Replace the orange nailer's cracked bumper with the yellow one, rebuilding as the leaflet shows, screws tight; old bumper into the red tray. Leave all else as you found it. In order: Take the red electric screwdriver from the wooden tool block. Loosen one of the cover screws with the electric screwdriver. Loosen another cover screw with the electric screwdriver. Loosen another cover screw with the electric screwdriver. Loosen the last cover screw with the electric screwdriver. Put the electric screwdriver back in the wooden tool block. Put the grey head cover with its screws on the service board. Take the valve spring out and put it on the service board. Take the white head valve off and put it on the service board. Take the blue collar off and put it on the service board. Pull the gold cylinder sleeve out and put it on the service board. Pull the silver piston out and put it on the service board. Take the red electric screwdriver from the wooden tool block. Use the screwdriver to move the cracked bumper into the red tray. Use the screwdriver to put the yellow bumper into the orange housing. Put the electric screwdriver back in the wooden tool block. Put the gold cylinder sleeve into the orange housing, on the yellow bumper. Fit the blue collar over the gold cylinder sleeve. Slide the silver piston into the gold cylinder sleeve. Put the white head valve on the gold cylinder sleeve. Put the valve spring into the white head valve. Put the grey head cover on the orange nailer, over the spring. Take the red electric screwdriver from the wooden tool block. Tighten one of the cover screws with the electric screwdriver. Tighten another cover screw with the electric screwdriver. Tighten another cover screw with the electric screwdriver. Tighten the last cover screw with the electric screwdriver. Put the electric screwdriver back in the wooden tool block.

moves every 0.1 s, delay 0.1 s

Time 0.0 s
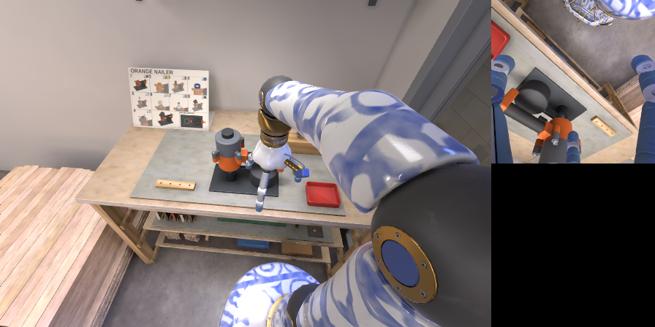C546 R518612343500600500401500484142t500418647i571541647m429541647e535531266

hold
R500497500
R500491500e500492500
R500484500e500483500
R500478500e500479500
R500475500e500479499
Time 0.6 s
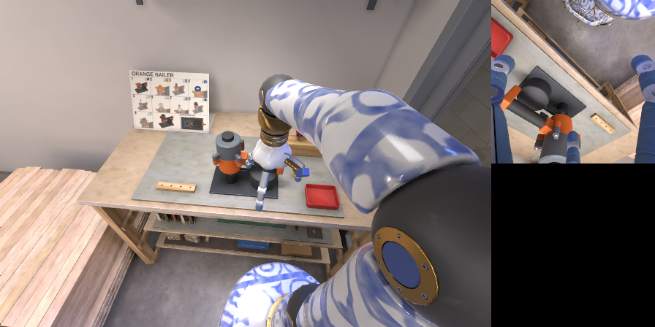C546 R518611343500600500401500484142t500418647i571541647m429541647e535531265

R500476500e500479500
R500479500e500479500
R500480500e500480500
R500480500e500480500
R500480500e500480500
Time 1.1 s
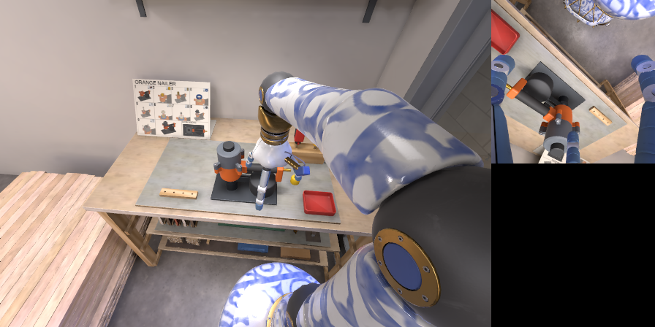C546 R518610343500600500401500484142t500418647i571541647m429541647e535531265

R500484500e500480501
R500491500e500484502
hold
hold
hold
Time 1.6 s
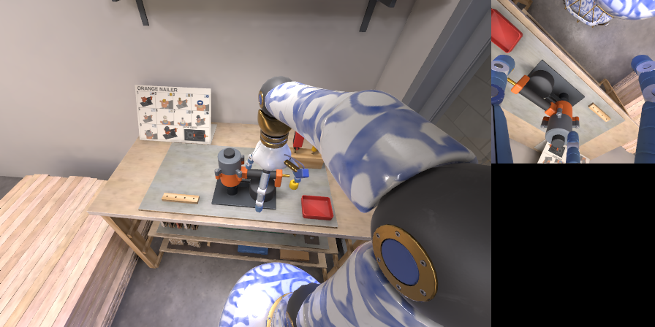C546 R518612343500600500401500484142t500418647i571541647m429541647e535531266

hold
hold
R500500500 B503499500
B511498500
B520497500
B529495500
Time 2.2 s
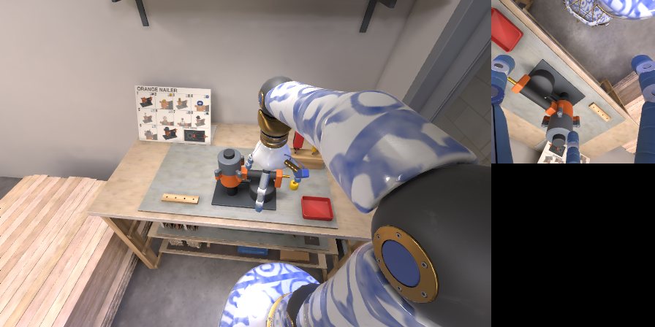C546 R518612343500600500401500484142t500418647i571541647m429541647e535531268

B536494500
B539494501
R500500501 B539494501
B537494500
B532494500
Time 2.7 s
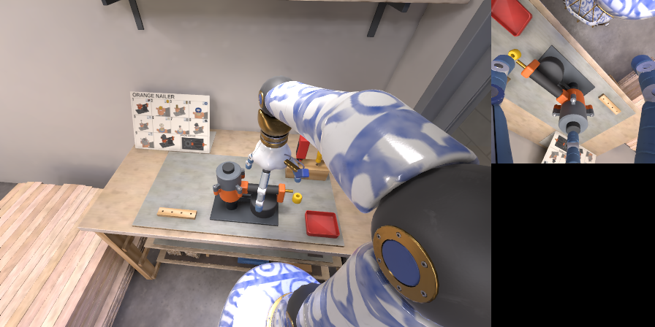C546 R518612343500600500401500484142t500418647i571541647m429541647e535531268

B523496500
B513498500
hold
hold
hold
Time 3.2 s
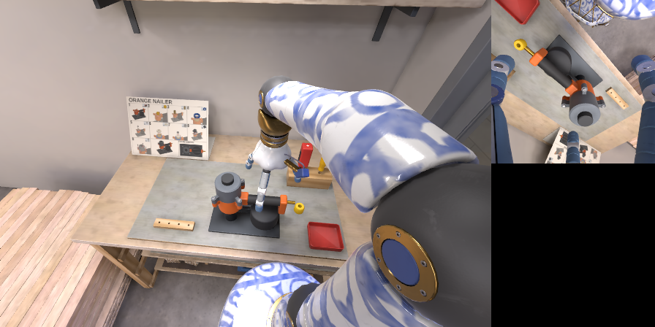C546 R518612343500600500401500484142t500418647i571541647m429541647e535531266

hold
R501498502500504500500t500502500i498499500m502499500
R504496505500508500500t500508500i493496500m507496500
R508498512500513500500t500512500i490494500m510494500
R512500519500516500500t500511500i491495500m509495500
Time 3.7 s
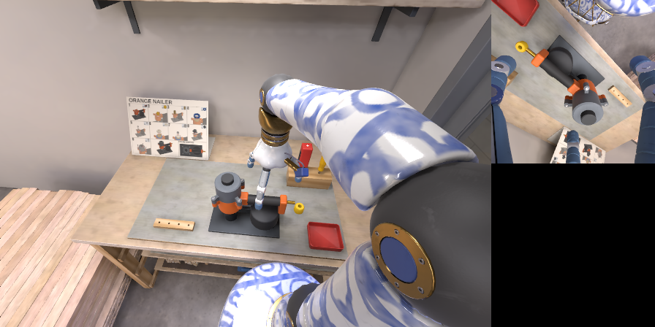C546 R519611345500600500400500492136t500424647i566538647m434538647e534531268

R514502522500518500500t500508500i491495500m509495500
R514503523500519500500t500506500i491495500m509495500
R514504523501519500500t500505500i491495500m509495500
R514505522501518500500t500505500i491495500m509495500
R515506522500519500500t500507500i491495500m509495500
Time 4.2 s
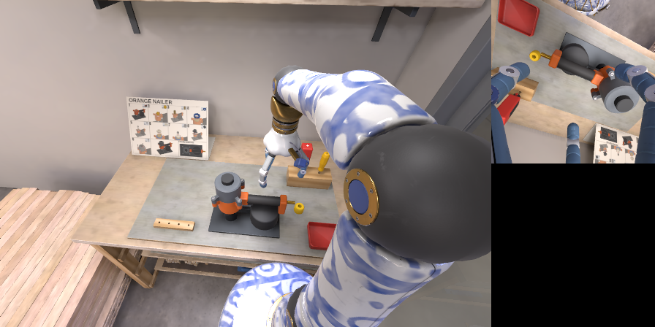C546 R527613357500600500404500527106t500437647i552530647m448530647e533531279

R515506523500519500500t500508500i491494500m509494500
R514506523501519500500t500508500i490494500m510494500
R514506521501519499500t500508500i491495500m509495500
R515506521500519499500t500508500i496498500m504498500
R514506522500518500500t500508500i496498500m504498500
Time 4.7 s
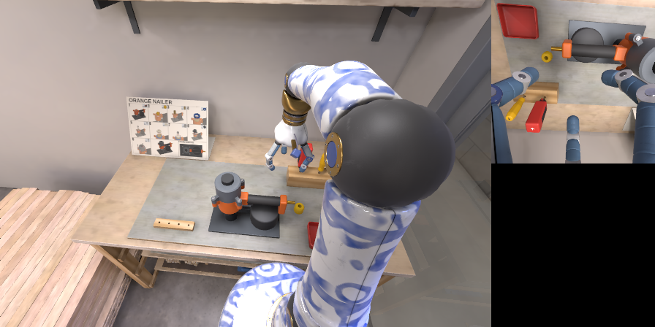C546 R535616369500600500420500559077t500449647i538522647m462522647e533534292

R513506522501518500500i499499500m501499500
R514507521501519500500t500508499i486492497m514492497
R514507521500519500500t500502500i499499500m501499500
R514507521500519500500t500505499i496498499m504498499
R514507521501519500500t500501500i505503501m495503501
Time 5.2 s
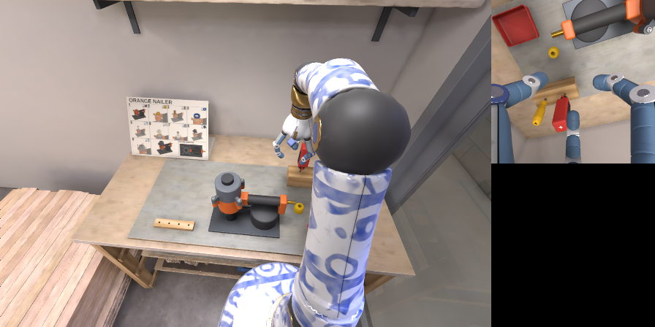C546 R542620381500600499445501584060t500458647i531518646m469518646e533539304

R513507521501519500500i504502500m496502500
R514507521501518500500
R514508521501518500500
R514508521500519500500
R514508521500519500500
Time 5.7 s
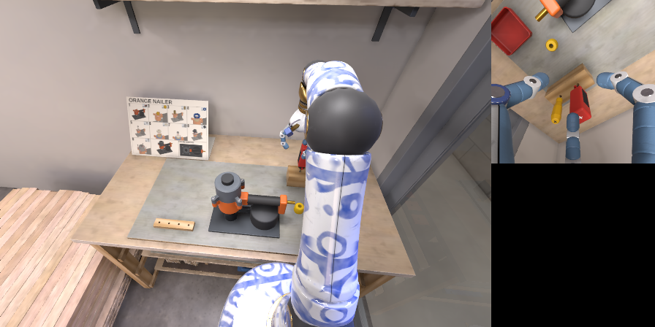C546 R550624392500600499479500598066t500459647i535520646m465520646e534546316

R514509522501518500500
R514509521501518499500
R514509521500519500500
R514509522500519500500
R514510522501518500500
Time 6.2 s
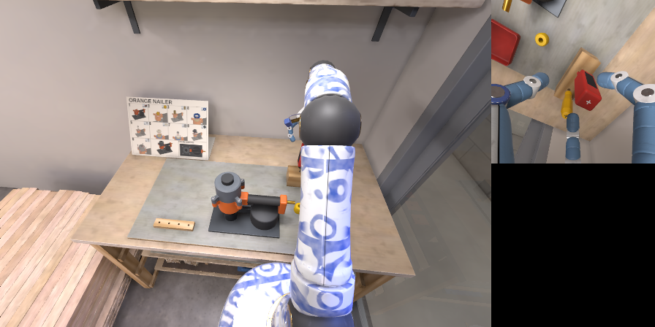C546 R558629404500600499515501599066t500459647i536520646m464520646e537556329

R514511521501518500500
R513512519501518500500
R511512517501517500500
R507509511501513500500
R504506505500508499500
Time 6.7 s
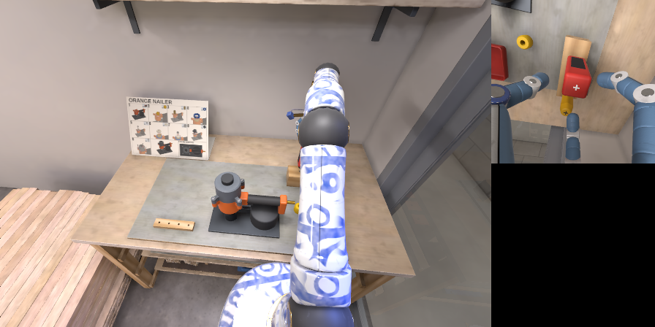C546 R564635415499600500546501589066t500459647i536520646m464520646e540567338

hold
R500500501
hold
hold
R499508498500497500500
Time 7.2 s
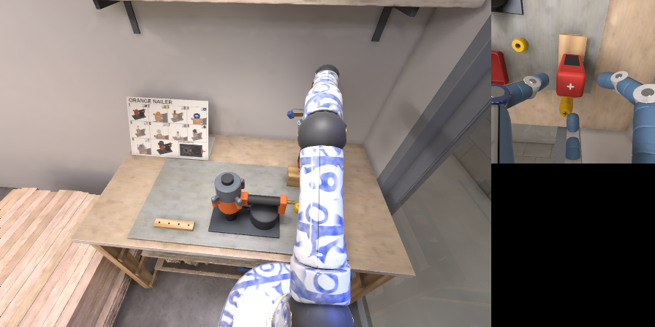C546 R565636416500600499551500586066t500459647i536520646m464520646e540569338

R497518497500494500500
R498530498
R499540499
R500546499
R500545499t500503500i498499500m502499500
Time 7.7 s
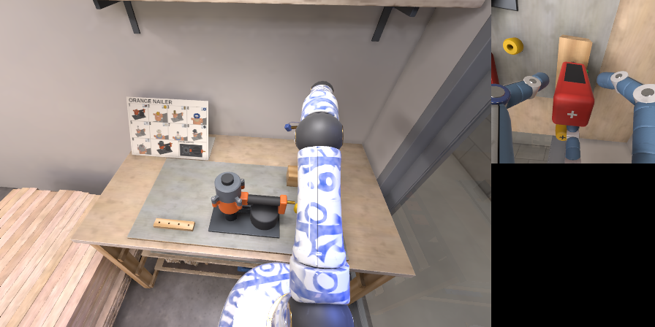C546 R564654415500600499546501589066t500459647i536520646m464520646e539571340

R502535499i496498499m504498499
R503524499t500514497i483490495m517490495
R503511499t500501500i499500500m501500500
Rt500510498i489494498m511494498
Rt500495501i504503502m494504502
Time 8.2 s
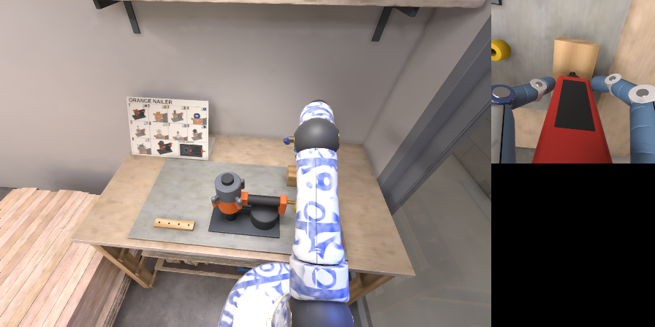C546 R565665415500600500546500589049t500467646i529516645m473516645e540575342

Rt500500501m499501502
R500501500i501500501m498501502
Rt500514496i482490494m517490494
Rt500527489i467481483m532481482
Rt500498501i502501501m498501501
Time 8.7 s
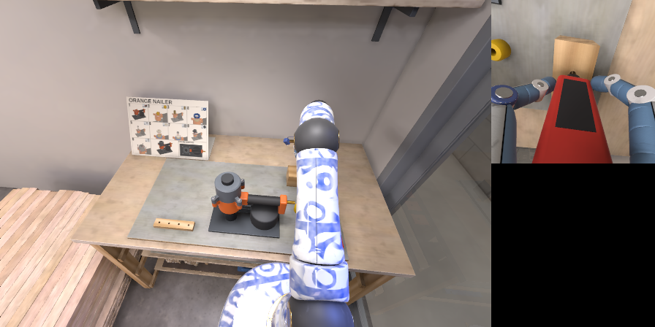C546 R565665415500600500546500589042t500471645i527516646m477513645e540575342

Rt500511496i485490494m513493495
R500500500t500524489i470481483m528485484
Rt500534482i460476472m538479472
Ri461476472
Rt500532483i462475473m536480473
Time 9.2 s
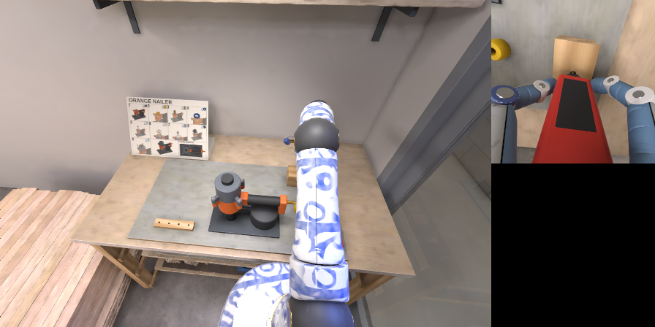C546 R565665415501600499546500589040t500472645i525517646m478512645e540575342

hold
Ri463474473
hold
R500498500
R500489500
R500476500
R499461500
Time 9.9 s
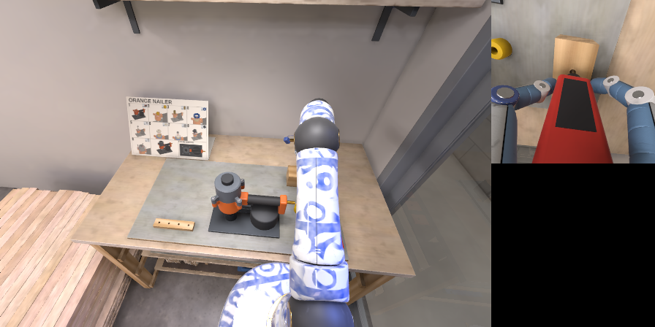C546 R565660414501600499546500589040t500471645i525517646m478512645e540573341

R498451499i464473472m536481473
R492450495
R484454491
R474460485
R465465480
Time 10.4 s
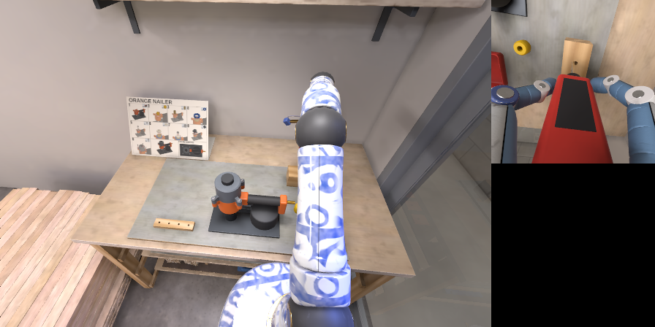C546 R558636411500600500546500589040t500471645i526516646m479513645e536561333

R459469476
R457474475
R456478475
R455480474
R454482473e481482472
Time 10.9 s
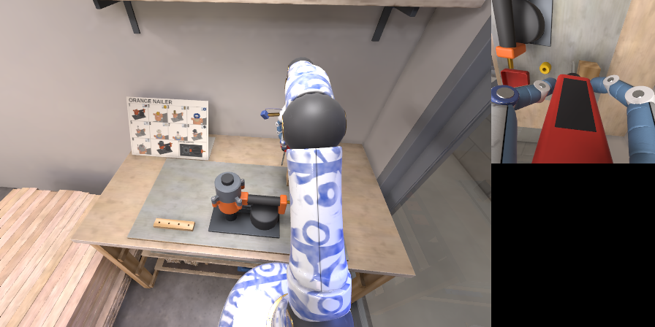C546 R535623397500600500546500589040t500471645i526516646m479513645e526547317

R454484473
R453486473i464472472m535480474
R454487473
R455488474
R459490476
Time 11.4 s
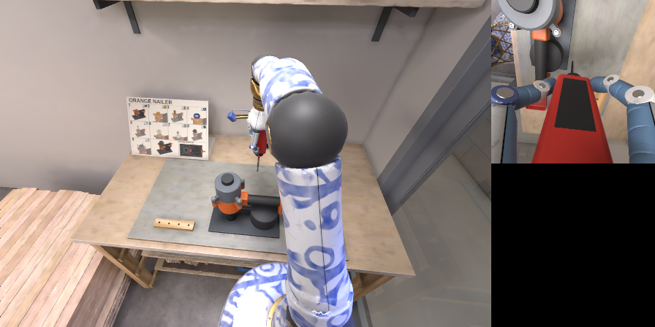C546 R510616383500600500546500589040t500471645i526515646m479512645e519540303

R470493482
R481495488
R491498495
R498499499500501500500
R500499500
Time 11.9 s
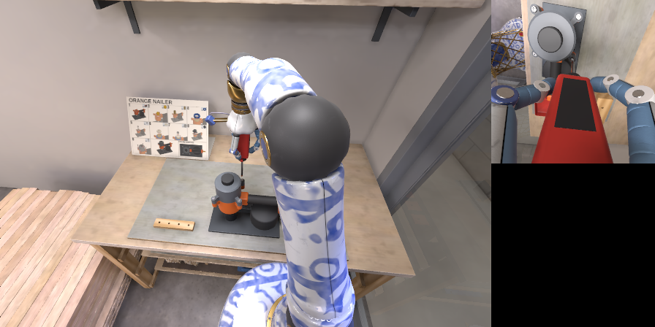C546 R501614378500600500547500588040t500471645i527515646m480512645e518538299

hold
hold
R499501499499499499500
R499503499498499498500
R499507499499500498500
R499511500
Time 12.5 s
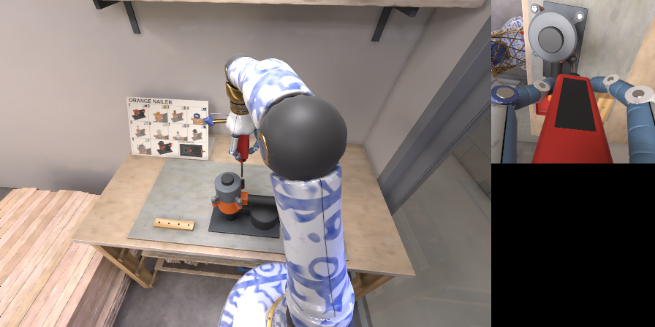C546 R500616377502600499546500589040t500471645i527515646m480512645e517539300

R500511500
R500509500m534480475
R500507499
Ri461477473m535479473
R500507500
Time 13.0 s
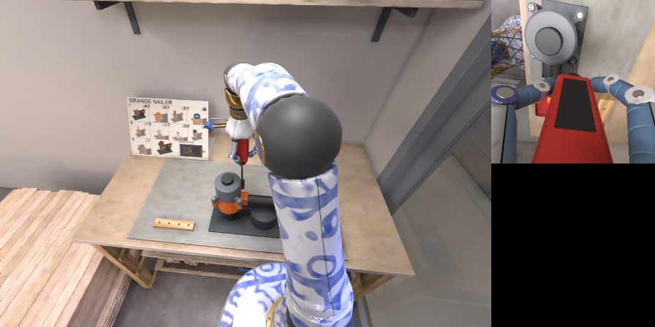C546 R500619378502600499547499588040t500471645i526516646m480512645e517539301

hold
hold
R500506500
hold
R500506500
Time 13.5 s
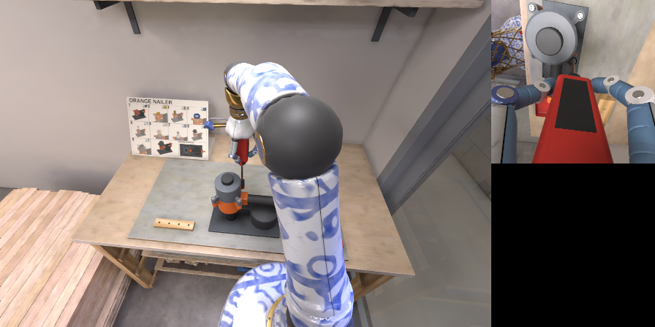C546 R500618377502600499547500588039t500472645i526516645m479512645e517539301

hold
hold
R500506500
hold
hold
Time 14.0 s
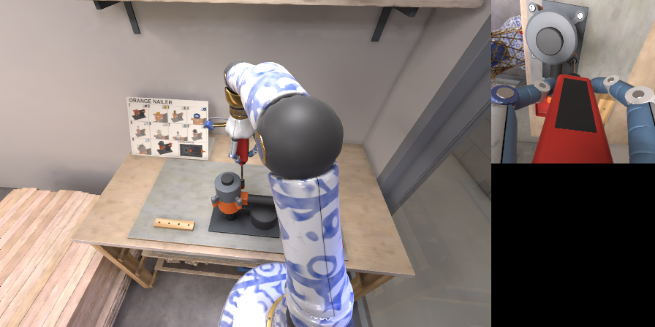C546 R500618377502600499547500588039t500472645i526516645m479512645e517539301

R500506500
hold
hold
R500506500
hold
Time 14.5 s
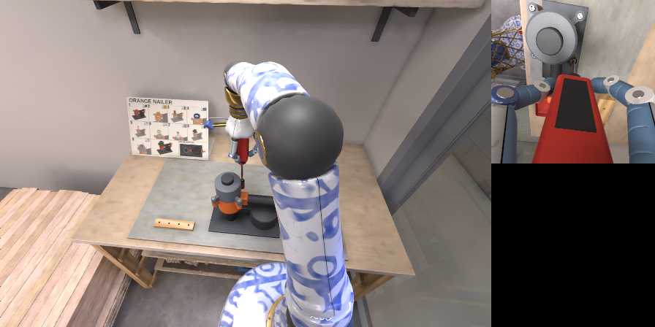C546 R500618377502600499547500588039t500472645i526516645m479512645e517539301

R501506501
R500506501
R500506500
hold
hold
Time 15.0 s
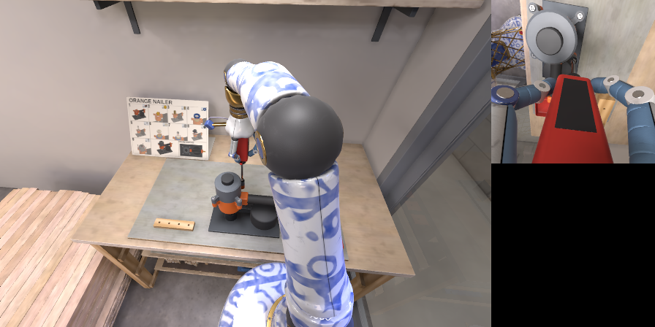C546 R500618377502600499547500588039t500471645i526516645m479512645e517539301

hold
R500505500
R500502500
R500497501
R499492502
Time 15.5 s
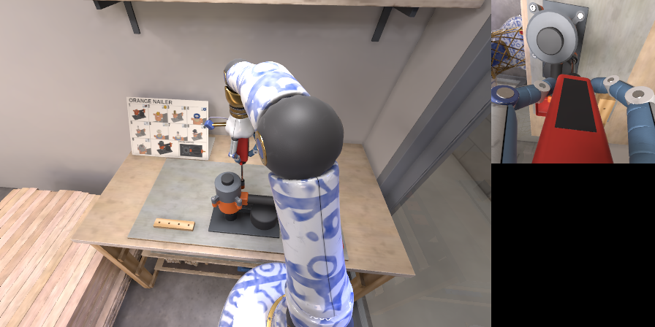C546 R500617377502600499547500588039t500471645i526516646m479512645e517539300

R496488505
R485491512
R473496517
R463499511
R460499500
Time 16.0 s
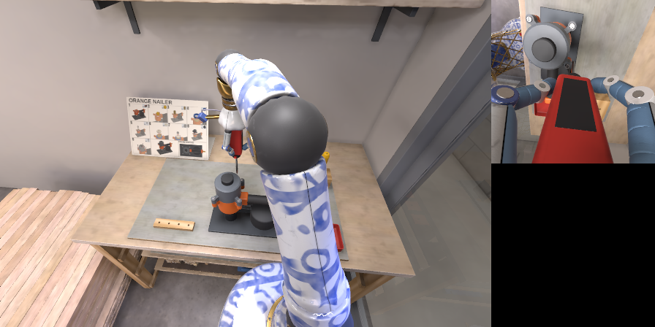C546 R491614382503600498547500588039t500471645i526516646m479512645e511543306

R468499492
R479499490
R491499493
R498499497
hold
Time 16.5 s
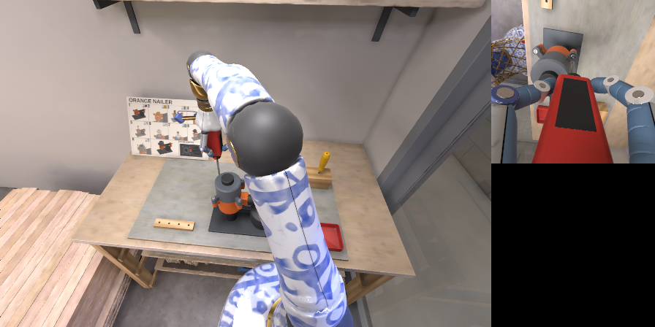C546 R479614380503600499547500588039t500471645i526516646m479512645e508544305

hold
R499501500
R497503500500500501500
R497508500
R499511499
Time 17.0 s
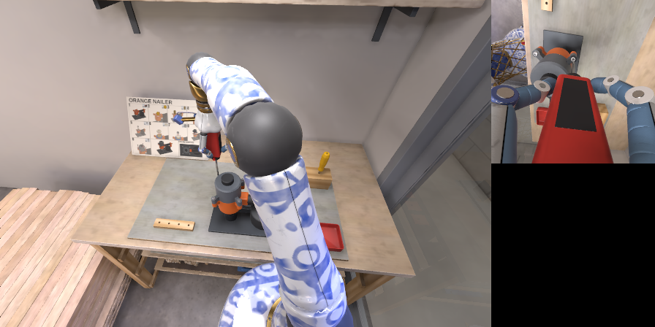C546 R478616380502600499547500588039t500471645i526516646m479512645e508544306

R500511499
R501509499
R500507500
hold
hold
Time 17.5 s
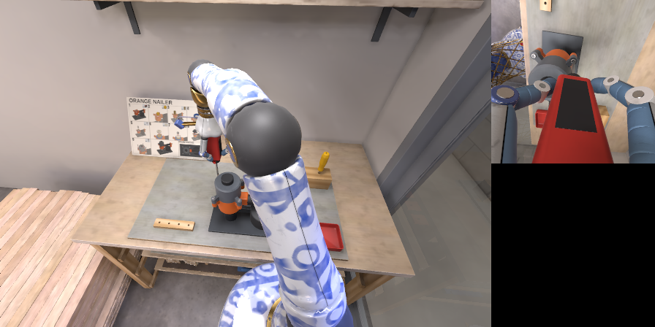C546 R478619380502600499547500588039t500472645i526516645m479512645e507544306

hold
hold
hold
hold
hold
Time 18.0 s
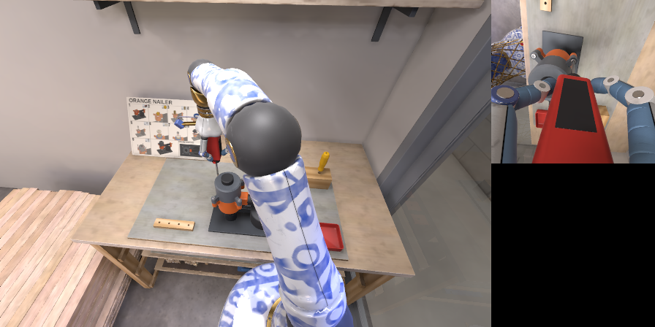C546 R478619380502600499547500588039t500472645i526517645m479512645e507544306

R499506501
hold
R500506500
R500506500
hold
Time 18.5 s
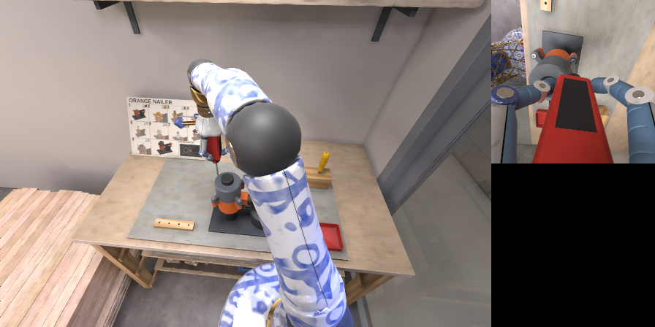C546 R478618380502600499547500588039t500472645i526517645m479512645e507544306

hold
hold
R499506501
hold
R500506500
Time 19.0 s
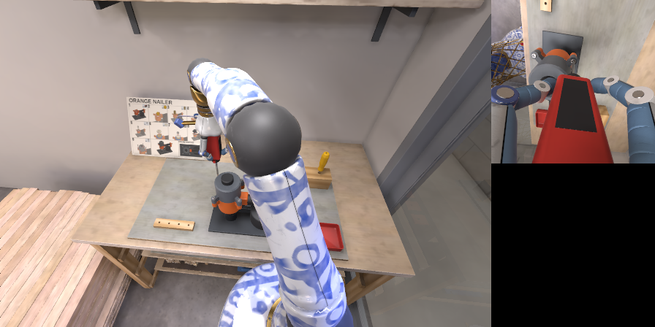C546 R478618380502600499547500588039t500471645i525517645m479512645e507545306

R500506500
hold
hold
hold
hold
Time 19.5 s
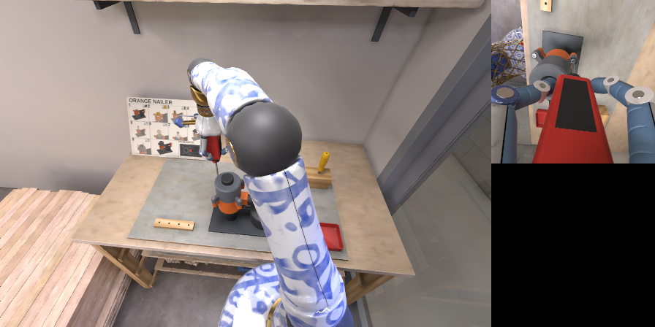C546 R478618380502600499547500588039t500472645i526516645m479512645e507544306

hold
R500502501
R500498501
R499493500
R497488497
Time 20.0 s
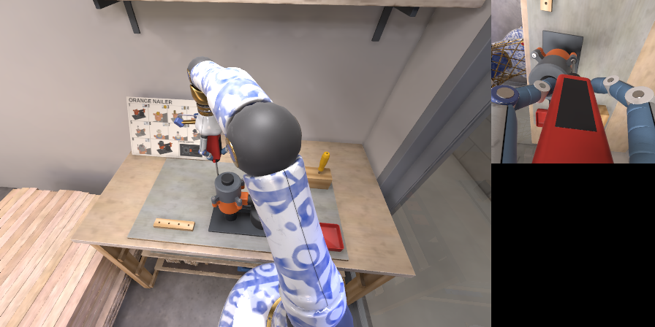C546 R478617380502600499547500588039t500471645i526516646m479512645e508544306

R492490491500500500500
R486495484
R486497474
R490498466
R499498465
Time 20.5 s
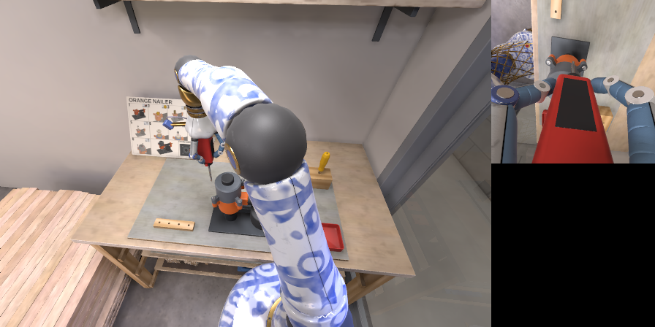C546 R472614369502600499547500589039t500471645i526516646m479512645e509540298

R508499468
R511499476
R510498486
R506499494
hold
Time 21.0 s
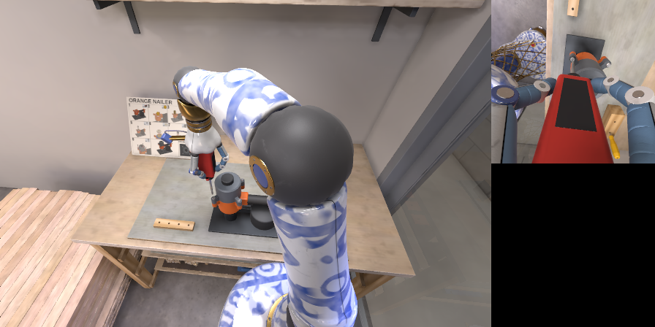C546 R476614358502600499547500588039t500471645i526516646m479512645e515536290

hold
hold
R499501500
R498503500501500500500
R498508500
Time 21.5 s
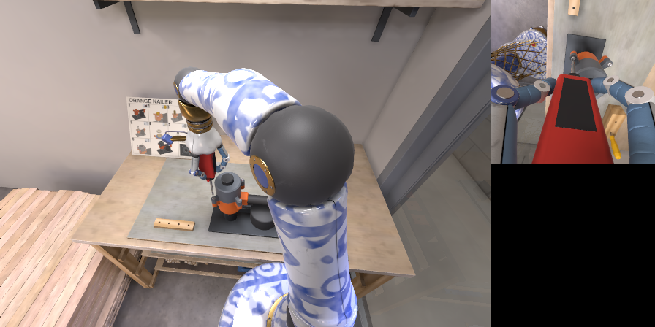C546 R476615358502600499547500588039t500471645i526516646m479512645e515536290

R500511500
R501512500
R501509500
R500508500
hold
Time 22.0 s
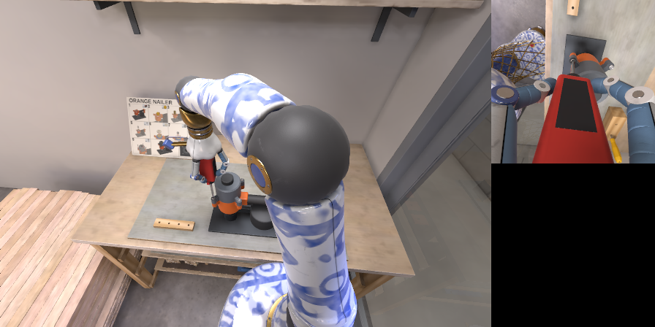C546 R476619358502600500547500588039t500471645i525517645m479512645e514536291

hold
hold
hold
R499507501
R499506501
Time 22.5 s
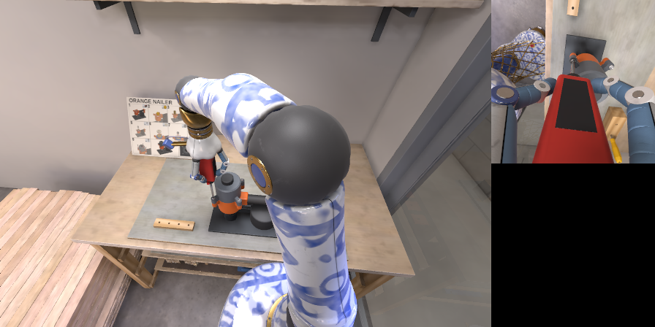C546 R475619358502600499547500588039t500471645i525517645m479512645e514536291

hold
hold
R500506500
R500506501
hold
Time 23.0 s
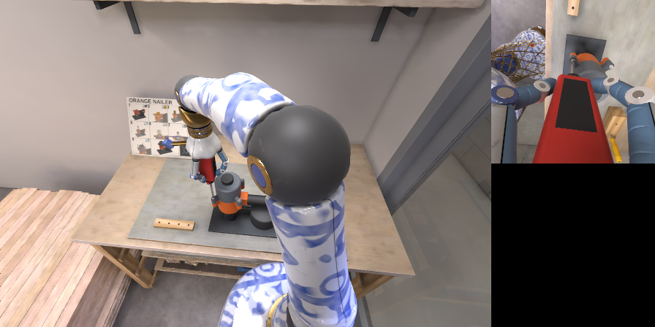C546 R476618358502600500547500588039t500471645i525517645m479512645e514536291

hold
R500506500
hold
R499506501
hold
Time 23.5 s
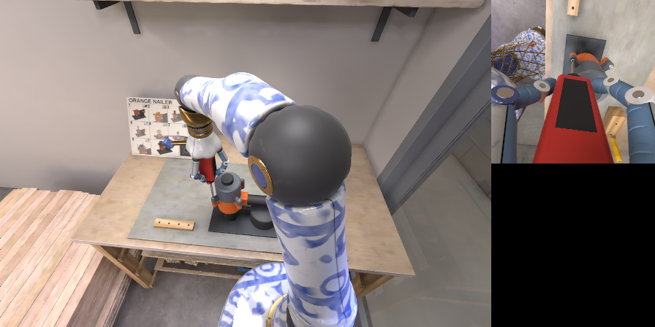C546 R475618358502600500547500588039t500471645i525517645m479512645e514536291

hold
R500506501
hold
hold
hold
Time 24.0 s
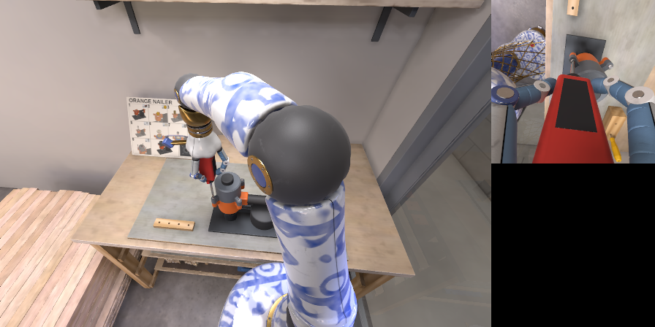C546 R476618358502600499547500588039t500471645i525517645m479512645e514536291

hold
hold
R500502500
R500498500
R501493498
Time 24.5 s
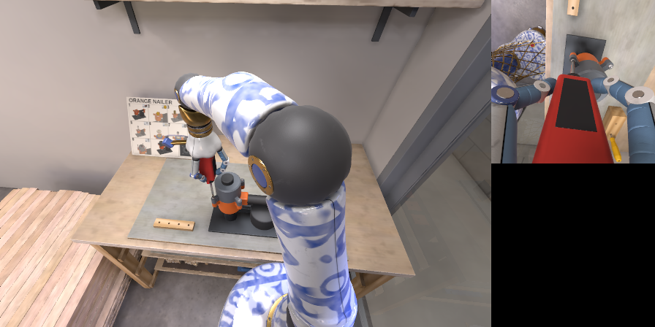C546 R476617358502600499547500588039t500471645i526516646m479512645e515536290

R505488495
R516490487
R528496483
R540498489
R544498499
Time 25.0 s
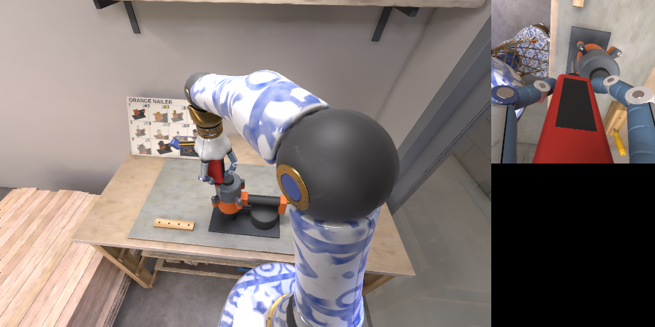C546 R487614352501600500547499588039t500471645i526516646m479512645e523533283

R535499507
R523499510
R511499507
hold
hold
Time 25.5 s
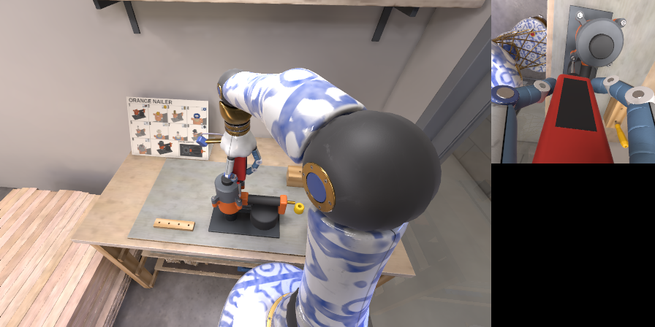C546 R498614355502600499547500588039t500471645i526516646m479512645e526532282

hold
R498501501
R497504501
R498508500
R500510499
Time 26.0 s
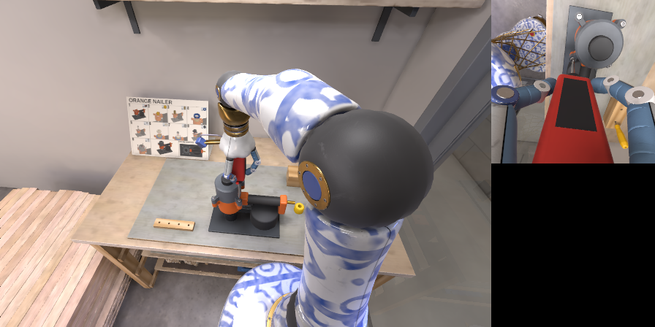C546 R497616355502600499547500588039t500471645i526516646m479512645e525533283

R501511499
R500509500
R500506500
hold
hold
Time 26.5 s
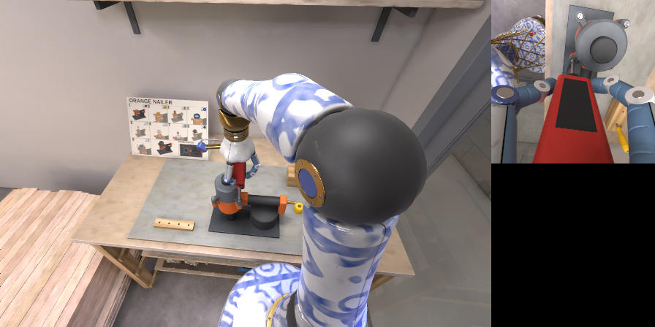C546 R498619356502600499547500588039t500472645i525517645m479512645e525533284

hold
hold
hold
hold
hold
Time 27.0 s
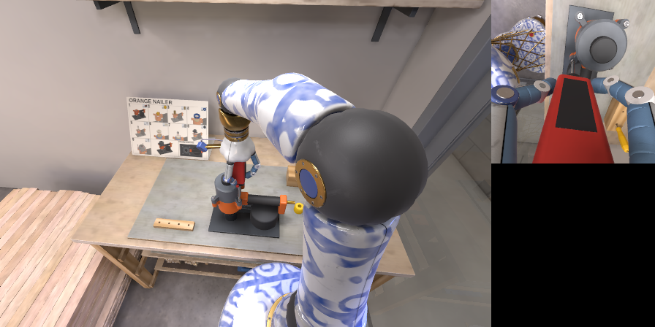C546 R498619356502600500547500588039t500472645i526517645m479512645e525533284

hold
hold
hold
R499506500
hold
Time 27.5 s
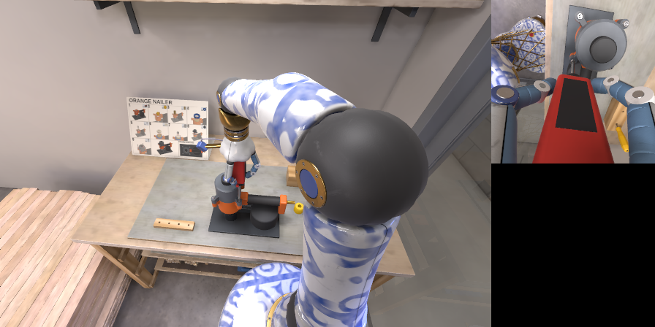C546 R497618356502600500547500588039t500472645i525517645m479512645e525533284

R500506501
R500506501
hold
R500506500
hold
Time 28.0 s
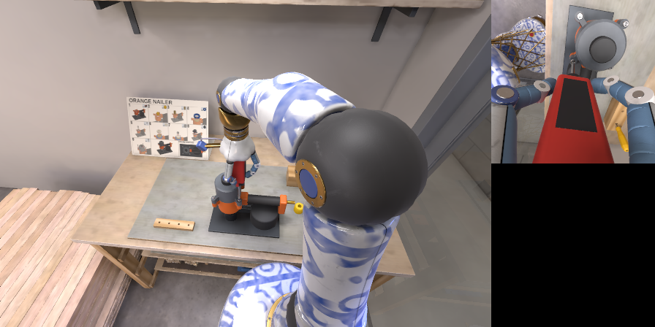C546 R498618356502600499547500588039t500472645i525517645m479512645e525533284

hold
R500506500
hold
hold
hold
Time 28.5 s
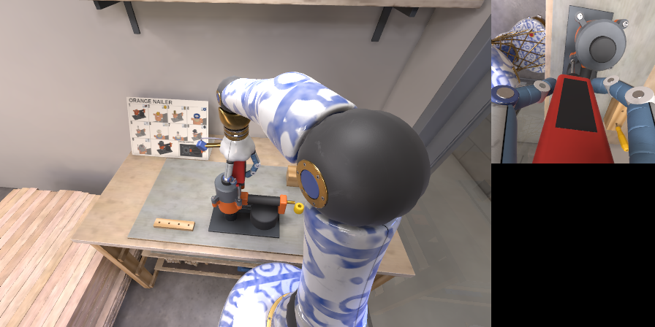C546 R498618356502600500547500588039t500472645i526517645m479512645e525533283

hold
hold
R500502500
R500497501
R501491502
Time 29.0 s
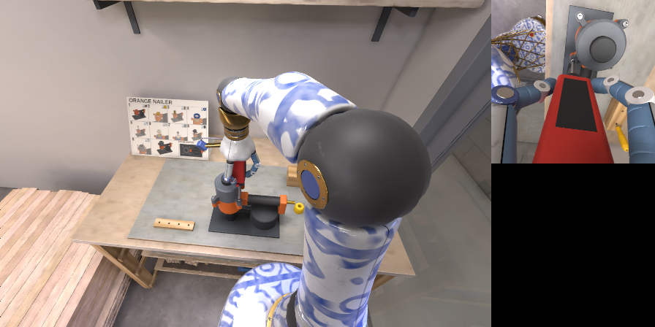C546 R498617355502600499547500588039t500471645i526517646m479512645e525533283

R505486504
R515489512
R525497522
R533505530
R537511533
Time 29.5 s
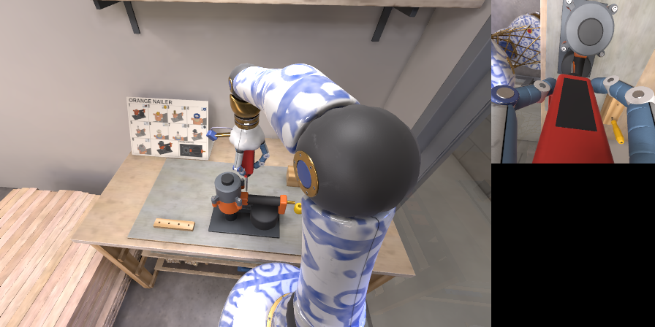C546 R508615364502600499547500588039t500471645i526516646m479512645e524534288

R539515534
R539517534
R538518533e494514532
R538519533e496516534
R538519533501501500500
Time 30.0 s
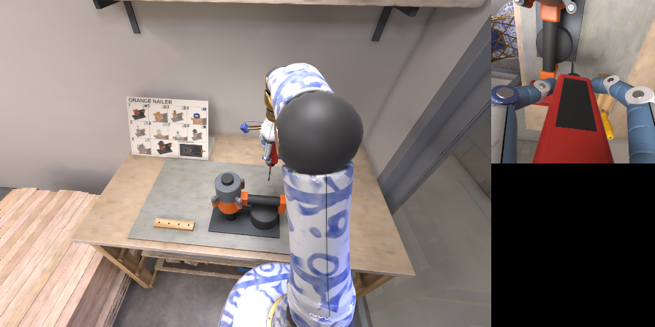C546 R529624383502600498547501589039t500471645i526516646m479512645e522540305

R539520533
R538521533
R537521533
R537521533
R537521532
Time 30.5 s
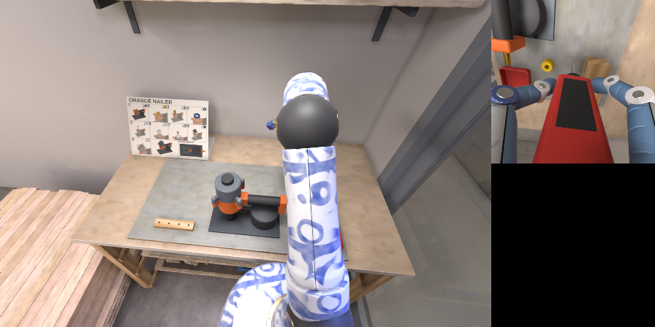C546 R550636401502600498547501588039t500472645i526516646m479512645e528554326

R535521531
R532520528
R524515521
R515508514
R507503507
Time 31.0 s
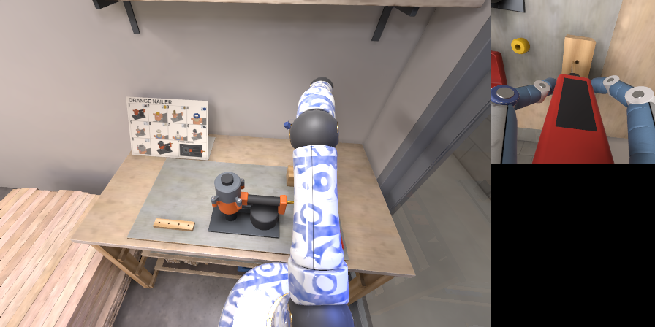C546 R564646414502600498547501588039t500471645i526516646m479512645e537569339

hold
hold
Ri466475474
R500499500500501500500
R500500500500503500500
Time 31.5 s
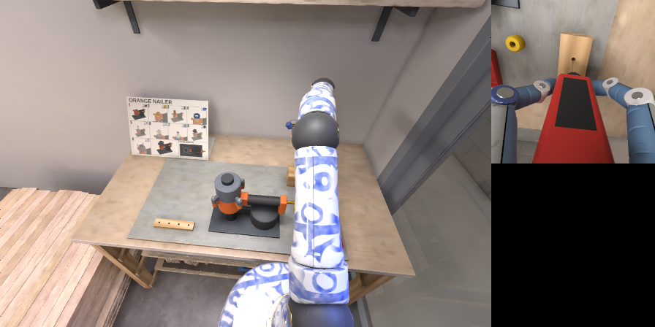C546 R565646414502600499548500588038t500472645i523517645m480512645e538570339

R501502500500504499500
R500509500
R500516500
R500511500
R500503500i466474474m533478473
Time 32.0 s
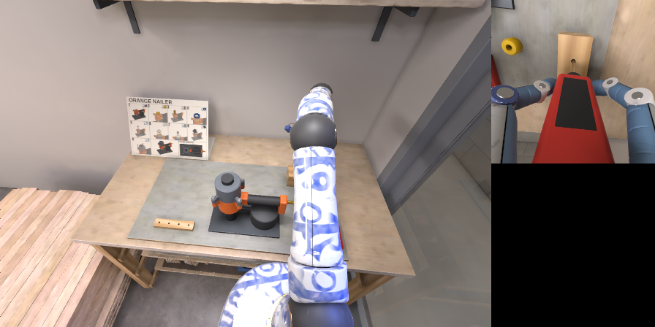C546 R565651414503600499551500586038t500471645i523517645m480512645e537571340

hold
hold
R500507499i467473475
R500516499
R500522500
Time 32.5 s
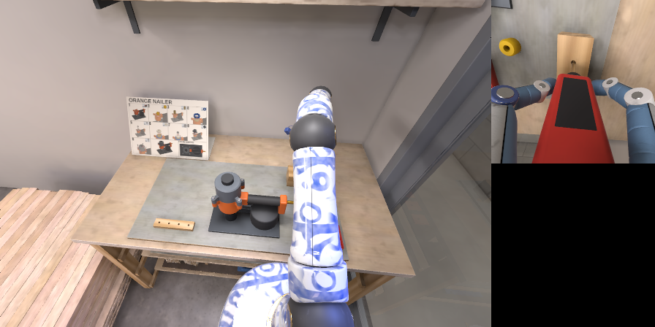C546 R565655414503600499551500586038t500471645i523517645m480512645e537572341

R500524500
R500519500
R500513499t500525489i473478483m526482482
R500506499t500509497i490492496m510493495
Rt500499500i500500501m499500500
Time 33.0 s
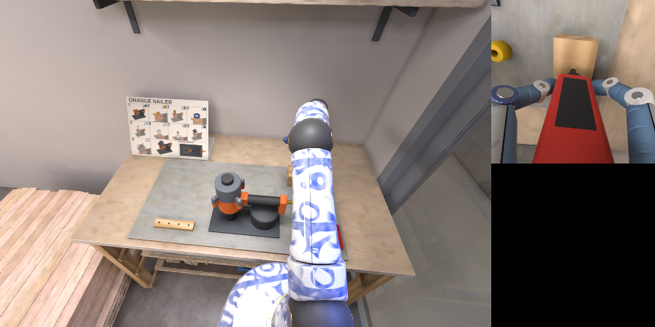C546 R565665414503600499551500586039t500471646i523517645m480512645e537576343

Rt500499500i501500500m499501500
Rt500499500i501500500m499501500
Rt500499499i501501499m499501499
Rt500495500i504501500m494503500
Rt500494500i506501500m492504501
Rt500496501i505500501m492504502
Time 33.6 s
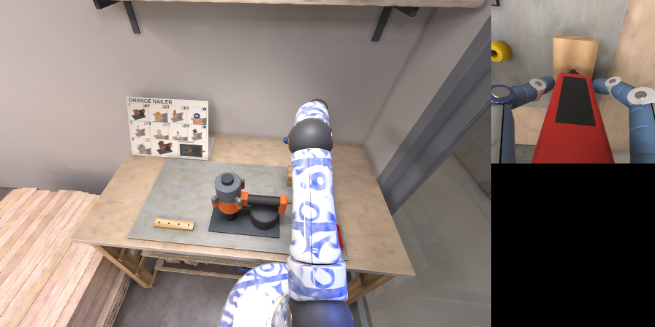C546 R565664414503600499551500586051t500464646i528519646m474516645e537576343

Rt500499501m495503501
R499500500500500501500t500498500i504500500m495503500
R497499500501500502500t500496500i504501500m495503500
R495497500501500502500i504501500
hold
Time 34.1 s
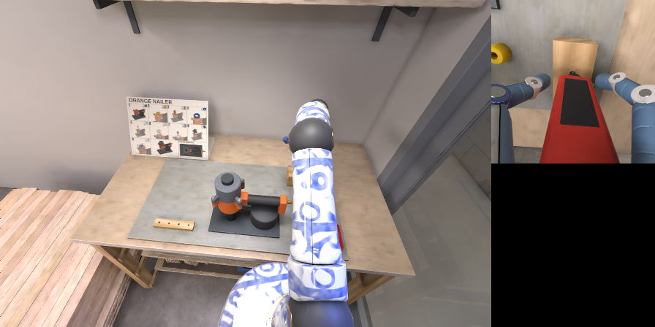C546 R564664415501600500551500586064t500460646i534520647m466520647e537575342

hold
R500500500
hold
R500498500
R500489500
R500477500
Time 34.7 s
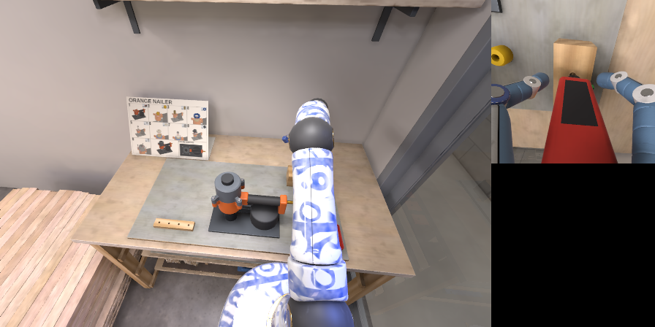C546 R564662415500600500551500586065t500459646i535520647m465520647e537574342

R500463500
R500453500
R500455499
R499461499
R491469495
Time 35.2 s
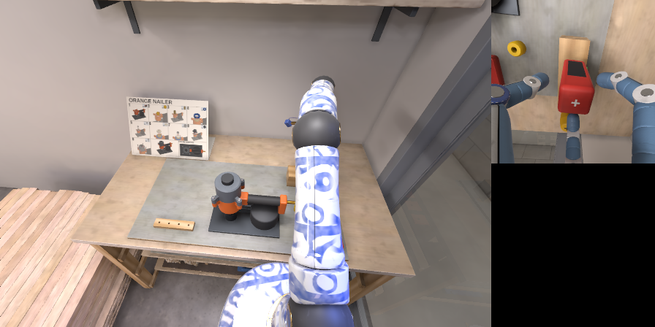C546 R563640414501600500551500586066t500459646i535520647m465520647e538567338

R480478488t500502500i497499500m502498500
R468482480500499500500t500504500i496498500m504497500
R460486474t500504500i496498500
R456490472t500501500i499500500m501500500
R455493472499499500500t500507499i491495498m509495498
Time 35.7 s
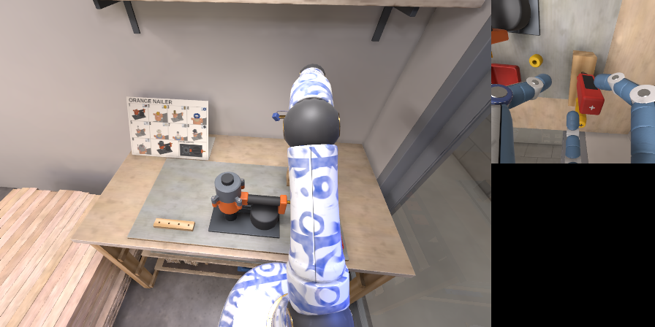C546 R546631403500600501550499587058t500463646i532519647m468518647e528553325

R454494472t500502500i499499500m502499500e479481473
R454495472t500505499i493496498m507496498e481483473
R454497472499499501500t500499501i503501501m497502501e485485474
R455498471
R455498471499499500500
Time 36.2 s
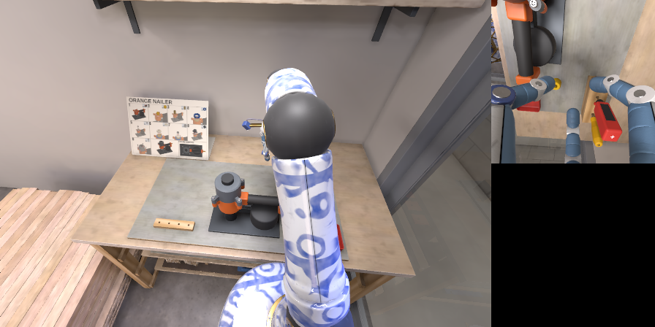C546 R520629388500600501549500587051t500466647i529517646m471517646e519543309

R455499472
R455500472499499500500
R456500472
R458500473
R462500477
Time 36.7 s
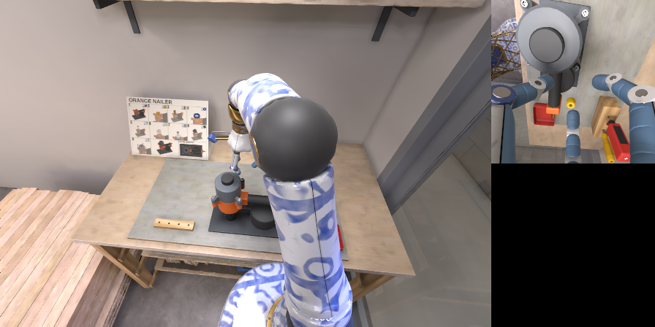C546 R496629373501600500547499588054t500465647i530517647m470518647e515539298

R472500483
R483501489499499501500
R493500495
hold
R500500500500500500500
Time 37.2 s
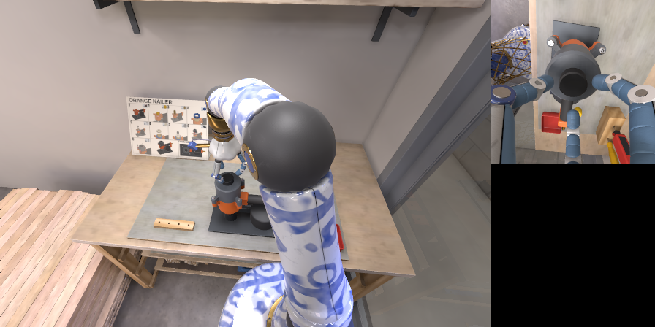C546 R488629367500600500547500588054t500465647i530517647m470518647e513538295

hold
R500501500
R500507500
R499513500t500502500i498499500m502499500
R499516500t500505499i494497499m505497499
R500514500t500502500i498499500m502499500
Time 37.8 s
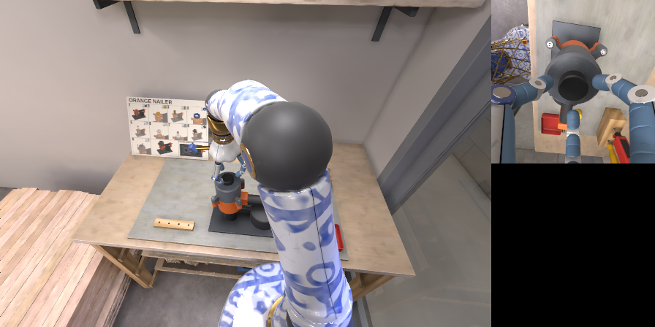C546 R487633367500600500547500588052t500466647i530517647m470517647e512539297

R501508500
hold
hold
Rt500503500i497499500m502499500
Rt500509500i493496500m507496500
Rt500504499i496498499m504498499
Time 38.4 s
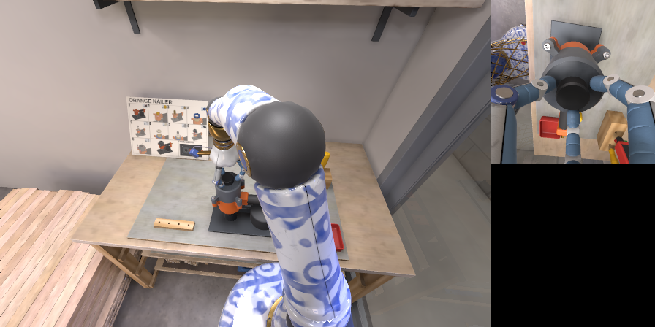C546 R487636367500600500547500588046t500470647i526515647m473516647e512539298

Rt500514494i483490492m518490492
R500500500t500525487i470483481m530482481
Rt500533481i462478471m538477471
Ri463478472m537478472
Rt500531482
hold
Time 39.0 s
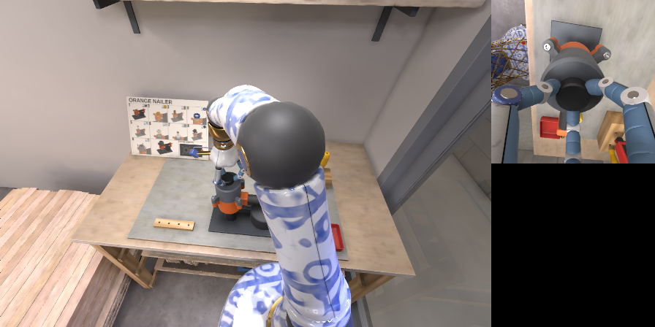C546 R487636367500600500547500588034t500475645i521513645m478513645e511539298

hold
hold
hold
R500497500
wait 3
R501496500
R501494500
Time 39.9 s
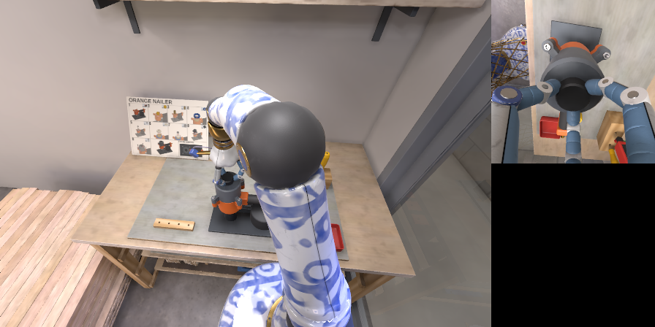C546 R487636367500600500547500588034t500475645i521513645m478513645e512539297

R500493500
R500493500
R500492500
hold
hold
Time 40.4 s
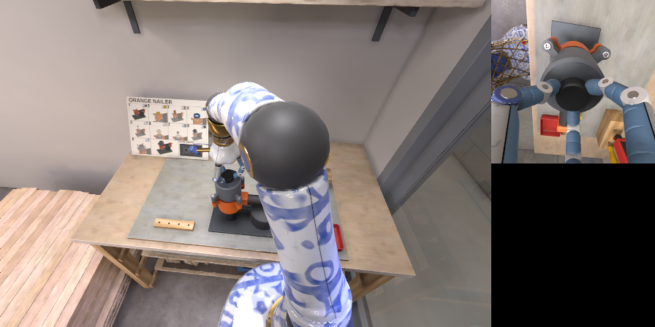C546 R487633367500600500547500588034t500475645i521513645m478513645e512539297

R500498499
Rt500531483i464478473m536477472
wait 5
R501499500
hold
hold
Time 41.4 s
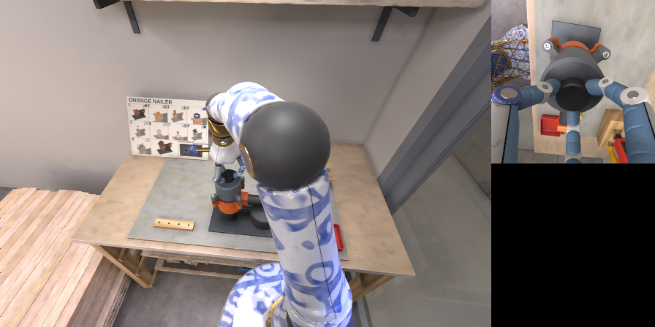C546 R487633367500600500547500588034t500475645i521512645m478513645e512539297

hold
R500490500
R500481500
R500471499
R499463500
R496465502
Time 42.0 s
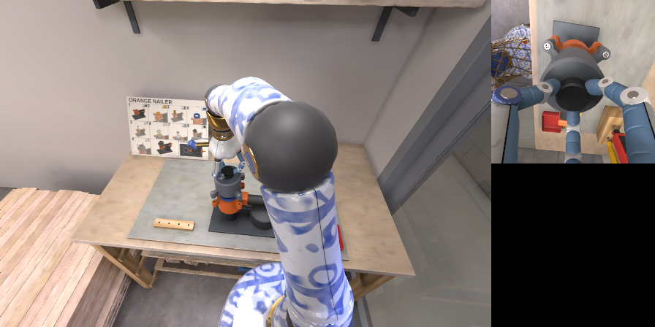C546 R487624367500600500547500588034t500475645i521512645m478513645e515537294

R490474506i465478473m536476471
R478485513
R468494519
R461505522
R460515523
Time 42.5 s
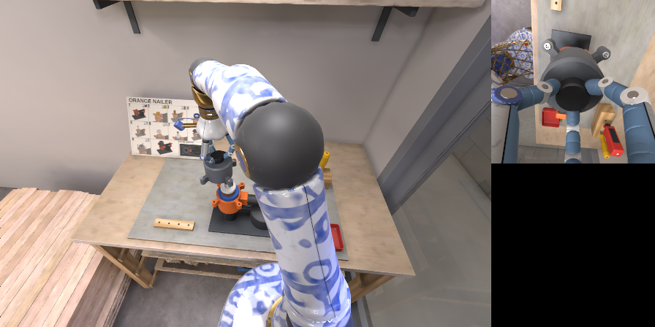C546 R476615374500600499547500588034t500475645i521512645m478513645e507543302

R461524523
R464529521
R468534519
R472538516
R476543513
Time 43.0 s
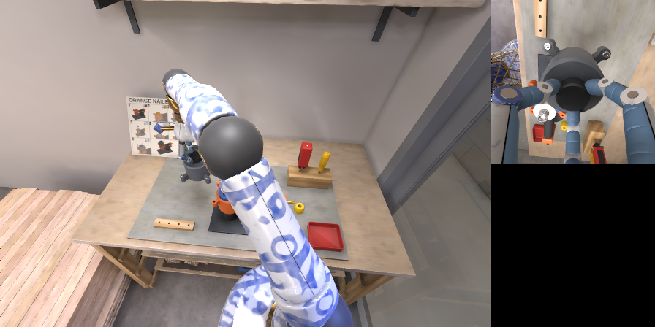C546 R456630385501600499547500588034t500475645i521512645m478513645e493559316

R481546511
R487548508
R491549506
R495549503e488521508
R499549501
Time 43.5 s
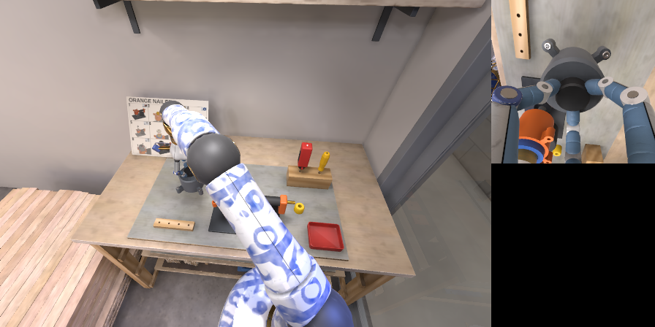C546 R448657390501600499547500588034t500475645i521512645m478513645e485573323

R501544499
R502535499
R501524499
R500516500t500524489i472482482m529480481
R500507500t500508497i490493496m511492496
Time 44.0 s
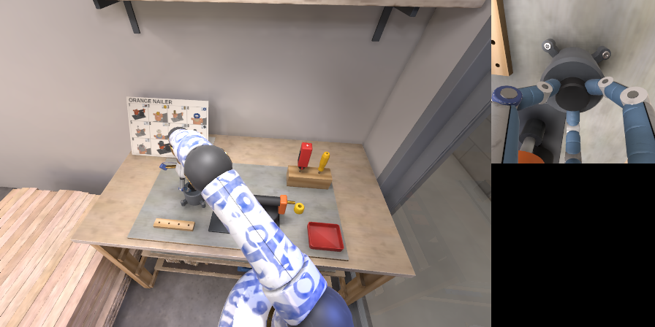C546 R448677390501600500546500589034t500475645i521512645m478513645e483581326

Rt500499500i500500501m500500501
Ri501501500m499501500
Rt500499499i501501499m499501499
Rt500499499i501501499m499501499
hold
Rm499500500
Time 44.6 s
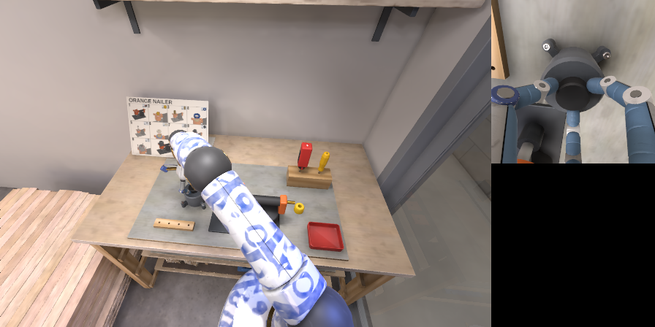C546 R448678390500600500546500589041t500471645i524514645m475515645e483581326

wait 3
R501490500
R501479499
R505467497
R510460494t500499502i500500501m500500501
R517458490t500501502i499499501m502499501
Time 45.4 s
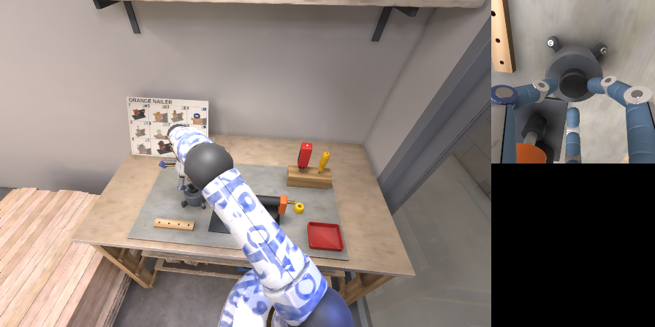C546 R449668390500600500546500589042t500471645i524514645m475514646e486572322

R523458487t500502501
R528462484t500506498i492495497m508495497
R531465482t500501500i500500501m501500500
R533468481i501501501
R535471480
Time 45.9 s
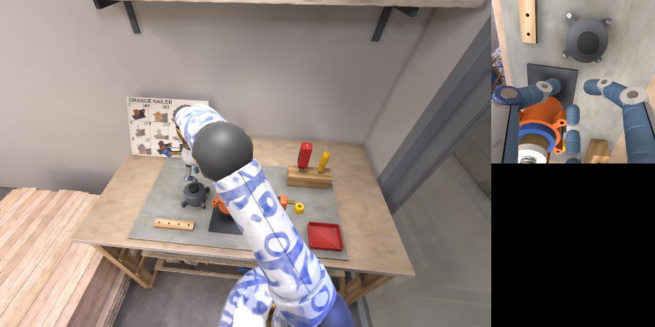C546 R463647381499600501546500589034t500474646i521512646m479512645e497553311

R537474479
R538477478
R536483479
R531489482
R522496489
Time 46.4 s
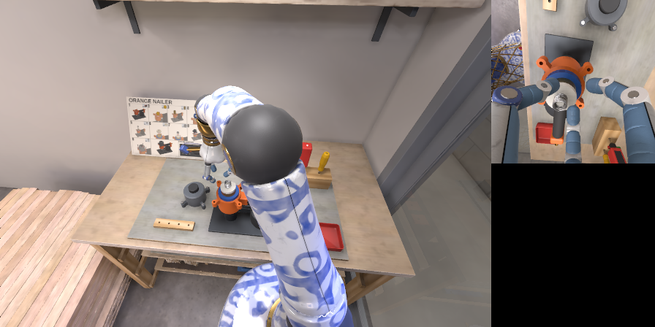C546 R482635370499600501547500588038t500473647i523513647m477514646e510540299

R513502494
R506503497
hold
hold
hold
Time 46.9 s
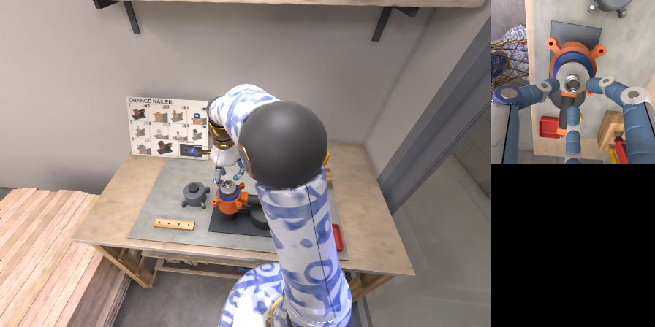C546 R487635367500600500547500588038t500473647i523513647m477514646e512539297

R501508500
R501516499t500503500i498499500m502499500
R500518500t500503499i497498499m503498499
R500516500t500506498i492495497m507495497
R500509500t500501500i499499500m500499500
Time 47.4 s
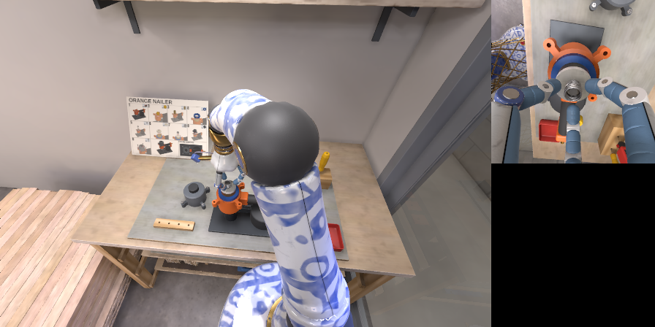C546 R488642367500600500547500588030t500476646i520511646m480512645e510541300

Rt500504499i496497499m504498499
Rt500499501i503502502m498502502
Rt500502500i497499500m502499500
Rt500500501i500500501m499500501
Rt500503501i497498501m503498501
Rt500504501i497498501
Rt500505500i496498500m504498500
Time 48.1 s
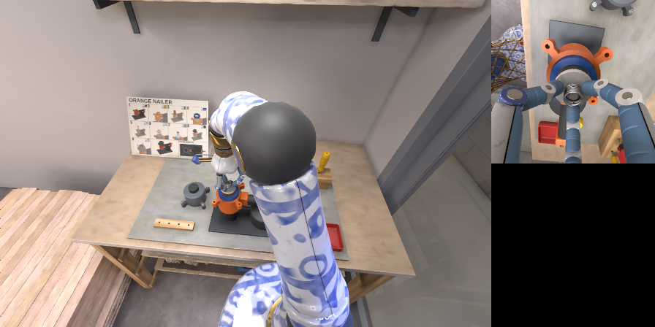C546 R487643367500600500547500588024t500480647i517510647m482510647e510541300

Rt500505500i496498500m505497500
Rt500504498i494497497m505497497
Rt500507496i489493494m510494494
Rt500510494i485491491m514492492
Ri487492492
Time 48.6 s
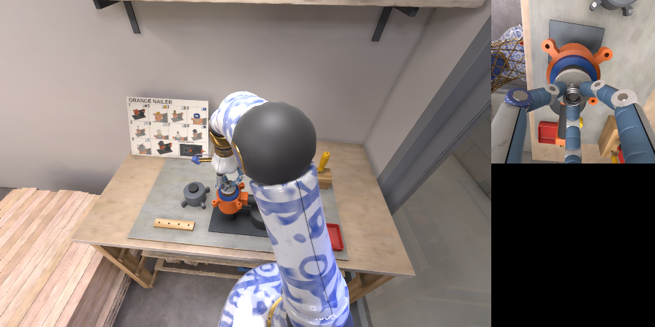C546 R487643367500600500547500588019t500482646i514508647m484508646e510541300

hold
hold
R500492500
R500486501
R500487508
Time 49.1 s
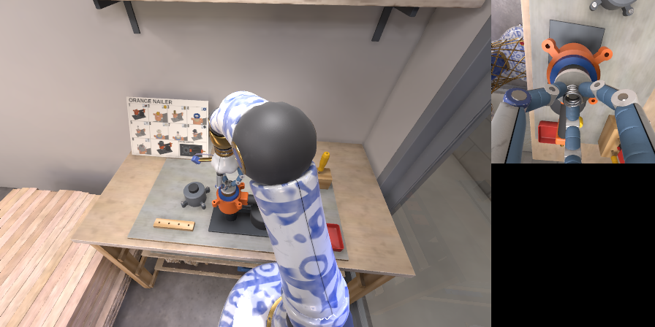C546 R487641367500600500547500588018t500483646i514508646m485508646e511540299

R500492519
R500503534
R500514545
R499525547
R499534543
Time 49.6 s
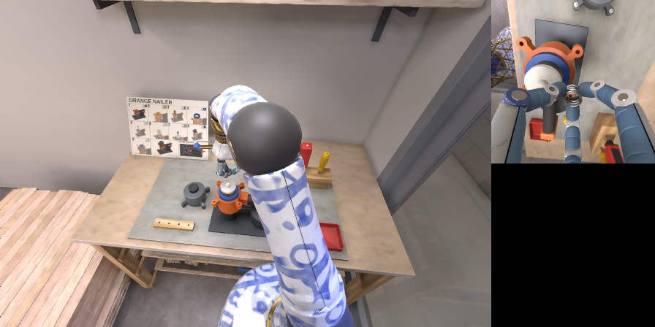C546 R487642383500600499547501588018t500483646i514508646m484508646e506550314

R500541537
R500546532
R500549525e491535527
R500552518
R500554512
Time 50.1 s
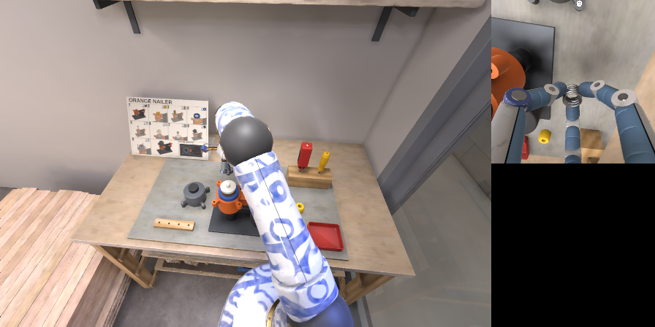C546 R487666401501600499546501589018t500483646i514508646m484508646e501570331

R500554507
R500549503
R500542500501500501500
R500530499
R500518499t500507497i491494495m510495495
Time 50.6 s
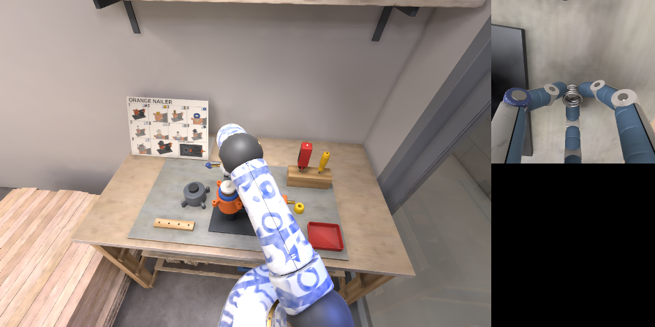C546 R487692403500600499546501589018t500483646i514508646m484508646e499584338

R500508500t500502499i497498499m504498499
Rt500499500i501500500m499500500
R500500500t500499500i501501500m499501500
Rt500498500i501501500m498501500
Rt500498500i502501500m498501500
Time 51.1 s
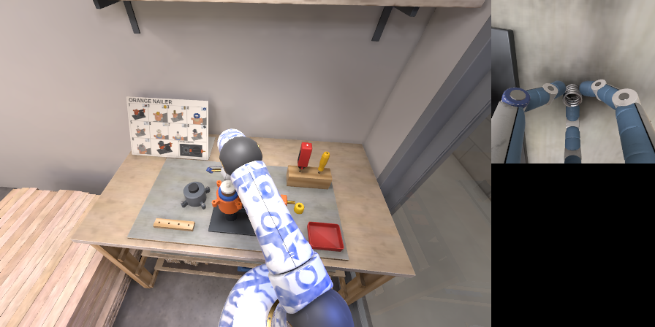C546 R487695404500600500546500589022t500481646i516509647m483509646e499585339

Rt500497500i502501500m497502500
Rt500498500i503502500m498501500
Ri503502500m499501500
Rt500499500
hold
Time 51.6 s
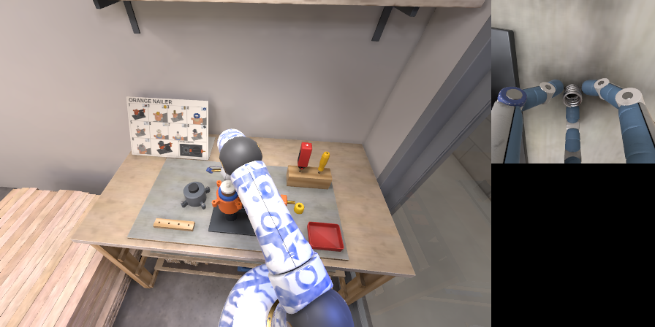C546 R487695404500600500546500589030t500477646i520512647m480511647e499585339

Rm499501500
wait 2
R500490500t500495500i505503500m496503500
R500478500
R500466499i504502500
R500457500t500498500m498501500
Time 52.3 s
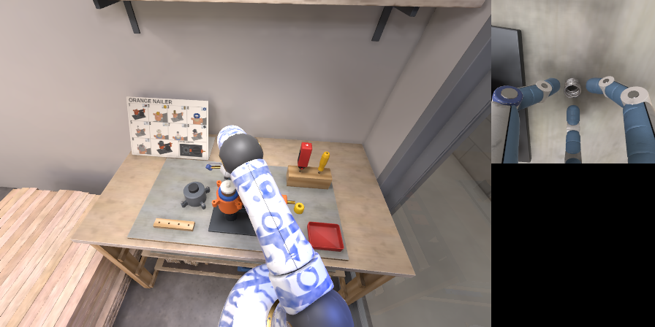C546 R487687403500600500546500589039t500472646i524514647m476514647e500579336

R500452500t500493500i506503500m494503500
R500450500t500488500i510506500m489506500
R500451498t500489500i510506500m490506500
R500451494
R500453485
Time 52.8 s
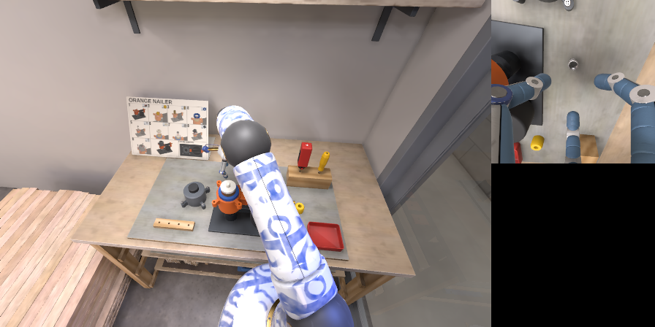C546 R487660402500600500547500589064t500460646i534520647m466520647e502565329

R500456477
R501462469
R501467463
R501472458
R500478456499500499500
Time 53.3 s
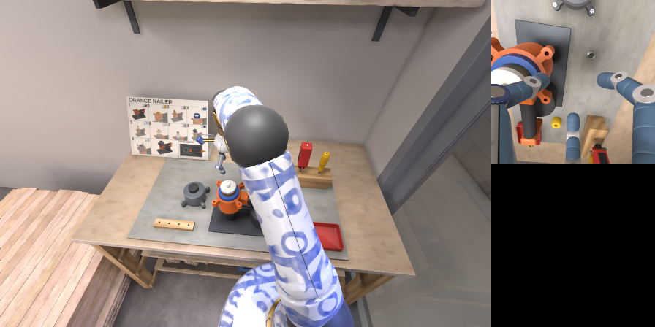C546 R487640385499600501547500588066t500459646i535521647m465521647e507548311

R500485457
R501492462
R501500473
R500505485
R500505494
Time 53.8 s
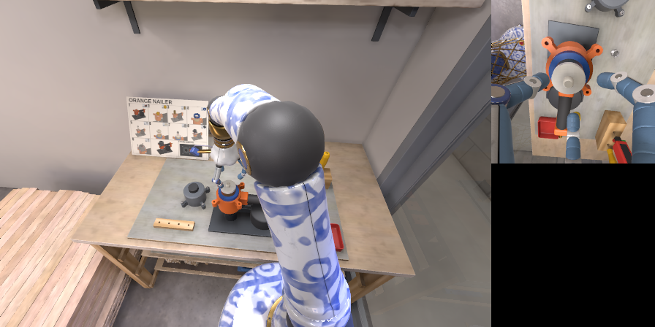C546 R487636368500600500547500588066t500459646i535521647m465521647e512539298

R500502498
hold
hold
R500511500
R500521500t500502500i497498500m502498500
R500522500t500504500i495497499m505497499
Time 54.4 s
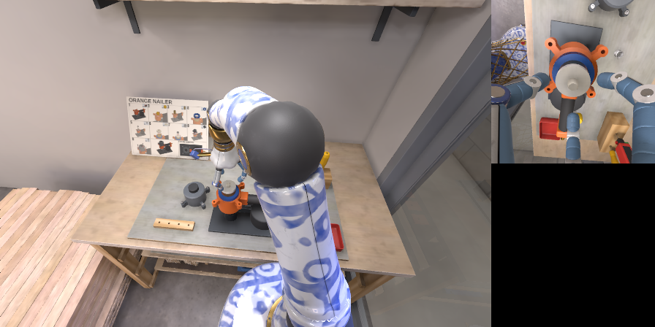C546 R487640367500600500547500588066t500459646i535521647m465521647e510540300

R500519500t500502500i498499500m502499500
R500511500t500505499i494496499m506497499e493503502
R500503500t500500501i501500500m499500500
Rt500499500
Rt500502500i498499500m501499500
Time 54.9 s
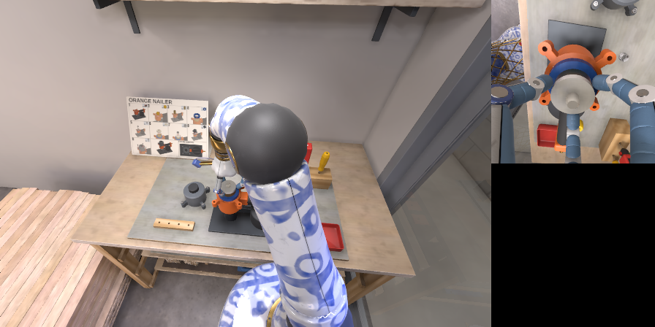C546 R487647367500600500547500588056t500463647i531518646m469518646e508542301

Rt500505500m504498501
hold
Rt500505500i496498500m504498500
Rt500503499i497498500m504498499
Rt500509497i489494497m511493496
Rt500515495i482489493m519489492
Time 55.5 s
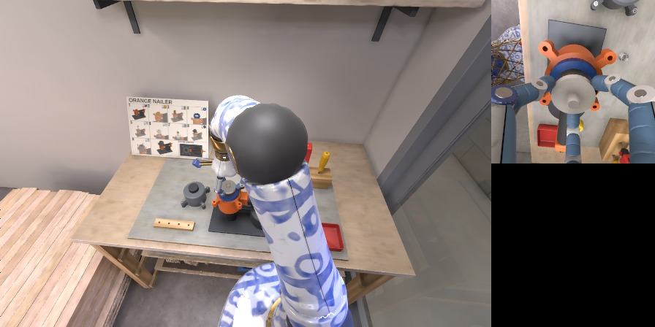C546 R487647367500600500547500588050t500467647i529517647m471517647e508542301

Rt500517494i479488491m521488491
hold
hold
R500493501
R502487504
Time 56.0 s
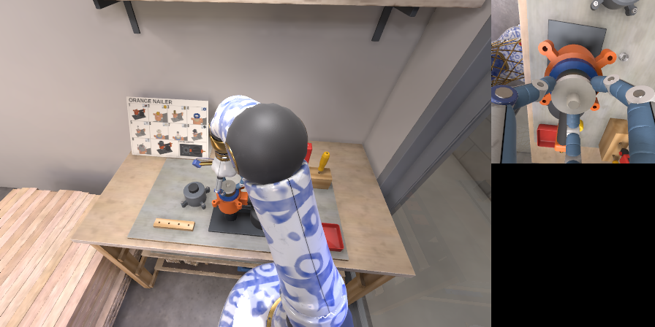C546 R487646367500600500547500588048t500468646i528516646m472516646e508542301

R507486516
R512489530
R516498542
R519507547
R519518546
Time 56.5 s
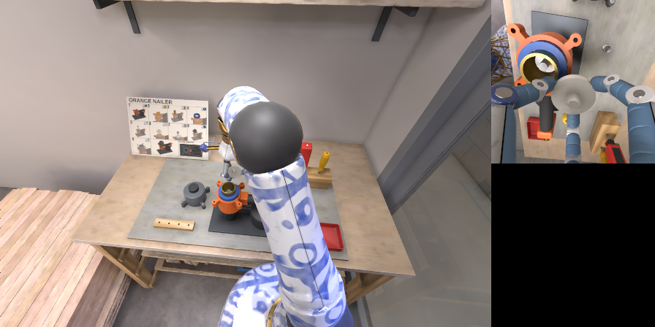C546 R494643384500600499547501588048t500468646i528516646m472516646e508548312

R517528542
R514537536
R511544529
R508549520
R505552513
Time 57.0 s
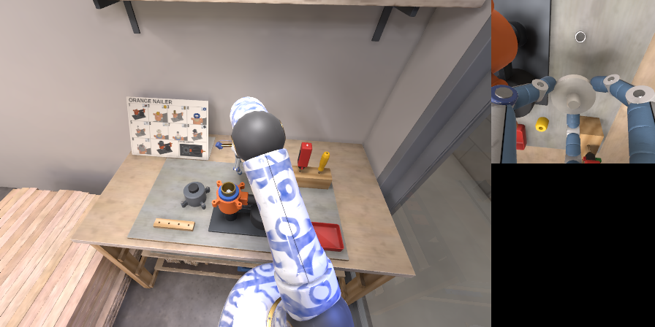C546 R502664402501600499547501588048t500468646i528516646m472516646e507565330

R503553507
R501553502
R500549500
R499542499
R499528499
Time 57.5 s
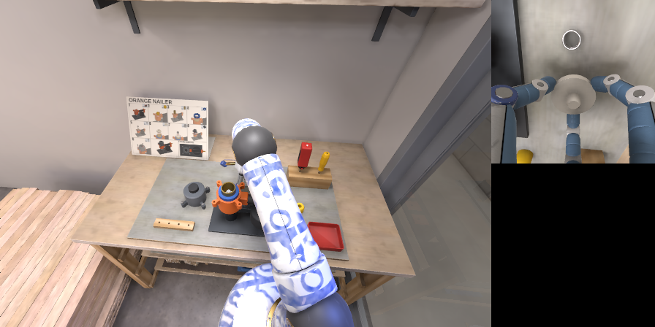C546 R502691404501600499546501589048t500468646i528516646m472516646e506580339

R500518499t500512496i485491494m515490494
R500508499t500504499i495497499m505497499
Rt500499500i501500500m500501500
Rt500499500i501501500m499501500
Rt500498500i501501500m499501500
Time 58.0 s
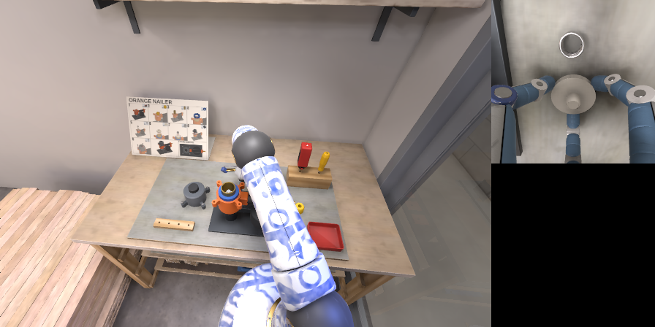C546 R502695404500600500546500589052t500466646i529517647m470518647e506582341

Rt500498500i502501500m498501500
Rt500497500i503501500m498501500
Ri502501500
hold
Rt500499500m499500500
Ri501500500
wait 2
R500490500t500495500i505503500m495503500
R500478500
R500465500
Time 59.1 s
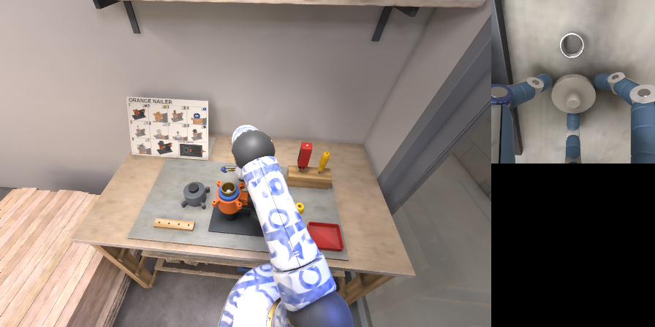C546 R502692404500600500546500589063t500460647i534520647m466520647e506579339

R500455500t500498500
R500451499t500493500i505503500m494503500
R500449498t500492500i507504500m493504500
R498449495t500493500
R496450491
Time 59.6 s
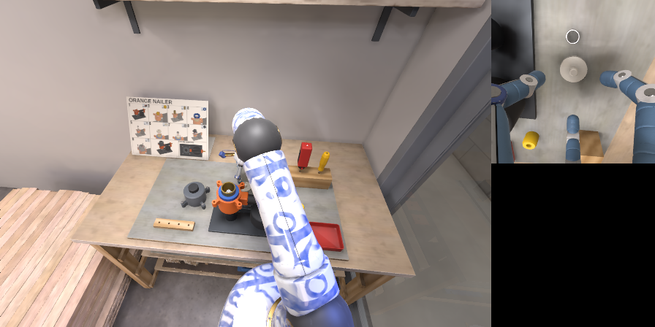C546 R502667404500600500547500589080t500452647i541524647m459524647e508565331

R494453484
R491455477
R488462470
R485469463
R483478458
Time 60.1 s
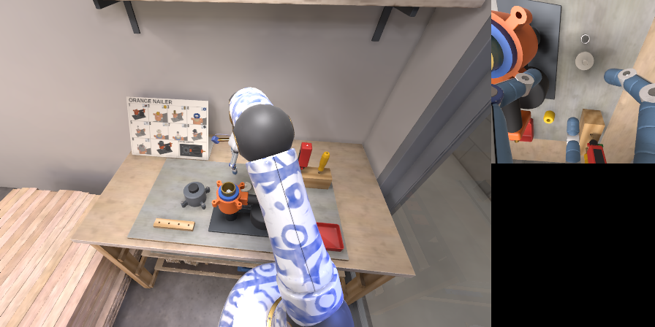C546 R497644391500600501547500588084t500449647i543525647m457525647e509549314

R482487455
R483497457
R484505461
R489509474
R494510486
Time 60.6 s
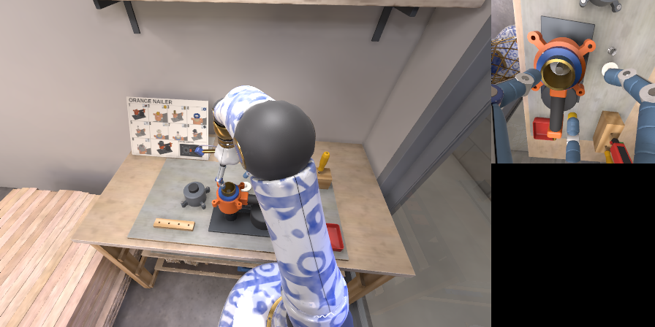C546 R488640370500600500547500588084t500449647i543525647m457525647e510541300

R498506494
R500502498
hold
hold
hold
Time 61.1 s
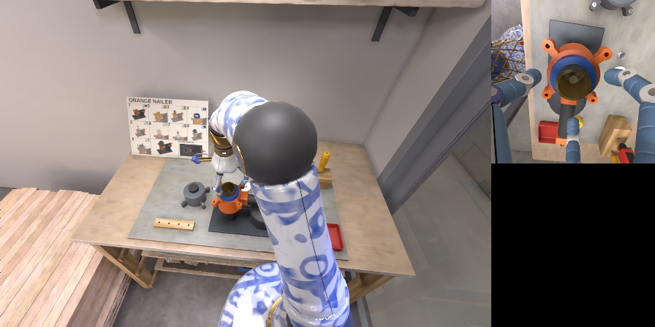C546 R487643367500600500547500588084t500449647i543525647m457525647e510541300

hold
R500511500
R500523500t500503500i497499500m502499500e490506507
R500525500t500504500i496498500m504497500
R500520500t500510499i487493498m513493498
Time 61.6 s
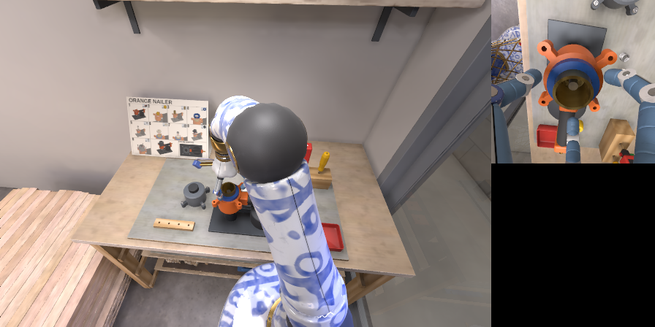C546 R487650367500600499547500588080t500452647i542524647m458524647e507543302

R501512500t500502500i497498500m503498500
Rt500499500i502501500m498502500
Rt500497501i505503501m495503501
Rt500503500i501500500m499500500
Rt500505500m500499500
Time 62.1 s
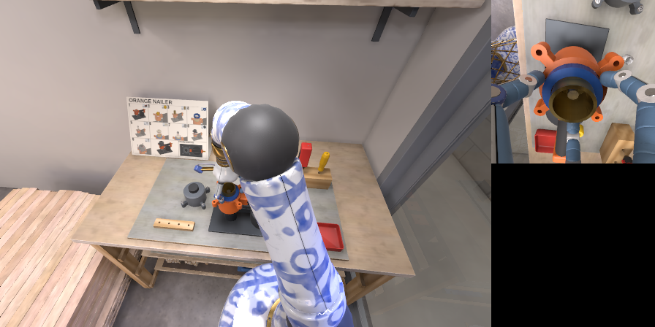C546 R488653367500600500547500588076t500454647i539522646m460523647e506544304

Rt500505500i500500501m501500500
Rt500505500m500501500
Rt500504499i494497499m506497499
Rt500512497i484491496m516491496
Rt500519495i475486493m524486493
Rt500520494i475486492m524486492
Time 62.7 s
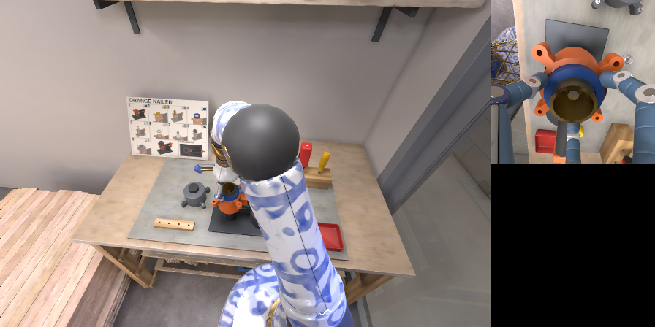C546 R487653367500600500547500588067t500459646i537521646m464521646e506544304

R500500500m523486493
Ri477486493m523487493
hold
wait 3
R500492500
R500483500
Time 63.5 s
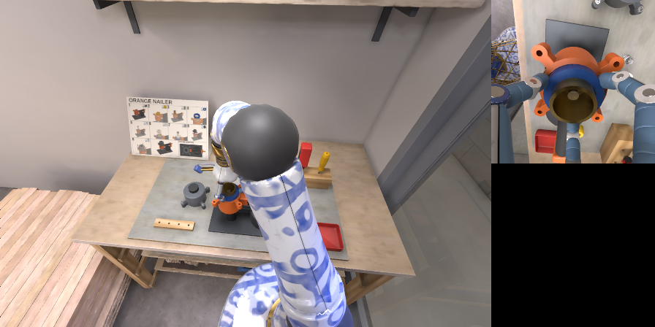C546 R487653367500600500547500588066t500460646i536521646m464521646e507543303

R501474501
R503469502
R509473508
R517481516
R527492526t500519495i477485492m523486493
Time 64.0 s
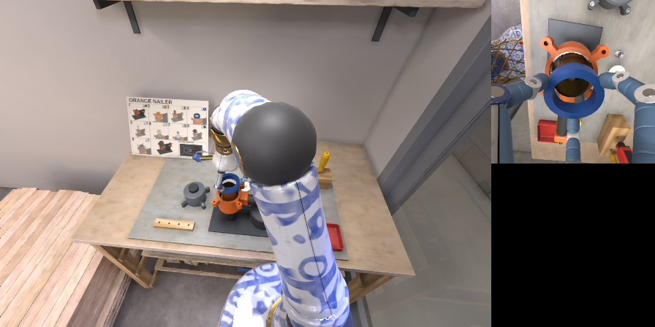C546 R490639370500600500547500588066t500460646i536521646m464521646e511541301

R535502533
R537512535
R537519534
R534525531501500500500
R531531529
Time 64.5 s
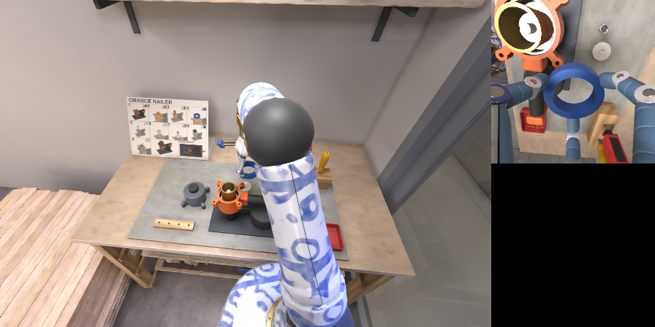C546 R509644387500600499547501588066t500460646i536521646m464521646e513549316

R528537526
R525541523
R520545518
R515548513
R510551509
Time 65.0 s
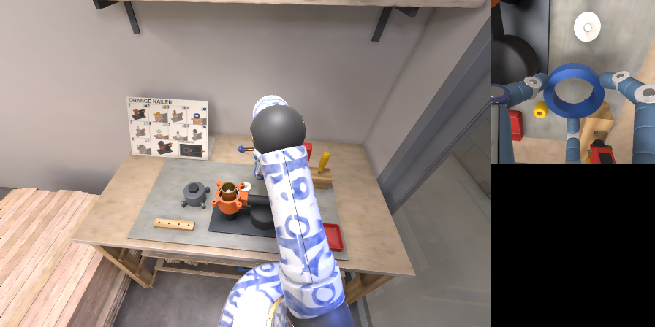C546 R523666400500600499547501588066t500460646i536521646m464521646e517563332

R504551505
R501547501i477484493
R500539500
R500527499
R500516499t500514496i483488495m517489495
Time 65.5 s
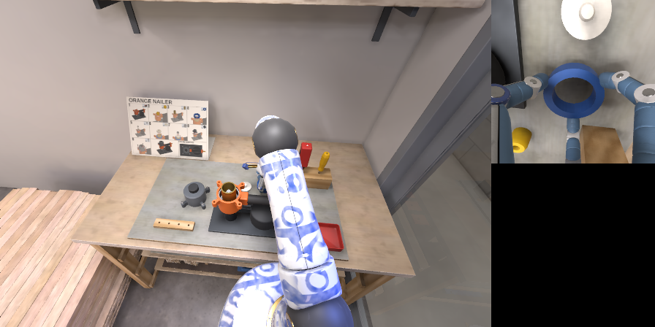C546 R525691401500600499547501589066t500460646i536521646m464521646e517576341

R499508500t500505499i494496499m506496499
Rt500499500i500501500m499500500
Ri501501500m499501500
Rt500499500i502501500m499501500
Rt500498500i502501500m499501500
Rt500497500i503501500m498502500
Ri502501500
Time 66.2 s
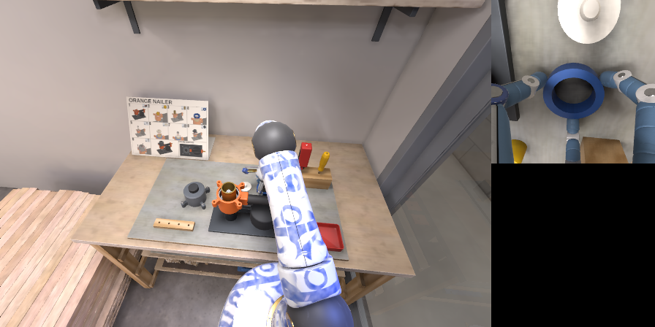C546 R525694402500600500546500589074t500455646i540522646m461523646e517577342

Ri501501500m499501500
Rt500499500
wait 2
R500489500
R500477500t500503501i498499501m502498501
R500464499t500505501i496498501m504497501
R499454498t500505500i496498500
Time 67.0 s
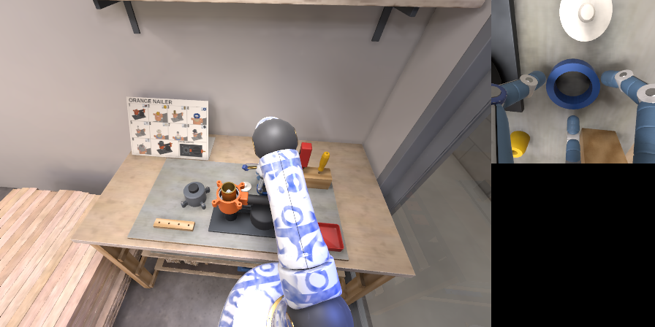C546 R524685402500600500546500589072t500457647i539522647m462522646e517571338

R496450496t500501500i498499500m501499500
R492450493t500507498i492495498m508496498e494474478
R487452488t500501500i498499500m502499500
R482455483t500505499i495497499m505497499
R477459478t500498501i502501501m498501501
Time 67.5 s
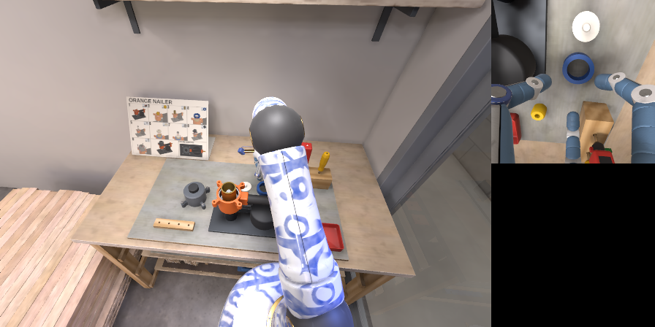C546 R519658396500600501547499588060t500462646i533519646m467519646e515556325

R473463475
R469469472
R466475469
R464481466
R464487466
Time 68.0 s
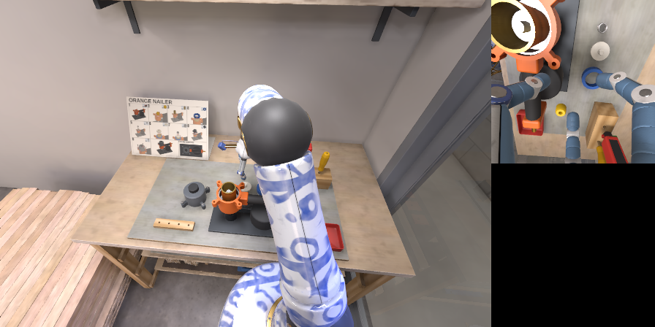C546 R502642381500600501547499588063t500461647i534520647m466519647e512544308

R465493468
R469498471
R478504480
R488507489
R495505495
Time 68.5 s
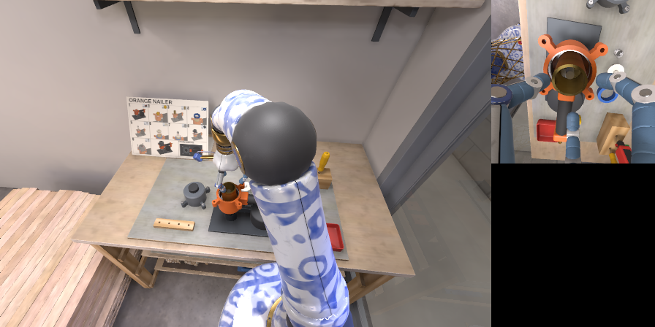C546 R488642368500600500547500588063t500460647i534520647m466520647e510541300

hold
hold
hold
R500510500
R500519500t500503500i497498500m502499500
R500521500t500505499i493496499m506497499
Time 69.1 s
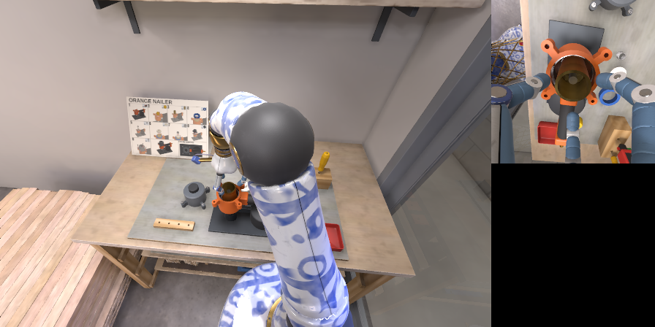C546 R487646367500600500547500588063t500461647i534520647m466519647e508542301

R500517500t500502500i498499500m502499500
R500510500
hold
hold
Rt500503500i497498500m502499500
Rt500509500i492495500m507496500
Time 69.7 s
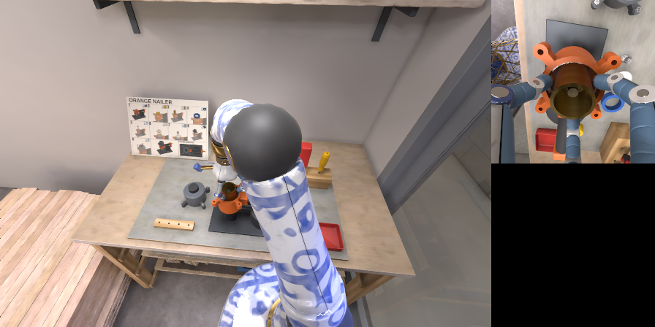C546 R487652367500600500547500588056t500464647i531518647m469518647e507543303

Rt500504499i495497499m504498499
Rt500514495i482490493m518489493
Rt500526488i468482481m532481482
Rt500534482i460477471m540477472
Ri461478473
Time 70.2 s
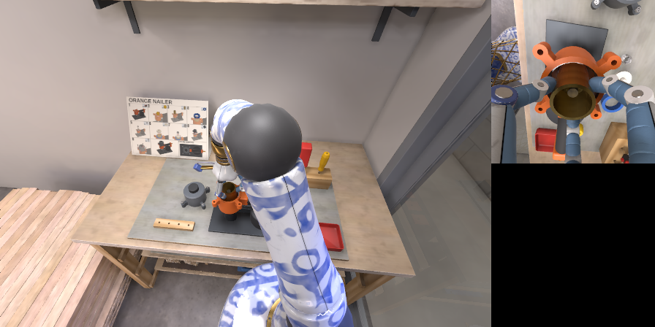C546 R487652367500600500547500588044t500470646i525515645m473516646e507543303

hold
Rt500532484m539476473
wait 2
R500492500
R500482500
R500470499
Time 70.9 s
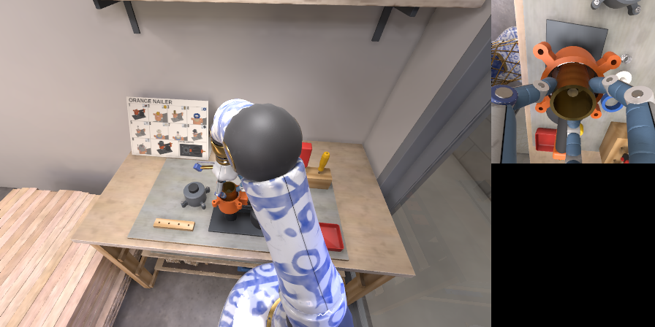C546 R487650367500600500547500588044t500470645i525515645m474516646e508542302

R500460500
R499460503
R498467507
R493476517
R489484528
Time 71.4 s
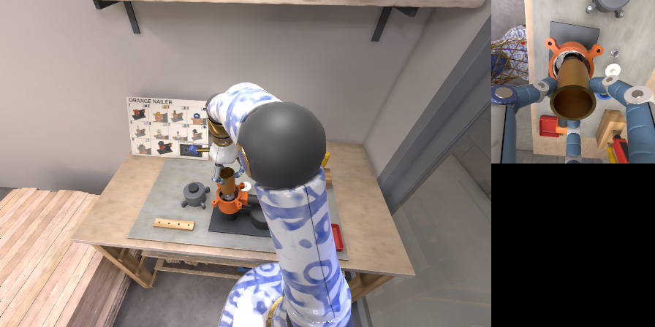C546 R486631370500600500547500588044t500470645i525515645m474516646e511540299

R484497538m539475472
R482508544
R483519543
R484528540
R487537532
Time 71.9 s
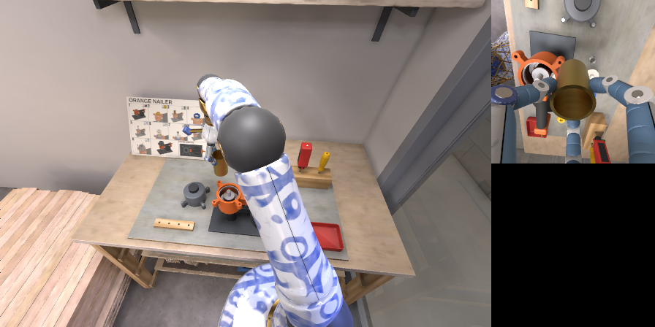C546 R478634391501600499547500588044t500470645i525515645m473516646e501555318

R490544524
R494548514e489525517
R498551506e490521512
R500552501e492518510
R500551500
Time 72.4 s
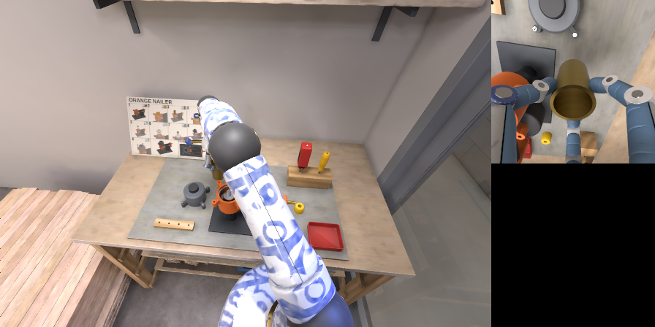C546 R474659400501600499547500588044t500470645i525515645m473516646e496569328

R500546500
R501537499
R501526499
R500516499t500524489i470482482m531479481
R500507499t500509497i489493496m512492496
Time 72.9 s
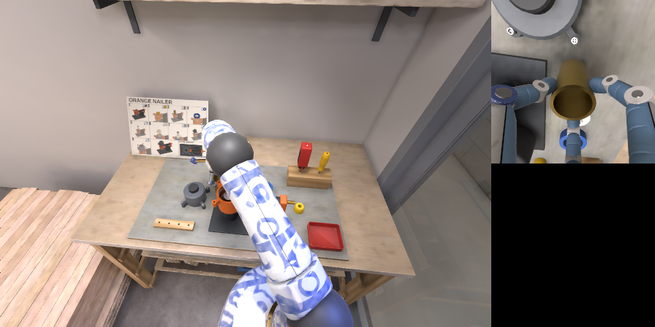C546 R474679400500600500547500589044t500470645i525515645m473516646e494577332

Rt500499500i500500501m500500501
Rt500499500i501501500m499501500
R500500500t500499500i501501500m499501500
Rm499501499
hold
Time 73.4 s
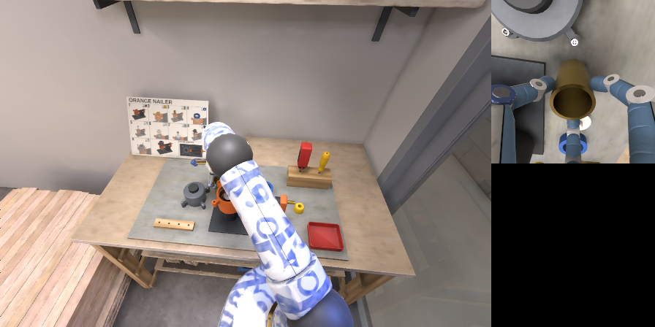C546 R474680400500600500546500589050t500467646i528516646m471517646e494577332

Rt500500499i500501499
hold
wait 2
R500490500
R500478500
R500465500
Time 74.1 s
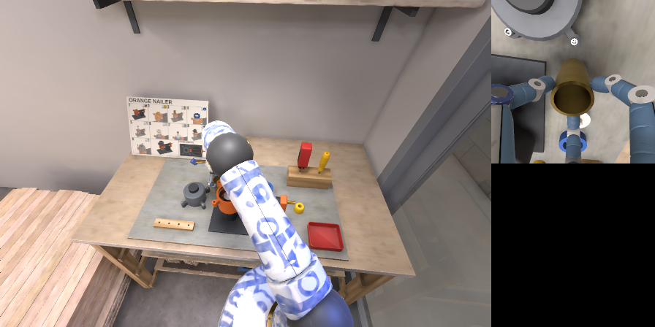C546 R474676400500600500546500589051t500466645i528517645m471518646e494575331

R500457499t500499502i500499501m501499501
R503454494t500505502i495497501m505496501
R506456487t500509501i492495501m509494501
R510462477t500505500i498498500m503498500
R513471468t500513495i483490493m517490492
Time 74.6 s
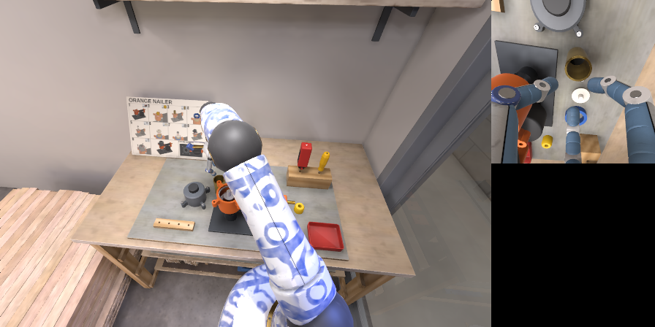C546 R476653394500600501547499588038t500473646i523513646m477514647e498560321

R516480460t500502500i499499500m502499500
R518488456t500504499i495497498m506496498
R518495456t500514494i484491491m516490491
R517500461t500499501i501501501m499500501
R512502471t500506498i492495497m508496497
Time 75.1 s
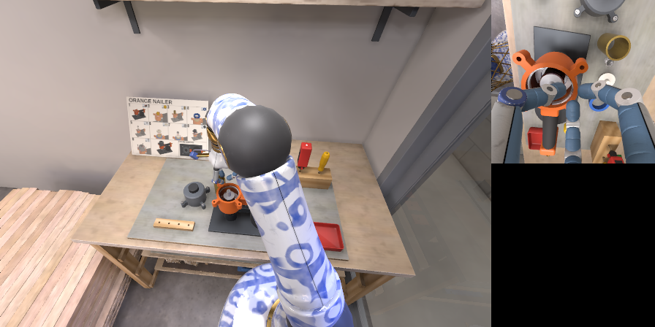C546 R485647372499600501547499588006t500486642i509505640m492504640e506544304

R507502482t500491504i511507506m488507506
R504502491t500494503
hold
Rt500498501
hold
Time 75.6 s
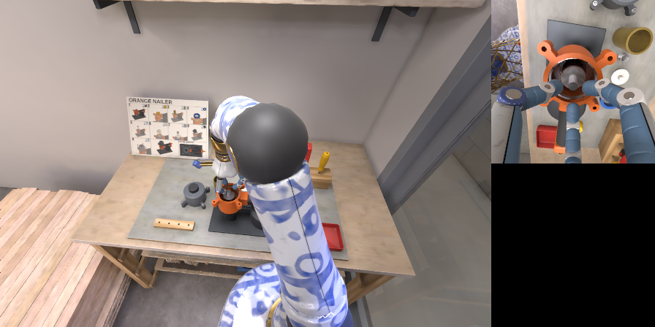C546 R487648367500600500547500588029t500477647i519512646m480511646e508542301

R500501500
R500508500
R500515500t500502500i499499500m502499500
R500516500t500502499i498498499m502499499
R500514500t500507498i492495497m508495497
R500509500t500499500i501500500m500500501
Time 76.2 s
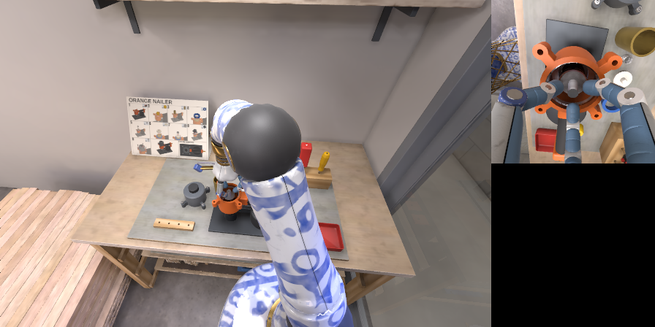C546 R487654367500600500547500588026t500479646i518510646m482510646e506544304

Rt500504499i495497498m505497498
Rt500498501i502501502m498501502
Rt500502500i498499500m503499499
Rt500499501i502501502m499501502
Rt500503501i498499501m502499501
Rt500503501i498499501m502499501
Rt500504500i496498500m504498500
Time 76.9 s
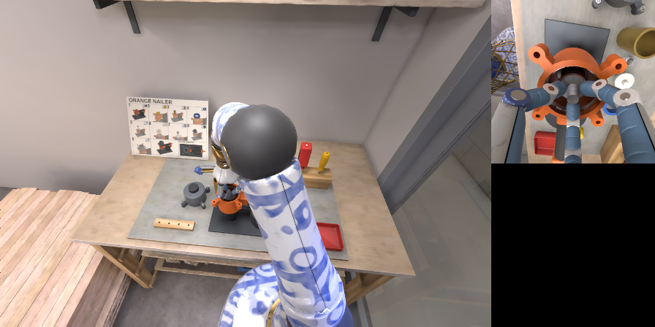C546 R487655367500600500547500588018t500483647i515508647m486508647e506544304

Rt500505500i496498500m504497500
Rt500505500i496498500m504497500
Rt500501500i496497500m502499500
Rt500504498i496497497m505497497
Rt500509495i489493493m512493493
Rt500514492i484491489m517490489
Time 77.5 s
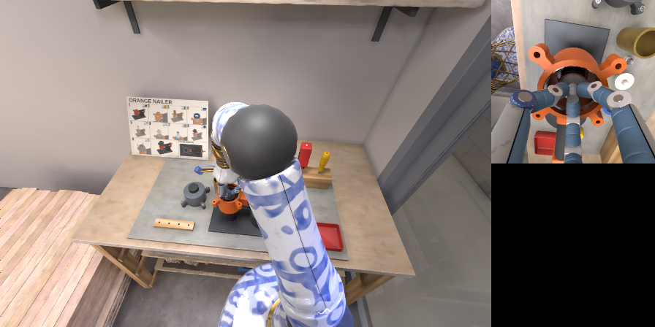C546 R487655367500600500547500588010t500487647i511506647m489506647e506544304

Rt500511494i487493492m513492492
Rt500510495i488493493
hold
hold
R500490500
R500478500
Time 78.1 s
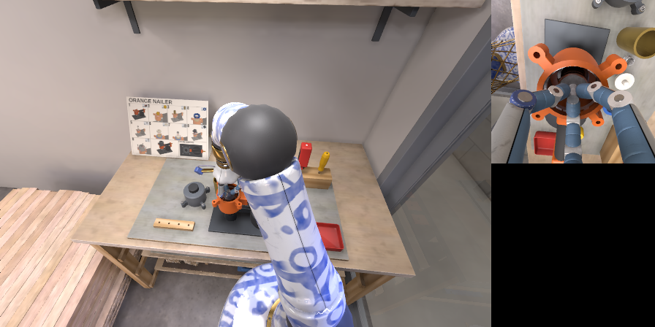C546 R487655367500600500547500588009t500488646i511506646m490506646e506544304

R500465500
R500456500t500511495i487492492m513492492
R500452500t500512494i485491491m515490490
R500452500t500514493i483490490m517489489
R497461499500500499500t500514492i483490489m518489488
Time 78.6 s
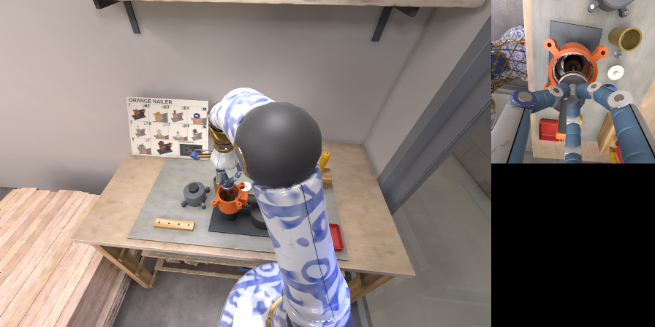C546 R487633367500600500547500588008t500487646i510506646m490506646e513538296

R492472498500500498500
R480485496499500497500
R469496493499500496500
R460507491500500495500e475509502
R455516489500500495500
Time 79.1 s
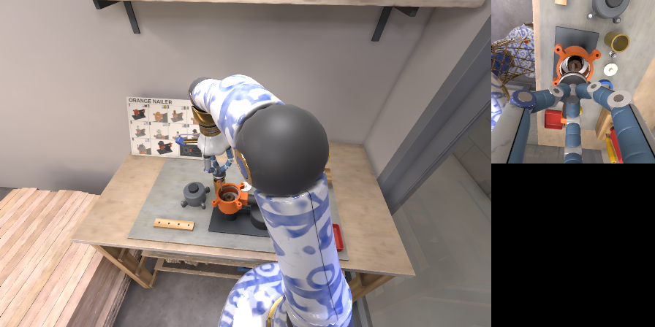C546 R477623365505600500547498588008t500488646i510506646m490506646e507540295

R454523489500500495500
R457528489500500496500
R460532490501500496500
R462535491501500496500
R467539492500500496500
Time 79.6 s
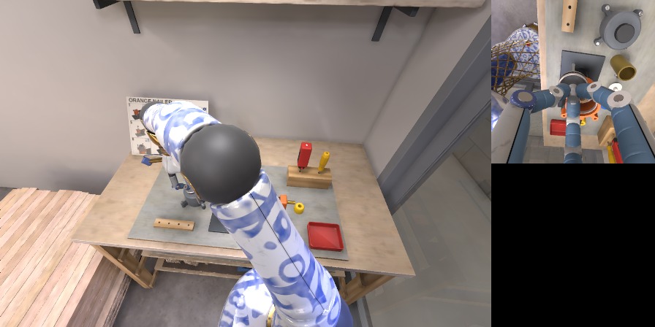C546 R453638359515599500546493588008t500488646i510506646m490506646e489551299

R473542494500500496500
R481543495
R488540497501500498500
R495529499
R499518500
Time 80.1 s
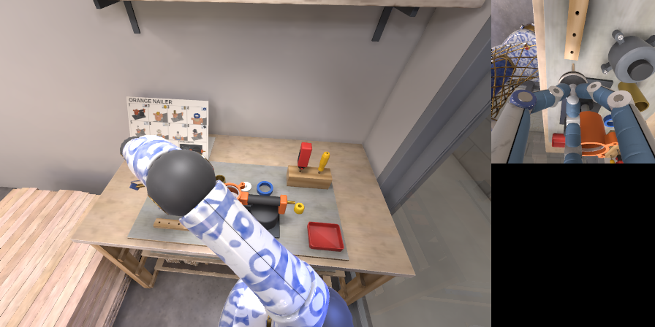C546 R442660357522598501546489588008t500488646i510506646m490506646e477563302

R501509500
hold
hold
hold
R498503498499500501500
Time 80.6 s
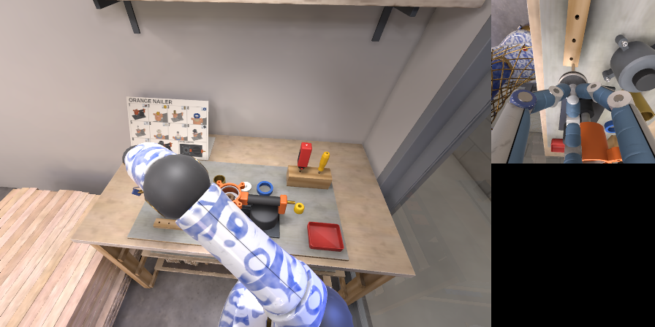C546 R442664357521598501546489588008t500488646i510506646m490506646e476564302

R497506497
R497506498
R497505499
R496503499
R496501499
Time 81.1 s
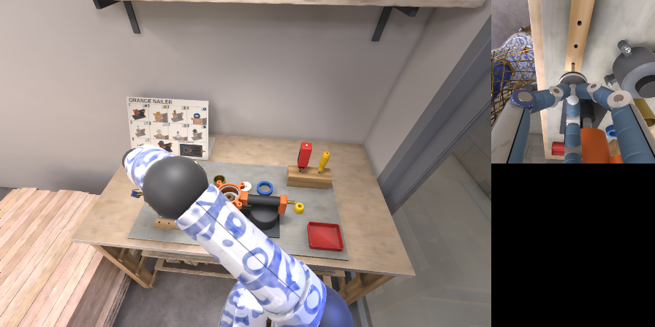C546 R440666356520598500546490588008t500488646i510506646m490506646e475566303

R497501500500500501500
R499500500500500503500
R507500500499500507500
R514499501499500511500
R518499501500500513500m517488489
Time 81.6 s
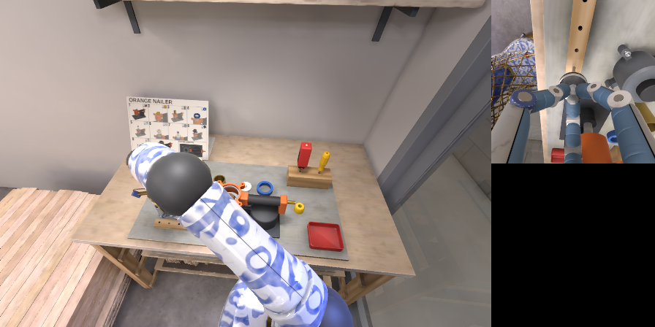C546 R442667356511599499547495588008t500488646i510506646m490506646e480561304

R517500500500500512500
R511500500500500507500
hold
hold
hold
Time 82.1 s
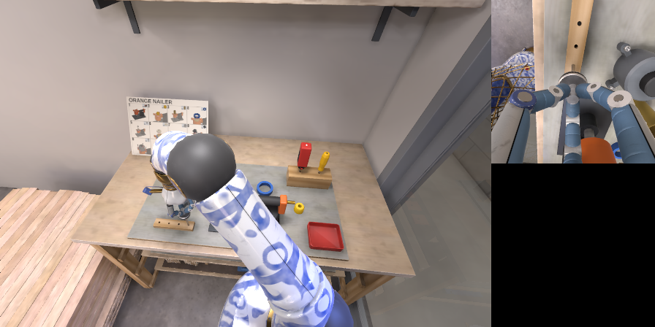C546 R446667356499600500547501588008t500488646i510506646m490506646e486556305

R500503500
R500506501
R500506501
R500504500t500511495i487492492m513491492
Rt500504499i495497498m505497498
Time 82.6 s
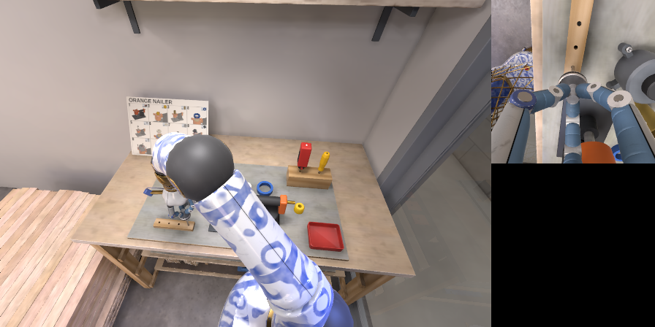C546 R446670356500600500547501588008t500487646i510506646m490506646e485557305

Rt500499500i501500500m499500500
Ri501501500m499501500
Rt500498499i501501499m499501499
Rt500498499i502501499m498501499
Rt500494500i505503500m494503500
Rt500493500i507504500m492504500
Ri506503501m494504501
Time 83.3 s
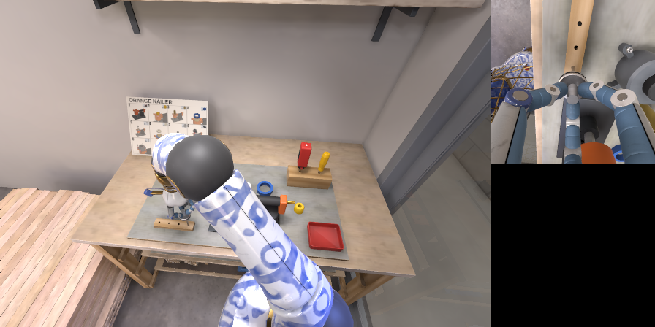C546 R446670356500600500547501588019t500481646i515509646m485508646e485557305

Rt500497500
hold
Ri501501500
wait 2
R500489500t500495500i505503500m495503500
R501478500
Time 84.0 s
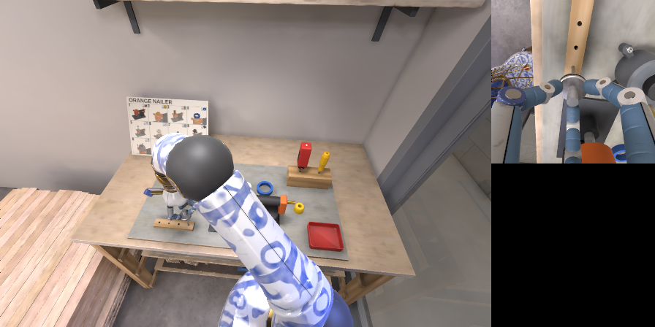C546 R446669356500600499547501588030t500477646i520512646m480511647e486556305

R508470503
R516468508t500498500i502501500
R527469514t500493500i506503500m494503500
R536472519t500488500i510506500m490506500
R542477521t500489500i510506500m490506500
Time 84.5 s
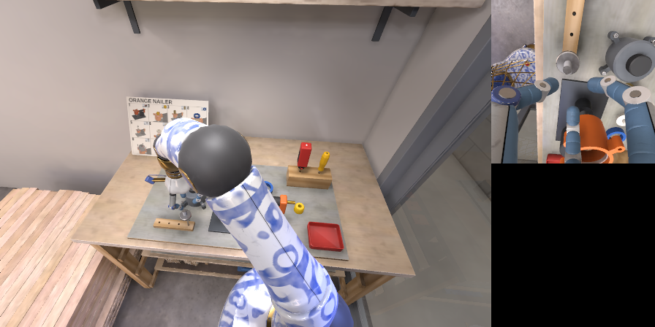C546 R455653361499600500547501588046t500468646i527515647m473515647e496548303

R545480523500501499500
R545483523
R545486523
R547488523
R547489523500501500500
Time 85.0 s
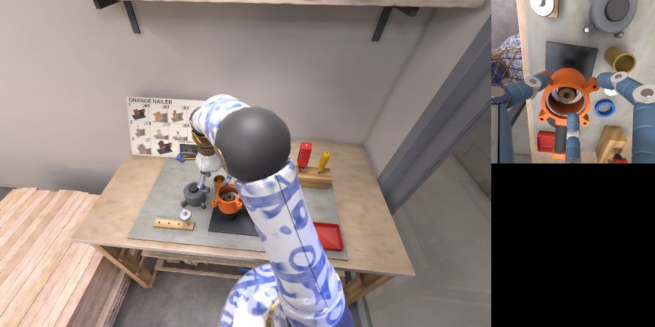C546 R480643373500600500548500588065t500460646i535521647m465520647e507544306

R546489523
R546490524
R546492524
R547492524500501499500
R548493524e510507515
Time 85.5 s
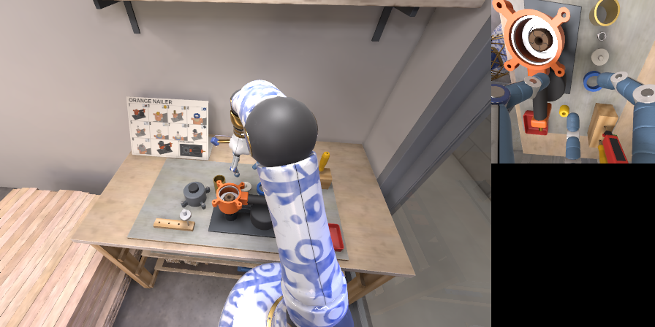C546 R505638386499600499548501588065t500460646i535521647m465520647e516545312

R548494524
R547495524501501500500
R547495524
R547496523
R548497524
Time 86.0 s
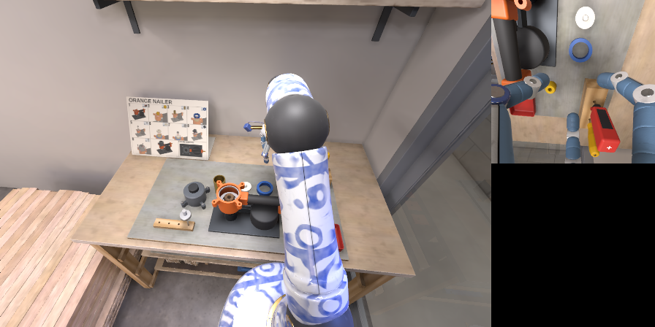C546 R532635399499600499550501587065t500460646i535521647m465520647e524551322

R549498524
R548499524501501499500
R545500522
R540502520501501500500
R529504515
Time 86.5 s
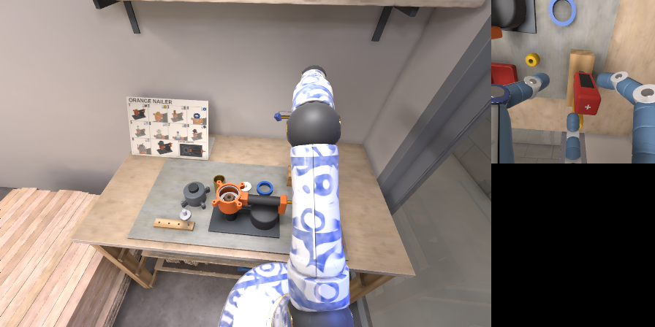C546 R557634411500600499550500586066t500460646i535521647m465520647e537563335

R517505509
R507503504
R502501501
hold
hold
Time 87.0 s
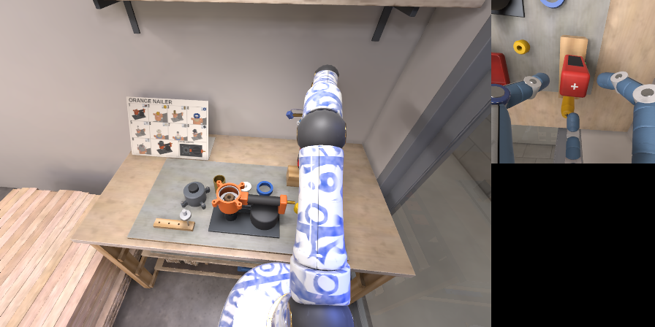C546 R564636415500600500551500586066t500460646i535521647m465520647e540567337

R498509502499499499500
R497520503498499498500
R498532502
R500540500
R500545499
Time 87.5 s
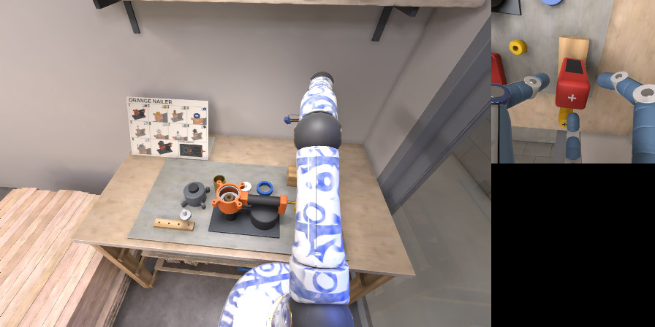C546 R563647415502600498550501587066t500460646i535521647m465520647e539571340

R501544499t500502500i498498500m503498500
R502535498t500503500i495497499m505497499
R504523498t500513497i483490495m517490495
R503510499t500502500i498499500m503498499
R501503500m497502501
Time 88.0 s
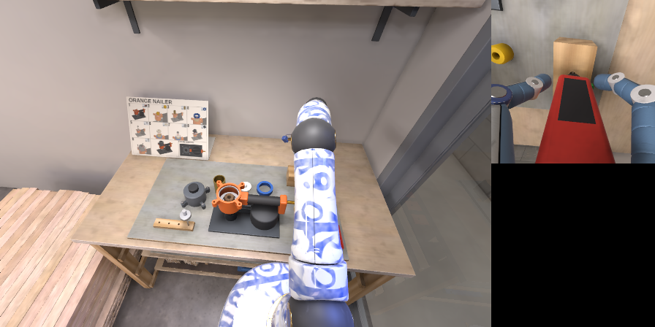C546 R564665415502600498550501587046t500467645i527515644m474515645e539576343

Ri506504502m493505502
Rt500501501i499500501m501500501
Rt500508500i492496500m508495500
Rt500511500i490494500m510494500
Rt500509500i490494500m510494500
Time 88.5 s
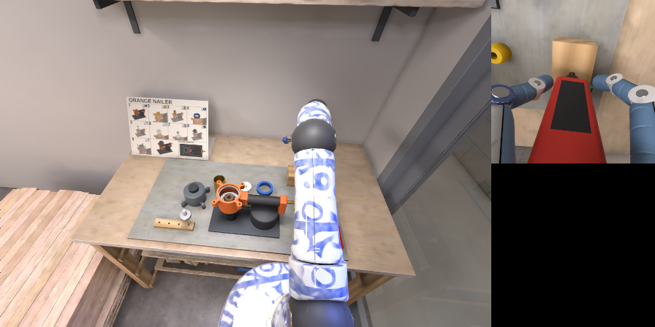C546 R564665415502600498550501587047t500467647i527516647m474515647e539576343

Rt500506498i493495497m507496497
Rt500520491i477485487m523487487
Rt500532483i463478474m536479474
Rt500535481i461476470m539478470
Ri462475471
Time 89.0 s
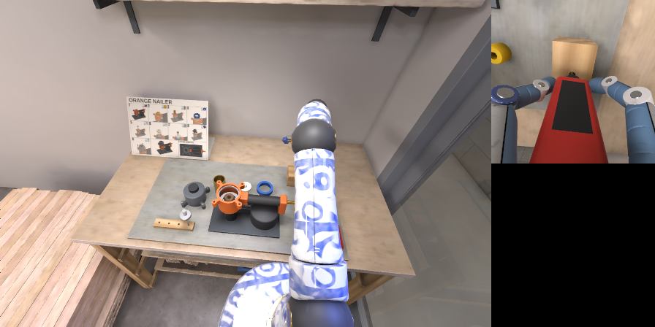C546 R564665415502600498550501587041t500470646i524516646m477514646e539576343

Rt500533482m538478472
Ri463474471
hold
hold
R500490500
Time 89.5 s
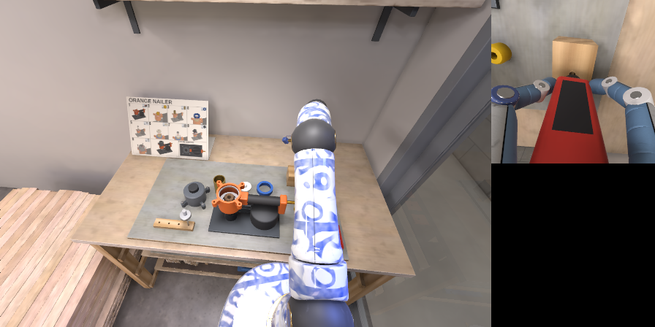C546 R564665415502600498550501587040t500471646i524516646m477514646e539576343

R500478500
R500463500
R499453499500499500500
R495454497500496500500
R488459493500493501500i463473471
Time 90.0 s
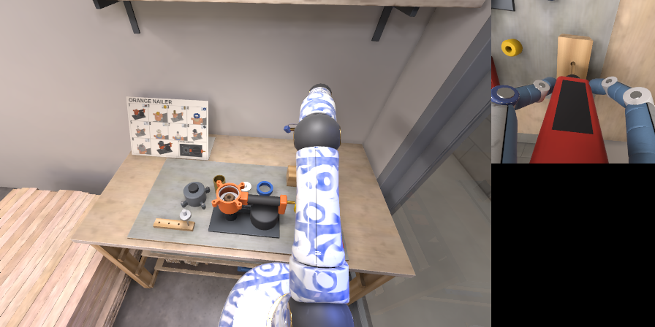C546 R563647414502600499548500588040t500471646i524516646m477514646e538569339

R478463486500490501500
R469467480500488500500
R462472476499486500500
R460476475499486500500e479474474
R459480475499486500500
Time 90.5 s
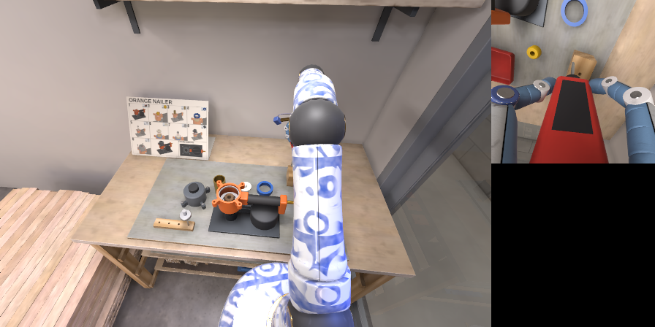C546 R547630404502600499526500596040t500470646i524516646m477514646e530554326

R457483474500486501500
R457485473500486501500i464472471
R457486472499486500500
R456488473499486500500
R456490473499486501500
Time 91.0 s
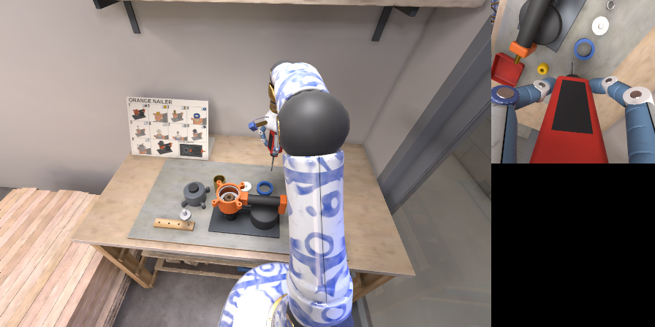C546 R523623390501600500500500600040t500470646i524515646m478514646e523543310

R456491472499486501500
R456492472500486500500
R457494473500486500500
R457496473499486501500
R459498475499487501500
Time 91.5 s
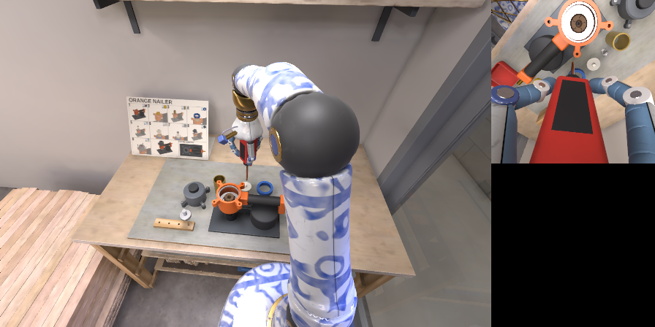C546 R499620375501600500473500596040t500470646i524515646m478514646e520538298

R465500478500489501500
R476503484500492501500
R487504491500494500500
R495502497
R498500499499499501500
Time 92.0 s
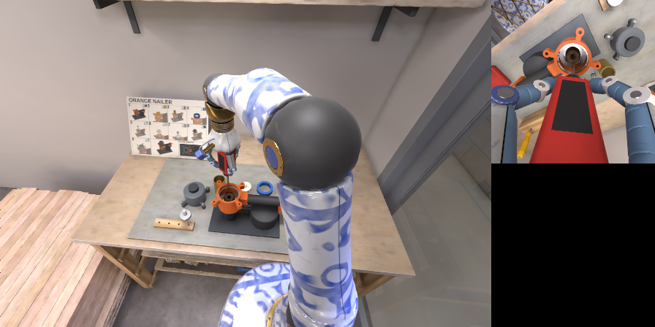C546 R487621367501600501460499592040t500470646i524515646m478514646e519537295

hold
R501499500500500500500
Ri464471471m536479473
R500500500
R500508500500500499500
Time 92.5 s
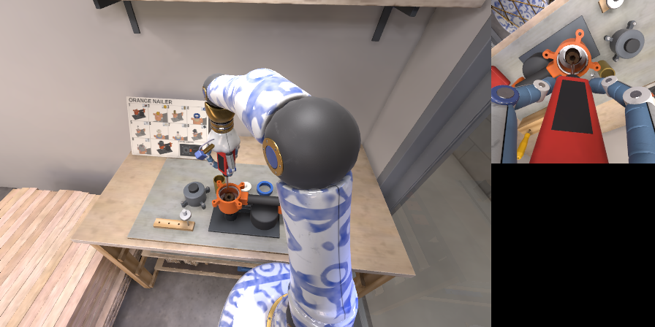C546 R487622367500600500460500592040t500470646i524515646m478514646e519537295

R500517500500500498500
R499525500501500498500
R499530500501500498500
R500528499
R502520499500500501500
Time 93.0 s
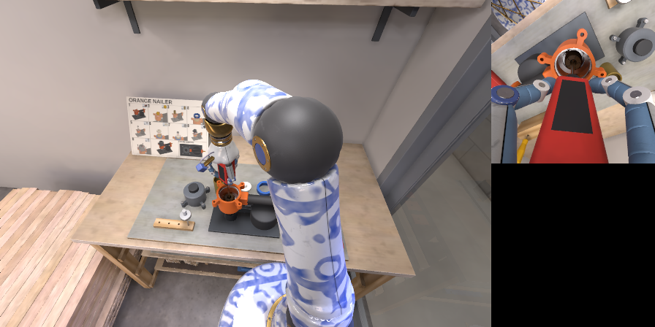C546 R487636367504600501460501592040t500470646i524515646m478514646e516539299

R509511498501500508500
R517503498502500515500
R522501498502500518500
R522502499502500519500
R519503500502500518500
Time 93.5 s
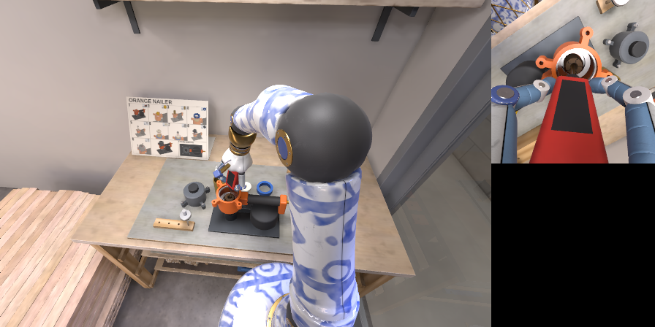C546 R494640367478597504461488591040t500470646i524515646m478514646e525536297

R518504500502500518500
R517504501502500518500
R516505503502500518500
R514506504502500518500
R513506504502500518500t500534481i464471470m535479474
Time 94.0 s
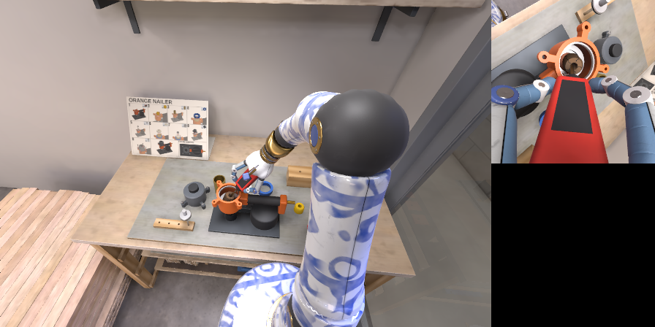C546 R502643368447584507468473591040t500470646i525515646m478513646e534537301

R512505505502501518500
R511504505502501516500
R510503503502500514500t500534482
R509501502502500512500
R508501501502500511500
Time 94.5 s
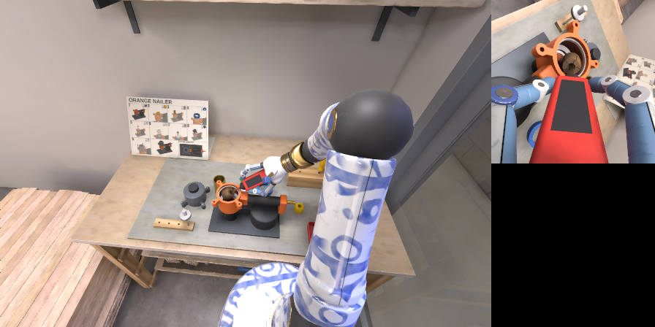C546 R507645370425565509478462590040t500469646i525514646m478513646e543543311

R507501501501500510500
R506501500501501509500
R505500500502501509500
R505500499502501510500
R505500500502501510500
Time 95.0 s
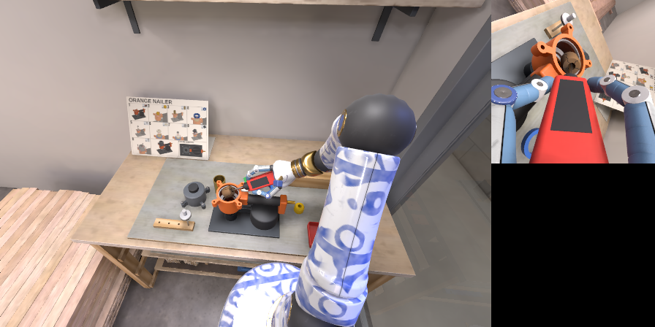C546 R511645369415552510484457589040t500468646i524512646m478511646e550548317

R505500501502501510500i464474471m534481475
R505501501501501510500e511512512
R503502500501501510500e510513512
R501502500502501510500
R497502499502501510500
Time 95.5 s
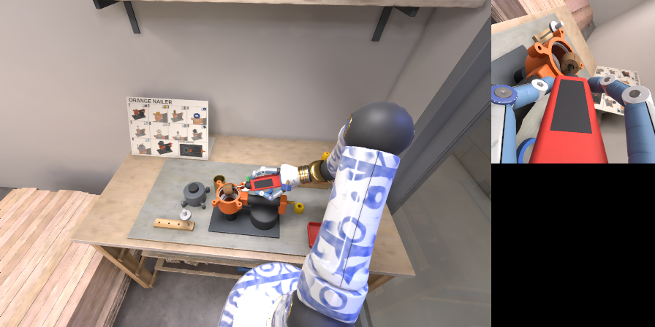C546 R512646369407535511493453588040t500468646i525513646m478512646e556554323

R494502498501501509500
R489501498501500509500
R486500498501500509500
R488498497501500509500
R490496496501500509500
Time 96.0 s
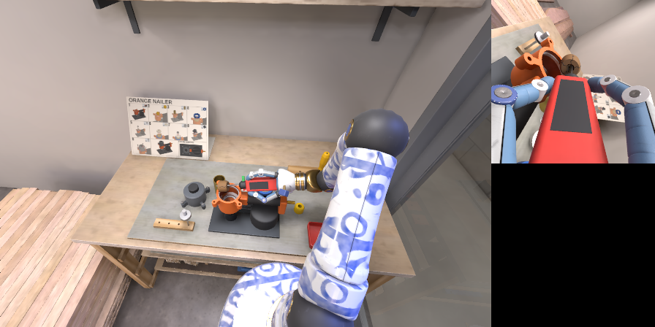C546 R506646368402518512502450587040t500468646i524513646m478512646e560561328

R494493495501500509500
R497492496501500509500
R499494497i464472470m533480476
hold
hold
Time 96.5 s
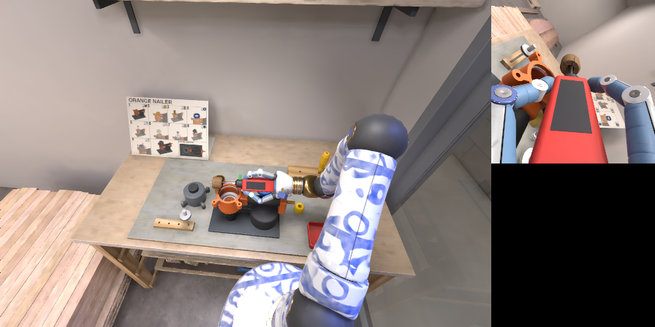C546 R504643367401507512507450586040t500468646i524513646m478512646e562563329

hold
R509495497500501500500
R520490492500503500500
R534489487500504500500
R545491484500504500500
R551494483500504500500
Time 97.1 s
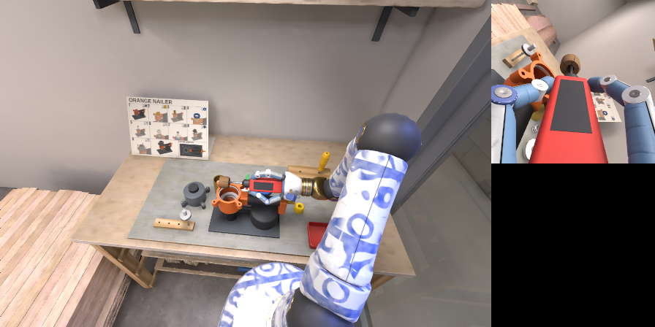C546 R516640363402507517512450586040t500468646i524513646m478512646e567560323

R553496482500504500500
R553498482500504500500
R551500482500505501500
R551502482500505501500e521508490
R553503481500505500500
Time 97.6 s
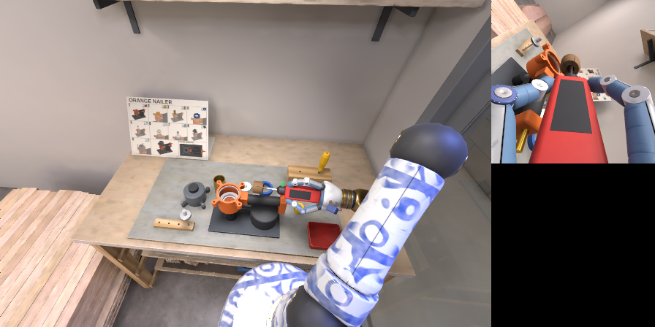C546 R544639353404507527520450584040t500468646i524513646m478512646e579561315

R552506482500504500500m532480477
R552508482500504500500e531515481
R551510482500505500500e535516474
R550512482500506500500e534519472
R549517482500505500500e533524471
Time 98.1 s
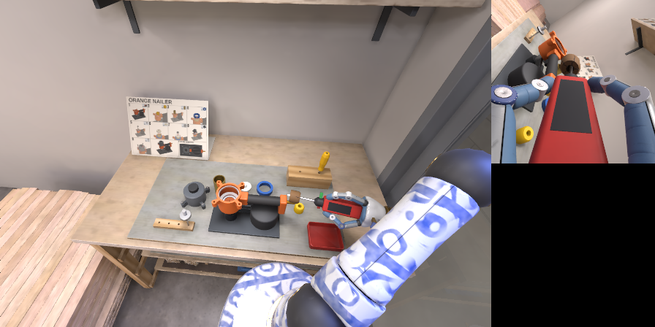C546 R573643343407507535527450582040t500468646i524513646m478512646e596570304

R548521483500505499500e533528469
R545526484501505499500e530532472
R541531485500505500500e527537475
R534539487500505500500e524542478
R524543490500505499500e518541485
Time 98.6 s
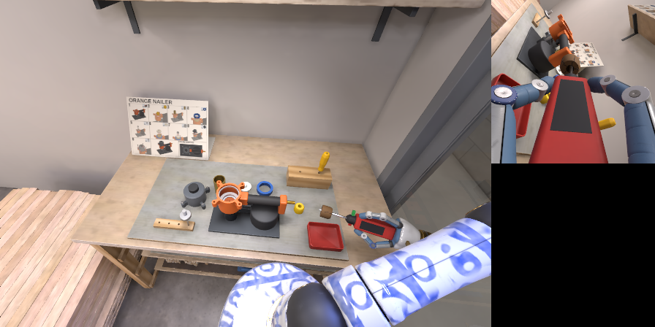C546 R597657334410506543534450580040t500468646i524513646m478512646e611589290

R513538494500504499500
R505527498500503500500
R501514499
R500504500
hold
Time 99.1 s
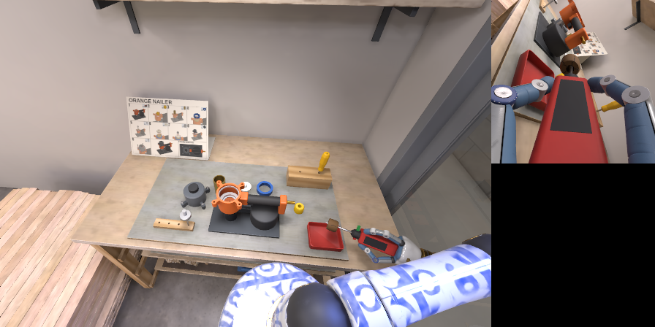C546 R602672332412506547538450578040t500468646i524513646m478512646e615601287

hold
Rm531480478
hold
R502504498499500498500
R505513495498500497500i465471469
R505518495497500494500
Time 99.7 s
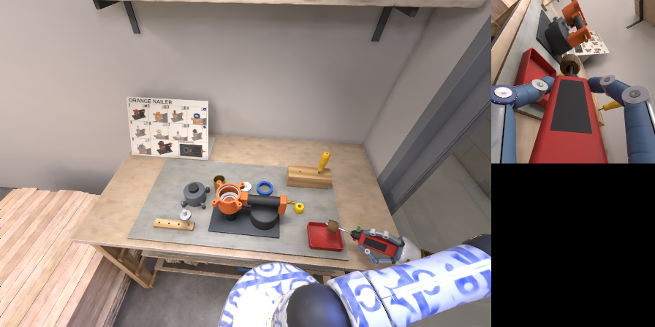C546 R604675331412509547537450578040t500468646i524513646m478512646e615602287

R501518498495500491500
R497512501494500488500
R495505502493500486500
R495499502492500485500
R493494503492500484500
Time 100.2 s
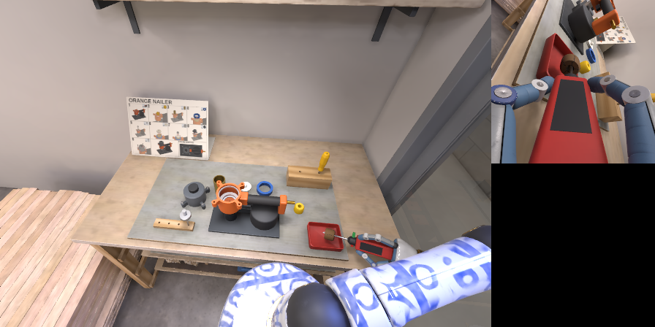C546 R602682331417533545526452584040t500468646i524513646m478512646e612592291

R492489504492500483500
R491487504491500483500
R491487504491499483500
R490487505491499484500t501537481i464471469m530480479
R489487505491500483500t501537480
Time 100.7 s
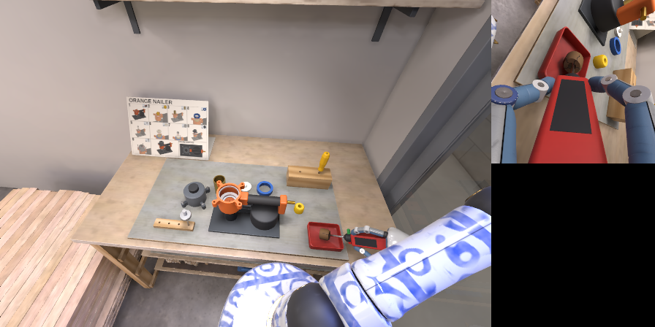C546 R598676334432562538513459590040t500470646i526514646m479513646e599568296

R488486505491500482500
R488486506490499481500t501535481i463471470m528478479
R485486508490499482500t501533483i463470468
R484487508490500483500
R484488507491500483500
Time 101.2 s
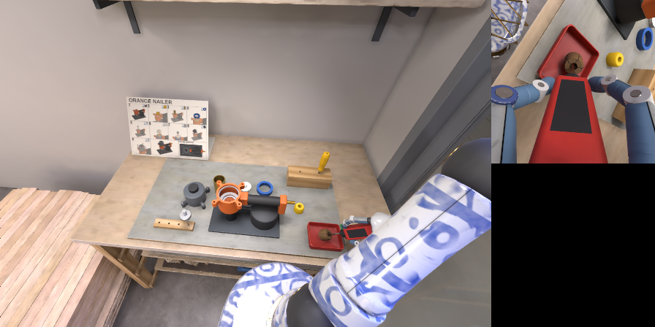C546 R591670337456586526502472596040t500469646i525513646m478513646e577549299

R483489508491499483500
R482490509491499484500
R481492509491500484500
R480494509492500484500
R480495510492500484500
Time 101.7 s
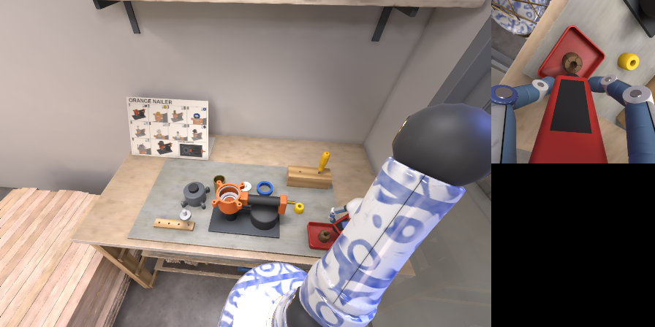C546 R582666341485598511495488599040t500469646i525513646m478513646e555540300

R480496510491500484500
R484497508493500487500
hold
hold
R501499500
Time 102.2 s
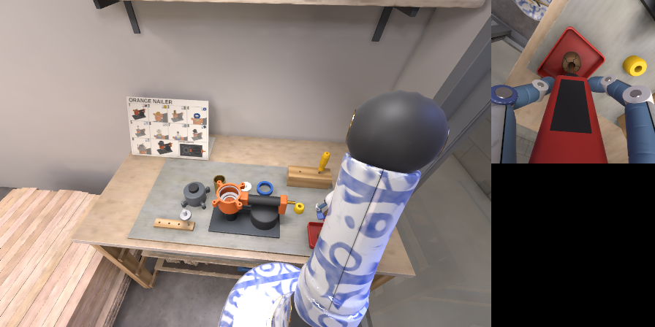C546 R576665344503600502494498600040t500469646i525513646m478513646e544538302

hold
R499493500t501534483i463471468m528479479
R500482499
R500476500
R499476502500499500500
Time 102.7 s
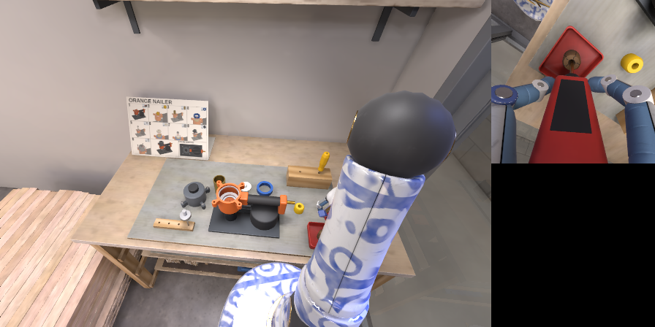C546 R576659344503600502494498600040t500469646i525513646m478513646e543536297

R494481511500498500500
R487487525500496500500
R480493537499494500500
R475497544500493500500
R475500545500493500500t501534483m527478480
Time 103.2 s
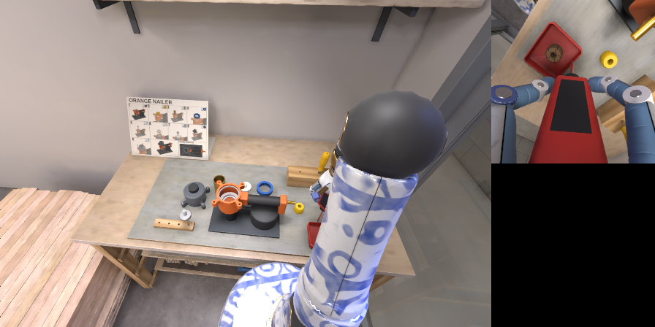C546 R568653359503600502486499599040t500469646i525513646m478513646e540538301

R476502543500493500500
R480503536501495501500
R486502525501496501500
R492500513
hold
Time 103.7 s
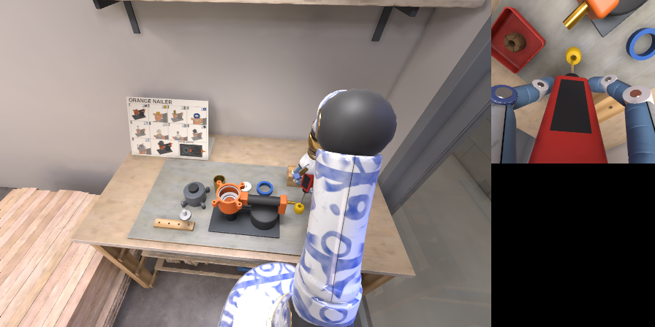C546 R559654376503600501477499597040t500469646i525513646m478512646e538543312

hold
R501499500501500500500
hold
hold
R500500499500497499500
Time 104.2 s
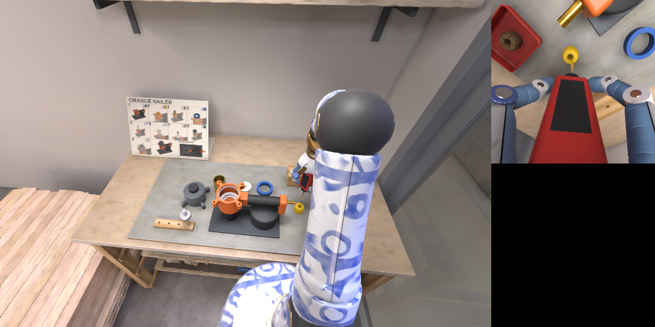C546 R559654376502600502477498597040t500469646i525513646m478512646e538543312

R500501498500495499500
R500502498500494499500
R500503498499495499500
R500509499499497500500
R500517500500499500500
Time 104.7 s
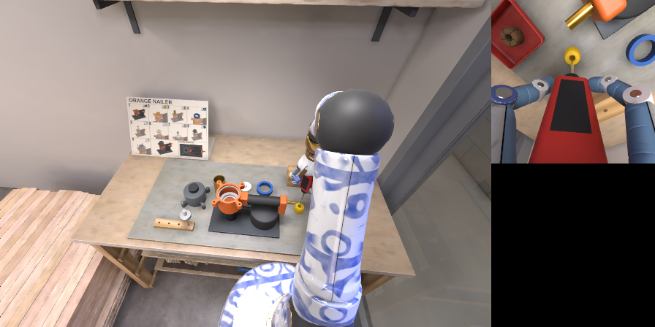C546 R559657376504600502468499595040t500469646i525513646m478512646e538544313

R500521500
R501520499501500501500t501534483i462471467m526478480
R508513499502500508500
R517504499503500515500e530505502
R521501500503500518500e536507500
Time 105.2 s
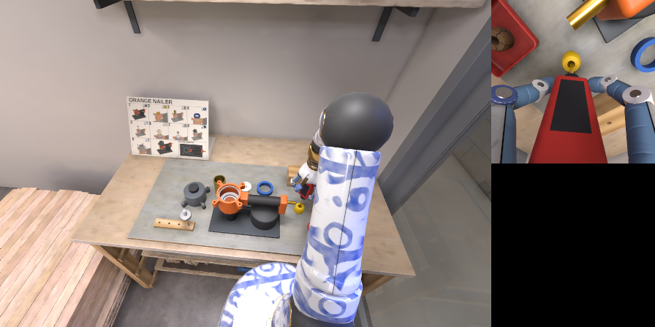C546 R562666375493600504469494595040t500469646i525513646m478512646e545548318

R520501501504500518500
R521503500504500518500
R521504500504500519500
R520506501505500519500
R518508501505500518500
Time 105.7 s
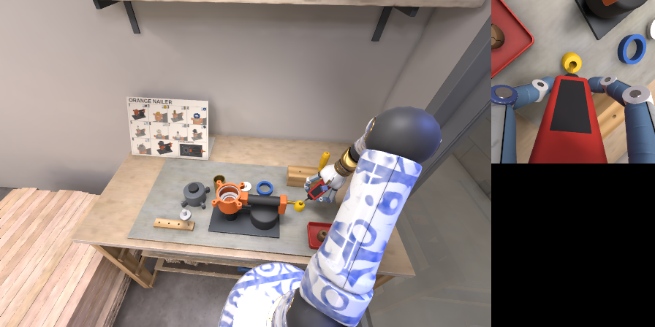C546 R572668376460591510473478594040t500469646i525513646m478512646e567556318

R517510501504501518500
R515511501504501518500
R514512501505500518500t501534483m526479481
R512513502505500518500
R510514502504500518500
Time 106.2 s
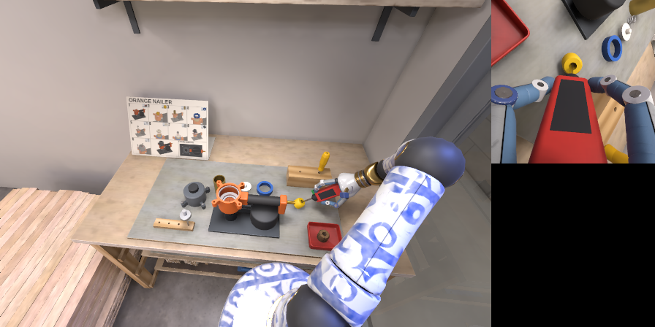C546 R579675377432571517484463592040t500469646i525513646m478512646e587573319

R507515502504500518500
R506516501504501518500
R504516500504501518500
R503516500504501518500
R503517499504500517500
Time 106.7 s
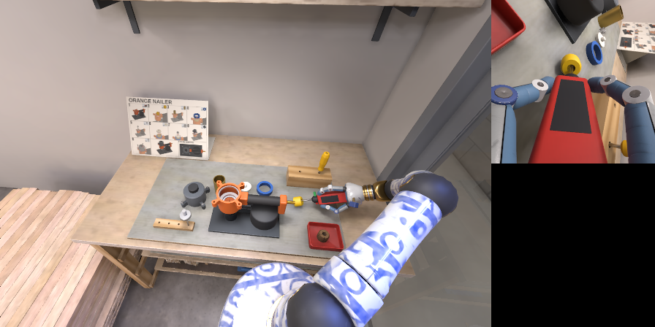C546 R581683378412542521499454589040t500469646i524513646m477511646e600600319

R502515499504500515500
R501511499503501514500
R502503499503501513500
R503497499503500512500
R503490499502500511500t501534483i463470467m526480482
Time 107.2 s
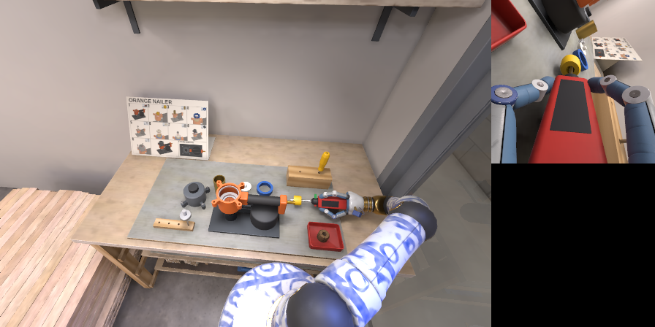C546 R582686377404517522511450586040t500469646i524513646m477511646e603621317

R503485500502501511500t501534483
R504480499502500509500t501534483
R504474499502500507500t501534483
R500465500501500504500t501534483
R496457499t501534483
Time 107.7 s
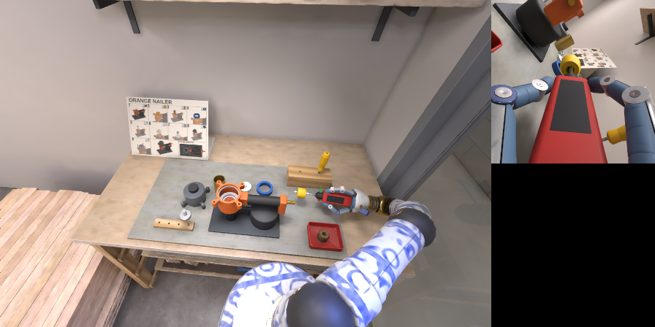C546 R583673377403502523519450584040t500468646i524513646m477511646e604619315

R488454498500499500500t501534483
R478454497500498500500t501534483m525481482
R469458496500498500500t501534483
R462463494500498500500t501534483i464469467
R456471492500498500500t501534483
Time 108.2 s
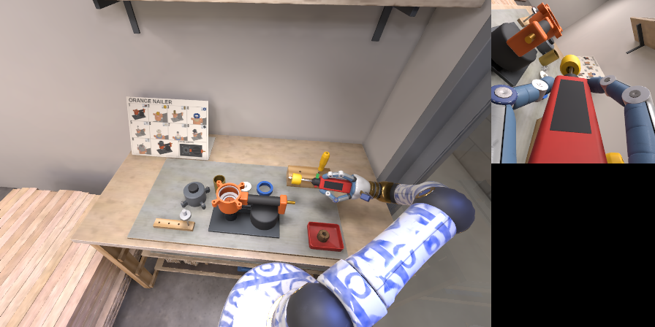C546 R570650375402502521518450585040t500468646i524513646m477511646e603592312

R452477492500497499500t501534483e484462500
R450482492t501534483e483467502
R449486492500498499500t501534483e484473502
R448490491500497500500t501534483
R448494491t501534483
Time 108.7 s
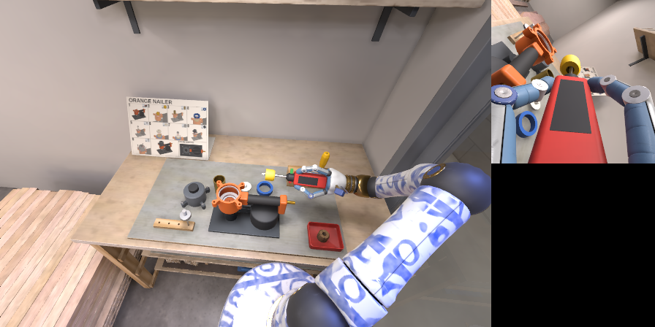C546 R543642371402502518515450585041t500468646i524513646m477511646e595575312

R447496491499498499500t501534483i464469466
R447498491499498499500t501534483
R448500491500498499500t501534483
R451501492500498499500t501535483
R462502493t501535483
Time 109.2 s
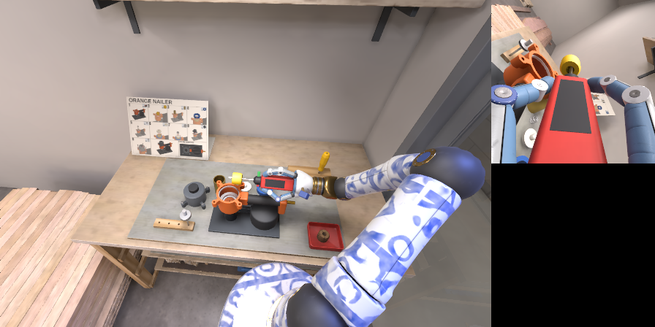C546 R515641367401503515512450586041t500468646i524513646m477511646e588570315

R473502495500499499500t501534483
R487501497t501534483
R496500499t501534483
Rt501535483
R500499500t501535483
R500500500t501534483
R499505500499500496500t501534483
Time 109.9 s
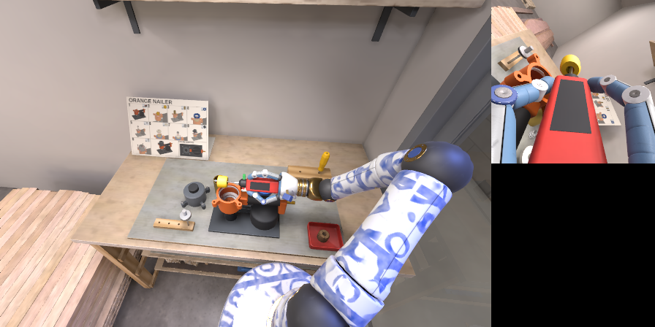C546 R508642365401503515511450586040t500468646i524513646m477511646e586570317

R498510501499500492500t501534483
R498509500499500489500t501534483
R501505499498500488500t501535483
R505500499498500489500t501535483
R507497499499500490500t501534483
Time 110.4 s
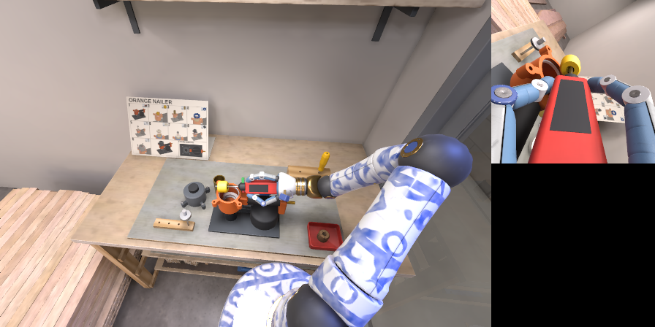C546 R508646365403520514503451587040t500468646i524513646m477511646e580563316

R506495499499500490500t501534483
R503494499499499489500t501534483
R500493500499499488500t501535483
R498493500498500487500t501535483
R497494500498500486500t501534483
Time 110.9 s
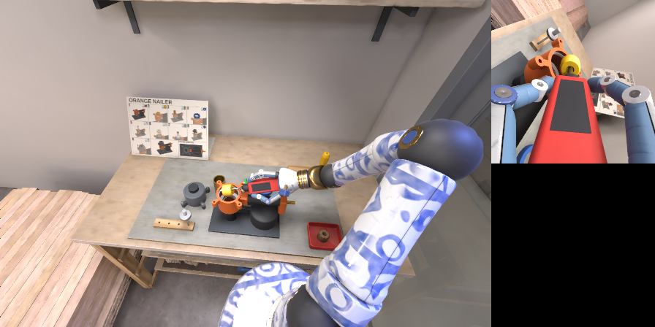C546 R510644365409540513492453588040t500468646i524513646m477511646e570551310

R496494500499500486500t501534483
R495496500499500488500t501534483
R495499500499500490500t501534483
R494500501499500491500t501534483
R493500501499500491500t501534483
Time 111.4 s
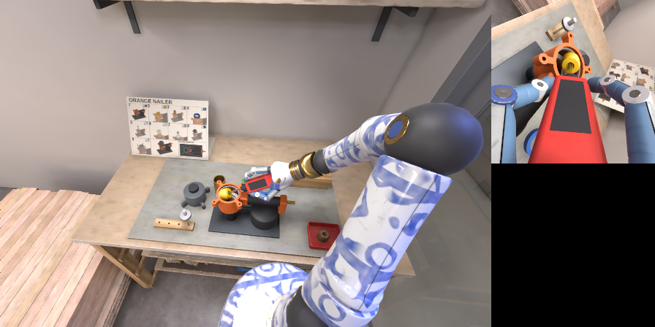C546 R508643366421560512482458589041t500468646i524513646m477511646e558543305

R493500500499500491500t501534483
R494499500499500491500t501534483
R493498500498500488500t501534483
R491496501498500485500t501534483
R490495501498500483500t501534483
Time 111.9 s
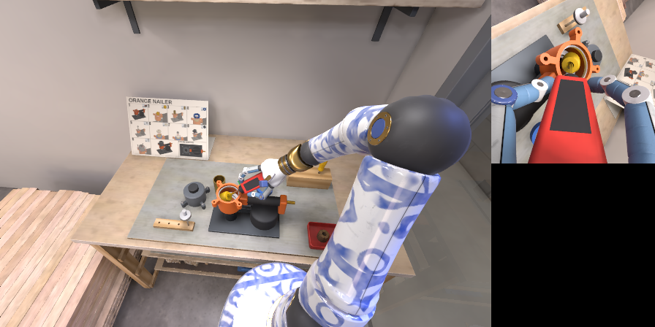C546 R504644366434575510474465590041t500468646i524513646m477511646e548539301

R489493501498500482500t501534483
R487492501498500482500t501534483
R486492501498500482500t501534483
R485492502498500481500t501534483i464469467
R485493502498500481500t501534483i465469469
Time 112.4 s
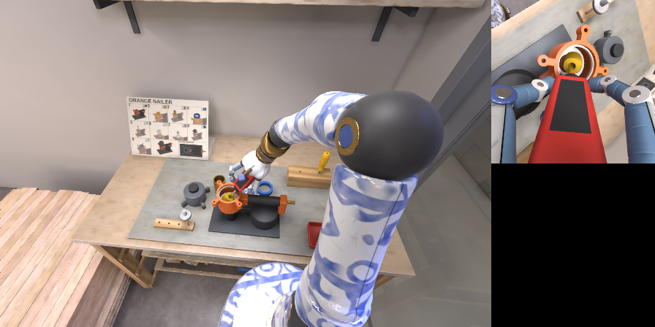C546 R498641367462592507465479591040t500469646i525513646m478512646e536536298

R486494501498500481500t501535483i465470470
R484495501498500481500t501534483i463469466
R483496501498500482500t501534483
R483497502498500484500t501534483
R487498502499500490500t501534483i464469467
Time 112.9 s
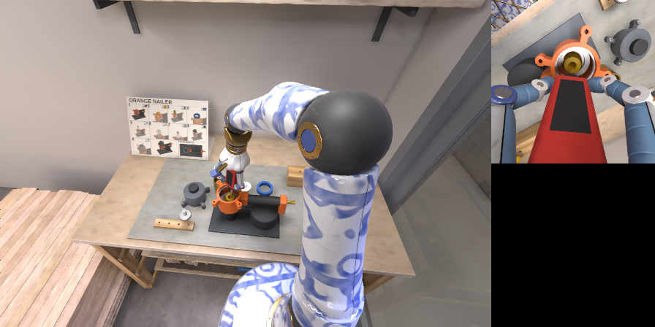C546 R490638367495600503460495592040t500468646i524513646m477511646e526539302

R491498500500500495500t501534483
R496498499t501534483
Rt501534483
Rt501534483
Rt501534483
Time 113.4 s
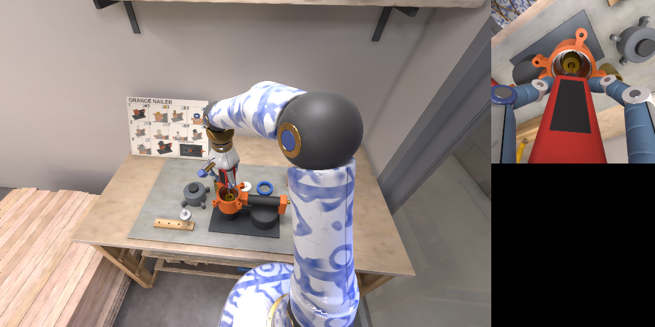C546 R487638368503600503460498592040t500468646i524513646m477511646e524539304

R500496500t501534483
R500488500t501534483
R500478500t501534483
R500467500t501534483
R501461500t501534483
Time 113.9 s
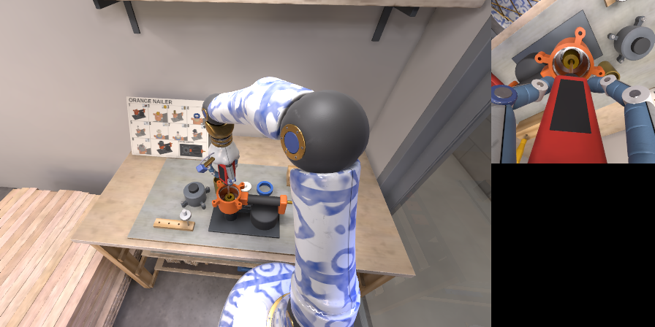C546 R487629368502600503460498592040t500468646i524513646m477511646e525538301

R505468502500503500500t501534483
R510479506500506500500t501534483
R522491514499509500500t501534483
R534499522499512499500t501534483
R542505526500513499500t501534483
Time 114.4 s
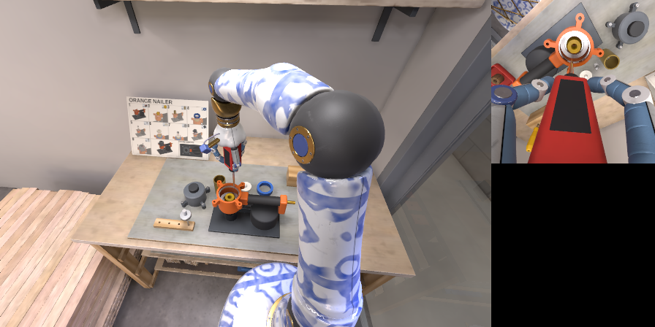C546 R496620374503600502473499596040t500468646i524513646m477511646e527537300

R543509527500514500500t501534483
R543511526500515500500t501534483
R544513527501515500500t501534483
R543514526501515500500t501534483
R543515525500515499500t501534483
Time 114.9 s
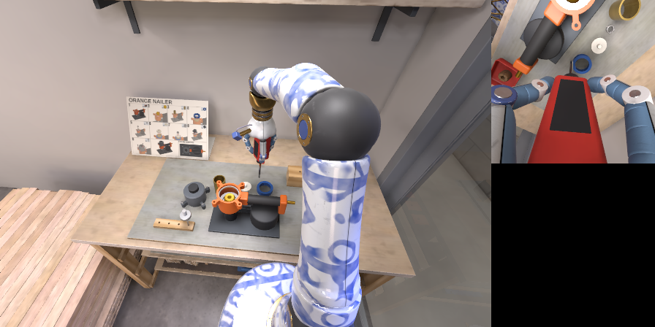C546 R520627388503600501500499600040t500468646i524513646m477511646e532542310

R543516527500515499500t501534483
R542516526501515500500t501534483
R542516525501515500500t501534483
R542516525501515499500t501534483
R542517526501514499500t501534483
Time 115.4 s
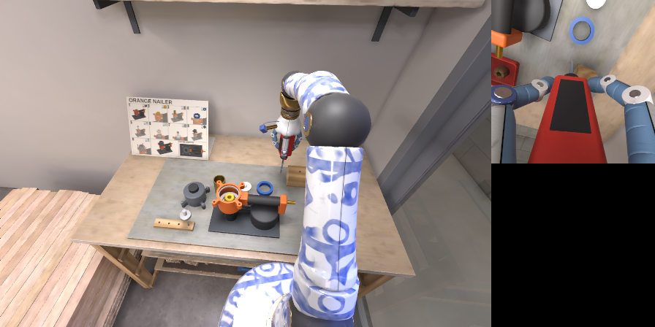C546 R544636402504600500529499596040t500468646i524513646m477511646e538552324

R542518526501514500500t501534483
R540517524501513500500t501534483
R535515521501512499500t501534483
R524510515501509500500t501534483
R514506509501506500500t501534483
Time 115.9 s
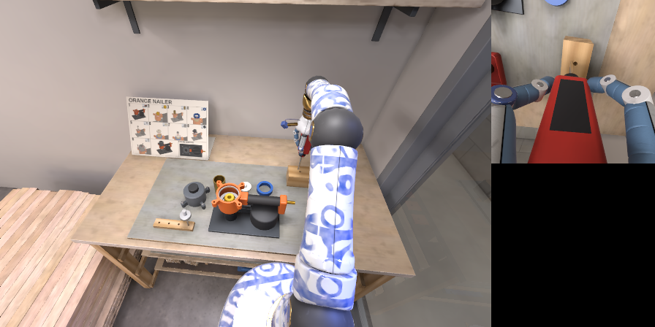C546 R563645414503600499550499587040t500468646i524513646m477511646e546567336

R506501504501503499500t501534483
Rt501534483
Rt501534483
Rt501534483
Rt501534483
Rt501534483
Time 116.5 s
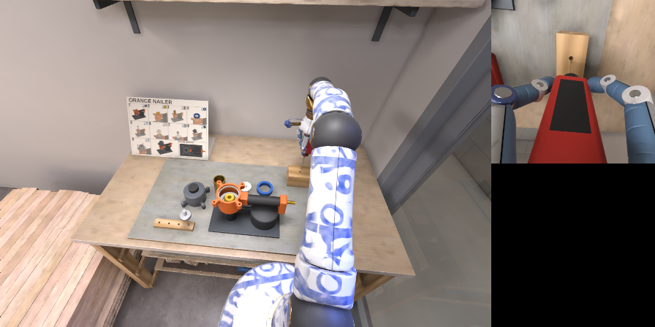C546 R565645415504600500552498585040t500468646i524513646m477511646e546568337

R500502499t501534483
R500508499500501500500t501534483
R500511499t501534483
R500511500t501534483
R500508500t501534483
Rt501534483
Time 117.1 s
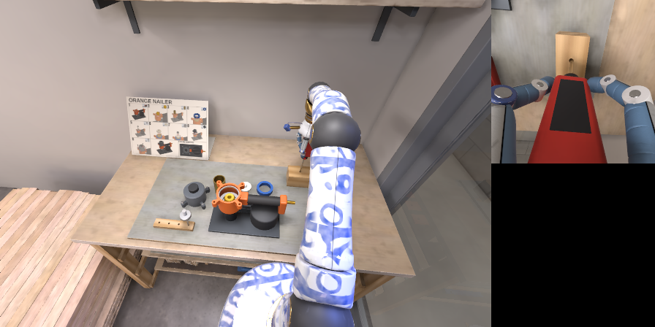C546 R565651415504600500553498585040t500468646i524513646m477511646e547569338

Rt501534483
Rt501534483
Rt501534483
R500503500t501534483
R500512500t501534483
R500520500t501534483
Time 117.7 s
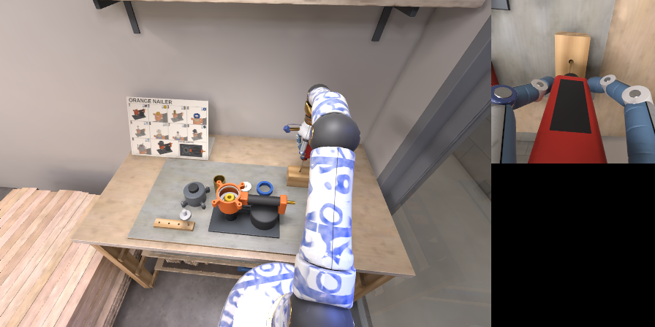C546 R565653415504600500553498585040t500468646i524513646m477511646e547570339

R500525500t501534483
R500522500t501534484
R500516499t501535483
R500509499t501519494i478484488m514490493
R500503500t500499500i499500500m500499500
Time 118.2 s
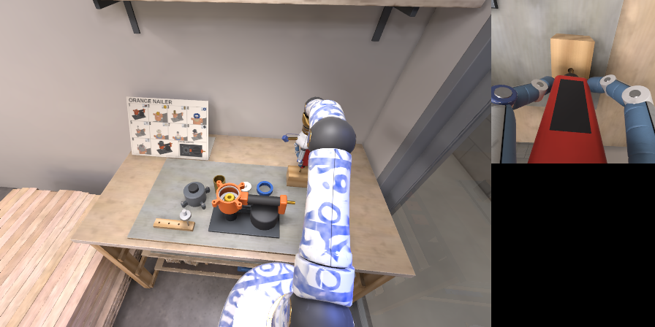C546 R565664415504600499553498585041t500468646i524513646m477511646e547574341

Ri501500500m499500500
Rt500499500i501500500m499500500
Rt500499499i501500499m499501499
Rt500498499i502500499m498501499
Rt500495500i506503500m493505500
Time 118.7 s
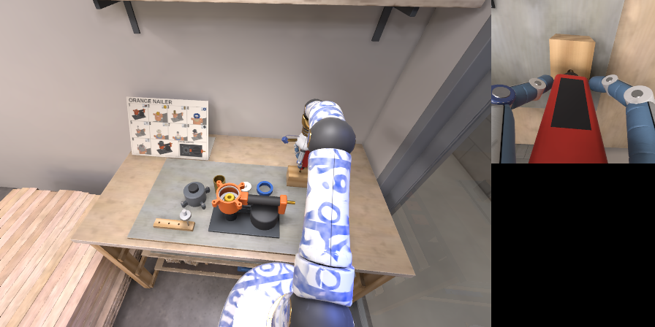C546 R565665415504600500553498585047t500465646i527515646m475512646e547574341

hold
Rt500498501m495505501
Rt500501500
R499499499500500502500t500499500i504503500m496504500
R497497497500500504500t500498500m496503500
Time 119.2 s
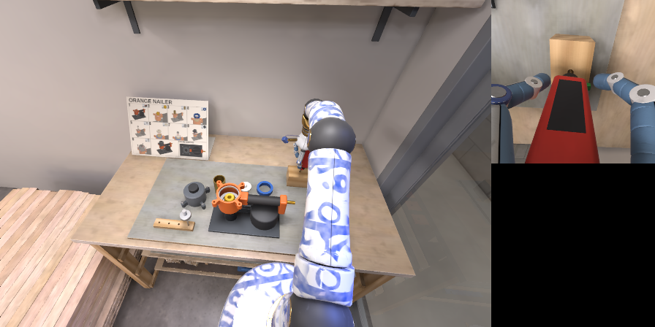C546 R565664415504600500553498585059t500461646i532518647m468518647e547574341

R497497497
R498498499500500502500i501501500
R500500500500500501500
R501500500
hold
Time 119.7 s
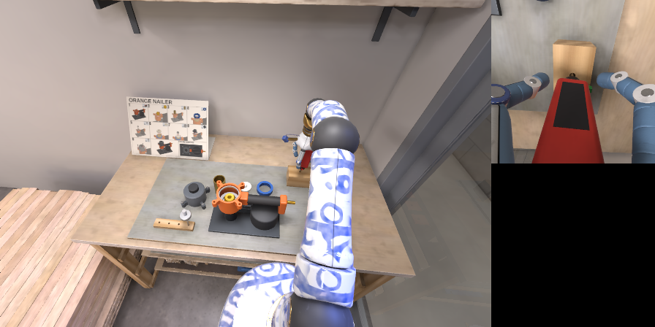C546 R564664415500600500553500585065t500459647i535520646m465521647e548573340

R500494500
R500484500
R500471500
R500458499
R500452500
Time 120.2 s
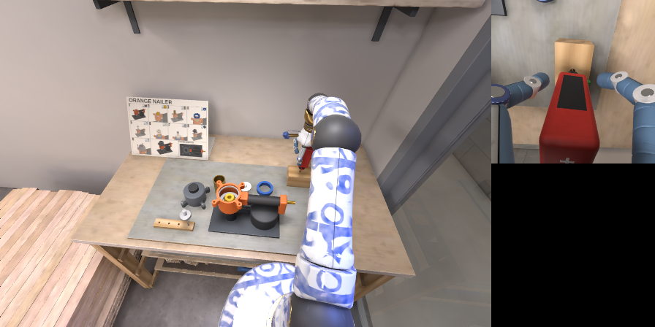C546 R564654415500600500553500585066t500459647i535520646m465521647e548569337

R500453500
R495461499t500501500i499500500m501499500
R486472497
R473485495500499500500
R460496494
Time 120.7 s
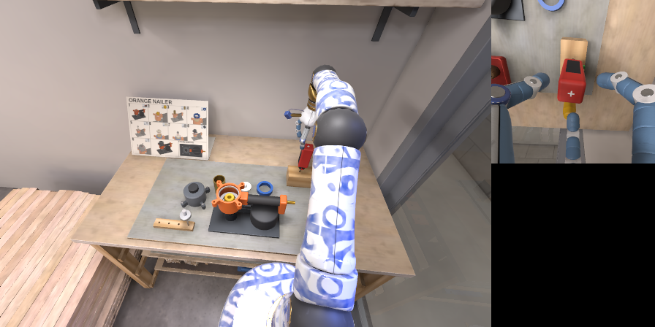C546 R559634414500600500553500585064t500460647i535520646m465520647e544562333

R453505492499499500500
R451512492499499500500
R450517492500499500500e483494496
R451519492500499500500
R453520492
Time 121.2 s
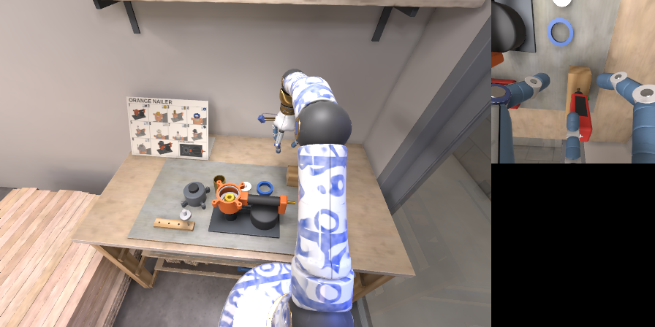C546 R534639410501600500551500586064t500460647i535520646m466520647e534558330

R452522492500499501500
R453523492500498501500
R454523491
R454524492500499500500
R454525492
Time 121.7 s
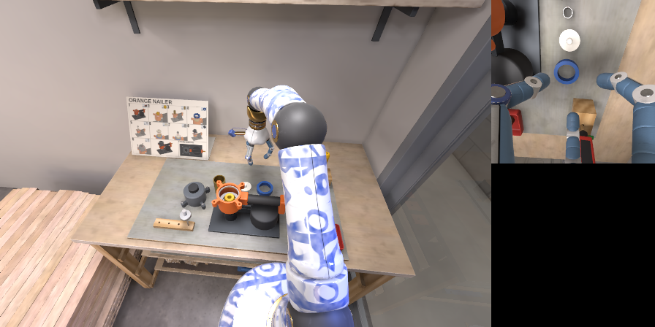C546 R508652405500600500549500587064t500460647i535520646m466520647e522561332

R454525493500499501500
R455526492
R457525493500499500500
R459524493
R467519494
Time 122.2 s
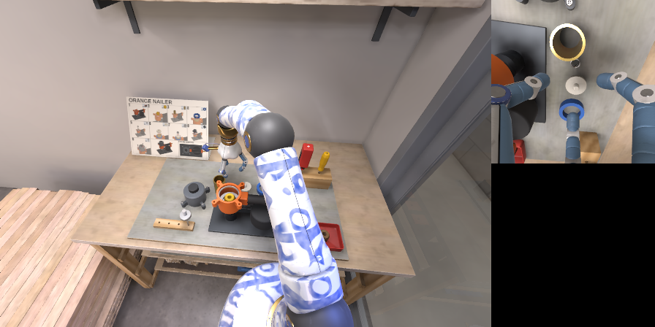C546 R483666402501600499548500588064t500460647i535520646m466520647e509569334

R478513496501499501500
R488508498
R495503499
hold
hold
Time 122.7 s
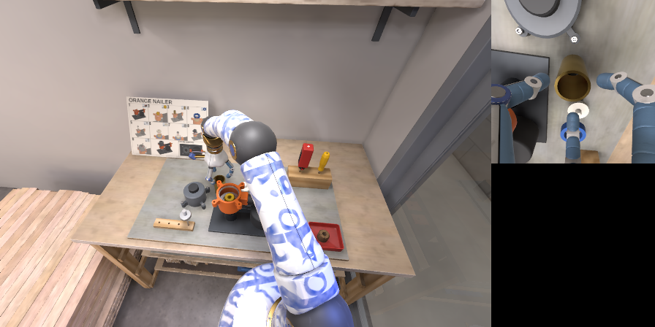C546 R474671400500600500547500588064t500460647i535520647m466520647e506572335

R502509500
R502519500t500503500i498498500m503499500
R501522500i496497499m505497499
R500518500t500512497i485491496m515491496
R500510499t500502500i498499500m502499500
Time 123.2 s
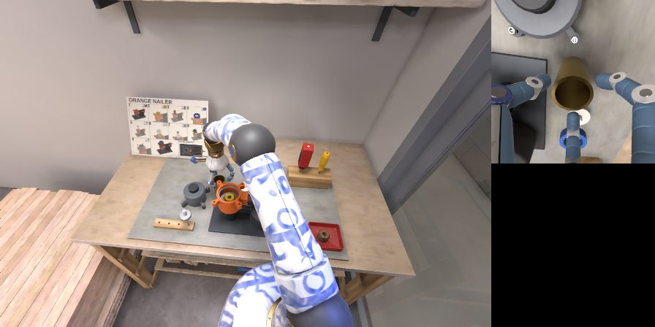C546 R474679400500600500547500588057t500463646i532518646m469518646e505576337

Rt500499501m497502501
Rt500496502i505503502m495503502
Rt500502501i499500501m501499501
Rt500506500i493496500m504498500
Ri491495500m505497500
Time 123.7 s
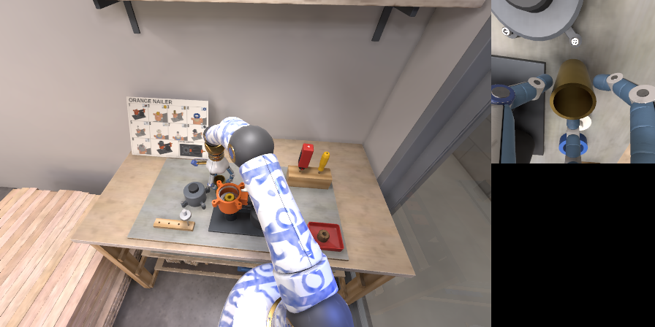C546 R474681400500600500547500588054t500465647i530518647m470517647e505576337

Rt500502500i495497500m505497500
R501500500t500508497i492495497m509495497
Rt500522491i476486487m525486487
Rt500534483i462478474m537479475
Rt500536481i459476470m540476471
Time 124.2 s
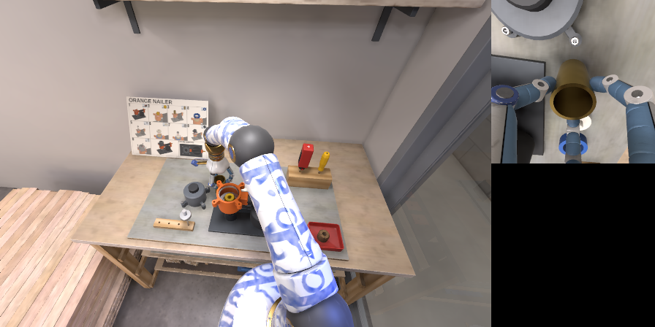C546 R475681400500600500547500588045t500469646i526515646m474516646e505576337

hold
Ri460477471
Rt500534482
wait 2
R500489500
R500478500
R500465500
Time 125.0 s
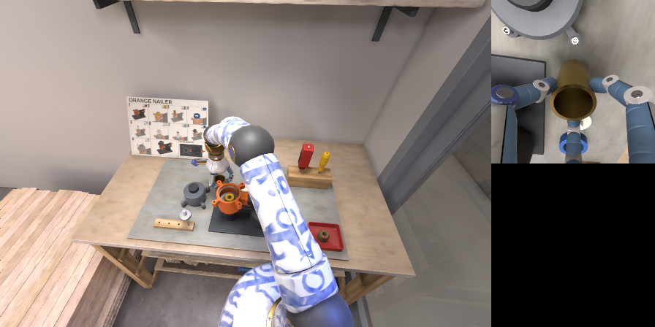C546 R475678400500600500547500588044t500470646i526515646m474516646e505573336

R500456500
R500451500
R500449500
R501449498
R502451495
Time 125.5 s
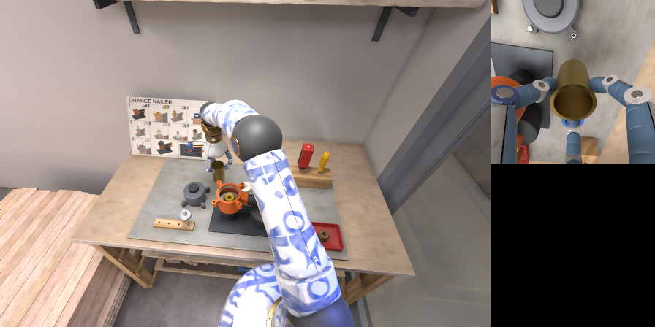C546 R475653400500600501547500588044t500470646i526515646m474516646e508563329

R504452489
R507456483
R510466475
R513477469
R516490461m539474471
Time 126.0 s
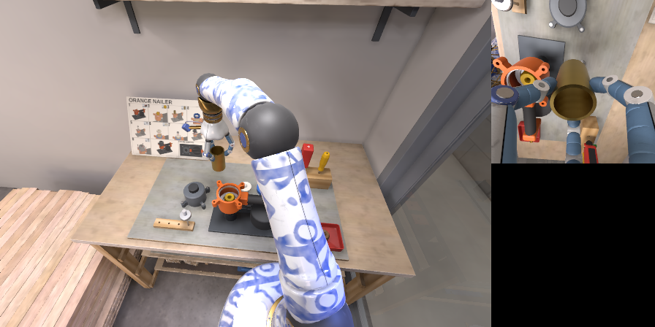C546 R478631391499600501547500588044t500470646i526515646m474516646e513549316

R517501456
R516509460
R514513466499500499500
R510511475
R506507485
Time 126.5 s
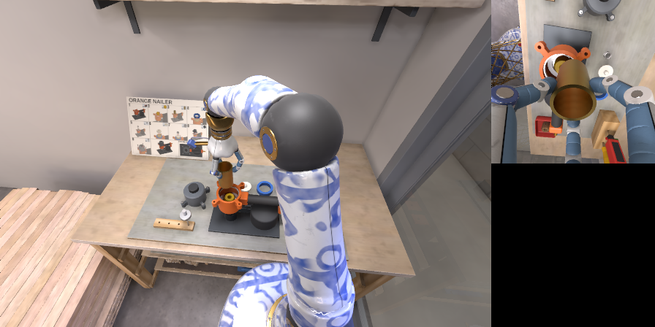C546 R486633370500600501547500588044t500470646i525515646m474516646e519539302

R503504493
hold
hold
hold
R500510500
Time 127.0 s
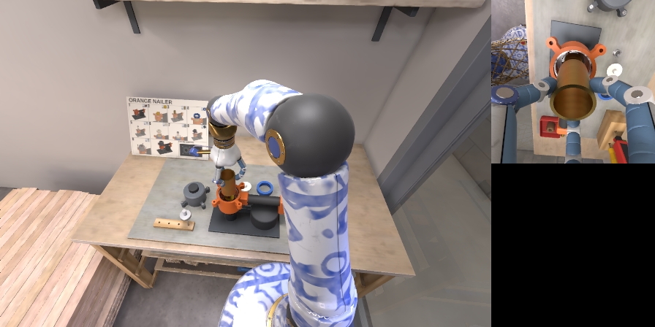C546 R488635367500600500547500588044t500470646i525515646m474516646e520539301

R499522500
R499531500499500499500
R499533500
R500528500
R500518499
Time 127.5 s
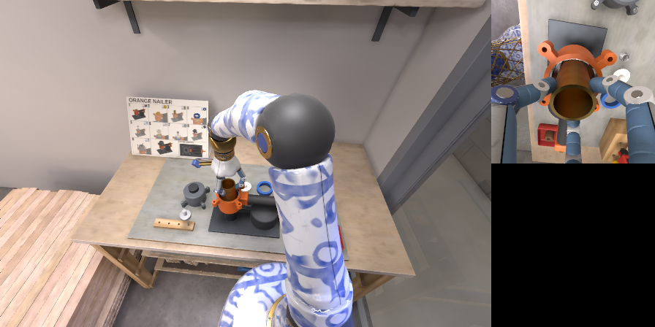C546 R487650367501600499547501588044t500470646i525515646m474516646e517542307

R500507499
hold
R500500500
hold
Rt500529486i465479477m535477476
Rt500513495i484490493m516489493
Rt500499500i500500501m500500501
Rt500499500i501501500m499501500
Rt500499500i501501500m499501500
Rt500499500i501501500
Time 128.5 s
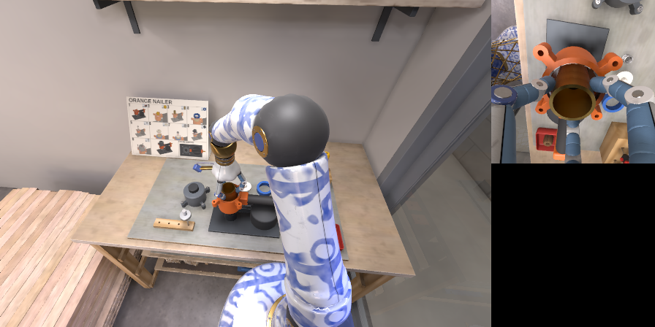C546 R487652367501600499547500588050t500467646i527517646m471517647e516543308

Rt500498500i502501500m499501500
Rm499501500
hold
Ri501501500m499501500
Ri502500500
Rm499500500
Rt500499500
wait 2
R500490500t500496500i504502500m496502500
R501480500t500495500i505503500m495503500
R503476502
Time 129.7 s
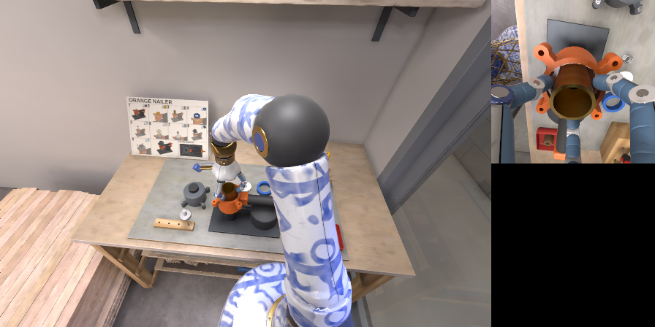C546 R487649367501600499547500588059t500462646i532519647m468519647e517542306

R507477507i502501500m498501500
R517483517t500494500i505503500m495503500
R527490525t500490500i509505500m491505500
R533500531500500500500i508505500
R535509533
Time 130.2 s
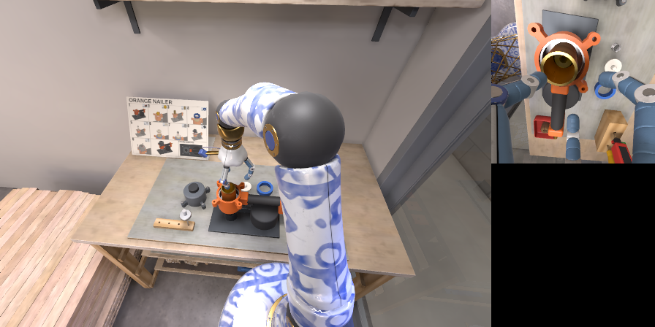C546 R496641376501600499547501588078t500452646i541523647m459523647e521542309

R535516533501500500500e512513525
R534522531
R532528528
R528533526
R524538523
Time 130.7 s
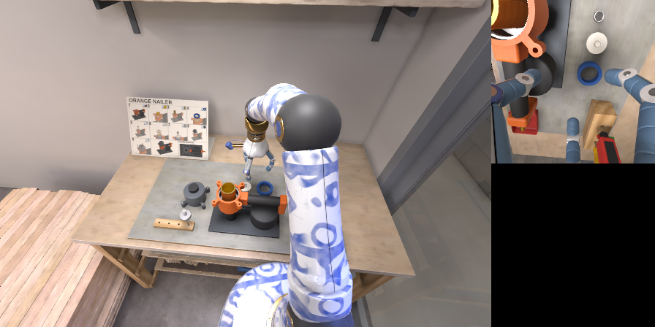C546 R514652392501600499547501588085t500450646i544525647m456525647e526552324

R521542519501500501500
R517545515
R512546511
R507545507
R503541504
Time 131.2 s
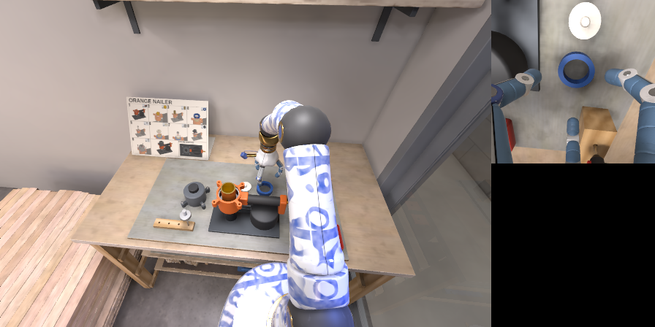C546 R524676401500600499547501588085t500450646i544525647m456525647e530567337

R501530501
R500519500
R500509499
hold
hold
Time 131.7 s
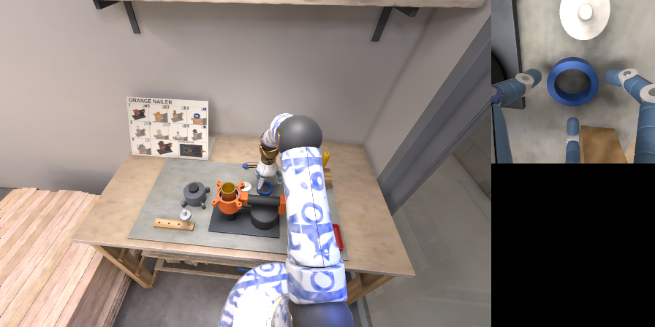C546 R525688402500600500547500589085t500450646i544525647m456525647e529572341

hold
R500506500
R500512500t500503500i498499500m502499500
R501514500i496498500m504498500
R500512500t500510499i488493498m512493498
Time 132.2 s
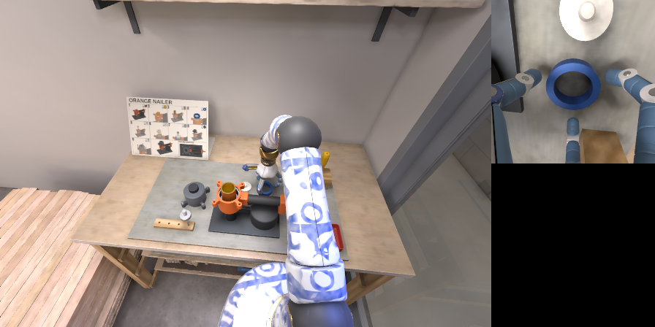C546 R525691402500600500547500589083t500451646i543525647m457525647e529575342

Rt500502500i498499500m502499500
R500501500t500499500
Ri504502501m496503501
R500500500t500503500i498498500m503498500
Rt500505501i496497500
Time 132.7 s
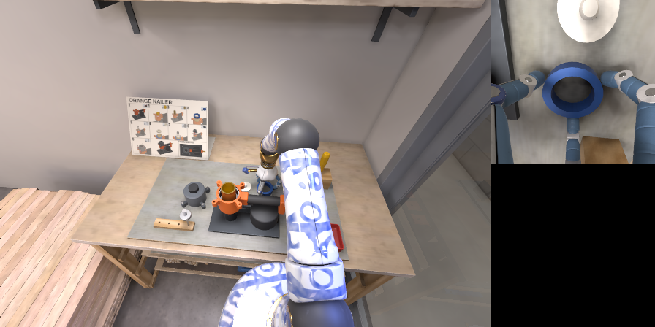C546 R525694402500600500547500589077t500454646i540523647m460523647e529576343

hold
Rt500501500i496498500m505497500
Rt500504499i494497499m506496499
Rt500513497i484491496m516491496
Rt500521495i476486492m524486492
Rt500521494i475486491m526486491
hold
Ri475485491
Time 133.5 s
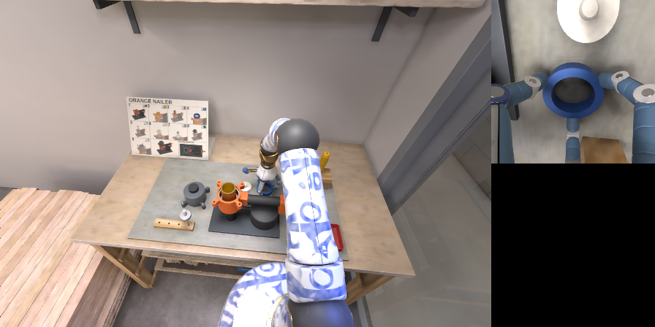C546 R525694402500600500547500589066t500459646i536521646m464521647e529576343

Rm525485491
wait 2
R500488500
R500475500
R500462499
R500452500
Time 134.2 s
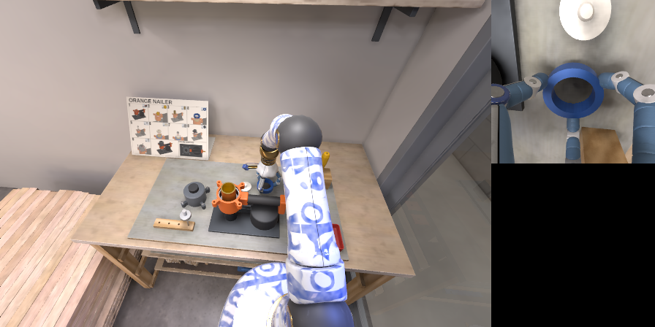C546 R525684402500600500547500589066t500459646i536521646m464521647e529569339

R498448498
R494447495
R489448490
R483451485
R477455479
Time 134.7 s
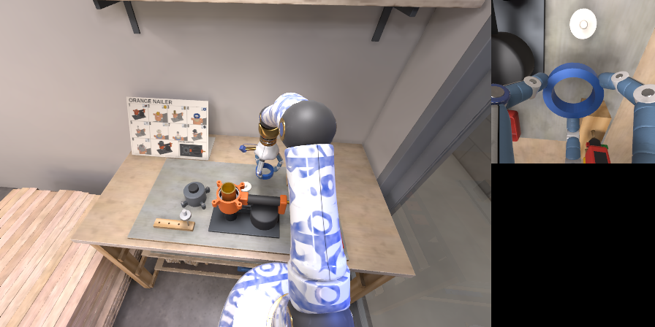C546 R520656398500600501547500588066t500459646i536521646m464521647e528554326

R472461474
R468468470
R465475467
R462482465
R461487464
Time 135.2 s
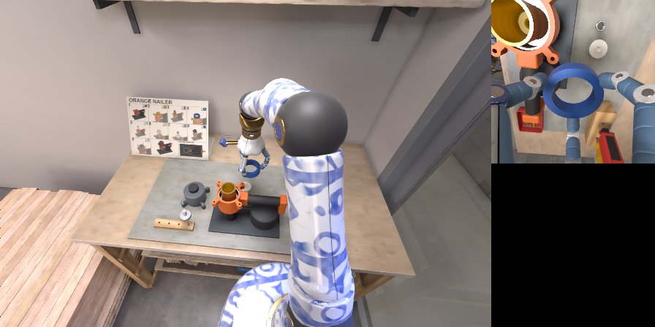C546 R502640381500600501547500588066t500459646i536521646m464521647e523543310

R464494466
R467501470
R476506478
R487508488
R495505495
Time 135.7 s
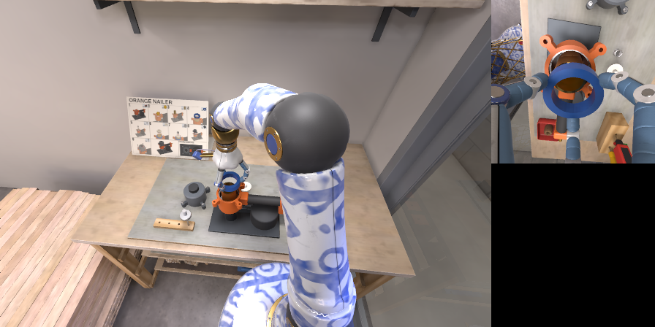C546 R488641368500600500547500588066t500459646i536521646m464521647e519540303

hold
hold
hold
R500501499500500499500
R500503498500500498500
R500509499
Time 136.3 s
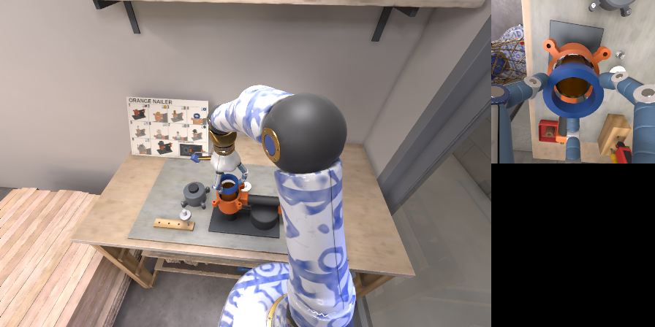C546 R487642367501600500547499588066t500459646i536521646m464521647e519540303

R500514500
R500509500
R500502500i476484492m526486491
hold
R500500500
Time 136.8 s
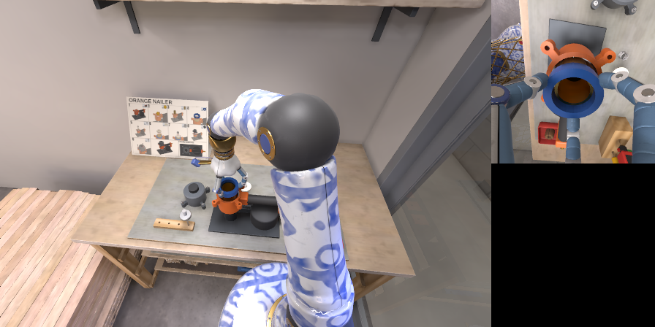C546 R487646367501600500547499588066t500459646i536520646m465521647e518541305

R500501500
R500508500
R501516501
R501518501
R500514500
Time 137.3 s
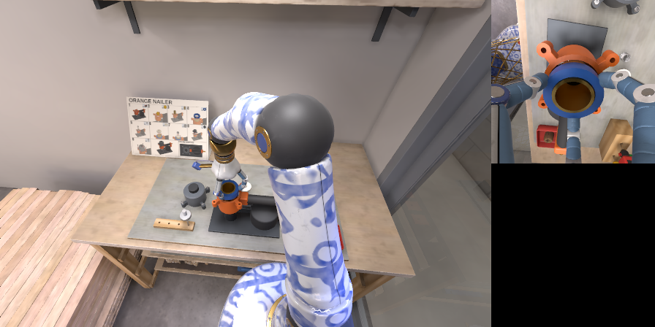C546 R487651367501600500547499588066t500459646i536520646m465521647e517542307

R500508499
Ri475485491m525484491
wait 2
Rt500510498i487492497m513492497
Rt500501500i500500501m501500500
Rt500499500i501500500m499501500
Rt500499500i501501500m499501500
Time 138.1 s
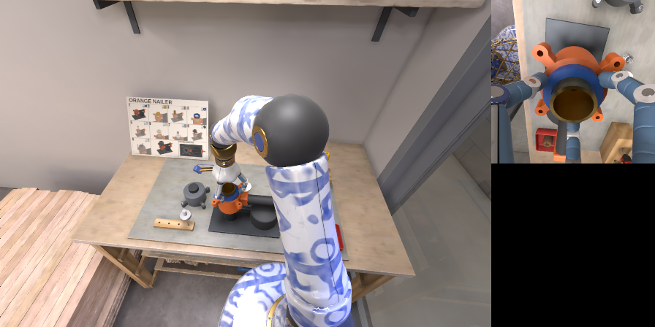C546 R487653367501600500547499588069t500458646i537521647m464521647e516543308

Rt500498500i501501500m499501500
Rt500498500i502501500m498501500
Rt500497500i503502500m497502500
Rt500498500i503502500m498501500
Ri502501500
hold
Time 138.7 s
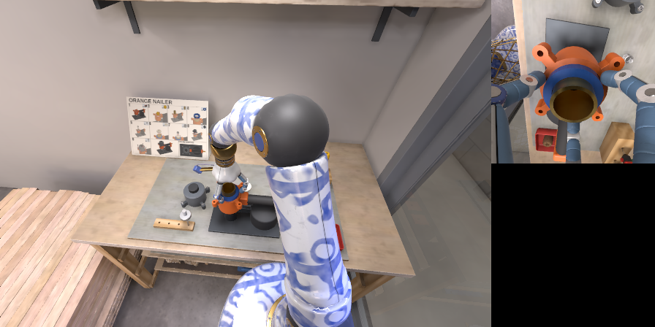C546 R487653367501600500547499588076t500454646i540523647m461524647e516543308

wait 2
R500489500
R499478500
R496474499i499500500
R490476497t500503500i497499500m502498500
R476484493500500501500t500508500i493496500m507495500
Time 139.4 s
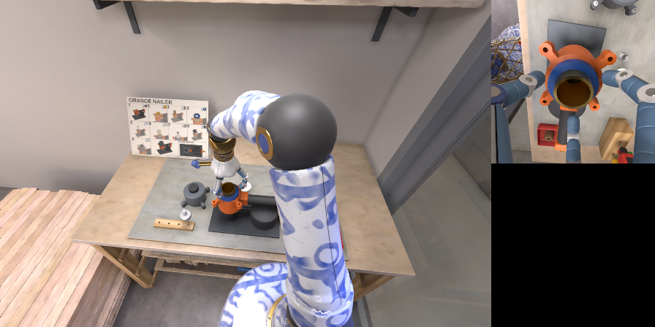C546 R486644367501600500547499588076t500454646i540523647m461523647e517540304

R463494490t500512500i490494500m510493500
R455505488500500501500t500512500i490494500m511494500
R452514486499500502500t500512500i489494500m511494500
R452521486t500511500i489494500m511494500
R455525487500500502500t500502500i496498499m504498499e478515512
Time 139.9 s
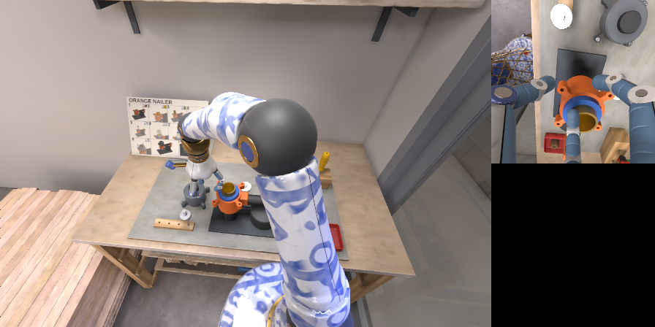C546 R464646361499600500547501588044t500471647i527516647m474515647e508544306

R461530489t500509497i489493496m512493495
R469532491t500503500i497498500m502498500
R481527494t500506498i493496498m507496498
R492519498501500502500t500498502i502501502m498501502
R499509500t500503499i495497498m505497498
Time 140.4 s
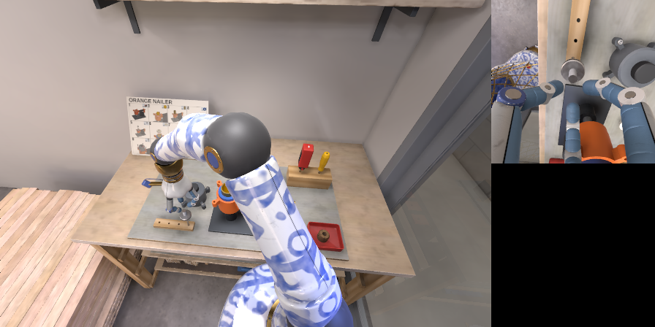C546 R447661356498600500547501588024t500479645i518510645m483510645e498552311

Rt500498501i502501501m497502501
Ri502501501m497502501
hold
R500501500
R500507500
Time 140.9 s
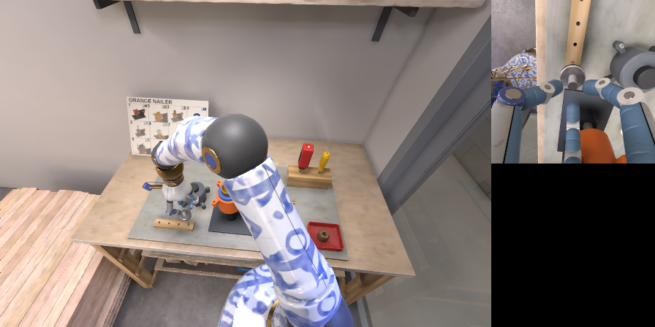C546 R447662356497600501547501588029t500477646i519511646m481511646e498552311

R500513500499500500500t500502500i498499500m502499500
R500515500i497499499m502499499
R500513500t500506497i491495496m508495496
R500507500t500501500i499500500m501500500
R500502500t500504499i494497498m506497498
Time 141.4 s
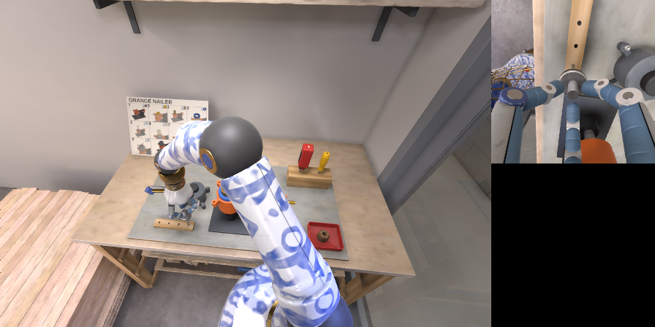C546 R447669356497600499547502588019t500481645i514509644m485509644e496555314

Rt500498502i503502502m497502502
Rt500500501i499499500m500499500
Rt500505498i494496497m506496497
Rt500504500i498499501m501499501
Rt500503501i500500502m500500502
Rt500498501i503501502m497502502
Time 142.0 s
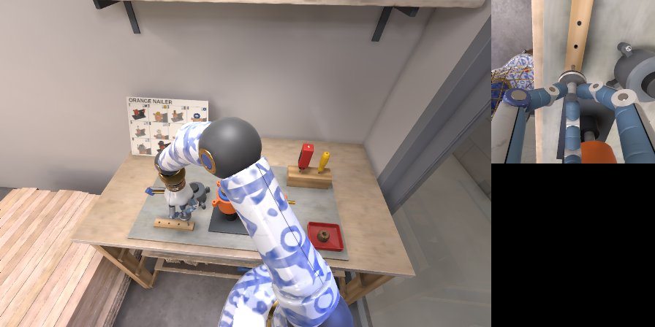C546 R447669356497600500547502588013t500484645i512507645m487507645e496555314

Rt500506498i493495497m508496497
Rt500512494i485491491m515491491
Rt500503501i498499501m502499501
Rt500502499i497499499m502498499
Rt500507496i490495494m510494494
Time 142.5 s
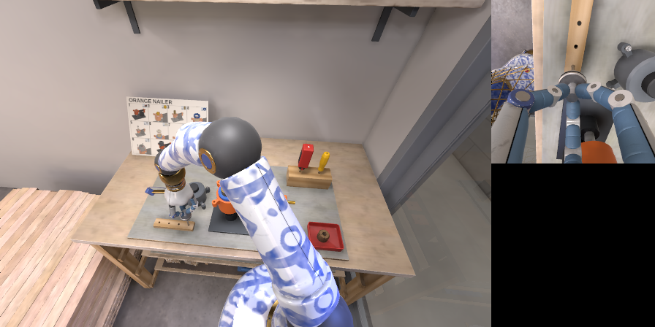C546 R447669356497600500547502588011t500486646i511506646m488507646e496555314

Rt500513492i483491488m516490489
Rt500512493i484491489
Ri485492491
hold
hold
R500489500t500511494
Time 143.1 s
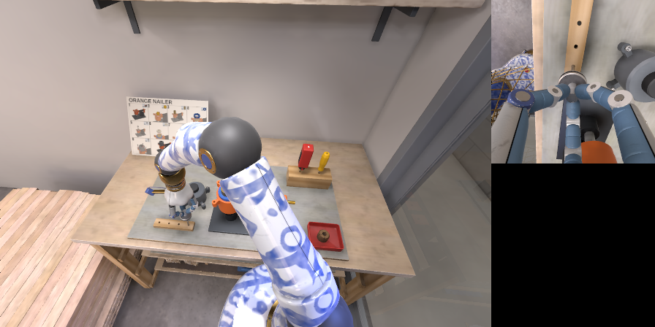C546 R447669356497600500547502588008t500487645i510505645m489506645e496555314

R500476500
R501463500
R502454501
R508449502
R516450504500499499500
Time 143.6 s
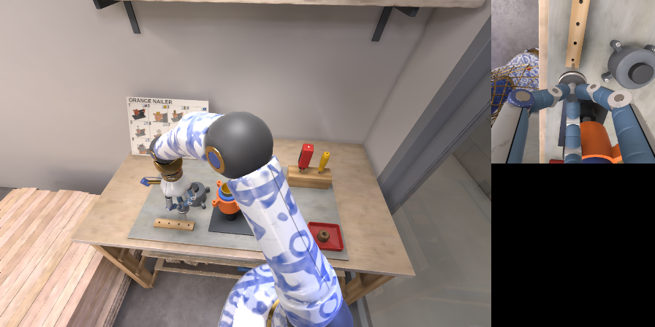C546 R448651356496600500547502588008t500487645i510505645m489506645e503547307

R524454507
R530457509500500498500
R535461510
R538465511
R541469512499500499500
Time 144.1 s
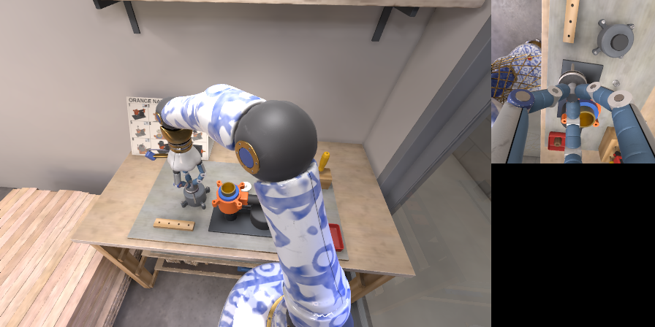C546 R463627361498600501547501589008t500487645i510505645m489506645e514539299

R543472513499500498500
R542477512
R538484511
R527493508
R516501505500500498500
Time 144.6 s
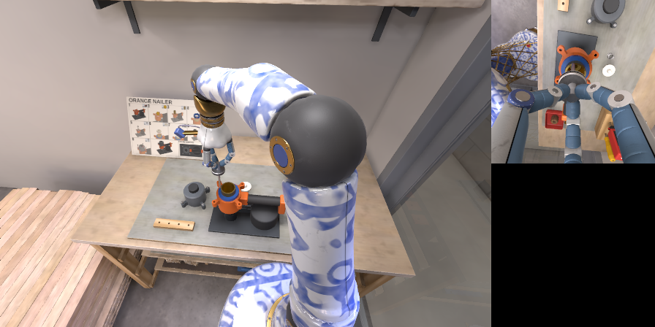C546 R485615367499600500547501588008t500487645i510505645m489506645e522536296

R507502502
R503501501
R501500500
hold
R500501500
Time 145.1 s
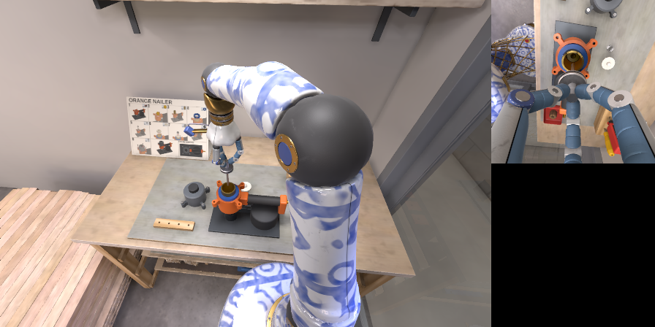C546 R487616367500600500547500589008t500487645i510505645m489506645e522536296

R500507500
R499513500499500500500
R499515500
R499515500499500500500
R500517500
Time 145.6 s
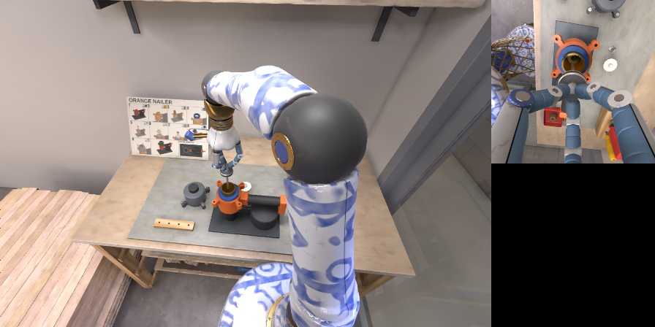C546 R487622367501600499547501589008t500487645i510505645m489506645e521537298

R500520500
R500523500
R500524499
R500524500
R500524500
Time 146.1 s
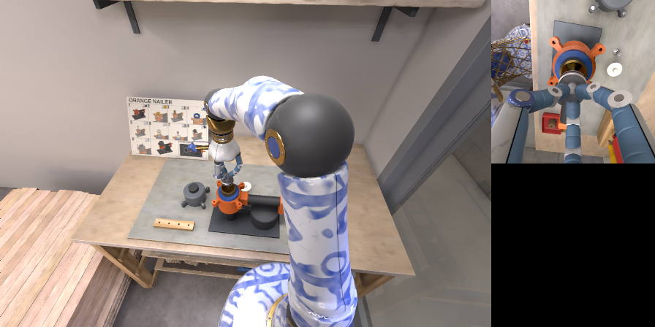C546 R487634367501600498547501589008t500487645i510505645m489506645e519539302

R500520500
R501515499
R501508499
hold
hold
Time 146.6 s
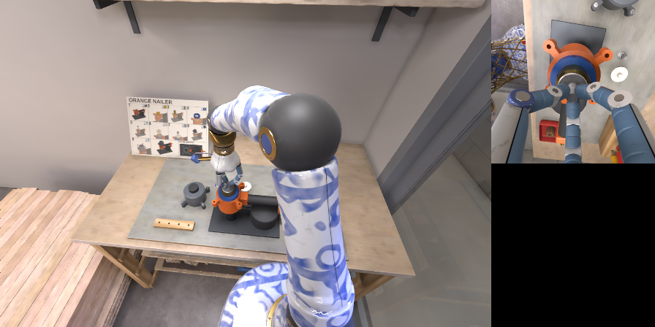C546 R487643367501600498546501589008t500487645i510505645m489506645e518541304

hold
R500504500
R500509500
R500510500
R500509500
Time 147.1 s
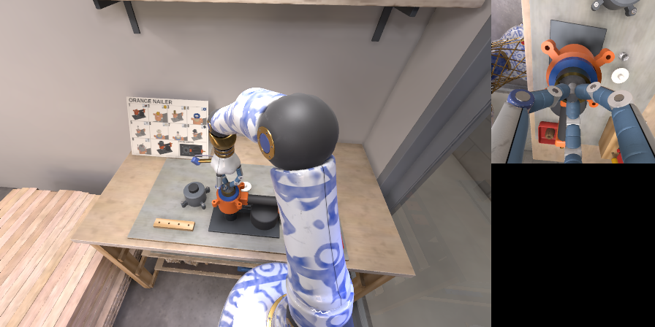C546 R487646367501600498546501589008t500487645i510505645m489506645e518541306

hold
R500501500
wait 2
Rt500506498i493496496m507495496
Rt500499500i499500500m501500500
Ri501500500m499500500
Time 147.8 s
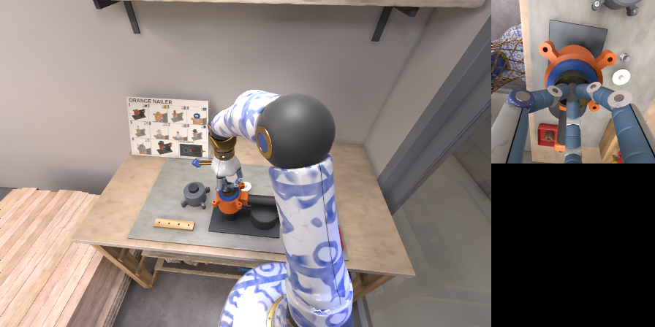C546 R487647367501600498546501589009t500487646i510505645m489506645e517542306

Rt500499500i501501500m499501500
Rt500499499i502501499m499501499
Rt500499499m499501499
Rt500498500i503502500m498501500
Rt500497501i504502501m497501501
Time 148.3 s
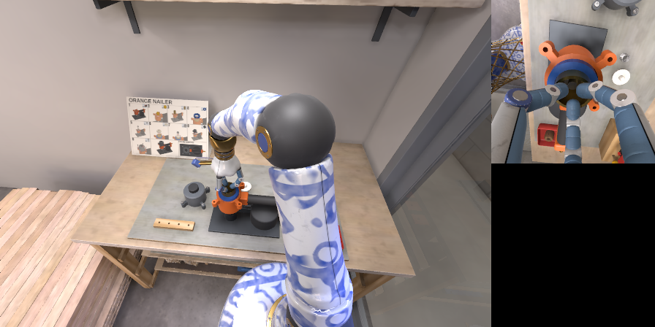C546 R487647367501600498546501589016t500484645i513507645m486508645e517542306

Ri504502502m497501502
Rt500498501
Rt500498501i503502502m499501501
Ri503503502
Rt500497502i504503502m498501501
R501498502t500491502i509506502m493504501
R502492505t500490502i511507502m492505501
R506488515t500491501m493505501
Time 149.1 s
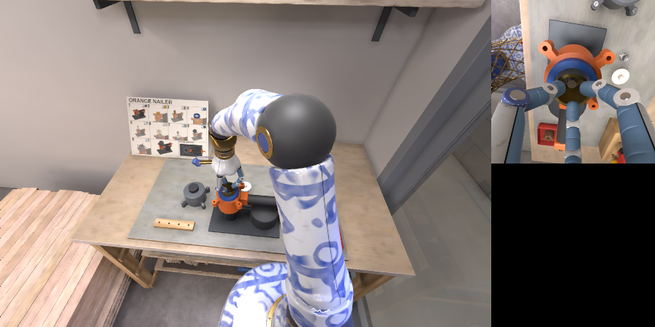C546 R488645368501600498546501589031t500476647i520512647m480511647e518542306

R511489529t500492500i509506500m493504500
R516496539t500490499i509505499m491505499
R518505544501500500500t500488499i511506499m488507499
R518514544i508504500
R517523542m494503500
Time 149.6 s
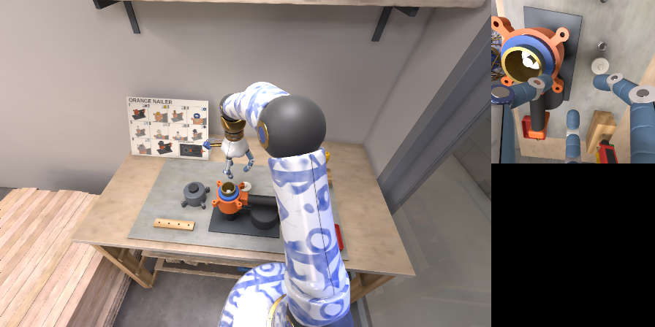C546 R496645389501600498546501589062t500461647i534520647m467519646e518550319

R516533536501501501500
R512540529
R509545521
R506549514502500500500
R503550508
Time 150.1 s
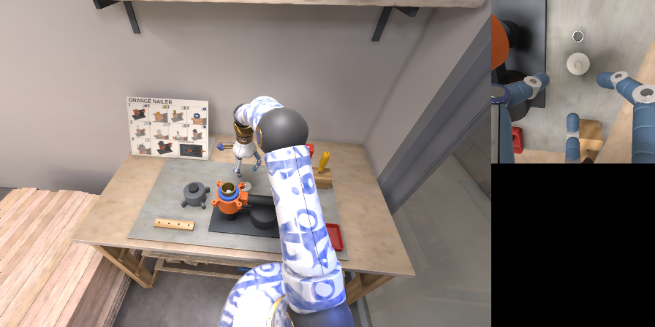C546 R502667403500600499547501588066t500459647i536520647m465520646e518566335

R501547503
R499539500
R499527499
R500515499e503507505
R500506499
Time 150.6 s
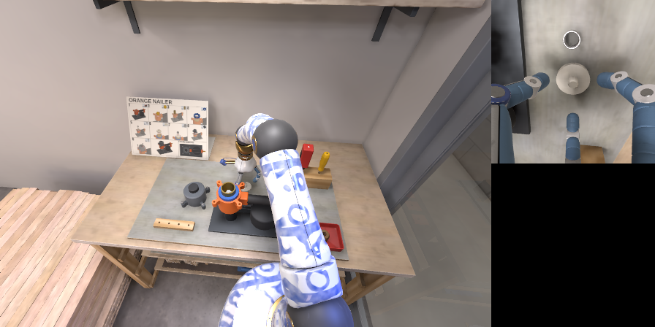C546 R502685404500600499547500588066t500459647i536520647m465520646e518575341

hold
hold
hold
R501510500
R501520500t500503500i497499500m502499500
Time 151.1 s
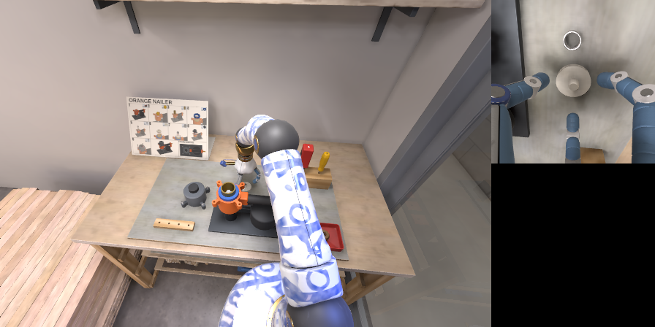C546 R502688404500600500547500588066t500459647i536520647m465520646e518576341

R500522501i496498499m504498500
R500519500t500508498i489494497m511494498
R500511500t500502500i497498500m502499500
R500503500t500499501i502501501m498501501
Rt500497501i505503501m496503501
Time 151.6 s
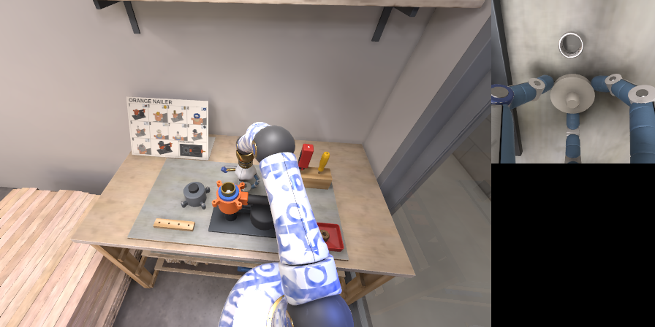C546 R502696404500600500547500588055t500464646i530517646m469518646e517581344

Rt500502500i498499500m502499500
Rt500505500m504498500
Rt500505500
Rt500505500i496498500m504498500
Rt500501500i499499500m501499500
Rt500507498i491495497m509495497
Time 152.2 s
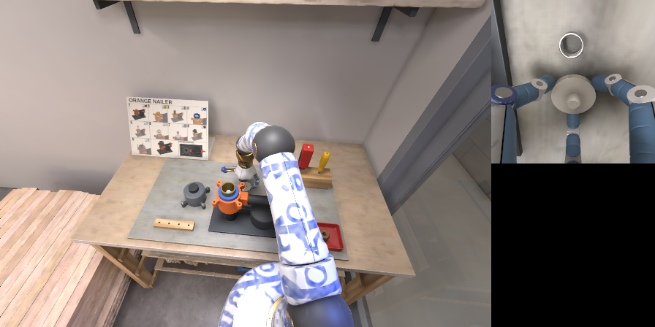C546 R502696404500600500547500588051t500467647i529517647m471517647e517581344

Rt500513495i484490493m517490493
Rt500517494i479488491m521487491
hold
Rm520488492
Rt500516494i481488492
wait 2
R500490500
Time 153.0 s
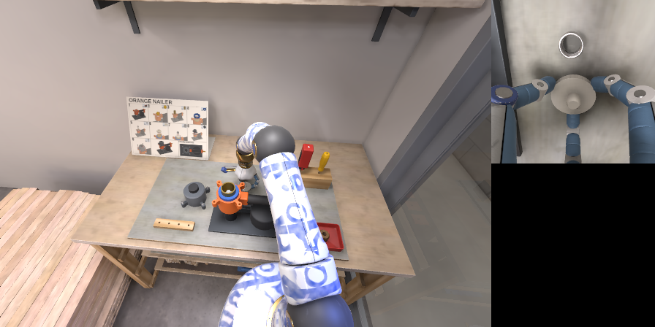C546 R502696404500600500547500588048t500468646i527516646m473516646e517581344

R500479500
R500466500
R500457500
R500452498
R499451496
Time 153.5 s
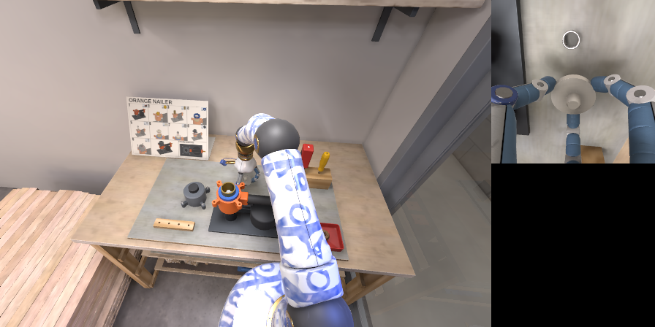C546 R502679404500600500547500588048t500468646i527516646m473516646e519570337

R497451493
R495452488
R493455481
R490458476
R488463470
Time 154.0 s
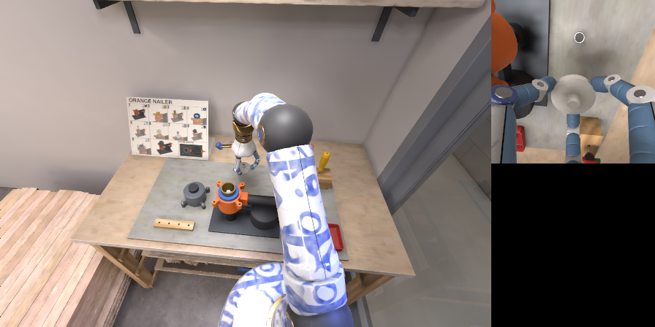C546 R500654397500600501547499588048t500468646i527516646m473516646e519554325

R486469464
R484477460
R483484458
R483492459
R485499463
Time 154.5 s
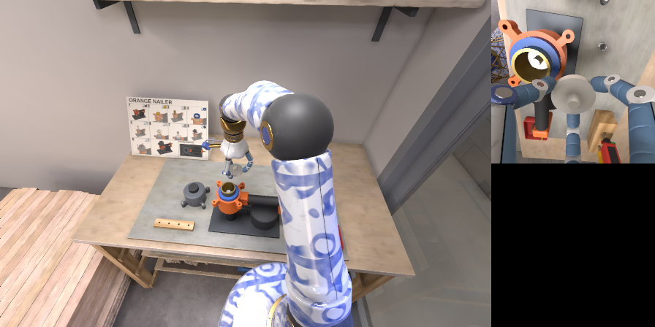C546 R491640377500600501547499588048t500468646i527516646m473516646e519542307

R489505475
R494508486
R498506494
hold
hold
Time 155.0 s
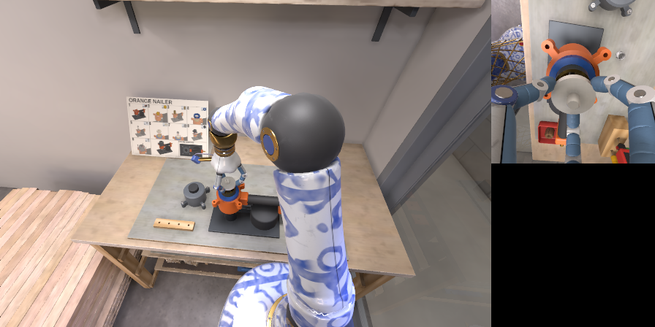C546 R487643367500600500547500588048t500468646i527516646m473516646e519540303

hold
R500505500
R500510499
R500511499
R500509500
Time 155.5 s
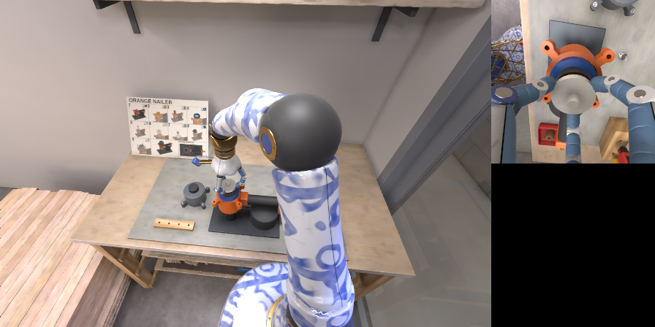C546 R487646367500600500547500588048t500468646i527516646m473516646e518541305

R500505500
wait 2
Rt500514495i483489493m518489493
Rt500507498i492495497m508495497
Rt500499500i500500501m500500501
Ri501501500m499501500
Rt500499500i501501500m499501500
Rt500498500i502501500m499501500
Rt500497500i502501500m498501500
hold
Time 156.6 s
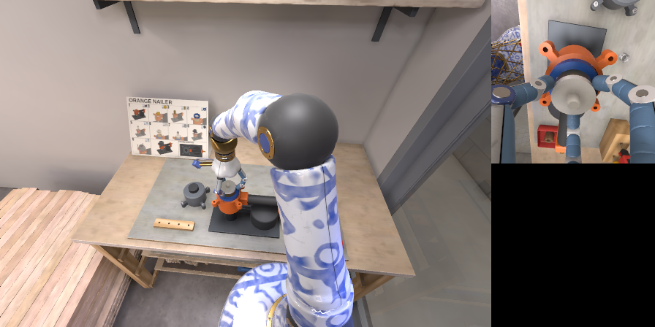C546 R487648367500600500547500588056t500464646i531518646m469518646e518541305

hold
Rt500499500i501500500m499500500
Rm499500500
Ri501500500
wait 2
R500492500
R500482500
R500479503
R500480508t500501500m501500500
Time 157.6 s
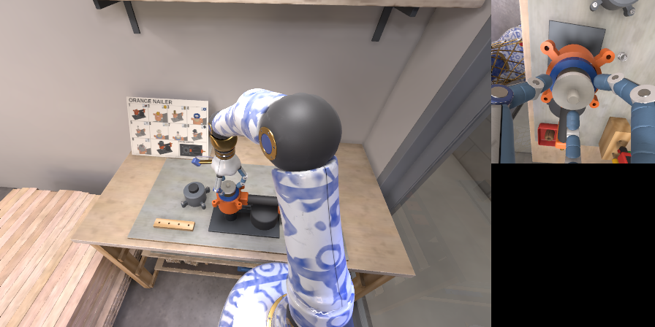C546 R487643367500600500547500588058t500463646i532518646m468518647e519540303

R500486522t500506500i495497500m504498500
R500491538t500510500i491495500
R499502547t500504500i496498500m504497500
R499514549t500504500i496498500m504497500
R500526545t500502500i498499500m504498500
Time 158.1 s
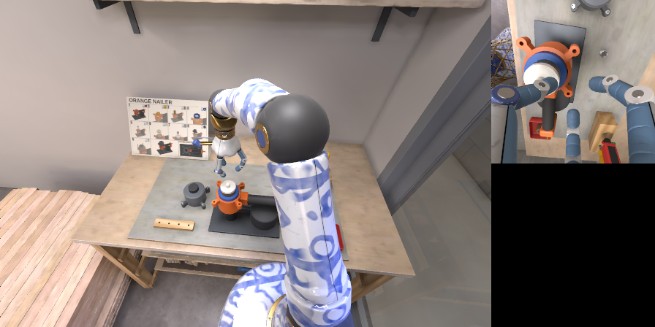C546 R487639384500600499547501588045t500470646i526515646m472516646e516549317

R500535539t500501500i499499500m501499500
R500543531t500506499i493496498m507496498
R500549523t500501500i499499500m502499500
R500551514t500505498i494497498m506496498
R500554508t500498501i502501501m499501501
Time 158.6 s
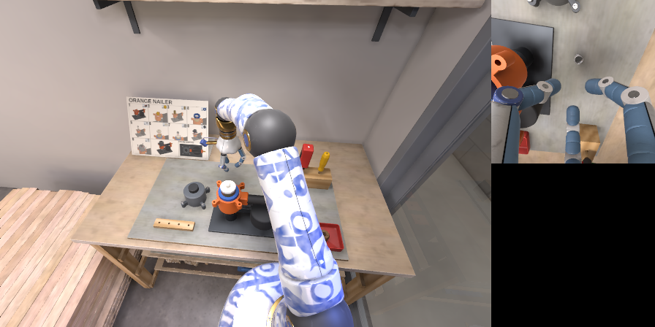C546 R487661402500600499547501588034t500475646i522512646m478513646e512567334

R500553503t500498501
R499549500
R499539499
R500526499
R500513499
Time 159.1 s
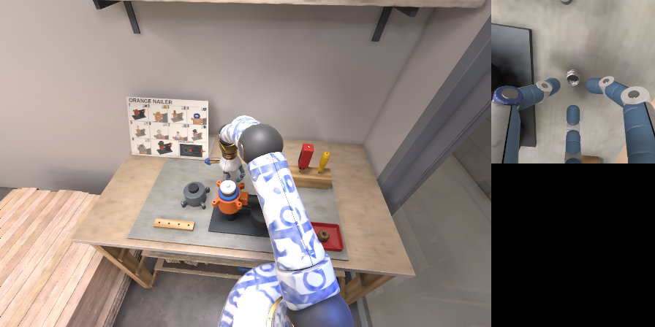C546 R487686404500600499547500588037t500473647i523513646m477513646e509579340

R500505499
hold
hold
R500507500
R500516500t500503500i498499500m502499500
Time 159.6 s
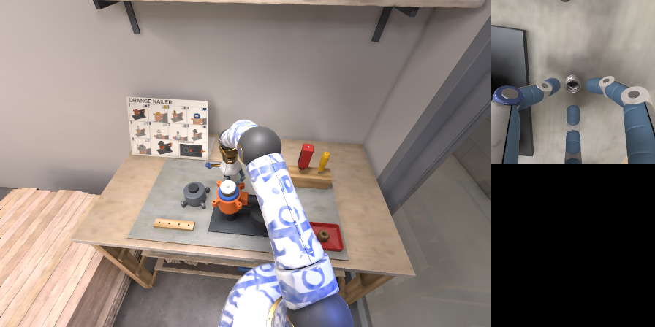C546 R487688404500600500547500588037t500473647i523513646m477513646e509580341

R500518500t500503499i497498499m503498499
R500515500t500507498i492496497m508495497
R500508500t500501500i499500500m501499500
Rt500504499i496498499m504498499
Rt500497501i503501502m497502502
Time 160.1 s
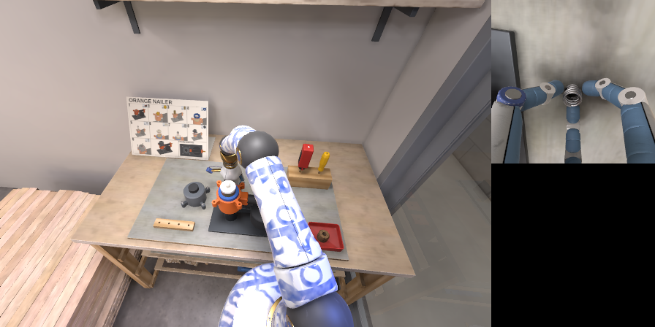C546 R487696404500600500547500588026t500479646i518511645m482510645e508584342

Rt500503501i498499501m502499501
Ri498499501
Rt500504500i497498500m504498500
Rt500505500i496498500m504498500
Ri496498500m504498500
Rt500501499i499499499m501499499
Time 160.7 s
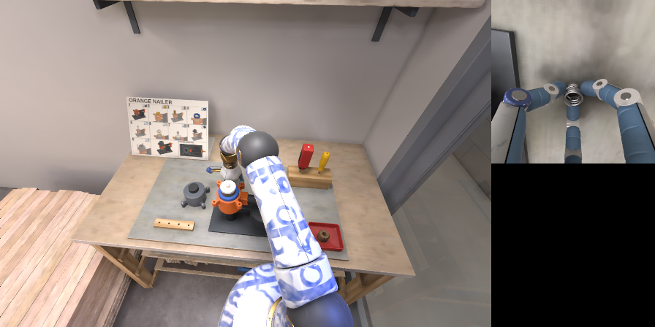C546 R487695404500600500547500588020t500482647i516510647m484509647e508584342

Rt500504497i494496496m506496496
Rt500509496i489493494m511493494
Rt500511495i487493493m514492493
Ri488493494
Rm513493493
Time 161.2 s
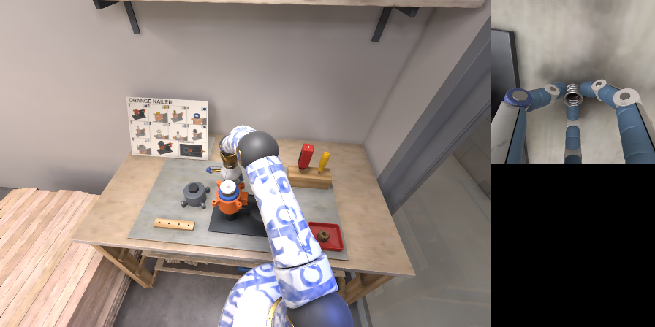C546 R487695404500600500547500588018t500483646i515509646m485509646e508584342

hold
hold
R500489500
R500477500e507485495
R501463500e508478492
R501452500
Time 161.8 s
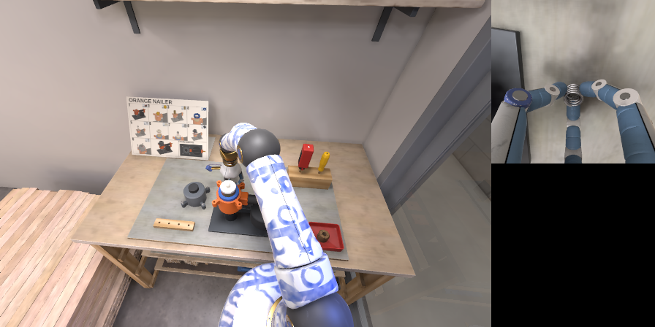C546 R487689403500600500547500588018t500483646i515509646m486509646e511578340

R500447500
R500447498
R500448492
R500450484
R500455474
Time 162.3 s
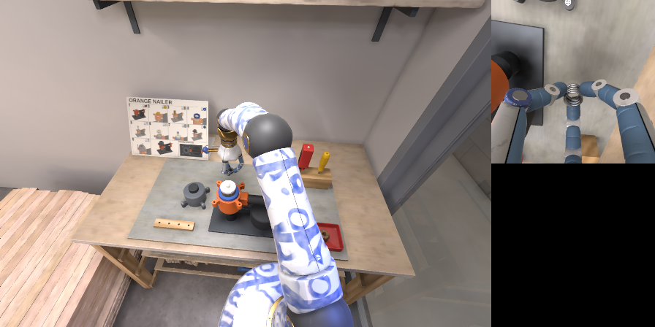C546 R487660401500600501547500588018t500483646i515509646m486509646e513562330

R500460465
R500466458
R500472454
R500478454
R500484457
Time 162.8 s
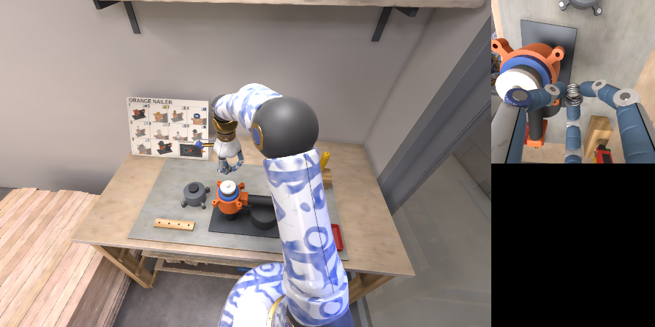C546 R487641380500600501547499588018t500483646i515509646m486509646e518544310

R501490467
R501494479
R500498490
hold
hold
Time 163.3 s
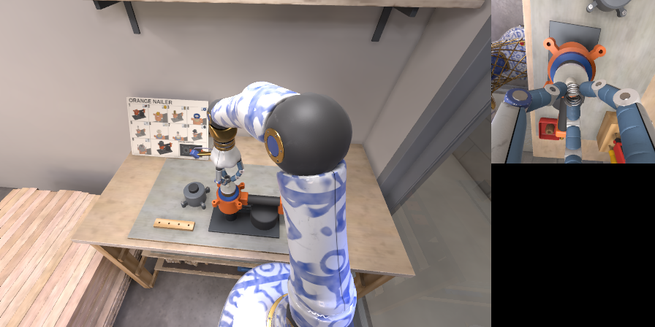C546 R487637368500600500547500588018t500483646i515509646m486509646e520539302

hold
R500506499
R500512499
R500514499500499500500i488494494m512492493
R500512499
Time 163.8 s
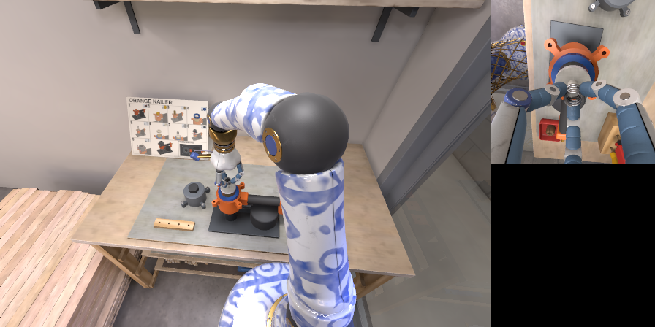C546 R487641367500600500547500588018t500483646i515509646m486509646e519540303

R500507500
R500502500
hold
hold
Rt500507497i491495496m509494496
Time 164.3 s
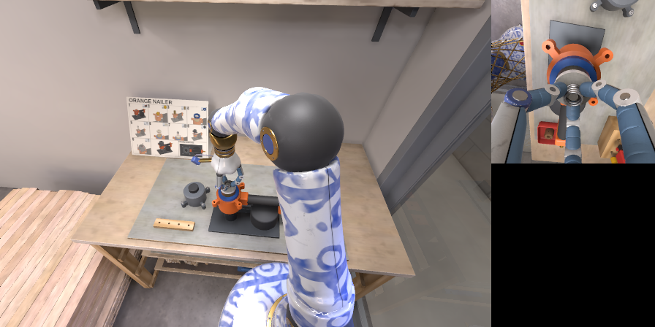C546 R487644367500600500546500589018t500483646i515509646m485508646e519540304

Rt500503499i497498499m503498499
Rt500499500i501500500m499500500
Rt500499500i501501500m499501500
Rt500498500i501501500m499501500
Rt500498500i502501500m498501500
Rt500497500i503501500m497501500
Ri502501500
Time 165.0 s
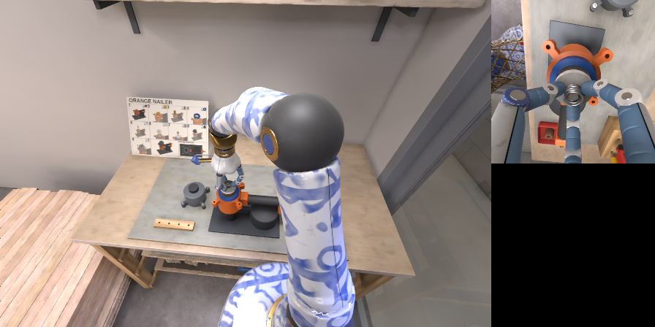C546 R487643367500600500546500589024t500480647i517510646m483510647e519540304

Rt500498500m498501500
Rt500498500i501501500
Rm499501500
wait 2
R500490500t500497500i503501500m497502500
R499481501t500495500i505503500m495503500
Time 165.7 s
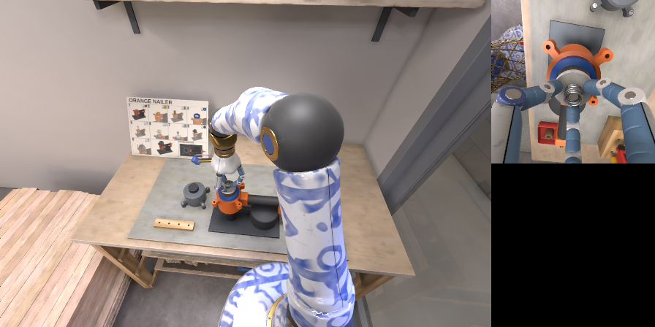C546 R487642367500600500546500589031t500476647i520512646m479512647e519540303

R494481504
R486486508t500498500i502501500m498501500
R474498515t500494500i506503500m495503500
R465509520t500493500i506503500m494503500
R460519523m495503500
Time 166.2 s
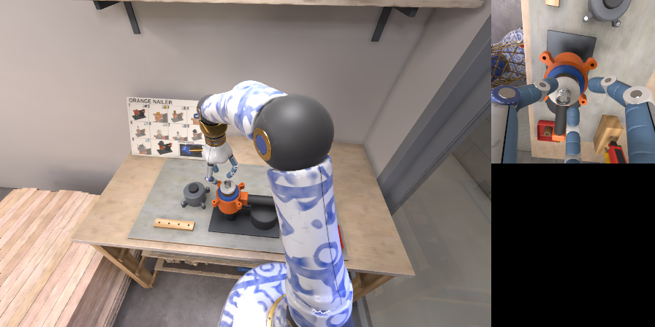C546 R477638373500600500546500589048t500468647i527516646m473516647e514544308

R460525523
R461529523
R462532522
R464535521
R468537519
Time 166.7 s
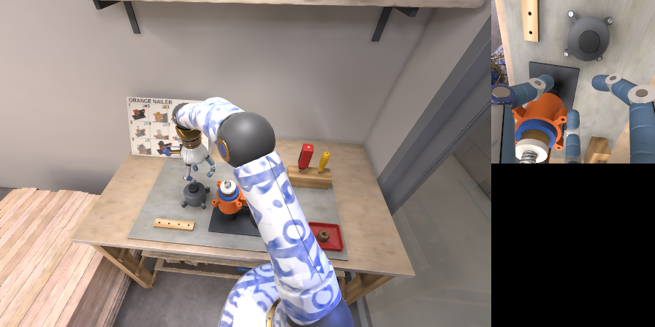C546 R456654386501600499546500589053t500465647i530517646m470517647e499562324

R475539515
R483538510
R491530505
R497520502
R500509501
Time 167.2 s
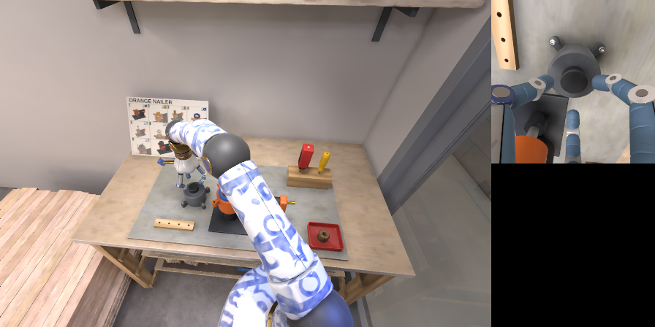C546 R448671390501600500546500589053t500465647i530517646m470517647e492577330

R501503500
hold
R500500500500501500500
hold
hold
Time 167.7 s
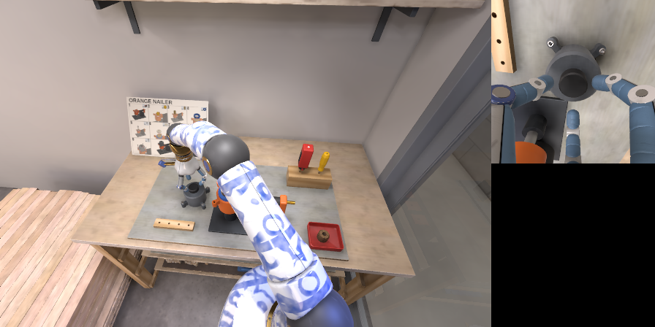C546 R448672390500600500547500588053t500465647i530517646m470517647e492577330

R501507500
R501515500t500502500i498499500m502499500
R500517500t500504499i495497499m506497498
R500513500t500502500i499499500m502499500
R500508500t500505499i495497499m506497499
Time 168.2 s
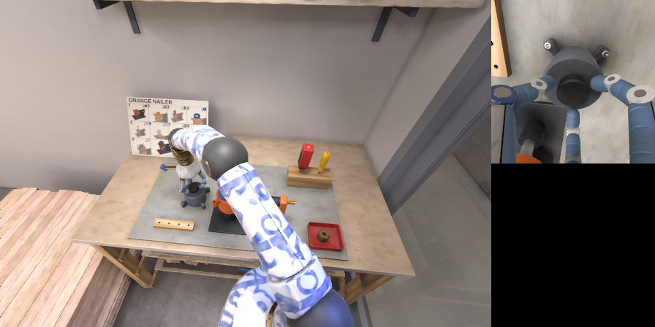C546 R448678390500600500547500588047t500468646i527515646m474515646e491580332

Rt500500501i501501501m498501501
hold
Rt500501501i499500501m501499501
Rt500505500i493496500m507496500
Rt500506500i491495500m509495500
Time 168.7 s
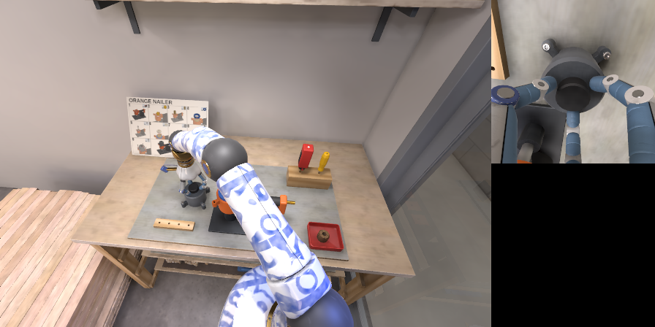C546 R448679390500600500547500588042t500471647i525515647m475514647e491580332

Rt500506500i495497500m505497500
Rt500507497i492495496m508495496
Rt500520491i476486486m524486486
Rt500530483i464479474m536479473
Rt500532482i462478471m538478471
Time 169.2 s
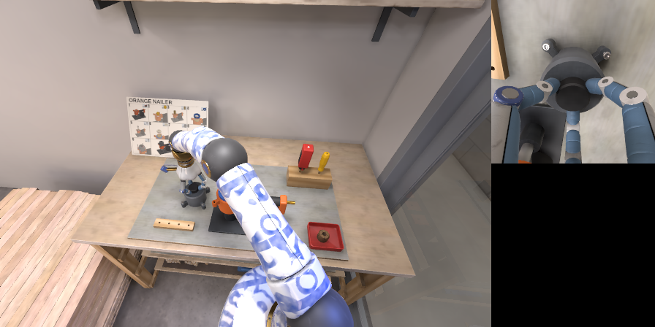C546 R448679390500600500547500588035t500474646i522513646m478513646e491580332

Rt500533481i462478470m539477470
Ri462477469m539477469
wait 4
R501498501
hold
R500498500
hold
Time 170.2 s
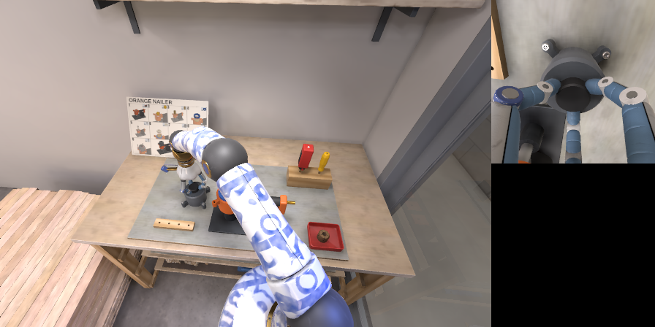C546 R448679391500600500547500588034t500475646i521513646m478513646e491581332

hold
R500486500
R500473500
R501459499
R501447500
R501442500
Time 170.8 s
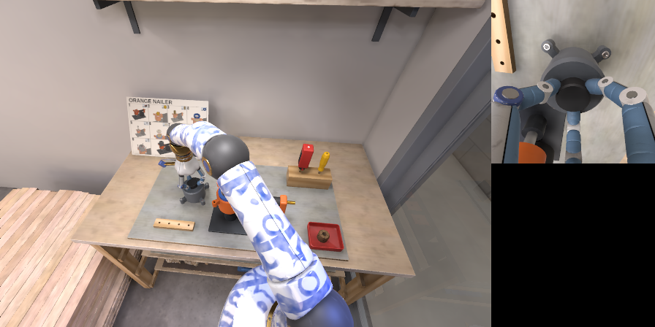C546 R448666390500600500547500588034t500475646i521512646m478513646e493573328

R501443499
R504443497
R509444495
R517447491i461478470m538476469
R525451486
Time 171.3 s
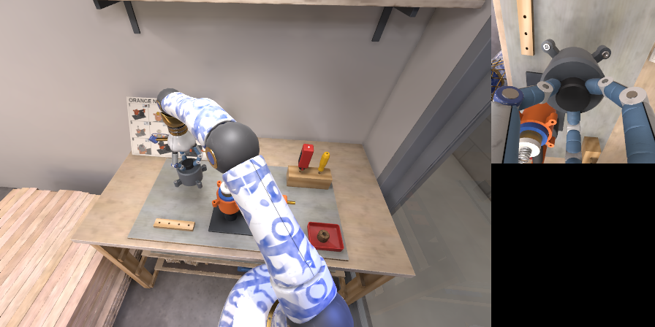C546 R451636389500600500547500588034t500475646i521512646m478513646e499561322

R532459481
R538466477
R544475475
R546483474
R545489474
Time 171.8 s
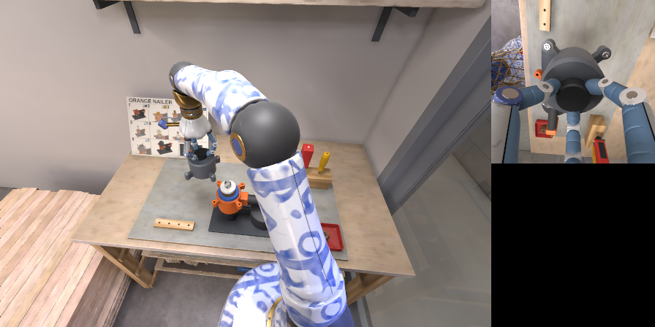C546 R471619378500600500547500588034t500475646i521513646m478513646e514543306

R541494476
R531498481
R520500488
R510500494
hold
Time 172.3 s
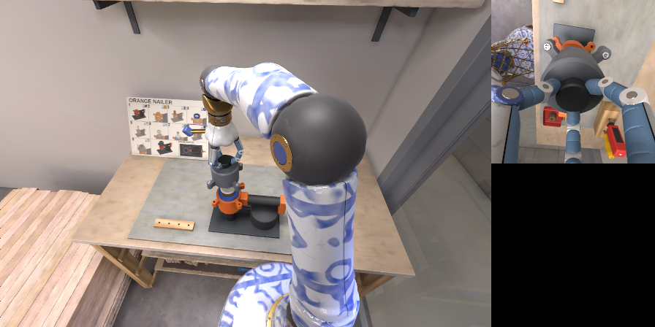C546 R487617368500600500547500588034t500475646i521513646m478513646e521536296

hold
hold
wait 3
R500499500
hold
hold
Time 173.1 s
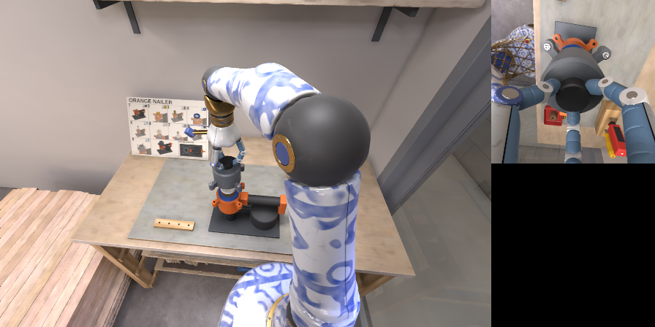C546 R487617368500600500547500588034t500475646i521513646m478513646e521537296

hold
R500507499500501499500
R500515499499502499500
R500518499
R501516499
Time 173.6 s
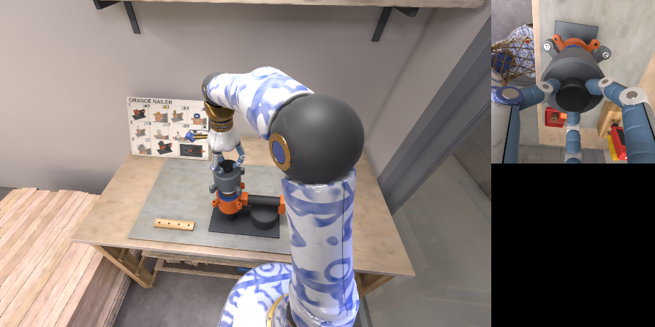C546 R487623367501600499549501587034t500475646i521513646m478513646e520537298

R501516499
R500518500
R500517500
R500515499
R500513499
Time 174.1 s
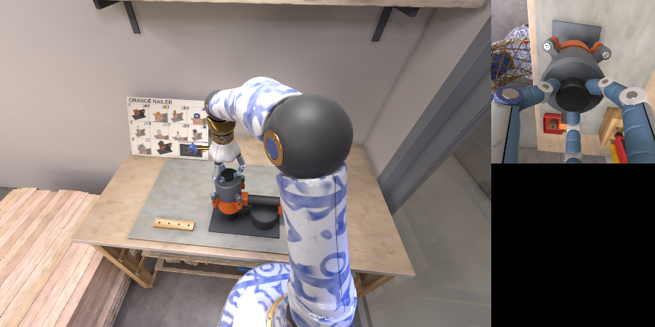C546 R487634367501600499549501587034t500475646i521513646m478513646e519539301

R500510500
R501505500
hold
hold
hold
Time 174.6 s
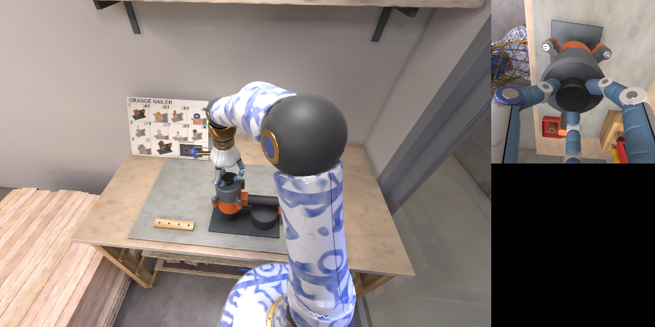C546 R487637367501600499549501587035t500474646i521513646m478513646e519539302

Rt500531483i463479472m537476471
R500500500t500516494i480489490m520487490
Rt500499500i499500500m501500500
Ri501500500m499500500
Rt500499500i501501500m499501500
Rt500499500i501501500m499501500
Rt500498500i502501500m498501500
Rt500497500i503502500m497502500
Ri503502500
Rt500499500
Rt500500499i502501500
Ri502501500m498501499
hold
Rm499500500
Rm501499500
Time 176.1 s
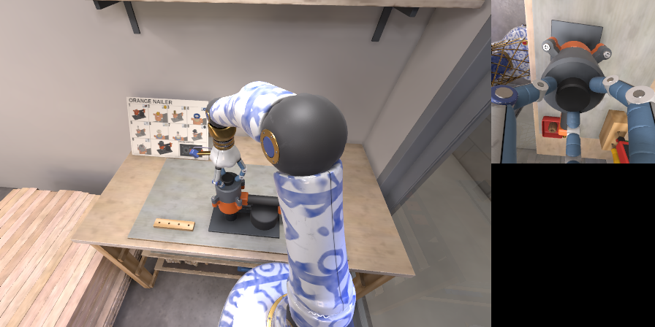C546 R487637367501600499549501587046t500469646i527516646m473516646e519539302

Rm501499501
Ri500500501
R500497500t500495501i506503501m496502501
R500489500t500494501i507504501m494503500
R503482502500499500500i505502501m495503500
R510481506500498500500i502500500m498501500
R520484512500497500500t500497500i502501500m497501500
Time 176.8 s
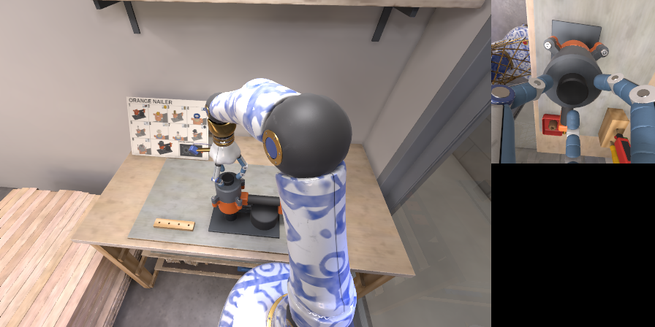C546 R489631368501600499548501588058t500464647i533519647m468519647e520538300

R532489520500496500500t500495500i503502500m497502500
R541494526500495500500t500496500m497502500
R545499529500494500500
R546502529500494500500
R546503528501495500500
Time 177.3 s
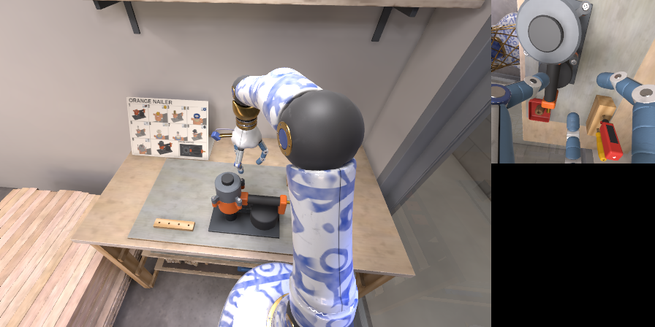C546 R508627380500600499540501592065t500459647i535520647m465520647e526541307

R546504528501495500500e517510520
R545505528501495500500
R546507529501494500500
R545507528501494500500
R545507528501495500500
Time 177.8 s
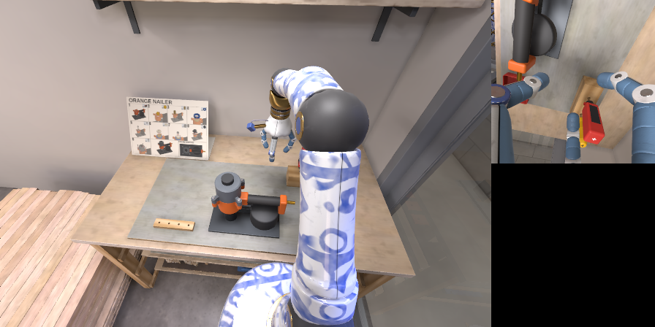C546 R534630396500600499529501596066t500459647i535521647m465520647e535548319

R546508528501495500500
R544509528501495500500
R542508526501495499500
R538507523501495499500
R528506517501496500500
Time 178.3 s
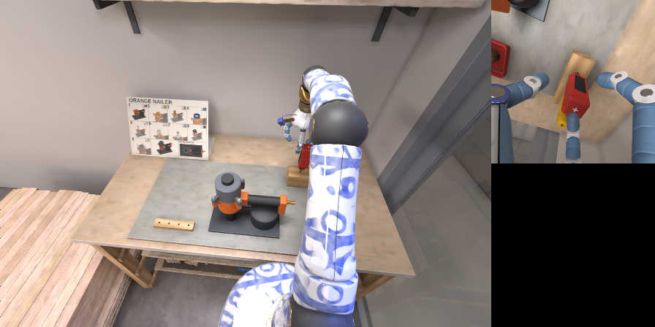C546 R558634411500600499520501598066t500459647i535521647m465520647e545562333

R517504510501498500500
R507501504
hold
hold
R501508497502500500500
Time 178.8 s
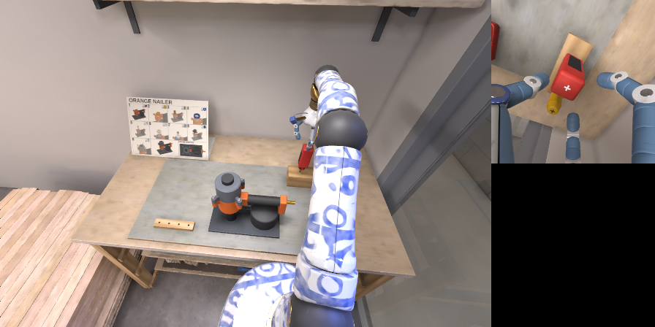C546 R564636414500600500517500599066t500459647i535521647m465520647e548566335

R502519494503499501500
R502529496
R500538500
R499545502
R499546501t500503500i497498500m502498500
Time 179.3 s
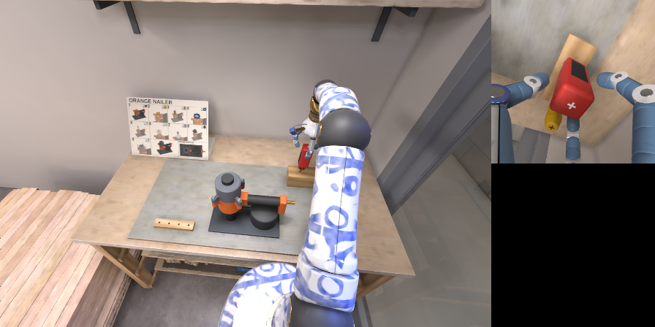C546 R565651413499600502516498599066t500459647i535521647m465520647e549567336

R501536500501500500500t500504499i495497499m505497499
R503524500t500513497i484491495m516491495
R502512499t500503499i496498499m504498499
Rt500498501i503502501m497502501
Ri505503502m494504503
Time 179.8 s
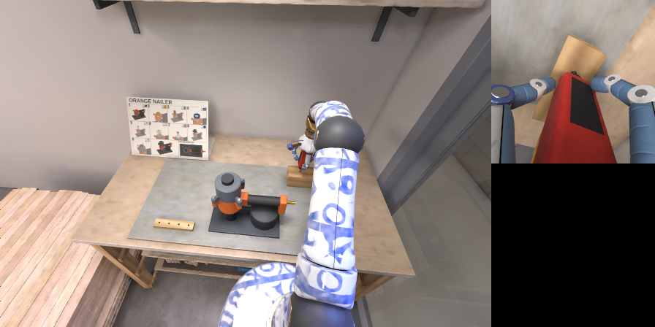C546 R565665414499600503516498599049t500467645i528516645m472516645e550571339

Rt500501501i502501501m500500502
Rt500508500m507496500
Rt500512500m511494500
Rt500512500m511494499
Rt500503500i498499500m502499499
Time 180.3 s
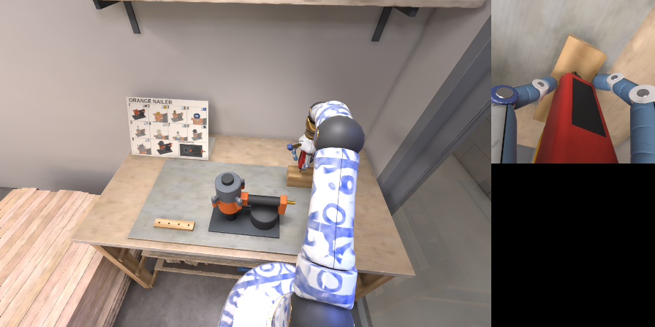C546 R565665413499600503516498599046t500473647i531518647m474515647e550571339

Rt500510495i482490494m516490492
R500500501t500522488i467481484m530482481
Rt500529483i461478475m538477472
Rt500530482i460479474m539478470
Rm538479471
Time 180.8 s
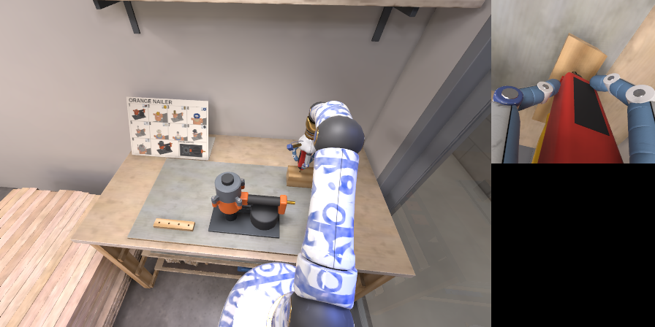C546 R565665413499600502516498599039t500476645i528515646m477512646e550571339

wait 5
R500498501
hold
hold
hold
R500488500
R500476500
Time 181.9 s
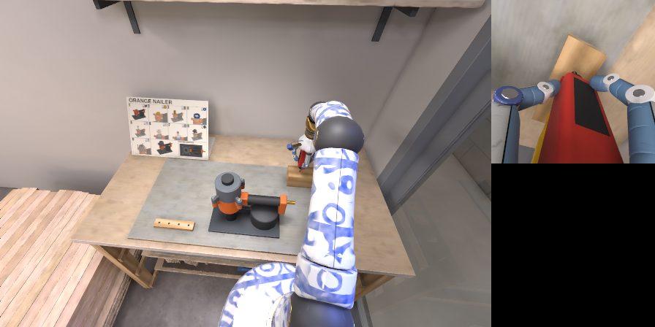C546 R565665414499600502516498599039t500476645i528515646m477512646e549571338

R500462500
R500453500
R497448497
R492447494
R485449488
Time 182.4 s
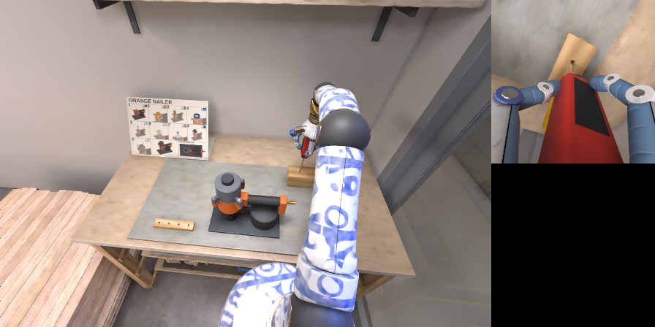C546 R564642413499600503516497599039t500476645i528515646m476512646e547562332

R480453483499499500500
R475458479
R472462476
R469465473
R466468472499499500500
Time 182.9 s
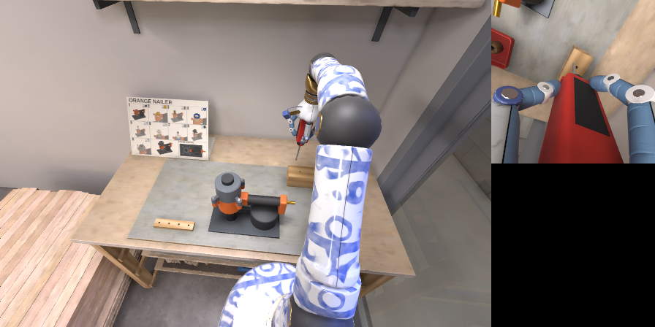C546 R552619402499600503515497599039t500476645i528515646m476512646e540548318

R465472471
R464475470498499500500
R463477468
R462480467
R461483467498500500500
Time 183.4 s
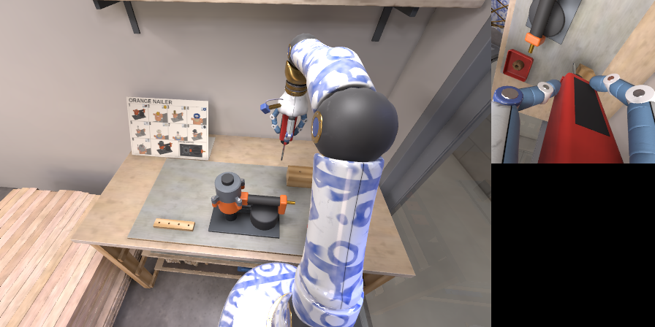C546 R532606386499600502514498599039t500476645i528515646m476512646e534538302

R461485467
R460489467499499500500
R460492466499499500500
R459495465
R460499466499499500500t500528484i460481474
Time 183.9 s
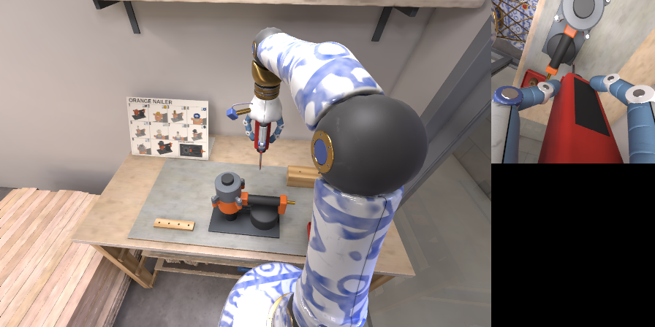C546 R511600368500600501513499599039t500476645i528515646m476512646e530533287

R461505466
R462512467498499500500
R465521470
R470529475
R479537482
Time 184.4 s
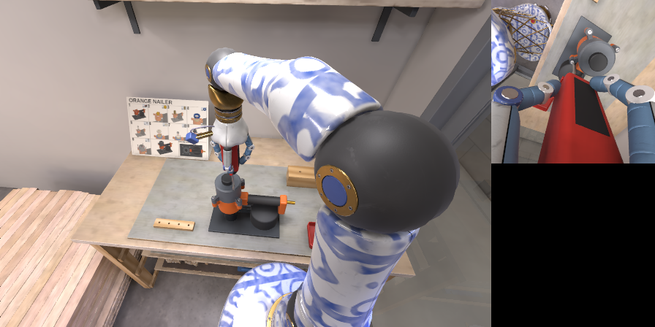C546 R490608351501600500512500599039t500476645i527515646m476512646e528532281

R488543489
R494546495
R499543499
R501532500
R501519500
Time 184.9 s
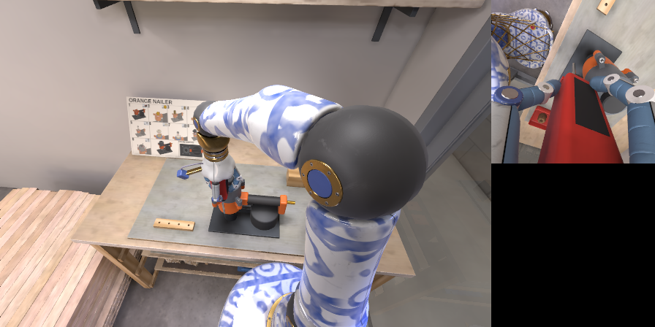C546 R485631347501600499512501599039t500476645i527515646m476512646e525533287

R501508500
hold
hold
hold
R502499501
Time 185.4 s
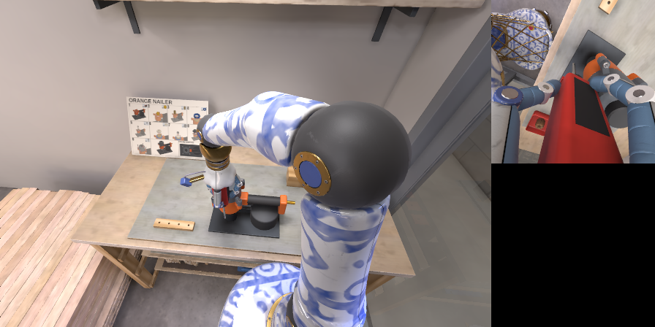C546 R485635347500600500512500599039t500476645i527515646m476512646e525534288

R503498503
R502498505t499528484m539480472
R501499506501500500500
R501499506
R501499506
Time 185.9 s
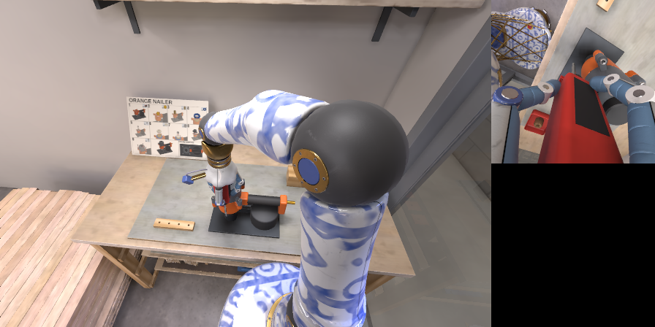C546 R486635350500600500512500599039t500476645i527515646m476512646e525534289

hold
R500499501
hold
hold
hold
hold
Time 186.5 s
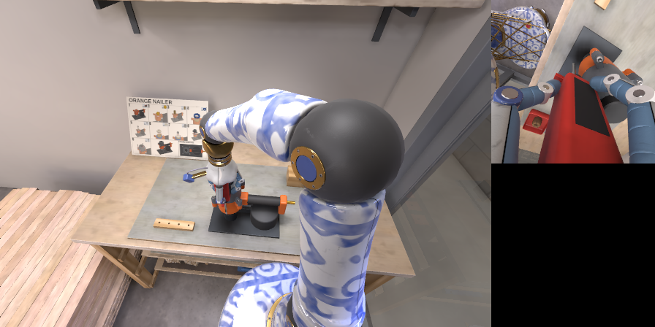C546 R486635351500600500512500599039t500476645i527515646m476512646e525534290

R500499499
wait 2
Rt499528484i461480474m540480471
hold
R500499499
R500498496
R499496493
R499490492
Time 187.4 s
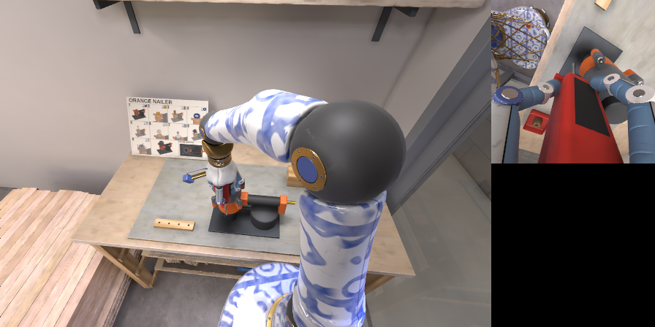C546 R486634349500600500512500599039t500476645i528515646m477513646e525534288

R499483493
R500477496
R500473498
R500467500
R501465501
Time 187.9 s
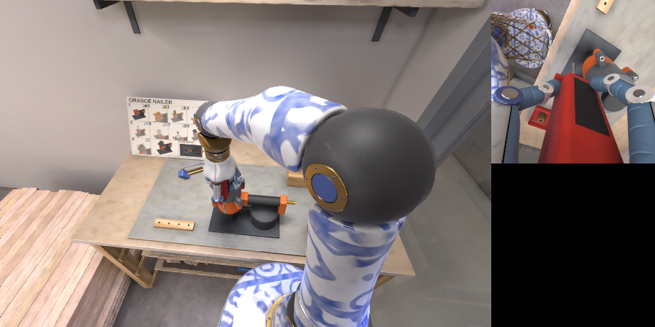C546 R485623347500600501512499599039t500476645i528515646m477513646e527532282

R504473501499503500500
R508485502499506500500
R515494505500510500500
R521497508500514500500
R522498512500517500500
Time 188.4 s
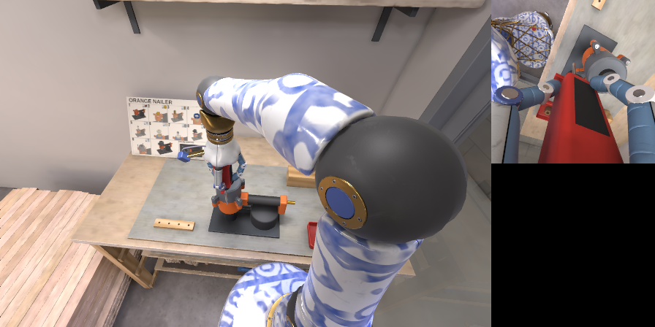C546 R490614348500600500523500597039t500476645i528515646m477513646e529532279

R519499515500517500500
R513499513500513500500
R508499509500509500500
Rt499527484m540480470
hold
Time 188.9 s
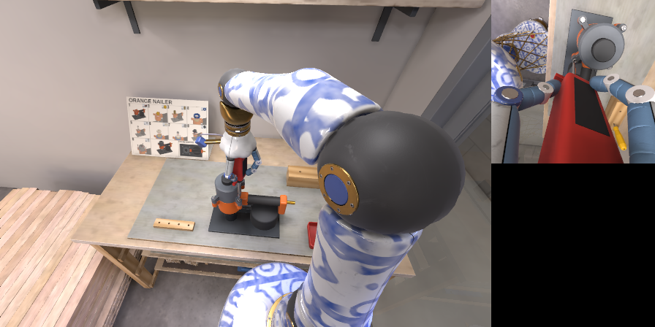C546 R498614355499600500546500589039t500476645i528515646m477513646e529532282

R500499500501500499500
hold
R500498500500500500500
hold
R500499499
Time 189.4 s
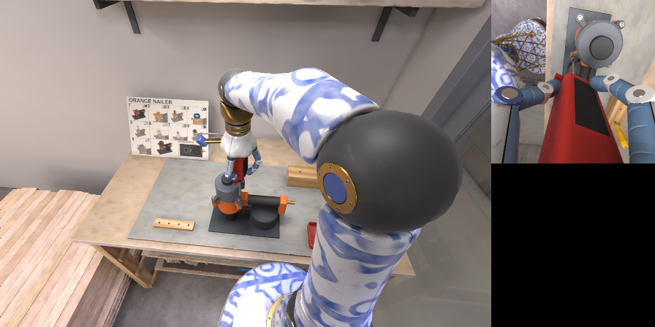C546 R498613355500600500547500588039t500476645i528515646m477513646e529532282

R499501499
R497503499
R498507500t499527485
R499511500
R500511500
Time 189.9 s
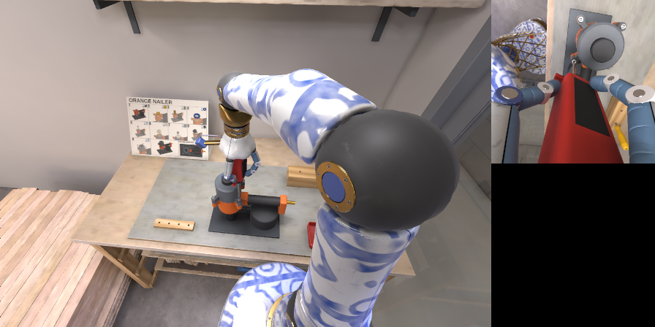C546 R497616354500600500547500588039t500476645i528515646m477513646e529532283

R500509500
R500507499
R500507500t500528483i461478474m538479471
hold
hold
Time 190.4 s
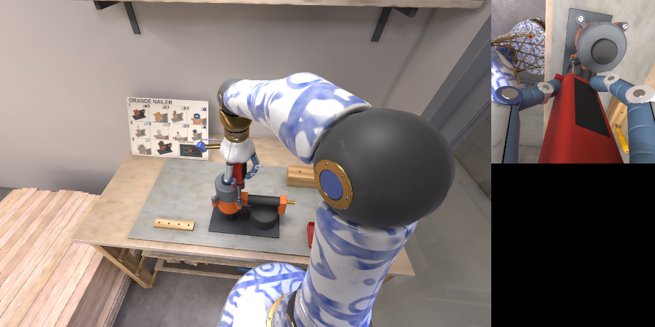C546 R497618355500600501547499589039t500476645i528515646m477512646e529532283

R500507500
hold
hold
hold
R500507500
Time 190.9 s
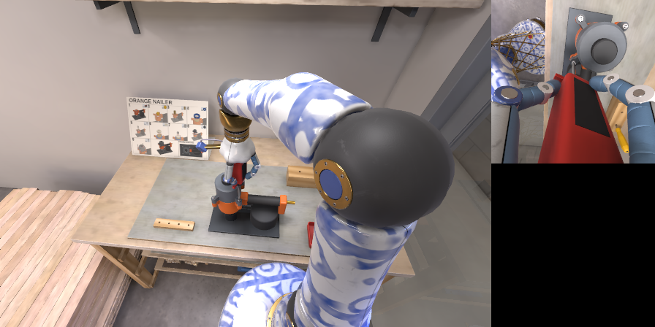C546 R497618355500600501547499589039t500476645i528515646m477512646e529532283

hold
hold
R500507500
R500507500
R500507500
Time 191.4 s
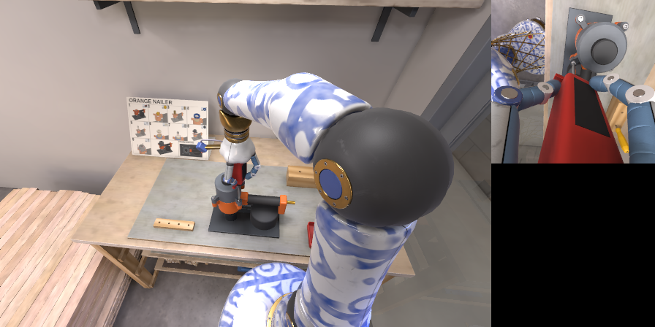C546 R497618355500600501547499589039t500476645i528515646m477512646e529532283

hold
R500508500
hold
R500508500
hold
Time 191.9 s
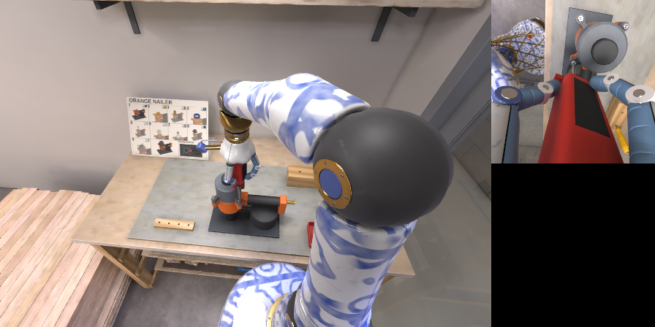C546 R497619355500600501547499589039t500476645i528515646m477512646e529532283

hold
R500508500
hold
R499508500
hold
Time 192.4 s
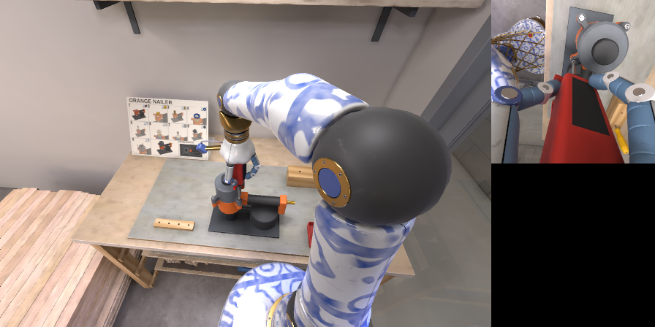C546 R497619355500600501545499589039t500476645i529513645m478514645e528532284

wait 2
R499504500499500501500
R499500500499498501500
R500499500500495501500
R500499500500492501500
R500499500499490501500
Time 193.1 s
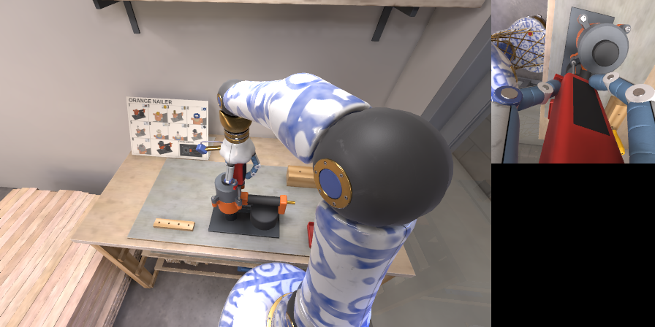C546 R497619354500600501539499592039t500476645i529513646m478513645e529532283

R500498500499490500500
R500495500
R500492499
R500489499500500501500
R498487499i461479474m538480472
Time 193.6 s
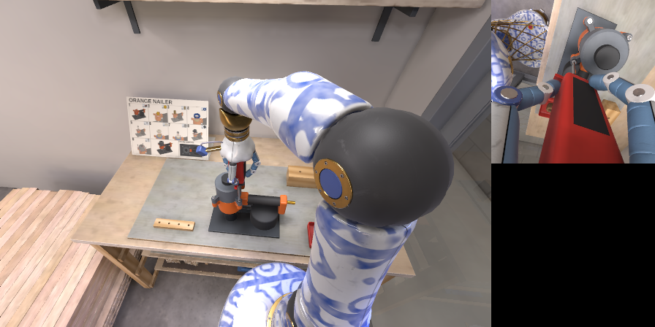C546 R497617354500600500529500596039t500476645i529513646m478513645e529532282

R492490495500502500500
R484494491500505500500
R474497491500507500500
R468499495500508500500
R466500505500508500500
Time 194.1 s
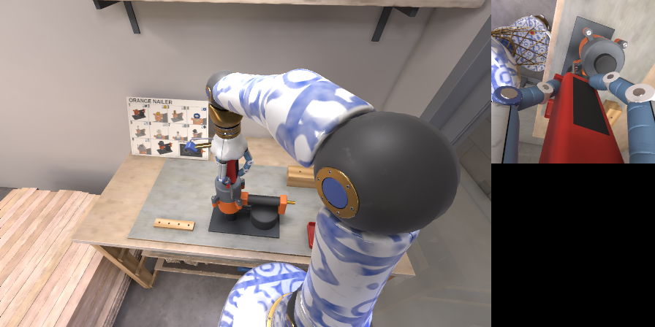C546 R488613351500600501536500593039t500476645i529513646m478513645e527532283

R469499513500508500500
R478499514500506501500
R488499511500504501500
R496499506
R499499503
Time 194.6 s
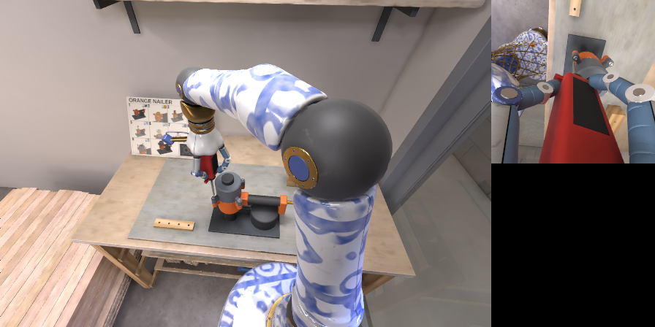C546 R476613357500600500547500588039t500476645i529513646m478513645e522535292

hold
hold
R499501499
R498504499
R499508499
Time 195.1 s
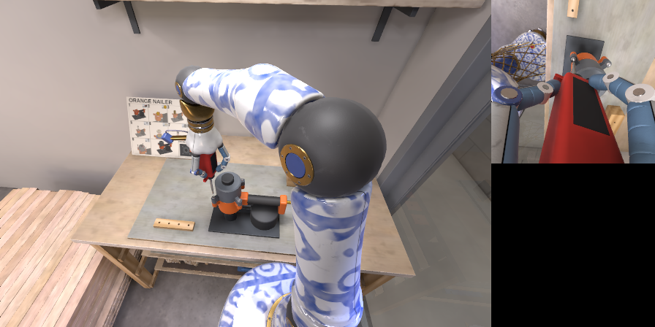C546 R476614357500600500546500589039t500476645i529513646m478513645e522535292

R500512500
R500512500
R500510499
R500508499
Rt500528484i460480474m537478472
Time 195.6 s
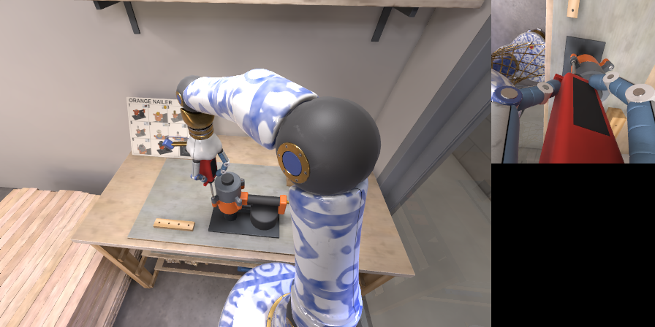C546 R476618357500600501546499589039t500476645i529513645m478513645e522535293

R500508501
hold
hold
R499507500
hold
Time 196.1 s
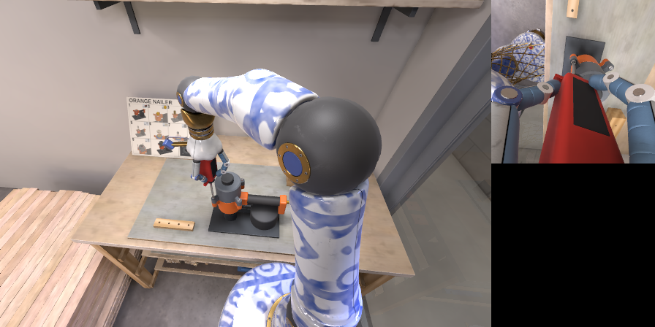C546 R476618357500600501546499589039t500476645i529513645m478513645e522535293

hold
R500507500
hold
R500507500
hold
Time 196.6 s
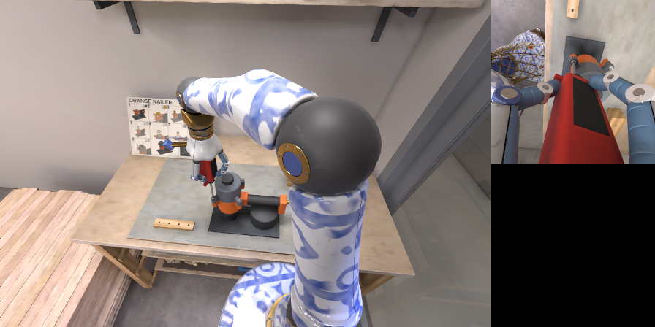C546 R476618357500600501546499589039t500476645i529513645m478513645e522535293

R500508500
hold
hold
R499508500
hold
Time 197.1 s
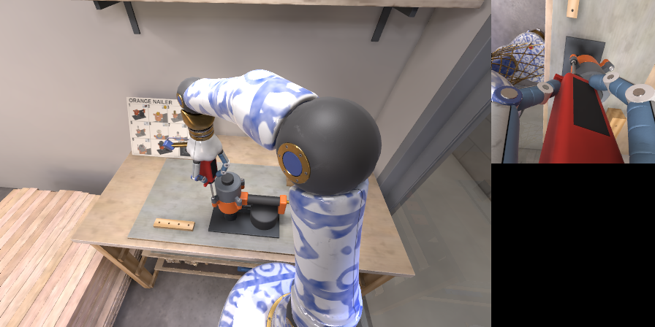C546 R476619357500600501546499589039t500476645i529513645m478513645e522535293

R500508500
hold
R500508500
hold
R500508501
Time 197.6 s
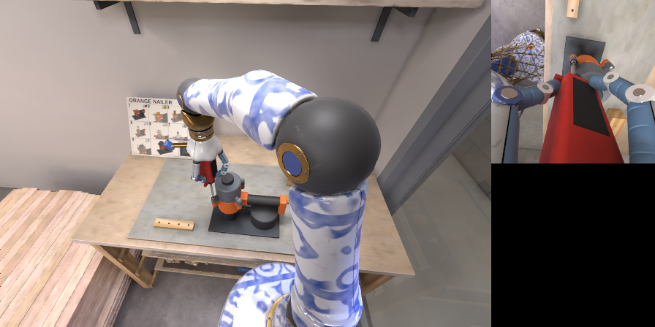C546 R476619357500600501546499589039t500476645i529513645m478514645e521535293

hold
R499508501499502500500
hold
hold
R500504500500500500500
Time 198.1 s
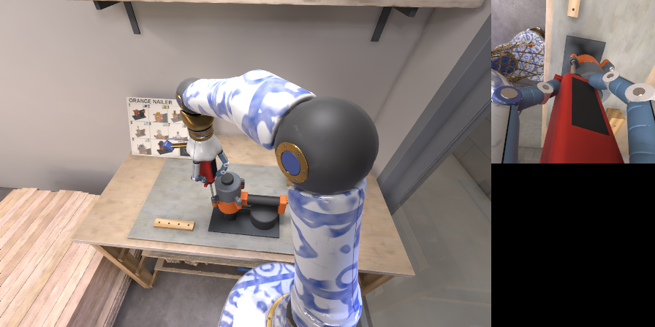C546 R475619357500600501545499589039t500476645i530512645m478514645e521536294

R500500500500498500500
R500500500499492500500
R500499501500487500500
R500496500500491500500
R500492500
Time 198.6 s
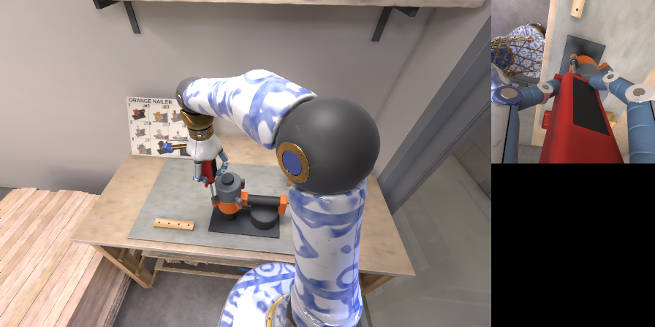C546 R476619357501600501532499595039t500476645i529513646m478513645e522535293

R500488501
R499487502
R495491508500502500500
R491495516500504500500
R491498527500506500500i461480474m538480472
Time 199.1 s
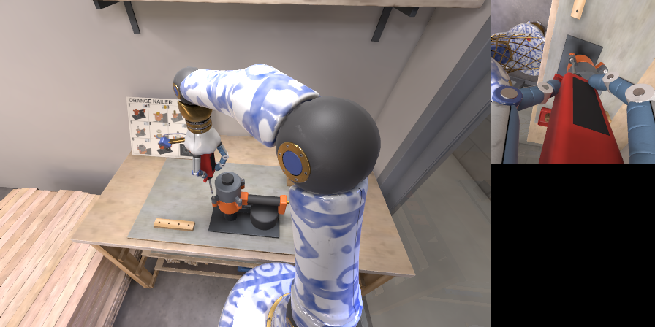C546 R474614360501600501533499594039t500476645i529513646m478513645e520537296

R496499534500507500500
R506500535500507501500
R514499532501507501500
R516499522501505500500
R514499513501504500500
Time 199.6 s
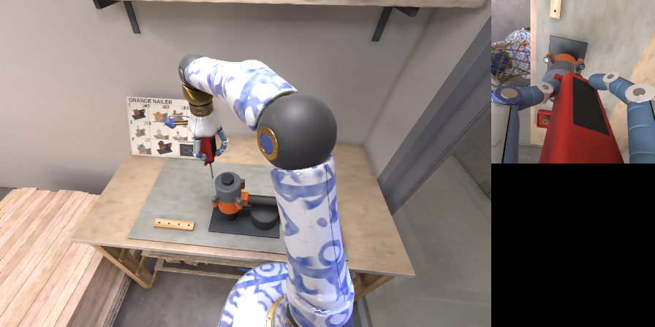C546 R476614377500600500545500589039t500476645i529513646m478514645e518542307

R508499505
hold
R501499500
R500499500
hold
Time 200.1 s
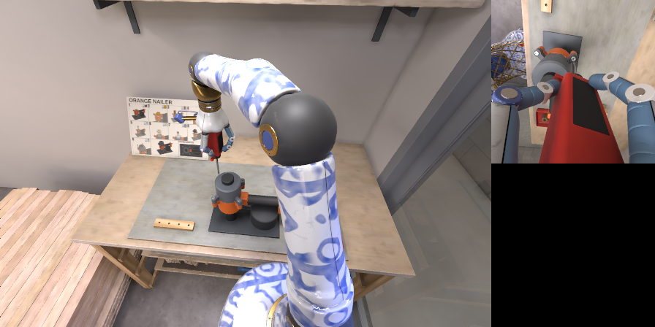C546 R479614379500600501547499588039t500476645i529513646m478514645e518542308

R498501500i461479474
R497503500
R498507500
R500511499
R500512499
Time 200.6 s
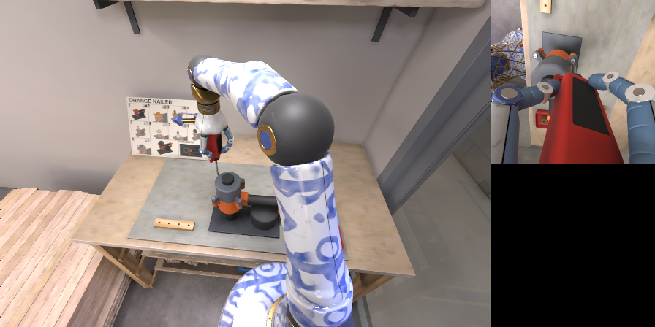C546 R478617379500600501547499588039t500476645i529513646m478514645e518543308

R500509500
R500508500
hold
Ri460481474m536478472
R500508501
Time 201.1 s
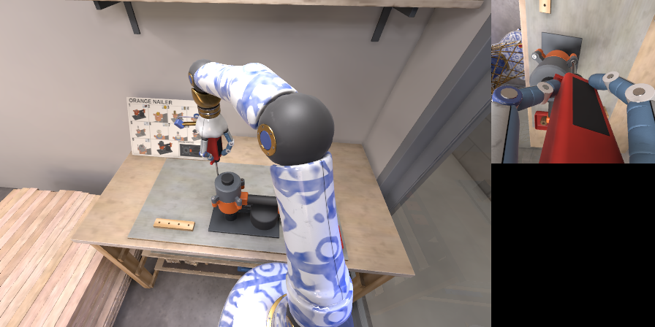C546 R478618379500600501547499588039t500476645i529513645m478513645e518543309

hold
hold
hold
R500507501499500499500
hold
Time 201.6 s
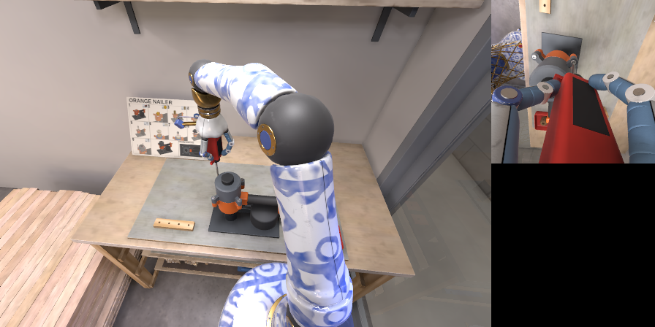C546 R478618379500600501547499588039t500476645i529513645m478513645e517543309

R500507500
R500507500
hold
R500508500
hold
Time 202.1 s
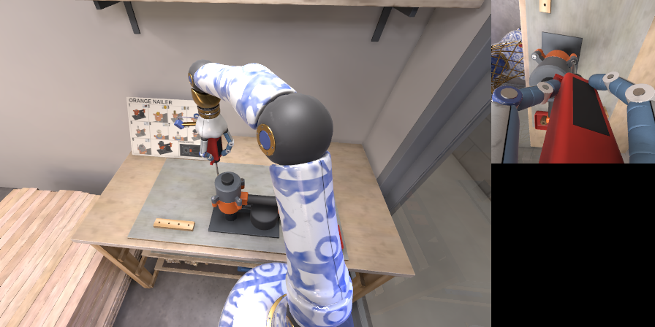C546 R478618379501600501547499588039t500476645i529513645m478513645e517543309

hold
R500508501
hold
R500508500
hold
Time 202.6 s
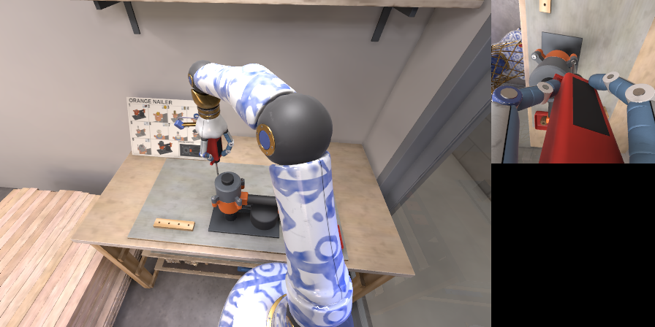C546 R478619379501600501547499588039t500476645i529513645m478513645e517543309

R500509501
hold
R500508500
hold
hold
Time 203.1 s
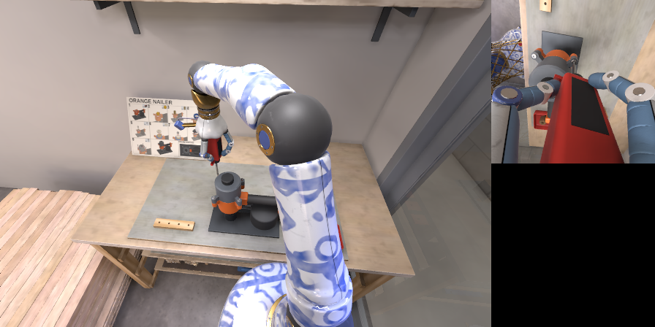C546 R478619379501600501545499589039t500476645i530512645m479514645e517543309

hold
R500504501500500500500
R500500501499498500500
R500500500499495500500
R500499500500493500500
R501499500500492500500
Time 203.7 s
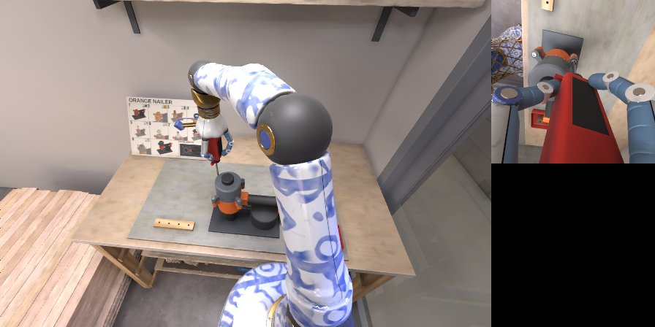C546 R478619379501600500539499592039t500476645i529513645m478513645e518543309

R501498500500492500500
R500496500500495500500
R500492500
R501488500i460480474m537479472
R502487501
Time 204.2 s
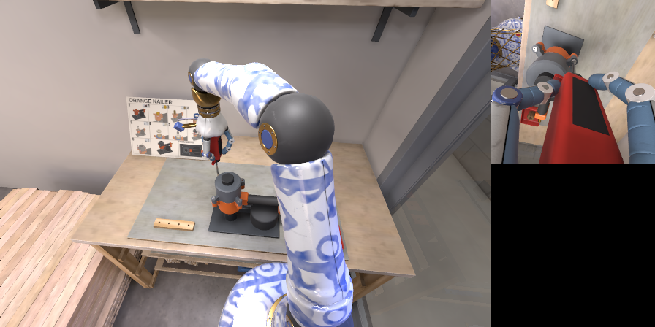C546 R478617379501600501530499595039t500476645i529513646m478513645e518543309

R508491505500502500500
R516495509500504500500
R527497508500506500500e513498501
R536498504500507500500e516495496
R538499495500508500500
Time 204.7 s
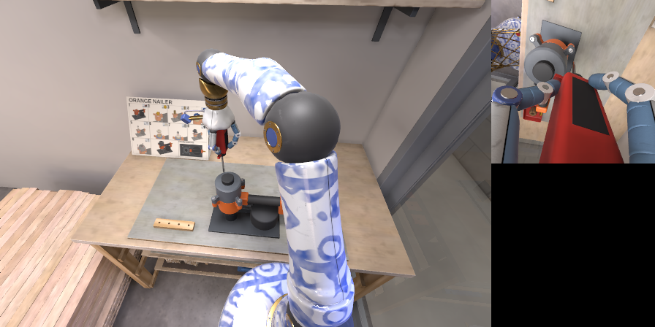C546 R487614382501600500537499593039t500476645i529512646m478513645e523542308

R532499487500508500500
R523498486500506500500
R515499488500504500500
R506499493
R502499497
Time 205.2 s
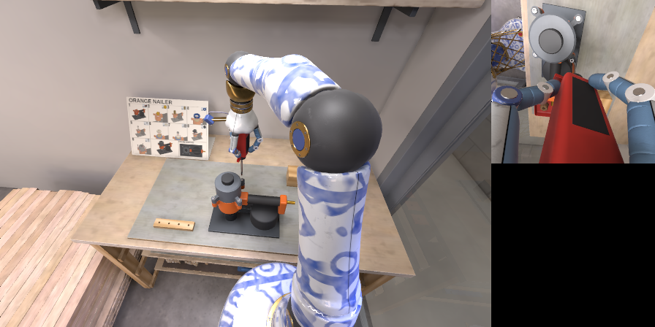C546 R501614376500600501547499588039t500476645i529512646m478513645e527537300

Ri461479474m538480472
R500499500
hold
R498501500
R498503501
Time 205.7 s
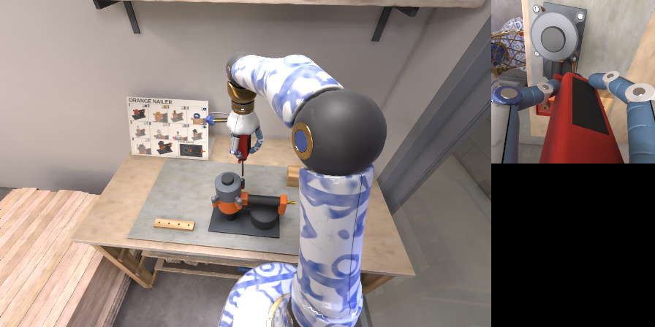C546 R501614376500600501547499588039t500476645i530512645m479514645e527537300

R499507501
R500511500
R500512499
R500509499
R500508500
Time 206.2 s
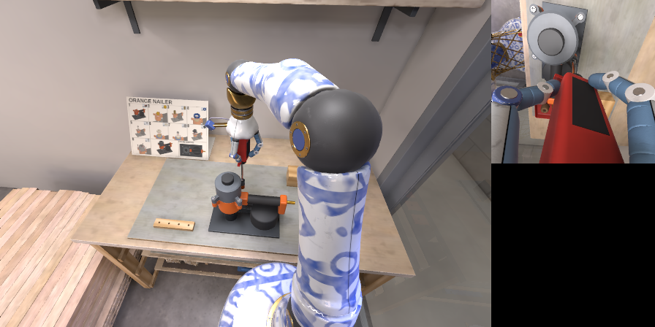C546 R500618377500600501547499588039t500476645i530512645m479514645e527538302

hold
Ri459482474m536478472
hold
R500507501499500499500
hold
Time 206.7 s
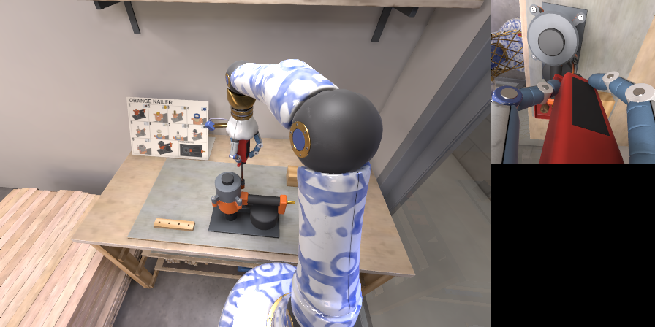C546 R500618377500600501547499588039t500476645i529513645m478513645e527538302

hold
hold
R500507500
hold
hold
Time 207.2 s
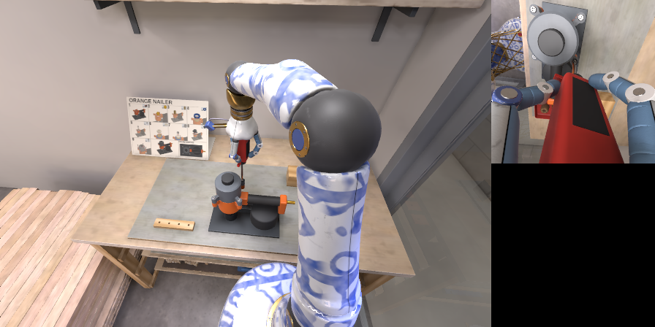C546 R500618377501600501547499588039t500476645i529513645m478513645e527538302

hold
R500507500
hold
hold
R501507501
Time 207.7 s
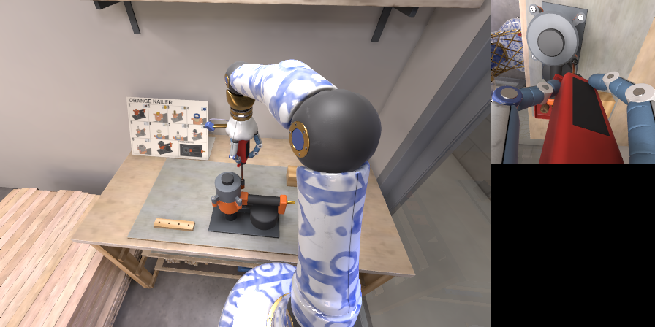C546 R500619377501600501547499588039t500476645i529513645m478513645e527538302

R501508501
hold
R500508500
R500508500
hold
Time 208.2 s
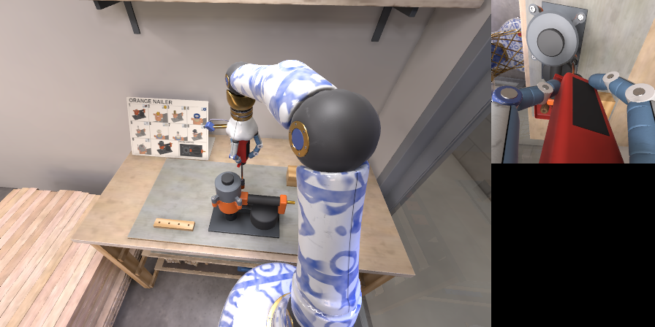C546 R500619377501600501547499588039t500476645i529513645m478513645e527538302

R501508500
hold
hold
R500508501
hold
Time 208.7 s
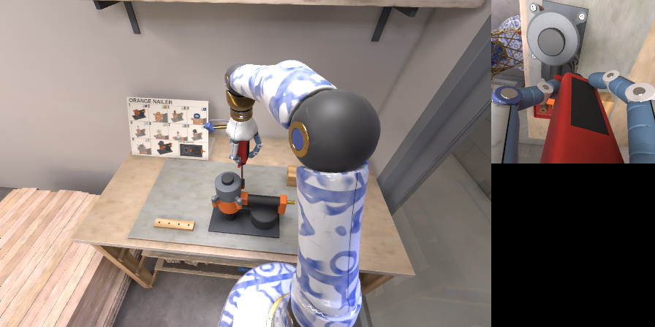C546 R500619377501600501545499589039t500476645i530511645m479514645e527538302

hold
R500504500499500500500
R500501500499498500500
R500500501500495500500
R501500500500492500500
R501499500500491500500
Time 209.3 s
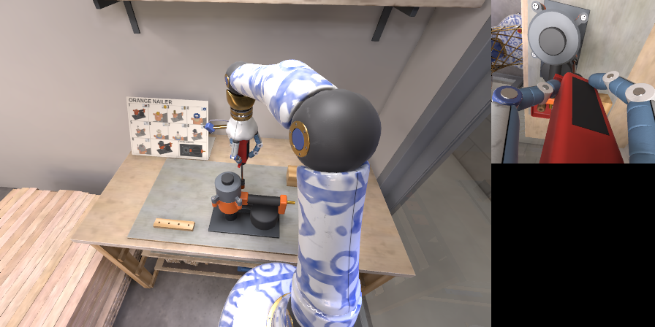C546 R500619377501600500539499592039t500476645i530512645m478513645e527538302

R501499500500491500500
R500496500500494500500i460480474m537479472
R500492500
R500487501
R498485503
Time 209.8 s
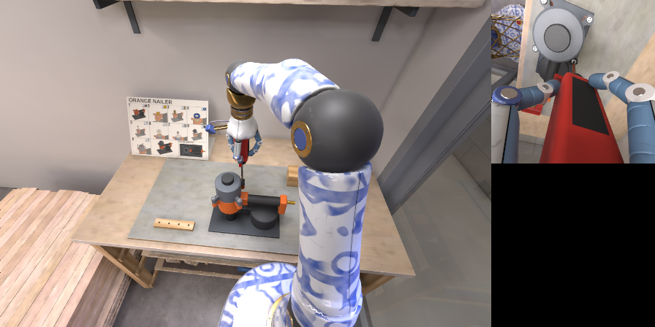C546 R500617377501600501529499596039t500476645i530512645m479514645e527538301

R492491508500498500500
R487500515500497500500
R483515521500496500500
R481529521500495500500
R485537515500496500500
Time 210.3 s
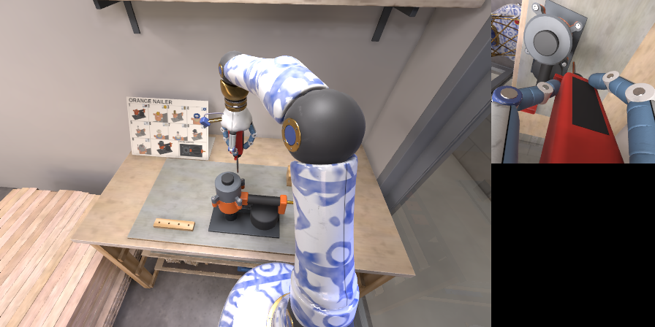C546 R494618384501600500524500597039t500476645i530512645m479514645e524543311

R492538509500497500500
R497530503501498501500
R499520500
R500509499
hold
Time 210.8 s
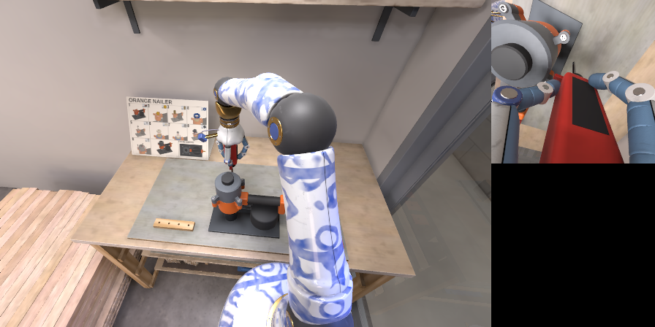C546 R491635388501600500520500598039t500476645i530512645m479514645e522547317

hold
hold
R499499496
R498499493500501500500
R498499492
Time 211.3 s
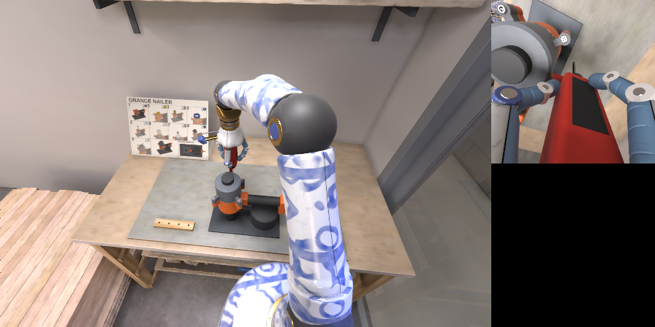C546 R490635386501600500520499598039t500476645i530512645m479514645e522546316

R499499493i461479474m537480472
R500499493
R500498494
hold
R500499499
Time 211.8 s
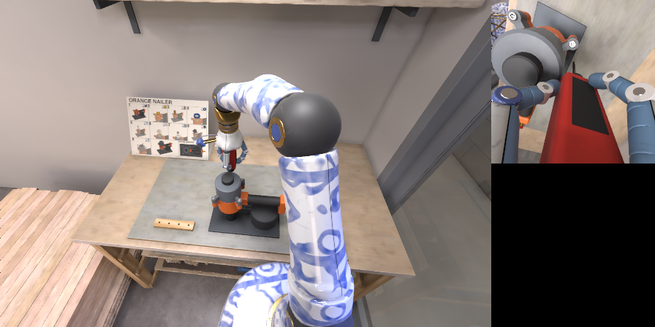C546 R490635383501600501521499598039t500476645i530512645m479514645e522545314

hold
hold
R500498503
R501496507
R502490508
R502484507
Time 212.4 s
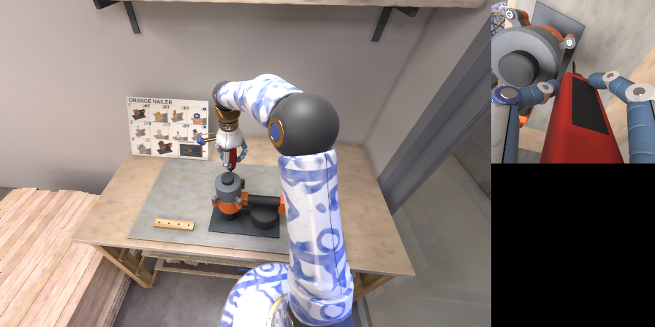C546 R490633386501600500521500598039t500476645i530512645m479514645e522546315

R503483504
R506487503
R518494507
R531500512500501500500
R542504515
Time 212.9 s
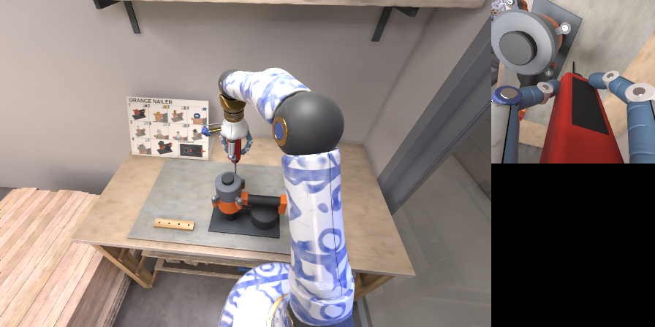C546 R498628390501600500521500598039t500476645i530512645m479514645e525546315

R548507517500501500500
R549509518
R549511518500501499500
R549512517
R549512517501501500500
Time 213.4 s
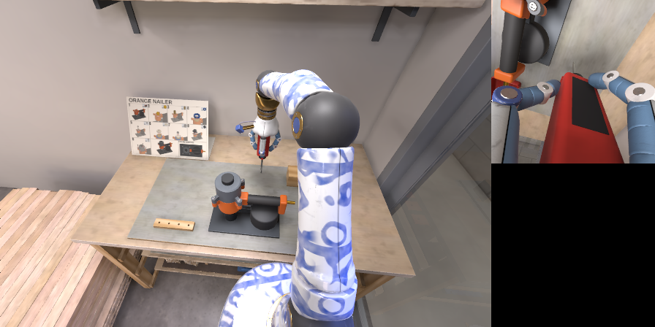C546 R525634399501600500523500597039t500476645i530512645m479514645e534550321

R548511517
R548511517501501500500
R549513518e523518516
R549513517500501499500e524521517
R546512516e521521515
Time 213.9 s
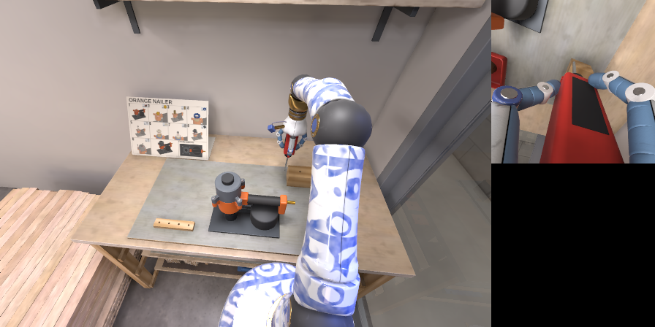C546 R551641409501600500524500597039t500476645i530512645m479514645e545559330

R540511514501501500500e517520513
R529508510501501500500e512515510
R518504507
R509501503
hold
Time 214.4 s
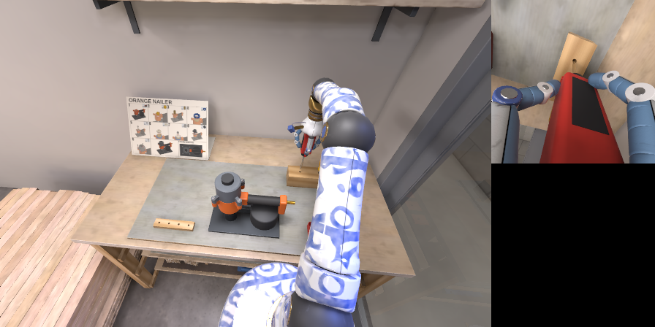C546 R566646414501600500525500597039t500476645i530512645m479514645e552567335

Ri461479474m538481472
hold
R499499500
R499504500501501500500
R500510499
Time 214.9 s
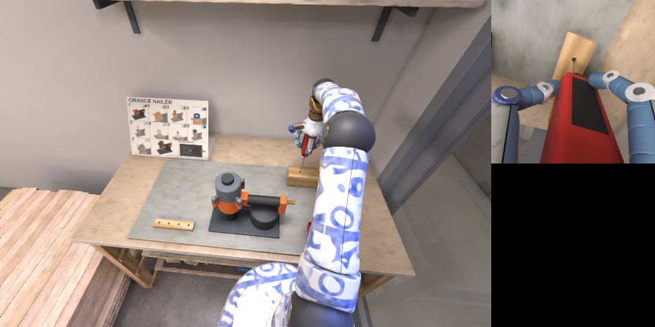C546 R565647414501600500526499597039t500476645i530511645m479514645e552567335

R500512499500501500500
R500511500
R500506500
hold
R500499499
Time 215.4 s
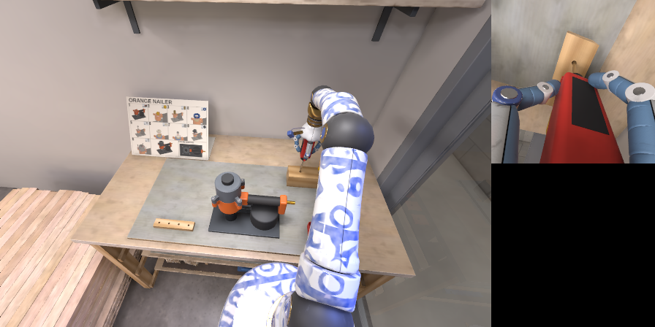C546 R565652413501600500527499596039t500476645i530511645m479514645e552568336

hold
R500500500
R500507500
R500515500
R500522500
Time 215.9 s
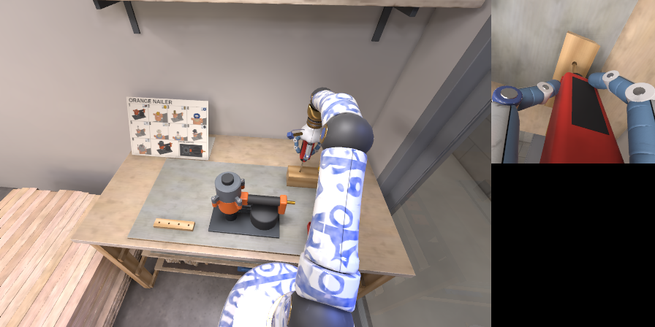C546 R565655414501600500527499596039t500476645i530511645m479514645e552569337

R500524500
R500520499
R500513499t500522489i469483483m530484481
R500506499t500508497i488493496m511494495
Rt500499500i500500501m499500500
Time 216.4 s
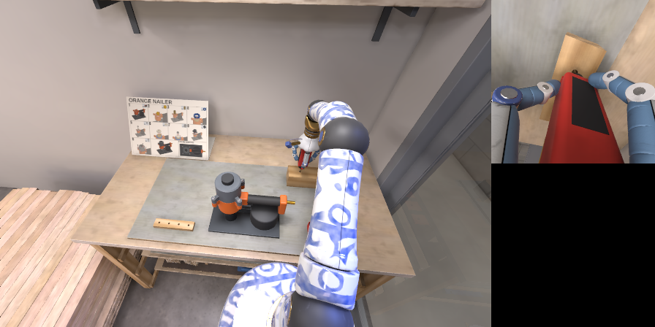C546 R565665414501600500527499596040t500475645i531512646m479514646e552572339

Rt500499500i501500500m499501500
Rt500499500i501500500m499501500
Rt500499499i501501499m499501499
Rt500494500i504503500m495503500
Rt500492501i503506500m492504500
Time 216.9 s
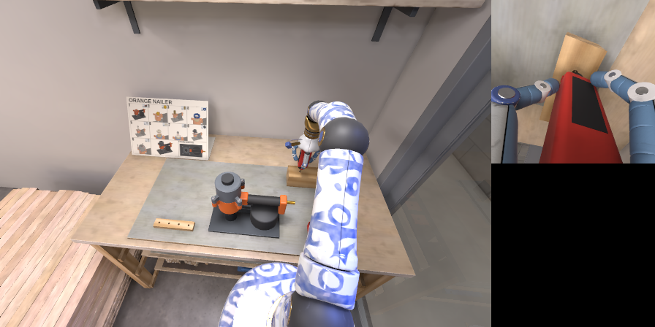C546 R565665414501600500527499596047t500471645i534514646m475516646e552572339

Rt500493502i501505501m493503501
Rt500495501i499503500
R499500500t500495500i500502500m496501500
R497498502t500495500i501502500m496502500
R495497503499500501500t500496500
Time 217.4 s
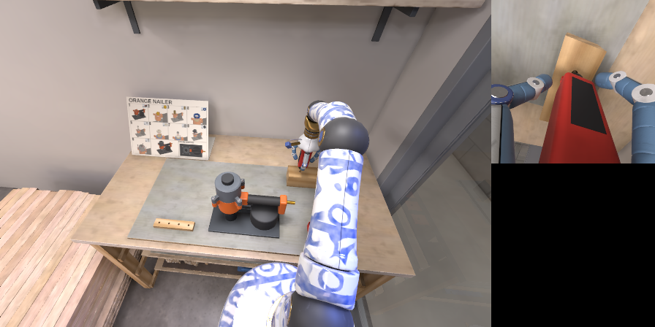C546 R565665414501600500527499596062t500461646i535519646m466520646e552572339

Rm498501500
hold
hold
R500489500
R500476500
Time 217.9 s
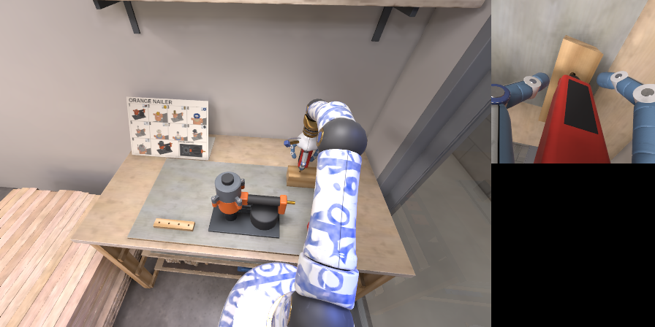C546 R564663414500600500527500596066t500459646i536520646m465521646e552572339

R500463500
R500454500
R500453499500500500500
R499456498
R498465490
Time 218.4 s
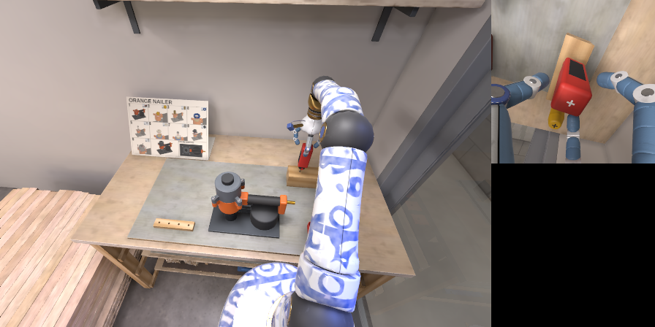C546 R564639414500600500527500596066t500459646i536520646m465521646e550565334

R496475480
R493483466
R490490455
R489497449
R490502452
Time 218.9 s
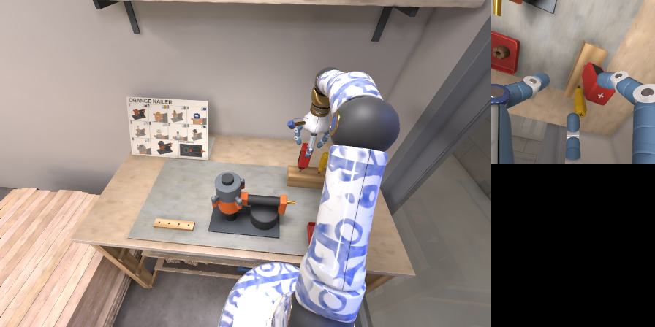C546 R560632395500600501527499596066t500459646i536520646m465521646e547547317

R493504462
R495504474
R497503487
hold
hold
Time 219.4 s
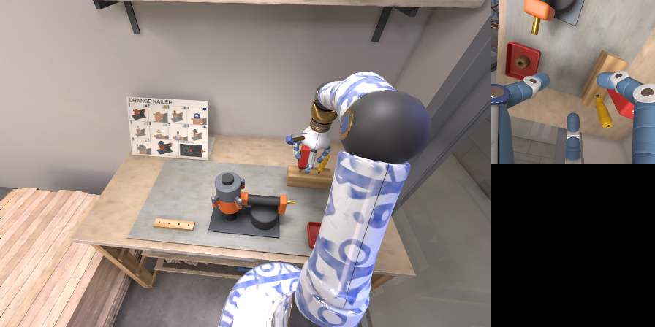C546 R557633382500600500527500596066t500459646i536520646m465521646e545541307

hold
hold
hold
hold
hold
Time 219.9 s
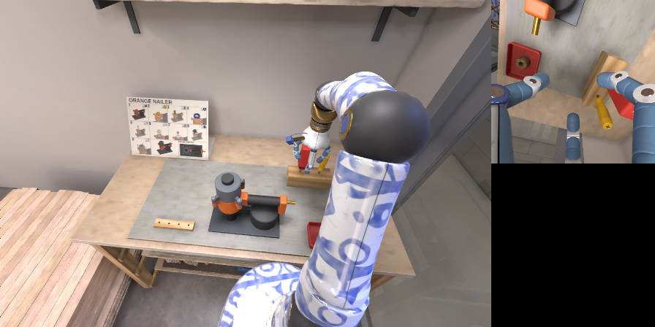C546 R557633383500600500527500596066t500459646i536520646m465521646e545541308

hold
hold
hold
hold
hold
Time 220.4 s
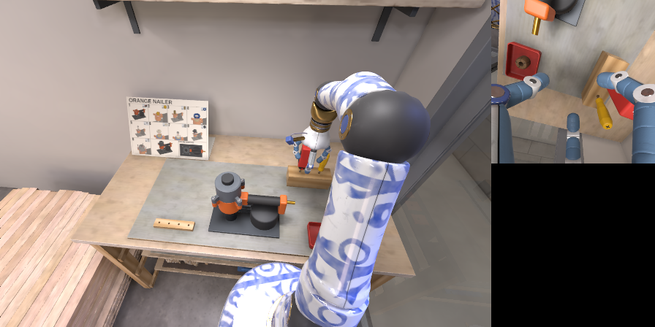C546 R557633383500600500527500596066t500459646i536520646m465521646e545541308

done
